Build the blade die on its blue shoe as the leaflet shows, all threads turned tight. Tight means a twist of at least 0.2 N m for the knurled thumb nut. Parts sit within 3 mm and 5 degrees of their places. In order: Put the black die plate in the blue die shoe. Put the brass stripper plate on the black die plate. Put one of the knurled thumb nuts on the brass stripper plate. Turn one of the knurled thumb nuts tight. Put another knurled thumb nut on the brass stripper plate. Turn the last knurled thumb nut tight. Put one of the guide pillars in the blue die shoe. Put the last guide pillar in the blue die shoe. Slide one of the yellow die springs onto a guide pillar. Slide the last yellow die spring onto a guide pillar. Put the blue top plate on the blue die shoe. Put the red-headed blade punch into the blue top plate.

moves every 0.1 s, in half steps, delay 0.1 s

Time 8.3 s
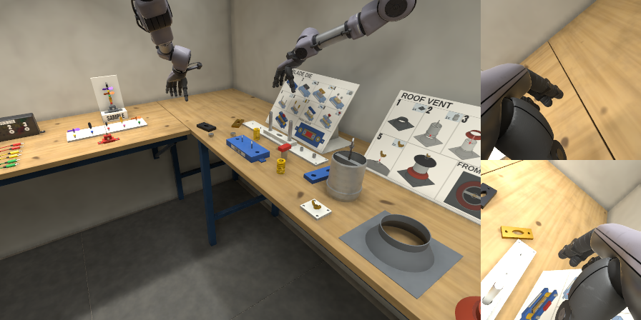C529 R544573546500600500447500585096t515488623i526605624m505606625r484606622l460602603e607493469 L424588572500600500553500415096t515512623i526395624m505394625r484394622l460398603e432498479

hold
L499500499
L493502499501498501500
L481508497506494503500
L467510497510490504500
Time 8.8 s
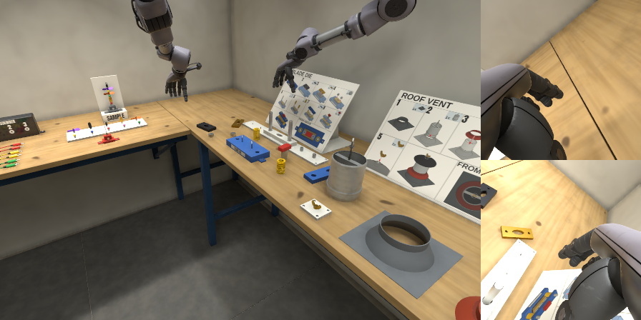C529 R544573546500600500447500585096t515488623i526605624m505606625r484606622l460602603e607493469 L423588572499600501554501416096t515512623i526395624m505394625r484394622l460398603e433499479

L456514492513488504500
L444514490514486505500
L433518482519482506500
L425518478523482507500
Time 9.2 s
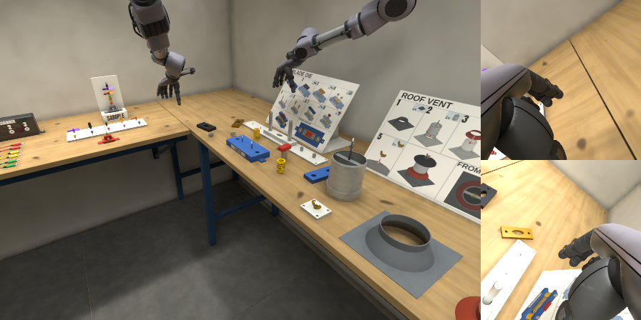C529 R544573546500600500447500585096t515488623i526605624m505606625r484606622l460602603e607493469 L412591571495599511562511422096t515512623i526395624m505394625r484394622l460398603e431503475

L416520470527482508500
L413516465529484510500
L411514455530486508500
L412512445533490508500
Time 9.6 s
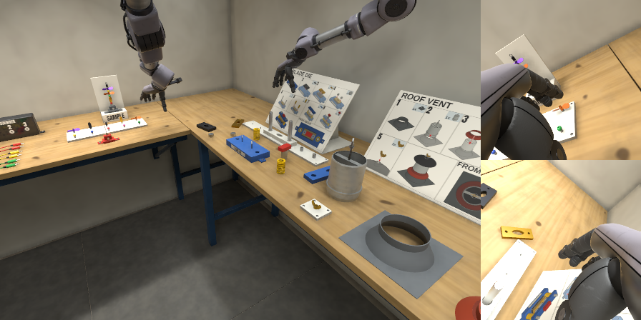C529 R544573546500600500447500585096t515488623i526605624m505606625r484606622l460602603e607493469 L396595565488595527569528433096t515512623i526395624m505394625r484394622l460398603e428511466

L412508434533494508500
L420504425532498507500
L429500417529504504500
L444498409524510500500
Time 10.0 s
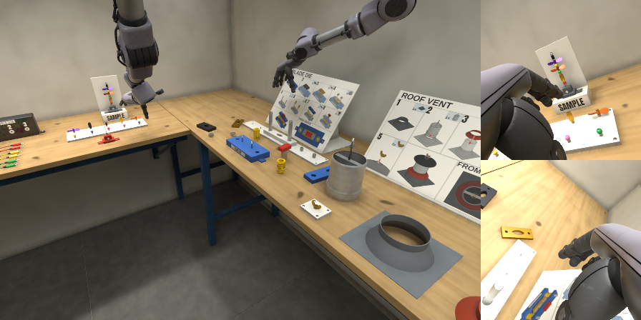C529 R544573546500600500447500585096t515488623i526605624m505606625r484606622l460602603e607493469 L375596550481584551569548447096t515512623i526395624m505394625r484394622l460398603e426521451

L454496402520514499500e495534401
L465496393514520494500e499528400
L477496388507522490500
L487494380499522486500
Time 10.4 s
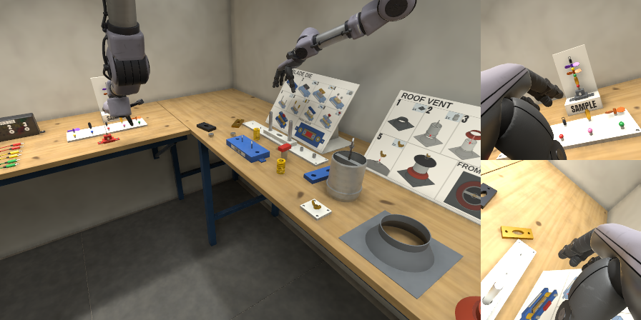C529 R544573546500600500447500585096t515488623i526605624m505606625r484606622l460602603e607493469 L366596528491577563564553444096t515512623i526395624m505394625r484394622l460398603e425528430

L497494378489522482500
L504496379481520480500
L505494375475516480500
L506492374469510480500
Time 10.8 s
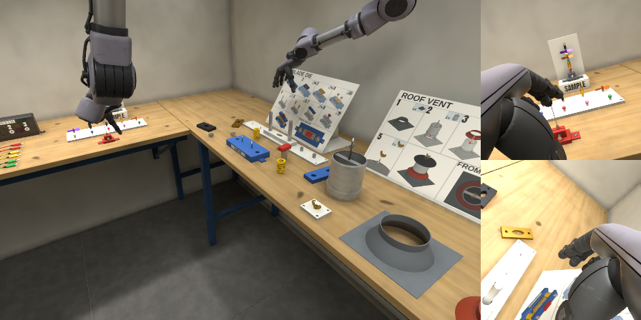C529 R544573546500600500447500585096t515488623i526605624m505606625r484606622l460602603e607493469 L367595504509582556560540431096t515512623i526395624m505394625r484394622l460398603e424530405

L508486375464502481500
L506480379461496484500
L503474387461490489500
L502466394463486493500
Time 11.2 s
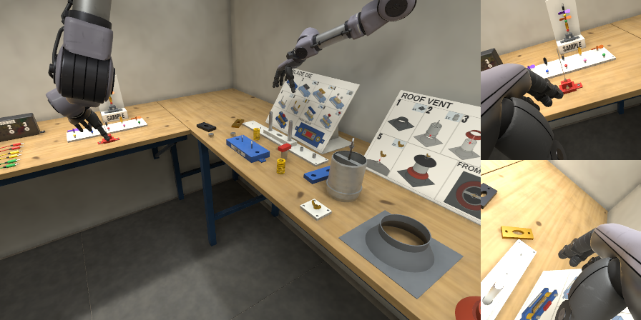C529 R544573546500600500447500585096t515488623i526605624m505606625r484606622l460602603e607493469 L369591472523593529563509423096t515512623i526395624m505394625r484394622l460398603e423525382

L501460404464482498500
L497454414468478503500
L496450427473476506500
L498446436479474508500
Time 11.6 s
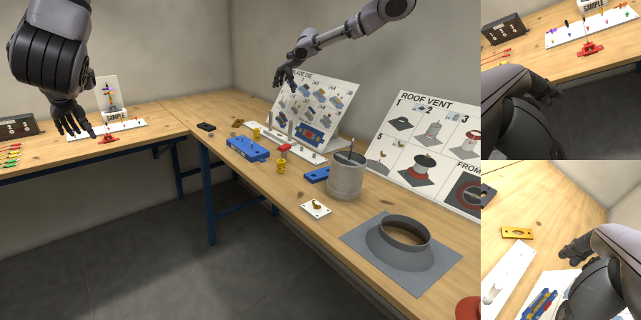C529 R544573546500600500447500585096t515488623i526605624m505606625r484606622l460602603e607493469 L369582451521597508574490434096t515512623i526395624m505394625r484394622l460398603e421515365

L497444446482474511500
L498446458486478512500
L498448466491480513500
L500450473496480513500
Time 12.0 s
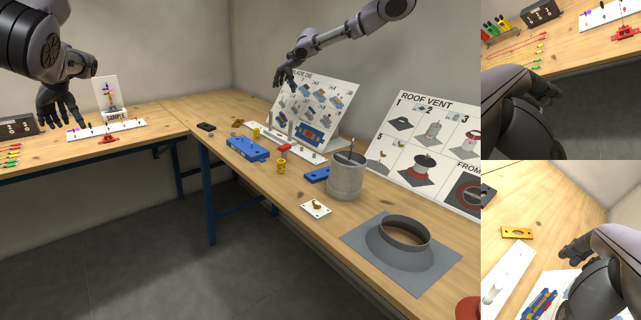C529 R544573546500600500447500585096t515488623i526605624m505606625r484606622l460602603e607493469 L369571440513599500585489448096t515512623i526395624m505394625r484394622l460398603e418505354

L500454479498482511500
L499462486499486510500
L501468490500488508500
L501476493500492506500
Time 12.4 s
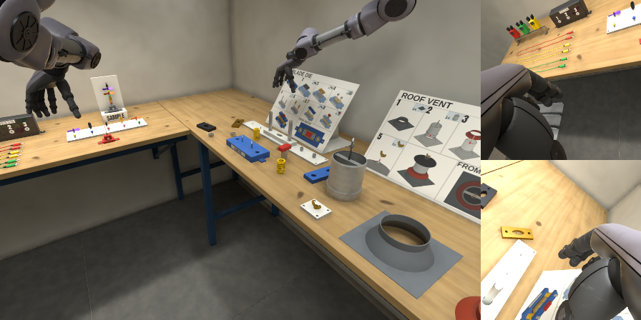C529 R544573546500600500447500585096t515488623i526605624m505606625r484606622l460602603e607493469 L368560435503600500592497462096t515512623i526395624m505394625r484394622l460398603e416499348

L501482496502496504500
L500490497
L501498499500498500500
L500500500
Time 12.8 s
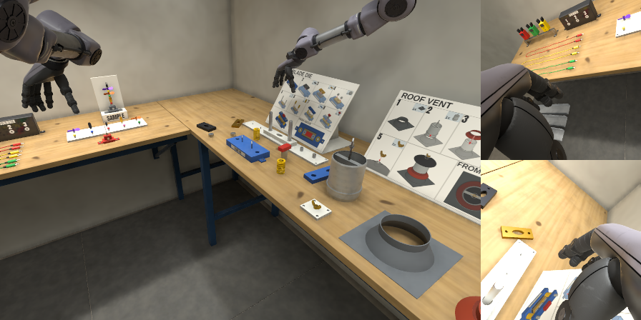C529 R544573546500600500447500585096t515488623i526605624m505606625r484606622l460602603e607493469 L368556434500600500594500465096t515512623i526395624m505394625r484394622l460398603e414495346

L500500500500500500500
hold
L500502500
Lr500504501
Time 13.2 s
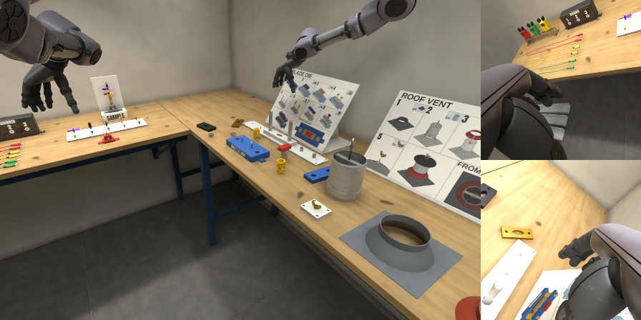C529 R544573546500600500447500585096t515488623i526605624m505606625r484606622l460602603e607493469 L368556434500600500594500465096t515512623i526395624m505394625r484394622l460398603e415495346

Lr502523499l503512505
Lr505557480l509543503
Lr504559455l513561479
Lr502537450l509547455
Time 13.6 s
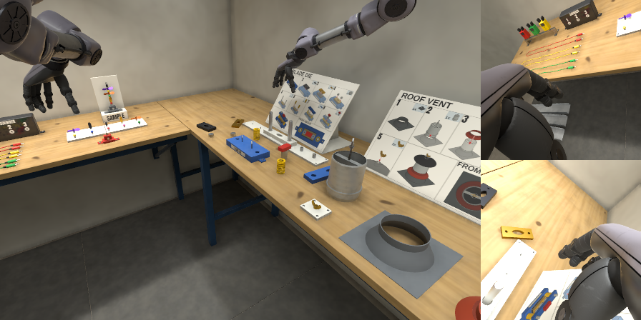C529 R544573546500600500447500585096t515488623i526605624m505606625r484606622l460602603e607493469 L368556434500600500594500465096t515512623i526395624m505394625r488438612l467429609e415496347

Ll503520456
hold
Lr500500495
R497494500 Lt500498501i500502501m500502500r500500496l500500498
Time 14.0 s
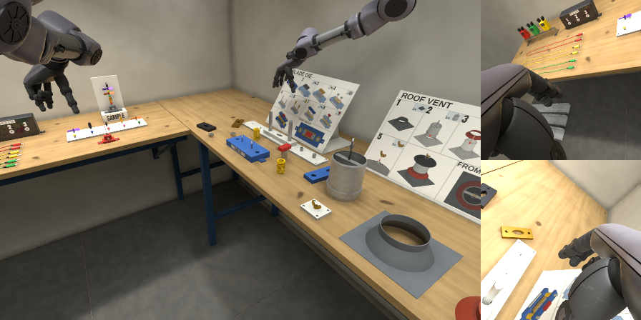C529 R544573546500600500447500585096t515488623i526605624m505606625r484606622l460602603e607493469 L368556434500600500594500465096t515512623i526395624m505394625r489460569l473463561e415496347

R489480498 Lt500495502m500503501l500500498
R476462497 Lt500501500i500499500m500501500l500500499
R459446495 Lt500499501i500502501m500503500
R447442493 Lt500496501i499506501m500504500
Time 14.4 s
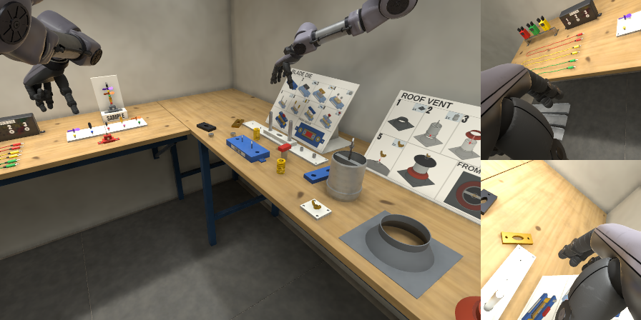C529 R540567545500600500447500585096t515488623i526605624m505606625r484606622l460602603e608492470 L369556434500600500594500465096t515510624i526395625m505396626r489460566l473463559e415496347

R447460493 Lt500495501i500505501m500504500
R459482492 L499500499t500495501i500504500m500504500
R477494496 Lt500489502i500503501m500505500r500499499l500500499
R494500500 Lt500502500i500498500m500500499r500499500l500500499
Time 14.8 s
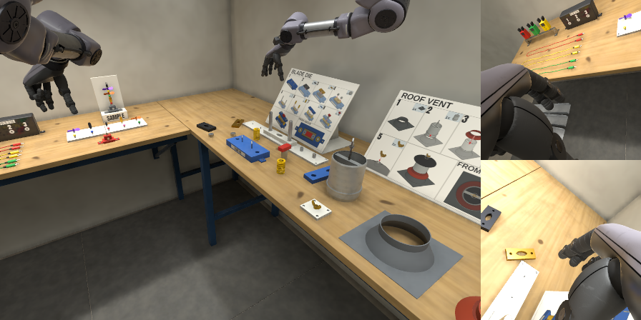C529 R530560544500600500447500585096t515488623i526605624m505606625r484606622l460602603e602500466 L368556434500600500594500465089t515505625i525402626m505401626r489460566l473463559e415496347

Lt500501499i500500499m500500499l500500501
Lt500497501i500503500m500505500l500500501
Lt500479502i499511501m500513500r500500497l500499498
Lt500502499i500499500m500499501r500501500l500499500 B500501499
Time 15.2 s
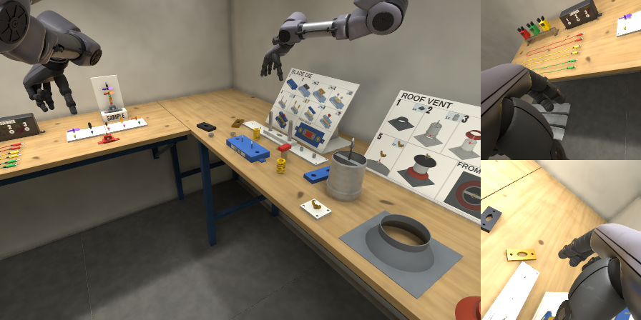C529 R530560544500600500447500585096t515488623i526605624m505606625r484606622l460602603e600502465 L368556434500600500594500465081t515501626i525404626m505405625r489459566l473463560e415496346

Lt500507498m500494500l500500501 B499502495
B498503491
B497505486
B496508481
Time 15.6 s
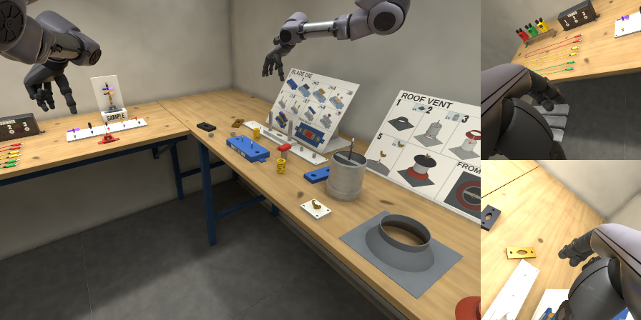C529 R532560542500600500449500586096t515488623i526605624m505606625r484606622l460602603e600502463 L368556435500600500593500463086t515503625i525403626m505402625r489460566l473462560e413496347

B496510477
B495511472
B494513468
B493515463
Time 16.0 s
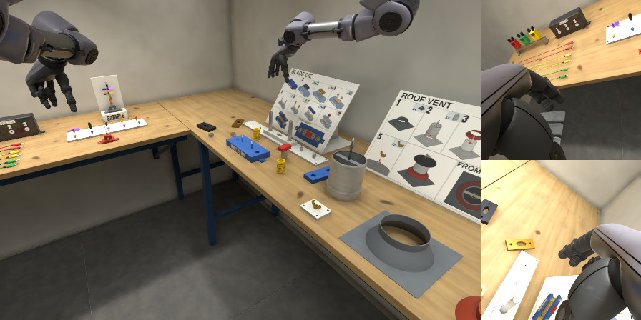C529 R537560535500600500455500590096t515488623i526605624m505606625r484606622l460602603e600502452 L366556441500600500590500456087t515504625i525402626m505402625r489460566l473462560e405496349

B492516459
B491518455
B491520452
B491522447
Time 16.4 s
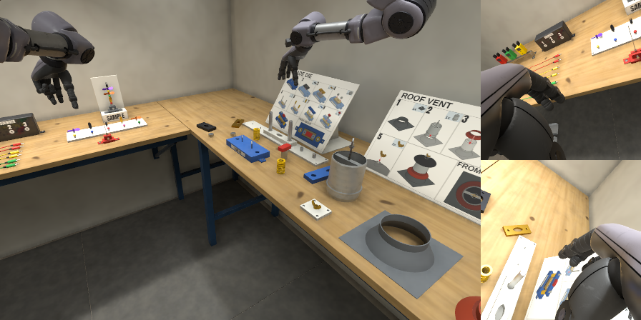C529 R545560521500600500467500594096t515488623i526605624m505606625r484606622l460602603e597502432 L363556450500600500584500445087t515504625i525402626m505402625r489460566l473462560e391496354

B490523443
B489524441
B488526437
B488527435
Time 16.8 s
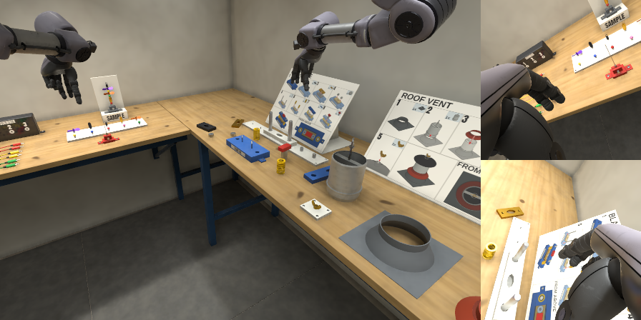C529 R554560501500600500485500599096t515488623i526605624m505606625r484606622l460602603e589501405 L361556464500600500572500431087t515504625i525402626m505402625r489460566l473462560e372496364

B488528432
B488529428
B488530426
B487531423
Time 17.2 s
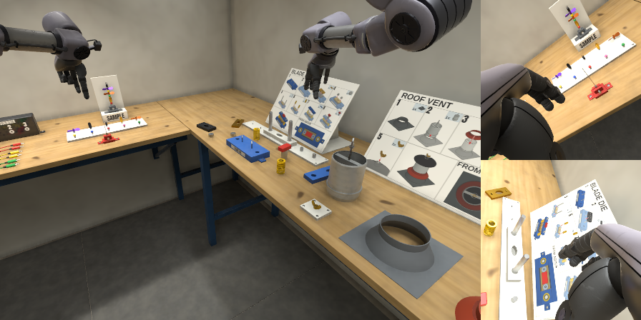C529 R558560480500600500503500600096t515488623i526605624m505606625r484606622l460602603e573501375 L362556478500600500559500419087t515504625i525402626m505402625r489460566l473462560e353496380

B486532421
B486533420
B486534418
B486534417
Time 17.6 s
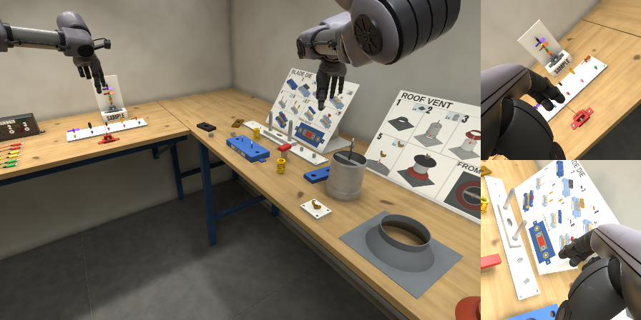C529 R557560447500600500530500595096t515488623i526605624m505606625r484606622l460602603e548501346 L368556498500600500534500406087t515504625i525402626m505402625r489460566l473462560e335496403

B486534417
B485534417
B485535415
B485535414
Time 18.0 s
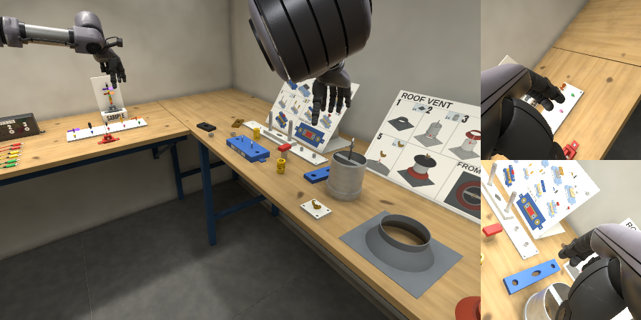C529 R550560420500600500551500586096t515488623i526605624m505606625r484606622l460602603e513501322 L378556513500600500512500401087t515504625i525402626m505402625r489460566l473462560e322496431

B486536413
B486535415
B486534417
B485535416
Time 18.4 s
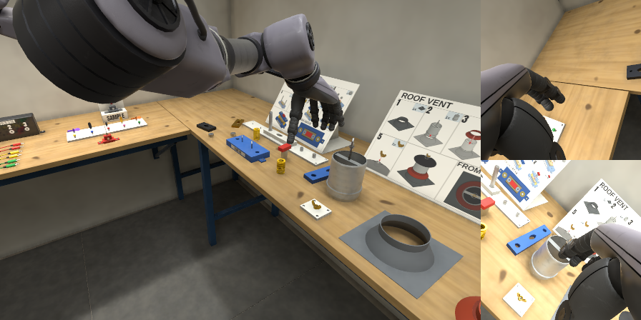C529 R532560390500600500574500568096t515488623i526605624m505606625r484606622l460602603e473501307 L394556529500600500483500401087t515504625i525402626m505402625r489460566l473462560e317496463

B485534417
B486534416
B487533420
B486533420
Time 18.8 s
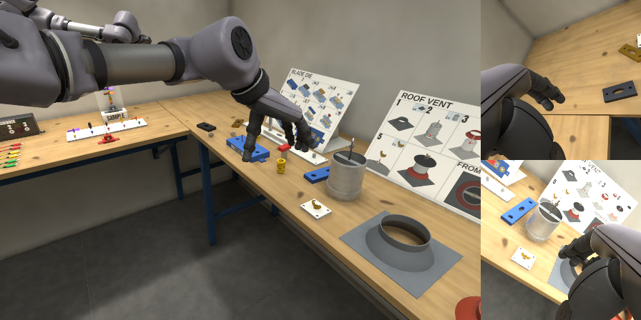C529 R510560368500600500588500547096t515488623i526605624m505606625r484606622l460602603e432501304 L412557538500600500458500409087t515504625i525402626m505402625r489460566l473462560e320496494

B486531424
B487530426
B488529429
B488528431
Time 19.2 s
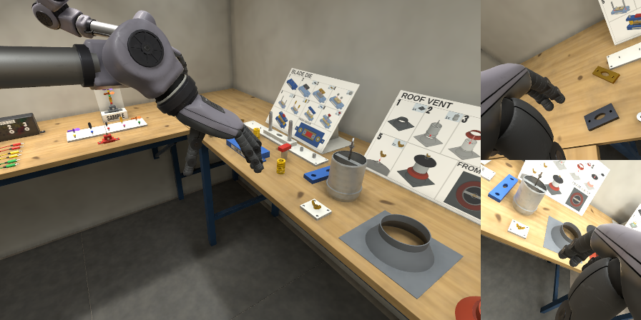C529 R488560356500600500596500527096t515488623i526605624m505606625r484606622l460602603e393501310 L427556542500600500440500420087t515504625i525402626m505402625r489460566l473462560e330496521

B488527434
B488527435
B489525438
B490523443
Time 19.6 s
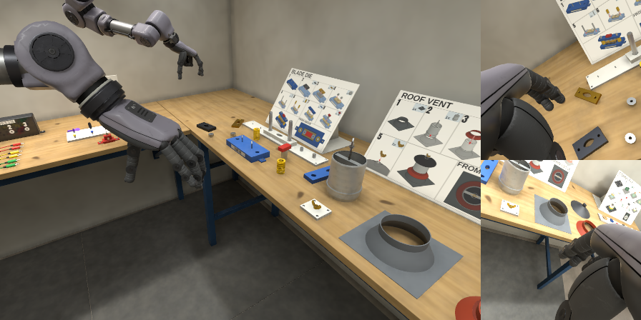C529 R464560348500600500600500507096t515488623i526605624m505606625r484606622l460602603e362501323 L443556542500600500425500434087t515504625i525402626m505402625r489460566l473462560e344496542

B490522446
B491520450
B492519453
B492517458
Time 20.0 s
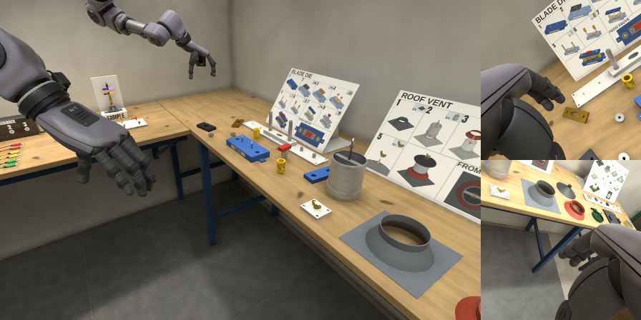C529 R444560345500600500600500490096t515488623i526605624m505606625r484606622l460602603e339501338 L456556541500600500415500447087t515504625i525402626m505402625r489460566l473462560e358496557

B493515463
B493514466
B494512470
B495510475
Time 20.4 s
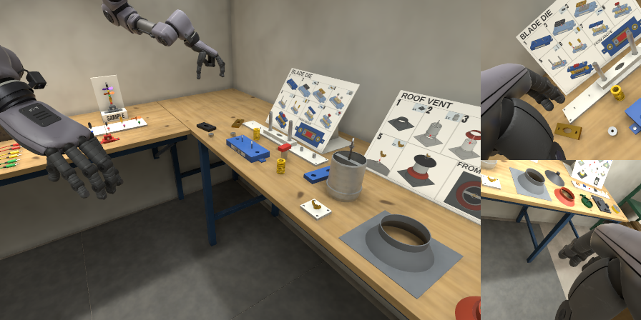C529 R428560346500600500597500477096t515488623i526605624m505606625r484606622l460602603e325502350 L465556538500600500409500459087t515504625i525402626m505402625r489460566l473462560e370496566

B496508480
B497506484
B498504488
B499503493
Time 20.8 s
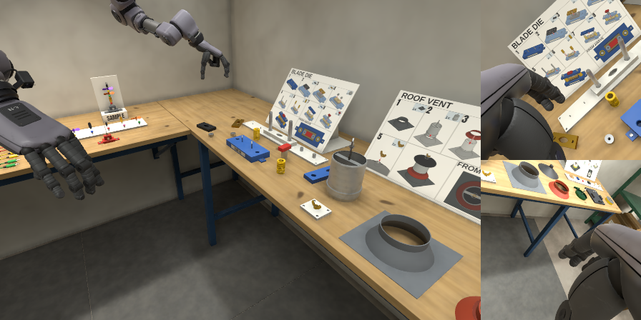C529 R421560346500600500596500471096t515488623i526605624m505606625r484606622l460602603e317502358 L470556536500600500407500464087t515504625i525402626m505402625r489460566l473462560e377496570

hold
hold
hold
hold
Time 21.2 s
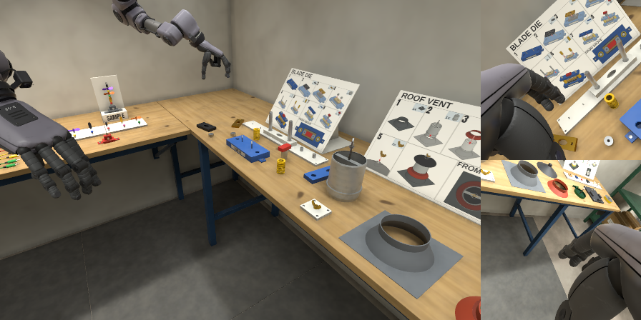C529 R421560347500600500596500471096t515488623i526605624m505606625r484606622l460602603e316502360 L470556536500600500406500465087t515504625i525402626m505402625r489460566l473462560e378496571

hold
R500506500 L500506500e500506500
R500520500e500520500 L500520500e500520500
R500534500e500534500 L500534500e500534500
R500546500e500546506 L500546500e495548493
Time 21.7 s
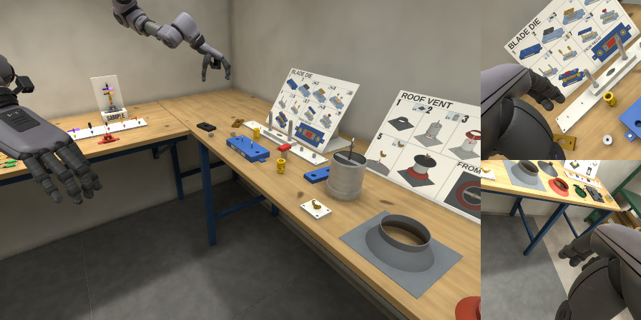C529 R420562346500600500596500471096t515488623i526605624m505606625r484606622l460602603e316504360 L470559536500600500406500465087t515504625i525402626m505402625r489460566l473462560e378498571

R500552500e501552511 L500552500e492556488
R500546500e502546507 L500546500e495550493
R500540500e501540501 L500540500e499542499
R500540500e500540500 L500540500e500540500
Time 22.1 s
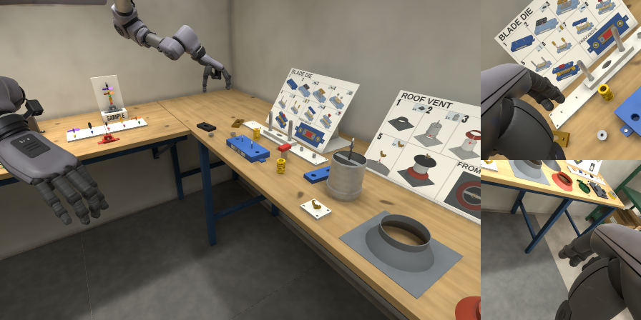C529 R420573346500600500596500471096t515488623i526605624m505606625r484606622l460602603e316514362 L470570536500600500406500465087t515504625i525402626m505402625r489460566l473462560e377509569

R500540500e500542500 L500540500e501540501
R500532500e500534492 L501532499e508532510
R500518500e498520485 L500518500e512516516
R500504500
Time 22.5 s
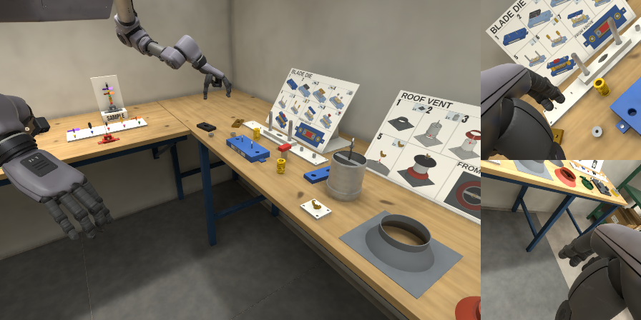C529 R420581347500600500596500471096t515488623i526605624m505606625r484606622l460602603e316523361 L470578536500600500406500465087t515504625i525402626m505402625r489460566l473462560e377517570

L500500500
hold
hold
L499500501t500501500i500499500
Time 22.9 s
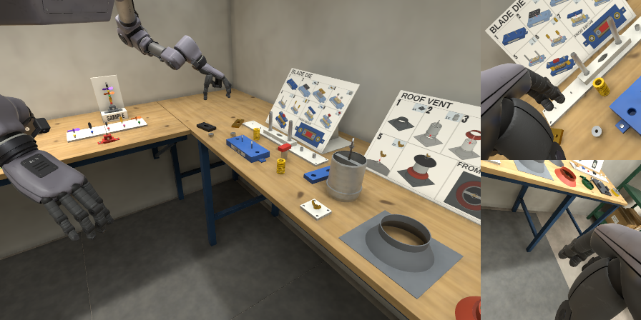C529 R420581346500600500596500471096t515488623i526605624m505606625r484606622l460602603e316523360 L470578536500600500406500465087t515504625i525402626m505402625r489460566l473462560e378517571

L495498509500498500500t500499500m500501500
L490500518500494500500t500492501i500503500m500504500r500499499l500500499
L482526535500486500500t500498500i500502500m500503500r500500501
L471556550500482500500t500497500m500503500r500500501
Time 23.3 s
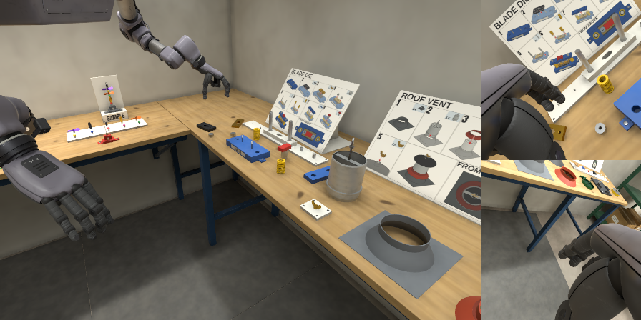C529 R421581347500600500596500471096t515488623i526605624m505606625r484606622l460602603e316523360 L469578539500600500408500462081t515500625i525404626m505404625r489460565l473462559e380513575

L465572557500478500500t501483500i500508501m500510500r500500499l500500498
L466574561500478500500t500500499i500502499m500503500r500499500l500500501
L466574561500478500500t500501499i500502499m500501500l500500501
L465570560500478500500t499505499i500501499m500499500r500500501
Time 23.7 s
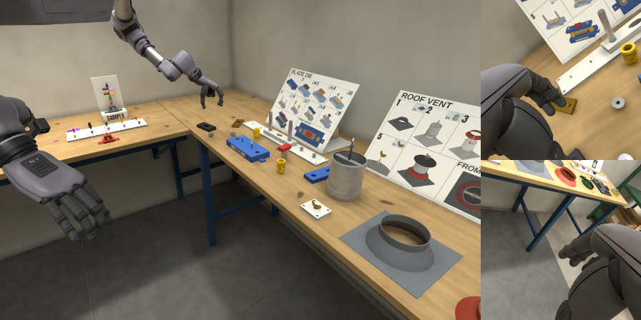C529 R420581346500600500596500471096t515488623i526605624m505606625r484606622l460602603e316523360 L462592550500600500414500449066t516491625i525409626m505411625r489460565l473462558e374512573

L465570560500478500500t500499500i500501500m500502500
L466570558501478499500t500489500i500505501m500507500r500500498l500500499
L470562551501480499500t500498500i500503500m500503500r500501500l500501500
L475548540501484501500t500493500i500505500m500503500r500501500l500500499
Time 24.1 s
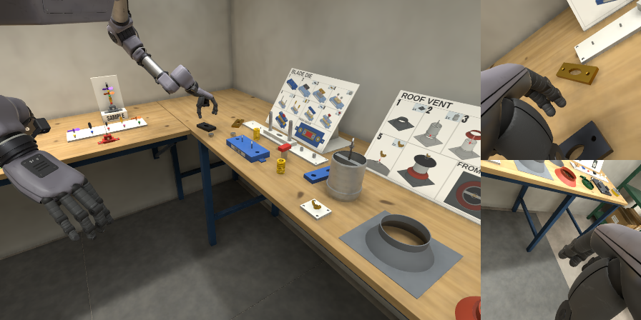C529 R420581347500600500596500471096t515488623i526605624m505606625r484606622l460602603e316523360 L453609564500600500425500434064t515491625i524411626m505414625r489460565l473462559e369516568

L487526523t500504500i500501500m500498500r500500501l500500501
L496508507500498500500t500503500
hold
hold
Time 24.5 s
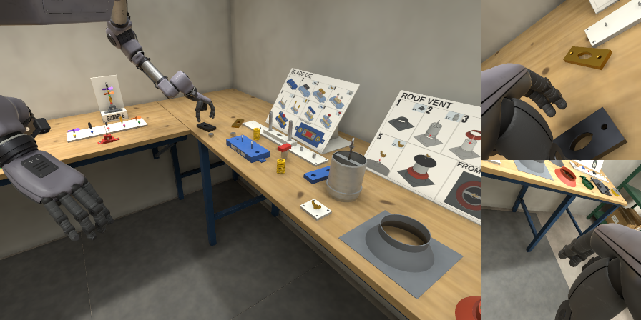C529 R420581347500600500596500471096t515488623i526605624m505606625r484606622l460602603e316523360 L451614568500600500429500430065t515493625i524413626m505413625r489460566l473463560e368518566

L500516500
L500532500m500501500
L501538499t500497500l500500499
L501536499t500491500i500503500m500504500r500500498l500500498
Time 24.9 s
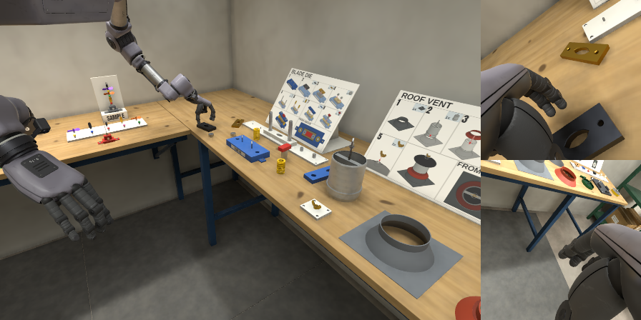C529 R420581346500600500596500471096t515488623i526605624m505606625r484606622l460602603e316523360 L451619568500600500429500430066t515493625i524412626m505413625r489460566l473462560e368521563

L500530500t500499500i500502500m500502500r500501500l500500499
L500526500t500495500i500502500m500504500r500501500
L500516500t500504500m500499500r500500501l500500501
Lm500499500
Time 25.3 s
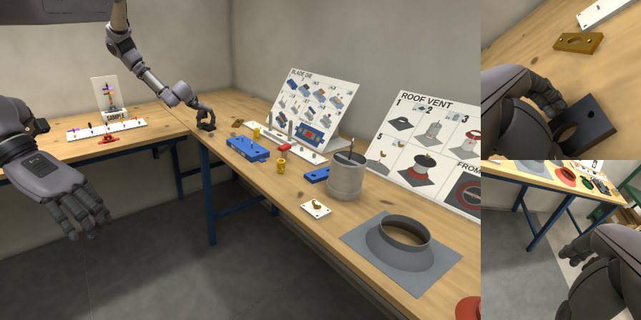C529 R420581347500600500596500471096t515488623i526605624m505606625r484606622l460602603e316523360 L451625568500600500429500430058t515488625i524415626m505416625r489461566l473462559e369527558

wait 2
Lt500499499m500501500
Lt500496500i500504500m500505500
Lt500495500
Lt500495500m500505500
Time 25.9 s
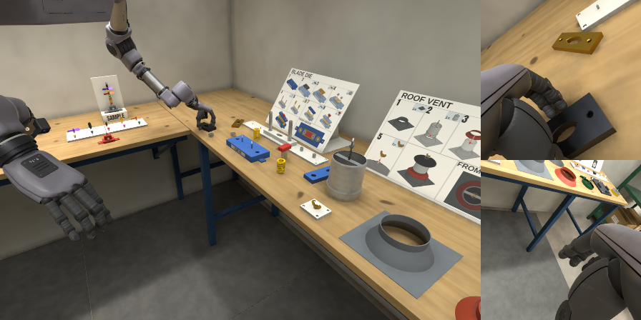C529 R420581347500600500596500471096t515488623i526605624m505606625r484606622l460602603e316523360 L451625568500600500429500430059t515490624i524415626m505417625r489460566l473462559e369527557

Lt500496500i500504500m500505500
Lt500496500i500504500m500505500
Lt500496500i500505500m500501500
Lt500501500i500505500m500499500
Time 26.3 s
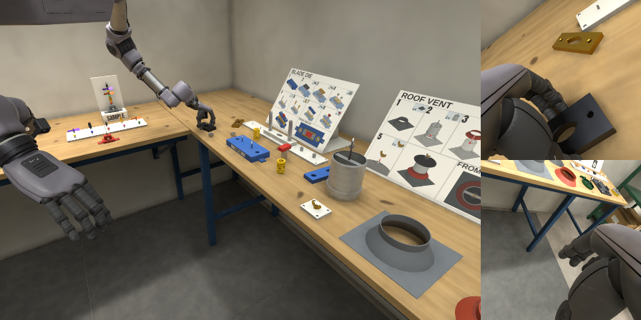C529 R420581347500600500596500471096t515488623i526605624m505606625r484606622l460602603e316523360 L451625568500600500429500430049t515485624i524419626m505422625r489460566l473462559e369527557

Li500505500
Li500502500
Lt501483497i499508498m500508498r500500499l500500499
Lt503466491i499517496m500516495r500500497l500500497
Lt504455484i498523494m500522493
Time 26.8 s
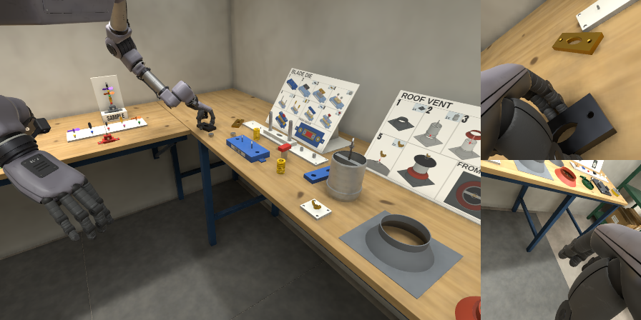C529 R421581347500600500596500471096t515488623i526605624m505606625r484606622l460602603e316523360 L451625568500600500429500430047t515484624i523423626m505422625r489460566l473462559e369527557

Lt504457485r500500497
L500496500t505457484i498525494m500522493r500500497l500500498
L501478499t505457484l500500498
L508458491i498524494r500500497l500500498
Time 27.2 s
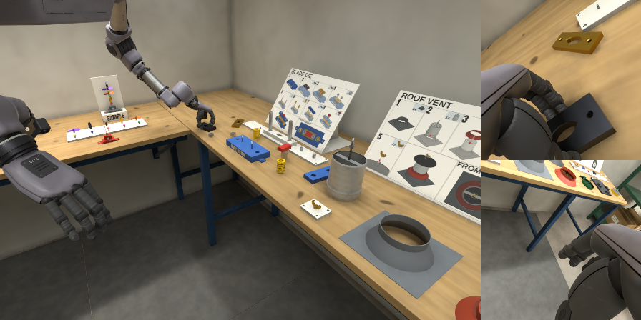C529 R420581346500600500596500471096t515488623i526605624m505606625r484606622l460602603e316523360 L451625568500600500429500430043t514482624i523424625m505423625r489460562l473462556e369527557

L531456463500504500500l500499498
L552462434500506500500t506456483r500499497l500499498
L566470414500508500500
L568474413500510500500r500499498l500499498
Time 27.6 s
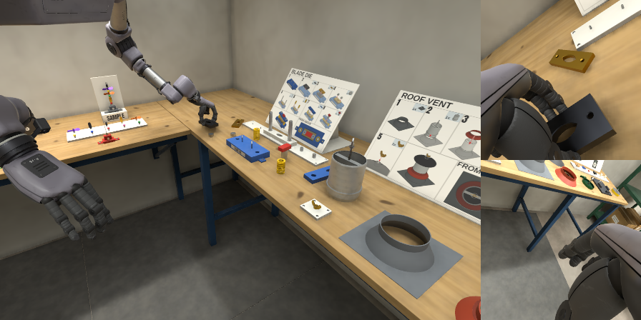C529 R420581347500600500596500471096t515488623i526605624m505606625r484606622l460602603e316523360 L457617561500600500427500431043t514482624i523424625m505424625r489460559l473462553e369528557

L567476417500508500500
L567474417499508499500
L566474414499508499500r500499499l500499499
L565474416500508500500
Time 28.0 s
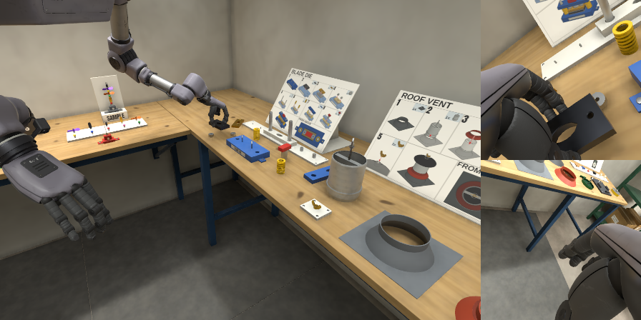C529 R420581346500600500596500471096t515488623i526605624m505606625r484606622l460602603e316523360 L472612542500600500423500436043t514482624i523424625m505424625r488459557l472461552e375541542

L566474414500510500500
L566474414500510500500
L564476417500508500500
L565478419499508499500
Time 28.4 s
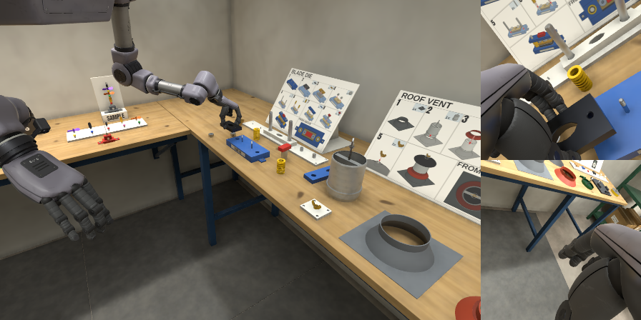C529 R420581346500600500596500471096t515488623i526605624m505606625r484606622l460602603e316523360 L486607523500600500419500442043t514482624i523424625m505424625r488458556l472460551e386550522

L562480422499508499500
L554488431500506500500
L535510456500504500500
L515528481
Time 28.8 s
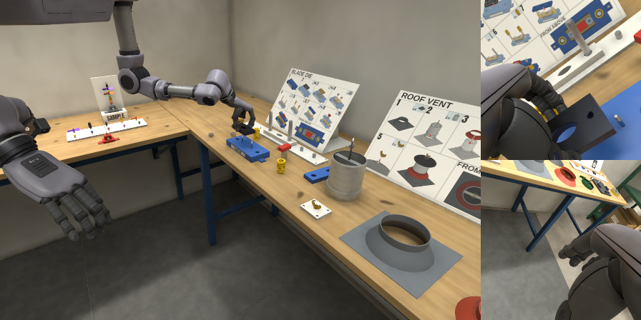C529 R420581346500600500596500471096t515488623i526605624m505606625r484606622l460602603e316523360 L500604506500600500416500446043t514482624i523424625m505424625r488458556l472460551e398553505

L503522497
L500506500
hold
hold
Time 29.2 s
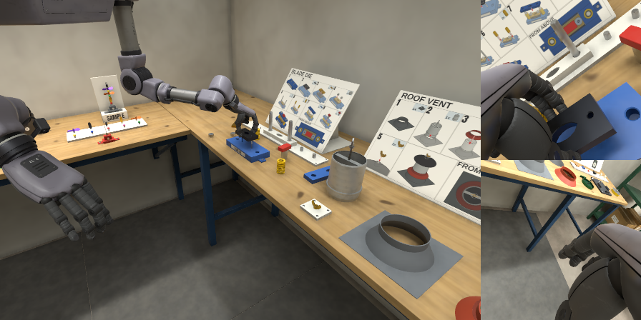C529 R420581347500600500596500471096t515488623i526605624m505606625r484606622l460602603e316523360 L502608504500600500415500447043t514482624i523424625m505424625r488458556l472460551e400553503

L501498501
L503500500500498500500
L503504500
L500510500
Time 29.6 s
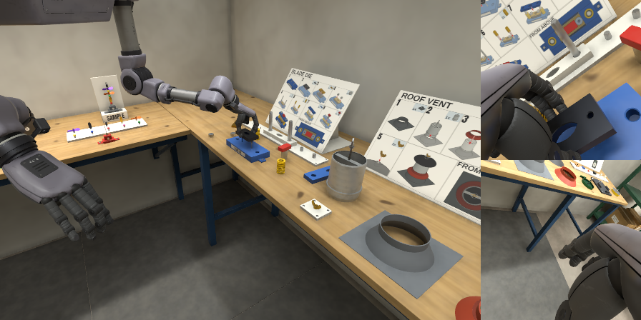C529 R420581347500600500596500471096t515488623i526605624m505606625r484606622l460602603e316523360 L502609504500600500416500446043t514482624i523424625m505424625r488458556l472460551e401553503

L500514500
L501514501
L501516501
L500518500
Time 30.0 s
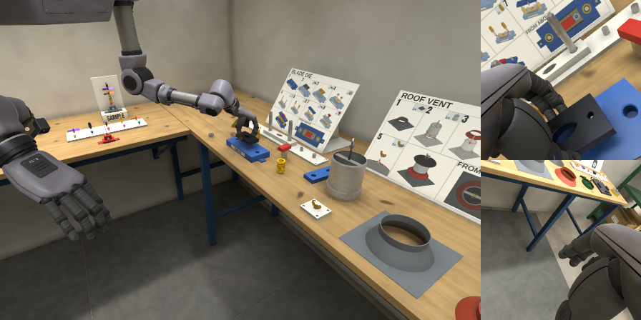C529 R420581346500600500596500471096t515488623i526605624m505606625r484606622l460602603e316523360 L502612504500600500416500446043t514482624i523424625m505424625r488458556l472460551e401553503

L500520500
L501520501
L501516501t507456483r500499500
L501510501
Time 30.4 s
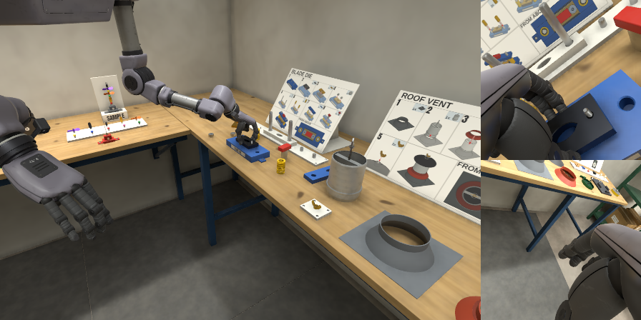C529 R420581346500600500596500471096t515488623i526605624m505606625r484606622l460602603e316523360 L502617504500600500416500446043t514482624i523424625m505424625r488458556l472460551e402553503

L500504500
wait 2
L501500501t503476495i499512498m500511497
Lt500499500i500501500m500501500
Lt500501500i500499500m500499500
Li500499500
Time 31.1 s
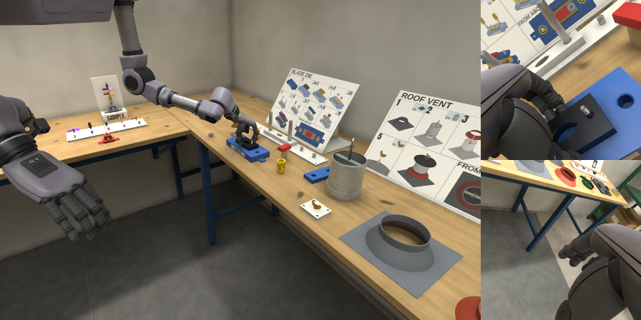C529 R420581346500600500596500471096t515488623i526605624m505606625r484606622l460602603e316523360 L502619504500600500416500446045t515484625i523424625m505424625r488457556l472460551e402553503

Lt500499500i500499500m500499500
Lt500499500i500499500m500499500
Lt500503499i500495500m500495500
Lt500507499i501492500m500492500r500502504l500501504
Lt500508500m500492500r500503506l501503505
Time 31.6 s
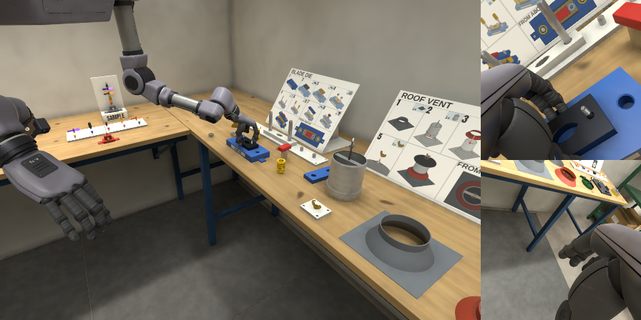C529 R420581347500600500596500471096t515488623i526605624m505606625r484606622l460602603e316523360 L502619504500600500416500446053t515487624i524419626m505419625r488457556l472460551e402553503

Lt500504500m500496500r500503507l501502506
Lt500500501i500501500m500500501r500501506l500501505
Lt500498500i500501500m500502500
L500494500
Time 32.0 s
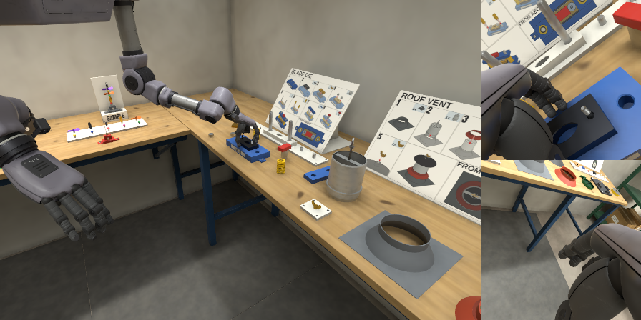C529 R420581347500600500596500471096t515488623i526605624m505606625r484606622l460602603e316523360 L502619504500600500416500446064t515493624i524415626m505414625r489460564l473463557e402553503

L499480499t500499500r500500501l500500501
L501462499t500501500i500498500m500498500
L500446500m500498500
L500444500t500502500i500498500m500497500
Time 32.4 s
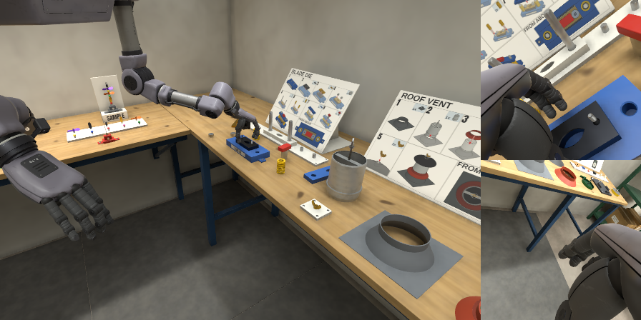C529 R420581346500600500596500471096t515488623i526605624m505606625r484606622l460602603e316523360 L502613504500600500416500446062t515492624i524415626m505415625r489460566l473462559e401553503

L499454499
L500470500i500499500m500499500
L500488500
hold
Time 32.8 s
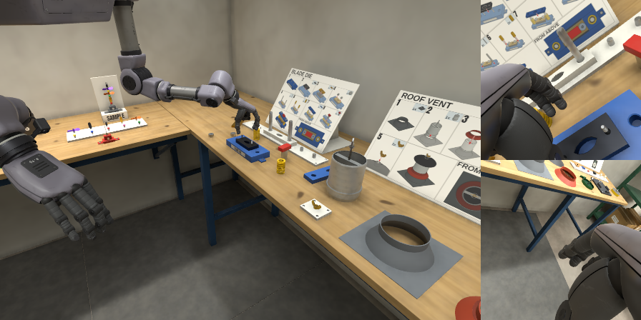C529 R420581346500600500596500471096t515488623i526605624m505606625r484606622l460602603e316523360 L502604504500600500416500446065t515493624i524413626m505413625r489460566l473462559e400553503

hold
Lt500502500i500497499
Lt500512500i502485497m500492499r500500506l500500501
Lt500528495i503474492m500479495r500491527l500501514
Lt501535488i504467485m500463485r497453547l496478541
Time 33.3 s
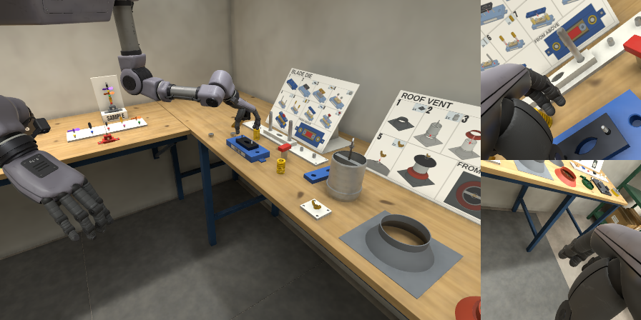C529 R420581347500600500596500471096t515488623i526605624m505606625r484606622l460602603e316523360 L502604504500600500416500446080t515501625i525403624m505408625r489461570l473463560e400553503

Lt501531484i503471483m500465483r493415531l487435538
Li502481487m500478488r493424510l482415505
Lm500489492r496457491l486436481
Lr498484492
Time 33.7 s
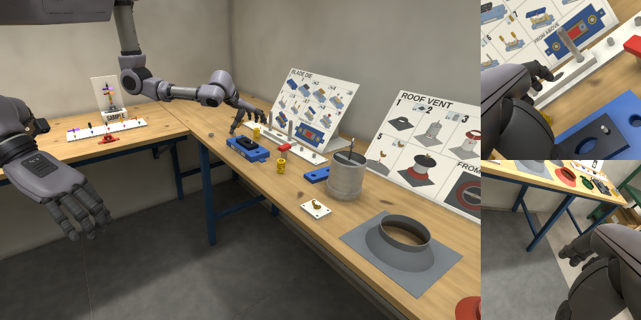C529 R420581347500600500596500471096t515488623i526605624m505606625r484606622l460602603e316523360 L502604504500600500416500446096t516531614i529370606m505370608r482379609l458390596e400553503

Lt500503496r499491494l498493492
Lt500502497
Lt500499500i500502502m500502503r500499500l500501501
L499494507500498500500t500500499i500500501m500501501r500500501l500501500
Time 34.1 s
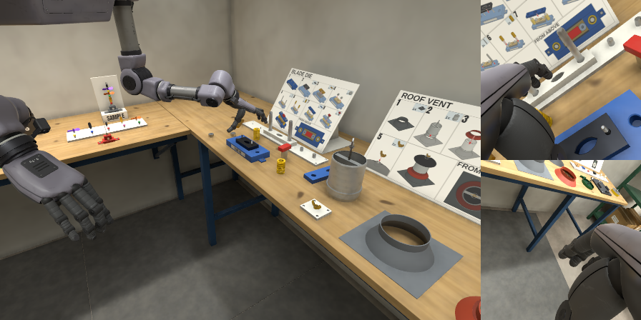C529 R420581347500600500596500471096t515488623i526605624m505606625r484606622l460602603e316523360 L502604504500600500416500446096t515538607i529368605m505367605r481367602l455375582e400553503

L498484517500496500500l500500501
L495488544500488500500t499499500i500502502m500503502r500503502l500501502
L491504576500480500500t499497502i500503502m500502501r501505504l501503505
L488514597500474500500t500498501i500503502m500501501r500503502l500499500
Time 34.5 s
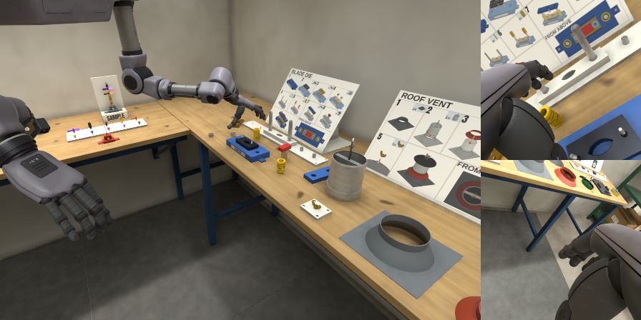C529 R421581346500600500596500471096t515488623i526605624m505606625r484606622l460602603e316523360 L501602511500600499419500441096t515536608i529370607m505369607r481369604l455377584e400553507

L487518601500474500500t500497502i499504504m500503504r500503503l500501501
L488516600501474501500t500496504i499505504m500504504r501505504l501504504
L488516600501472501500t500496504i499506504m500505504l501505506
L488516597501472499500t500496505i499506505m500506505r501505504l501505505
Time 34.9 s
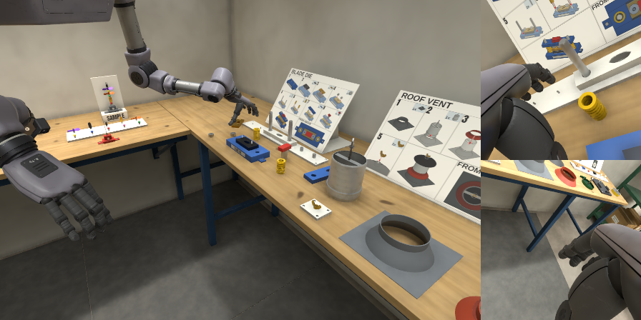C529 R420581347500600500596500471096t515488623i526605624m505606625r484606622l460602603e316523359 L498606533500600500433499426096t515532611i528375611m505373611r482375609l457382590e400551524

L487518598501474499500t500496504m500505504r500504503
L487518598500474500500t500495503i500504503m500505504r501505504l501504503
L488516597501474501500i499505503m500505504r500505503l501503503
L488516600501474501500i499506504m500505504r501505503l501504504
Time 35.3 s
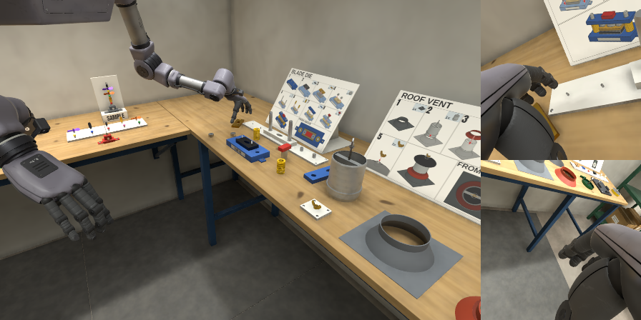C529 R420581346500600500596500471096t515488623i526605624m505606625r484606622l460602603e316523359 L495610555500600499450500414096t515526616i527381616m505379616r483381614l458387595e401546540

L490516598500474500500t500498501m500505504r500504503l501504503
L489516590501476499500t500495502i500504503m500506503r500504503l501505503
L490514580503478500500t500494503i500502501m500502501r500503503
L493508556501484501500t499490504i499509503m500506501l500501501
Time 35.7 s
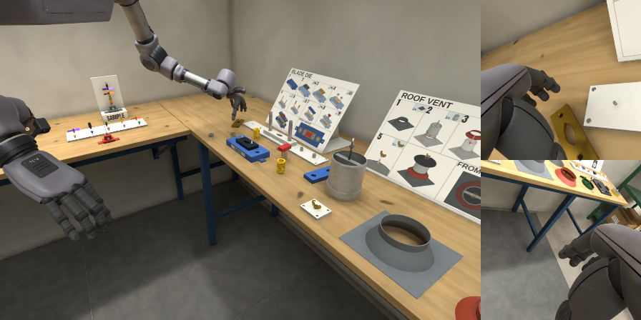C529 R420581347500600500596500471096t515488623i526605624m505606625r484606622l460602603e316523359 L492613575500600500467500406096t515521619i527386620m505386621r483386617l459392599e405540550

L498502523t500502499i500502501m500502501
Lt500502498m500501501r500501500
hold
Lt500499500
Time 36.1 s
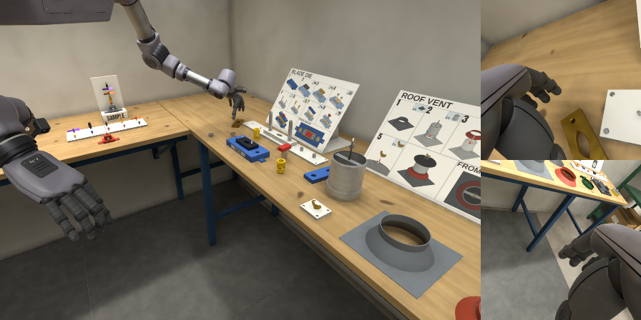C529 R420581346500600500596500471096t515488623i526605624m505606625r484606622l460602603e316523360 L491614580500600500472500404096t515520619i527389621m505388622r483388619l459392599e406539553

L500502500t500489504i500504502m500502501
L500518497t500499501i500499500m500499500
L500534497t500498500i500501500m500501500
L500538497t500504499i500499499m500499500
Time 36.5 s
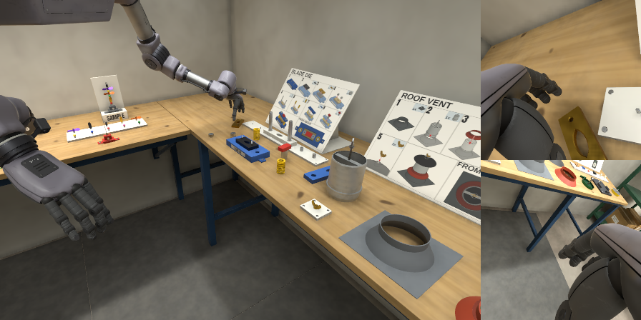C529 R420581347500600500596500471096t515488623i526605624m505606625r484606622l460602603e316523360 L491617580499600500472500404096t515515621i526390622m505388622r483388618l459393599e407539552

L499534499t500501501i500501501m500502501r500502501l500502501
L500532500t500498501i500501501m500501500
L500526500t500487503i500507503m500505501
L500514500t500499500i500501500m500500501
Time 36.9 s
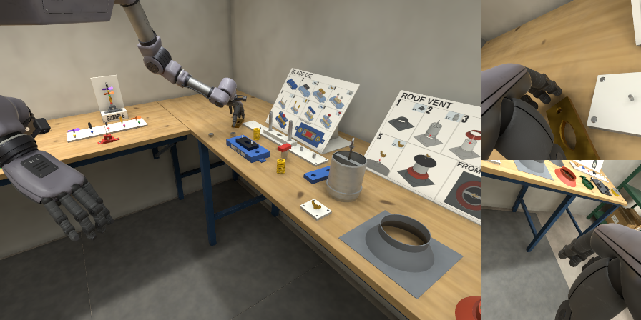C529 R420581346500600500596500471096t515488623i526605624m505606625r484606622l460602603e316523360 L491624580499600500472500404096t515515621i526391622m505390623r483390619l459394601e409542547

Lt500504499i500498499
Lm500498500
hold
Lt500499501i500501501m500503501r500501501l500501501
Lt500495503i500504503m500506502r500504502l501504503
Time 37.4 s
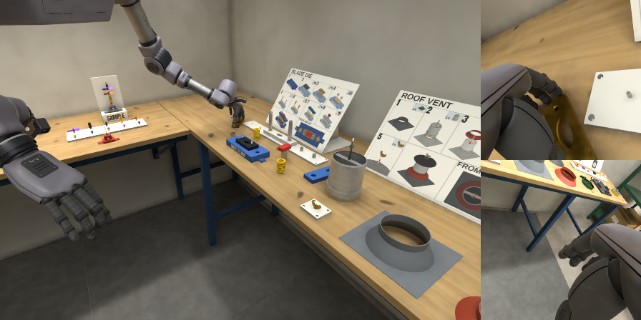C529 R420581347500600500596500471096t515488623i526605624m505606625r484606622l460602603e316523360 L491625580500600500472500404096t515516621i526390622m505389623r483390619l459394601e410543545

Lt500494503i499505503r500505502
Lt500494502i499506502m500505501r500505501l501505503
Li499505501m500505500r500504501l501504502
Lt500495501i500499500m500505500r501506500l501503502
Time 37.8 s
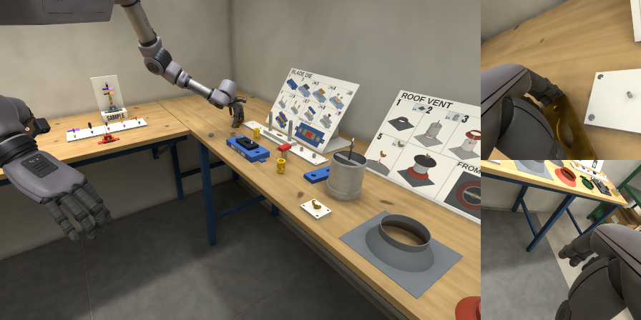C529 R420581347500600500596500471096t515488623i526605624m505606625r484606622l460602603e316523360 L491625580500600500472500404096t515511623i526395625m505395625r484395621l460399604e410543545

Lt500489502i499507502m500502500r501507500l501504502
Lt500470504i499517504m500506501
Lt501453501i498526504m500512501
Lt502449499i498528503m500515501
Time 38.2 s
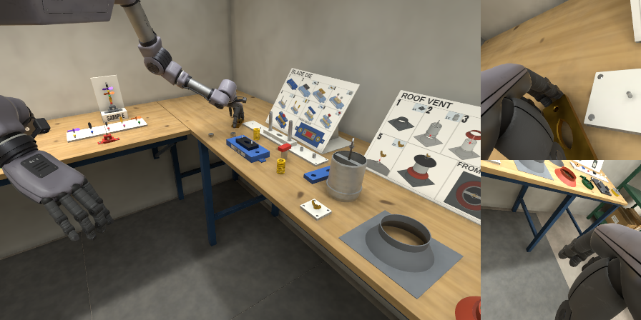C529 R420581346500600500596500471096t515488623i526605624m505606625r484606622l460602603e316523360 L491625580500600500472500404096t515507624i526397625m505396625r485402622l461403606e410543545

Lt504451499m500516501
Li498529503
Lt506451499
Li498528503
L499496501
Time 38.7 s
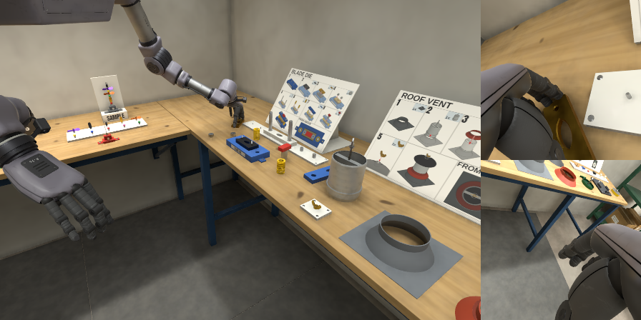C529 R421581346500600500596500471096t515488623i526605624m505606625r484606622l460602603e316523360 L492625580500600500472500404094t513506625i526397625m505396625r485403622l462404606e410543546

L499476501
L500454497501504499500
L505440480500516500500
L507440463500532500500
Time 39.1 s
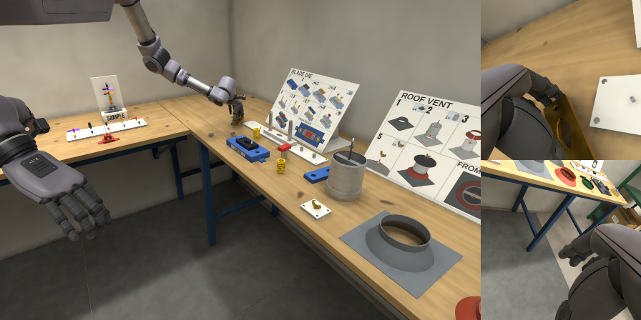C529 R420581346500600500596500471096t515488623i526605624m505606625r484606622l460602603e316523360 L491621580500600500471500404094t514505625i526396625m505396625r485403622l462404606e408541549

L509462446500546500500
L508482434500556500500t506453499i497529504m499517501
L509490427497560500500
L509492430497562500500
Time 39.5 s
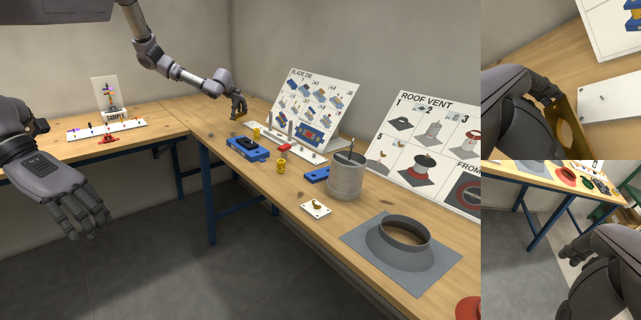C529 R420581347500600500596500471096t515488623i526605624m505606625r484606622l460602603e316523360 L493612569500600501442500419094t514505625i526396625m505396625r485403622l462404606e400539553

L509492433500562500500
L509492430499560499500
L510492429499560499500
L510490429499562499500
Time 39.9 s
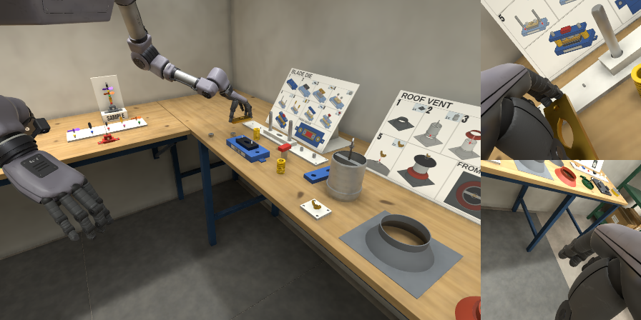C529 R420581346500600500596500471096t515488623i526605624m505606625r484606622l460602603e316523360 L495610553499600500412500453094t516505625i526396625m505396625r485403622l462404606e395539552

L510490429497562500500
L509490430499560501500
L511490431500560500500
L510490429499560499500
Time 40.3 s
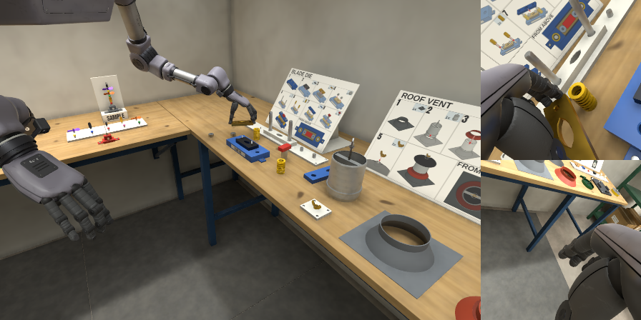C529 R420581347500600500596500471096t515488623i526605624m505606625r484606622l460602603e316523360 L497609538499600501400499498094t516505625i526396625m505396625r485403622l462404606e395540550

L511490431497560500500
L511490431497560500500
L512490430497560500500
L510492429499560501500
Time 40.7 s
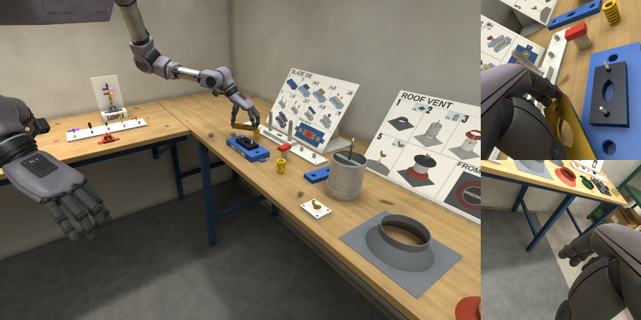C529 R420581347500600500596500471096t515488623i526605624m505606625r484606622l460602603e316523360 L499607523500600501410500543094t516505625i526396625m505396625r485403622l462404606e400542548

L509492430499560501500t503453498i497530503
L509494433497556500500
L509504451497540500500
L506514470499524501500
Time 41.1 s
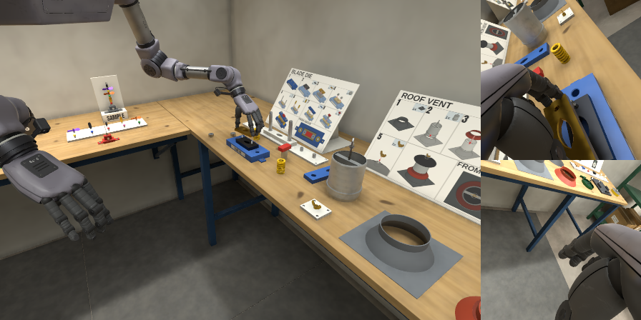C529 R420581346500600500596500471096t515488623i526605624m505606625r484606622l460602603e316523360 L500606509500600501434499575094t515505625i526396625m505396625r485403622l462404606e409545541

L501512487499512501500
L501502496
L501498501500500500500
hold
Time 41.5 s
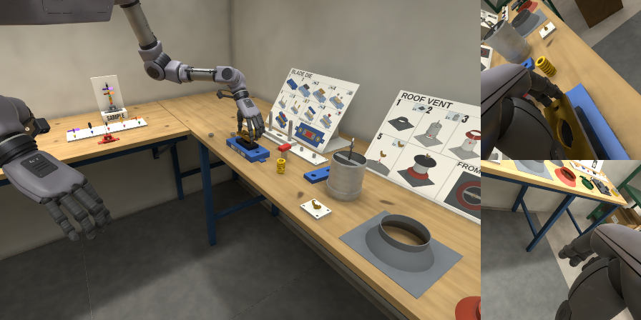C529 R420581346500600500596500471096t515488623i526605624m505606625r484606622l460602603e316523360 L501608503500600500447500585094t515505625i526396625m505396625r485403622l462404606e412546537

hold
L502500504503498500500
L502502507504498498500
hold
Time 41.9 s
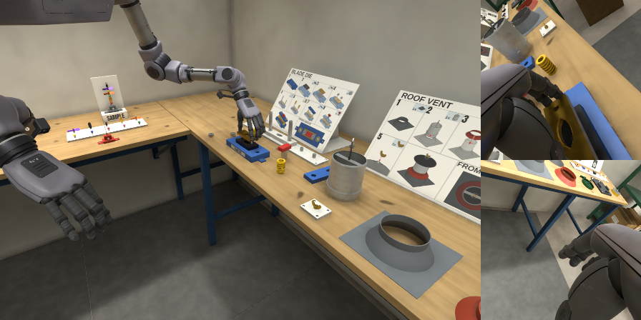C529 R420581347500600500596500471096t515488623i526605624m505606625r484606622l460602603e316523360 L502609504500600501447499585094t515505625i526396625m505396625r485403622l462404606e412547537

L499500501501500499500
hold
hold
L500496500
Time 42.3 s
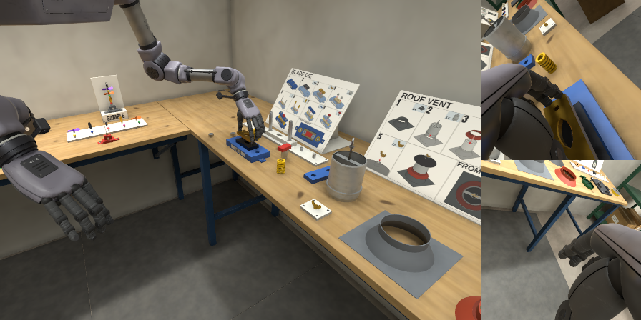C529 R420581346500600500596500471096t515488623i526605624m505606625r484606622l460602603e316523360 L501609504501600502447499584094t515505625i526396625m505396625r485403622l462404606e412547536

hold
L500502500
L500508500
L500512500t504454499m499518501
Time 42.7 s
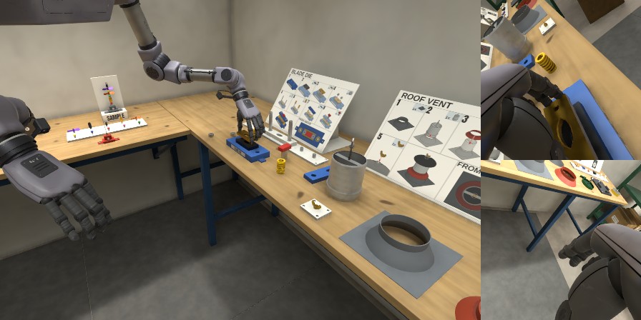C529 R420581347500600500596500471096t515488623i526605624m505606625r484606622l460602603e316523360 L501609504501600502447499585094t515505625i526396625m505396625r485403622l462404606e412547536

L500514500
L500514500
L500514500
L500514500
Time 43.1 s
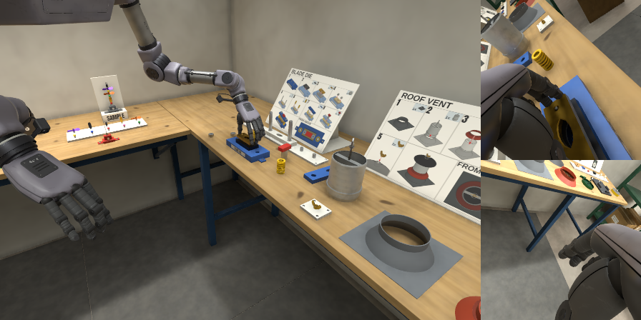C529 R420581346500600500596500471096t515488623i526605624m505606625r484606622l460602603e316523360 L501613504501600502447499585094t515505625i526397625m505396626r485403622l462404606e412547535

L500512500
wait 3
L500500500t503465502i498522504m499513501
Lt501488502i499507502m500504501
Lt501500500i500499500m500499500
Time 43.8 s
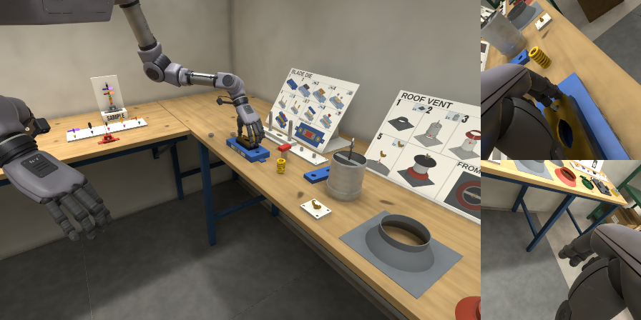C529 R420581347500600500596500471096t515488623i526605624m505606625r484606622l460602603e316523360 L501615504501600502447499585094t515506625i526396625m505396626r485403622l462404606e412548534

Lt500501500r500499500l500499500
Lm500499500r500498500
Li500501500l500499499
Lt500501499i500498499m500497498r500496500l499497498
Lt500506497i501494497m500495497r499493500l499496498
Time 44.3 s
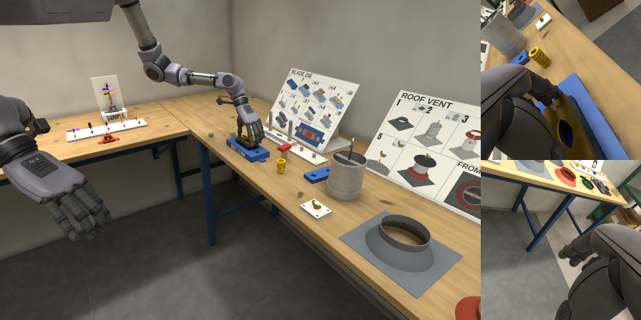C529 R420581346500600500596500471096t515488623i526605624m505606625r484606622l460602603e316523360 L501615504501600502447499585096t515508624i526395624m505394626r485401622l462405607e412548534

Lt500508497i501494497m500496498r499490499l498492496
Lt500506498i501494497l498492496
L500498500i500497498m500501501
L500486500i500498499l499497498
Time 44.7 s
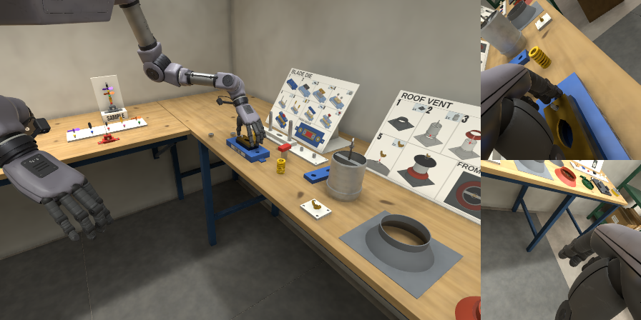C529 R420581347500600500596500471096t515488623i526605624m505606625r484606622l460602603e316523360 L501615504501600502447499584096t515515621i526393624m505390623r484391621l460398603e412548534

L501472501t501501499i500497498m500499500r500499499l499496497
L500456503499502501500t501502499i501494497m500498499r500498498
L500442500t501500500i500497498m500500499r500500499l500498499
L500446500497500503500t500502499i501492496m500498498r500498499l499496497
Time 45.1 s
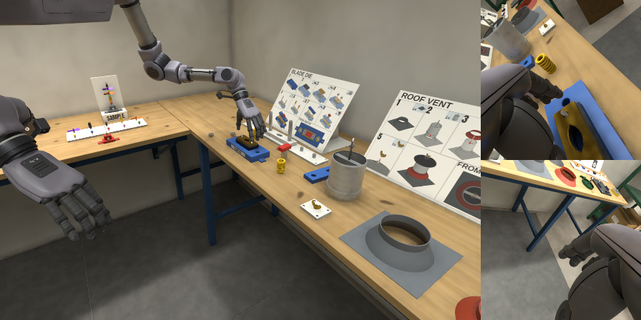C529 R420581346500600500596500471096t515488623i526605624m505606625r484606622l460602603e316523360 L501607504501600502447499585096t515517621i526393624m505389623r483389619l460397602e412547537

L500460500i501493496m500498499
L500480500
L500494500l500498499
hold
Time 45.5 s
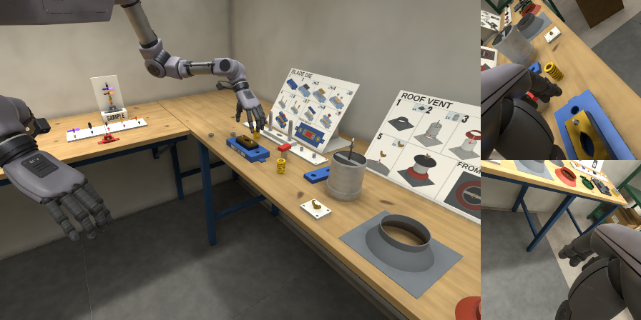C529 R420581347500600500596500471096t515488623i526605624m505606625r484606622l460602603e316523360 L501600504500600501447499585096t515518620i526391623m505388622r483388619l460396602e412545541

L500500500
Ll499497498
Li500498499r500501500
Lt500498501i500501500m500502501r502520502l501504502
Lt500496502i500503501m500504502r505557487l508539507
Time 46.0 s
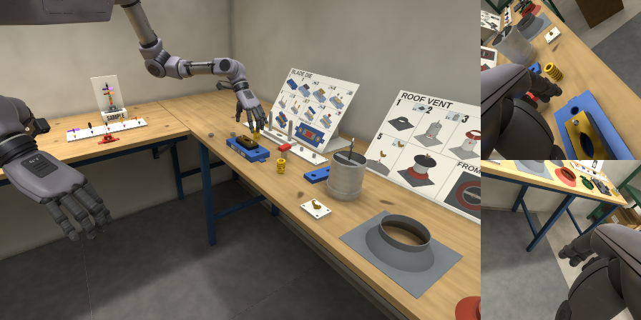C529 R420581346500600500596500471096t515488623i526605624m505606625r484606622l460602603e316523360 L501600504500600501447499585096t515518620i526391623m505387622r483388619l459392599e412545541

Lt500495503i500502501m500505503r505566462l514565487
Lt500496502m500504502r503545448l511558462
Lr501516461l505529455
Ll501506473
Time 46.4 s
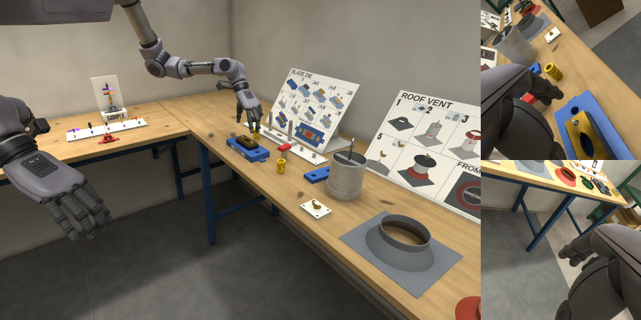C529 R420581347500600500596500471096t515488623i526605624m505606625r484606622l460602603e316523360 L501600504500600501447499585096t515514622i526396625m505392625r489453594l471447598e412545541

Lr500500495
L499498501t500499500i500501500m500502500l500500497
L495490506499496499500
L488486511499494499500t499497501i500501500m500502500
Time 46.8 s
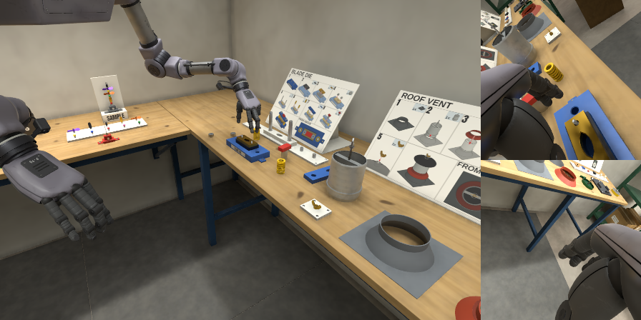C529 R420581347500600500596500471096t515488623i526605624m505606625r484606622l460602603e316523360 L501600504500600501447499585096t516512623i526394624m505393625r489460566l473463561e412545541

L477494520500490500500t499496501i500503501
L470506527500486500500t500495501i499505501m500502500
L468514530500484500500m500505500
L469514529500484500500t500491502i500505501m500504501
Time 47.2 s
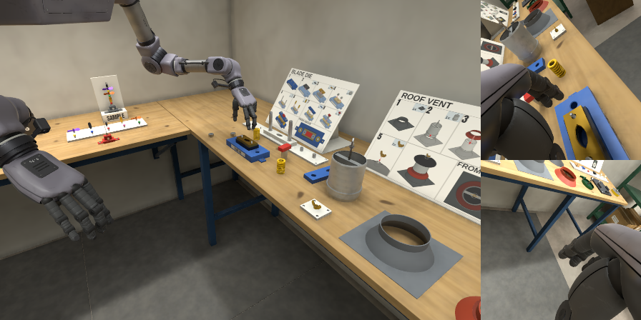C529 R421581346500600500596500471096t515488623i526605624m505606625r484606622l460602603e316523360 L498598507500600500442500581096t515509624i526397625m505395625r489460566l473462559e406542548

L469512529500484500500t500497500i500501500m500502500
L468514530500484500500t500497500i500504500m500503500
L468514530500486500500t500499500m500505500
L466514529500486500500t500497500i500504500m500505500
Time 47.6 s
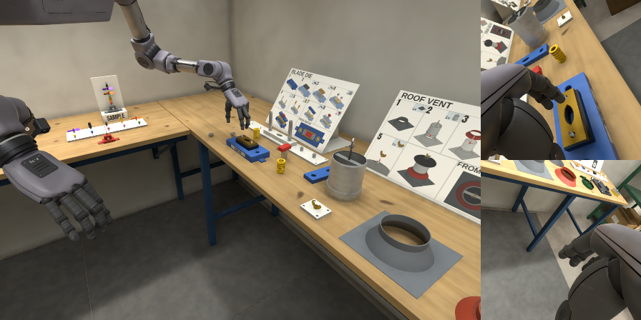C529 R420581346500600500596500471096t515488623i526605624m505606625r484606622l460602603e316523359 L491601514500600500432500573086t515502625i525402626m505400625r489460566l473462559e398538554

L468512530500484500500t500496500i500504500m500505500
L468512530500484500500i500504500m500505500
L469514529500484500500t500496500i500504500m500505500
L467514527500484500500t500496500i500504500m500505500
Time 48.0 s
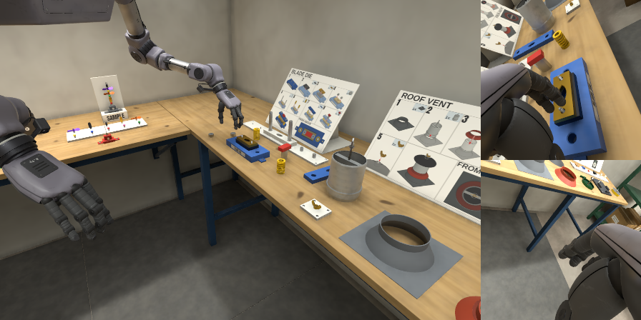C529 R420581347500600500596500471096t515488623i526605624m505606625r484606622l460602603e316523359 L482604521500600500423500564076t515498625i525408626m505407625r489460566l473462559e390533560

L466514529500484500500t500496500i500504500m500505500
L468514530500484500500t500496500i500504500m500505500
L468514530500484500500t500496500i500504500m500505500
L468514530500484500500t500496500i500504500m500505500
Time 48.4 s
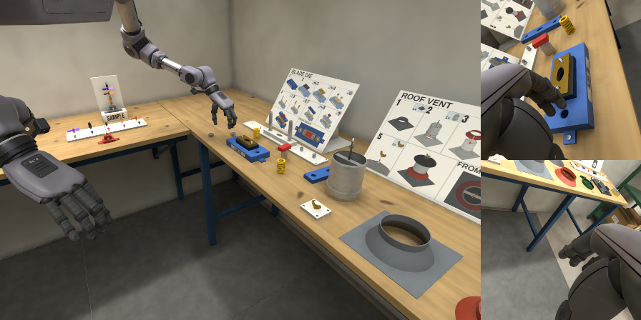C529 R420581347500600500596500471096t515488623i526605624m505606625r484606622l460602603e316523360 L475607527500600500416500554066t515494625i524413626m505413625r489460566l473462559e384528563

L469512529501486499500t500496500i500504500m500505500
L469512529501486499500t500496500i500504500m500505500
L466514529500484500500t500496500i500505500m500505500
L466514529500484500500t500496500i500505500m500505500
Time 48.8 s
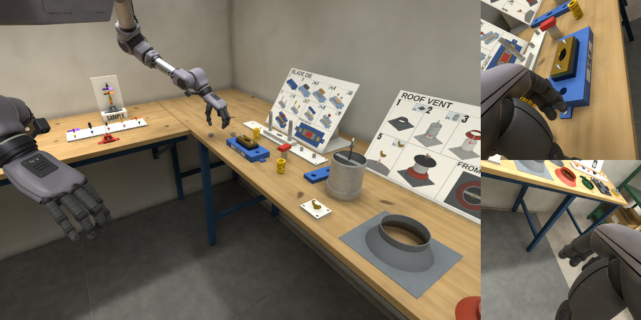C529 R420581346500600500596500471096t515488623i526605624m505606625r484606622l460602603e316523360 L468610534500600500410500544055t515489625i524418626m505419625r489460566l473462559e378524565

L469514529500484500500t500496500i500505500m500504500
L470512527500486500500t499496500i500504500
L480508517500492500500t499496500
Lt500493499i500504499m500504499r500500499
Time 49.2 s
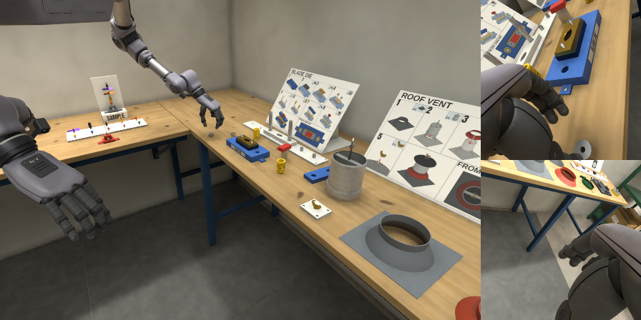C529 R420581347500600500596500471096t515488623i526605624m505606625r484606622l460602603e316523360 L461613540500600500406500533045t515484625i523424626m505424625r489460566l473462559e372521566

Lt500499500i500501500m500501500r500501500
Lt501500500r500500501
L501502501t500501500r500500501
L501516501i500499500m500499500
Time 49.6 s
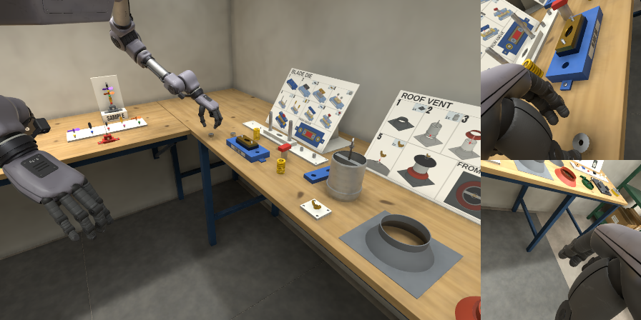C529 R420581347500600500596500471096t515488623i526605624m505606625r484606622l460602603e316523360 L460613540500600500405500532040t515481624i523426626m505426625r489460566l473462559e372520566

L501532501i500500499
L500538500i500501500
L501536499t500499500i500502500m500502500
L500532500t500495500i500502500r500500499
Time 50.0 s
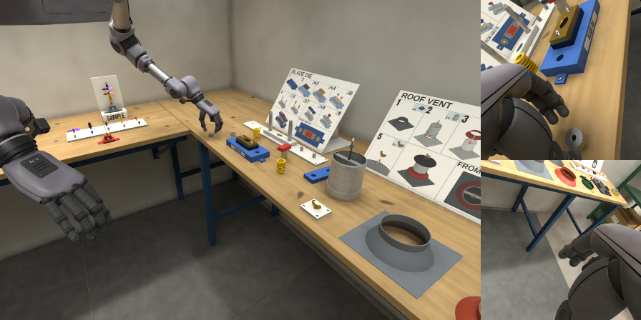C529 R420581346500600500596500471096t515488623i526605624m505606625r484606622l460602603e316523360 L460620541500600500405500532040t515481624i523426625m505425625r489460567l473462559e372525562

L500526500t500499500i500501500m500501500
L500514500t500496500i500503500m500502500
Lt500501500i500499500m500500501
Li500499500m500499500
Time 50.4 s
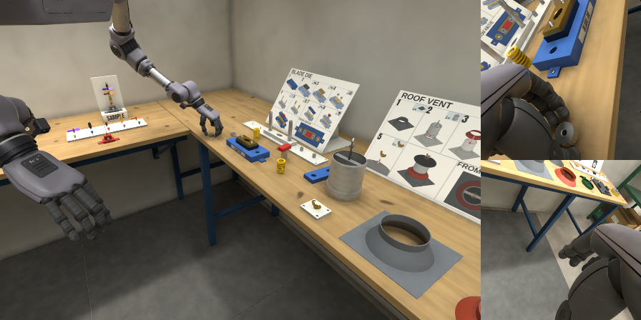C529 R420581346500600500596500471096t515488623i526605624m505606625r484606622l460602603e316523360 L460625541500600500405500532034t515478624i523429625m505428625r489460566l473462559e373529558

L500500500m500499500
Lt500499500i500502500m500503499
Lt500496500i500505500m500505500
Lt500495500m500505500
Lt500496500i500505500m500505500
Lt500496500i500505500m500505500
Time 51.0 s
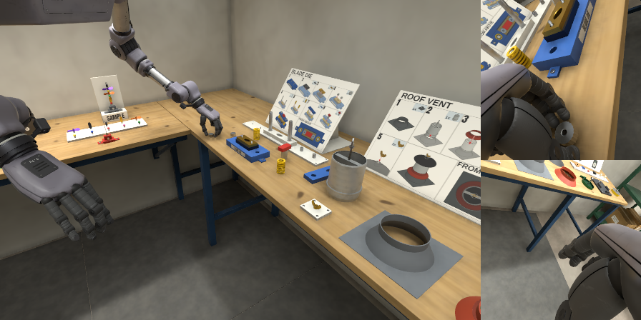C529 R420581347500600500596500471096t515488623i526605624m505606625r484606622l460602603e316523360 L460625541500600500405500532029t515475624i522431625m505431625r489460566l473462559e373529558

Lt500496500i500505500m500505500
Lt500496500i500505500m500505500
Lt500501500i500503500m500505500
Li500500499m500505500
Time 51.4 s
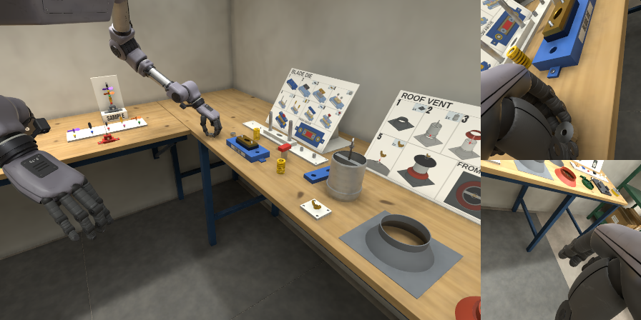C529 R420581347500600500596500471096t515488623i526605624m505606625r484606622l460602603e316523360 L460625541500600500405500532021t515472624i522436625m505437625r489460566l473462559e373529558

Lt500499500i500502500m500501500
Lt501481495i499509498m500506497r500500499l500500499
Lt503468488i499516495m500511494r500500497l500500497
L501498499500498500500t503472489
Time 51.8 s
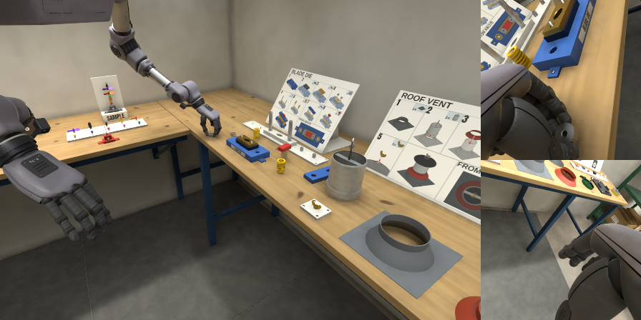C529 R420581347500600500596500471096t515488623i526605624m505606625r484606622l460602603e316523360 L460625541500600500405500532018t515472624i522438626m505440625r489460565l473462559e373529558

L507486495500496500500t504470488i499517494m500513493r500500497l500500497
L518472486500492500500i499517493m500514493r500500497l500500498
L541466470500482500500l500500498
L562464449500472500500r500500497l500500498
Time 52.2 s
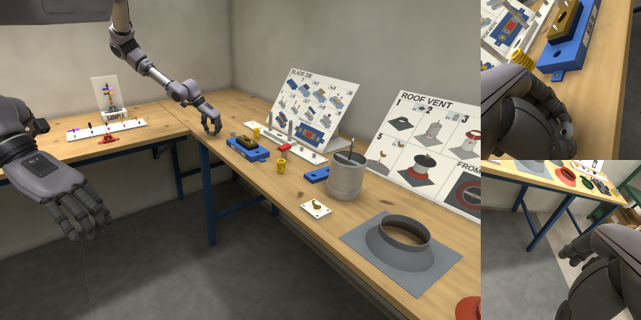C529 R420581347500600500596500471096t515488623i526605624m505606625r484606622l460602603e316523360 L462622539500600500404500529015t515470624i522438626m505440625r489460561l473462556e372529558

L575464438500468500500
L576464439500466500500t505466485i499518493m500515492r500499497l500499498
L575464441500466500500t505463482i498520492m500517491l500499498
L575466441501466499500t506459479i498523490m500519490
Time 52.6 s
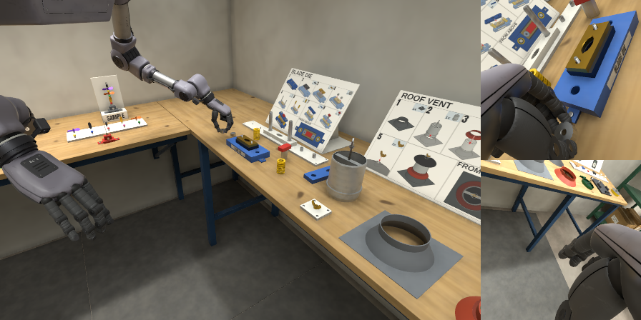C529 R420581347500600500596500471096t515488623i526605624m505606625r484606622l460602603e316523360 L477614528500600499400500506015t515470624i522438625m505441625r489460558l473462553e377540545

L575466441501468499500t506460479r500499499l500499499
L568472445500472500500l500499499
L549488461500478500500r500499499
L528506474500486500500
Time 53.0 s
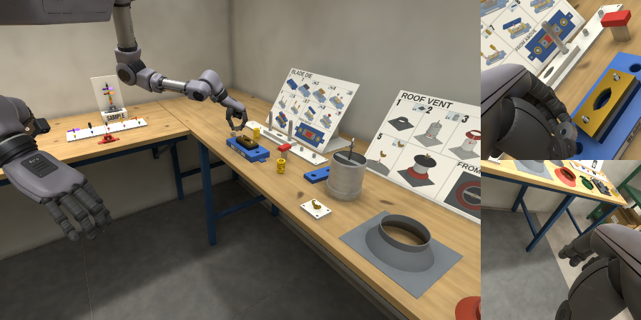C529 R420581346500600500596500471096t515488623i526605624m505606625r484606622l460602603e316523360 L493607515500600499402500482015t515469624i522438625m505440625r488458557l472461552e389550525

L509510490
hold
L501500501
hold
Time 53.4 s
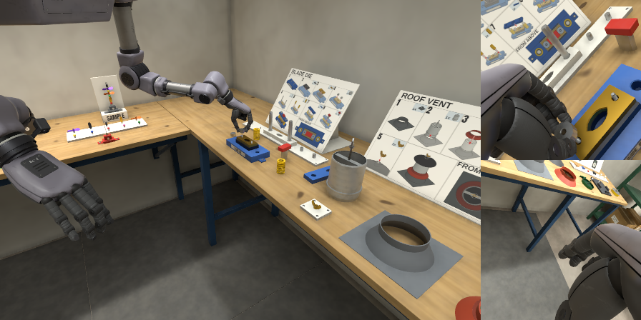C529 R420581346500600500596500471096t515488623i526605624m505606625r484606622l460602603e316523360 L497608512500600499403500475015t515469624i522438625m505440625r488458556l472461551e393552519

hold
L499502499
L497506497501500501500
L497510497
L500514500
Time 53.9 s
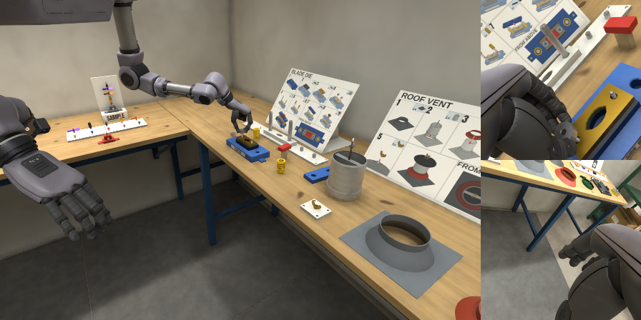C529 R420581347500600500596500471096t515488623i526605624m505606625r484606622l460602603e316523360 L497609512500600500403500475015t515469624i522438625m505440625r488458556l472461551e393552519

L501514501
L500512500
L500508500
hold
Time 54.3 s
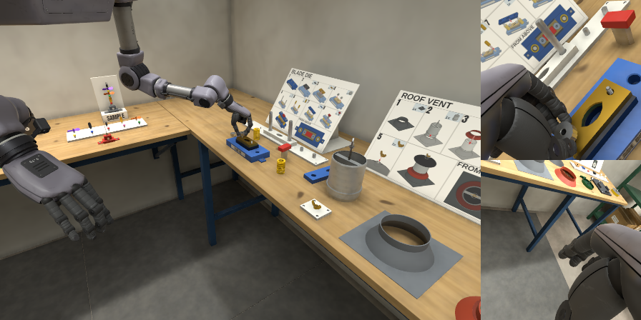C529 R420581346500600500596500471096t515488623i526605624m505606625r484606622l460602603e316523360 L497611512500600500403500476015t515469624i522438625m505440625r488458556l472461551e393552518

hold
L500502500500546500500
L500502500500594500500
L499502501500612500500
L499502501500614500500
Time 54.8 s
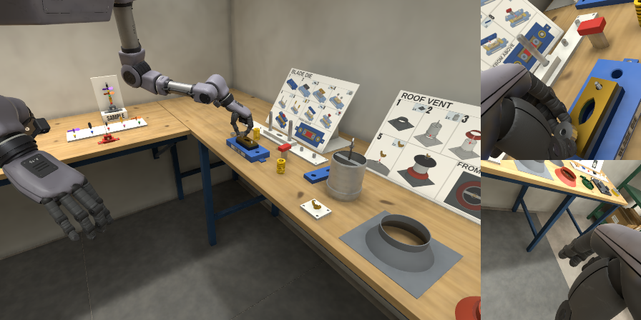C529 R420581347500600500596500471096t515488623i526605624m505606625r484606622l460602603e316523360 L497611512500600500400500510015t515469624i522438625m505441625r488458556l472461551e394550526

L499502501499612501500
L499502501499614501500
L499500501499616501500
L500500503499614501500t504469487i499518493m500514493r500499500l500499500
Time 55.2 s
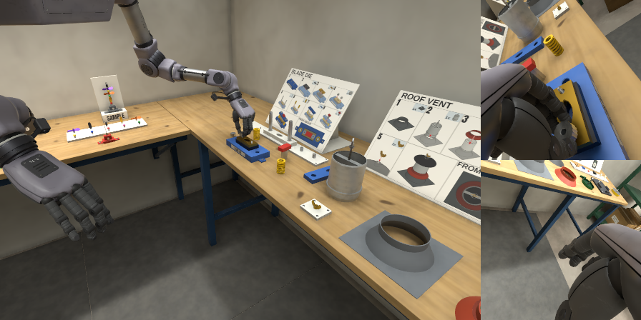C529 R421581347500600500596500471096t515488623i526605624m505606625r484606622l460602603e316523360 L497611512501600501443499582015t515469624i522438625m505441625r488458556l472461551e407544544

L500500503500616503500t501489497i499506498m500505498r500499500
L499500501500600503500t499500500i500499500m500499500r500501500l500501500
L499500501499520501500t499501500r500501500l500501500
L499500501499438501500
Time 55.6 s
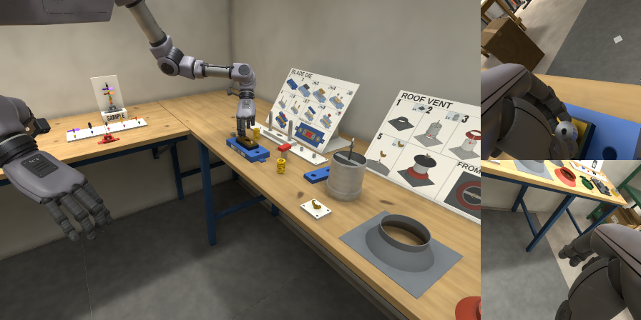C529 R421581346500600500596500471096t515488623i526605624m505606625r484606622l460602603e316523360 L497611512501600501512499599016t516470624i522437625m505440625r488457556l472460551e427543538

L497502503501398501500t500500499i500500499m500499500
L499500501500390500500t501502500i500498500m500498500
L499500501499390499500t501506500i501494500m500494499r500501503l500501502
L497500500499390499500t500506500i501493500m500491499r500501505l500501504
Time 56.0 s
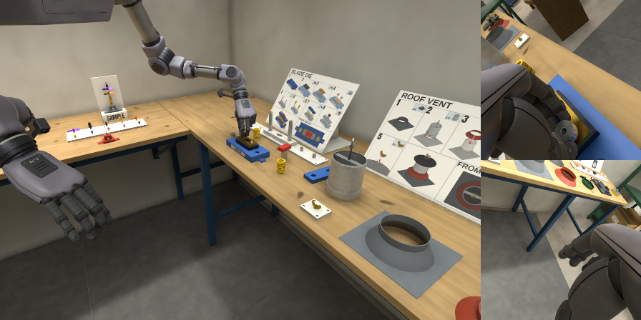C529 R421581346500600500596500471096t515488623i526605624m505606625r484606622l460602603e316523359 L497611512499600501458499591021t515472624i522434625m505437625r488458556l472461551e412543545

L500500497500388497500t500504501m500493500r500500506l500501505
L501500496501390496500t500501501i500499500m500498501r500501506l500501505
L500498497501390499500t500499500i500502500r500501505l500501504
L500498497501392499500
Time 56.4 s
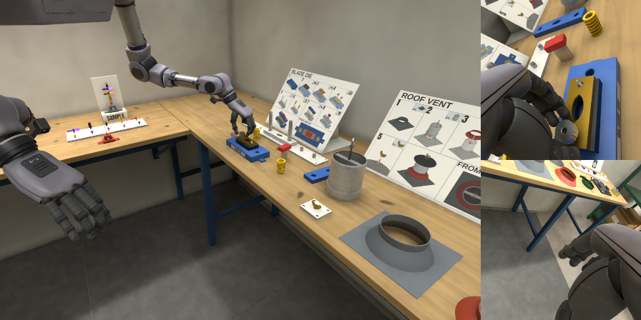C529 R420581347500600500596500471096t515488623i526605624m505606625r484606622l460602603e316523360 L497612512499600500405499530034t515477625i523428625m505429625r489459563l473462556e396548533

L501500499503388497500
L500502497504388498500l500500501
L501500499503390500500
L503498500503390500500
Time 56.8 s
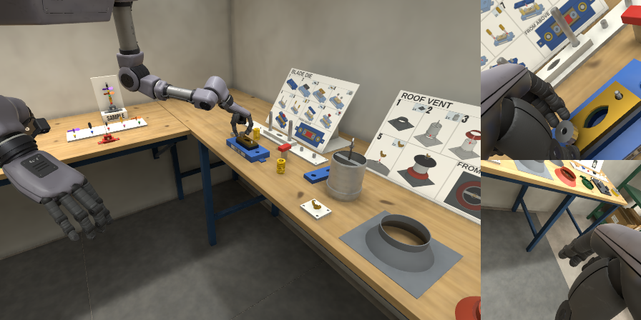C529 R420581346500600500596500471096t515488623i526605624m505606625r484606622l460602603e316523360 L497612512500600499413499450031t515476624i523430625m505430626r489460566l473463559e395553512

L501498499503388500500
L500498497501390501500t500499500i500501500m500502500
L501498499501390501500t500496500i500505500m500506500
L501498501501396501500
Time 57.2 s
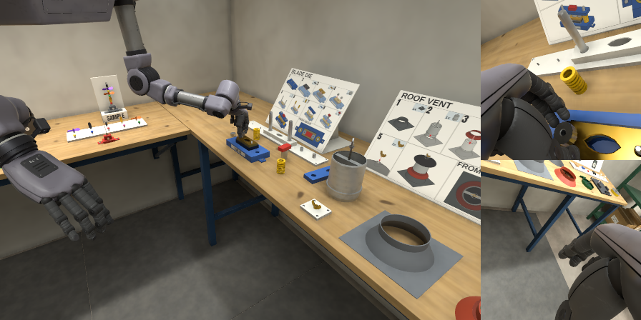C529 R420581346500600500596500471096t515488623i526605624m505606625r484606622l460602603e316523360 L497612512501600499477499403031t515476624i523430625m505430626r489460566l473463559e410553499

L500498500503436503500t500496500i500505500m500505500
Lt500499500i500504500
L497500500500496503500t500491498i500504499m500505498l500500499
Lt502478493i499509497m500510495r500500497l500500498
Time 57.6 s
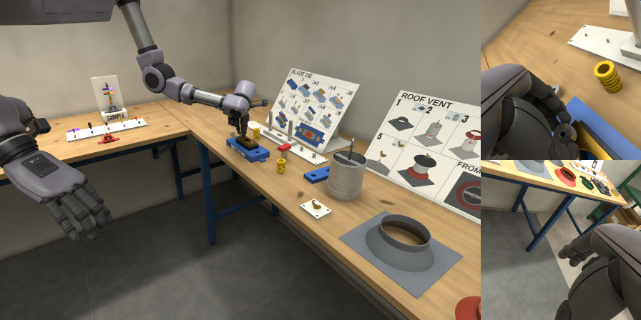C529 R421581347500600500596500471096t515488623i526605624m505606625r484606622l460602603e316523360 L497611512501600500526500404022t515473624i522435625m505436626r489460566l473463559e423550496

Ll500500497
L500500500500508500500t502479493i499509497r500500497
L500500500500550500500t502477492i499510497m500510496r500500497l500500498
L499500501500594500500t502477491i499510496l500500498
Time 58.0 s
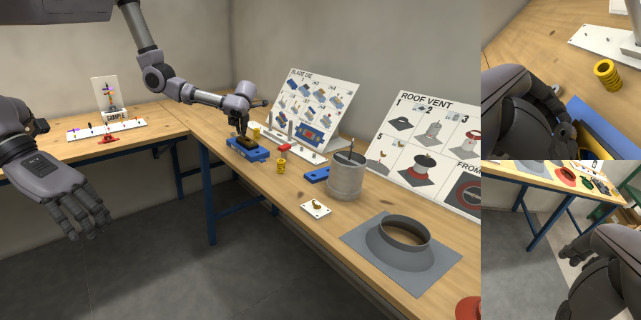C529 R421581346500600500596500471096t515488623i526605624m505606625r484606622l460602603e316523360 L497612512500600500525500403017t516470624i522438625m505439624r489460563l473463557e423550496

L499500501500612500500t502475491i499512496m500513495r500500497l500500498
L499500501500618500500t501477492m500512495r500499497l500500498
L499500501500618497500t501479493i499511497m500511496l500499498
L499500501499616499500t501480493i499510497m500510496r500499498l500499498
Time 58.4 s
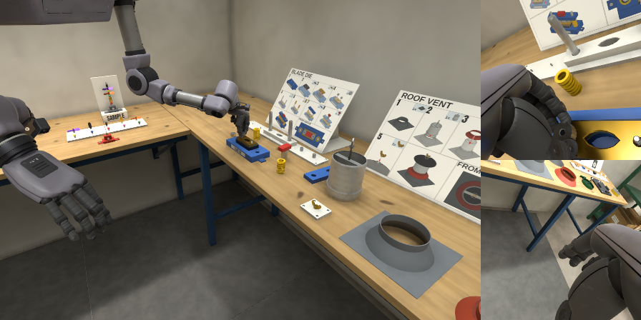C529 R420581346500600500596500471096t515488623i526605624m505606625r484606622l460602603e316523359 L497612512499600500448499415016t516470624i522438625m505439625r489460559l473463554e404553502

L499500501499618499500t501482495i499508498m500509497r500499498l500499498
L499500504499618499500t501484496i499508498m500508497
L499500504499618499500t500486496i500507498m500507497r500499499l500499499
L500500503499614499500t500489497i500505498m500505498r500499499
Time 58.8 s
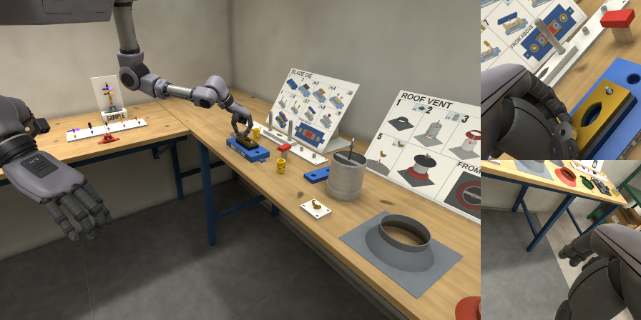C529 R420581346500600500596500471096t515488623i526605624m505606625r484606622l460602603e316523359 L497611512499600501401499486017t516470624i522438625m505439625r488458556l473462552e393551520

L500500503499612501500t499491498i500504499m500504499l500499499
L500500503499612501500t499492498l500499499
L500500503499614501500t499489497i500506498m500506498
L500500503497620503500
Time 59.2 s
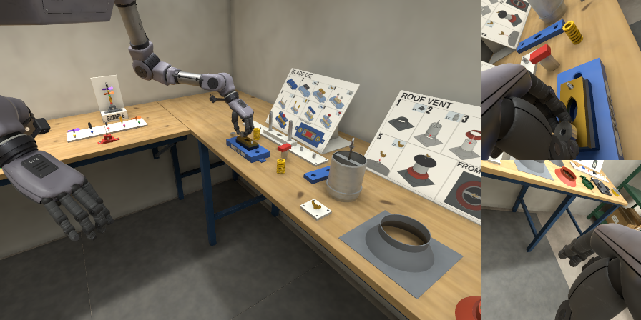C529 R420581347500600500596500471096t515488623i526605624m505606625r484606622l460602603e316523360 L497612512500600502424499566018t516471624i522437625m505438625r488457556l472460551e402546541

L500500503497620503500t499490497
L500500503497618503500t500491498i500505499m500505498
L501500501499620501500t500497499i500502499m500502499
L501500501500612503500t500501500i500500501m500501500
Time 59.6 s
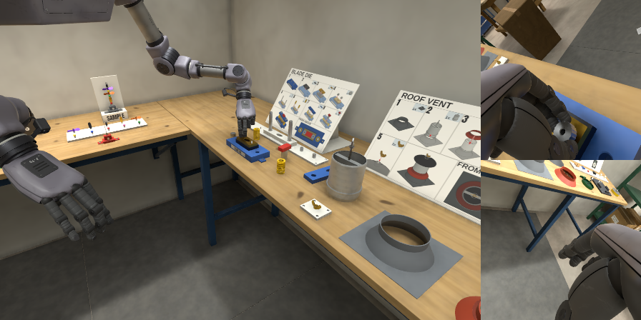C529 R420581346500600500596500471096t515488623i526605624m505606625r484606622l460602603e316523360 L497612512501600501505499600018t516470624i522437625m505438625r488457555l472460551e423543540

L500498500500540503500i500500499m500499500
L500498500500444503500t500501500i500500499
L495502506500394503500t500501500i500499499m500498500
L499500501499382501500t500502500i500498500m500497500
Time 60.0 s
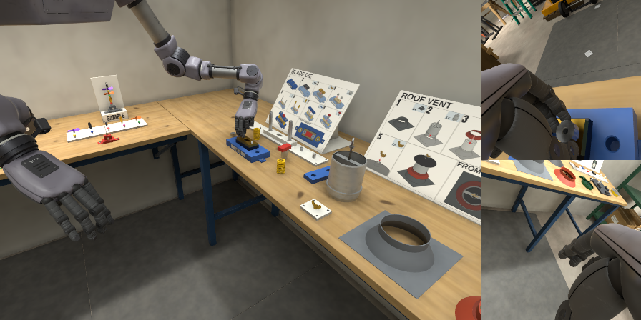C529 R421581346500600500596500471096t515488623i526605624m505606625r484606622l460602603e316523360 L498611511501600500539499592020t516472624i522435625m505437625r488457555l472460551e430543535

L500500500499378499500t500504500i500495501m500494500r500501502l500501502
L500500500499380499500m500494500r500501505l500501504
L497498497497384497500t500502500m500496500r500501505l500501505
L500498497498384496500m500499500r500501505l500501505
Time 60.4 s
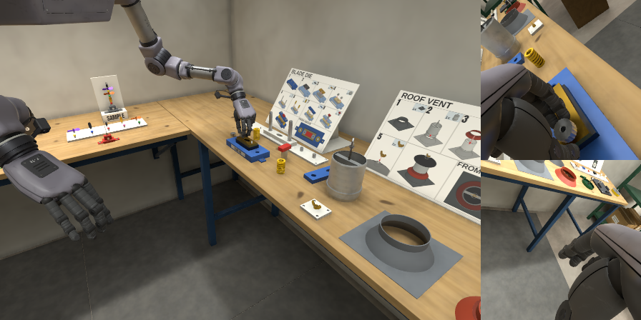C529 R420581347500600500596500471096t515488623i526605624m505606625r484606622l460602603e316523359 L497612512499600501444498583029t516475624i523430625m505431626r488458558l473461552e409544544

L500500497500384497500t499501500i500501500r500501505l500501504
L501500496500388497500r500501505l500501503
L503498497501386499500
L501500499501382499500l500500501
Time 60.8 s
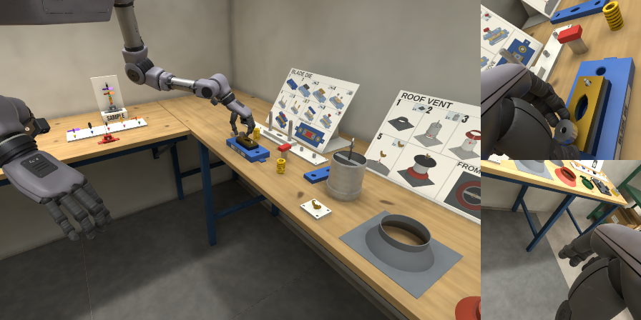C529 R420581346500600500596500471096t515488623i526605624m505606625r484606622l460602603e316523360 L497612512499600500401499512031t515476624i523430626m505430626r489460564l473462558e394550528

L501500496501380499500l500500501
L503500497501380499500
L504498498503380500500
L501498499503378500500i500501500m500501500
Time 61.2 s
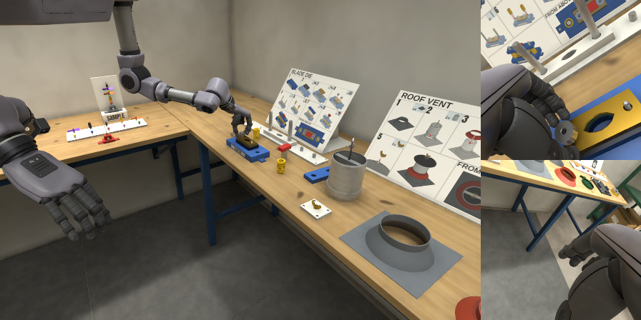C529 R420581346500600500596500471096t515488623i526605624m505606625r484606622l460602603e316523360 L497612512500600499421499439031t515476624i522431626m505430626r489460566l473462559e398553507

L501500499503382500500t500497500i500505500m500504500
L500500500501382501500t500496500i499506500m500506500
L503496500503410503500t500496500i499505500m500506500
L503496500503460503500t500496501m500504500
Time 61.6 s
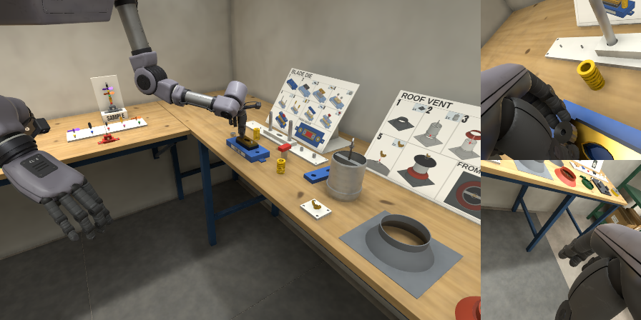C529 R420581346500600500596500471096t515488623i526605624m505606625r484606622l460602603e316523360 L497612512501600499510499400025t515474624i522435626m505433626r489460566l473462559e418551497

L497500500t500496500
Lt501495499i500504499m500503499
Lt501487496i499508498m500507497r500500498l500500498
L500500500499530501500t501483494i499510497m500509496r500500497
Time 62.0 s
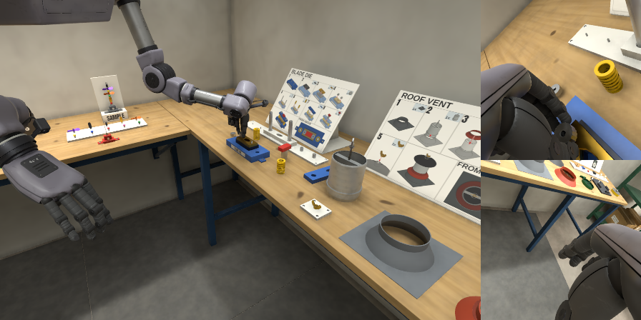C529 R420581346500600500596500471096t515488623i526605624m505606625r484606622l460602603e316523360 L497611512500600500527500404020t515472625i522437626m505437626r489460566l473462559e424550496

L500500500499578501500t501485495i499508497m500506497l500500497
L497500500500610500500t501486496i499508498m500507498r500500497
L497500500501618499500t500487497m500506498r500500497l500500498
L499500501500620497500l500500498
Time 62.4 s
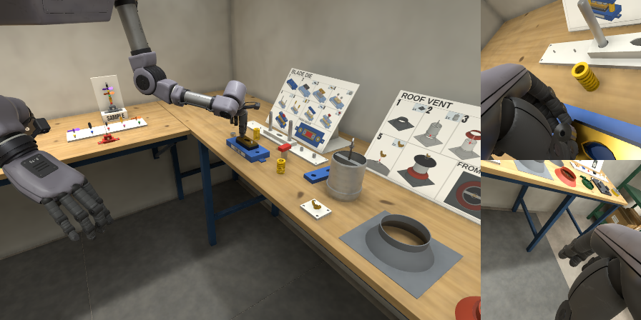C529 R420581346500600500596500471096t515488623i526605624m505606625r484606622l460602603e316523360 L497612512499600500478500402017t516471624i522438625m505438625r489460563l473462557e412552499

L499500501499620499500t500488497r500500497l500500498
L496500502500622500500t500490497i500506498m500504498l500500498
L497500503500622500500t500493498i500504499m500503499r500499497l500499498
L497500503499616499500t499495499
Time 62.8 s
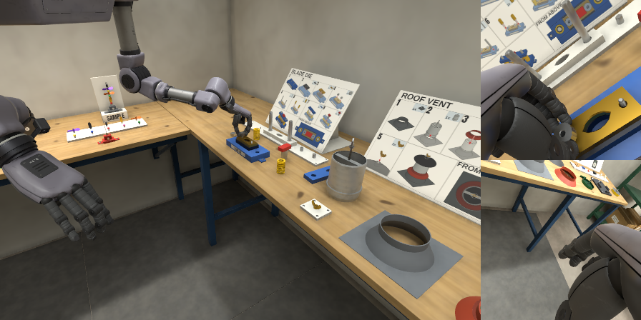C529 R421581346500600500596500471096t515488623i526605624m505606625r484606622l460602603e316523359 L497612511499600501410499457018t516471624i522439626m505439625r489460559l473462554e395553513

L497500503499616499500i500504499m500502500r500499500l500499499
L499500504497614500500l500499500
L499500504499614501500
L499500504499614501500t498496499i500504499r500500502l500500501
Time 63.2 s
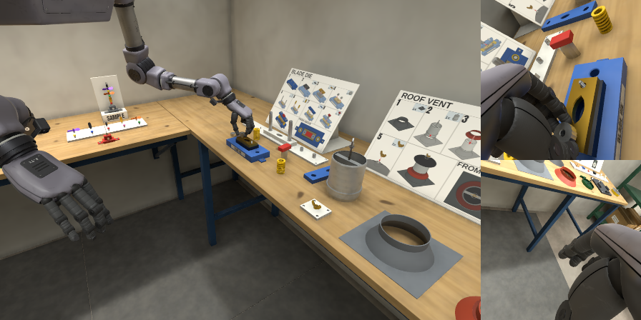C529 R420581346500600500596500471096t515488623i526605624m505606625r484606622l460602603e316523359 L497612511500600501409499541019t516472624i522438626m505438626r488458558l473461553e397548535

L500500503499618501500t498497499m500502499l500501502
L502500504497620503500t499498499i500504499r500501503l500501502
L500500503497620503500l500501502
L499500504499620501500t500499500i500502499m500501500r500500501
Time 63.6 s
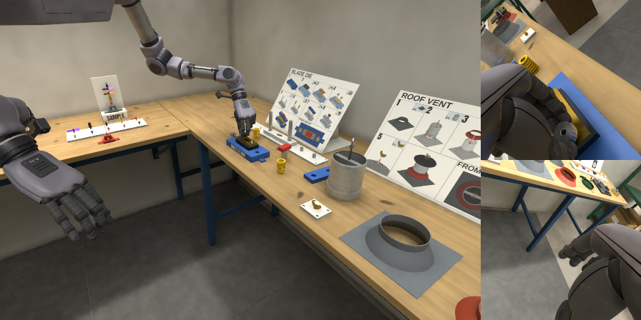C529 R420581347500600500596500471096t515488623i526605624m505606625r484606622l460602603e316523360 L497612512501600501473499596019t514471624i522437626m505439625r488459560l473462555e416543544

L499500504500618503500t500500501i500501500m500500501r500499499l500500499
L499498501500576503500t500501500i500501500m500499500r500499498
L499498501500480503500i500501500m500499500
L499500504500410503500t500501500i500500499m500498500
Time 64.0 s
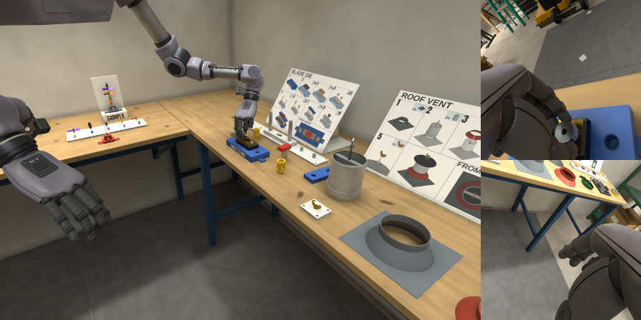C529 R421581346500600500596500471096t515488623i526605624m505606625r484606622l460602603e316523360 L497612511501600500547500588021t514472625i522435627m505438626r488458560l473462554e434542531

L499500504500384503500t500502500i500499500m500498500
L500500500500378500500t500505500i500496499m500496499
L500500500499378499500i501493499m500493499r500501503l500500502
L499498499497384497500t501502500m500495500r500501505l500500504
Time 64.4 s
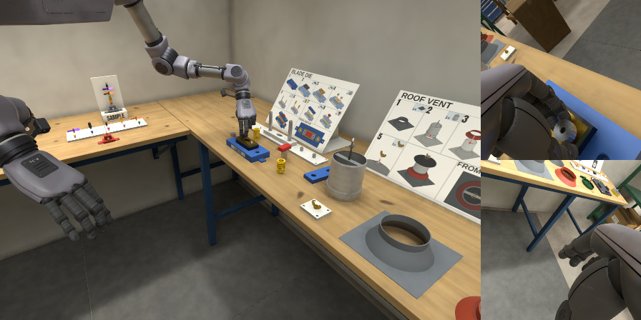C529 R421581347500600500596500471096t515488623i526605624m505606625r484606622l460602603e316523359 L497612512499600502472498596026t514475624i522433626m505435626r488458559l473462554e416543544

L500498497500386497500i500498500r500501505
L501498496500388497500i500501500l500500503
L501500496500384497500i500502500r500501502
L500500497503386497500
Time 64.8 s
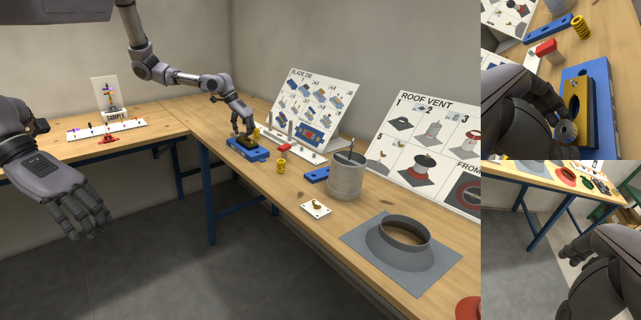C529 R420581347500600500596500471096t515488623i526605624m505606625r484606622l460602603e316523360 L497612512498600500409499540033t515477624i523429625m505430626r489460565l473462558e398548536

L501500499503384497500r500500501
L503498497503382497500
L503498497501380499500
L503500497503380500500
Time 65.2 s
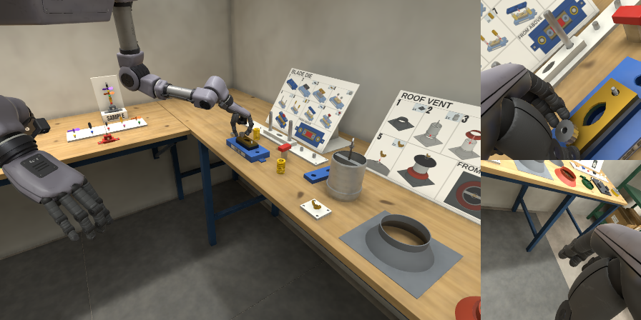C529 R420581347500600500596500471096t515488623i526605624m505606625r484606622l460602603e316523360 L497612512499600499410499456032t515477624i523430625m505430626r489460566l473462559e395553514

L501500499503380500500
L501498499503382500500t500498500i500502500m500503500
L503498500501380501500t500495500i500505500m500506500
L503496500501396501500
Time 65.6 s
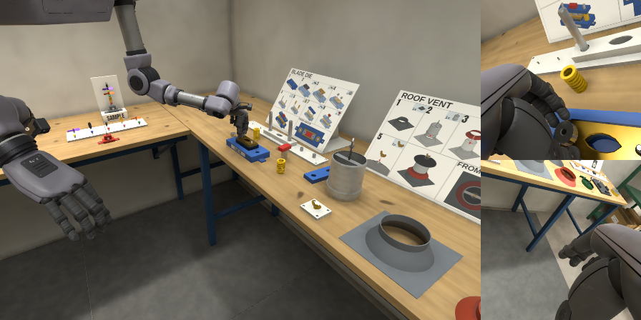C529 R420581346500600500596500471096t515488623i526605624m505606625r484606622l460602603e316523360 L497612512501600499479499402031t515476624i523430625m505430626r489460566l473462559e411553499

L501496499503440503500t500496500i500505500m500505500
L499498499t500499500i500504500
Lt501494498i500502499m500503498r500500499
Lt501483495i500506498m500507497r500500497l500500498
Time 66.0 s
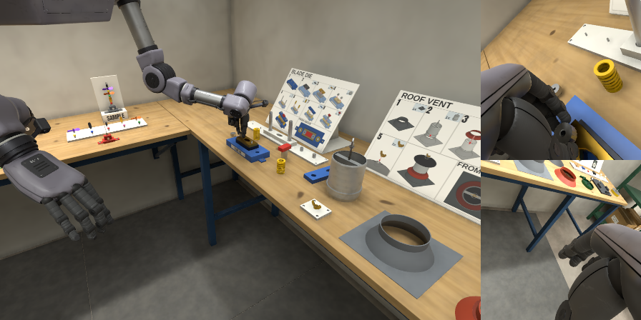C529 R421581346500600500596500471096t515488623i526605624m505606625r484606622l460602603e316523360 L497612512500600500527500404021t515472625i522436625m505437626r489460566l473462559e424550496

L500500500500514500500t501486496i500505498m500505497
L501500501500558500500t501484495i499507498m500506497r500500497l500500498
L500500503500600500500t502481493i499509497m500508496r500500497l500500498
L499500501500616500500t502478492i499510497m500509496l500500498
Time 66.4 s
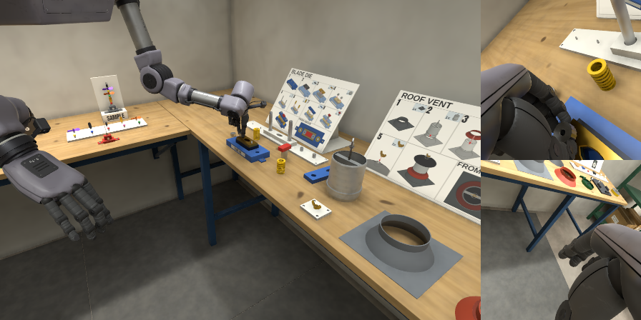C529 R421581346500600500596500471096t515488623i526605624m505606625r484606622l460602603e316523360 L497612512500600500508500400017t515470624i522437625m505439624r489460563l473462557e419551496

L500500503500620497500t503476491i499511496m500510496r500500497l500500498
L500500503499620499500t502474490i499512496m500511495l500500498
L500500503499620499500t502476491i499511496m500510496r500499497l500499498
L500500503499620499500t502477491l500499498
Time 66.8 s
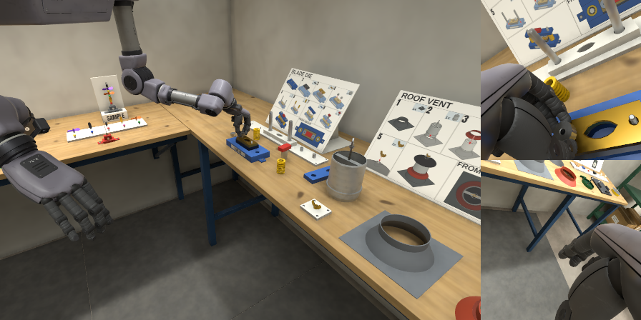C529 R420581346500600500596500471096t515488623i526605624m505606625r484606622l460602603e316523359 L497612512499600500428499431016t516469623i522437624m505439624r489460559l473462555e399553506

L500500503499620499500t502478492i499510497m500509497r500499498l500499498
L500500503499616499500t501480493i499510497m500508497r500499498l500499498
L500500503499612499500i499509497
L501500501497614500500t500481494r500499499l500499499
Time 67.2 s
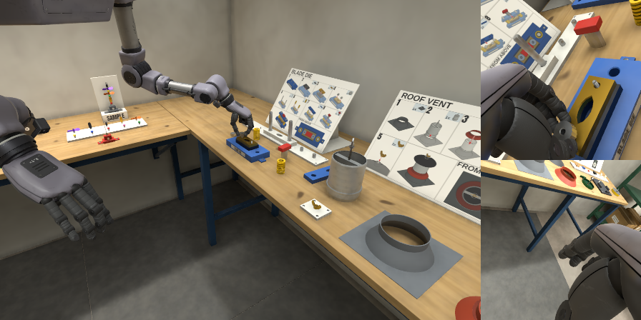C529 R420581346500600500596500471096t515488623i526605624m505606625r484606622l460602603e316523359 L497612512499600501401499512016t516469623i522437625m505439624r488458557l472461552e394550527

L501500501499614501500t500483494i499508497m500507497
L501500501499614501500r500499500
L501500501497616503500t500484495
L501500501497618503500t500481493i499509497m500508496
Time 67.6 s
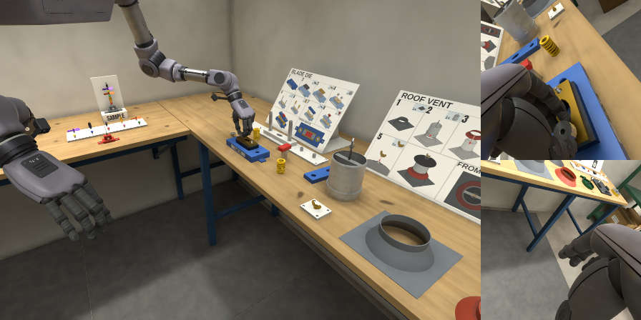C529 R420581347500600500596500471096t515488623i526605624m505606625r484606622l460602603e316523360 L497612512500600502445499584016t516469623i522437624m505439624r488457556l472460551e408544544

L501498501497620503500t500485495i499508498m500507497
L501498501497618503500t500495499i500503500m500502500
L500498500500602503500t500501500i500499500m500500501
L500498500500520503500
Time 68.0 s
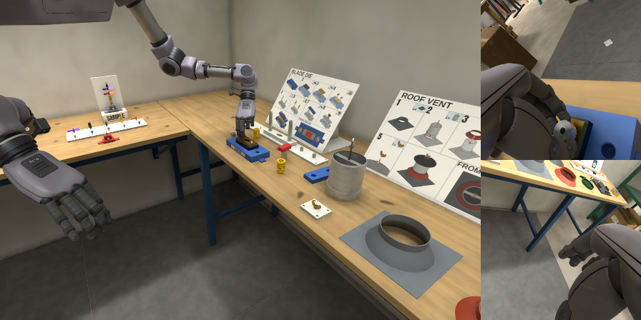C529 R420581346500600500596500471096t515488623i526605624m505606625r484606622l460602603e316523360 L497612512501600500531499595017t515469623i522436625m505438624r488457556l472460551e430543535

L500500500500432503500t500501500m500500499
L496502504500388503500i500499500m500498500
L497500500500380500500t500503500i500498500m500497499
L500498500499382499500i500497500m500498499
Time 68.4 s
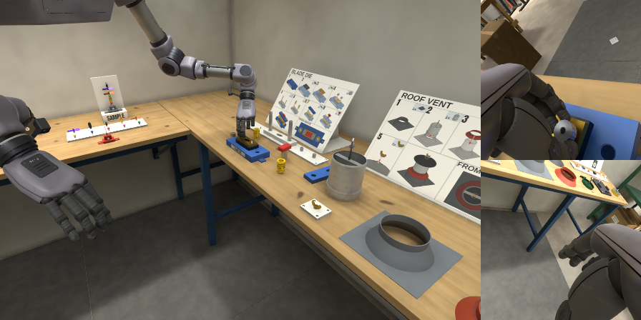C529 R420581347500600500596500471096t515488623i526605624m505606625r484606622l460602603e316523359 L497612512500600501503499600021t516471624i522434625m505435625r488457556l472460551e424543540

L500498500499380499500m500498499
L499500499499382499500t500502500m500498500r500501501l500501501
L501500496498382496500m500498501r500502504l500502503
L501498496500386497500m500498501r500501505l500501504
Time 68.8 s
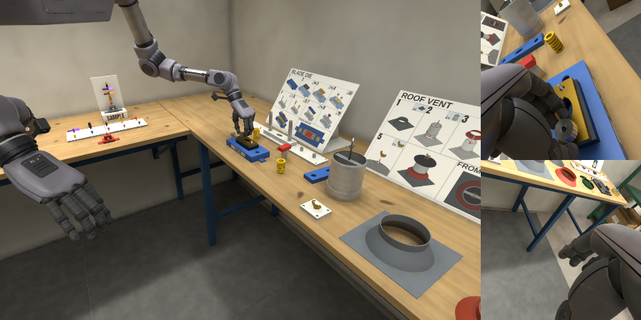C529 R420581347500600500596500471096t515488623i526605624m505606625r484606622l460602603e316523360 L497612512498600501425498566026t515474624i522431625m505433624r488457556l472460551e403545541

L500498497500386497500t500501501m500498501r500501505l500501505
L500500497503384497500t500502501i500499501r500501505l500501505
L500502497501380499500r500501504
L503500497501380499500m500499500r500501503
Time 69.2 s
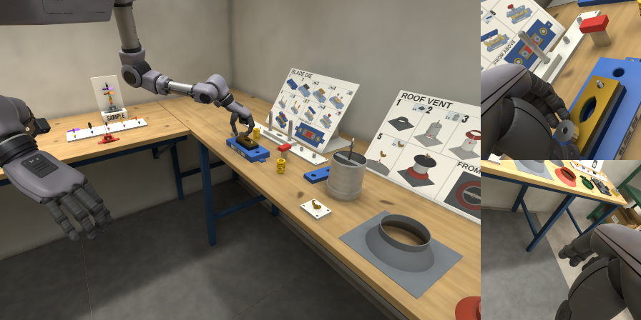C529 R420581347500600500596500471096t515488623i526605624m505606625r484606622l460602603e316523360 L497612512499600499401499486030t515475624i522431625m505431625r489459562l473462557e393551521

L503500500503382500500r500500502l500500501
L503498497503380500500
L503498497503380500500t500498500i500502500m500501500r500500501
L503498500501380501500t500495500i499505500m500504500
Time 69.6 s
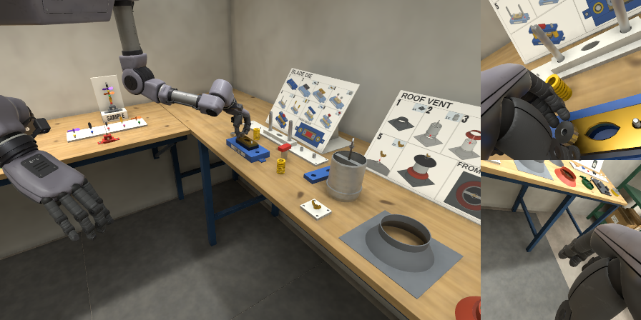C529 R420581346500600500596500471096t515488623i526605624m505606625r484606622l460602603e316523360 L497612512500600499449499414031t515476625i523430626m505430625r489460566l473462559e403553503

L503498500501386501500t500494500i499506500m500505500
L500498500503418503500t500495500i500505500m500505500
L500496500503466503500t500498499i500502499m500501500
Lt501489496i500505498m500504498r500500498l500500499
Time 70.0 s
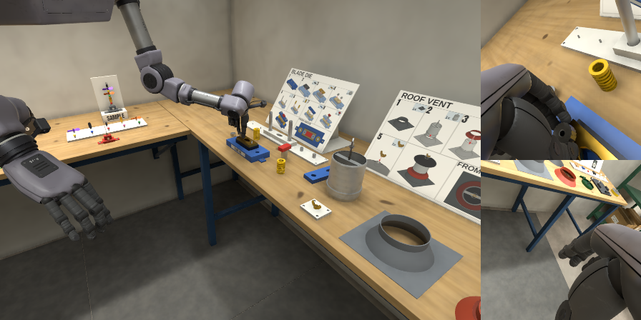C529 R421581346500600500596500471096t515488623i526605624m505606625r484606622l460602603e316523360 L497612512501600499520499402022t515472625i522435626m505434625r489460566l473462559e423550496

Lt502479493i499509497m500507497r500500497l500500497
L500500500500502500500t503470489i499513496m500511495
L499500501500540500500t504469487i499516494m500511495r500500497
L499500501500588500500t504470488i499516494m500512495r500500497l500500498
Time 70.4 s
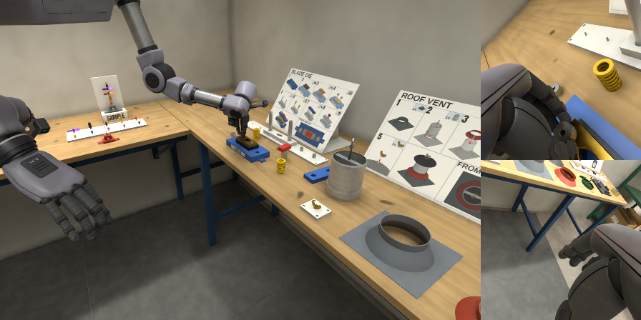C529 R421581346500600500596500471096t515488623i526605624m505606625r484606622l460602603e316523360 L497612512500600500526500403016t515469624i522437625m505438624r489460564l473462557e424550496

L497500503500612500500t503473489i499515495m500511496l500500498
L499500504500620500500t503475491i499514496m500509497r500500497l500500498
L500500503501620499500t502478492i499511496m500507497l500499498
L500500503501618499500t501482494i499509497m500505498r500499497l500499498
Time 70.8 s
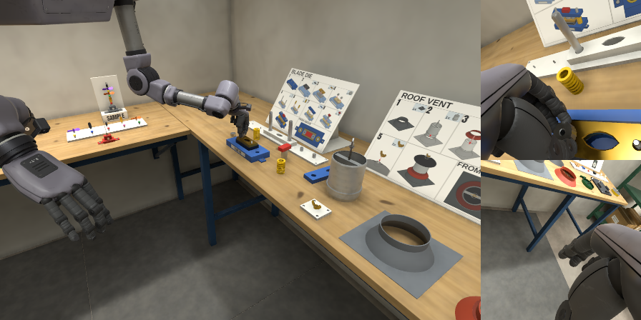C529 R420581346500600500596500471096t515488623i526605624m505606625r484606622l460602603e316523359 L497612511499600499452499412016t515469624i522438625m505439624r489460560l473462554e405553502

L499500504500620500500t501486496i499507498m500503499l500499498
L500500503499618499500t500488497i500506499m500502499r500499498l500499498
L500500503499616499500t500489497r500499498
L500500503499616499500t500489497m500502499r500499499l500499499
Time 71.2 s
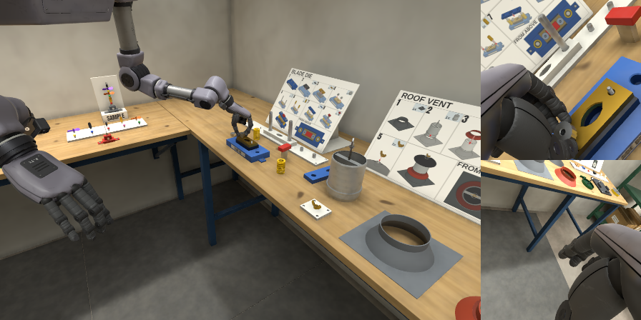C529 R420581346500600500596500471096t515488623i526605624m505606625r484606622l460602603e316523359 L497612511499600501402499481017t516470624i522437625m505438624r488459557l472461552e394552519

L500500503497614500500t500490497r500498499
L500500503497612500500t500489497
L500500503497614500500m500503499
L501500501499618501500t500488497i499508498m500504499
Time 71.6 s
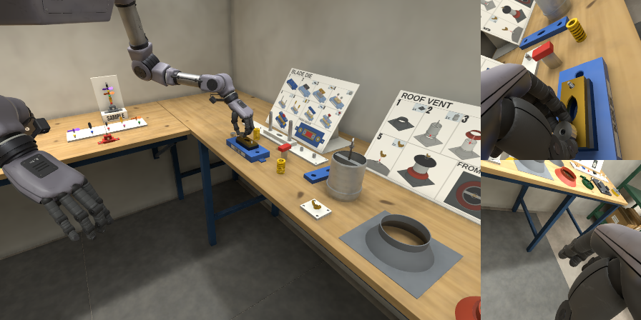C529 R420581347500600500596500471096t515488623i526605624m505606625r484606622l460602603e316523360 L497612512500600501422499562017t516469624i522437626m505438624r488457556l472460551e401546540

L501500501499618501500t500487496i499509497
L501500501499620501500t499488497
L501500501499620501500t500494499i500504499m500502499
L501500501500620503500t500501500i500500501m500500499
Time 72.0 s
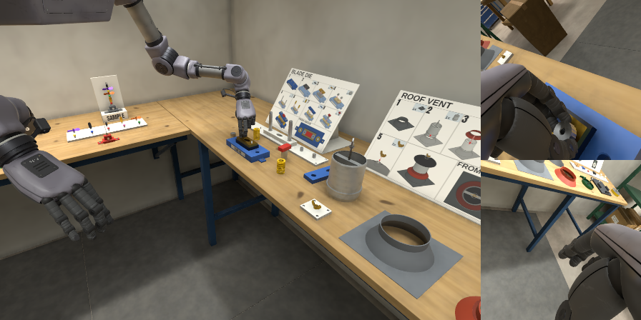C529 R420581347500600500596500471096t515488623i526605624m505606625r484606622l460602603e316523360 L497612512501600501488499599017t516469624i522437626m505438624r488457555l472460551e422543541

L503500500500558503500i500499500m500499500
L500500500500464503500t500501500
R497502503 L497500503501402501500t500500499i500500499m500498500
L497500503500384500500t500501500i500499500m500498500
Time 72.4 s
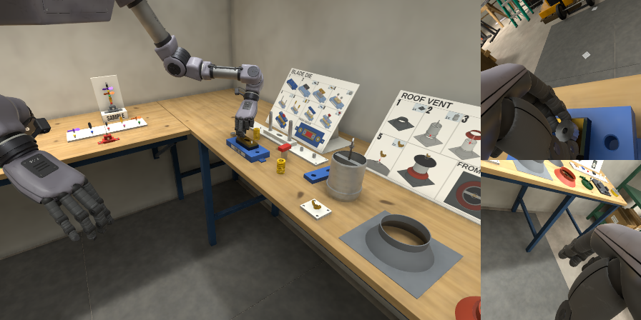C529 R421581346500600500596500471096t515488623i526605624m505606625r484606622l460602603e316523360 L497612512500600501533499595020t516471624i522434626m505437624r488457555l472460551e431543534

L500500500499382499500t500505500i500495500m500495500r500501501l500500501
L499500499497382497500i501494499m500494500r500502505l500501504
L500500497498382496500i500496499m500495501r500501505l501502505
L500498497500386497500i500499500m500499501r500501505l501502506
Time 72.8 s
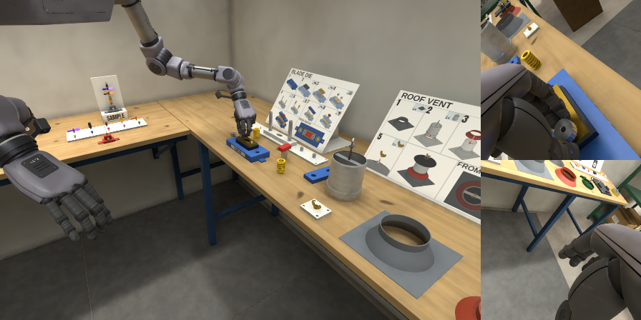C529 R421581347500600500596500471096t515488623i526605624m505606625r484606622l460602603e316523360 L497612512499600501447498585029t516474624i523430626m505431624r488458557l472460552e409543544

L501498496500386497500t499501500i500501500r500501505
L500498497500388497500r500501505l500500503
L500500497503384497500i500501500r500501504
L501500499503382497500l500500501
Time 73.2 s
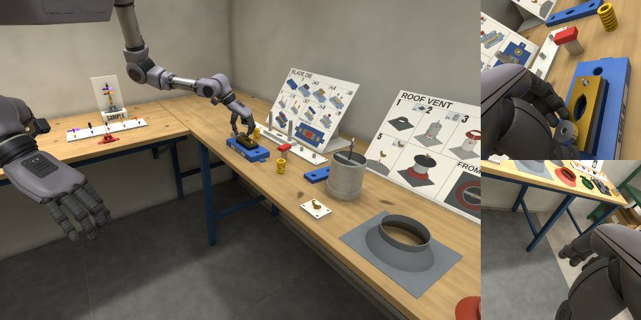C529 R420581347500600500596500471096t515488623i526605624m505606625r484606622l460602603e316523360 L497612512499600499401499516031t515476624i523429625m505430625r489459564l473462558e395550529

L503500497503380497500
L501500499503380500500
L503498497503380500500
L503498497503380500500
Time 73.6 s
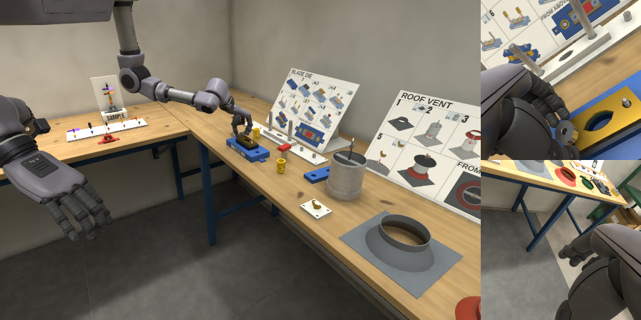C529 R420581346500600500596500471096t515488623i526605624m505606625r484606622l460602603e316523360 L497612512499600499425499434031t515476624i523430625m505430625r489460566l473462559e398553508

L501498499503384500500t500498500i500503500m500503500
L500498500501380501500t500496500i500505500m500505500
L501498499501402501500t500496500m500505500
L503496500503450503500t500496500i500505500m500505500
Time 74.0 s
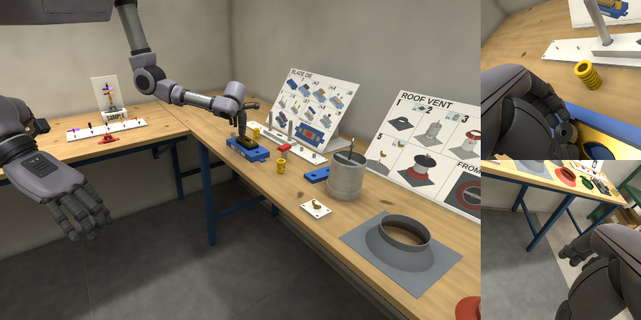C529 R420581346500600500596500471096t515488623i526605624m505606625r484606622l460602603e316523360 L497612512501600499506499400027t515474624i522432625m505433625r489460566l473462559e417551497

Lt500496500
Lt501498500i500501500m500501500
Lt501488496i500505498m500505497r500500498l500500499
L500500500500522500500t502478493i499510497m500509496r500500497l500500497
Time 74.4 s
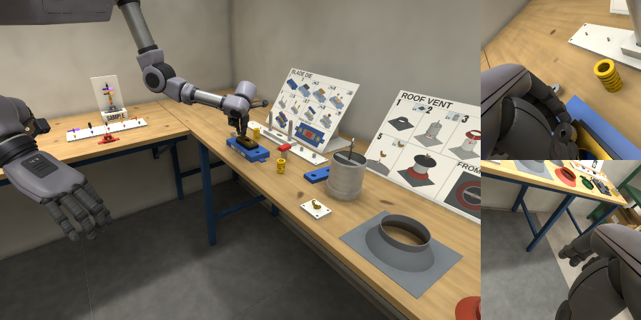C529 R420581346500600500596500471096t515488623i526605624m505606625r484606622l460602603e316523360 L497612512500600500527500404020t515472625i522436625m505437625r489460566l473462559e424550496

L500502500500570500500t502477492i499510497m500509496
L499500501500606500500t502477492i499511497m500510496r500500497
L497500503500616500500t502478492i499510496m500509496r500500497l500500498
L497500503500620500500t502480493i499509497l500500498
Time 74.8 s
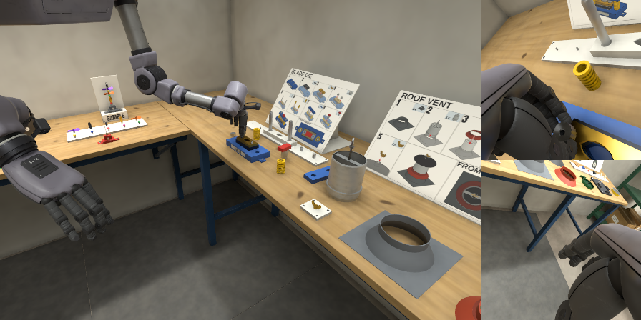C529 R420581346500600500596500471096t515488623i526605624m505606625r484606622l460602603e316523360 L497612512500600500494500400016t515469624i522438625m505438624r489460563l473462557e413552498

L497500503500618500500t501481493i499508497m500507497r500500497l500500498
L499500504500620497500t501482494l500499498
L500500503499616499500t500483494i499508497m500506497r500499497l500499498
L500500503499616499500m500506498l500499498
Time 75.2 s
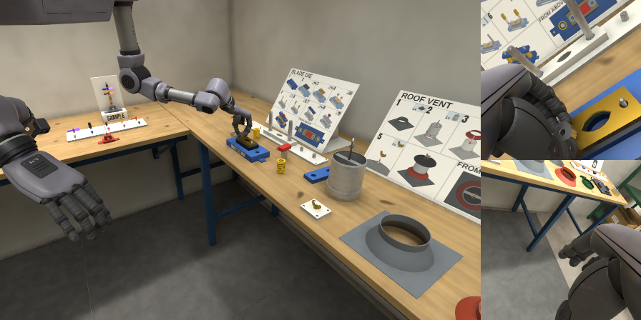C529 R420581346500600500596500471096t515488623i526605624m505606625r484606622l460602603e316523360 L497612511499600500412499453016t516469624i522438625m505439624r489460559l473462554e395553512

L500500503499616499500
L500500503499614499500t500481493m500507497r500499498l500499498
L500500503497612500500
L502500504499616501500
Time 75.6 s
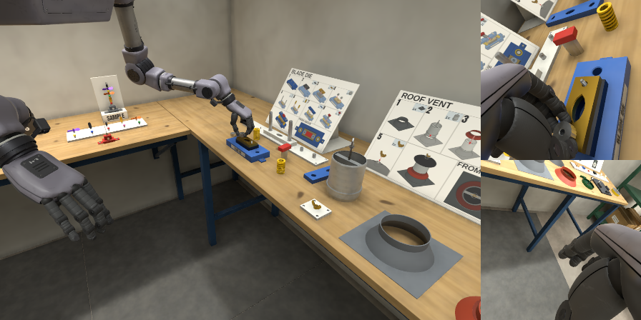C529 R420581346500600500596500471096t515488623i526605624m505606625r484606622l460602603e316523360 L497612512500600501407499536016t516469623i522437624m505438624r488459557l472461552e396548533

L502500504499616501500t500481494i499510497m500508497r500499500l500499500
L503498503499620501500t500480493i499511497m500509497r500499500
L503498503499620501500m500510496
L501500501497616503500t500487496i499508498m500507498
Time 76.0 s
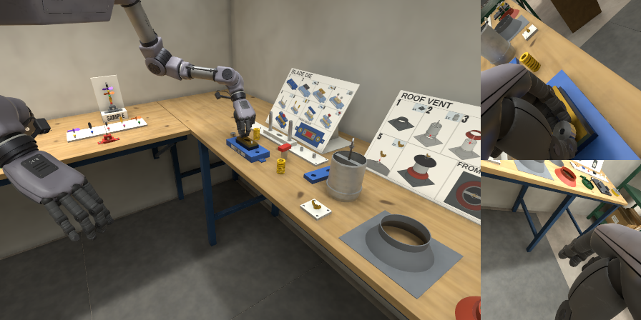C529 R420581347500600500596500471096t515488623i526605624m505606625r484606622l460602603e316523360 L497612512500600502470498595016t516468623i522437625m505438624r488457556l472460551e415543544

L503500500497620503500t500497499i500502499m500502499
L503498500499588501500t500501500i500499500m500499500
L501498499500500503500
L500500500501420501500t499500500i500499500m500499500
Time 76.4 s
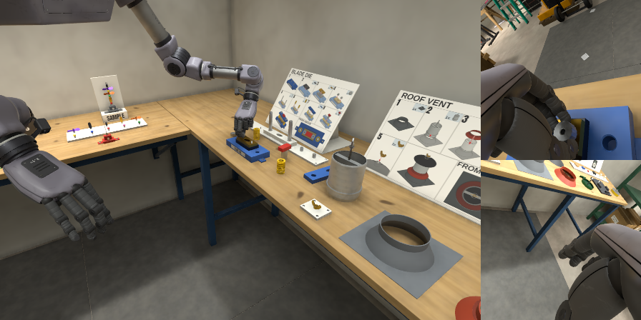C529 R421581346500600500596500471096t515488623i526605624m505606625r484606622l460602603e316524360 L497612512501600499547500588018t516470624i522436625m505437624r488457556l472460551e434542531

L497500503501388501500t500500499m500498500
L499500501500382500500t501503500i500497500m500496500
L500500500499380499500
L499500499497382497500t500502500i500497499
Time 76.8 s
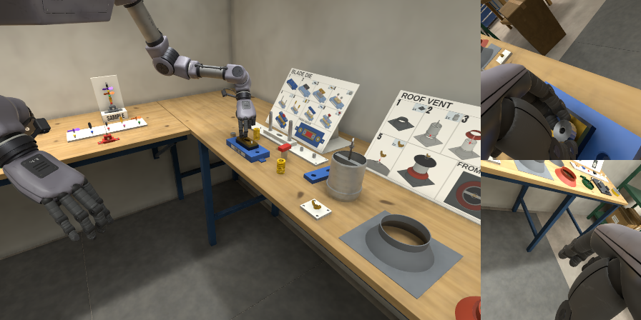C529 R420581347500600500596500471096t515488623i526605624m505606625r484606622l460602603e316523360 L497612512499600502488498599021t516471623i522434625m505435625r488457556l472460551e417543543

L500498497498384496500t500502500i500499500m500499500r500501502l500501501
L500498497500384497500t499502500m500499500r500501505l500501504
L500500497500388497500t499502501m500498501r500501505l500501504
L503500497503388497500t499502501r500501505l500501505
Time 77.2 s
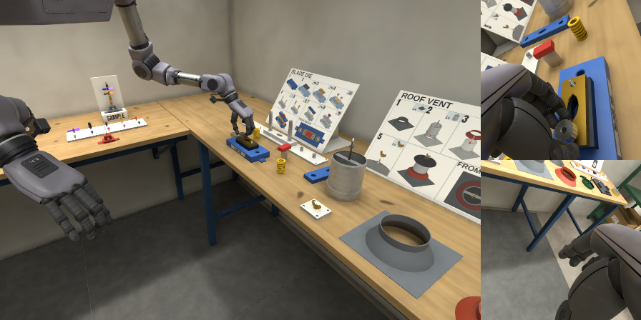C529 R420581347500600500596500471096t515488623i526605624m505606625r484606622l460602603e316523360 L497612512498600500410499543028t516474623i522431625m505432625r488458558l472460552e398547536

L501500496501384499500r500501505l500501504
L501498496501382499500i500499500r500501504l500501504
L501500499504382498500r500501503l500501502
L501500499504380498500l500501501
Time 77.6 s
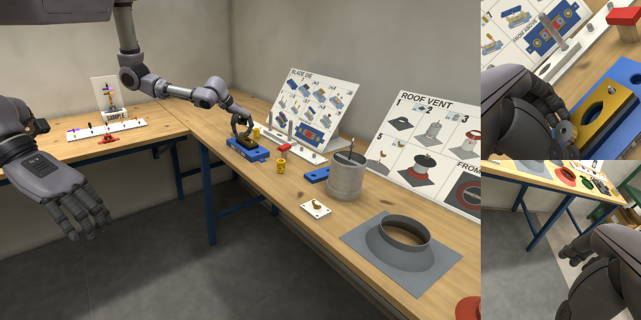C529 R420581346500600500596500471096t515488623i526605624m505606625r484606622l460602603e316523360 L497612512499600498404499471030t515476624i522431625m505431625r489459564l473462558e394552515

L501498499503378500500
L503498500501380501500t500498500i500501500m500502500
L503498500501382501500t500495500i500504500m500505500
L501498499503388503500m500505500
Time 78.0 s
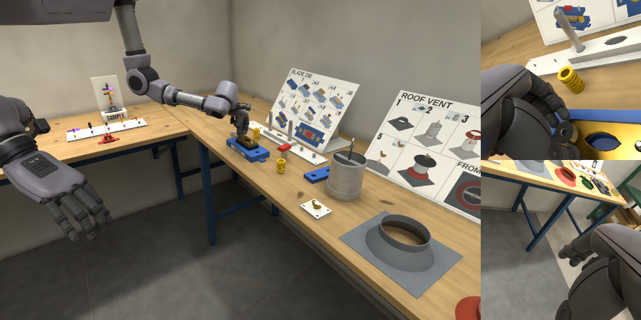C529 R420581346500600500596500471096t515488623i526605624m505606625r484606622l460602603e316523360 L497612512501600499474499403030t515476624i523430625m505431625r489460566l473463559e410553500

L501496499503430503500t500495500i500504500m500505500
Lt500501500i500504500
Lt501493498i500503499m500504498
Lt502479493i499508497m500509495r500500498l500500498
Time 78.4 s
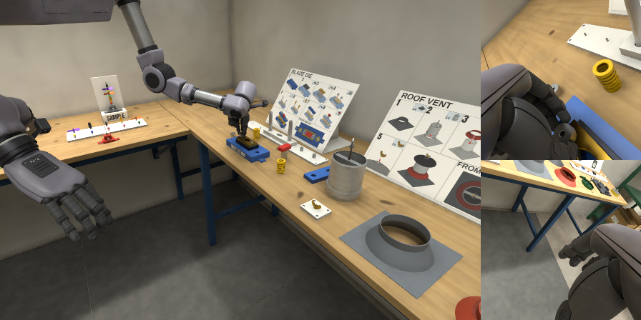C529 R421581346500600500596500471096t515488623i526605624m505606625r484606622l460602603e316523360 L497612512501600500526500404022t515472625i522434625m505436626r489460566l473463559e424550496

L500500500500508500500t503470489i499512496m500512494r500500497
L500500500500548500500l500500497
L500500503500592500500t503471489i499513496m500513495r500500497
L500500503500616500500m500513494r500500497l500500498
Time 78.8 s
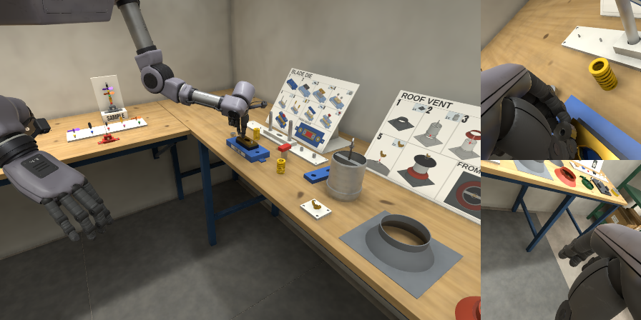C529 R421581346500600500596500471096t515488623i526605624m505606625r484606622l460602603e316523360 L497612511500600500512500401016t515469624i522437624m505439624r489460563l473463557e420551496

L500500503500618500500t503474490i499511496m500511495l500500498
L500500503501622499500t502478492i499508497m500509496r500500497l500500498
L500500503500618497500t502482494i500506498m500507498l500499498
L500500503499620499500t501484495m500506498r500499497l500499498
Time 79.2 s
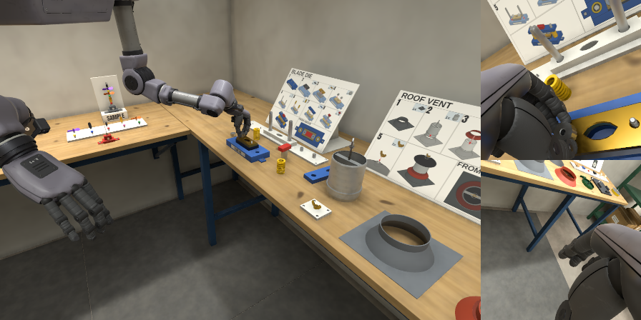C529 R420581346500600500596500471096t515488623i526605624m505606625r484606622l460602603e316523360 L497612512499600500431499428016t515469624i522437624m505439624r489460560l473463554e400553505

L500500503499618499500t501486496i500506499l500499498
L500500503499616499500t500487496i500505499m500505498
L500500503499614499500r500499499l500499499
L501500501497614500500t499488496l500499499
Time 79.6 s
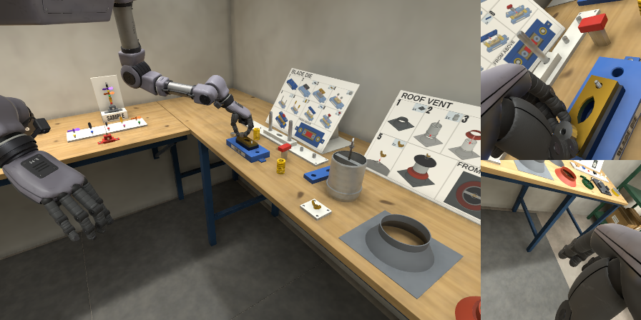C529 R420581346500600500596500471096t515488623i526605624m505606625r484606622l460602603e316523360 L497612512499600501400499497017t516469624i522436625m505439624r488459557l473461552e394550526

L501500501499612501500t499487496i500506498r500499499l500499499
L501500501499616501500t499485495i499507498m500507497r500499499l500499499
L501500501497616503500t500483495i499508498
L501500501497618503500t500482494i499509498m500508497
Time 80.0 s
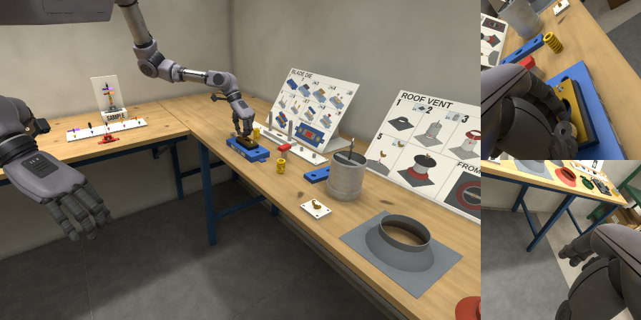C529 R420581347500600500596500471096t515488623i526605624m505606625r484606622l460602603e316523360 L497612512500600502441498581016t516469624i522436625m505439624r488458556l472460551e407544543

L501500501497622503500t500484495i499508498m500507497
L500500500499620501500t500494498i500503499m500503499
L500500500499612501500t500501500i500500499m500501500
L500500500500540503500i500499500m500499500
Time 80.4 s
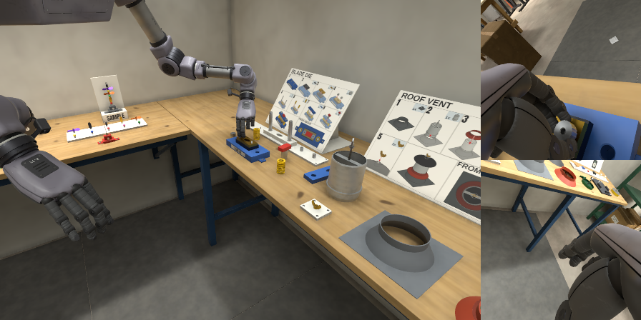C529 R421581346500600500596500471096t515488623i526605624m505606625r484606622l460602603e316523360 L497612512501600501515499599016t516468624i522436625m505438625r488457556l472460551e429543536

L500500500500446503500t500501500
L497500503500394503500i500499500m500498500
L496500502499382501500t500502500i500498500m500498500
L500500500499380499500t500504500i500496500m500497500
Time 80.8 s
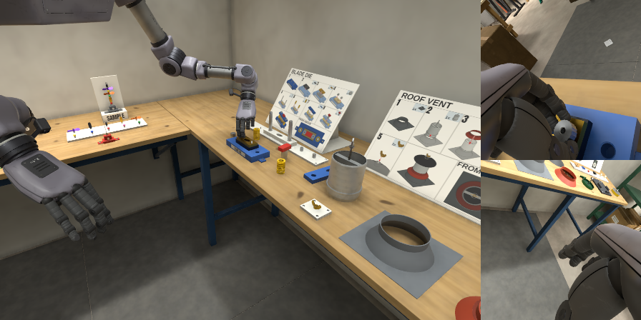C529 R421581347500600500596500471096t515488623i526605624m505606625r484606622l460602603e316523360 L497612512500600501519499598021t516471624i522434625m505436625r488457556l472460551e425543539

L500500500500382497500m500497499
L500500497500384497500t500502500i500499500r500500501l500500501
L498498496498386496500t500501500m500497500r500502505l500501504
L500498497498388496500t500501500m500498501r500503506
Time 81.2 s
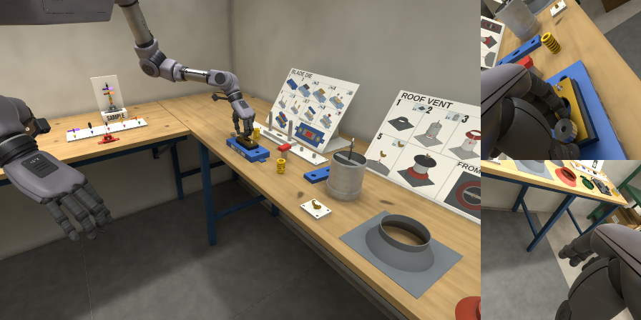C529 R420581347500600500596500471096t515488623i526605624m505606625r484606622l460602603e316523360 L497613512498600501427498568028t516474624i523430625m505433624r488457556l472460551e404545541

L501500499500390497500r500502507l500501504
L501500499501388499500t499501500r500500505l500501504
L501500496503384500500i500499500r500500504l500501504
L501500496503380500500l500501503
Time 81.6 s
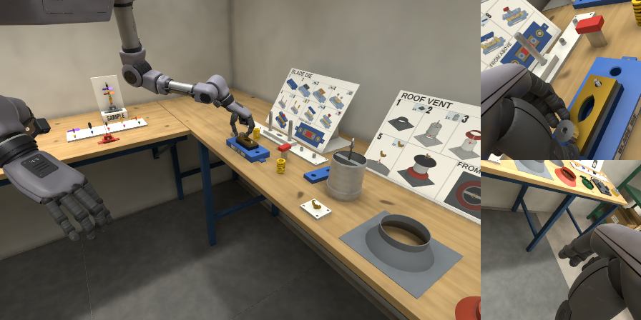C529 R420581347500600500596500471096t515488623i526605624m505606625r484606622l460602603e316523360 L497612512499600499400499501029t516475624i522431625m505431625r489460563l473461555e393551523

L503500497504380498500l500501502
L503500500503380500500
L501498499503382500500t500501500
L501498499503380500500t500497500i500503500m500503500
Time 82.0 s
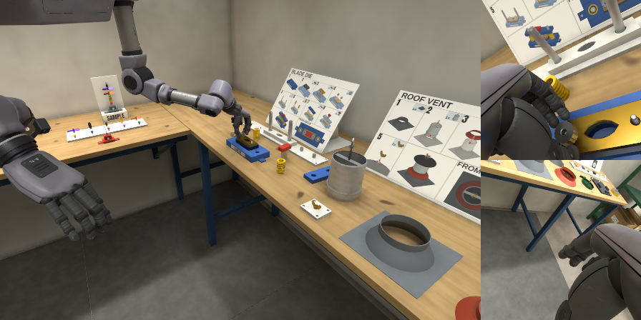C529 R420581346500600500596500471096t515488623i526605624m505606625r484606622l460602603e316523360 L497613512500600499446499416030t515475624i523430625m505431625r489460566l473462559e403553503

L501498499501382501500t500496500i500504500m500505500
L501498499503414503500i500504500
L500496500503460503500t500497500i500504500m500504500
L497500500500490503500t500497500i500504500
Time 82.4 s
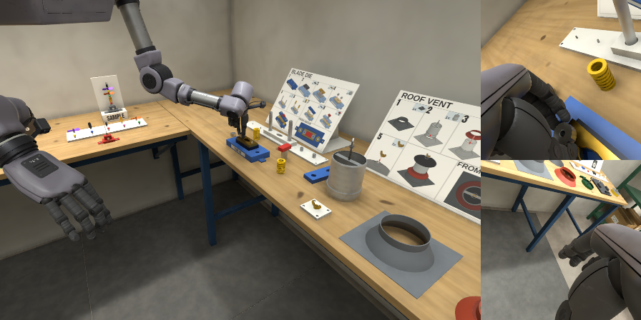C529 R421581346500600500596500471096t515488623i526605624m505606625r484606622l460602603e316523360 L497612512501600500523500403023t515473624i522433625m505435625r489460566l473463559e422550496

Li500501500
Lt502484495i500506498m500507497r500499498l500500498
L500500500500528500500t504470488i499513495m500513494r500500497
L500500500500572500500t506460480i498519492m500518490r500500497l500500497
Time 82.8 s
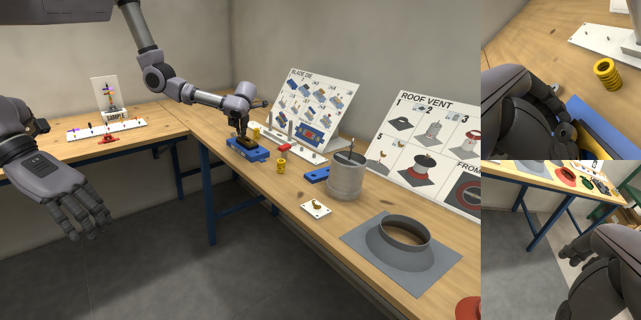C529 R421581346500600500596500471096t515488623i526605624m505606625r484606622l460602603e316523360 L497612512500600500527500404019t514471624i522436625m505438625r489460565l473463559e424550496

L500500503500598500500t505462481r500500497
L500500503500606500500t505461481i498520492m500519491r500500497l500500498
L500498503501610499500r500500497l500500498
L500498503501608499500r500499497l500500498
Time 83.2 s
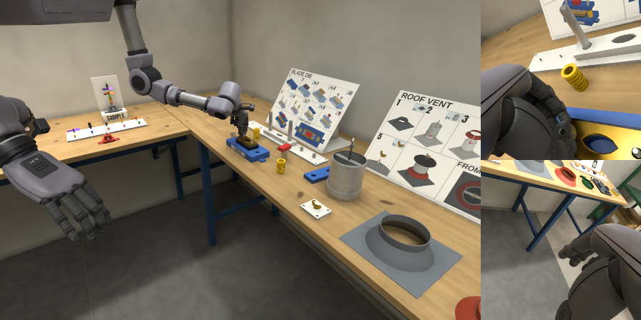C529 R420581346500600500596500471096t515488623i526605624m505606625r484606622l460602603e316523360 L497613511499600499472499404015t515468623i522438624m505439624r489460562l473463556e408553500

L500500503499608499500t504461480r500499497l500499498
L500500503499608499500
L500498503500606497500r500499498l500499498
L500498503499608499500
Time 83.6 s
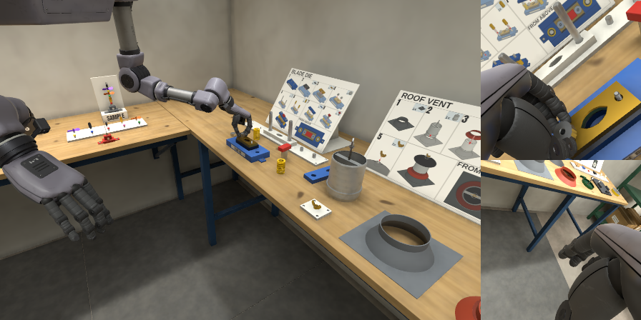C529 R420581346500600500596500471096t515488623i526605624m505606625r484606622l460602603e316523360 L497612512499600500407499463015t515468624i522438624m505440624r488459558l473462553e394552514

L502500504499610499500
L501500501499606499500r500499499l500499499
L501498501499592499500
L501498501497566500500
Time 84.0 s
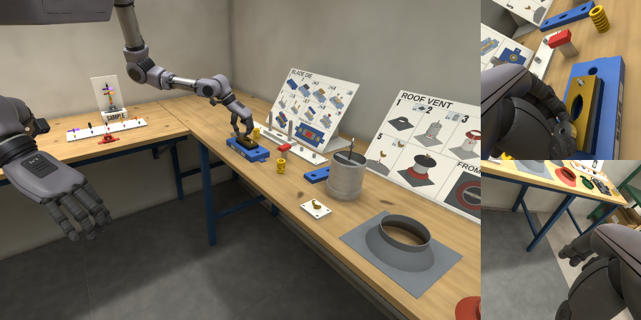C529 R420581347500600500596500471096t515488623i526605624m505606625r484606622l460602603e316523360 L497613512500600501409500542015t515468623i522438624m505439624r488458556l473461552e397548535

L501498501499546501500
L501498501499542501500
L500498500499542501500
L500498500500542500500
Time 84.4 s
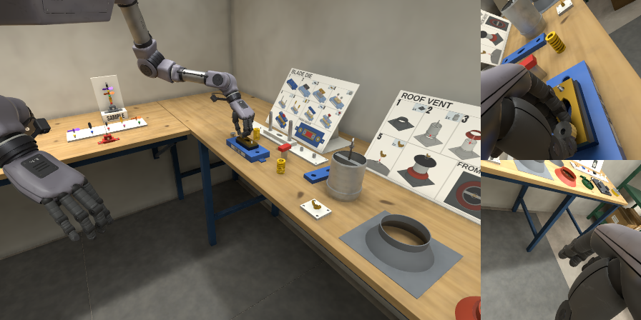C529 R420581346500600500596500471096t515488623i526605624m505606625r484606622l460602603e316523360 L497612512500600500434500575015t516468623i522437624m505439625r488457556l472460551e405544543

L500498500500542500500
L499498499499542501500
L499498499499542501500
L497498500500542500500
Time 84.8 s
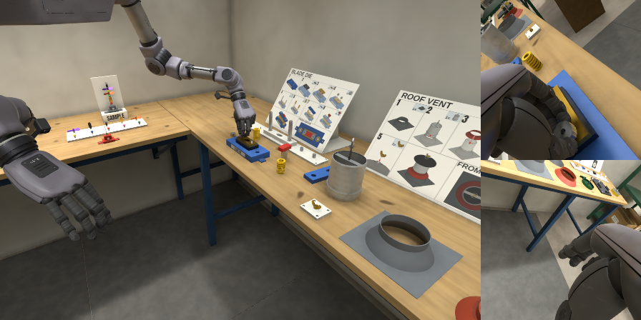C529 R421581347500600500596500471096t515488623i526605624m505606625r484606622l460602603e316523360 L497612512500600500461500592015t516468623i522437625m505439625r488457556l472460551e412543544

L497498500500542500500
L497498500500542503500t501462481i498521492m500519490l500499499
L496500499500540503500
L494500500500542500500
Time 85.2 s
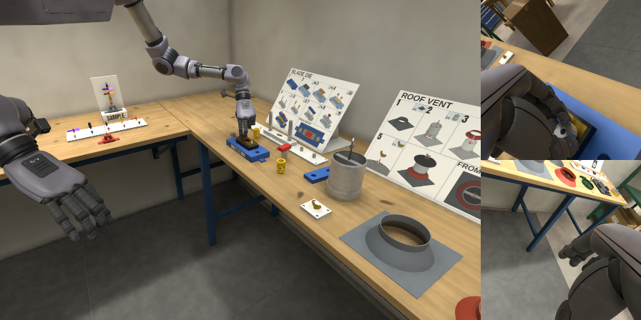C529 R421581347500600500596500471096t515488623i526605624m505606625r484606622l460602603e316523360 L497612512501600500491500600014t517468623i522437625m505440625r488457556l472460551e420543542

L494498500500532500500
hold
Lt499463480
hold
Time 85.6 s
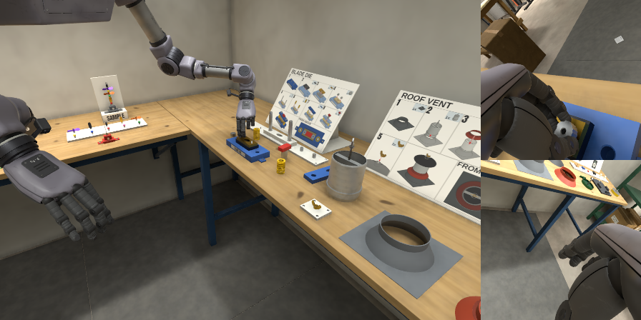C529 R421581346500600500596500471096t515488623i526605624m505606625r484606622l460602603e316523360 L497612512501600500512500599014t518468624i522437625m505440625r488457556l472460550e425542539

Lt499464482m500518490
L496500499501502501500t498482494i499510497m500509496
L499500499t500501500i500500501m500501500
L499500499501486501500i500499500m500499500
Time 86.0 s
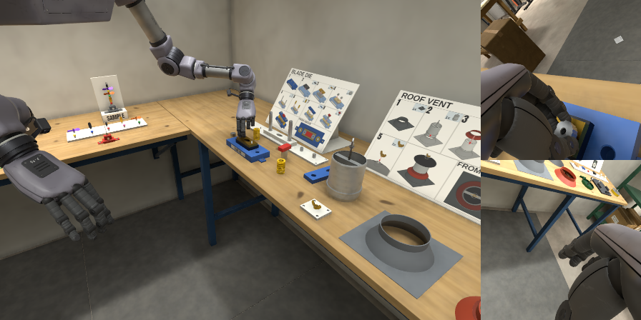C529 R421581347500600500596500471096t515488623i526605624m505606625r484606622l460602603e316523360 L497612512501600500512500599015t518468624i522437625m505440625r488457556l472460550e426543539

L497500500501462501500t499499500i500501500m500500499
L497500503500446500500i500501499m500500499
L499500501500442500500t498498500m500501500r500503510l501503509
L500500500500456500500t499492498i500505499m500504499r500503509l501503508
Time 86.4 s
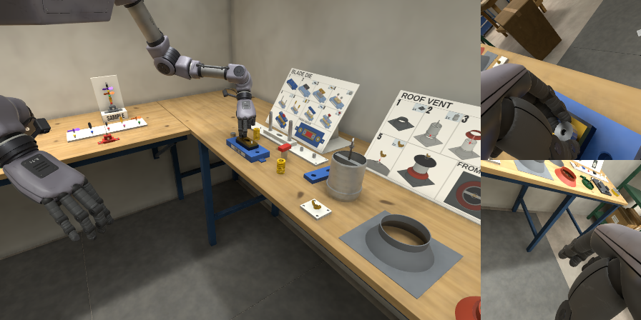C529 R421581347500600500596500471096t515488623i526605624m505606625r484606622l460602603e316523360 L497612512500600500493500600019t517471624i522436626m505438625r488457556l472460550e420543542

L501500501499480499500t501485496i499508498m500508497r500501504l500501504
L501500501t503483495i499509498m500509497r500500497l500500498
Lt503487496i499506498m500507497r500500497
Lt503487496i499507498r500500497l500500498
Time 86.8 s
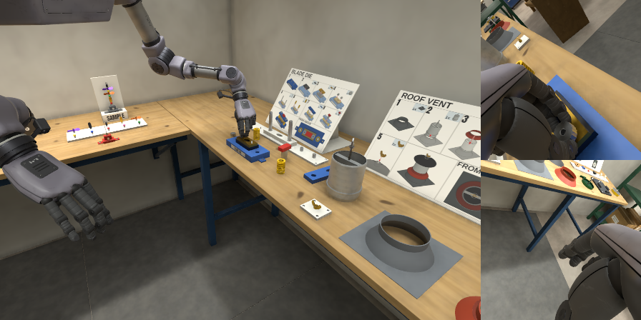C529 R420581346500600500596500471096t515488623i526605624m505606625r484606622l460602603e316523360 L497612512500600500469500595018t515470624i522436625m505438625r489460563l473462557e415543544

L500500500500508500500t504475491i499513496m500512495l500500498
L500500500500522500500t506462481i498520492m500519490r500499498l500499498
L500500500500530500500t507459478i498521491m500521489r500499498l500499498
L500500500500532500500t507459478i498522491r500499498l500499498
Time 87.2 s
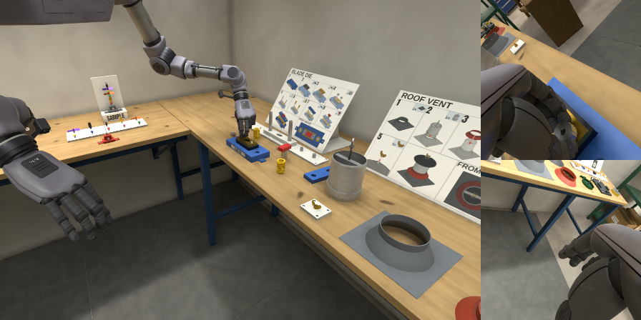C529 R420581347500600500596500471096t515488623i526605624m505606625r484606622l460602603e316523360 L497612512500600500474500596016t516469624i522437625m505439625r489460559l473462554e417543544

L499498499500534500500t506460479r500499498
L497498500501534501500l500499499
L494500500501534501500t503464482i498520492m500517491r500499499l500499499
L494500500500534500500t502460479i498523491m500519490r500499499
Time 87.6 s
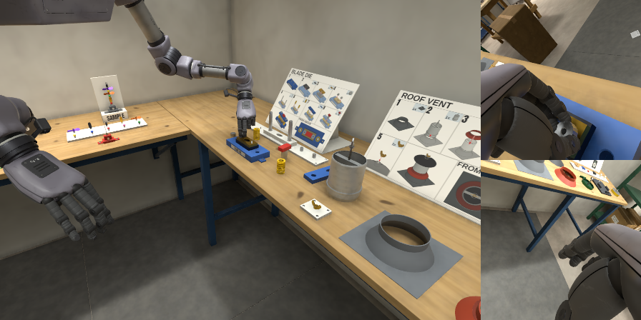C529 R421581347500600500596500471096t515488623i526605624m505606625r484606622l460602603e316523360 L497612512500600500502500600014t520468624i522437625m505440624r488458557l472461552e423543541

L493500502501534501500l500499499
L493500502500534503500t499461479m500517491
L490500502500526503500i498524490
hold
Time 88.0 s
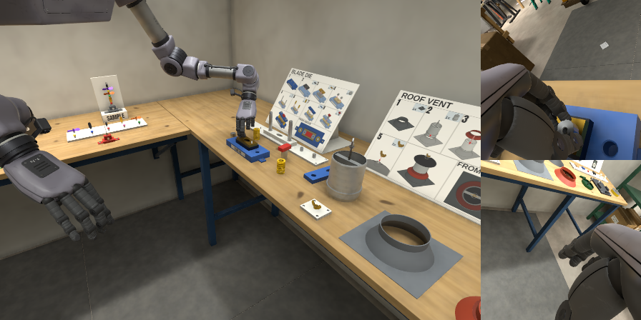C529 R421581346500600500596500471096t515488623i526605624m505606625r484606622l460602603e316523360 L498612512501600500524500597012t524467624i522436625m505442624r488457556l472460551e430542536

hold
Lt496463481i498523491m500515492
L493500502t497481493i499511496m500507496
L493500502501498501500t501500500i500501500m500501500
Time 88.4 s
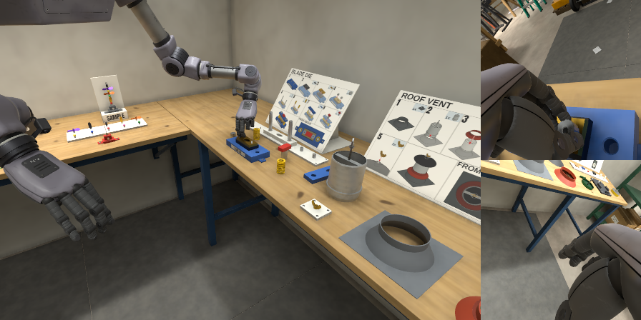C529 R421581346500600500596500471096t515488623i526605624m505606625r484606622l460602603e316523360 L498612512501600500531500595012t525467624i522436625m505443624r488457556l472459551e431542535

L493500502501476501500t500501500i500499500m500499500
L494500503501454501500t499499500i500501500
L494500503500444500500t499498500i500500499
L496500502500444500500t500499499i500500499
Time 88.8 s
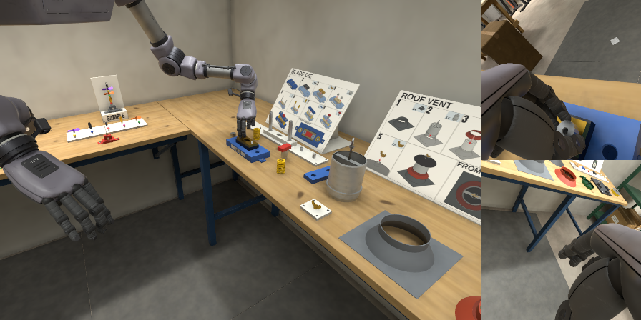C529 R421581346500600500596500471096t515488623i526605624m505606625r484606622l460602603e316523360 L497612512500600501509499600017t525469624i522435626m505440625r488457556l472459551e427543538

L496500502500464500500t500498499
hold
Lt491495499i500502500m500503499r500503510l501503509
Lt492487497i500506499m500507497r500502508l501503507
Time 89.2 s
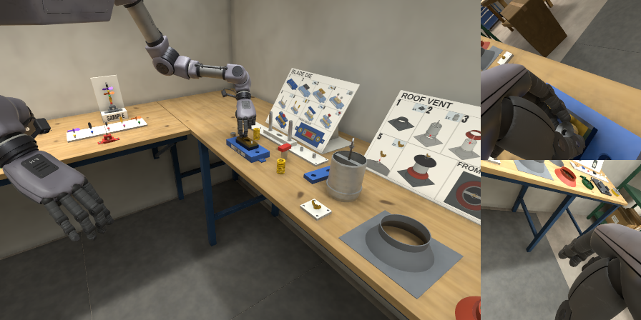C529 R421581346500600500596500471096t515488623i526605624m505606625r484606622l460602603e316523360 L497612512500600500488500599017t525469624i522435625m505439625r488457556l472460551e420543542

L499500501500502500500t495478493i499510497m500511495r500501503l500501503
L500500500500514500500t500468486i499515495m500517492r500500497l500500498
L500500500500526500500t502464482i499517494m500520490r500500497
L499500499500532500500t503461479i498519493m500522488r500499497l500500498
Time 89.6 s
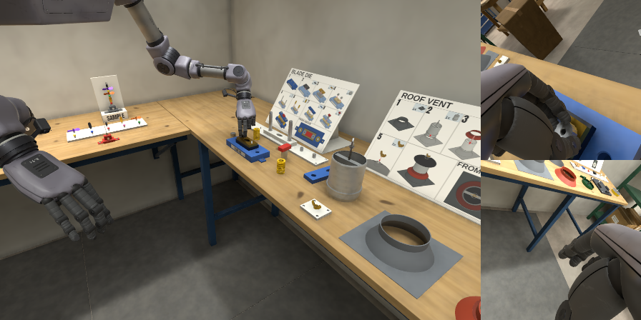C529 R420581347500600500596500471096t515488623i526605624m505606625r484606622l460602603e316523360 L497612512500600500492500600015t520468624i522436625m505439625r489459561l473462556e421543542

L497500500499536501500t501467484i499516494m500518490r500499497l500499498
L496500499499534501500t499469485i499515494m500517491l500499498
L494500500501534501500t499466483i499518493m500518490r500499498l500499498
L493500502501534501500t498463480i498520492m500519489l500499498
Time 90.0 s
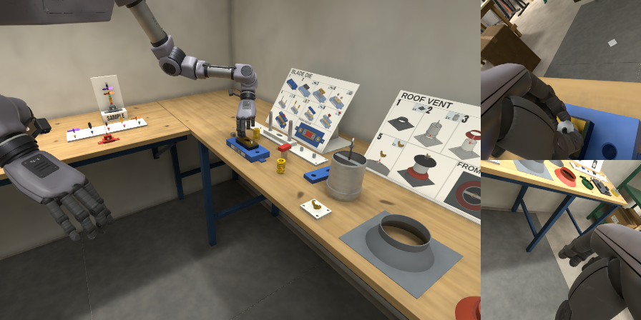C529 R421581346500600500596500471096t515488623i526605624m505606625r484606622l460602603e316523360 L497612512501600500520500598012t525466623i522436625m505441624r488458557l473461553e427542538

L493500502501536501500r500499499
L492500503501536501500m500518490r500499499l500499499
L490500505500532503500m500517490
L489498506500520503500
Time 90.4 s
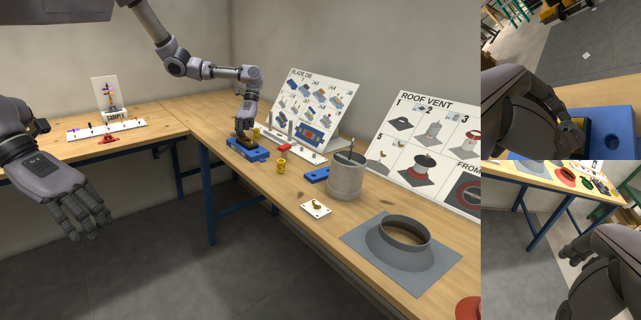C529 R421581346500600500596500471096t515488623i526605624m505606625r484606622l460602603e316523360 L498612511501600500544500590009t529465622i522436625m505444624r488457556l472460551e433542532

L489498506
L489498506503504503500t491465482i498521492m500515491
hold
hold
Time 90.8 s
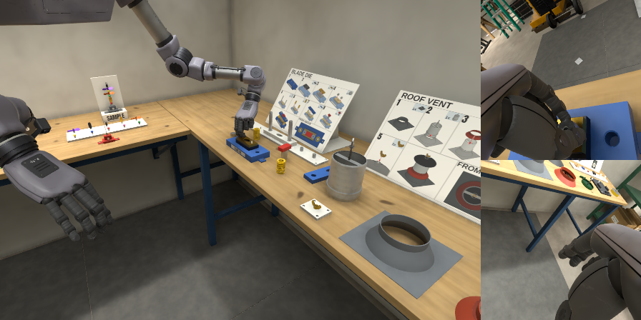C529 R421581346500600500596500471096t515488623i526605624m505606625r484606622l460602603e316523360 L498612511501600500549500587009t530464622i522436625m505444624r488457556l472460551e436542530

L490500505t495472487i499516494m500511493
L493500505501496501500t496491497i500506498m500504498
L493500505501468501500t500501500i500499500m500499500
L493500505501438501500t499500500i500501500
L493500505500424500500t499499500i500499500
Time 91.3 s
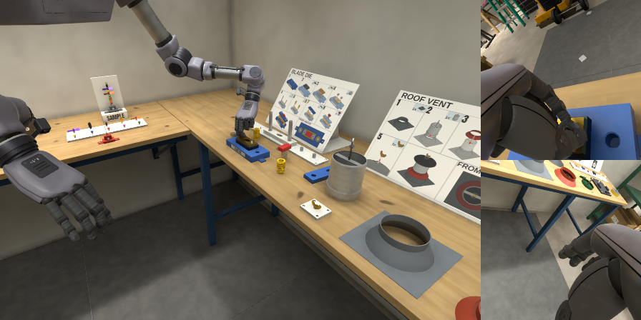C529 R421581346500600500596500471096t515488623i526605624m505606625r484606622l460602603e316523360 L498612511501600500545500589010t530465623i522436625m505444624r488457556l472460551e434542532

L493500502500426500500
L494500503499454501500t488501501m500501500r501503510l501503508
L497500503497484500500t486498500i500502500m500503499l501502508
Lt490492498i500505499m500507497r500501505l500501504
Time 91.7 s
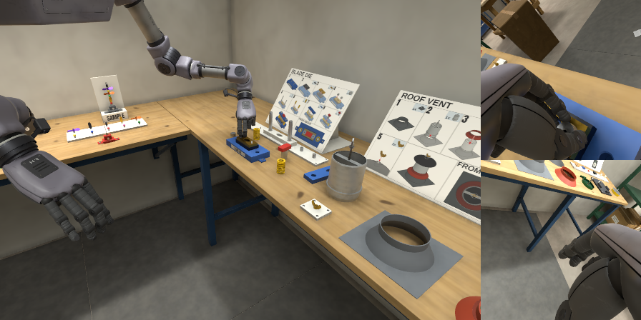C529 R420581347500600500596500471096t515488623i526605624m505606625r484606622l460602603e316523360 L497612512500600501496499600014t529466623i522434625m505440625r488457556l472460551e422543541

Lt498484495i499507498m500509496r500500497l500500498
L499502499500502500500t503484495r500500497
L497500500500514500500t505475490i499510497m500513494r500500497l500500498
L497500500500526500500t505469486i499513496m500516492r500500497l500500498
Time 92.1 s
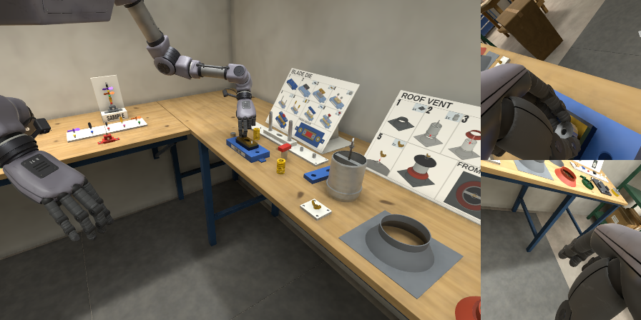C529 R421581347500600500596500471096t515488623i526605624m505606625r484606622l460602603e316523360 L497612512500600500493500600016t520469624i522436625m505439625r489460561l473462556e421542542

L497502500501532501500t505466484i499515495m500518491l500499498
L496500499501534501500t505463481i498518494m500519490r500499497l500499498
L494500500500534500500t504461478i498521492m500520489l500499498
L492500500501534501500l500499498
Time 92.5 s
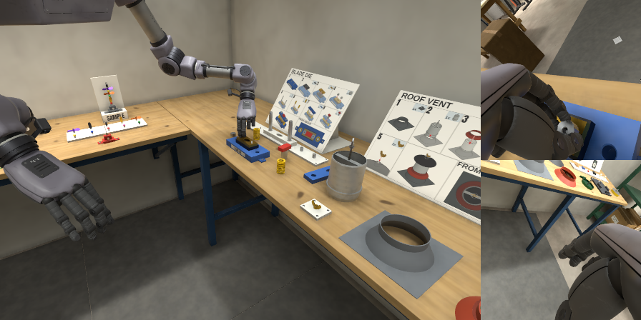C529 R421581346500600500596500471096t515488623i526605624m505606625r484606622l460602603e316523360 L498612512501600500516500599013t525466624i522436625m505442625r488459558l473462553e427543538

L490500502500534503500r500499499
L489500503500534503500t500463479m500517490l500499499
L489500503501534501500
L488500505503532503500
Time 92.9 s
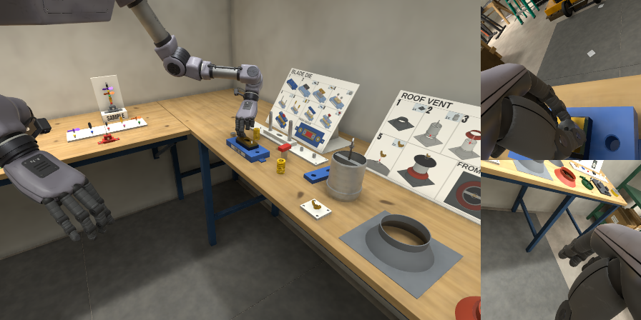C529 R421581346500600500596500471096t515488623i526605624m505606625r484606622l460602603e316523360 L498612511501600499540500592009t530465622i522436625m505445624r488458556l472461551e433542533

L488498508502520504500
L488498508t495465481i498522491m500513492r500499499
L488498508503502503500t490465481i498520492m500514491
hold
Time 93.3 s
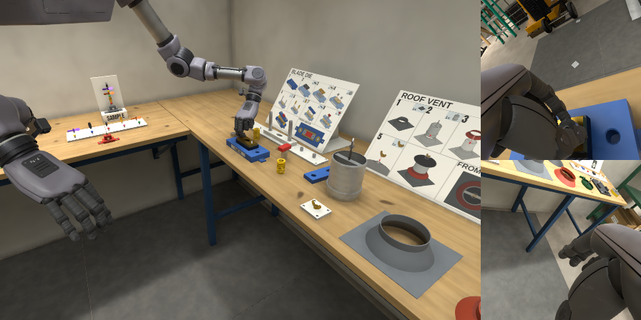C529 R421581346500600500596500471096t515488623i526605624m505606625r484606622l460602603e316523360 L498612511501600499554501584007t532464622i522436625m505446623r488457556l472460551e437542529

hold
Lt496471487i499515495m500511494
Lt497490497i500505499m500504498
Lt500501500i500499500m500499500
hold
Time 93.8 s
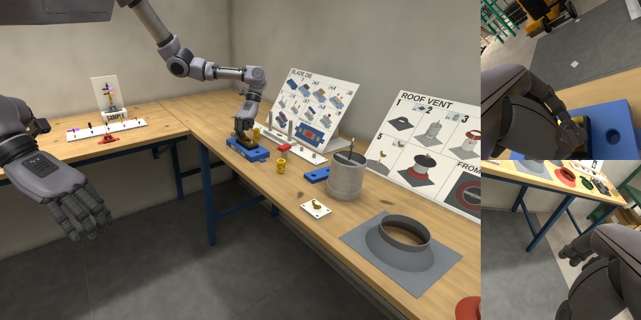C529 R421581346500600500596500471096t515488623i526605624m505606625r484606622l460602603e316523360 L498612511501600499554500584009t531465623i522435625m505446624r488457555l472460551e437542529

Li500499500
Lt499500500m500499500
Lt500502500i500498500m500496500
Lt495508501i501493500m500489500r500501503l500501502
Lt490513501i501489500m500481500r500503506l500501504
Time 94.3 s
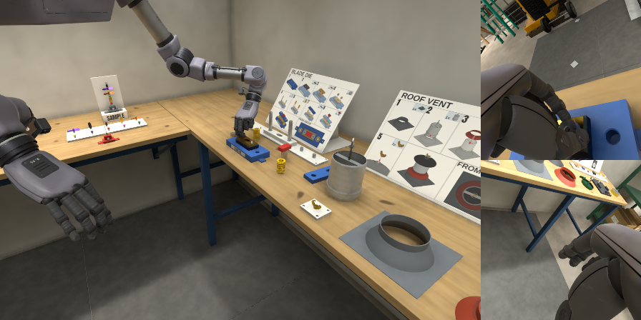C529 R421581346500600500596500471096t515488623i526605624m505606625r484606622l460602603e316523360 L498612511501600500554500584012t532467623i522434625m505445624r488457555l472460551e437542529

Lt488510501i501493500m500482499r500502507l500501504
Lt490505501m500489500r500502506l500501505
Lt493501501i500501500m500499501r500501505l500501504
Li500502500m500504501l500501503
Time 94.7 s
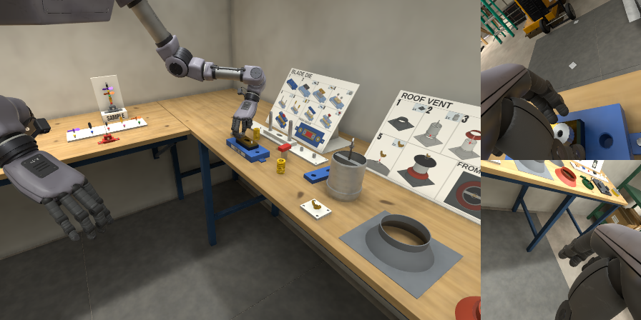C529 R421581347500600500596500471096t515488623i526605624m505606625r484606622l460602603e316523360 L496612512500600500554500584040t519479624i523424625m505424624r489460563l473462556e436542529

Li500503500
L500496500i500503500l500500501
L500476500
L499456504500494500500
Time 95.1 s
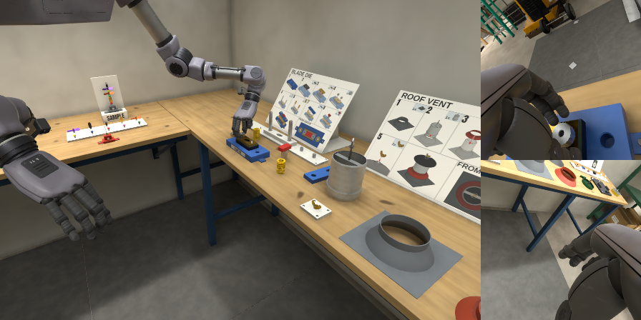C529 R421581346500600500596500471096t515488623i526605624m505606625r484606622l460602603e316523360 L496612512500600500554500584036t516479625i523427625m505428625r489460566l473462559e436542529

L495462517500472500500
L489478530500448500500
L485494538500438500500i500499500
L488504537499436499500t499501499m500499500
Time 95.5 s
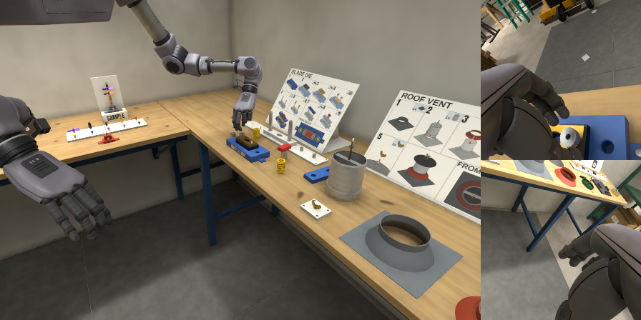C529 R421581346500600500596500471096t515488623i526605624m505606625r484606622l460602603e316523360 L495604516500600501535499594036t516479625i523428625m505428625r489460566l473462559e429540541

L489510536499434499500
L488510537497434500500
L488510537499434499500t500501500
L486510539499434499500i500499500m500499500
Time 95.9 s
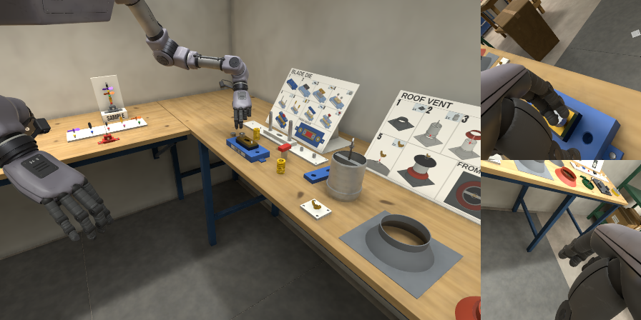C529 R420581347500600500596500471096t515488623i526605624m505606625r484606622l460602603e316523360 L492606523499600501488499599037t515479624i523427625m505427625r489460566l473462559e416535557

L486510539499434499500
L489510539500434497500t500501500
L489510539500434497500
L488512537501434499500i500499500m500499500
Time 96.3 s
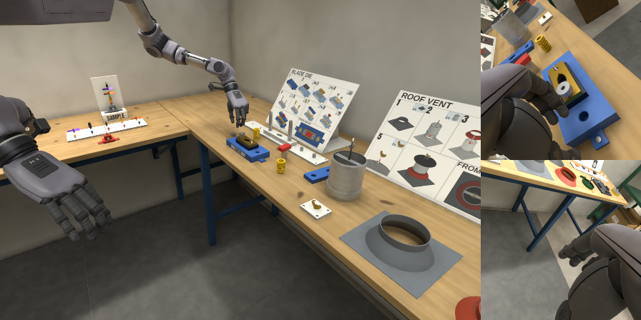C529 R421581347500600500596500471096t515488623i526605624m505606625r484606622l460602603e316523360 L490608532499600500442499581039t515480624i523426625m505426625r489460566l473462559e404528566

L486512536501436499500
L488516535500438497500
L492522527500452497500
L494524519501468499500
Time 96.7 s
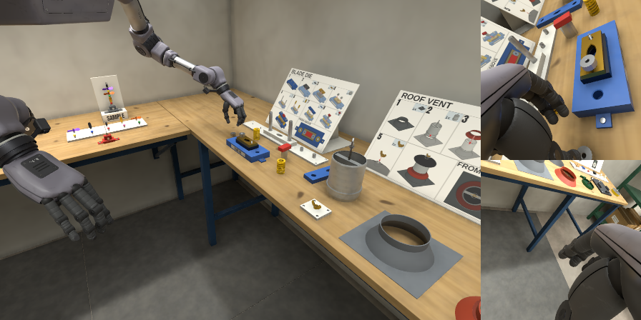C529 R420581347500600500596500471096t515488623i526605624m505606625r484606622l460602603e316523360 L487610539500600500411500545040t515481624i523425625m505425625r489460566l473462559e394528566

L498516509503484500500
hold
hold
L499502501500500500500
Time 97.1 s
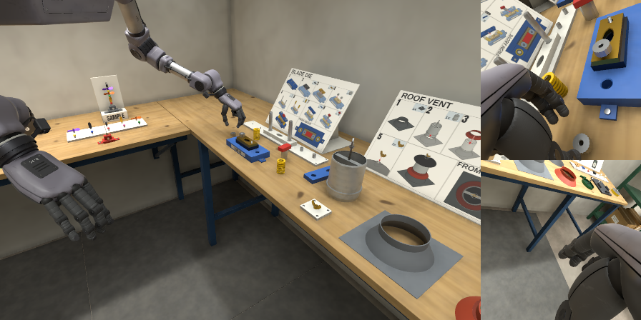C529 R420581346500600500596500471096t515488623i526605624m505606625r484606622l460602603e316523360 L486613542500600500405500532040t515481624i523425625m505425625r489460566l473462559e391531562

hold
hold
L500516500
L500534500
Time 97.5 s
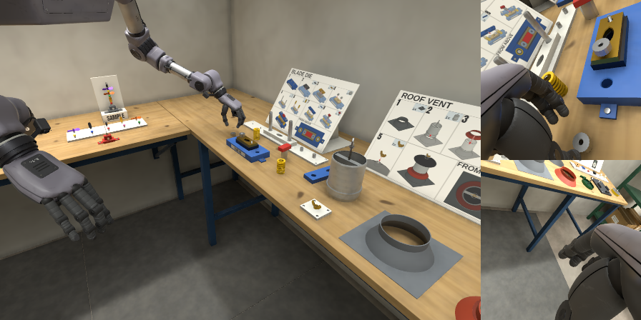C529 R421581347500600500596500471096t515488623i526605624m505606625r484606622l460602603e316523360 L486613542500600500405500532040t515481624i523425625m505425625r489460566l473462559e391531562

L500538500i500501500m500501500
L500536500t500499500
L499532501t500497500
L500526500t501489499i500505500m500505499r500499498l500500498
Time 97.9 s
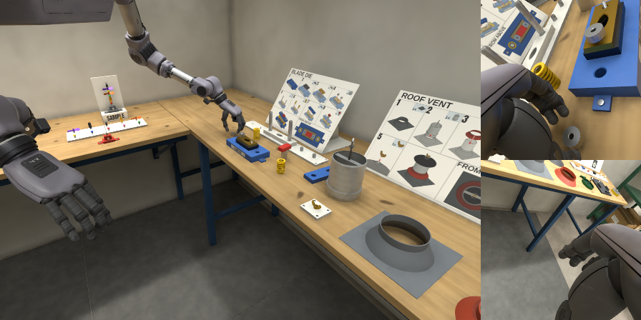C529 R421581347500600500596500471096t515488623i526605624m505606625r484606622l460602603e316523360 L486621542500600500405500532040t515481624i523426625m505426625r489460566l473462559e392536557

L500516500t500499500i500501500m500501500r500499500l500500501
Lr500500501l500500501
Lt500505501l500500501
hold
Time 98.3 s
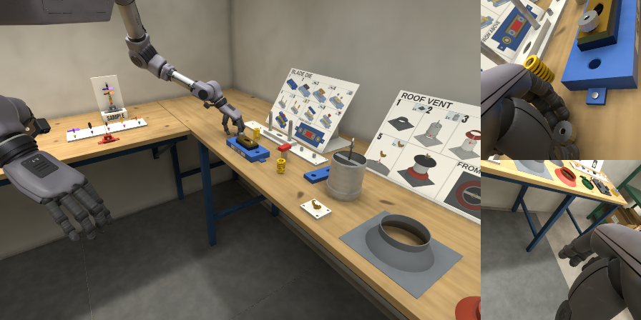C529 R421581346500600500596500471096t515488623i526605624m505606625r484606622l460602603e316523360 L486625542500600500405500532034t515477624i523428625m505428625r489460565l473462560e392537554

Lt500499500i500501500m500501500
Lt500495500i500505500m500505500
hold
Lt500496500i500505500m500505500
Lt500496500i500505500m500505500
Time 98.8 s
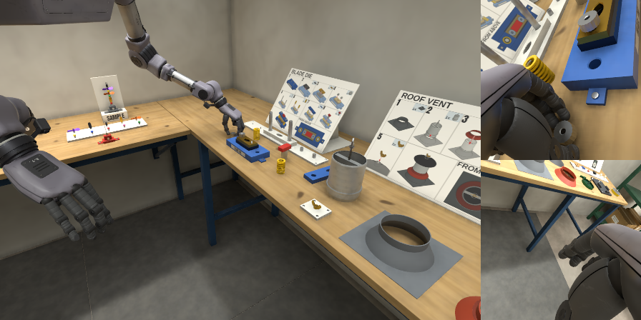C529 R421581347500600500596500471096t515488623i526605624m505606625r484606622l460602603e316523360 L486625542500600500405500532028t515475624i522432625m505432625r489460566l473462560e392537554

Lt500496500i500505500m500505500
Lt500496500i500505500m500505500
Lt500496500i500505500m500505500
Lt500501500i500500499m500505500
Lt500492498i500505499m500503499
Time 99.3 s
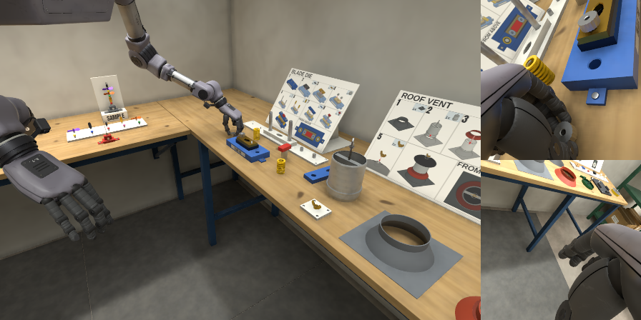C529 R421581346500600500596500471096t515488623i526605624m505606625r484606622l460602603e316523360 L486625542500600500405500532019t515471625i522437626m505438626r489460566l473462560e392537554

Lt502474491i499512496m500510495r500500497l500500498
Lt504467486i499516495m500513493
L500496500t504469487r500500497l500500497
L500476500i499517494m500515493r500500497
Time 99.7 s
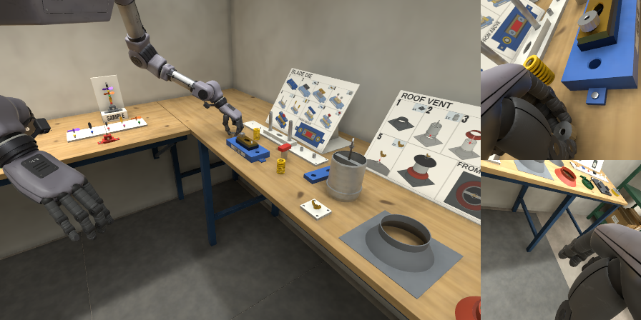C529 R420581347500600500596500471096t515488623i526605624m505606625r484606622l460602603e316523360 L486625542500600500405500532016t515469624i522437625m505439625r489460564l473462558e392537554

L500450500r500500497l500500498
L503430497500498500500r500500497l500500498
L506424487500496500500t504468486i498519493m500516492r500500497l500500498
L519440458500488500500t505465484i498521492m500518491l500500498
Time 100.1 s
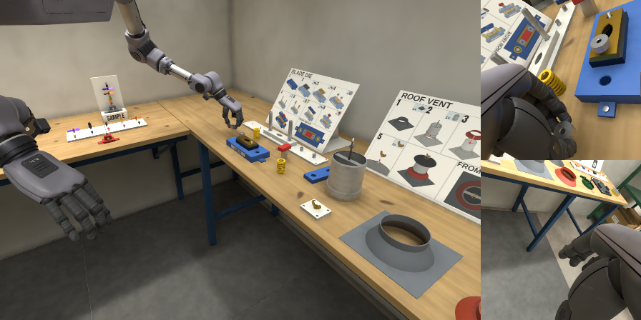C529 R420581347500600500596500471096t515488623i526605624m505606625r484606622l460602603e316523360 L486615542500600501405500531015t515468624i522437625m505439625r489460560l473462555e391532560

L532464429499478501500t506461480i498523490m500520489r500499497l500499498
L539482406497472500500t506459479i498523490l500499498
L543492399500470500500m500520489l500499498
L543496399501470499500r500499499
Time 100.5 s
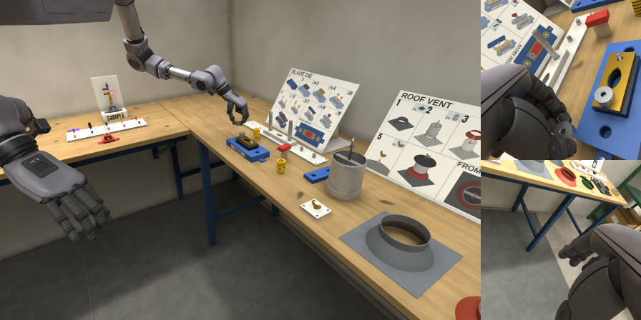C529 R420581347500600500596500471096t515488623i526605624m505606625r484606622l460602603e316523360 L493606525500600500401500514015t515468624i522438625m505439625r488459557l473461553e391540550

L543496401501472499500
L542498406500472500500t507459478r500498499l500499499
L539500409500472500500
L528510431501480501500t506463481i498521491m500518490l500499499
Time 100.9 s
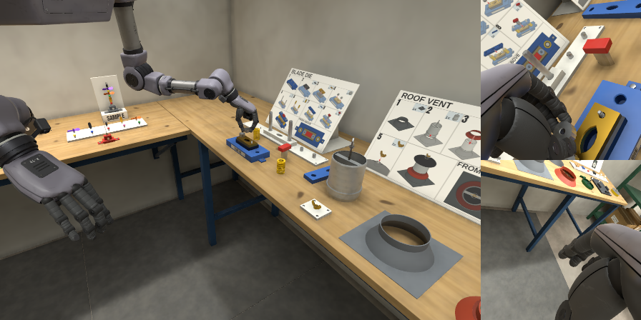C529 R420581347500600500596500471096t515488623i526605624m505606625r484606622l460602603e316524360 L503605504500600500400500491015t514468624i522438625m505439625r488457556l472461551e397552518

L516520461501490501500t507460479i498523490m500520489
L508516485t506462481i498522491m500519490
L501504496t505469486i499518493m500515492
Lt504471488i499517494m500514493
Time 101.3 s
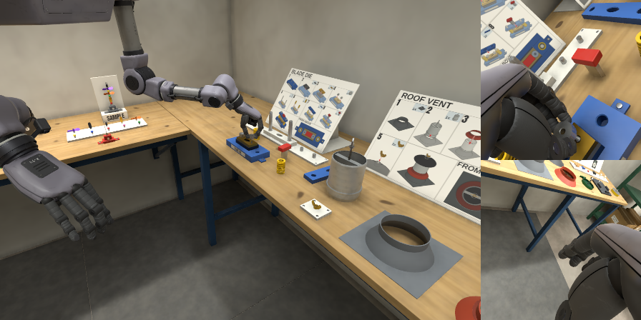C529 R421581346500600500596500471096t515488623i526605624m505606625r484606622l460602603e316523360 L506608496499600500401499484015t515468624i522438625m505439625r488457555l472460550e403553504

L500500500
hold
L500502500499498499500
L500504497
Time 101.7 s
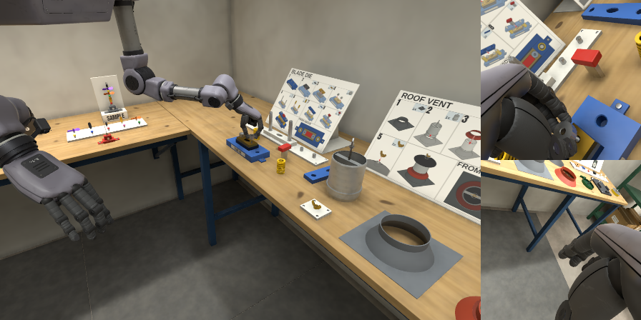C529 R421581346500600500596500471096t515488623i526605624m505606625r484606622l460602603e316523360 L507608496500600500401500484015t515469624i522437626m505439625r488457555l472460550e402553504

L499510499
L500512500
L500514500
L500512500
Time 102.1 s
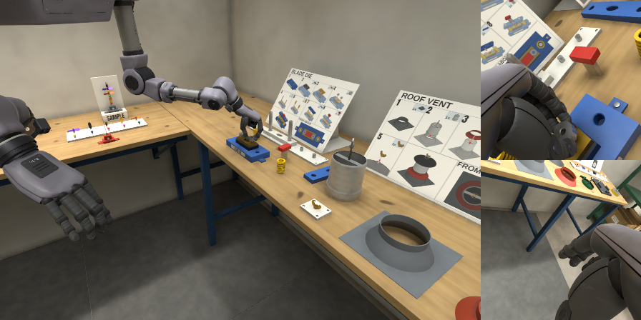C529 R420581347500600500596500471096t515488623i526605624m505606625r484606622l460602603e316523360 L506610496500600500401500483015t515469624i522437626m505439625r488457555l472460550e402553504

L500508500
hold
hold
L500502500501548501500t504469487i499518493m500515493
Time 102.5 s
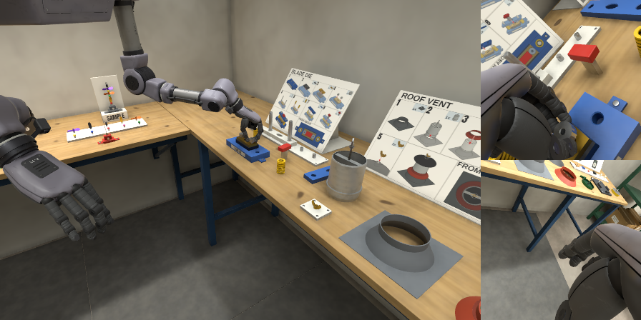C529 R421581347500600500596500471096t515488623i526605624m505606625r484606622l460602603e316523360 L506611496500600500401500483015t515469624i522437626m505439625r488457555l472460550e403553504

L500502500501596501500t504470487m500514493
L499502501500612500500t505466484i498519492m500516492
L500502500499614501500t505462481i498521491m500518491
L500500500499614501500t506459478i498523490m500519490
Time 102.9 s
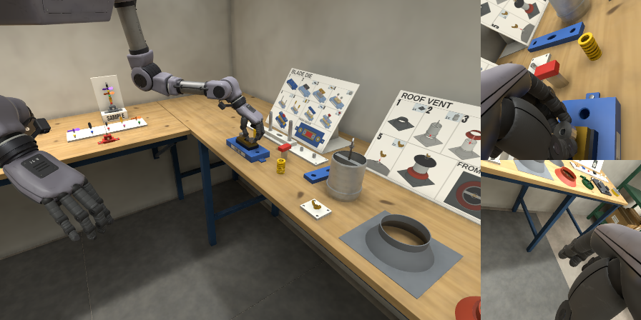C529 R421581347500600500596500471096t515488623i526605624m505606625r484606622l460602603e316523360 L507612496500600501413499549015t515469624i522438625m505440625r488457555l472460550e406552516

L500500500499614501500
L500500500499614501500
L500500500497616503500t504468486i499518494m500515493
L500500500497612503500t501488497i500506498m500505498
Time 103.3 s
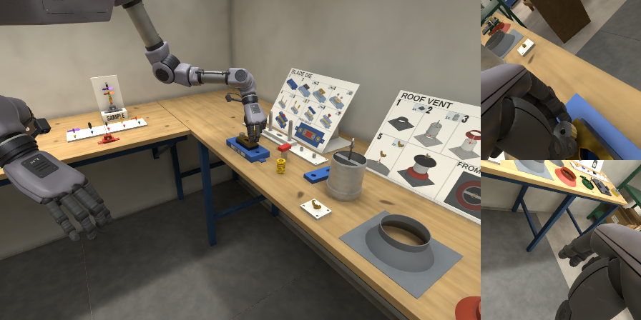C529 R421581347500600500596500471096t515488623i526605624m505606625r484606622l460602603e316523360 L507612496501600501480499598015t516468624i522438625m505440625r488457555l472460550e423548527

L500498500499600501500t499500500i500499500m500499500
L499498499499522501500t499501500
L499500501500436503500m500499500
L496502502501400501500t500499499i500500499
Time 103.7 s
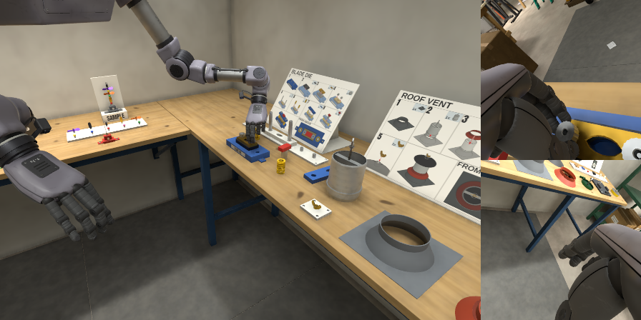C529 R421581346500600500596500471096t515488623i526605624m505606625r484606622l460602603e316523360 L507611496500600500517500599019t515471625i522435626m505438625r488457555l472460550e438543521

L499502499500390500500t501502500i500498500m500498500
L500500500499390499500t501506499i501494499m500494499r500501503l500501503
L499500501499390499500t500506500i501493500m500492500r500503506l500501504
L499500499500388497500t500504500i500496500m500495500r500503507l500501504
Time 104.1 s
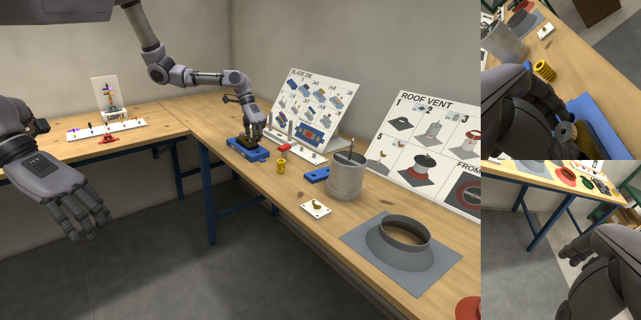C529 R421581347500600500596500471096t515488623i526605624m505606625r484606622l460602603e316523360 L507611496499600500440499580027t516475624i522432625m505433625r488458557l472461552e418549527

L500500497501388499500t500501500i500500501r500502506l500501505
L500500497501390499500t500499500r500500504l500501504
L501500499503390497500i500501500r500500503l500501504
L499500499503390497500
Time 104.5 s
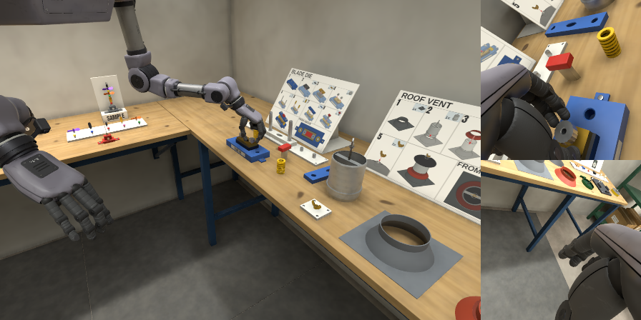C529 R421581346500600500596500471096t515488623i526605624m505606625r484606622l460602603e316523360 L506611496499600499400499509032t516477624i523430626m505430625r489460564l473462558e404553513

L500500497503388500500
L503500497503388500500
L503498497503388500500
L501498499503392500500
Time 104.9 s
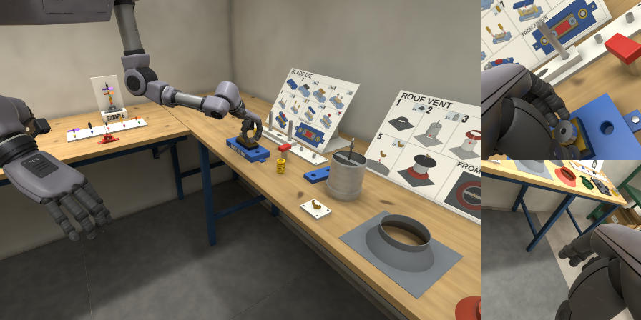C529 R420581346500600500596500471096t515488623i526605624m505606625r484606622l460602603e316523360 L506612496499600499420499440031t515476624i523430625m505430625r489460566l473462559e407553496

L500498500503390500500i500502500m500501500
L501498499503390500500t500496500i500505500m500504500
L501498499503398503500
L501496501503438503500i500505500m500504500
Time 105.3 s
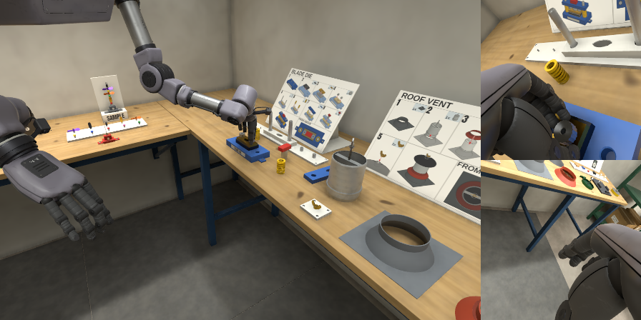C529 R420581346500600500596500471096t515488623i526605624m505606625r484606622l460602603e316523360 L506612496501600499491499400029t515475624i522432625m505431625r489460566l473462559e425548486

L499496501501478501500t499497500m500504500
Lt499497500m500504500
L500500500t500494499i500503499m500502499
L503500500501508501500t502483495i499509497m500506497r500499498l500500498
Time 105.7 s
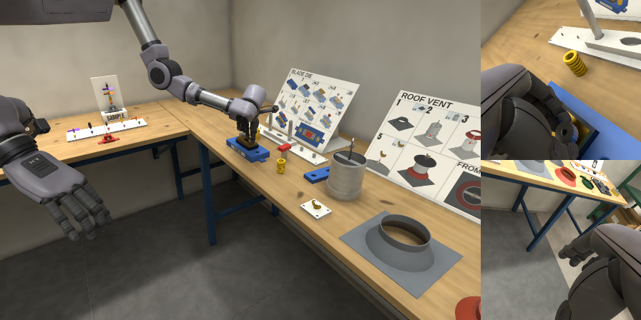C529 R420581346500600500596500471096t515488623i526605624m505606625r484606622l460602603e316523360 L506611496501600500518500402021t515473624i522436626m505437625r489460566l473462559e433545485

L500500500500550500500t503475491i499513495m500509495r500500497
L500500500500594500500t503478492i499512496m500508496r500500497l500500497
L499500501500612500500t503477492i499514496m500510496r500500497
L499500501500618500500t503475491i499515495m500511496r500500497l500500498
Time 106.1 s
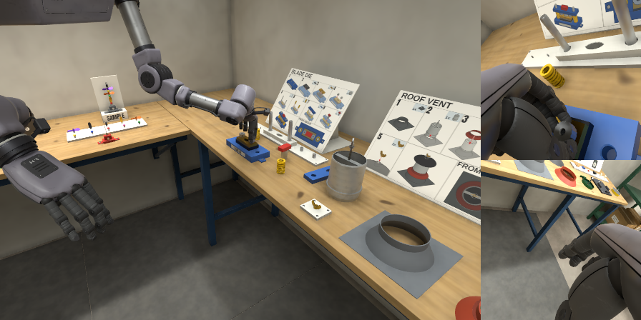C529 R420581346500600500596500471096t515488623i526605624m505606625r484606622l460602603e316523360 L507612496500600500482500402017t515469624i522437625m505438624r489460563l473462557e423548486

L499500501500620500500t503474490i499516495r500500497l500500498
L499500501499620499500t502476491i499514495m500509496r500499497l500500498
L499500501499616499500t502480493i499512496m500508497r500499497l500499498
L499500501499614499500t501484495i499510497m500506498l500499498
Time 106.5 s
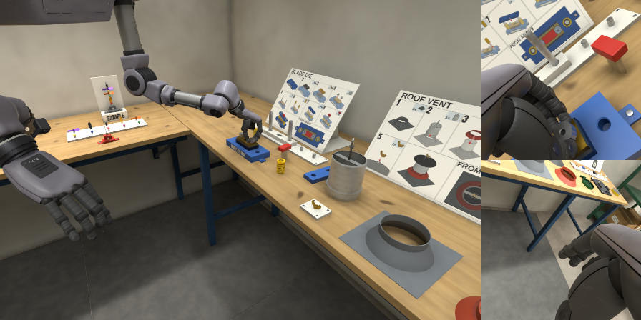C529 R421581346500600500596500471096t515488623i526605624m505606625r484606622l460602603e316523360 L507612496499600500407499462016t515469624i522438625m505439624r488459559l473462554e406553497

L499500501499612499500t501486496i499509498m500505499r500499498l500499498
L499500501499614499500t501489497i499508498m500504499l500499498
L499502501497616500500t501490497i499507498m500504499r500499499
L499502501499616501500t501491498i499506498m500503499r500499499l500499499
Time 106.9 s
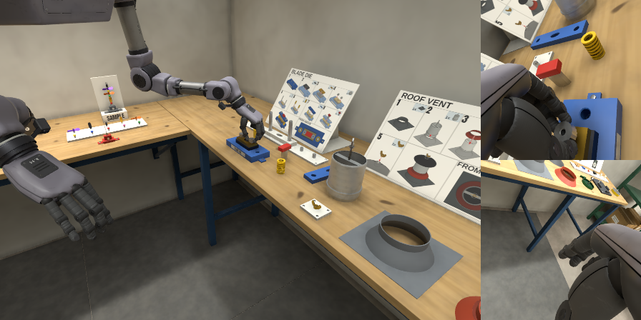C529 R421581347500600500596500471096t515488623i526605624m505606625r484606622l460602603e316523360 L507612496500600501411500545017t515470624i522437626m505438625r488458556l472461552e405553515

L499500501499618501500t501492498
L500500500497620503500t501491498i499507498
L501502501497618503500t501490497
L499500501497618503500t501491498
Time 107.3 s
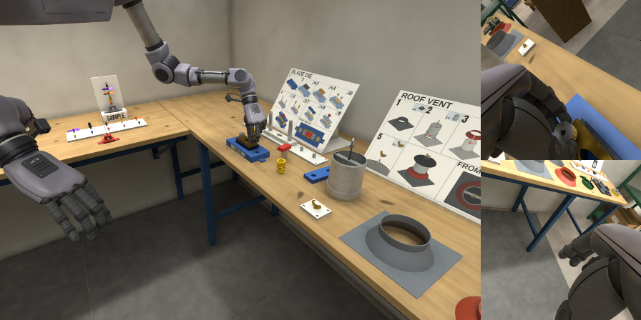C529 R421581347500600500596500471096t515488623i526605624m505606625r484606622l460602603e316523360 L507612496501600501480499598018t516471624i522437625m505438625r488457556l472460551e423548527

L499500501500618503500t500496499i500503499m500501499
L500500500500610503500t500501500i500499500m500499500
L500500500500540503500
L500500500500446503500t500501500m500499500
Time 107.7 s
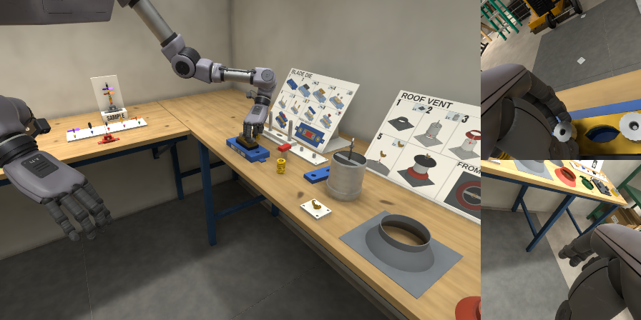C529 R421581346500600500596500471096t515488623i526605624m505606625r484606622l460602603e316524360 L507611495501600499555500583020t516472624i522436626m505437624r488457556l472460551e446540515

L493502505502396504500t500501500i500499500
L496500502499382501500t500502500i500498500m500497500
L501500499499380499500t500504500i501494499m500494500r500501502l500501502
L500500500499380499500t499503500r500501505l500501504
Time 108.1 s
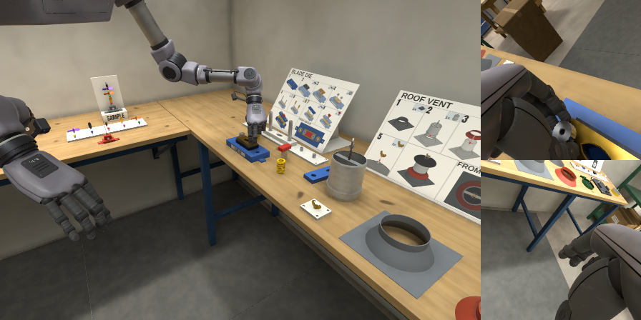C529 R421581347500600500596500471096t515488623i526605624m505606625r484606622l460602603e316523360 L507612496500600501484499599024t516473624i522434626m505435625r488457556l472460551e431546525

L499500499499380499500i500497500r500501505l501502505
L500498497499382499500r500501505l500501505
L500498497500382497500r500501505l500501504
L500500497500386497500m500500501r500501505
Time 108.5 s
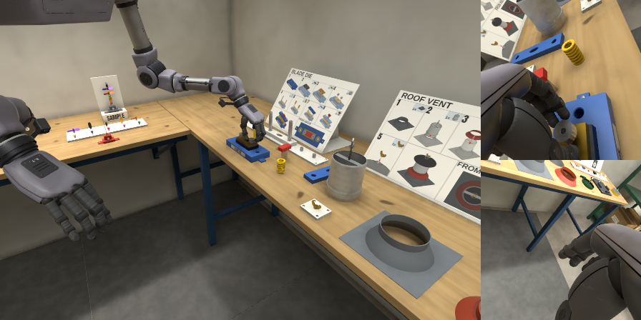C529 R420581347500600500596500471096t515488623i526605624m505606625r484606622l460602603e316523360 L506612496498600500418499557031t515476624i523429625m505430625r488459561l473462556e409551522

L500500497501386499500r500501503l500500502
L500500497503386500500l500500501
L501500499504384498500
L503500497503382497500
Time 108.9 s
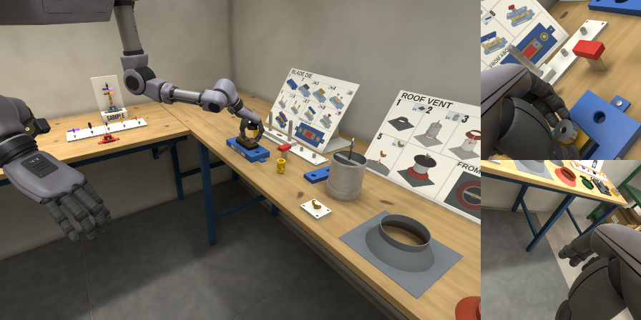C529 R420581346500600500596500471096t515488623i526605624m505606625r484606622l460602603e316523360 L506612496499600499406498466031t515476624i523430625m505430626r489460566l473462559e403553503

L503500497501380499500
L503498500503378500500i500501500m500501500
L503498500503382500500t500497500i500504500m500505500
L501498499501380501500t500496500i499506500m500506500
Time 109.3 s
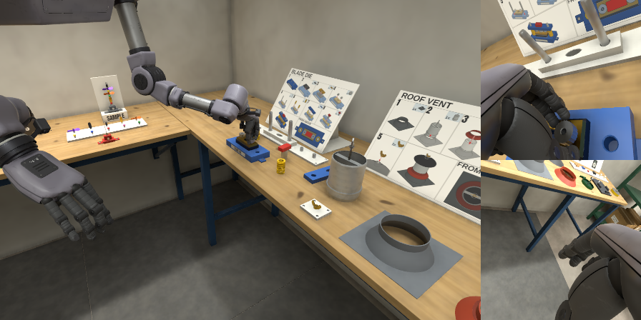C529 R420581346500600500596500471096t515488623i526605624m505606625r484606622l460602603e316523360 L506612496500600499468499405030t515476624i523430626m505431626r489460566l473462559e416551489

L500496500503412503500t500496500i499506500m500506500
L501494501503458503500t500496500
L497500500501488501500t500496500i500502500
Lt501489497i500506498m500506497r500500499l500500499
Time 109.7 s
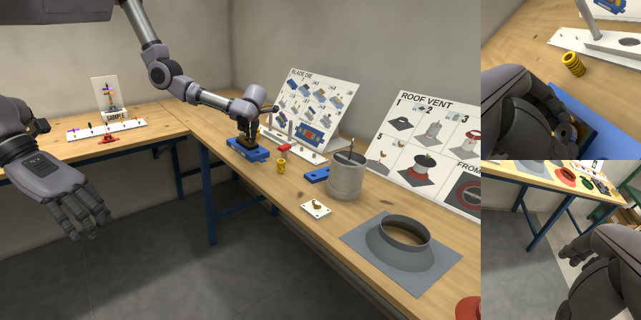C529 R421581346500600500596500471096t515488623i526605624m505606625r484606622l460602603e316523360 L507611496500600500518500402020t515472624i522436626m505437626r489460566l473462559e433545485

Lt502478492i499512496m500511495r500500497l500500497
L500502500499532501500t502478492
L500500500499580501500t501480493r500500497
L499500501500608500500t502482495m500509497r500500497l500500498
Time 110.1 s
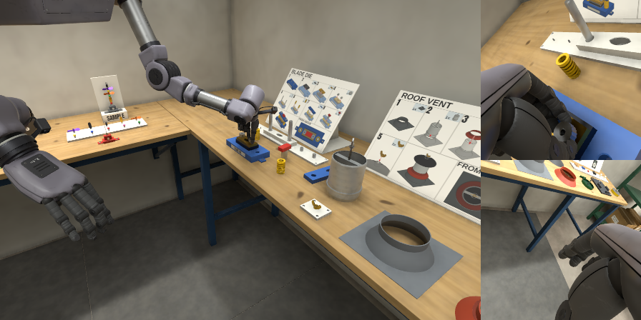C529 R421581346500600500596500471096t515488623i526605624m505606625r484606622l460602603e316523360 L507612496500600499501499400016t515469624i522438625m505439625r489460563l473462557e431546485

L499500501501620499500t501484495i499510497m500508497l500500498
L499500501500620497500t501485495i499509497r500500497l500500498
L499500501499618499500t501487496i499507498m500506498l500499498
L499500501499616499500t501489497m500505498r500499497l500499498
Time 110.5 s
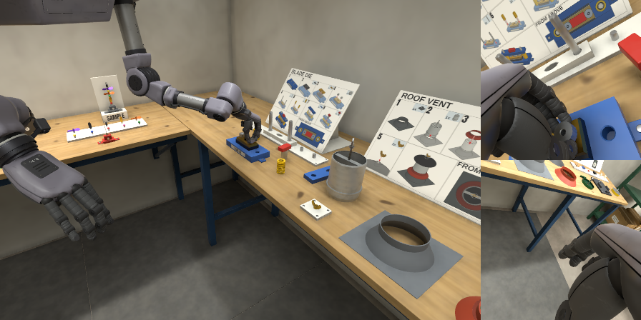C529 R420581347500600500596500471096t515488623i526605624m505606625r484606622l460602603e316523360 L507612496499600500424499435017t515470624i522437625m505439625r489460560l473462554e410552493

L499500501499616499500t500490497l500499498
L499500501499614499500i499507498r500499498l500499498
L499502501499614499500m500504498r500499499
L499500501499614501500r500499499l500499499
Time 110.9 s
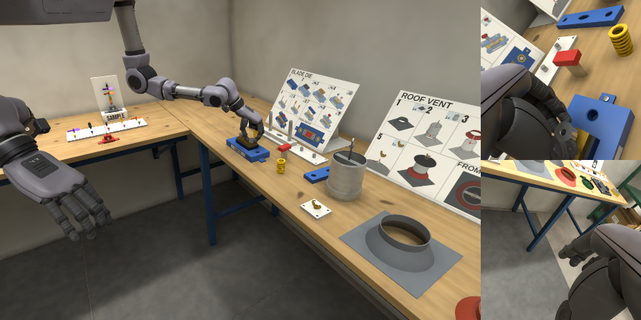C529 R421581346500600500596500471096t515488623i526605624m505606625r484606622l460602603e316523360 L507612496500600501401500516017t515470624i522437625m505439625r488459557l472461552e403553509

L499500501499618501500m500505498r500498499l500499499
L499500501497620500500t501487497i499508498m500507498
L499500501497620503500i499509498
L500500500497618503500t501486496
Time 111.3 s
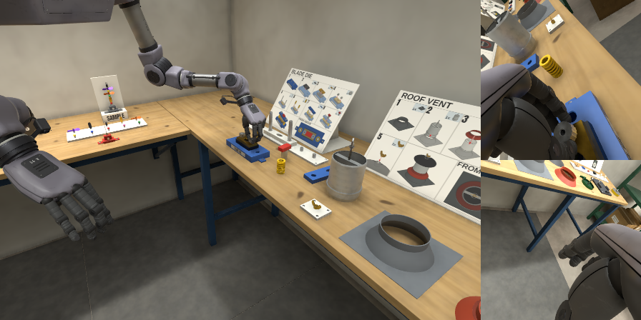C529 R421581347500600500596500471096t515488623i526605624m505606625r484606622l460602603e316523360 L507612496501600502450499586017t515470624i522437625m505438625r488457556l472460551e415550526

L501500501497620503500t501488497i499508498m500506498
L500500503499620501500t500493498i500504499m500503499
L500500500500620503500t500499500i500501500m500500499
L500500500500572503500t500501500i500499500m500499500
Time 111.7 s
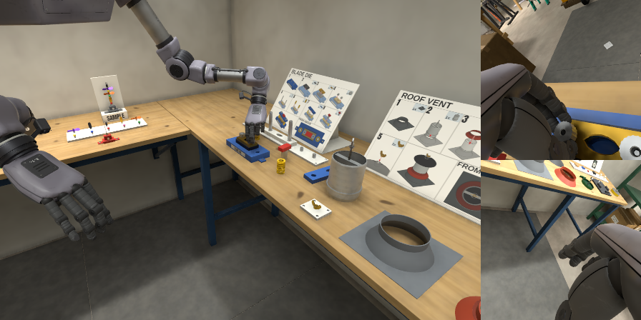C529 R421581346500600500596500471096t515488623i526605624m505606625r484606622l460602603e316523360 L507612496502600500536499593017t515470624i522437626m505438625r488457556l472460551e439543521

L500500500500482503500
L497502503501410501500t499500499i500499499m500498500
L497500503501386501500t500501499m500498500
L500498500499382501500t500504500i500496500m500495500
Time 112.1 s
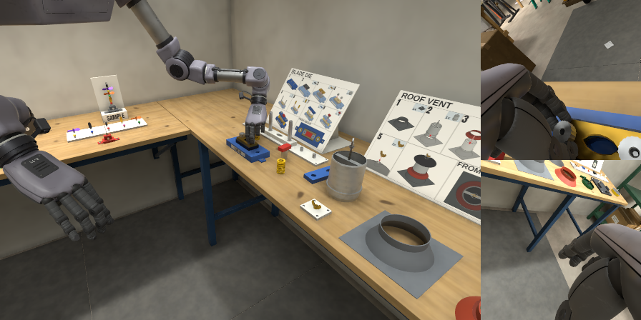C529 R420581347500600500596500471096t515488623i526605624m505606625r484606622l460602603e316523360 L506612496500600501515499599021t515472624i522435626m505436625r488457556l472460551e439543520

L500498500499378499500t500505501i501494500m500493500r500502504l500502504
L499500499499382499500t500503501m500495500r500503506l500501504
L498500496497382497500i500498500r500503507l500501504
L501500499500380497500r500501506l500501505
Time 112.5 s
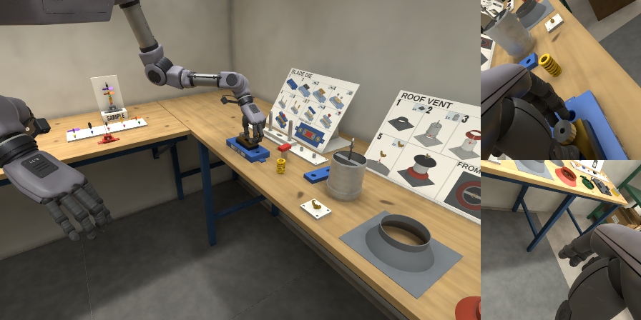C529 R420581347500600500596500471096t515488623i526605624m505606625r484606622l460602603e316523360 L506612496498600501432498574032t515476624i523429625m505430625r489459560l473461554e416549526

L500500500500382497500i500501500r500500504
L500498497503386497500l500501503
L500500497504388498500r500500501
L501500496501388499500r500500501l500500501
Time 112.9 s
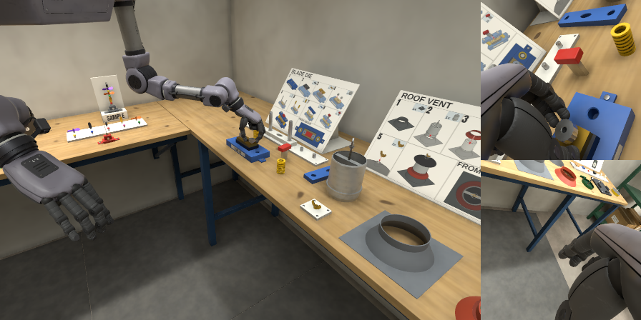C529 R420581347500600500596500471096t515488623i526605624m505606625r484606622l460602603e316523360 L506612496499600499400499494031t515476625i523430626m505430625r489460565l473462559e403553509

L503500497501386499500
L504500498503380500500
L503498497503380500500
L501498499503382500500t500497500i500503500m500502500
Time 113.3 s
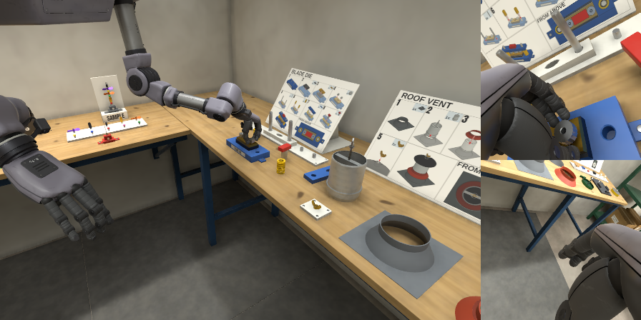C529 R420581346500600500596500471096t515488623i526605624m505606625r484606622l460602603e316523360 L506612496500600498441498419031t515476625i523430626m505430625r489460566l473462559e410552493

L501498501503382500500t500494500i499506500m500505500
L503496500503394503500m500505500
L501496499503442503500t500495500i500505500m500505500
Lt501495498i500503499m500502499
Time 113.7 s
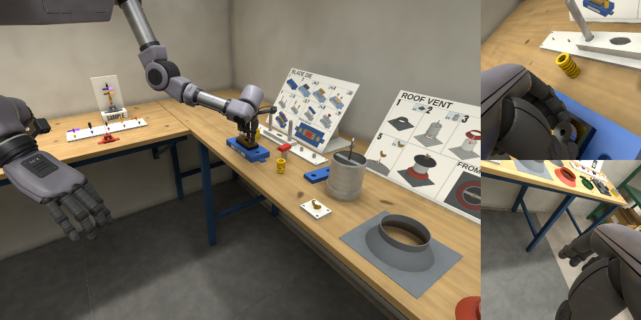C529 R421581346500600500596500471096t515488623i526605624m505606625r484606622l460602603e316523360 L507612496501600500515499401022t515472625i522435626m505434625r489460566l473462560e430546485

L496500502501496501500t501484495i499508497m500507497r500500497l500500498
L499500501t502478492i499511496m500509496
Lt502476491i499512496m500509496r500500497l500500497
L499500501499514501500t502475491i499513496r500500497
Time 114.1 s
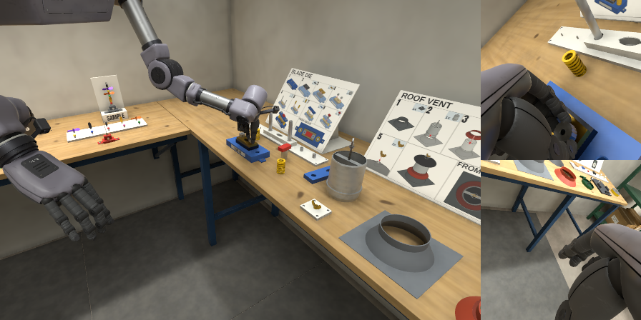C529 R421581346500600500596500471096t515488623i526605624m505606625r484606622l460602603e316523360 L507612496500600500519500402016t515469624i522437625m505438624r489460563l473462558e433545485

L499500501499560501500t502477492i499512496l500500498
L499500501500600500500t502478492r500500497l500500498
L499500501501616499500t503480493i499510497m500507498r500500497l500500498
L499500501500618500500t502482494i499509497m500506498l500500498
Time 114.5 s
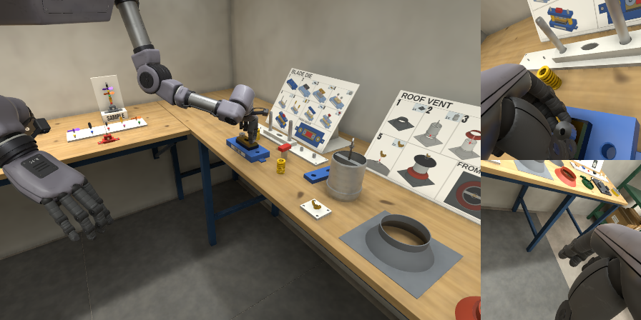C529 R420581346500600500596500471096t515488623i526605624m505606625r484606622l460602603e316523360 L507612496500600500467499405016t515469624i522437625m505438624r489460560l473462555e422549487

L497500503500620500500t502483494m500505498r500499497l500499498
L500500503500616497500t501485495i499508497l500499498
L500500503499614499500t501486496i499508498l500499498
L500500503499612499500t501485495r500499499
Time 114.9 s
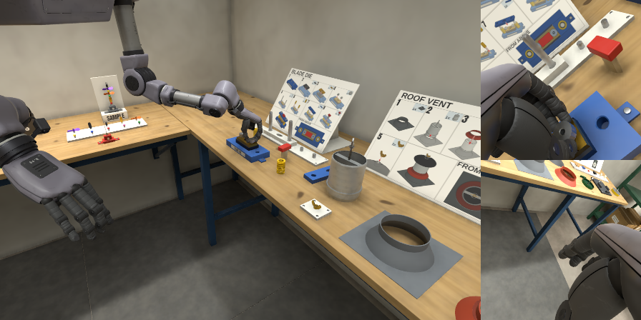C529 R420581346500600500596500471096t515488623i526605624m505606625r484606622l460602603e316523360 L506612496499600500406499466016t515469624i522437625m505438624r488459557l473461553e405553498

L500500503499614499500t501483494i499510497m500506498r500498499l500499499
L500500503499612499500
L501500501499616501500t501483495l500499499
L501500501499620501500
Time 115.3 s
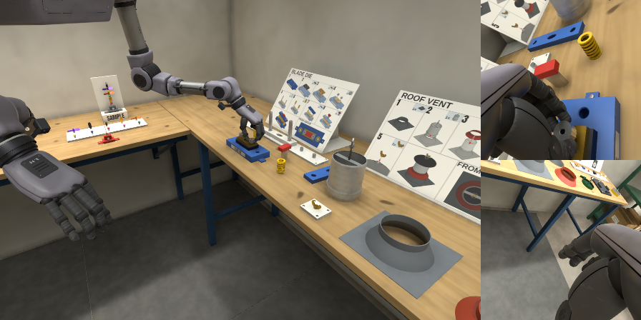C529 R420581346500600500596500471096t515488623i526605624m505606625r484606622l460602603e316523360 L506612496500600501413499549016t515468624i522437625m505438624r488457556l472460551e405552516

L501500501497620503500
L500500500497620503500
L500500500497620503500
L500500500497620503500t501488496i499507498m500504498
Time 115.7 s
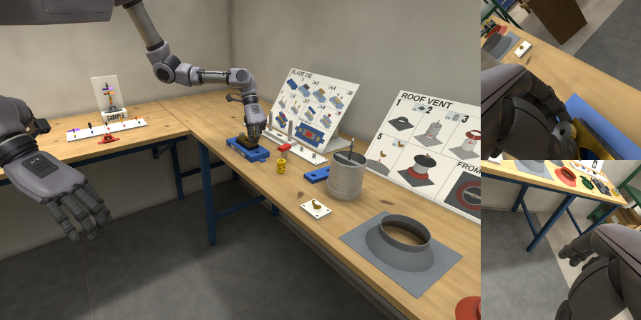C529 R421581347500600500596500471096t515488623i526605624m505606625r484606622l460602603e316523360 L506612496501600502484498599016t515469624i522437625m505438624r488457556l472460551e424547526

L500500500499618501500t500496499i500502500m500501500
L501500499499602501500t500501500i500499500m500499500
L500500497500522503500
L499500499500432503500i500499500m500499500
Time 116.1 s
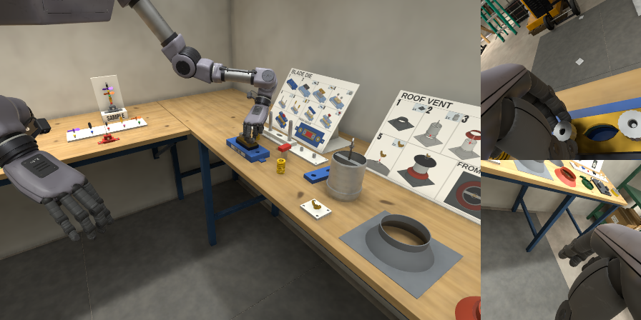C529 R421581346500600500596500471096t515488623i526605624m505606625r484606622l460602603e316523360 L507612496501600500555500583020t516471624i522435625m505437624r488457556l472460551e446540514

L494502503500390503500t500500499m500498500
L497500500499382501500t500502500i500497500m500497500
L501498499499380499500t500505500i500496500m500495500r500501503l500501502
L500498500499378499500m500495501r500502506l500501504
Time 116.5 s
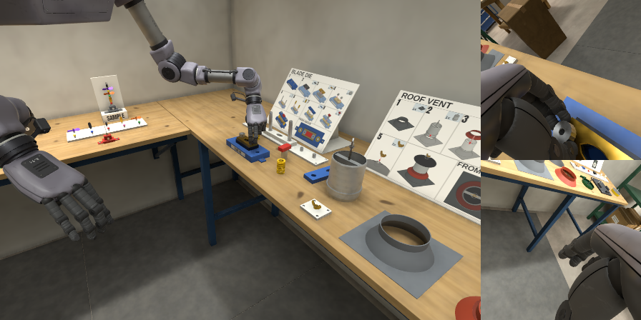C529 R421581347500600500596500471096t515488623i526605624m505606625r484606622l460602603e316523360 L507612496499600501478499598023t515472624i522433625m505434624r488457556l472460551e430546525

L499500499499382499500m500497501r500503507l500501505
L500500497500382497500i500499500r500502506l500501505
L500498497500382497500r500501504l500501504
L500498497500384497500r500500503l500501503
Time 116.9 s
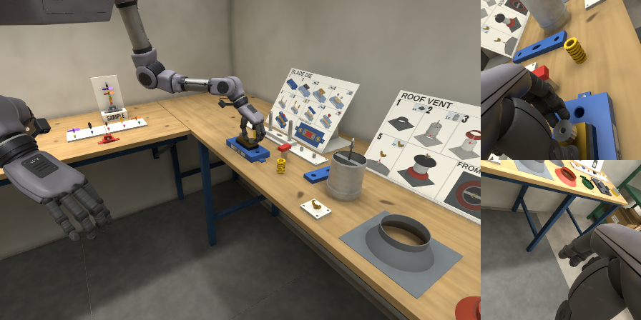C529 R420581347500600500596500471096t515488623i526605624m505606625r484606622l460602603e316523360 L506612496499600500411499545031t515476624i522430625m505430625r489460564l473462557e409551521

L501500499503386497500l500501502
L503500497504388498500
L503500497503386500500
L503500497501382499500
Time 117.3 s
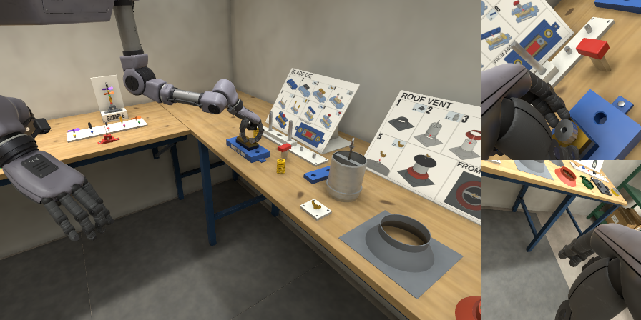C529 R420581347500600500596500471096t515488623i526605624m505606625r484606622l460602603e316523360 L506612496499600499404499472031t515476624i523430625m505430625r489460566l473463559e403553502

L501500499501380499500
L501498499503382500500i500501500m500501500
L504498498504380501500t500496500i500505500m500504500
L504498498501382501500m500505500
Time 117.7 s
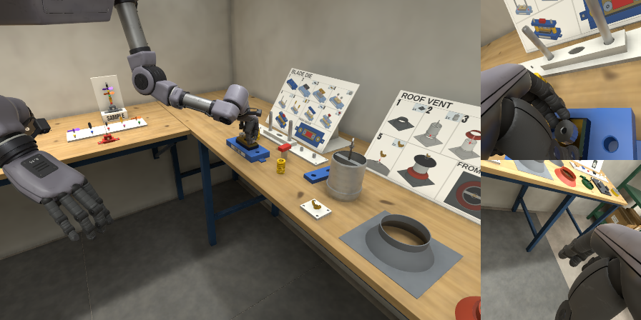C529 R420581347500600500596500471096t515488623i526605624m505606625r484606622l460602603e316523360 L506612496500600499472499404030t515476624i522431625m505431625r489460566l473463559e417550489

L503496500501422501500t500496500i499505500m500505500
L499496501503468503500t500496500i500504500m500504500
hold
Li500502499m500501499
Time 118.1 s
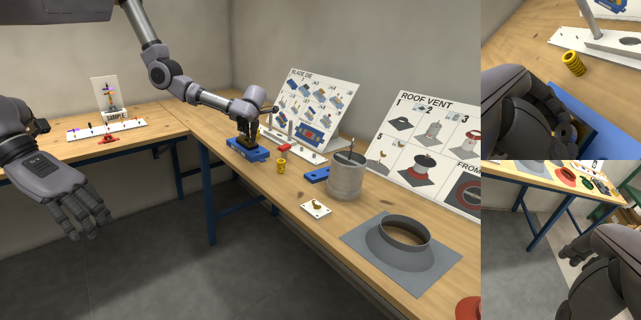C529 R421581347500600500596500471096t515488623i526605624m505606625r484606622l460602603e316523360 L507612496501600500518500402021t515472624i522436626m505436625r489460566l473463559e433545485

L500500500500502500500t502484495i499509497m500507497r500500498l500499498
L500500500500540500500t503474490i499514495m500511495r500500497l500500497
L500500500499588501500t503476491
L499500501500614500500t502480493i499512496r500500497l500500498
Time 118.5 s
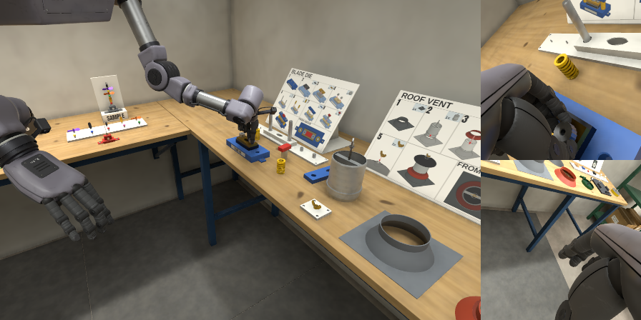C529 R421581346500600500596500471096t515488623i526605624m505606625r484606622l460602603e316523360 L507612496500600500496500400016t515469624i522437625m505439624r489460564l473462557e430546485

L499500501501616499500i499513496m500509497r500500497l500500498
L499500501500618500500t501482494i499512496m500508497l500500498
L499500501499620499500t500484495i499511497m500507498r500500497l500500498
L499500501499616499500t500486496i499509498m500506498l500499498
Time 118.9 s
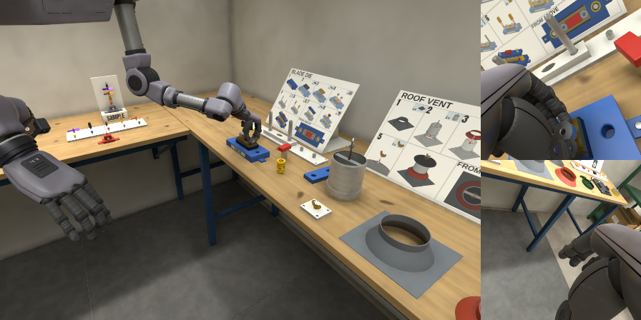C529 R421581346500600500596500471096t515488623i526605624m505606625r484606622l460602603e316523360 L507612496499600500420499439016t516469624i522437625m505439624r489460560l473462554e409552493

L499500501499614499500t500488497i499508498m500505498r500499497l500499498
L499500501499612499500t500490497i499507498m500504498l500499498
L499500501499612499500t500492498m500503499r500499498
L500502500499616501500t499493498i500506498r500499499l500499499
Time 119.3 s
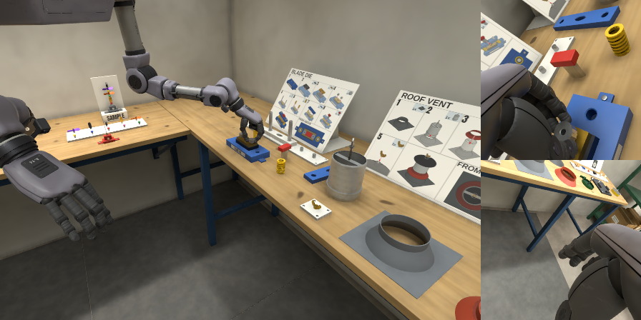C529 R421581346500600500596500471096t515488623i526605624m505606625r484606622l460602603e316523360 L507612496500600501400499509017t515470624i522437626m505439625r488459557l473461552e403553509

L500500500499618501500m500503499r500499499
L499500501499620501500r500498499l500499499
L499500501497618503500t500490497i500506498m500504498
L500500503497620503500t501489497i499507498
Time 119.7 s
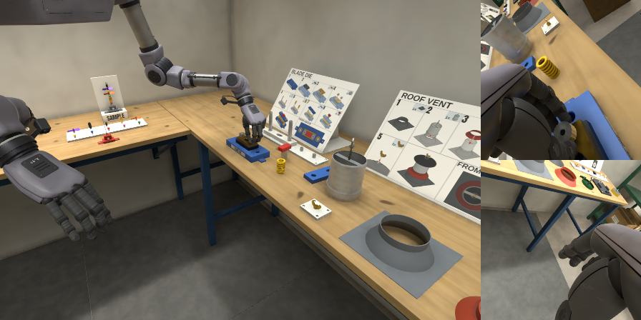C529 R421581347500600500596500471096t515488623i526605624m505606625r484606622l460602603e316523360 L507612496501600502444499583017t515470624i522437625m505439625r488458556l472460551e416549526

L500500503497622503500t501488497m500505498
L501500501497618503500t500495499i500504499m500502499
L500500500500620503500t500501500i500501500m500500501
L500498500500558503500i500499500m500499500
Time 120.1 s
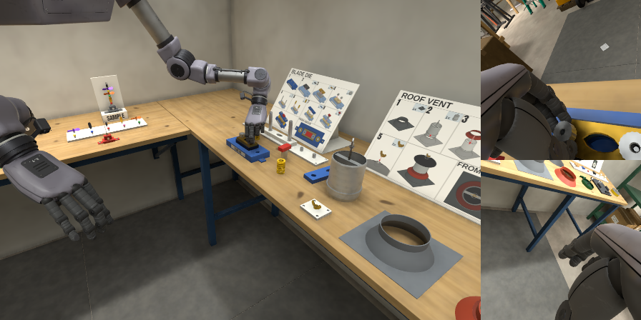C529 R421581347500600500596500471096t515488623i526605624m505606625r484606622l460602603e316523360 L507612496501600500541499591017t515470624i522437625m505438624r488457556l472460551e440543520

L500498500500458503500t499501500
L497500503501400501500t499501500m500498500
L497500503500384500500t500502500i500499500m500498500
L500500500499380499500t500505500i500495500m500495500r500501501l500500501
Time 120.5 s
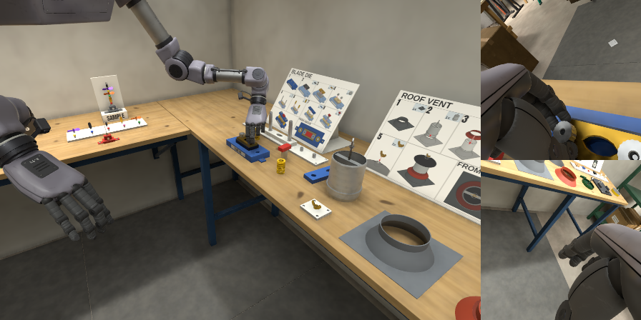C529 R420581347500600500596500471096t515488623i526605624m505606625r484606622l460602603e316523360 L507612496500600501521499598021t514472624i522435626m505436625r488457556l472460551e438544521

L499500499499380499500t500504500m500494500r500502505l500501504
L499500499499382499500i500496499r500501505l500501505
L500500497499382499500i500499500r500501505l500501505
L501498499500382497500t501500500r500501505l500501504
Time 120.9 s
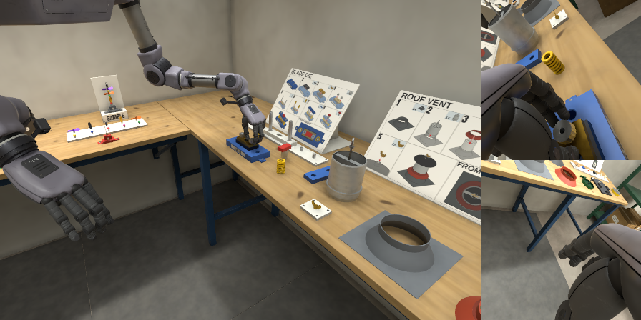C529 R420581347500600500596500471096t515488623i526605624m505606625r484606622l460602603e316523360 L506612496499600501437498578031t514476624i523430625m505430625r488458560l473461554e415550525

L501498499501384496500r500501505l500501504
L501500499503388497500r500501504
L500500497501386499500
L501500496501384499500
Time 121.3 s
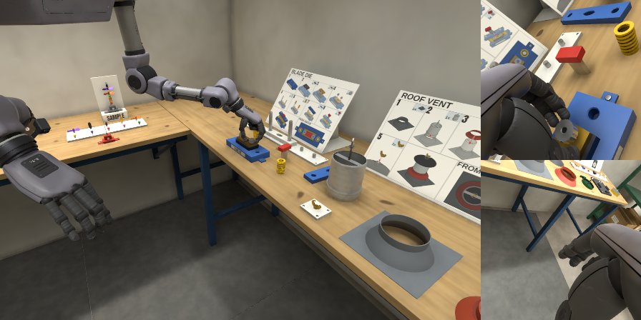C529 R420581347500600500596500471096t515488623i526605624m505606625r484606622l460602603e316523360 L506612496499600499400499490031t515476624i523430626m505430625r489460566l473462559e403553508

L503500497501384499500
L503498497503384500500
L501498499503382500500
L503498500503380500500t500498501i500504500m500502501
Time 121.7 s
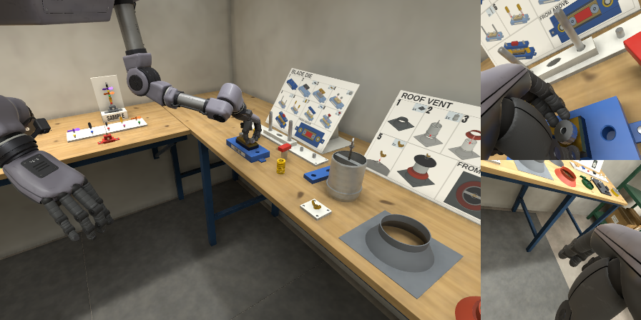C529 R420581347500600500596500471096t515488623i526605624m505606625r484606622l460602603e316523360 L506612496500600498444498417031t515476624i523430626m505430625r489460566l473462559e410552492

L503498500504382501500t500496501i499506500m500504501
L501496499503402503500t500495500m500505500
L500494500503448503500t500494500i500504500m500506500
L499498501t500491498i500505499m500504499r500500499
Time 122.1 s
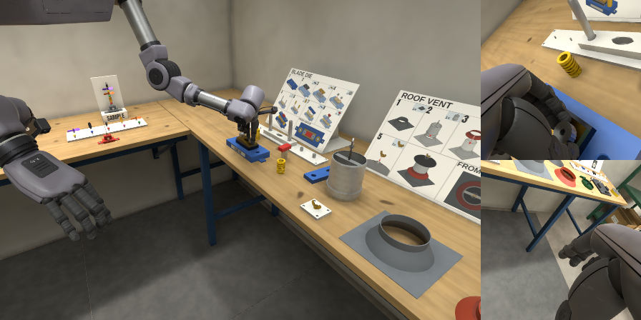C529 R421581346500600500596500471096t515488623i526605624m505606625r484606622l460602603e316523360 L507612496501600500516500401023t515472625i522435626m505434626r489460566l473462559e431546485

Lt501481494i499510497m500508497r500500497l500500497
Lt502478492i499511496m500508496
L499500501500522500500t502482494i499510497m500506497r500500497
L499500501500568500500t502483495i499510497m500506498r500500497l500500498
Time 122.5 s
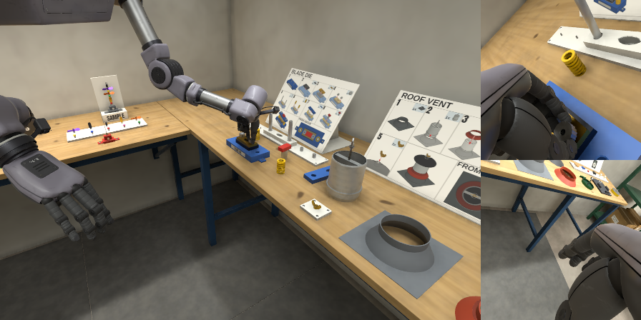C529 R421581346500600500596500471096t515488623i526605624m505606625r484606622l460602603e316523360 L507612496500600500518500402017t515469624i522437625m505438624r489460564l473462557e433545485

L499500501500604500500t502484495l500500498
L499500501500616500500t501485495m500505498r500500497l500500498
L499500501500620500500t501486496i499508498m500504499l500500498
L499500501499622499500t500488497i499507498m500503499r500499497l500499498
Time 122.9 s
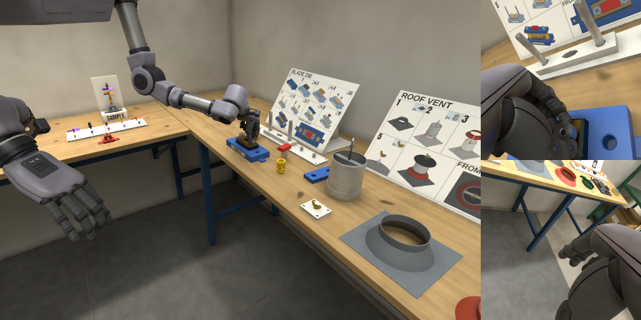C529 R421581346500600500596500471096t515488623i526605624m505606625r484606622l460602603e316523360 L507612496499600500443499418017t516469624i522437625m505438624r489460560l473462555e416551489

L499500501499616499500t500489497i499508498r500499497l500499498
L499500501500616497500t500490497i499507498m500503499l500499498
L499500501499614499500t500492498i500506498m500502499r500499498
L500500503499614499500l500499499
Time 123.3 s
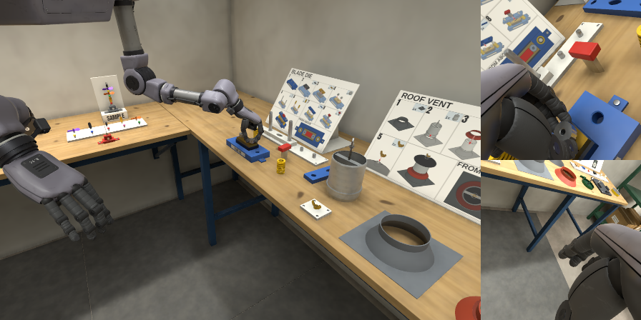C529 R421581346500600500596500471096t515488623i526605624m505606625r484606622l460602603e316523360 L506612496499600501400499492017t516469624i522436626m505438625r488459557l473461552e403553503

L501502501499614499500i499507498r500498499l500499499
L500500500497616500500t500490497
L500500500499616501500t500488497i499508498m500503499
L500500500499622501500m500504499
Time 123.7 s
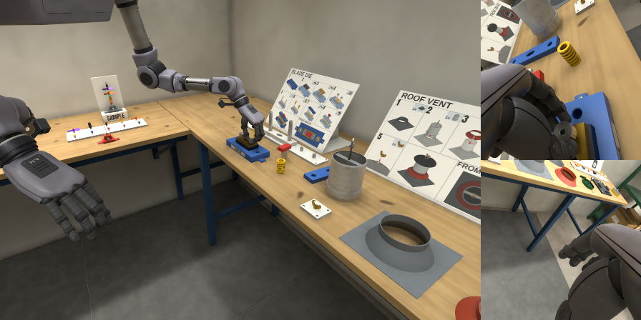C529 R420581347500600500596500471096t515488623i526605624m505606625r484606622l460602603e316523360 L506612496500600501421499561017t516470624i522437625m505438624r488457555l472460551e410551522

L500500500497620503500t500487497i499509498
L501500501497620503500t501488497i499508498
L500500500499620501500t500492498i500505499m500502499
L500500500499620501500t500498500i500501500m500501500
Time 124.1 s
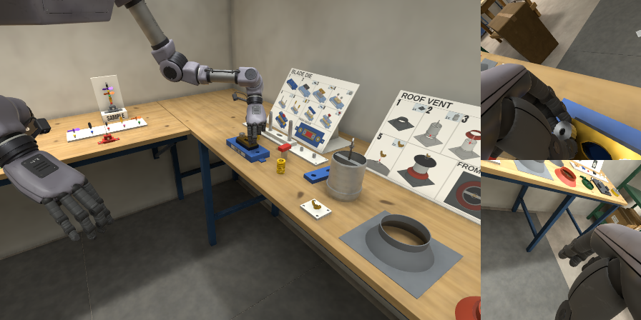C529 R421581347500600500596500471096t515488623i526605624m505606625r484606622l460602603e316523360 L507612496501600501511499599017t515469624i522436626m505438625r488457555l472460551e432546524

L500500500499590504500t500501500i500500499m500499500
L499500499500498503500i500500499
L499500499501418501500t500501500i500499500m500499500
L494500503500388500500m500498500
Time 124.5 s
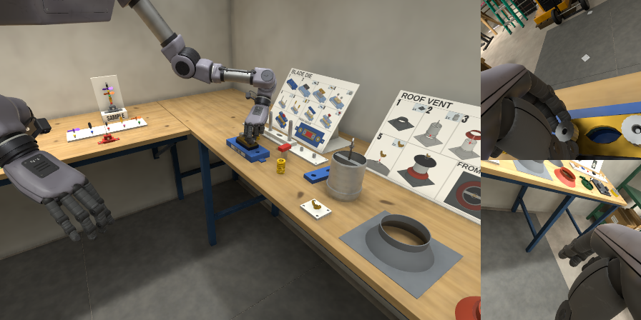C529 R421581346500600500596500471096t515488623i526605624m505606625r484606622l460602603e316523360 L507612496501600500547500588020t515471625i522435625m505437625r488457555l472460551e445541516

L500500500499382499500t500503499i500497500m500496500
L500500500499380499500t500505500i500495500m500494500r500502504l500501503
L499500499499384499500t500504500m500495500r500503506l501502505
L500498497499382499500i500498500m500498500r500503507l501502506
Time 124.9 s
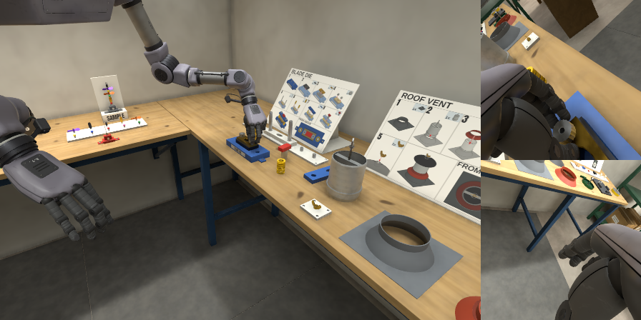C529 R420581347500600500596500471096t515488623i526605624m505606625r484606622l460602603e316523360 L506612496499600501453498588029t515475624i522431626m505431625r488458558l472461552e422548527

L501498499500382497500r500501506l500501505
L501498499501384496500r500500504
L500498497501386496500r500500503l500500502
L501500496503386497500
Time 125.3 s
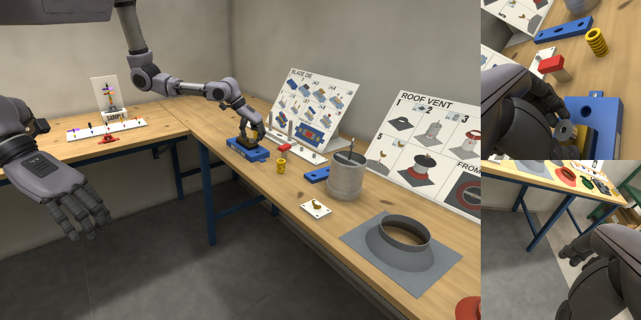C529 R420581347500600500596500471096t515488623i526605624m505606625r484606622l460602603e316523360 L506612496499600499402499520031t515476625i523430626m505430625r489460565l473462558e405553515

L501500496501386499500
L503498497501386499500
L503500500503382500500
L503500497503382500500
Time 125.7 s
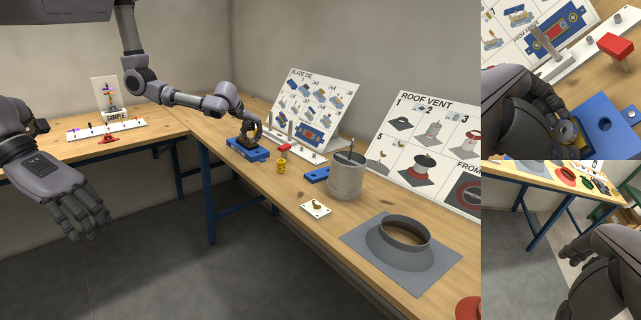C529 R420581346500600500596500471096t515488623i526605624m505606625r484606622l460602603e316523360 L506612496499600498415498447031t515476625i523430626m505430625r489460566l473462559e406553497

L503498497503382500500t500498500i500503500m500501501
L503496500504382501500t500494500i499506500m500504501
L503496500503390503500i500501500m500505500
L500496500501430501500t500495500m500506500
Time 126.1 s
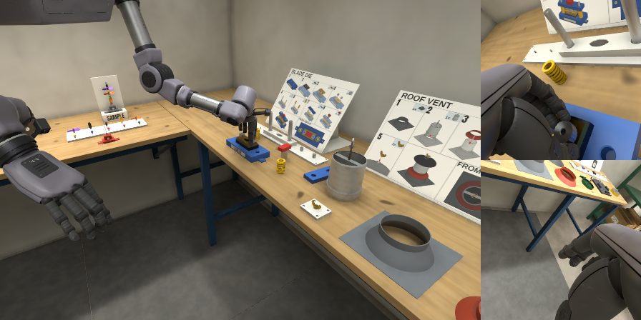C529 R420581346500600500596500471096t515488623i526605624m505606625r484606622l460602603e316523360 L506613496501600499488499401027t515474625i522433626m505432626r489460566l473462559e424548486

Lt501491497i500506498m500504498r500500499
Lt502480493i499513497m500508496r500500497l500500498
L500500500501500501500t502477491i499514496m500508495
Lt502474490i499514496m500509496r500500497l500500497
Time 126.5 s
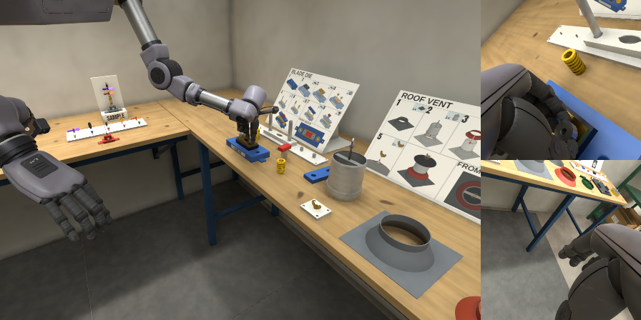C529 R421581346500600500596500471096t515488623i526605624m505606625r484606622l460602603e316523360 L506612496500600500518500402017t516469624i522436625m505438624r489460564l473462558e433545485

Lr500500497
L500498503500508500500l500500498
L500500503500548500500t503477491i499513496m500507497r500500497l500500498
L500500503500590500500t502479493i499511497m500506498l500500498
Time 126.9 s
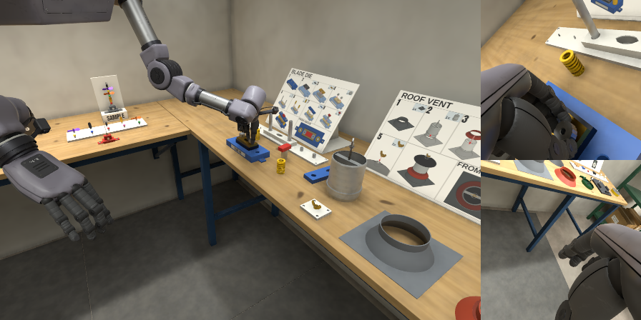C529 R421581346500600500596500471096t515488623i526605624m505606625r484606622l460602603e316523360 L507612496500600500516500401016t515469624i522436625m505439624r489460561l473462556e432545485

L499500501500610500500t502482494i499510497m500505498r500499497l500499498
L500500503500616500500t502484495i499509497m500504499l500499498
L500500503500616500500t501486496i499508498m500503499r500499498l500499498
L499500501500614497500t501487496i499507498m500502499r500499498l500499498
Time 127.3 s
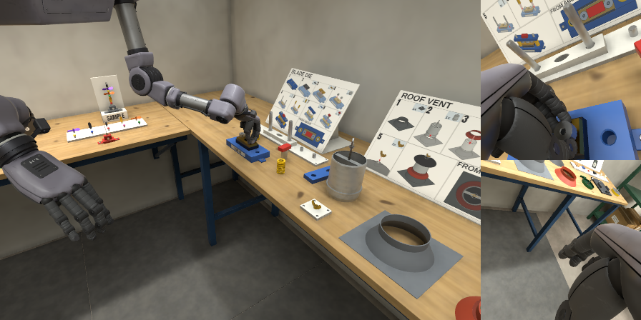C529 R420581346500600500596500471096t515488623i526605624m505606625r484606622l460602603e316523360 L506612496499600500435499424017t516469624i522436625m505438624r488459558l473461553e413551490

L500500500499614499500t501488496r500499499
L501500501499614499500r500498499l500499499
L501500501499614499500t501486496i499509497m500504499
L500500500499616499500t502482494i499511497m500505498
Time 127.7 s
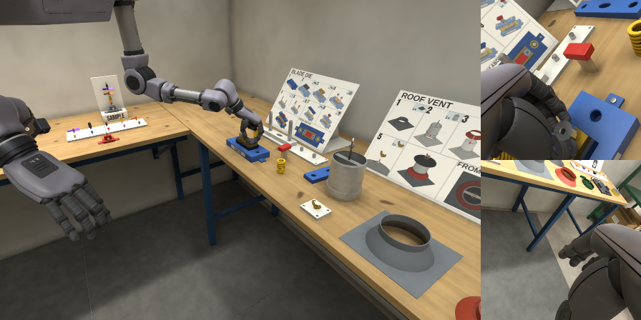C529 R420581346500600500596500471096t515488623i526605624m505606625r484606622l460602603e316523360 L506612496499600501400499500017t516469624i522436625m505438624r488457556l472460551e403553505

L500500500497614500500t502480493i499512496m500506498
L500500500497614500500
L500500500499614501500
L501500499499616501500
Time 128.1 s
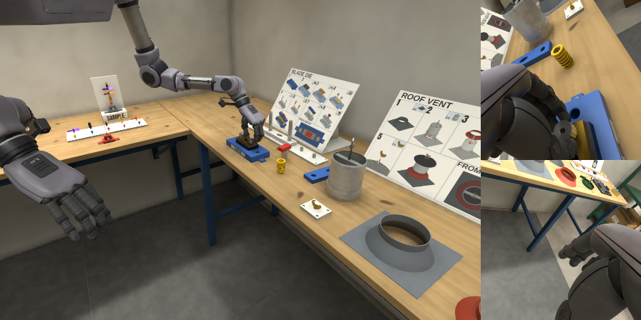C529 R421581347500600500596500471096t515488623i526605624m505606625r484606622l460602603e316523360 L506613496500600501427499568016t516468624i522436625m505438624r488457556l472460551e411551523

L501500499497616503500
L500498500497616503500t501485495i499509497m500504498
L500498500499616501500t500495499i500503500m500501500
L499498499499598501500t500501500i500499500m500499500
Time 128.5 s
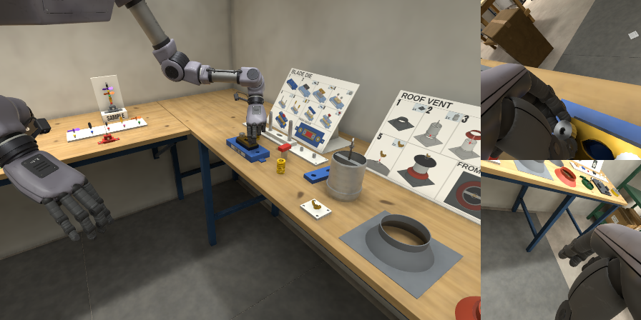C529 R421581346500600500596500471096t515488623i526605624m505606625r484606622l460602603e316523360 L507612496501600501515499599016t516468624i522436625m505438624r488457556l472460551e433545524

L499498499500522503500
L499500499500434503500m500499500
L496502502499394501500t500500499i500499500
L497500500500386500500t500502500i500497500m500497500
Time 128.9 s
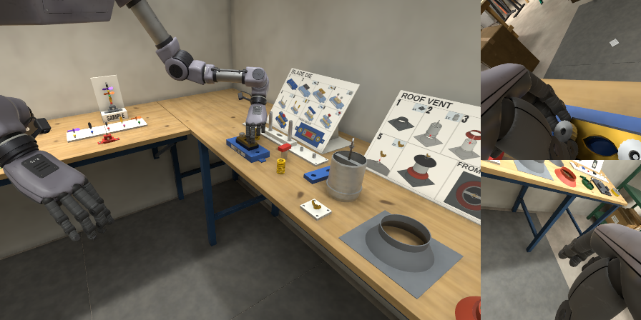C529 R420581347500600500596500471096t515488623i526605624m505606625r484606622l460602603e316523360 L507612496500600501511499599021t515471624i522434625m505436624r488457556l472460551e438544521

L499500499499384499500t500504500i500496500m500496500
L500500497499386499500t500503500
L500500497499384499500t500502500i500499500m500498500r500501502l500501502
L500498497500384497500t500502500m500499500r500501505l500501504
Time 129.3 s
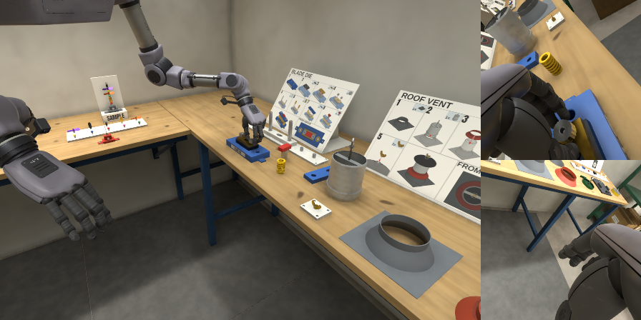C529 R420581347500600500596500471096t515488623i526605624m505606625r484606622l460602603e316523360 L506613496498600501431498573028t516474624i522431625m505432624r488457556l472460551e416550526

L501500499501384496500m500499501r500501505l500501504
L501500499503386497500r500501505l500501505
L500498497501386499500r500501505l500501504
L501498496503386497500i500499500r500501504l500501504
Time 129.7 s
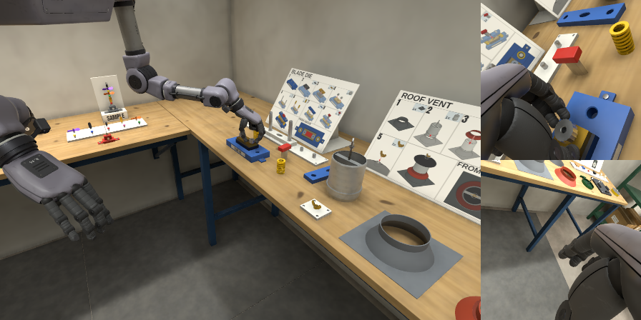C529 R420581346500600500596500471096t515488623i526605624m505606625r484606622l460602603e316523360 L506613496499600499400498495030t516475624i522431625m505431625r488458562l473462557e403553509

L503500497504386498500r500501503
L503500497503386500500
L504498498503382500500m500499500
L503498497503384500500i500501500m500502500
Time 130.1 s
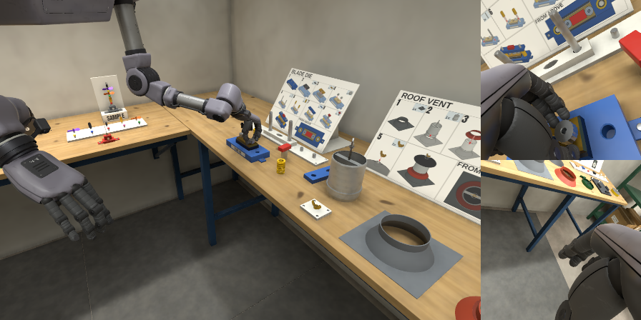C529 R420581346500600500596500471096t515488623i526605624m505606625r484606622l460602603e316523360 L506613496500600499439499421030t516476624i523430625m505431625r489460566l473462559e410552493

L501498499503386500500t499497501i500505500m500505500
L500498500501396501500
L500496500501432501500t500497500i500505500m500505500
Lt500495500i500504500
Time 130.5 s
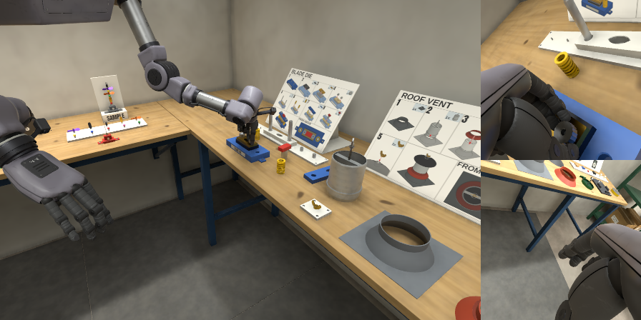C529 R421581346500600500596500471096t515488623i526605624m505606625r484606622l460602603e316523360 L507612496501600500514499401024t515473625i522434625m505435625r489460566l473462559e430546485

L497500500500496503500t501490497i500504499m500505498r500500499l500500499
Lt502478493i499510497m500509496r500500497l500500497
Lt502476491i499511496m500510495
L500500500501508501500i499512496r500500497l500500497
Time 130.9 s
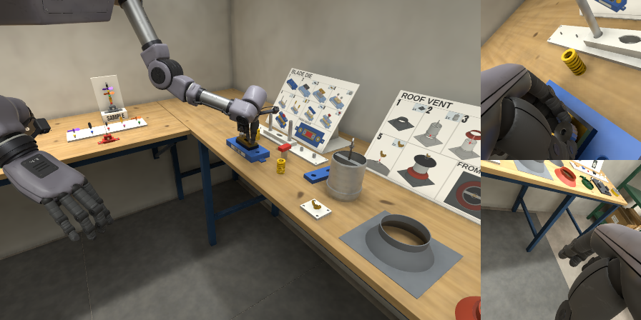C529 R421581346500600500596500471096t515488623i526605624m505606625r484606622l460602603e316523360 L507612496500600500518500402017t515470624i522436625m505439624r489460565l473462558e433545485

L500500500500548500500t504470487i499516494m500513494r500500497l500500498
L500500503500594500500t505465484i499518493m500515493l500500498
L499500501500612500500t504469487i499516494m500514494r500500497l500500498
L499500501500618500500t505465483i499518493m500515492l500499498
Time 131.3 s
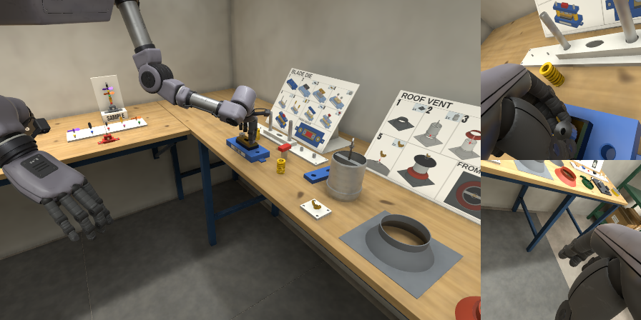C529 R420581346500600500596500471096t515488623i526605624m505606625r484606622l460602603e316523360 L506612496499600500471500404015t515468624i522437625m505439624r489460560l473462555e424548486

L500500503499616499500t505462480i498521491m500517491r500499497l500499498
L499500501499618499500l500499498
L501500501500614497500r500499498l500499498
L501500501499614499500r500499499
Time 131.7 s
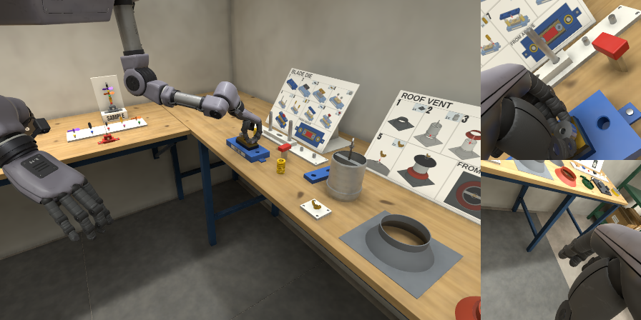C529 R420581346500600500596500471096t515488623i526605624m505606625r484606622l460602603e316523360 L506613496499600500413499451015t515468623i522437625m505439624r488459557l473461553e406553497

L501498501499612499500
L501498501499610499500
L500498500497590500500
L501498499497562500500
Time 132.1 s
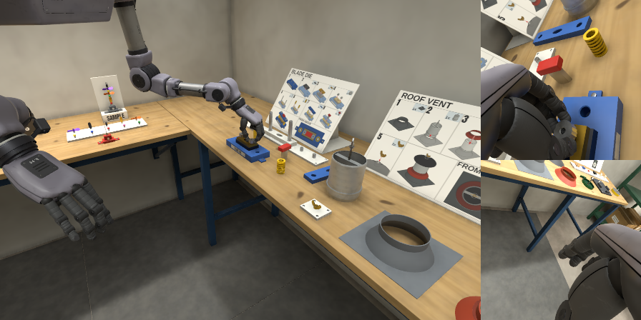C529 R420581347500600500596500471096t515488623i526605624m505606625r484606622l460602603e316523360 L506613496500600501409500540015t516468623i522436625m505440624r488458556l472461551e405553515

L500498497497544500500
L500498497499540501500
L500498497499542501500
L498498496499542501500
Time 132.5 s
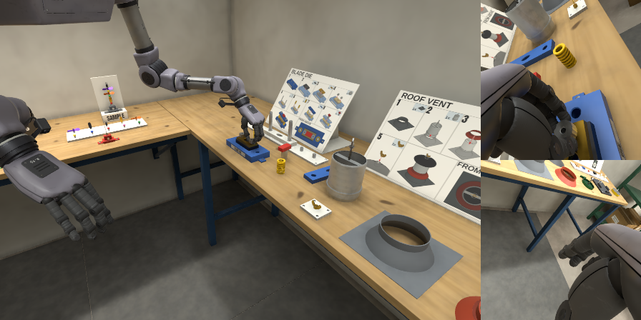C529 R421581347500600500596500471096t515488623i526605624m505606625r484606622l460602603e316523360 L507612496500600501428500569014t517468623i522436625m505440624r488458556l472461551e411551523

L498498496499542501500
L497498494499542501500
L496498496499542501500
L496498496499542501500t500463481m500516492r500499499l500499500
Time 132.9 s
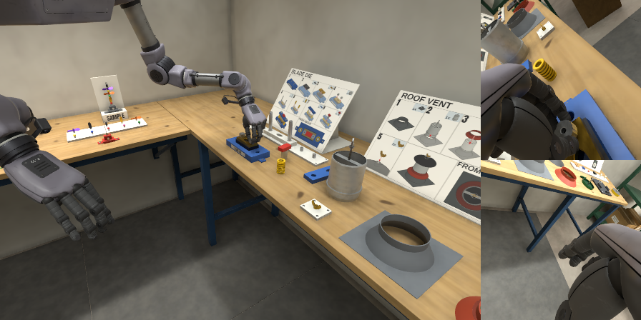C529 R421581347500600500596500471096t515488623i526605624m505606625r484606622l460602603e316523360 L507612496501600501449500586014t518468623i522436625m505440624r488458556l472461551e418549527

L494498495499542501500
L493498496499542501500
L493500496500544503500
L493500496500542503500
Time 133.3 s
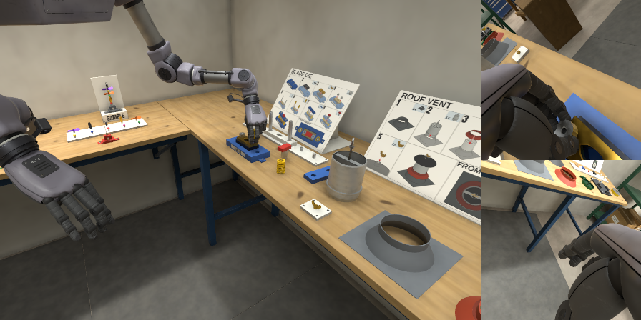C529 R421581347500600500596500471096t515488623i526605624m505606625r484606622l460602603e316523360 L507612496501600500482500598014t519468623i522436625m505440624r488457556l472460551e426547527

L491498498500528503500
L491498498500514503500t497463481
hold
hold
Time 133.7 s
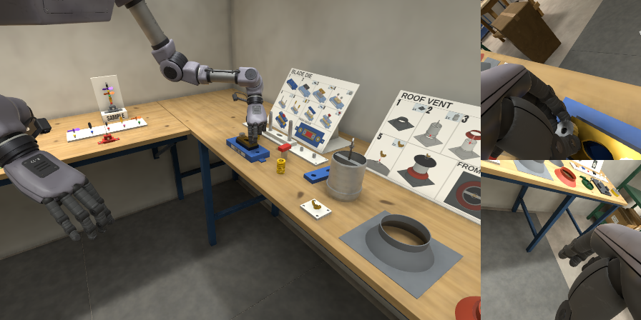C529 R421581347500600500596500471096t515488623i526605624m505606625r484606622l460602603e316523360 L507612496501600500498500600014t520468623i522436625m505441624r488457556l472460551e431545525

Lt496467485i499519493m500512494
Lt497486496i499508498m500505498
Lt500501500i500499500m500500499
Lm500499500
L490500499i500499500
Lt500499499m500500499
L499502501500500500500t500501499i500497500m500500499
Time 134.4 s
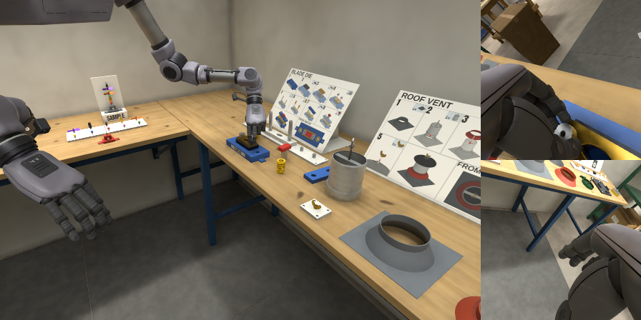C529 R420581346500600500596500471096t515488623i526605624m505606625r484606622l460602603e316523360 L506612496500600500499500600019t520471624i522435625m505438625r488457556l472460551e431545525

Lt499506500i501494500m500495499r500501502l500501502
Lt497510500i501492500m500490500r500502506l500501504
Lt496507501m500489501r500503507l501502505
L500498500t496503501i500498500m500495501r500502506l500502505
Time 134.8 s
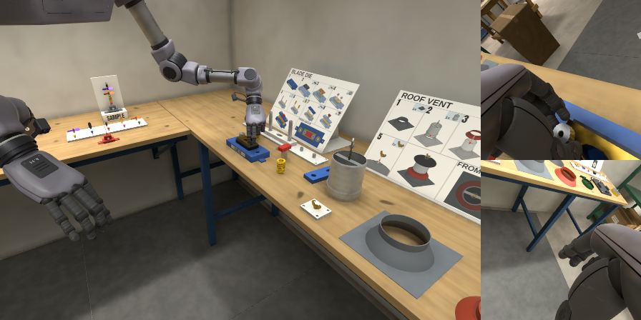C529 R420581346500600500596500471096t515488623i526605624m505606625r484606622l460602603e316523360 L506612496500600500499500600030t519476624i523429625m505433624r488458558l472461553e431546525

L501482501i500501500r500501505l500501504
L503464506500498500500t499499500i500500501m500500501l500500503
L517458532500490500500i500501500m500501500
L534464563497478500500t500499500l500500501
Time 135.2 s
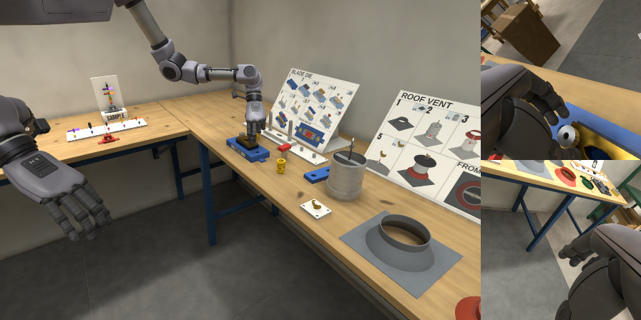C529 R420581346500600500596500471096t515488623i526605624m505606625r484606622l460602603e316523360 L506610496500600500499500600036t515479625i523428625m505427625r489460565l473462558e430545527

L545466584494472500500t500497500i500502500
L547470588494470500500t499500500
L547470588496470499500t500498500i500501500m500501500
L547470588497470497500t499500500
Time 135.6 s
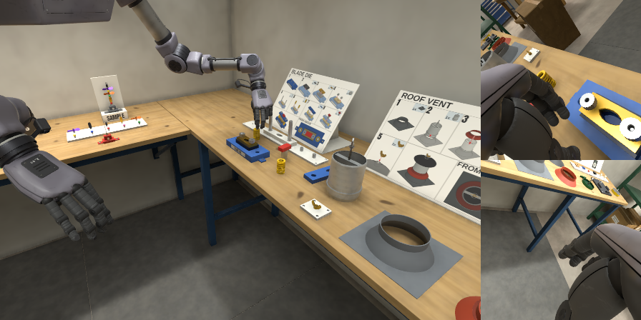C529 R421581347500600500596500471096t515488623i526605624m505606625r484606622l460602603e316523360 L515601513500600497479503598033t515477624i523429626m505428625r489460566l473462560e434539540

L547470588499470499500m500501500
L548472587496470499500
L542476579497472497500
L533480565499478499500t501500500
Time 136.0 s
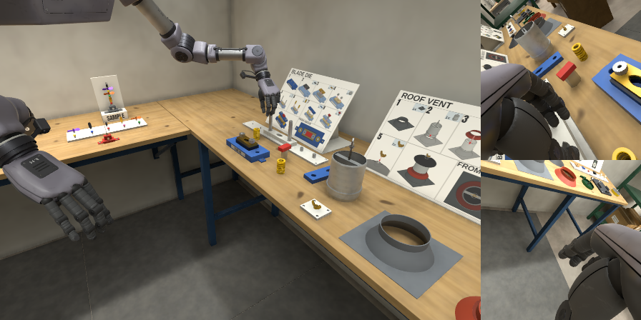C529 R420581347500600500596500471096t515488623i526605624m505606625r484606622l460602603e316523360 L524595530502600496460505592032t515477624i523429625m505429625r489460566l473462560e438530551

L519488539499486499500
L509494514
hold
hold
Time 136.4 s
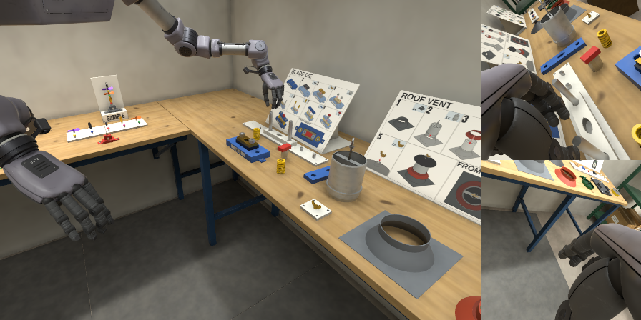C529 R421581347500600500596500471096t515488623i526605624m505606625r484606622l460602603e316523360 L530591542503600494447507585032t515476624i523429625m505429625r489460566l473462560e440526554

L500516500
L500530500i500501500m500501500
L500534497t500496500i500502500
L500532500t500499500i500501500
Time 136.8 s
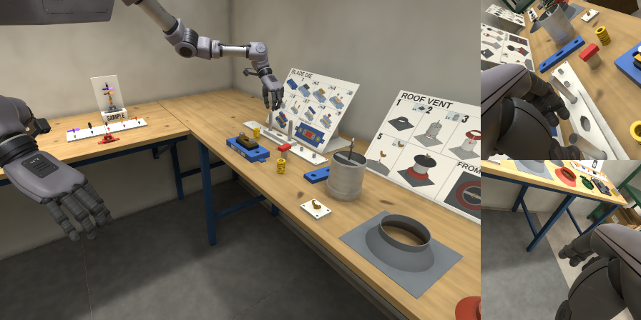C529 R421581347500600500596500471096t515488623i526605624m505606625r484606622l460602603e316523360 L530594541504600494448507585032t515476624i523430625m505429625r489460566l473462560e441527552

L501528501t500497500i500501500m500501500
L500524500t500491498i500505499m500505499r500499498l500500498
L499514499t499500500i500501500m500499500r500500501l500501500
Lm500500501r500500501
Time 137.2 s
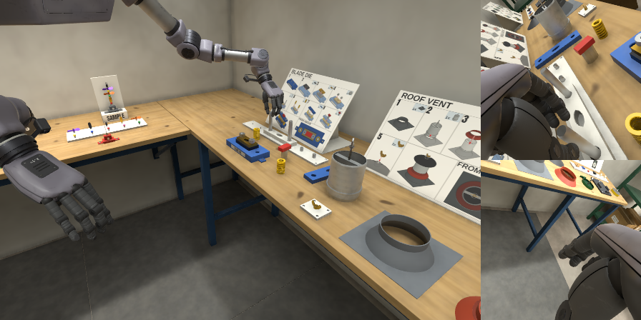C529 R421581347500600500596500471096t515488623i526605624m505606625r484606622l460602603e316523360 L530601541504600494448507585025t515472624i522432625m505431625r489460565l473462559e444528548

Lt500505501m500499501l500500501
hold
Lt500499500i500501500m500502500
Lt500495500i500505500m500505500
Lm500505500
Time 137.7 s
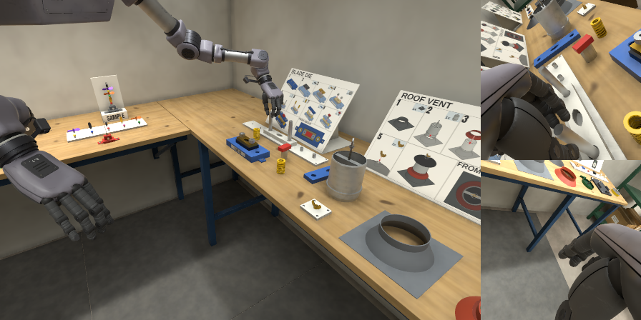C529 R421581346500600500596500471096t515488623i526605624m505606625r484606622l460602603e316523360 L530601541504600494448507585027t515474624i522432625m505431625r489460566l473463560e444528548

Lt500495500i500505500m500506500
Lt500496500i500505500m500506500
Lt500496500i500505500m500506500
Lt500496500i500505500m500506500
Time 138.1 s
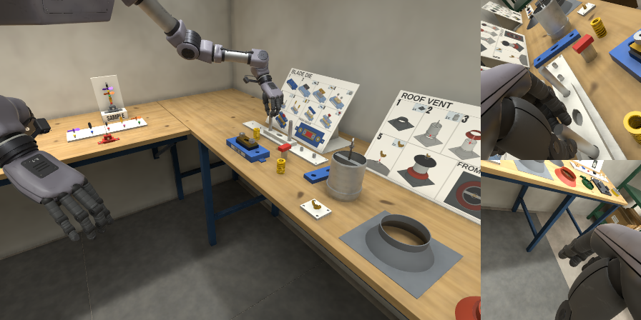C529 R421581347500600500596500471096t515488623i526605624m505606625r484606622l460602603e316523360 L530601541504600494448507585014t515468624i522438625m505439626r489460566l473462560e444528548

Lt500501500i499505500m500506500
Lt501492498i500504499m500504498
L500502500t503475490i499511495m500510494r500500497l500500498
Lt505460479i499517491m500516489
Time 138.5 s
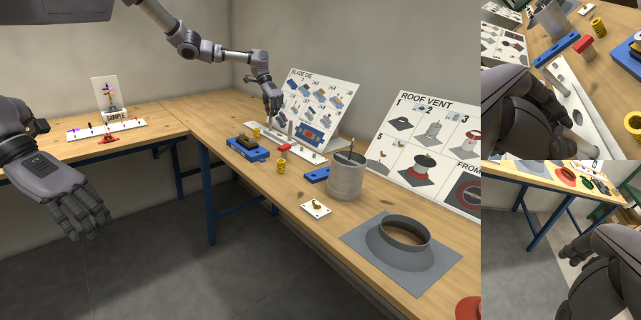C529 R421581346500600500596500471096t515488623i526605624m505606625r484606622l460602603e316523360 L530601541504600494448507585010t515468625i521443626m505444626r489460566l473462560e444528548

Lt506458476i498521490m500519488r500500497l500500497
L500494500t506460478i498522490r500500497
L500474500m500520488r500500497l500500498
L497450500r500500497l500500498
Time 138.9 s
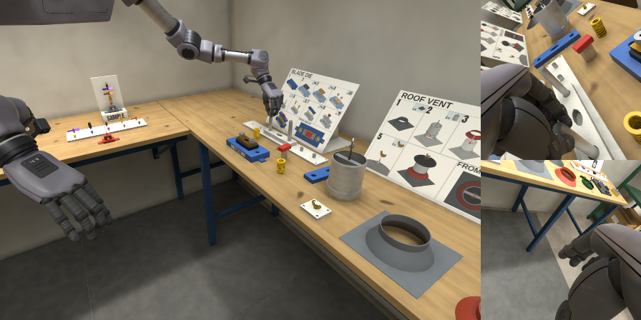C529 R421581346500600500596500471096t515488623i526605624m505606625r484606622l460602603e316523360 L530601541504600494448507585006t515463623i521442625m505443625r489460562l473462557e444528548

L481438491r500500497l500500498
L456440477
L427466461r500499497l500499498
L408492450
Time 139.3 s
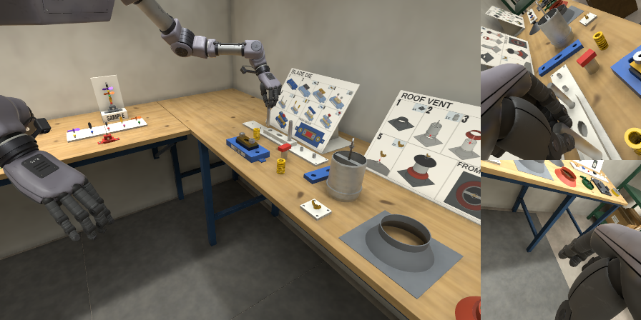C529 R421581347500600500596500471096t515488623i526605624m505606625r484606622l460602603e316523360 L525589539504600495447506585006t515463623i521442625m505443625r489460559l473462554e434526559

L399504444
L398506443i498523489r500499499l500499498
L405508447
L415512453
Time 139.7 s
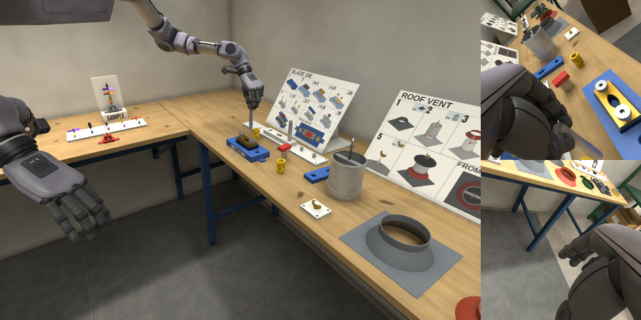C529 R420581347500600500596500471096t515488623i526605624m505606625r484606622l460602603e316523360 L504589527504600495447506585006t515463623i521442625m505443625r488459556l473461552e415522570

L446526470
L477538487
L497524494
L500508500
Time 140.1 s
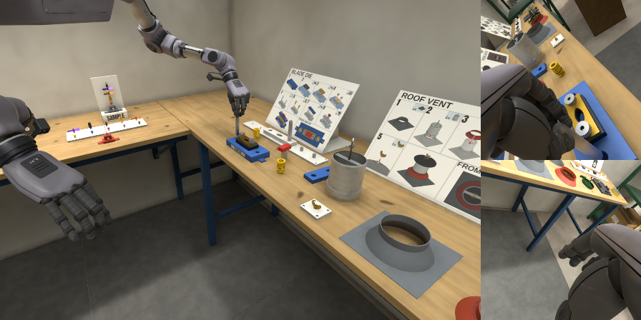C529 R420581346500600500596500471096t515488623i526605624m505606625r484606622l460602603e316523360 L492594520504600494447507585006t515463623i521442625m505443625r488458556l472461551e405525569

hold
hold
L499502501497500497500
L496504504494500495500
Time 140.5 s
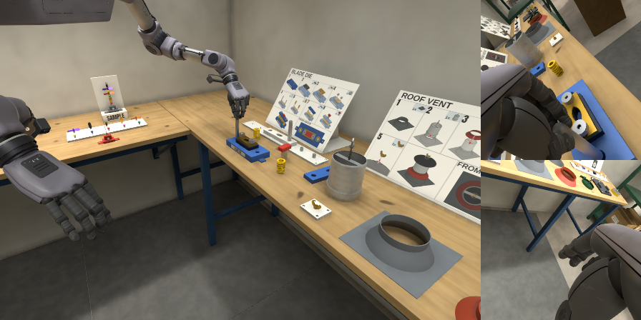C529 R420581347500600500596500471096t515488623i526605624m505606625r484606622l460602603e316523360 L492596520504600494448507585006t515463623i521442625m505443625r488458556l472461551e405526568

L496508504
L500512500
L501516499
L500516500
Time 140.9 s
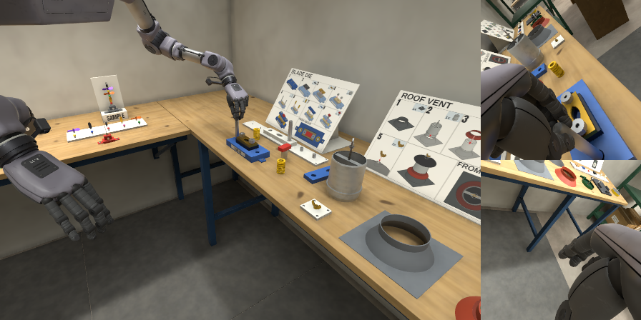C529 R420581347500600500596500471096t515488623i526605624m505606625r484606622l460602603e316523360 L491598520506599492448510585006t515463623i521442625m505443625r488458556l472461551e404526568

L501516501
L501518501
L500514500
L500512500
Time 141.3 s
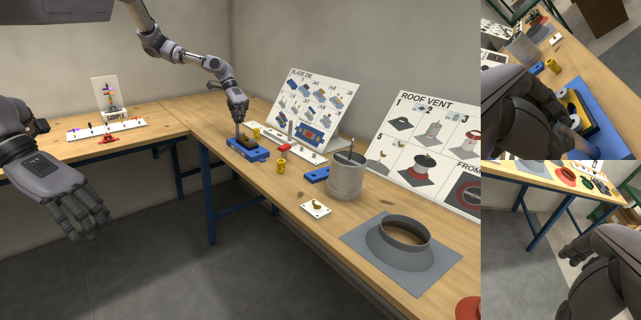C529 R421581346500600500596500471096t515488623i526605624m505606625r484606622l460602603e316523360 L491602520506599492448510585006t515463623i521442625m505443625r488458556l472461551e404529565

L500506500
hold
hold
hold
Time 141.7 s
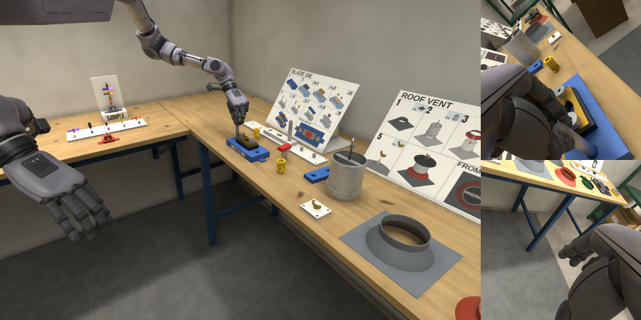C529 R421581347500600500596500471096t515488623i526605624m505606625r484606622l460602603e316523360 L491603520506599492448510585006t515463623i521442625m505443625r488458556l472461551e404530564

L500502500t504470486i499518493m500516492r500499500l500499500
Lt501489497i500506498m500506498
Lt500501500i500499500m500499500r500501500l500501500
Lr500501500l500501500
Li500499500
Lt500500499m500499500
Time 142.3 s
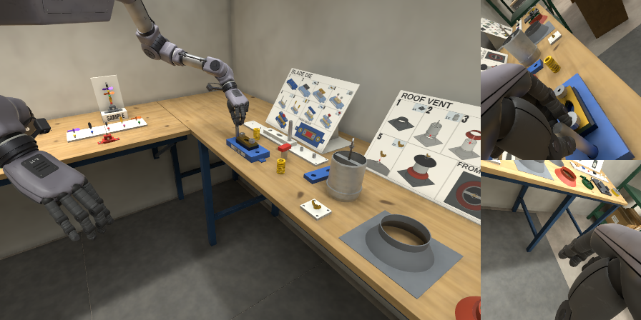C529 R421581347500600500596500471096t515488623i526605624m505606625r484606622l460602603e316523360 L491603520506599492448510585010t515466624i522440626m505442625r488458556l473461551e404530564

Lt500502500i500498500m500497500
Lt500506500i501494500m500492500r500501503l500501502
Lt500509500i501491499m500490499r500501505l500501505
Lt500506501i501494500m500494500r500501505l500500506
Li500498500m500498500r500501506l500501505
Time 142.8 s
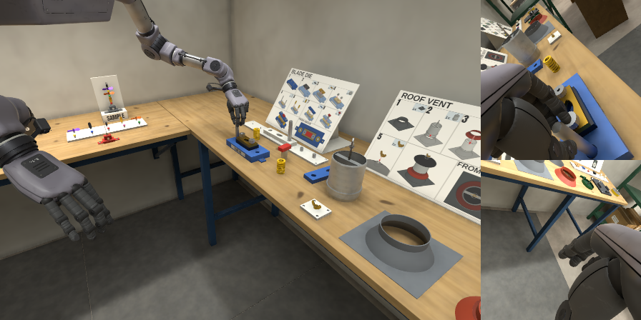C529 R421581346500600500596500471096t515488623i526605624m505606625r484606622l460602603e316523360 L491603520506599492448510585022t515471624i522434625m505434625r488459559l473462553e404530564

Li500501500r500500505l500501503
L500496500r500500504l500501502
L500478500
L503458500
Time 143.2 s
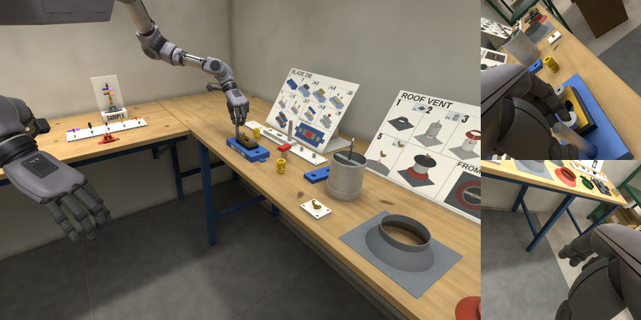C529 R421581346500600500596500471096t515488623i526605624m505606625r484606622l460602603e316523360 L491603520506599492448510585027t515474625i522432625m505432625r489460565l473463559e404530564

L518446500
L538446497500498500500i500499500
L569464489501494501500
L588490485501490501500t500501500m500499500
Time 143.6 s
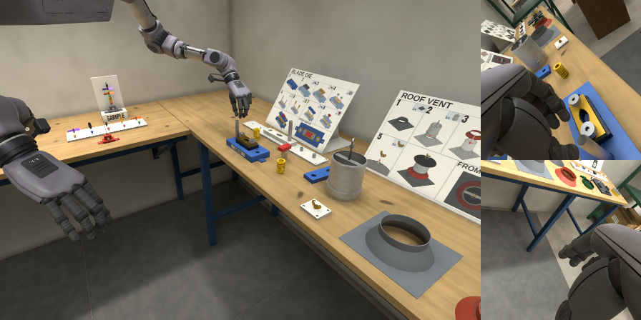C529 R420581347500600500596500471096t515488623i526605624m505606625r484606622l460602603e316523360 L495592520506599492447510584027t515474625i522432625m505432625r489460566l473463559e407524569

L601500481501490501500
L600500485501492501500i500499500
L600500485501492501500m500499500
L601502483503490500500t500501500i500499500m500499500
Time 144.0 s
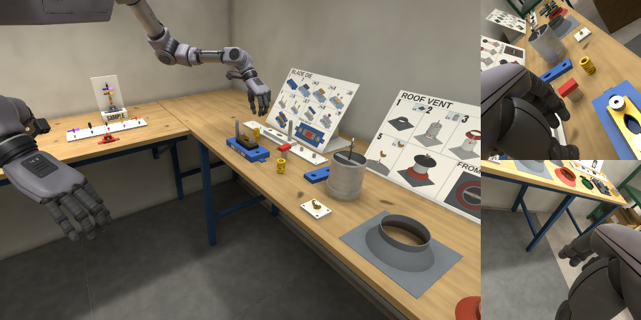C529 R421581346500600500596500471096t515488623i526605624m505606625r484606622l460602603e316524360 L516591517505600493442509581029t515475625i522431625m505431625r489460566l473463559e422535553

L602502482503490500500
L598500484503492500500i500499500m500499500
L584500487503492500500
L569500489503492500500
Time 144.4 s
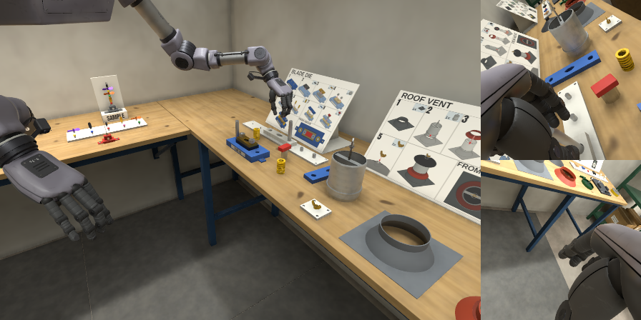C529 R421581346500600500596500471096t515488623i526605624m505606625r484606622l460602603e316524360 L538591514504600494436507577031t515476625i523430625m505430625r489460566l473463559e442536536

L538500494
L511502499
hold
L500500500500500500500
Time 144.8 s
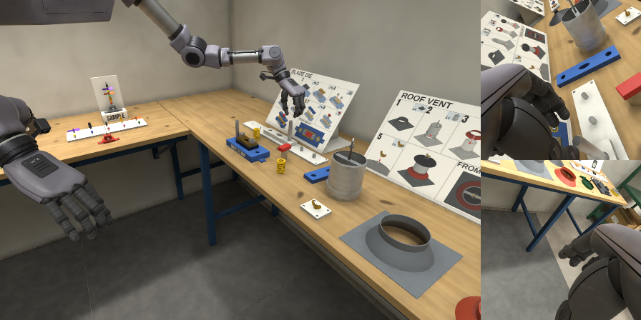C529 R421581346500600500596500471096t515488623i526605624m505606625r484606622l460602603e316523360 L548591513504600495434506575031t515476625i523430625m505430625r489460566l473463559e452533529

hold
hold
L500516500
L501530499i500501500m500501500
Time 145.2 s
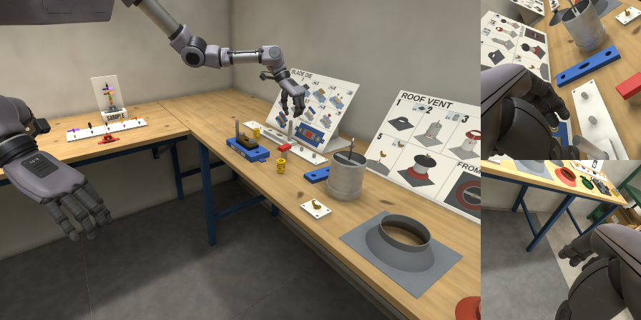C529 R421581346500600500596500471096t515488623i526605624m505606625r484606622l460602603e316523360 L548591513504600495434506575031t515476625i523430625m505430625r489460566l473463559e452533528

L500532497
L499530499t500499500m500502500
L500528500i500501500
L500524500
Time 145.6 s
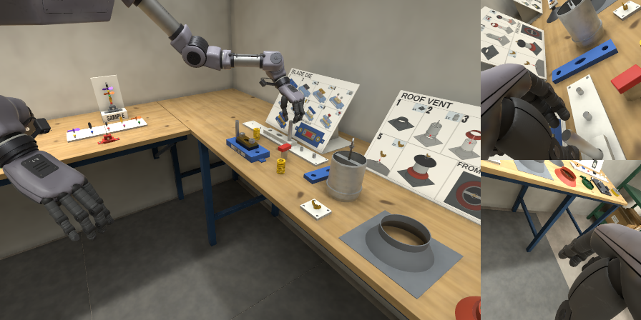C529 R421581346500600500596500471096t515488623i526605624m505606625r484606622l460602603e316523360 L548597512504600495434506575030t515476625i523430625m505431625r489460566l473463559e454532526

L500514500
hold
hold
Lt500497500i500501500m500502500
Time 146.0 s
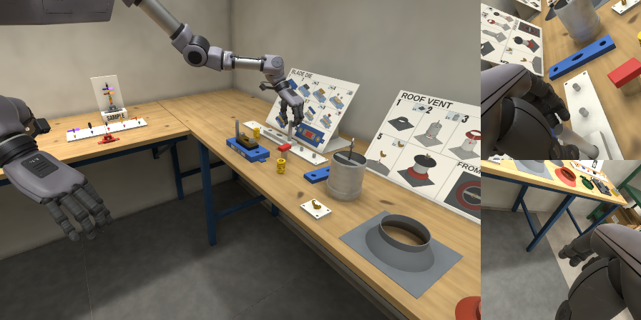C529 R420581347500600500596500471096t515488623i526605624m505606625r484606622l460602603e316523360 L548601512504600495434506575028t515475625i522431625m505432625r489460566l473463559e455532525

Lt500494500i500504500m500505500
Lm500505500
Lt500495500i500504500m500505500
Lt500495500i500504500m500505500
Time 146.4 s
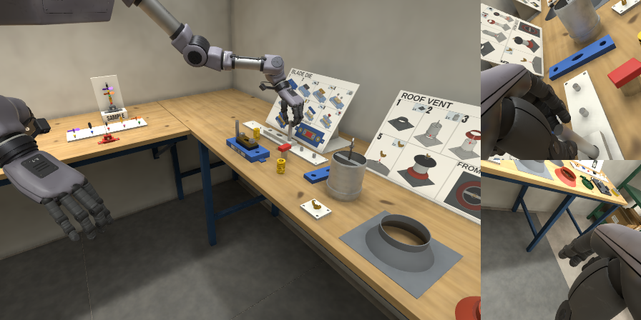C529 R421581347500600500596500471096t515488623i526605624m505606625r484606622l460602603e316523360 L548601512504600495434506575019t515470625i522435625m505437625r489460566l473463559e455532525

Lt500495500i500504500m500505500
Lt500495500i500504500m500505500
Lt500499500i500505500m500505500
Li500505500m500500499
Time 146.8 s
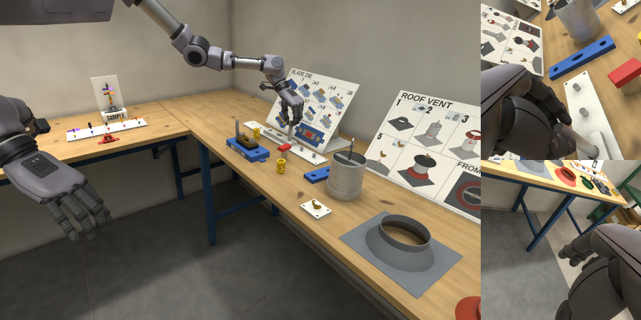C529 R421581347500600500596500471096t515488623i526605624m505606625r484606622l460602603e316523360 L548601512504600495434506575011t515466625i522439625m505441626r489460566l473463559e455532525

Lt502482494i499507498m500507496r500500499l500499499
Lt504465484i499513494m500514492r500500497l500500498
Lt505463482i499515493m500516492l500500497
L500496500t504469485i499514494m500515493r500500497
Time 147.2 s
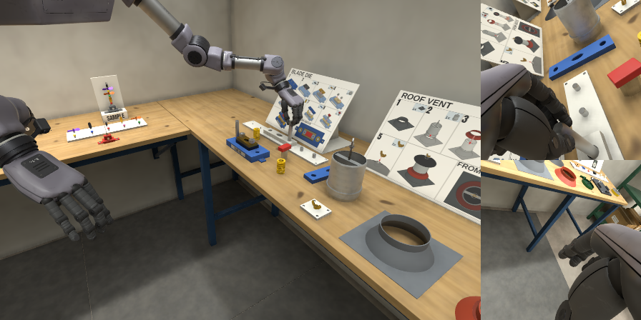C529 R420581346500600500596500471096t515488623i526605624m505606625r484606622l460602603e316523360 L548601512504600495434506575007t514463624i522440625m505442625r489460564l473462558e455532525

L501478499i499515494r500500497l500500498
L500458500l500500498
L490442493t504471486r500500497l500500498
L474440484t505469484i499516493m500516491l500499498
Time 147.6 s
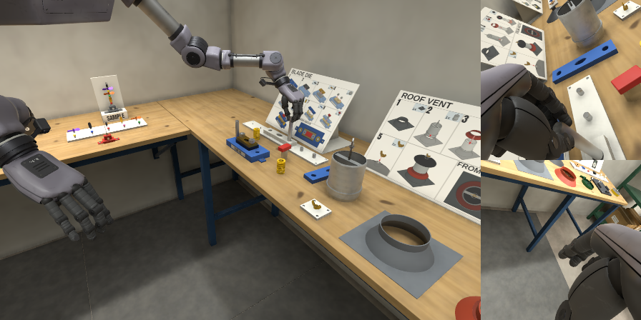C529 R421581346500600500596500471096t515488623i526605624m505606625r484606622l460602603e316523360 L547595512504600495434506575006t514462624i522440625m505442625r489460561l473463555e453533526

L447468466t506465482i499518492m500518490r500499497l500499498
L427500450t506462479i498520491m500520489l500499498
L415518442t506460477i498521490m500521488r500499498l500499498
L419518443r500499498
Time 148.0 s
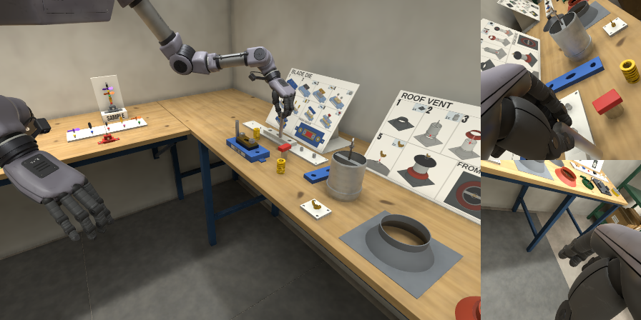C529 R421581347500600500596500471096t515488623i526605624m505606625r484606622l460602603e316523360 L537590505504600496434506575006t515462624i522440625m505442625r488459558l473462553e440540530

L419518443t507460477r500499499l500499499
L419518446
L430516453
L447510463
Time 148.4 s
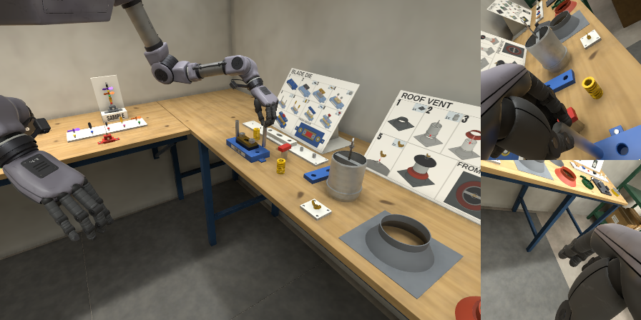C529 R420581346500600500596500471096t515488623i526605624m505606625r484606622l460602603e316523360 L519594493505600495434506574006t514462624i522440625m505442625r488458556l472460551e423548526

L472504480
L491502495
hold
hold
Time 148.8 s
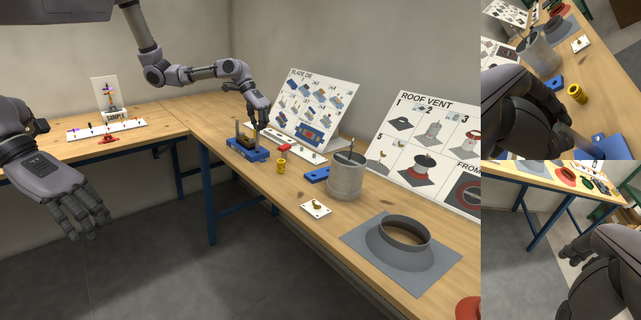C529 R421581347500600500596500471096t515488623i526605624m505606625r484606622l460602603e316523360 L512595487505600495434507575006t514462624i522440625m505442625r488458556l472460551e416550522

L497504503498500496500
L497506506500500492500
L496504504500500494500
L500500500500500497500
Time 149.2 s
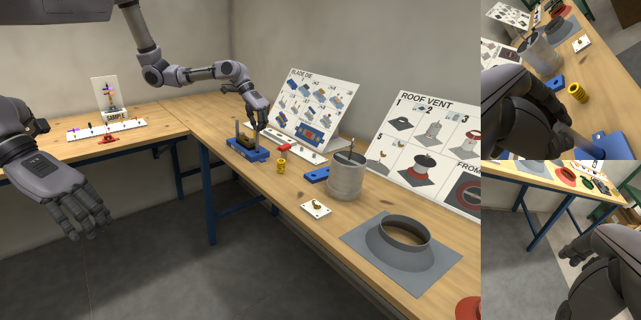C529 R420581347500600500596500471096t515488623i526605624m505606625r484606622l460602603e316523360 L511596488508600495434509575006t514462624i522440625m505442625r488458556l472460551e414550523

hold
hold
L500508500499500499500
L500516500
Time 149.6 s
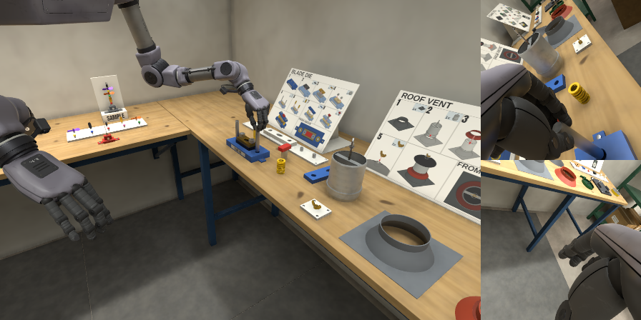C529 R420581346500600500596500471096t515488623i526605624m505606625r484606622l460602603e316523360 L511597488509599495434510575006t514462624i522440625m505442625r488458556l472460551e413550523

L499520501
L500522500
L500520500
L500516500
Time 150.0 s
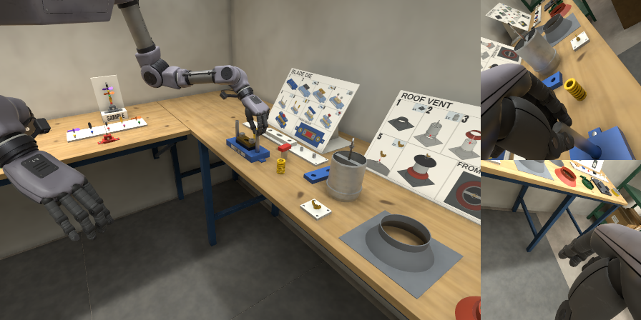C529 R420581347500600500596500471096t515488623i526605624m505606625r484606622l460602603e316523360 L511602488509599494434510574006t514462624i522440625m505442625r488458556l472460551e413551523

hold
L500502500
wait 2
L500502500t504478491i499511496m500511495
Lt500499500i500501500m500501500
Lt500501500i500499500m500499500
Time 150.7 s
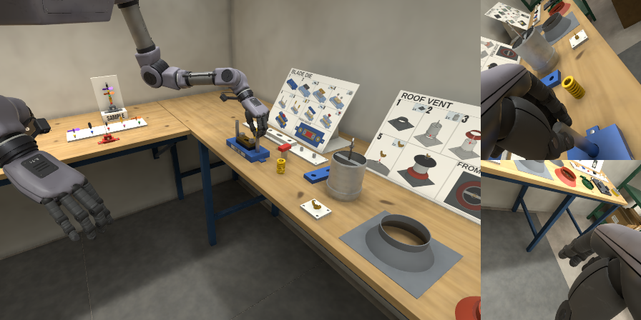C529 R421581347500600500596500471096t515488623i526605624m505606625r484606622l460602603e316523360 L511603488509599494434510575006t514462624i522440625m505442625r488458556l472460551e413551522

hold
Lt500500499i500500499m500499499
Li500499500m500499500
Lt500504500i500495500m500495500
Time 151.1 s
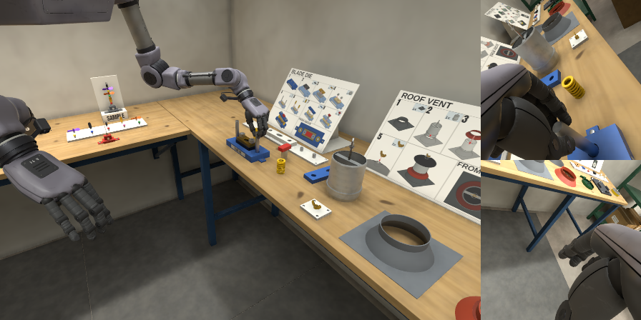C529 R421581347500600500596500471096t515488623i526605624m505606625r484606622l460602603e316523360 L511603488509599494434510575011t514465624i522438625m505441625r488458556l472460551e413551522

Lt500510500i501490500m500491500r500501505l500501504
Li501492500m500492500r500502506
Lt501505500i500497500m500496500r500502506l500501505
Li500501500r500501505l500501504
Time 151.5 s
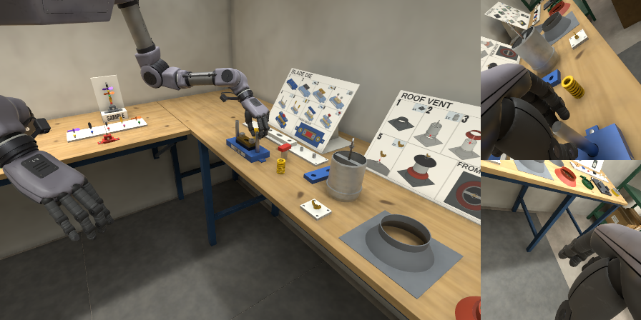C529 R421581347500600500596500471096t515488623i526605624m505606625r484606622l460602603e316523360 L511603488509599494434510574028t514474624i523429625m505432625r489460561l473461555e413551522

Li500503500m500501500l500501504
L500488500
L500466500r500500501
L502454513500496500500t500501500i500499500m500499500r500500501
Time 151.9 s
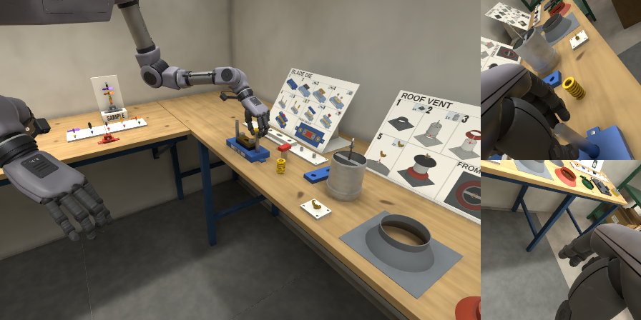C529 R420581346500600500596500471096t515488623i526605624m505606625r484606622l460602603e316523360 L511601488509599494434510574027t515474624i522432625m505432625r489460565l473462559e413551522

L503454532501490501500i500499500
L504476558502482504500t500503500i500497500m500497500
L507506579503474506500
L506526592503468506500t500504500i500497500m500496500
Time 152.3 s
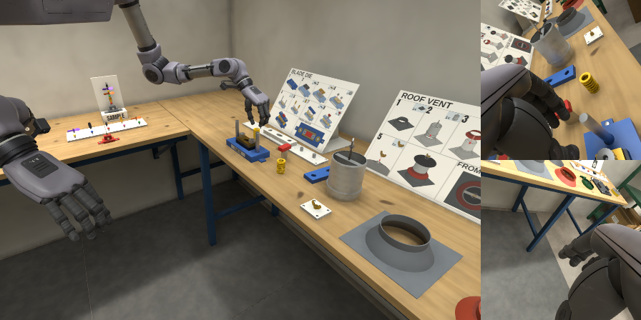C529 R421581346500600500596500471096t515488623i526605624m505606625r484606622l460602603e316523360 L512594498508600496426508567031t515476624i523430625m505430625r489460566l473462559e412549530

L506534595502466507500i500497500
L508534596502468507500t500503500i500497500m500497500
L509534597503468506500t500504500i500496500m500497500
L506532589503470506500m500497500
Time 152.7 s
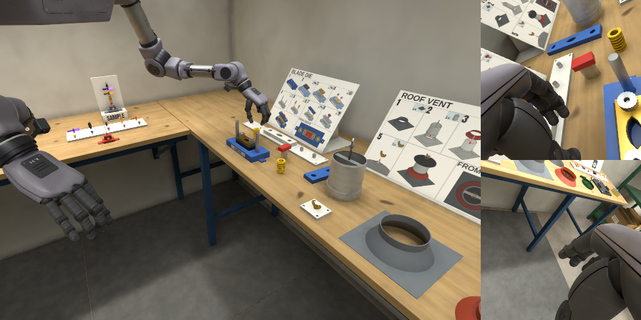C529 R421581347500600500596500471096t515488623i526605624m505606625r484606622l460602603e316523360 L513601519503600499412503547038t515479624i523426625m505427625r489460566l473462559e411544542

L504526576502474504500t500504500i500497500m500497500
L504516549500482503500
L503508521
hold
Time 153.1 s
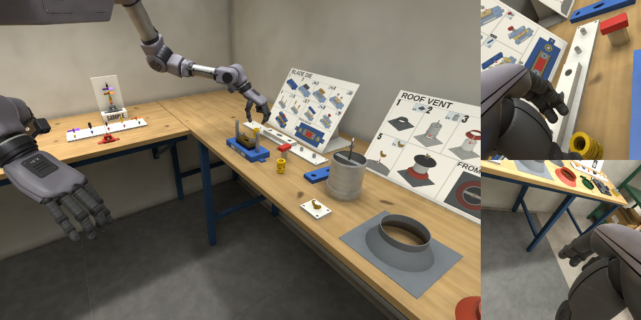C529 R421581347500600500596500471096t515488623i526605624m505606625r484606622l460602603e316523360 L514606533500600500405500532045t515484624i523423625m505423625r489460566l473462559e412541549

hold
hold
L499516499
L499532499t500499500i500501500
L499538499
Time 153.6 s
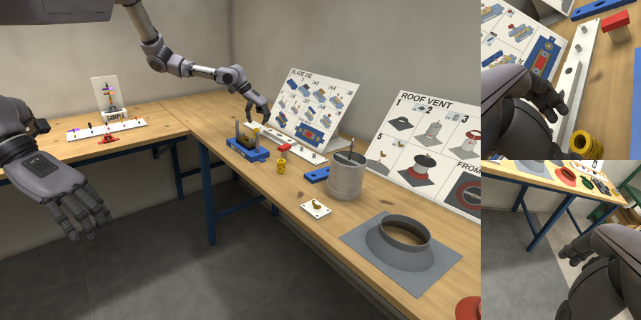C529 R421581347500600500596500471096t515488623i526605624m505606625r484606622l460602603e316523360 L514608533500600500405500532046t515484624i523423625m505423625r489460566l473462559e412541548

L500536500t500498500m500502500
L500530500t500497500
L499526499t500491499i500504500m500504499r500500498l500500499
L500514500t500498500i500501500m500501500r500499500l500500501
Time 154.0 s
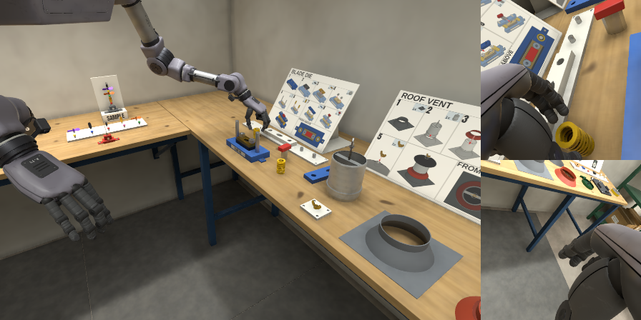C529 R421581347500600500596500471096t515488623i526605624m505606625r484606622l460602603e316523360 L513615533500600500405500532043t515482624i523424625m505425625r489460566l473462559e414543544

Lt500502500m500499500r500500501l500500501
Lr500500501
hold
Lt500499500i500501500m500502500
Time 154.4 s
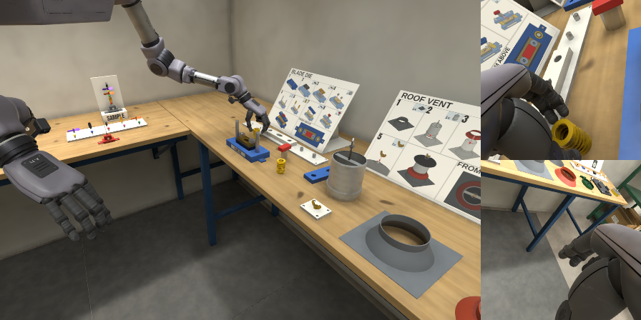C529 R421581347500600500596500471096t515488623i526605624m505606625r484606622l460602603e316523360 L513617533500600500405500532041t515481624i523425625m505425625r489460566l473462560e414544543

Lt500495500i500504500m500505500
hold
Lt500496500i500504500m500505500
Lt500497500i500504500m500505500
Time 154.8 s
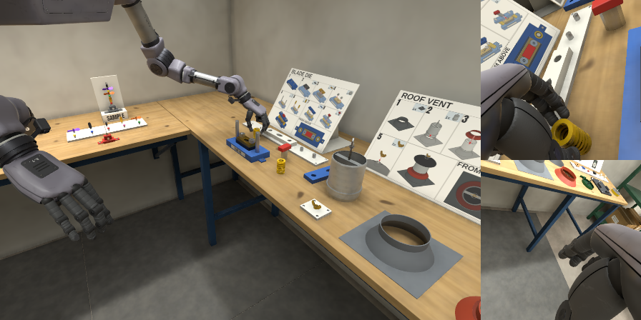C529 R421581347500600500596500471096t515488623i526605624m505606625r484606622l460602603e316523360 L513617533500600500405500532033t515477624i523428625m505429625r489460566l473462560e414544543

Lt500497500i500504500m500505500
Lt500497500i500504500m500505500
Lt500497500i500504500m500505500
Lt500501500i500504500m500499500
Li500504500m500499500
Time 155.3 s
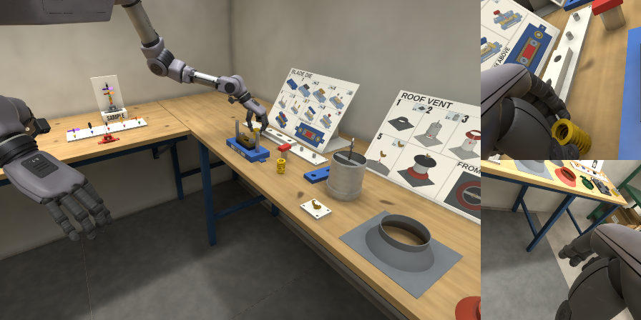C529 R421581347500600500596500471096t515488623i526605624m505606625r484606622l460602603e316523360 L513617533500600500405500532025t515474624i522433625m505435626r489460566l473462560e414544543

Lt501484496i500506498m500508497r500500499l500500499
Lt503470490i499512496m500515494r500500497l500500497
L499498499t502477493i499508497m500510496
L496482499500498500500t503476492i499511496m500511495r500500497l500500497
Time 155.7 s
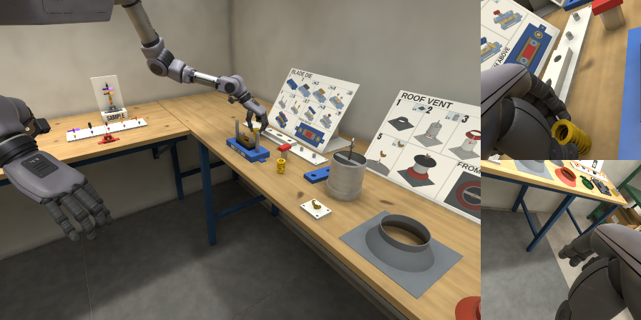C529 R420581347500600500596500471096t515488623i526605624m505606625r484606622l460602603e316523360 L513617533500600500405500532022t515473624i522435625m505436625r489460565l473462559e414544543

L490462493500496500500t503473490i499513495m500514494r500500497l500500498
L475440486500494500500t503471489i499514495m500515494l500500498
L459424477500492500500t504469488i499515495m500516493r500500497l500500498
L450418471500490500500t504465485i499517494m500518492l500500498
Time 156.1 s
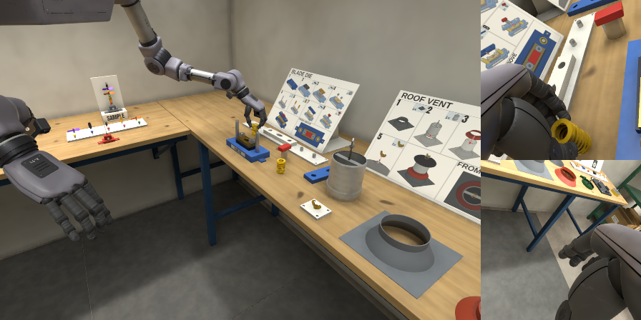C529 R421581346500600500596500471096t515488623i526605624m505606625r484606622l460602603e316523360 L511609531500600500404500529021t515472624i522435625m505436625r489460561l473462556e409542546

L450418471499488501500t505462482i498519493m500520490r500499497l500499498
L453418471499488501500t506460481i498520493l500499498
L453420471500488500500m500521490r500499498l500499498
L455440473500490500500i498521492r500499498
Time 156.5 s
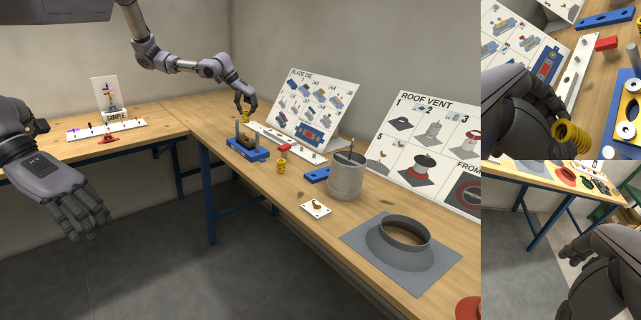C529 R421581347500600500596500471096t515488623i526605624m505606625r484606622l460602603e316523360 L500591525500600500402500521020t515471624i522435625m505436625r488459558l473462553e398538554

L461468478499492501500
L478504486m500521489r500499499l500499499
L494528495
L499526499
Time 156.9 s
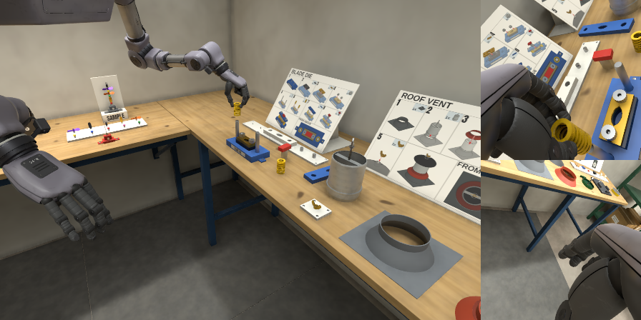C529 R420581347500600500596500471096t515488623i526605624m505606625r484606622l460602603e316523360 L492584520500600500401500515020t515471624i522435625m505436625r488458556l472461551e392538553

hold
L501500501
hold
hold
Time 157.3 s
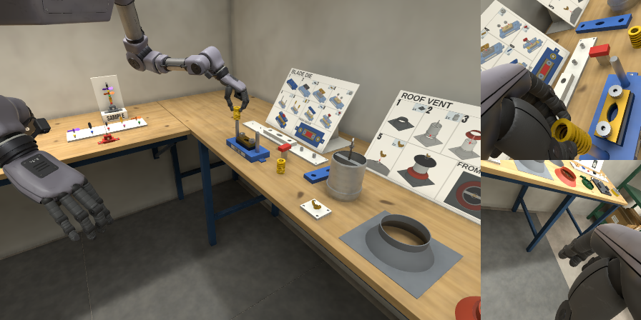C529 R421581347500600500596500471096t515488623i526605624m505606625r484606622l460602603e316523360 L492587520500600500401500515020t515471624i522435625m505436625r488458556l472460551e391539551

hold
L499500501501500496500
L497502500504500493500
L496510499504500493500
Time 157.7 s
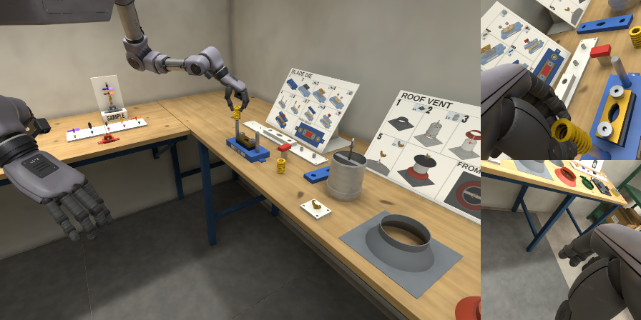C529 R421581347500600500596500471096t515488623i526605624m505606625r484606622l460602603e316523360 L492587520502600501401502515020t515471624i522435625m505436625r488458556l472460551e390539551

L499516499
L500518500
L501518501
L500526500
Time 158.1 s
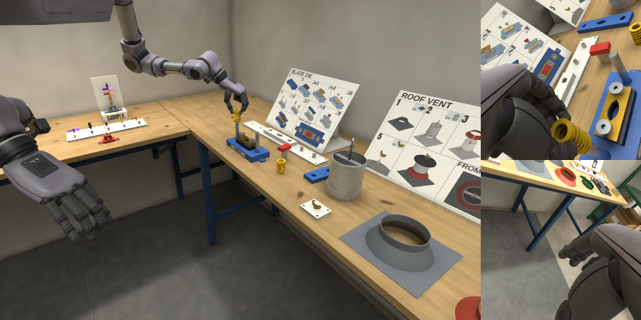C529 R421581347500600500596500471096t515488623i526605624m505606625r484606622l460602603e316523360 L492591520504600502401504515020t515471624i522435625m505436625r488458556l472460551e388541548

L500536500
L500544500
L500548500
L500550500
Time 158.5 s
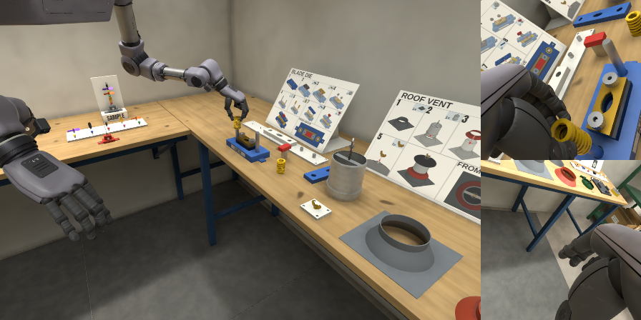C529 R420581346500600500596500471096t515488623i526605624m505606625r484606622l460602603e316523360 L492599520504600502401504515020t515471624i522435625m505436625r488458556l472460551e387543543

L500548500
L500536500
L500522500
L500514500
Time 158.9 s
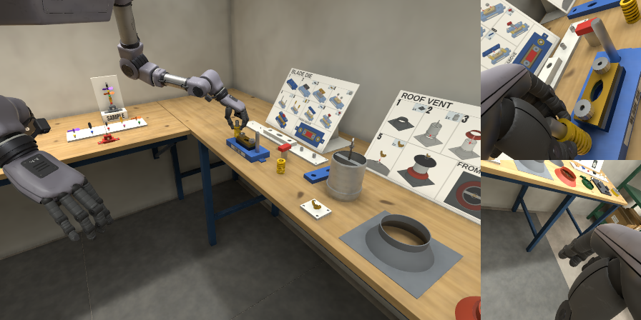C529 R420581346500600500596500471096t515488623i526605624m505606625r484606622l460602603e316523360 L492608520504600502401504515020t515471624i522435625m505436625r488458556l472460551e387545538

L500514500
L500508500
hold
hold
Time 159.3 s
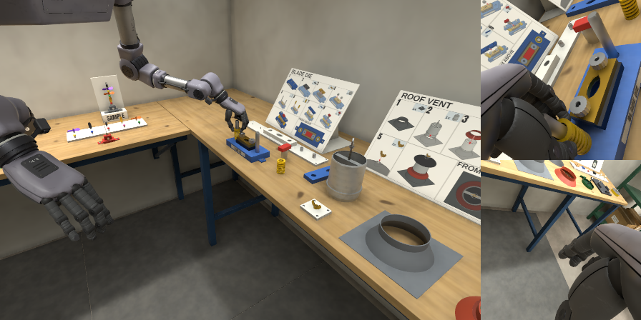C529 R421581346500600500596500471096t515488623i526605624m505606625r484606622l460602603e316523360 L492611520504600502401504515020t515471624i522435625m505436625r488458556l472460551e388546537

Lt503479493i499511497m500511495
Lt499500500i500501500m500501500
Lt500501500i500499500m500499500
hold
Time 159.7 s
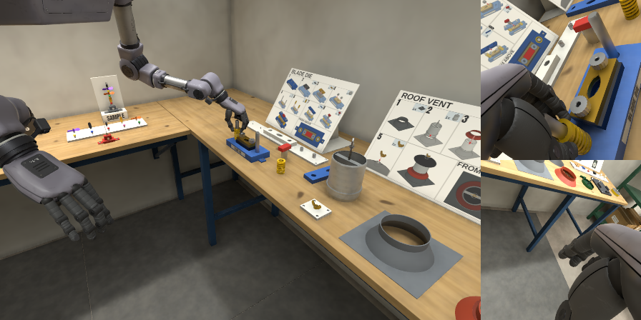C529 R421581347500600500596500471096t515488623i526605624m505606625r484606622l460602603e316523360 L492611520504600502401504515023t514473624i522435625m505435625r488458556l472460551e388546537

Lt500499500i500499500m500499500
Lt500500499i500499500
Lt500504500i500495500m500495500
Lt500508500i501491500m500491500r500502505l500501504
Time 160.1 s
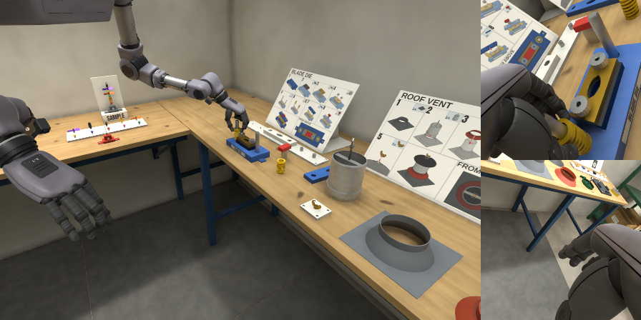C529 R421581346500600500596500471096t515488623i526605624m505606625r484606622l460602603e316523360 L492611520504600502401504515026t514474624i522432625m505433626r488458556l472460551e388546537

Lr500501505l501502505
Lt501504501i500497500m500496500r500501505l500502506
Lr500501506l500501505
Lt500499500
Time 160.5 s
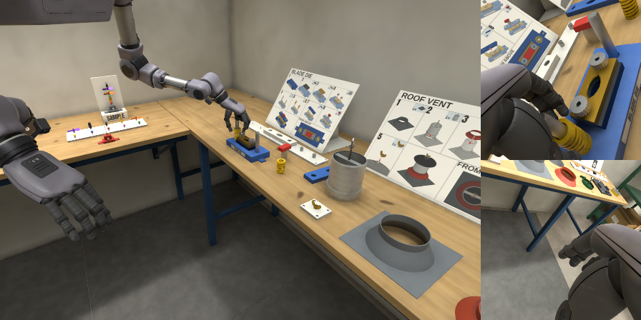C529 R421581346500600500596500471096t515488623i526605624m505606625r484606622l460602603e316523360 L492611520504600502401504515042t515481624i523425625m505425626r488459561l473462556e388546537

L500488500t500499500
L500466500
L501444499r500500501
L503428497
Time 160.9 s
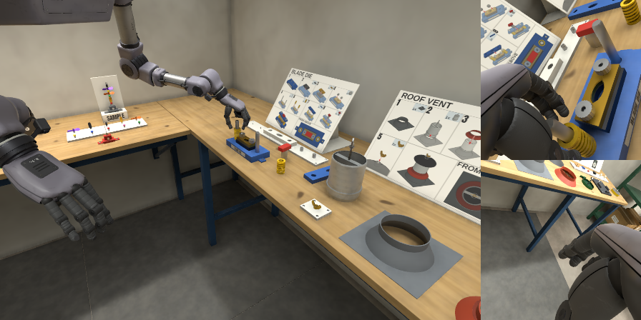C529 R421581346500600500596500471096t515488623i526605624m505606625r484606622l460602603e316523360 L491606520504600502401504515040t515481625i523425625m505425626r489460565l473462559e387545539

L513432479499502501500
L532454453499508501500
L546478428499512501500t500501500i500499500
L555494415500514503500
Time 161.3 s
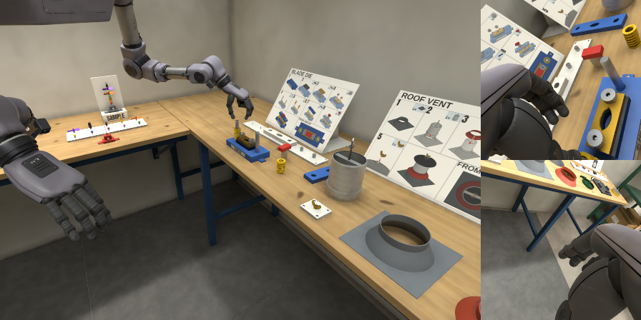C529 R420581347500600500596500471096t515488623i526605624m505606625r484606622l460602603e316523360 L496593513504600501402504519040t515481625i523425625m505425626r489460566l473462559e390546539

L555504415500514503500m500499500
L558506412499514501500t500501500
L556506411499514501500t500501500i500499500
L555506412500514500500
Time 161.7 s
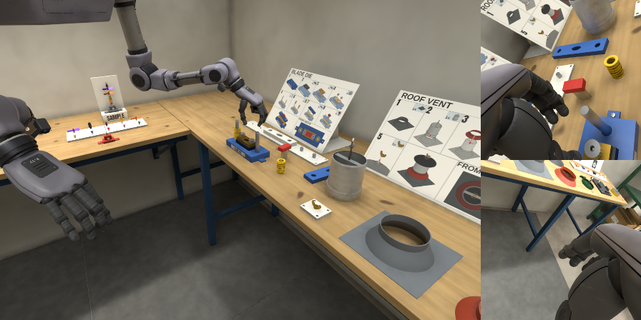C529 R420581347500600500596500471096t515488623i526605624m505606625r484606622l460602603e316524360 L509594494502600500404502529042t515482625i523424625m505424626r489460566l473462559e404552517

L555506415500514500500t500501500m500499500
L555506415499514501500
L558506412499514501500t500501500i500499500
L555506412501514501500t500501500
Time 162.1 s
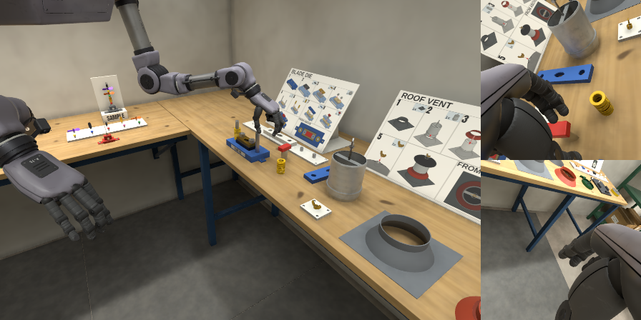C529 R420581347500600500596500471096t515488623i526605624m505606625r484606622l460602603e316524360 L520595477501600500408501538044t515482625i523424625m505424626r489460566l473462559e418551499

L547514424500512500500
L537528441500510500500
L521540468500506500500
L509544487
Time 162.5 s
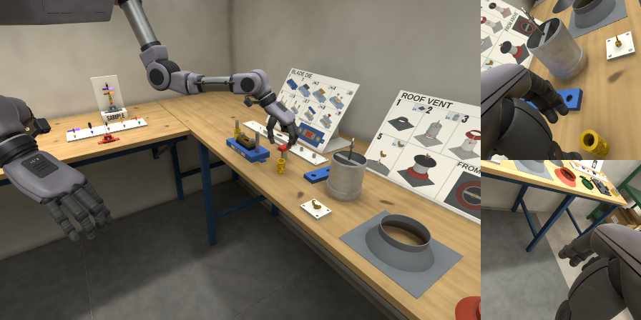C529 R421581346500600500596500471096t515488623i526605624m505606625r484606622l460602603e316523360 L531600460500600500412500548045t515483625i523423625m505423626r489460566l473462559e431546487

L500536500
hold
L499504501
hold
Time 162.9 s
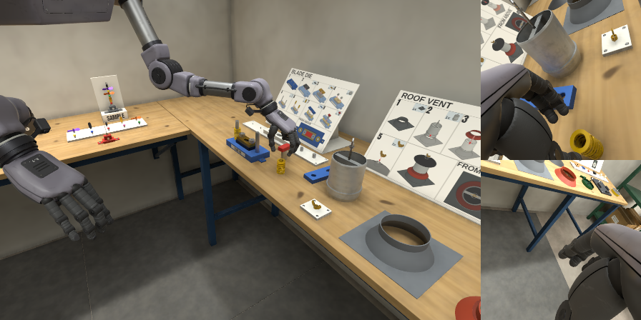C529 R421581347500600500596500471096t515488623i526605624m505606625r484606622l460602603e316523360 L532606459500600500412500548045t515483625i523423625m505423626r489460566l473462559e433545486

hold
L500516500
L501534499
L501538499
L500536500t500499500i500502500m500501500
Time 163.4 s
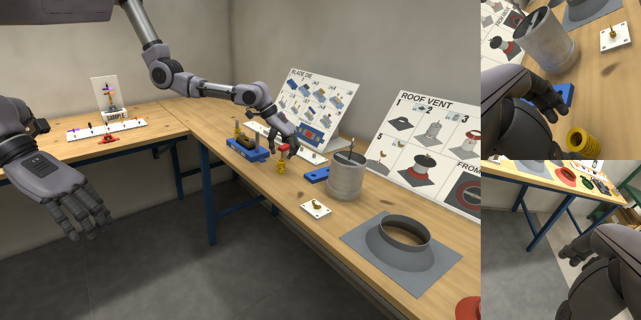C529 R420581347500600500596500471096t515488623i526605624m505606625r484606622l460602603e316523360 L532610459500600500412500548045t515483625i523423625m505423626r489460566l473462559e434545486

L500532500
L500526500
L500514500t500499500
hold
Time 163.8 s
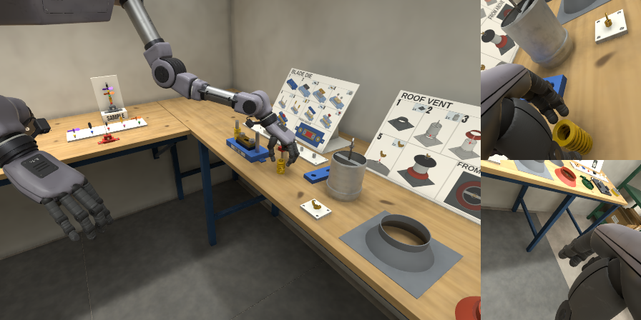C529 R421581347500600500596500471096t515488623i526605624m505606625r484606622l460602603e316523360 L532617459500600500412500548043t515482625i523425625m505424626r489460566l473462559e436544486

hold
hold
Lt500496500i500504500m500504500
Lt500495500i500505500m500506500
Lt500495500i500505500m500506500
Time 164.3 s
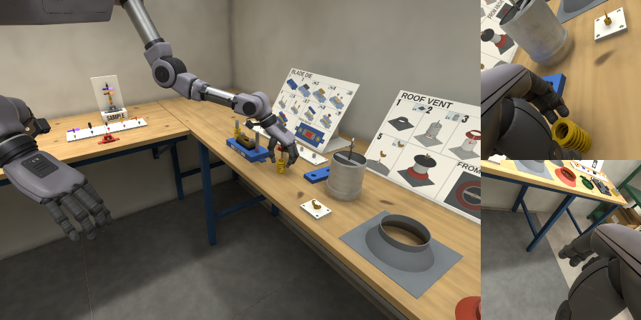C529 R421581347500600500596500471096t515488623i526605624m505606625r484606622l460602603e316523360 L532617459500600500412500548038t515480625i523427625m505426626r489460566l473462559e436544486

Lt500495500i500505500m500506500
Lt500495500i500505500m500506500
Lt500495500i500505500m500506500
Lt500495500i500505500m500506500
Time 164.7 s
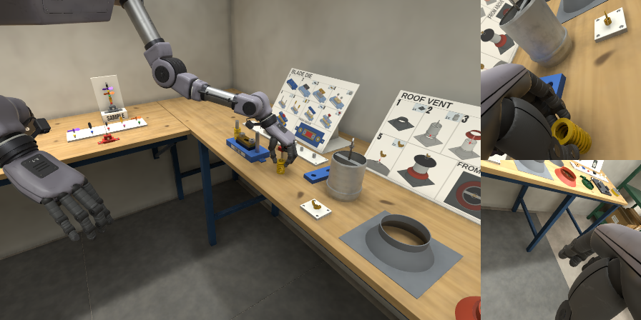C529 R421581347500600500596500471096t515488623i526605624m505606625r484606622l460602603e316523360 L532617459500600500412500548026t515474625i522433625m505434626r489460566l473462559e436544486

Lt501492498i500504499m500504498
Lt502475491i499511496m500511494r500500498l500500498
Lt505460482i499519493m500518490r500500497
L497490503t505458479i498522492m500520490r500500497l500500497
L495472509500498500500i498523491m500522489r500500497
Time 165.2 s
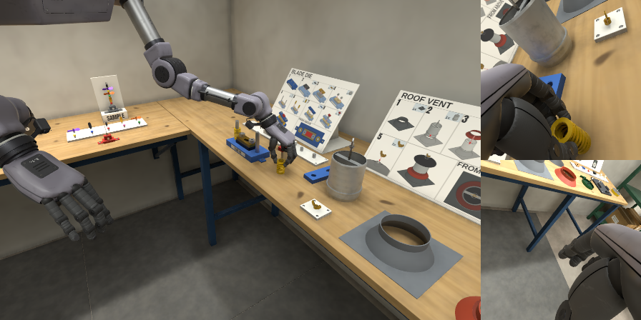C529 R420581347500600500596500471096t515488623i526605624m505606625r484606622l460602603e316523360 L532617459500600500412500548021t515471624i522434625m505436625r489460564l473462558e436544486

L486454525500496500500r500500497l500500498
L471440544500492500500r500500497l500500498
L462434557500490500500t507460480r500500497l500500498
L459432563500490500500
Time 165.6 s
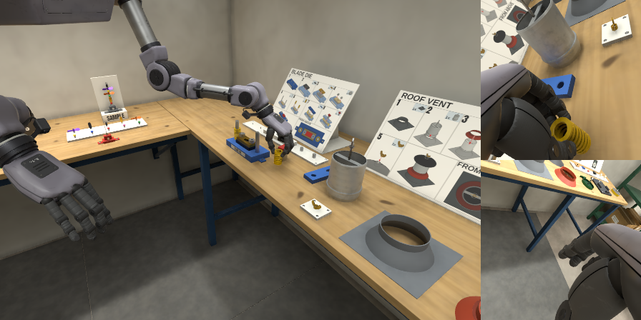C529 R421581346500600500596500471096t515488623i526605624m505606625r484606622l460602603e316523360 L528608464500600500410500545020t514470624i522434625m505435625r489460561l473462555e428547489

L461428564500490503500r500499497l500499498
L461430562500490503500
L461432562500490500500
L459438560500490500500r500499499l500499499
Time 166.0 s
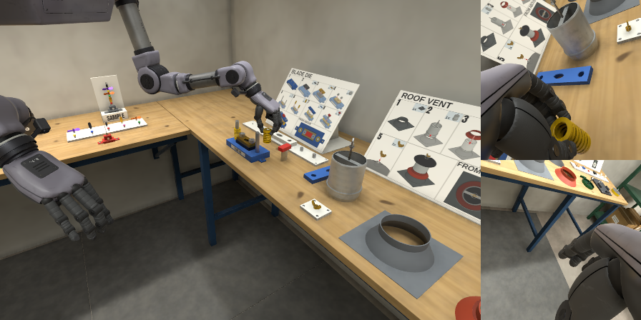C529 R421581347500600500596500471096t515488623i526605624m505606625r484606622l460602603e316523360 L519593478500600500407500537020t514470624i522434625m505435625r488459557l473462553e417552499

L470464548500492503500
L484504526500494503500
L493522510r500499499l500499499
hold
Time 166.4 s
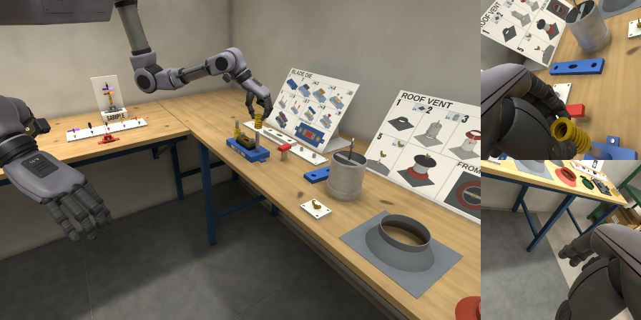C529 R420581347500600500596500471096t515488623i526605624m505606625r484606622l460602603e316523360 L512585487500600500405500532020t514470624i522434625m505435625r488458556l472461552e411553508

hold
L503500500
hold
L500502500500500497500
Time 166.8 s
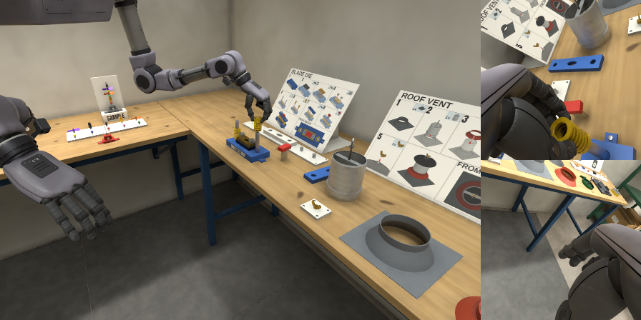C529 R421581347500600500596500471096t515488623i526605624m505606625r484606622l460602603e316523360 L512587488500600500405500531020t514470624i522434625m505435625r488457555l472460551e411553508

L499502501500500494500
L497506500498500496500
L497512500
L500516500499500499500
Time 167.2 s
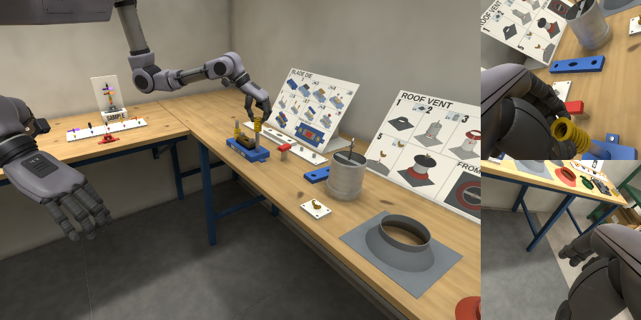C529 R420581347500600500596500471096t515488623i526605624m505606625r484606622l460602603e316523360 L512588488502600499405502531020t514470624i522434625m505435625r488457555l472460551e409553508

L500518500
L500522500
L500532500
L500540500t508460480
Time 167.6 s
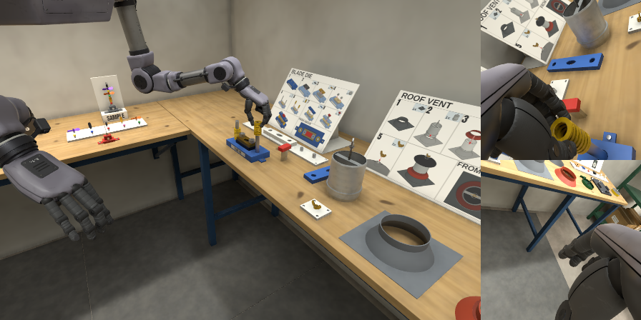C529 R421581347500600500596500471096t515488623i526605624m505606625r484606622l460602603e316523360 L512592488503600499405503531020t514470624i522434625m505435625r488457555l472460551e408553508

L500548500
L500550500
L500548500
L500542500
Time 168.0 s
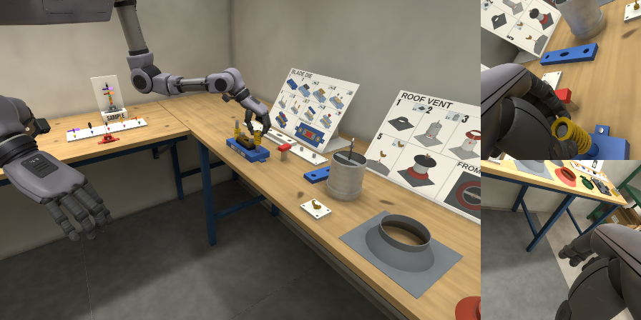C529 R420581346500600500596500471096t515488623i526605624m505606625r484606622l460602603e316523360 L512602488503600499405503531020t516470624i522434625m505436625r488457555l472460551e408553508

L500528500
L500518500
L500514500
L501510501
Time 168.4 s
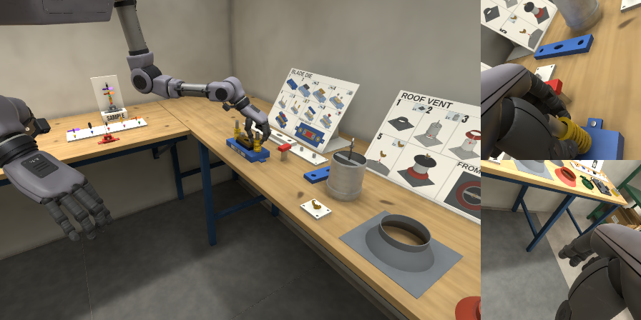C529 R420581347500600500596500471096t515488623i526605624m505606625r484606622l460602603e316523360 L512610488503600499405503531020t516471624i522434625m505436625r488457555l472460551e408553507

hold
hold
hold
Lt502478492i499512496m500511495
Lt500501500i500501500m500501500
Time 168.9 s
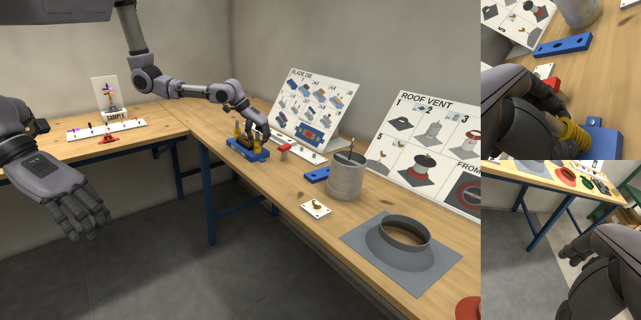C529 R420581346500600500596500471096t515488623i526605624m505606625r484606622l460602603e316523360 L512611488503600499405503531020t516471624i522434625m505436625r488457555l472460551e409553507

Li500499500m500499500
hold
Lt500499500i500499500m500499500
Lt500500499i500499500m500499500
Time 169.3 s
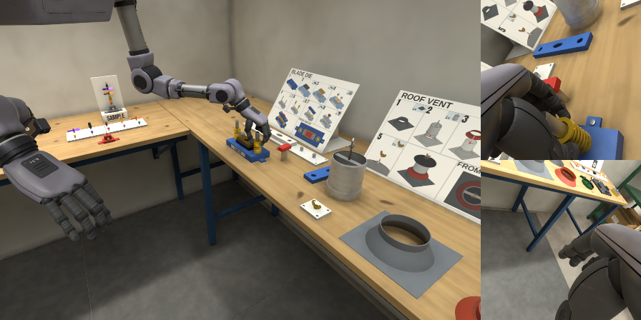C529 R421581346500600500596500471096t515488623i526605624m505606625r484606622l460602603e316523360 L512611488503600499405503531025t516473624i522432626m505434626r488457555l472460551e409553507

Lt500504500i500496500m500495500r500500501
Lt500509499i501491499m500491499r500502505l500501504
Lt499508500r500501505
Lt499504500i500496500m500496500r500501505l500501504
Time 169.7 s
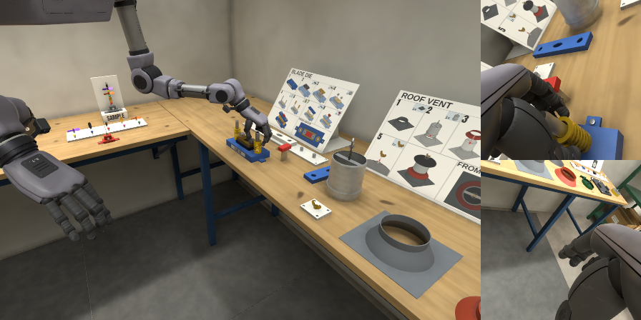C529 R421581347500600500596500471096t515488623i526605624m505606625r484606622l460602603e316523360 L512611488503600499405503531037t516479624i523426625m505427625r488459558l472461553e409553507

Li500501501r500501506l500501504
Ll500501504
L500492500500504500500i500502500
L500478500500508500500l500501502
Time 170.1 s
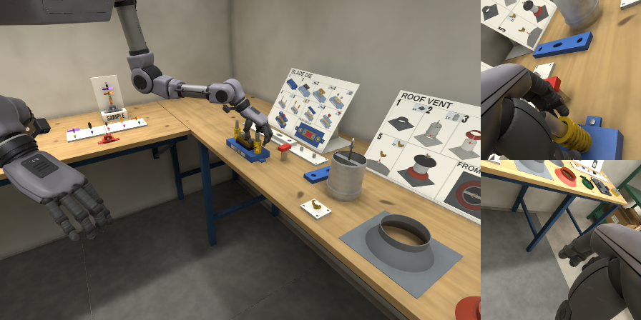C529 R421581347500600500596500471096t515488623i526605624m505606625r484606622l460602603e316523360 L512611488503600499405503531041t515481624i523425626m505425625r489460564l473462558e409553507

L500464500501518501500r500500501
L500456500501536501500
L501454499501548501500
L501452501500554503500
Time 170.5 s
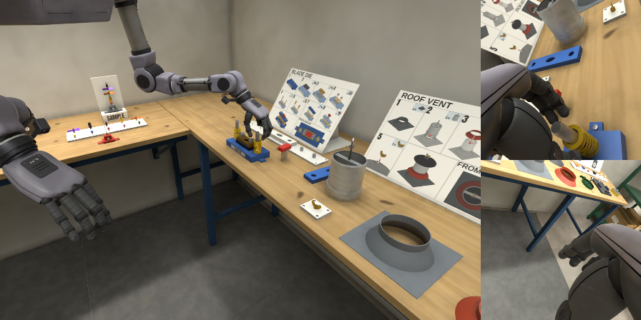C529 R421581346500600500596500471096t515488623i526605624m505606625r484606622l460602603e316523360 L512603488502600500413502550041t515481624i523426625m505425625r489460566l473463559e410553511

L501450499500554503500
L503450500500554503500
L501456499500548503500
L501464501500540503500
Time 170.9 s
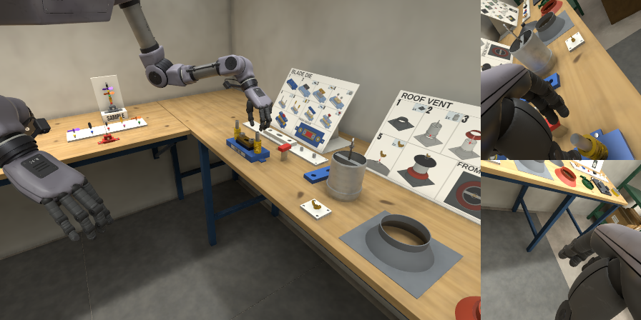C529 R421581347500600500596500471096t515488623i526605624m505606625r484606622l460602603e316523360 L512593488501600500440500580041t515481624i523426625m505425625r489460566l473463559e418550521

L500476500499528501500
L500490500499512501500
L500498500
hold
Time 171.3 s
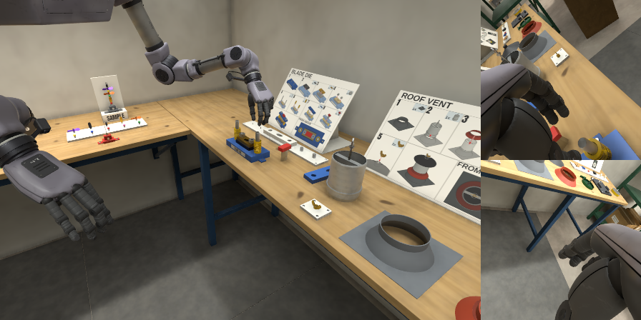C529 R421581347500600500596500471096t515488623i526605624m505606625r484606622l460602603e316523360 L512588488500600500454500589041t515481624i523426625m505425625r489460566l473463559e424548524

L500500500500500500500
B503500500
L500500500 B513499500
B527498499
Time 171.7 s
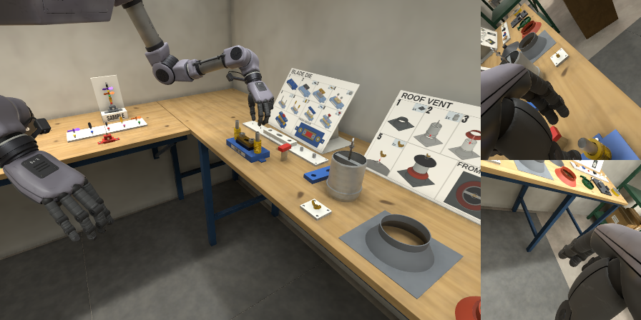C529 R421582346500600500596500471096t515488623i526605624m505606625r484606622l460602603e317523360 L512589488500600500454500589041t515481624i523426625m505425625r489460566l473463559e424548524

B539496498
B550495498
B556495498
B559495498
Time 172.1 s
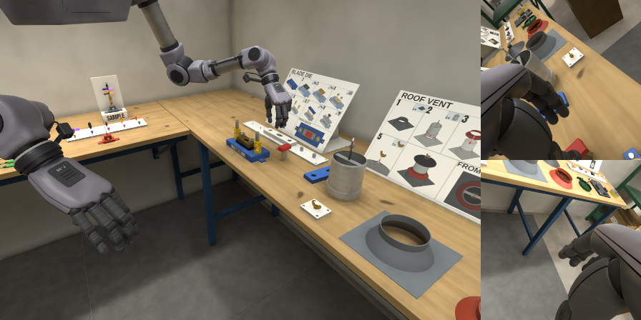C529 R438581339500600500595500470096t515488623i526605624m505606625r484606622l460602603e331523354 L530588480500600500454500589041t515481624i523426625m505425625r489460566l473463559e440548518

B560495498
B556495498
B548496498
B539497498
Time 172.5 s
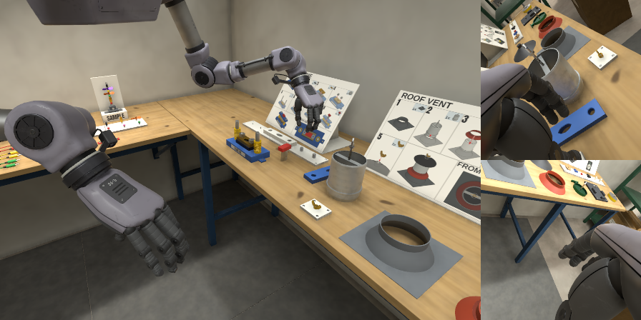C529 R461581329500600500595500470096t515488623i526605624m505606625r484606622l460602603e354523344 L554588469500600500455500589041t515481624i523426625m505425625r489460566l473463559e464548508

B525498499
B512499500
hold
hold
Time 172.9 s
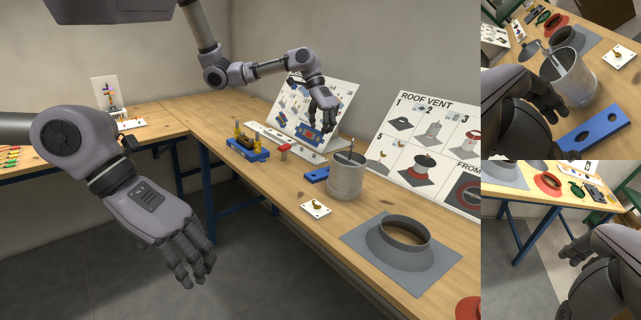C529 R470581325500600500595500469096t515488623i526605624m505606625r484606622l460602603e366523340 L563588465500600500455500589041t515481624i523426625m505425625r489460566l473463559e476548503

hold
hold
hold
hold
L504498496t500501500i500499500m500499500
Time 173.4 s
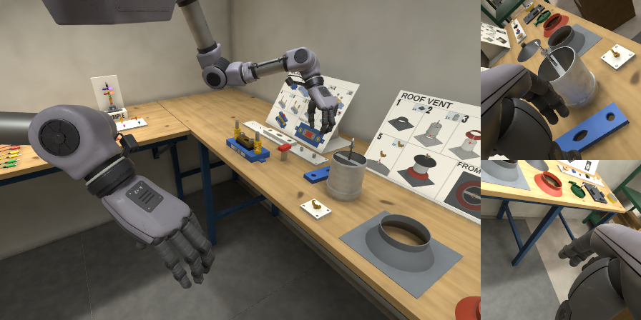C529 R469581325500600500595500469096t515488623i526605624m505606625r484606622l460602603e365523340 L563588465500600500455500589041t515481624i523426625m505425625r489460566l473463559e476548503

L510502492t500502500i500497500m500498500
L519524485t500503500i500496500m500497500
L526548480t500502500i500498500m500499500
L527558479t500504500i500496500m500496500
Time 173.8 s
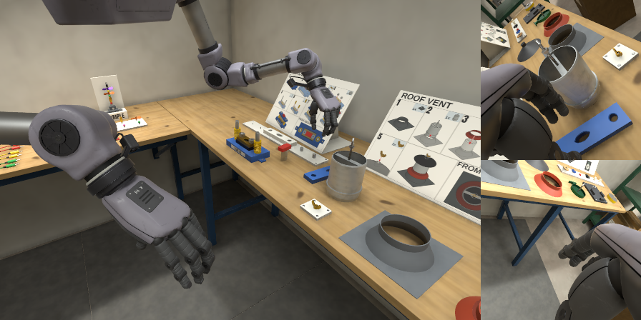C529 R470581325500600500595500469096t515488623i526605624m505606625r484606622l460602603e365523340 L565590464500600500455500589044t515483624i523423625m505423625r489460566l473463559e478548500

L527560479t500502500i500499500m500499500
L527560479t500504500i500496500m500496500
L527560479t500501500i500499500m500499500
L526558480t500504500i500496500m500496500
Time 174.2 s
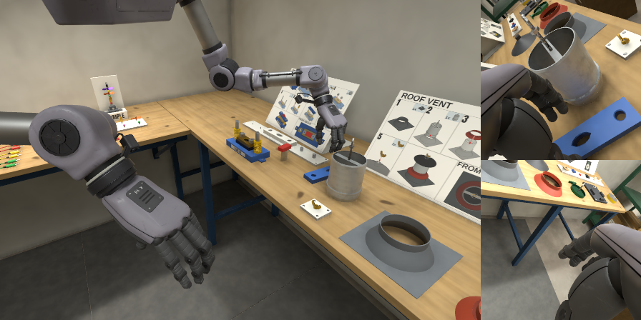C529 R470581325500600500595500469096t515488623i526605624m505606625r484606622l460602603e365523340 L571604459499600500455500589050t515486624i523420625m505421625r489460566l473463559e484547491

L522550482t500506500i501494500m500494500
L514528488
L506510497i500497500
hold
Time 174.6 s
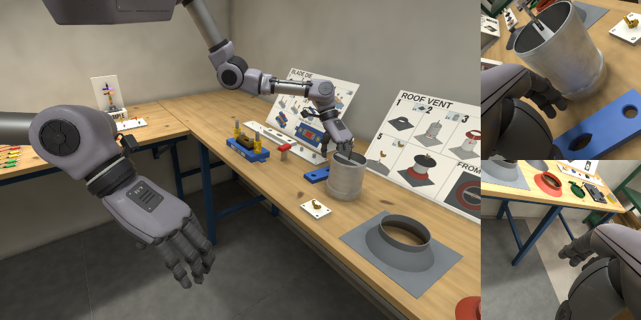C529 R470581325500600500595500469096t515488623i526605624m505606625r484606622l460602603e365523340 L576614455499600500455500589060t515491624i524415625m505415625r489460566l473463559e490545485

hold
L500516500
L499532501t500499500i500501500m500501500
L499536501
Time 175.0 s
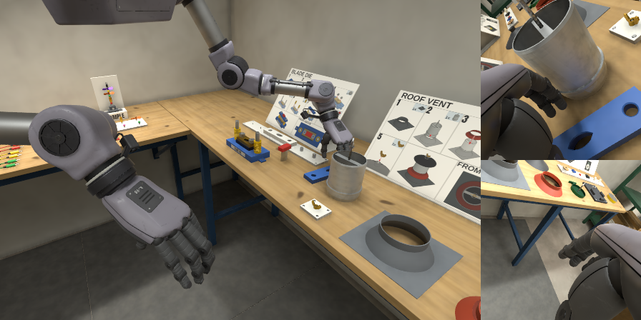C529 R470581325500600500595500469096t515488623i526605624m505606625r484606622l460602603e365523340 L576616455500600500455500589064t515493624i524414625m505414625r489460566l473463559e491544485

L499536501t500498500m500502500
L500532500i500501500
L500526500i500501500
L500516500i500501500
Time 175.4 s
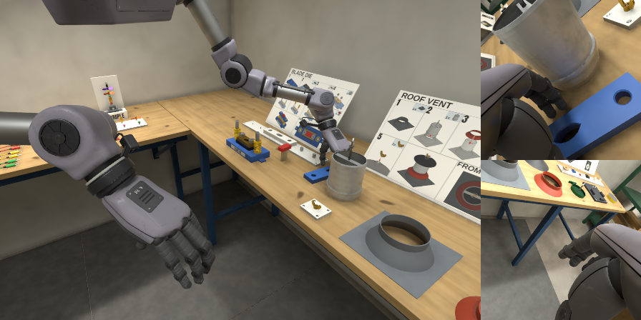C529 R470581325500600500595500469096t515488623i526605624m505606625r484606622l460602603e365523340 L576623456500600500455500589061t515491624i524415625m505415625r489460566l473463559e494543483

hold
hold
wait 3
L499500501m500499500
hold
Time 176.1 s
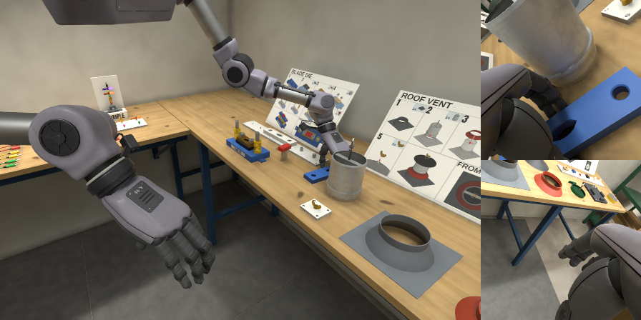C529 R470581325500600500595500469096t515488623i526605624m505606625r484606622l460602603e365523340 L576625456500600500455500589060t515491624i524415625m505416625r489460566l473463559e495542483

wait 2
Lt500498500i500502500m500502500
Lt500494500i500505500m500505500
hold
Lt500495500i500505500m500505500
Lt500496500i500505500m500505500
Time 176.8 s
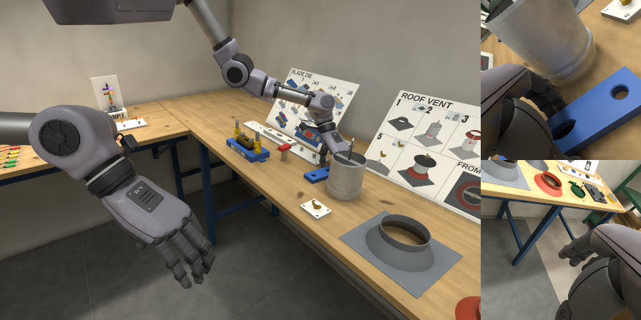C529 R470581325500600500595500469096t515488623i526605624m505606625r484606622l460602603e365523340 L576625456500600500455500589052t515486624i524419625m505419625r489460566l473463559e495542483

Li500501500m500505500
Lt500497500i500499500m500499500
Lt500497500
Lt500496500
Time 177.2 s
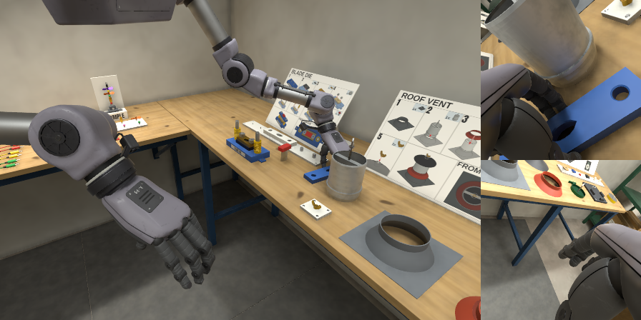C529 R470581325500600500595500469096t515488623i526605624m505606625r484606622l460602603e365523340 L576625455500600500455500589047t515483624i523421626m505422626r489460566l473463559e495542483

Lt500496500
Lt501494499i500504499m500504499
Lt502477495i499513498m500513497r500500498l500499498
Lt504462487i498521496m500521494r500500497l500500497
Lt504458483i498523495m500522493
Lt505457483i498524495m500523493r500500497l500500498
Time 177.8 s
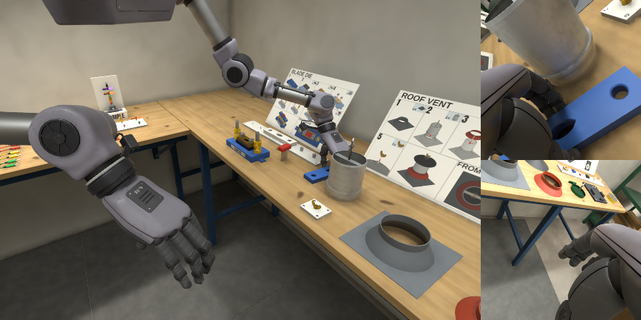C529 R470581325500600500595500469096t515488623i526605624m505606625r484606622l460602603e365523340 L576625456500600500455500589043t515479624i523422625m505421625r489460565l473462558e495542483

Lr500500497l500500498
Ll500500498
Lt505457482r500500497l500500498
L500498500
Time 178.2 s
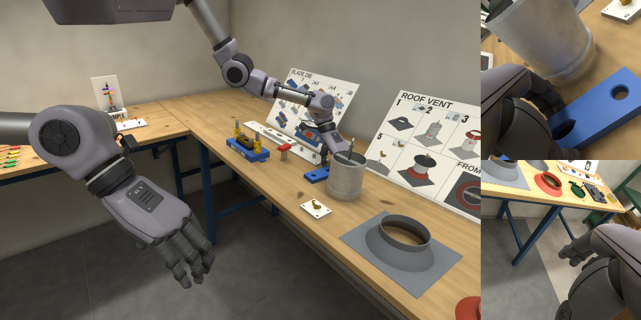C529 R470581325500600500595500469096t515488623i526605624m505606625r484606622l460602603e365523340 L576625456500600500455500589041t515479624i523423625m505422625r489460561l473462555e495542483

L500480500r500499497l500499498
L497458503
L489440512500490497500
L474430523501478499500r500499499l500499498
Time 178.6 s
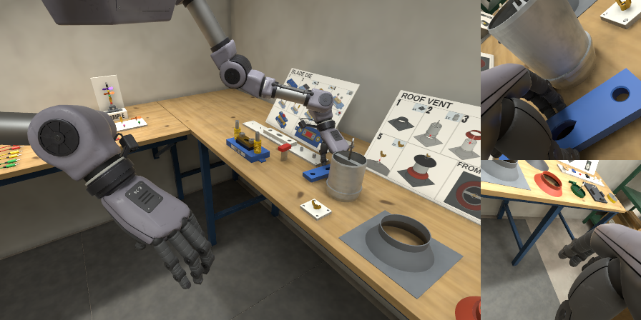C529 R469581325500600500595500469096t515488623i526605624m505606625r484606622l460602603e365523340 L574622456499600500455500589041t514479624i523423625m505422625r488459558l473462553e492544484

L451442534500468500500
L440454540499460499500
L437460543499458499500t507457482m500523492r500499499l500499500
L439458544500458500500
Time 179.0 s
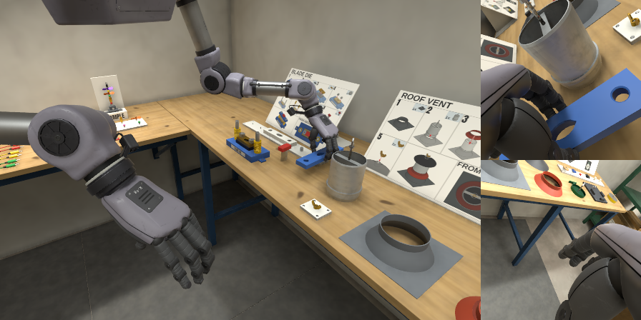C529 R469581325500600500595500470096t515488623i526605624m505606625r484606622l460602603e365523340 L566612462500600501439499579041t513479624i523423625m505422625r488458557l472461551e472551493

L440460543500458500500
L439460544499456499500
L438462541499458499500
L437462543500458500500
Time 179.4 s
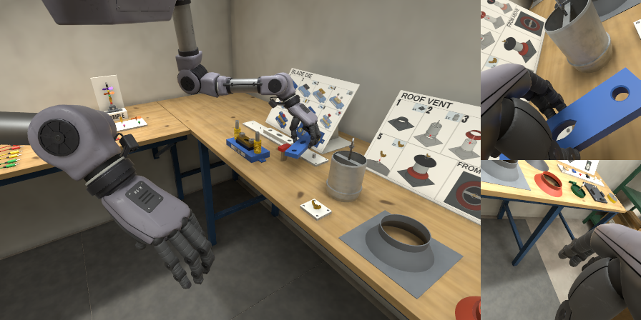C529 R469581325500600500595500469096t515488623i526605624m505606625r484606622l460602603e365523340 L550603472500600500414500552041t514479624i523423625m505422625r488457556l472460551e451552500

L438462541500458500500
L437462543500458500500
L439464544500458500500
L439462544500458500500
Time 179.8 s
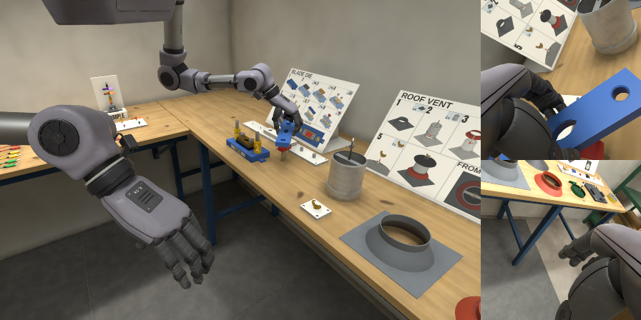C529 R469581325500600500595500469096t515488623i526605624m505606625r484606622l460602603e365523340 L537597480500600500403500526041t514479624i523423625m505422625r488457556l472460551e433548504

L437462543500458500500
L436462544501458501500
L437464543501458501500
L437462543500458500500
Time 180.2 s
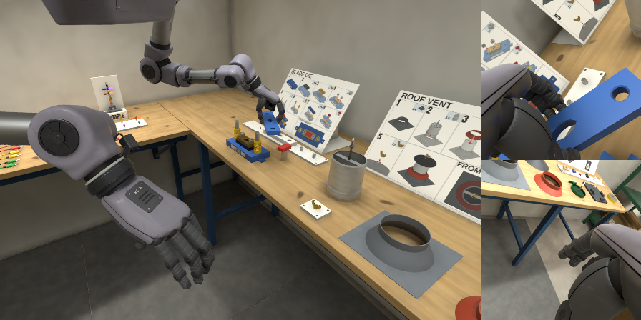C529 R469581325500600500595500469096t515488623i526605624m505606625r484606622l460602603e365523340 L521589491500600500401500490041t514479624i523423625m505422625r488457556l472460551e417542507

L436462544500458500500
L437468546501458501500
L447488538501464501500
L460512526500474500500
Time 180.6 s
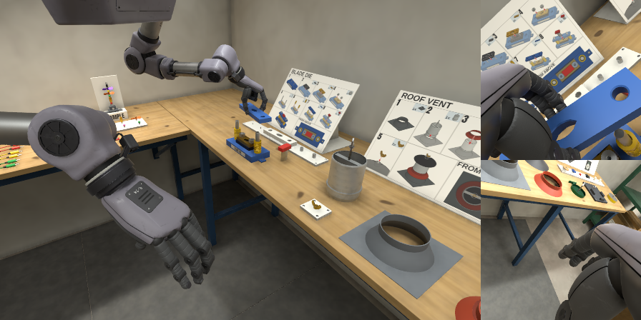C529 R469581325500600500595500469096t515488623i526605624m505606625r484606622l460602603e365523340 L507582500500600500409500458041t514479624i523423625m505422625r488457556l472460551e404534509

L478532515500486500500
L493542507501494501500
L501544501
L503536500
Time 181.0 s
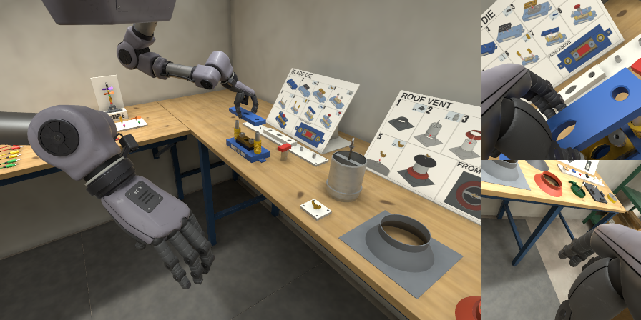C529 R469581325500600500595500469096t515488623i526605624m505606625r484606622l460602603e365523340 L501589504500600500415500447041t514479624i523423625m505422625r488457556l472460551e401531508

L499520501
hold
L501494501
hold
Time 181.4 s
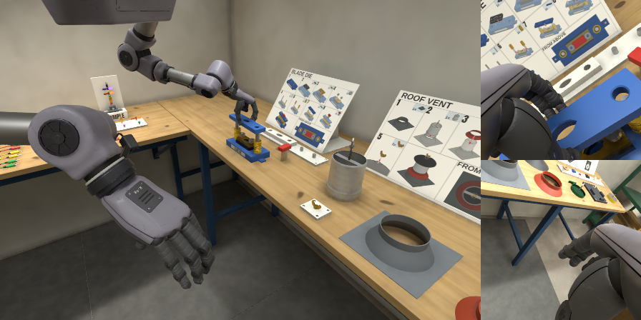C529 R469581325500600500595500469096t515488623i526605624m505606625r484606622l460602603e365523340 L501595504500600500415500447041t514479624i523423625m505422625r488457556l472460551e401532507

hold
hold
L501492501
hold
L503492500
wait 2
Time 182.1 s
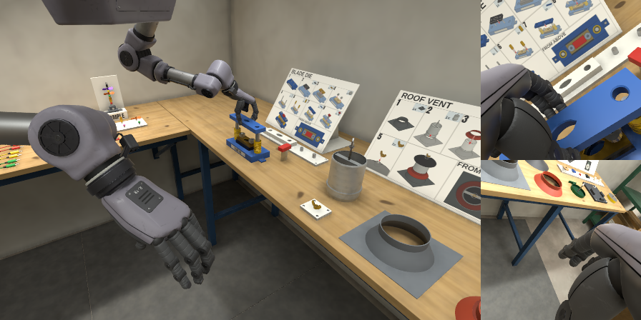C529 R469581325500600500595500469096t515488623i526605624m505606625r484606622l460602603e365523340 L501595504500600500415500447041t514479624i523423625m505422625r488457556l472460551e401532507

hold
L501494499499500499500
L503496497496498499500
L501502499
L501506501500500500500t507457481
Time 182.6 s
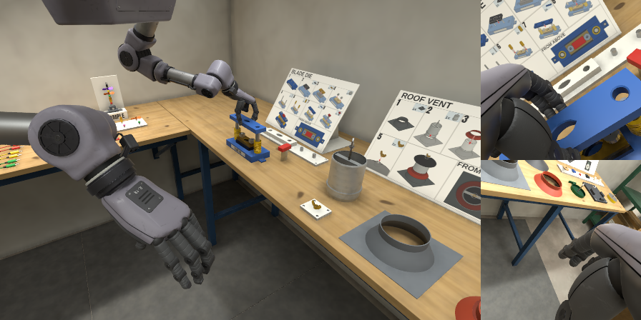C529 R469581325500600500595500469096t515488623i526605624m505606625r484606622l460602603e365523340 L501595504500600499415500447041t514479624i523423625m505422625r488457556l472460551e402532507

L500508500
L500510500
L501514501
L501518501
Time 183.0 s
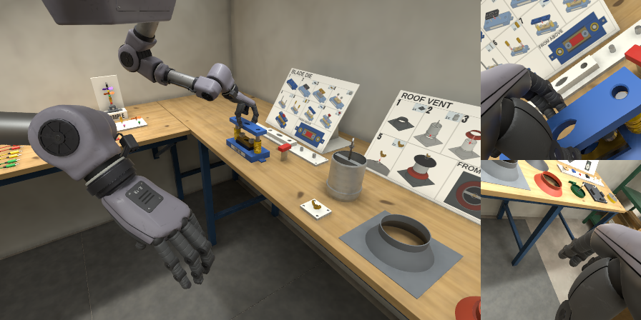C529 R469581325500600500595500469096t515488623i526605624m505606625r484606622l460602603e365523340 L501599503500600499415499447041t516479624i523422626m505422625r488457556l472460551e402533507

L501518501
L500516500
L501512501
L501508501
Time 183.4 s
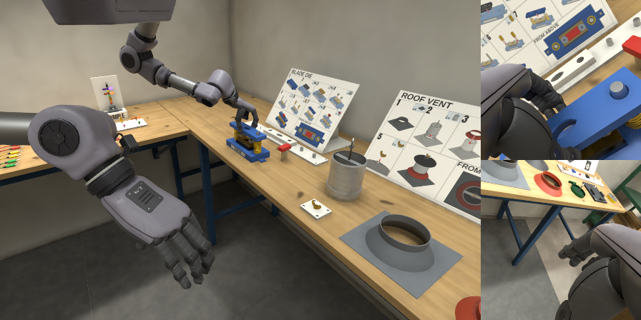C529 R469581325500600500595500469096t515488623i526605624m505606625r484606622l460602603e365523340 L501604503500600499415499447041t516479624i523422626m505422625r488457556l472460551e403534506

hold
hold
hold
L503500500t502477494i499512498m500512497
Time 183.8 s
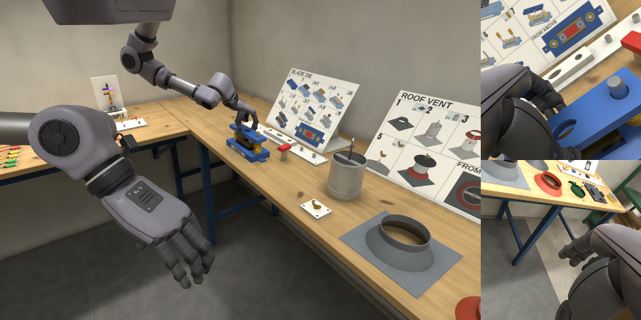C529 R469581325500600500595500469096t515488623i526605624m505606625r484606622l460602603e365523340 L501606504500600499415499447041t516479624i523422626m505422625r488457556l472460551e403534506

Lt500499500i500501500m500501500
L500498500t501500500i500499500m500499500
Lt501500500i500499500m500499500
Li500499500m500499500
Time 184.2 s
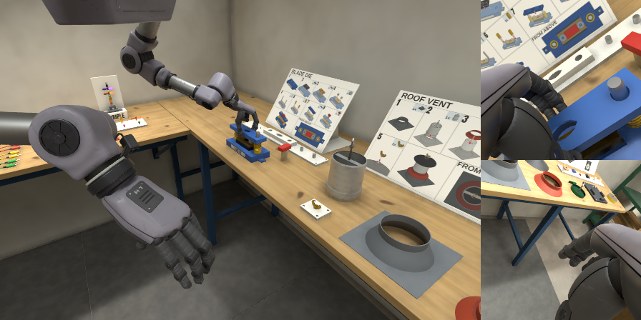C529 R470581325500600500595500469096t515488623i526605624m505606625r484606622l460602603e365523340 L502606504500600499415500447046t516482625i523421626m505421626r488457556l472460551e404534506

Lt500499500i500499500m500499500
Lt500503499i500495500m500495500
Lt499509499i501492500m500492500r500502505l500501504
Lt499511500r500501505
Lt499506500i500497500m500497500r500501505l500501505
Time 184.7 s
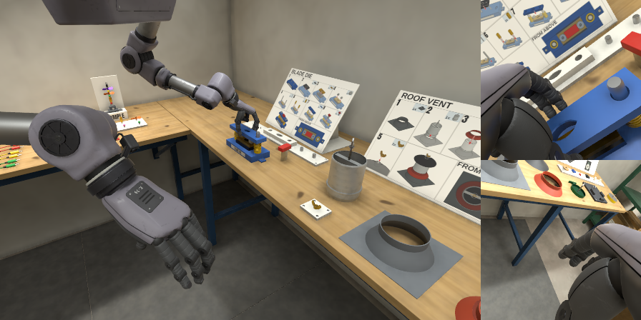C529 R470581325500600500595500469096t515488623i526605624m505606625r484606622l460602603e365523340 L502606504500600499415500447058t515487624i524414626m505414626r488459558l472461553e403534506

L500488500t500501501i500501500m500501500r500501505l500501504
L500464500t500498500i500502500m500502500r500501505l500501504
L511454494500514500500t500497500m500503500r500501504l500501503
L530462481500536500500i500504500m500504500
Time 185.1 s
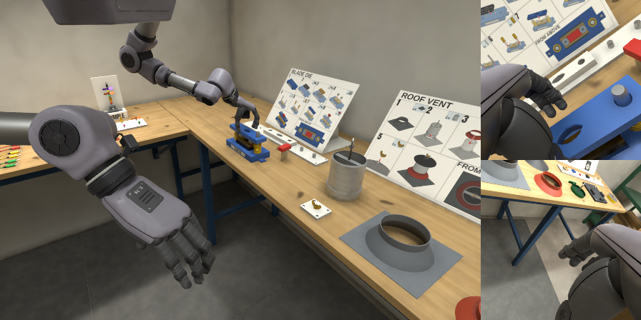C529 R470581325500600500595500469096t515488623i526605624m505606625r484606622l460602603e365523340 L502601503500600499415500448061t515490625i524414626m505414626r489460565l473462559e403534506

L547474472500552500500t500498500m500504500
L554486467500558500500t500501500i500499500m500501500
L555494466501562499500t501489499i500504500m500505499r500500499l500500499
L554498467501562499500t500499500i500501500m500502500r500499500l500500499
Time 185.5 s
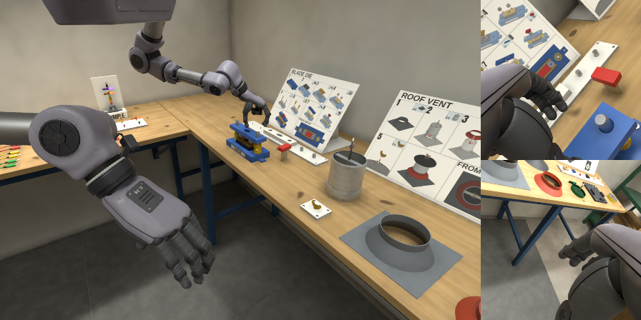C529 R470581325500600500595500469096t515488623i526605624m505606625r484606622l460602603e365523340 L512596497500600499401500485056t515489624i524416626m505418626r489460566l473462560e408535513

L554498467500562500500t500498500i500504500m500503500r500500501l500501500
L556498467500562500500t500497500m500502500r500500501l500500501
L556498467500562500500t500487498i500506499m500506498r500500498l500500499
L554498467499562501500t500499500i500502500m500502500r500500499l500499500
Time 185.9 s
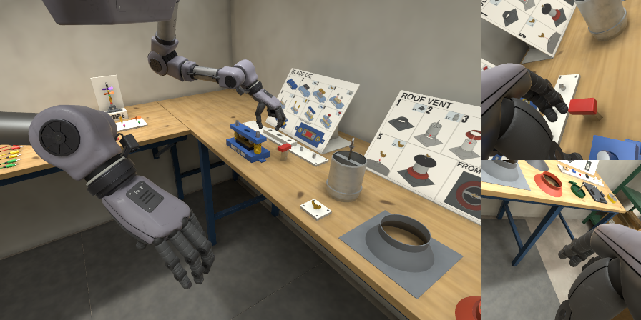C529 R470581325500600500595500469096t515488623i526605624m505606625r484606622l460602603e365523340 L524596490500600501405500532046t515483624i523420626m505422625r489460566l473463560e422539521

L554500467499562501500t500501500i500501500
L552504469500560500500t500505501i500501500m500500501r500500501l500500501
L543516474500548500500i500502500
L526532483499528501500
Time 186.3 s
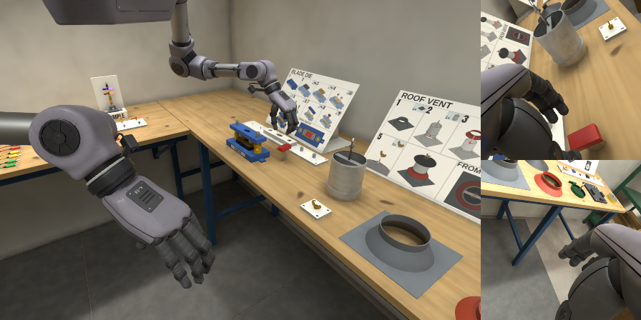C529 R470581325500600500595500469096t515488623i526605624m505606625r484606622l460602603e365523340 L536597483501600501430500571043t515481624i523423625m505424625r489460566l473462560e441541526

L508532494499512501500
L501516499
L501504501
hold
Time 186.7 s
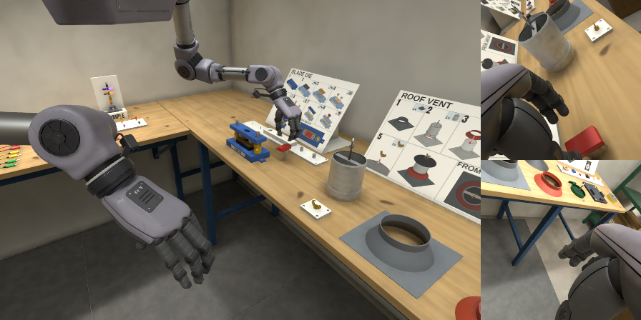C529 R470581325500600500595500469096t515488623i526605624m505606625r484606622l460602603e365523340 L538601482500600500436500577043t515482624i523424625m505425625r489460566l473462560e447544523

hold
hold
L500516500
L499534501
L497538500t500499500i500501500m500501500
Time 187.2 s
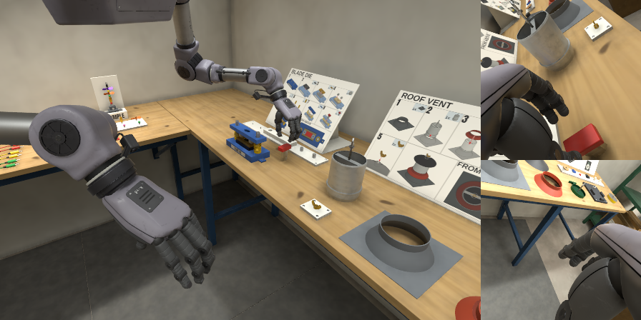C529 R470581325500600500595500469096t515488623i526605624m505606625r484606622l460602603e365523340 L538604482500600500436500577043t515482624i523424625m505425625r489460566l473462560e447544522

L497536500t500498500i500502500m500502500
L500532500t500496500
L500526500t500489498i500505499m500505498r500500498l500500498
L500516500t500498500i500501500m500501500r500501500l500500499
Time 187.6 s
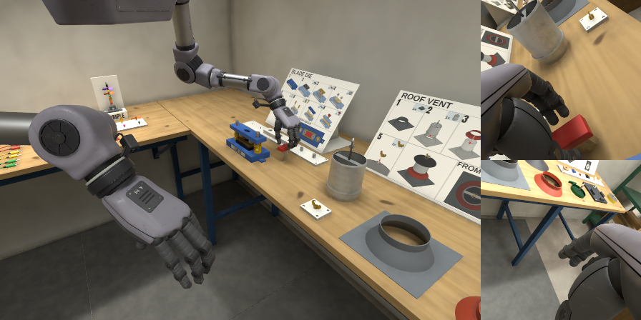C529 R470581325500600500595500469096t515488623i526605624m505606625r484606622l460602603e365523340 L538612482500600500436500577038t515479624i523426625m505427625r489460566l473462560e447546518

Lt500502500m500499500r500500501l500500501
Lm500498501l500500501
hold
Lt500499500i500502500m500501500
Lt500496500i500505500m500505500
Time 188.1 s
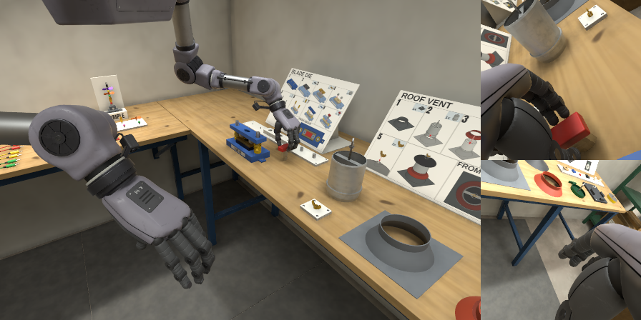C529 R470581325500600500595500469096t515488623i526605624m505606625r484606622l460602603e365523340 L538613482500600500436500577037t515479624i523427625m505427625r489460566l473462560e447546518

hold
Lt500496500i500505500m500505500
Lt500497500i500505500m500505500
Lt500497500i499505500m500505500
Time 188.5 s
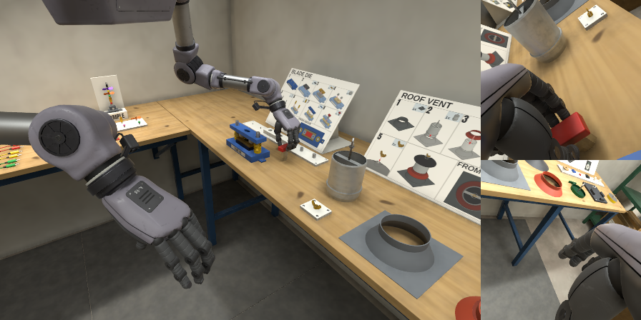C529 R470581325500600500595500469096t515488623i526605624m505606625r484606622l460602603e365523340 L538613482500600500436500577028t515475624i522432625m505432625r489460566l473462560e447546518

Lt500497500i499506500m500505500
Lt500494499i500504499m500503499r500500499
Lt502476492i499511496m500510495r500500497l500500498
Lt504462483i499518492m500516491
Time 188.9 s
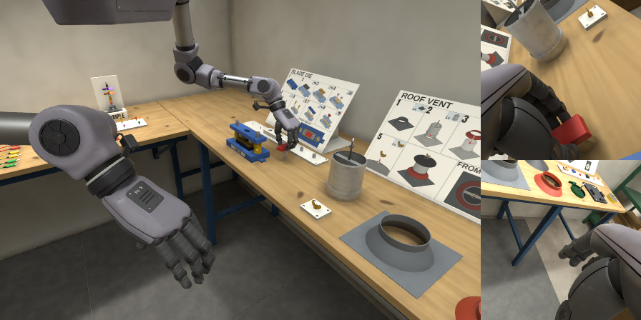C529 R470581325500600500595500469096t515488623i526605624m505606625r484606622l460602603e365523340 L538613482500600500436500577023t515474624i522436626m505436626r489460566l473462560e447546518

L500496500t505459479i498521491m500519490r500500497l500500497
L500472500t506459480i498523491m500520490r500500497
L503444500r500500497l500500498
L501422501r500500497l500500498
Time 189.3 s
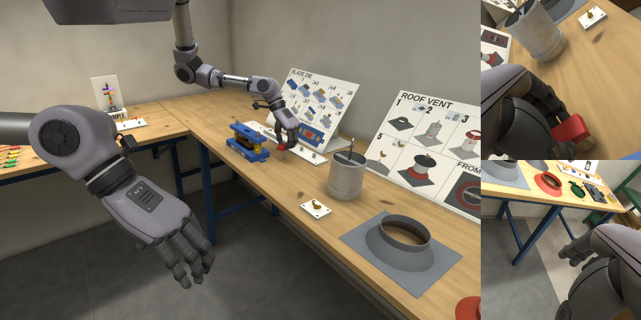C529 R469581325500600500595500469096t515488623i526605624m505606625r484606622l460602603e365523340 L538611482500600500436500577019t514471624i522436625m505436625r489460562l473462557e447546519

L499414501500498500500r500500497l500500498
L486416509500484500500
L473428518499468501500r500499497l500499498
L457456526499454501500
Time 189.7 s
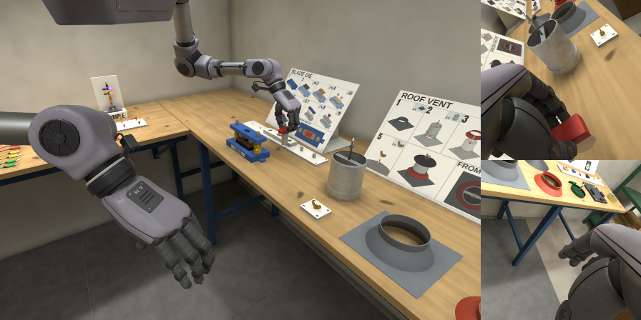C529 R470581325500600500595500469096t515488623i526605624m505606625r484606622l460602603e365523340 L537595482500600501434500575020t514471624i522436625m505436625r489460559l473462555e445541528

L449480530500444500500
L445492531500438500500r500499499l500499498
L445494534500436500500
L445494534501436499500
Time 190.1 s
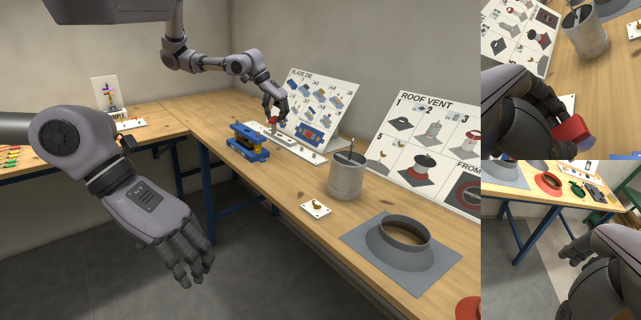C529 R469581325500600500595500469096t515488623i526605624m505606625r484606622l460602603e365523340 L526587489499600500409500541019t514471624i522436625m505436625r488458556l473461552e430536531

L442496534501436499500
L442498534500436500500
L445496537501436501500
L447496535501436501500
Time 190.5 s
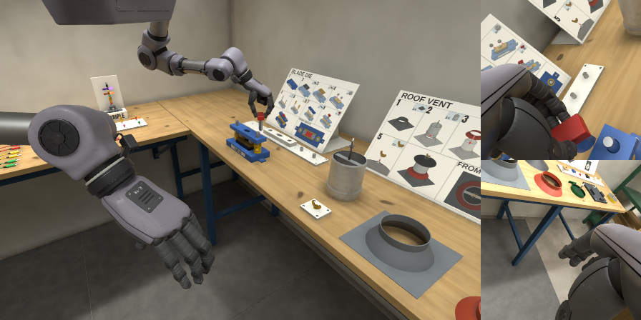C529 R469581325500600500595500469096t515488623i526605624m505606625r484606622l460602603e365523340 L514586496500600499400500493019t514471624i522436625m505436625r488458556l472461551e412533521

L446500533501438501500
L459512525501454501500
L474520517501470501500
L488514508501486501500
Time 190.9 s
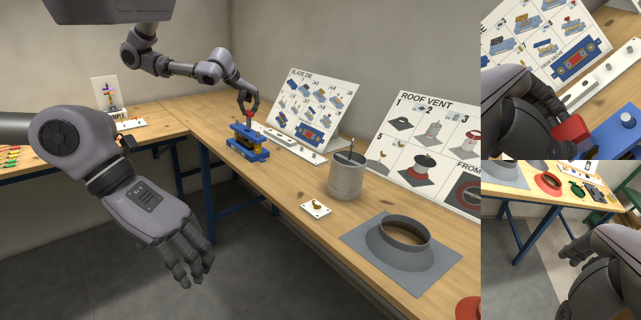C529 R469581325500600500595500469096t515488623i526605624m505606625r484606622l460602603e365523340 L503586503500600499412500452019t514471624i522436625m505436625r488458556l472461551e401531510

hold
hold
L500500500
hold
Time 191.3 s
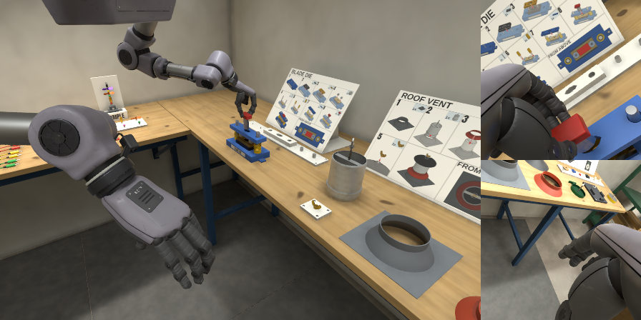C529 R470581325500600500595500469096t515488623i526605624m505606625r484606622l460602603e365523340 L501588504500600500415500447019t514471624i522436625m505436625r488458556l472461551e401531508

L503504500499500501500
L507506501494500503500
hold
hold
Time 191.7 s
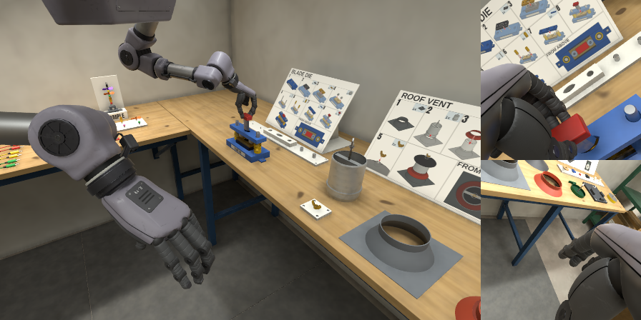C529 R470581325500600500595500469096t515488623i526605624m505606625r484606622l460602603e365523340 L502589504499600498415498447019t514471624i522436625m505436625r488458556l472461551e402532510

hold
hold
L503496500500498500500t508460480m500520491r500499500l500499500
hold
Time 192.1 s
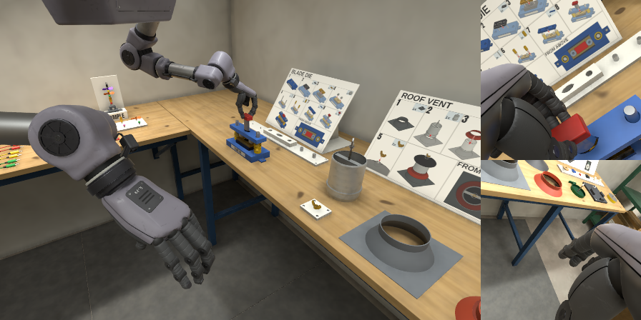C529 R470581325500600500595500469096t515488623i526605624m505606625r484606622l460602603e365523340 L502589504498600498415497447019t514471624i522436625m505436625r488458556l472461551e402532510

L503504497500498500500
L501512499
L500518500
L499524501
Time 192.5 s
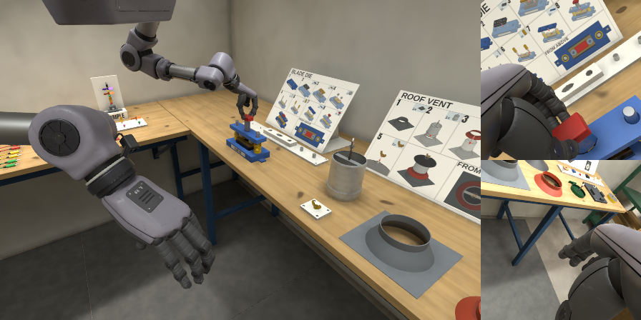C529 R470581325500600500595500469096t515488623i526605624m505606625r484606622l460602603e365523340 L502590504498600498416497446019t517471624i522436625m505437625r488457556l472460551e403533509

L497536500499502501500
L497548494499502501500t504459480m500519490
L498542496
L499528499
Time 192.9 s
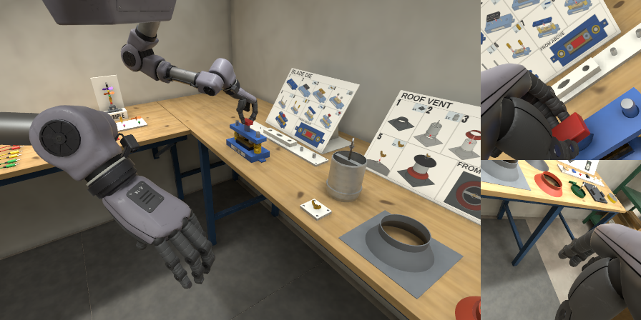C529 R470582325500600500595500469096t515488623i526605624m505606625r484606622l460602603e365524340 L502595504498600497415497447019t516471624i522437625m505437625r488457556l472460551e403533509

L499520499
L499516499
hold
L499502499
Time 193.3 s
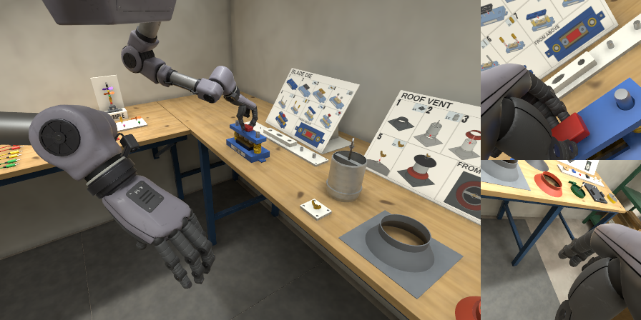C529 R470581325500600500595500469096t515488623i526605624m505606625r484606622l460602603e365523340 L502601504498600498415497447019t515471624i522437625m505437624r488457556l472460551e404534508

hold
hold
L499496499
L499492499
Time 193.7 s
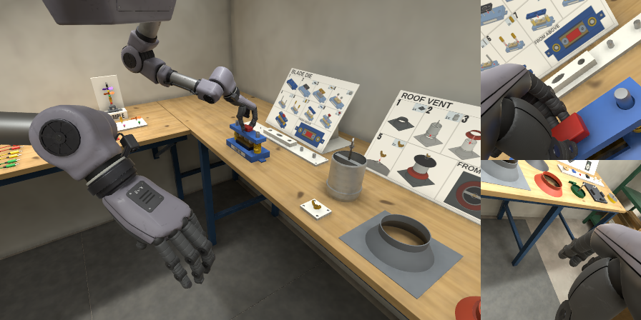C529 R470581325500600500595500469096t515488623i526605624m505606625r484606622l460602603e365523340 L502602504498600498415497447019t515471624i522437625m505437624r488457556l472460551e404534508

hold
Lt506459480
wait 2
L500498497506504500500
L500498494508506500500
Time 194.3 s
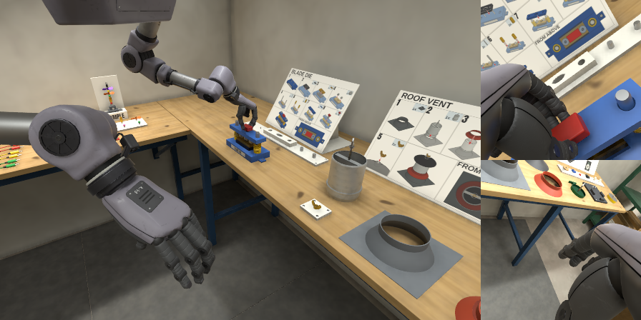C529 R470581325500600500595500469096t515488623i526605624m505606625r484606622l460602603e365523340 L502601504498600498415497447019t515471624i522437625m505437624r488457556l472460551e404534508

L500498497506504500500
hold
L500502500
hold
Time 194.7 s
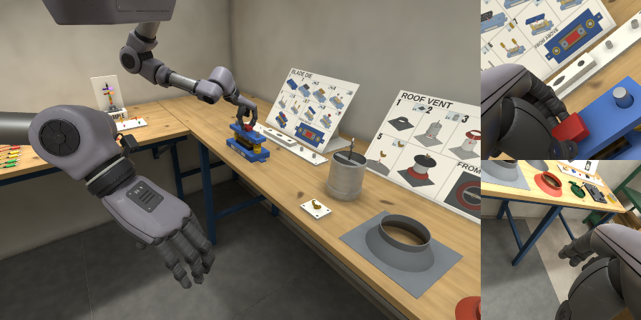C529 R470581325500600500595500469096t515488623i526605624m505606625r484606622l460602603e365523340 L502601504498600502414500449019t516471624i522437625m505437624r488457556l472460551e403534505

L501502499
L500504500
L500504500
Lt507459479
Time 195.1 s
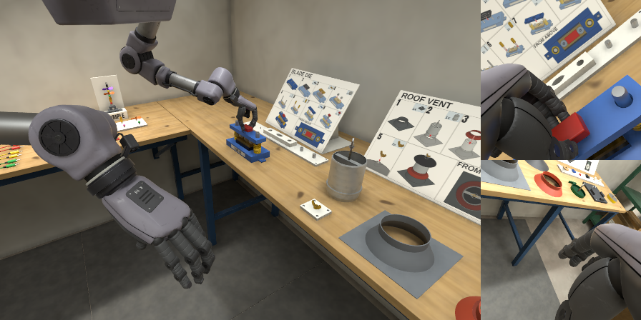C529 R470581325500600500595500469096t515488623i526605624m505606625r484606622l460602603e365523340 L502602504499600502414500449019t516471624i522437625m505437624r488457556l472460551e403534505

L499502499
hold
hold
L500502500t504468487i499517494m500515494
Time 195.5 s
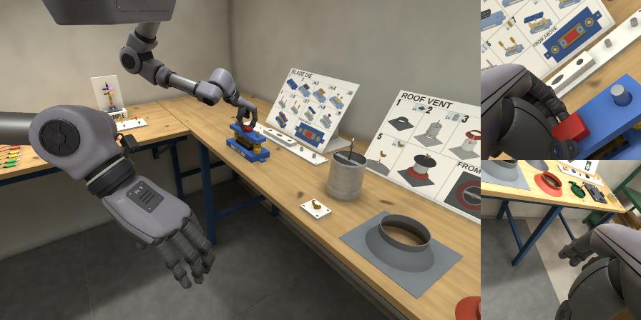C529 R470581325500600500595500469096t515488623i526605624m505606625r484606622l460602603e365523340 L502602504499600502414500449019t517471624i522436625m505437624r488457556l472460551e403534505

Lt501488497i499506498m500505498
Lt500501500i500499500m500499500
hold
Li500499500m500499500
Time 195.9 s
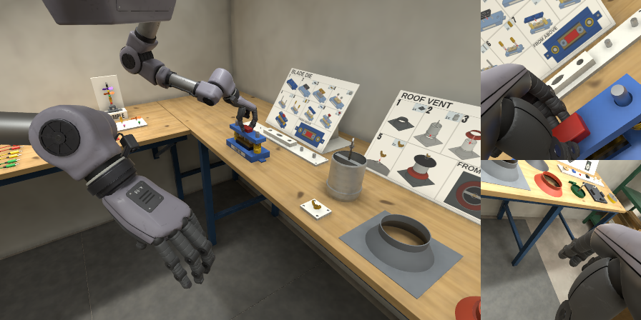C529 R470581325500600500595500469096t515488623i526605624m505606625r484606622l460602603e365523340 L502602504499600502414500449023t516473624i522435625m505436625r488457556l472460551e403534505

Lt500500499i500499500
Lt500502500i500497500m500497500
Lt500506500i501492500m500493500r500501503l500501502
Lt499506500i501490500m500492500r500501505l500501504
Lt499503500i501491500m500495500r500501505l500501504
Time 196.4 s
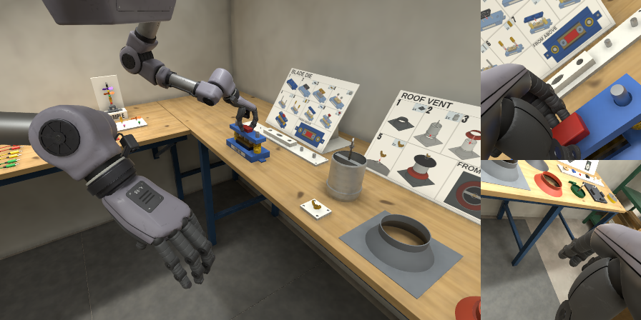C529 R470581325500600500595500469096t515488623i526605624m505606625r484606622l460602603e365523340 L502602504499600502414500449032t516477624i522431625m505430625r488458558l472460552e403534505

L500496500r500501505l500501505
L501474499i500501500r500501505
L503450497500504500500t500502500i500501500m500498500r500501504l500501503
L509442484500516500500l500501502
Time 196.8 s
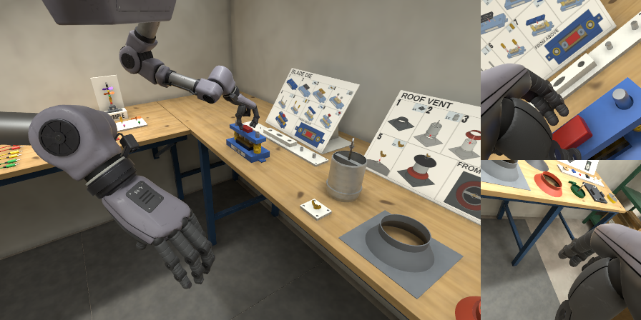C529 R470581325500600500595500469096t515488623i526605624m505606625r484606622l460602603e365523340 L502598503499600502414500449038t515479624i523425625m505427625r489459564l473462558e403534505

L518450471499528499500t500503500i500498500m500497500r500501501
L524466462499534499500t500503500i500497500m500497500
L525478458499540499500
L523488459499538499500t500504500i500496500m500496500
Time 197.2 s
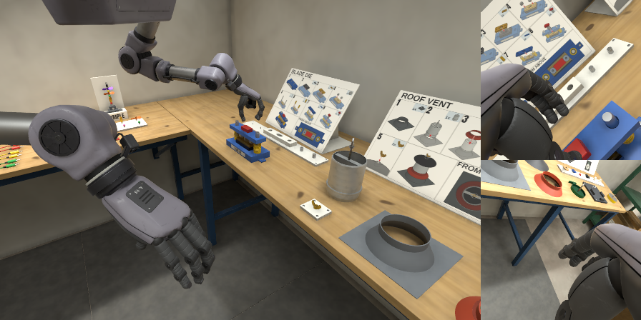C529 R470581325500600500595500469096t515488623i526605624m505606625r484606622l460602603e365523340 L506589497500600502405500470044t515483624i523423625m505423625r489460566l473462559e403534504

L521490465497532500500
L513494479497520500500
L504498496
hold
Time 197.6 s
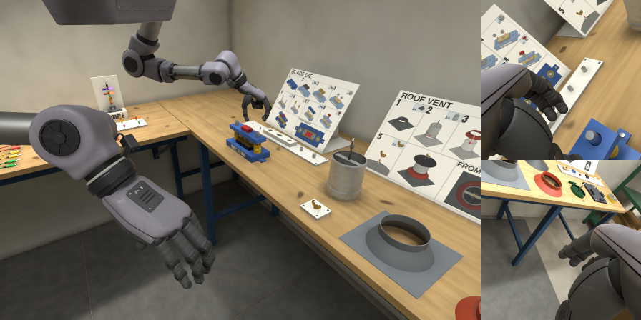C529 R470581325500600500595500469096t515488623i526605624m505606625r484606622l460602603e365523340 L510587491500600500401500489050t515486624i523420625m505420625r489460566l473462559e406537503

hold
hold
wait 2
L499502499
hold
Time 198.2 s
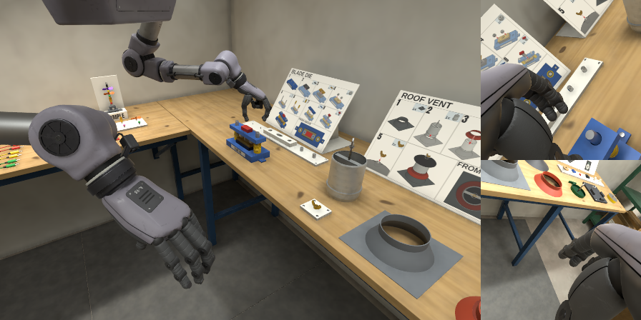C529 R470581325500600500595500469096t515488623i526605624m505606625r484606622l460602603e365523340 L510587491500600500401500489051t515486624i523420625m505420625r489460566l473462559e406537503

hold
hold
hold
hold
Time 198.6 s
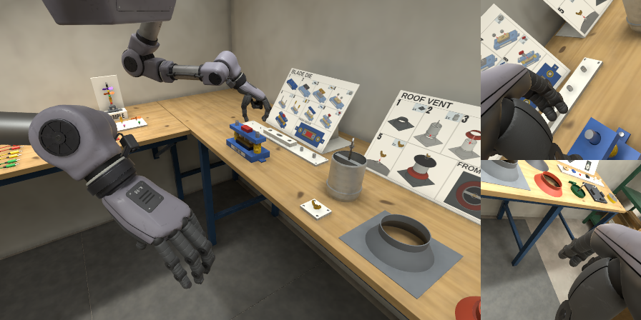C529 R470581325500600500595500469096t515488623i526605624m505606625r484606622l460602603e365523340 L510588491500600500401500489051t515486624i523420625m505420625r489460566l473462559e405537503

hold
hold
hold
hold
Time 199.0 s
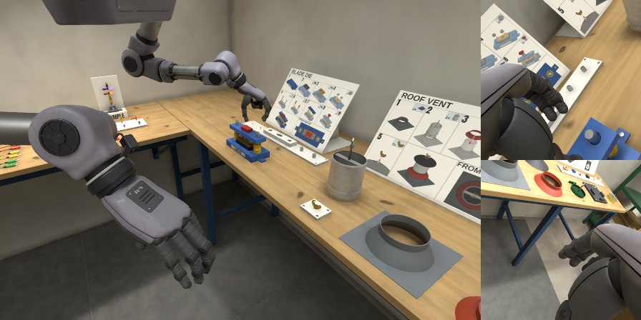C529 R470581325500600500595500469096t515488623i526605624m505606625r484606622l460602603e365523340 L510588491500600500401500489051t515486624i523420625m505420625r489460566l473462559e405537503

done
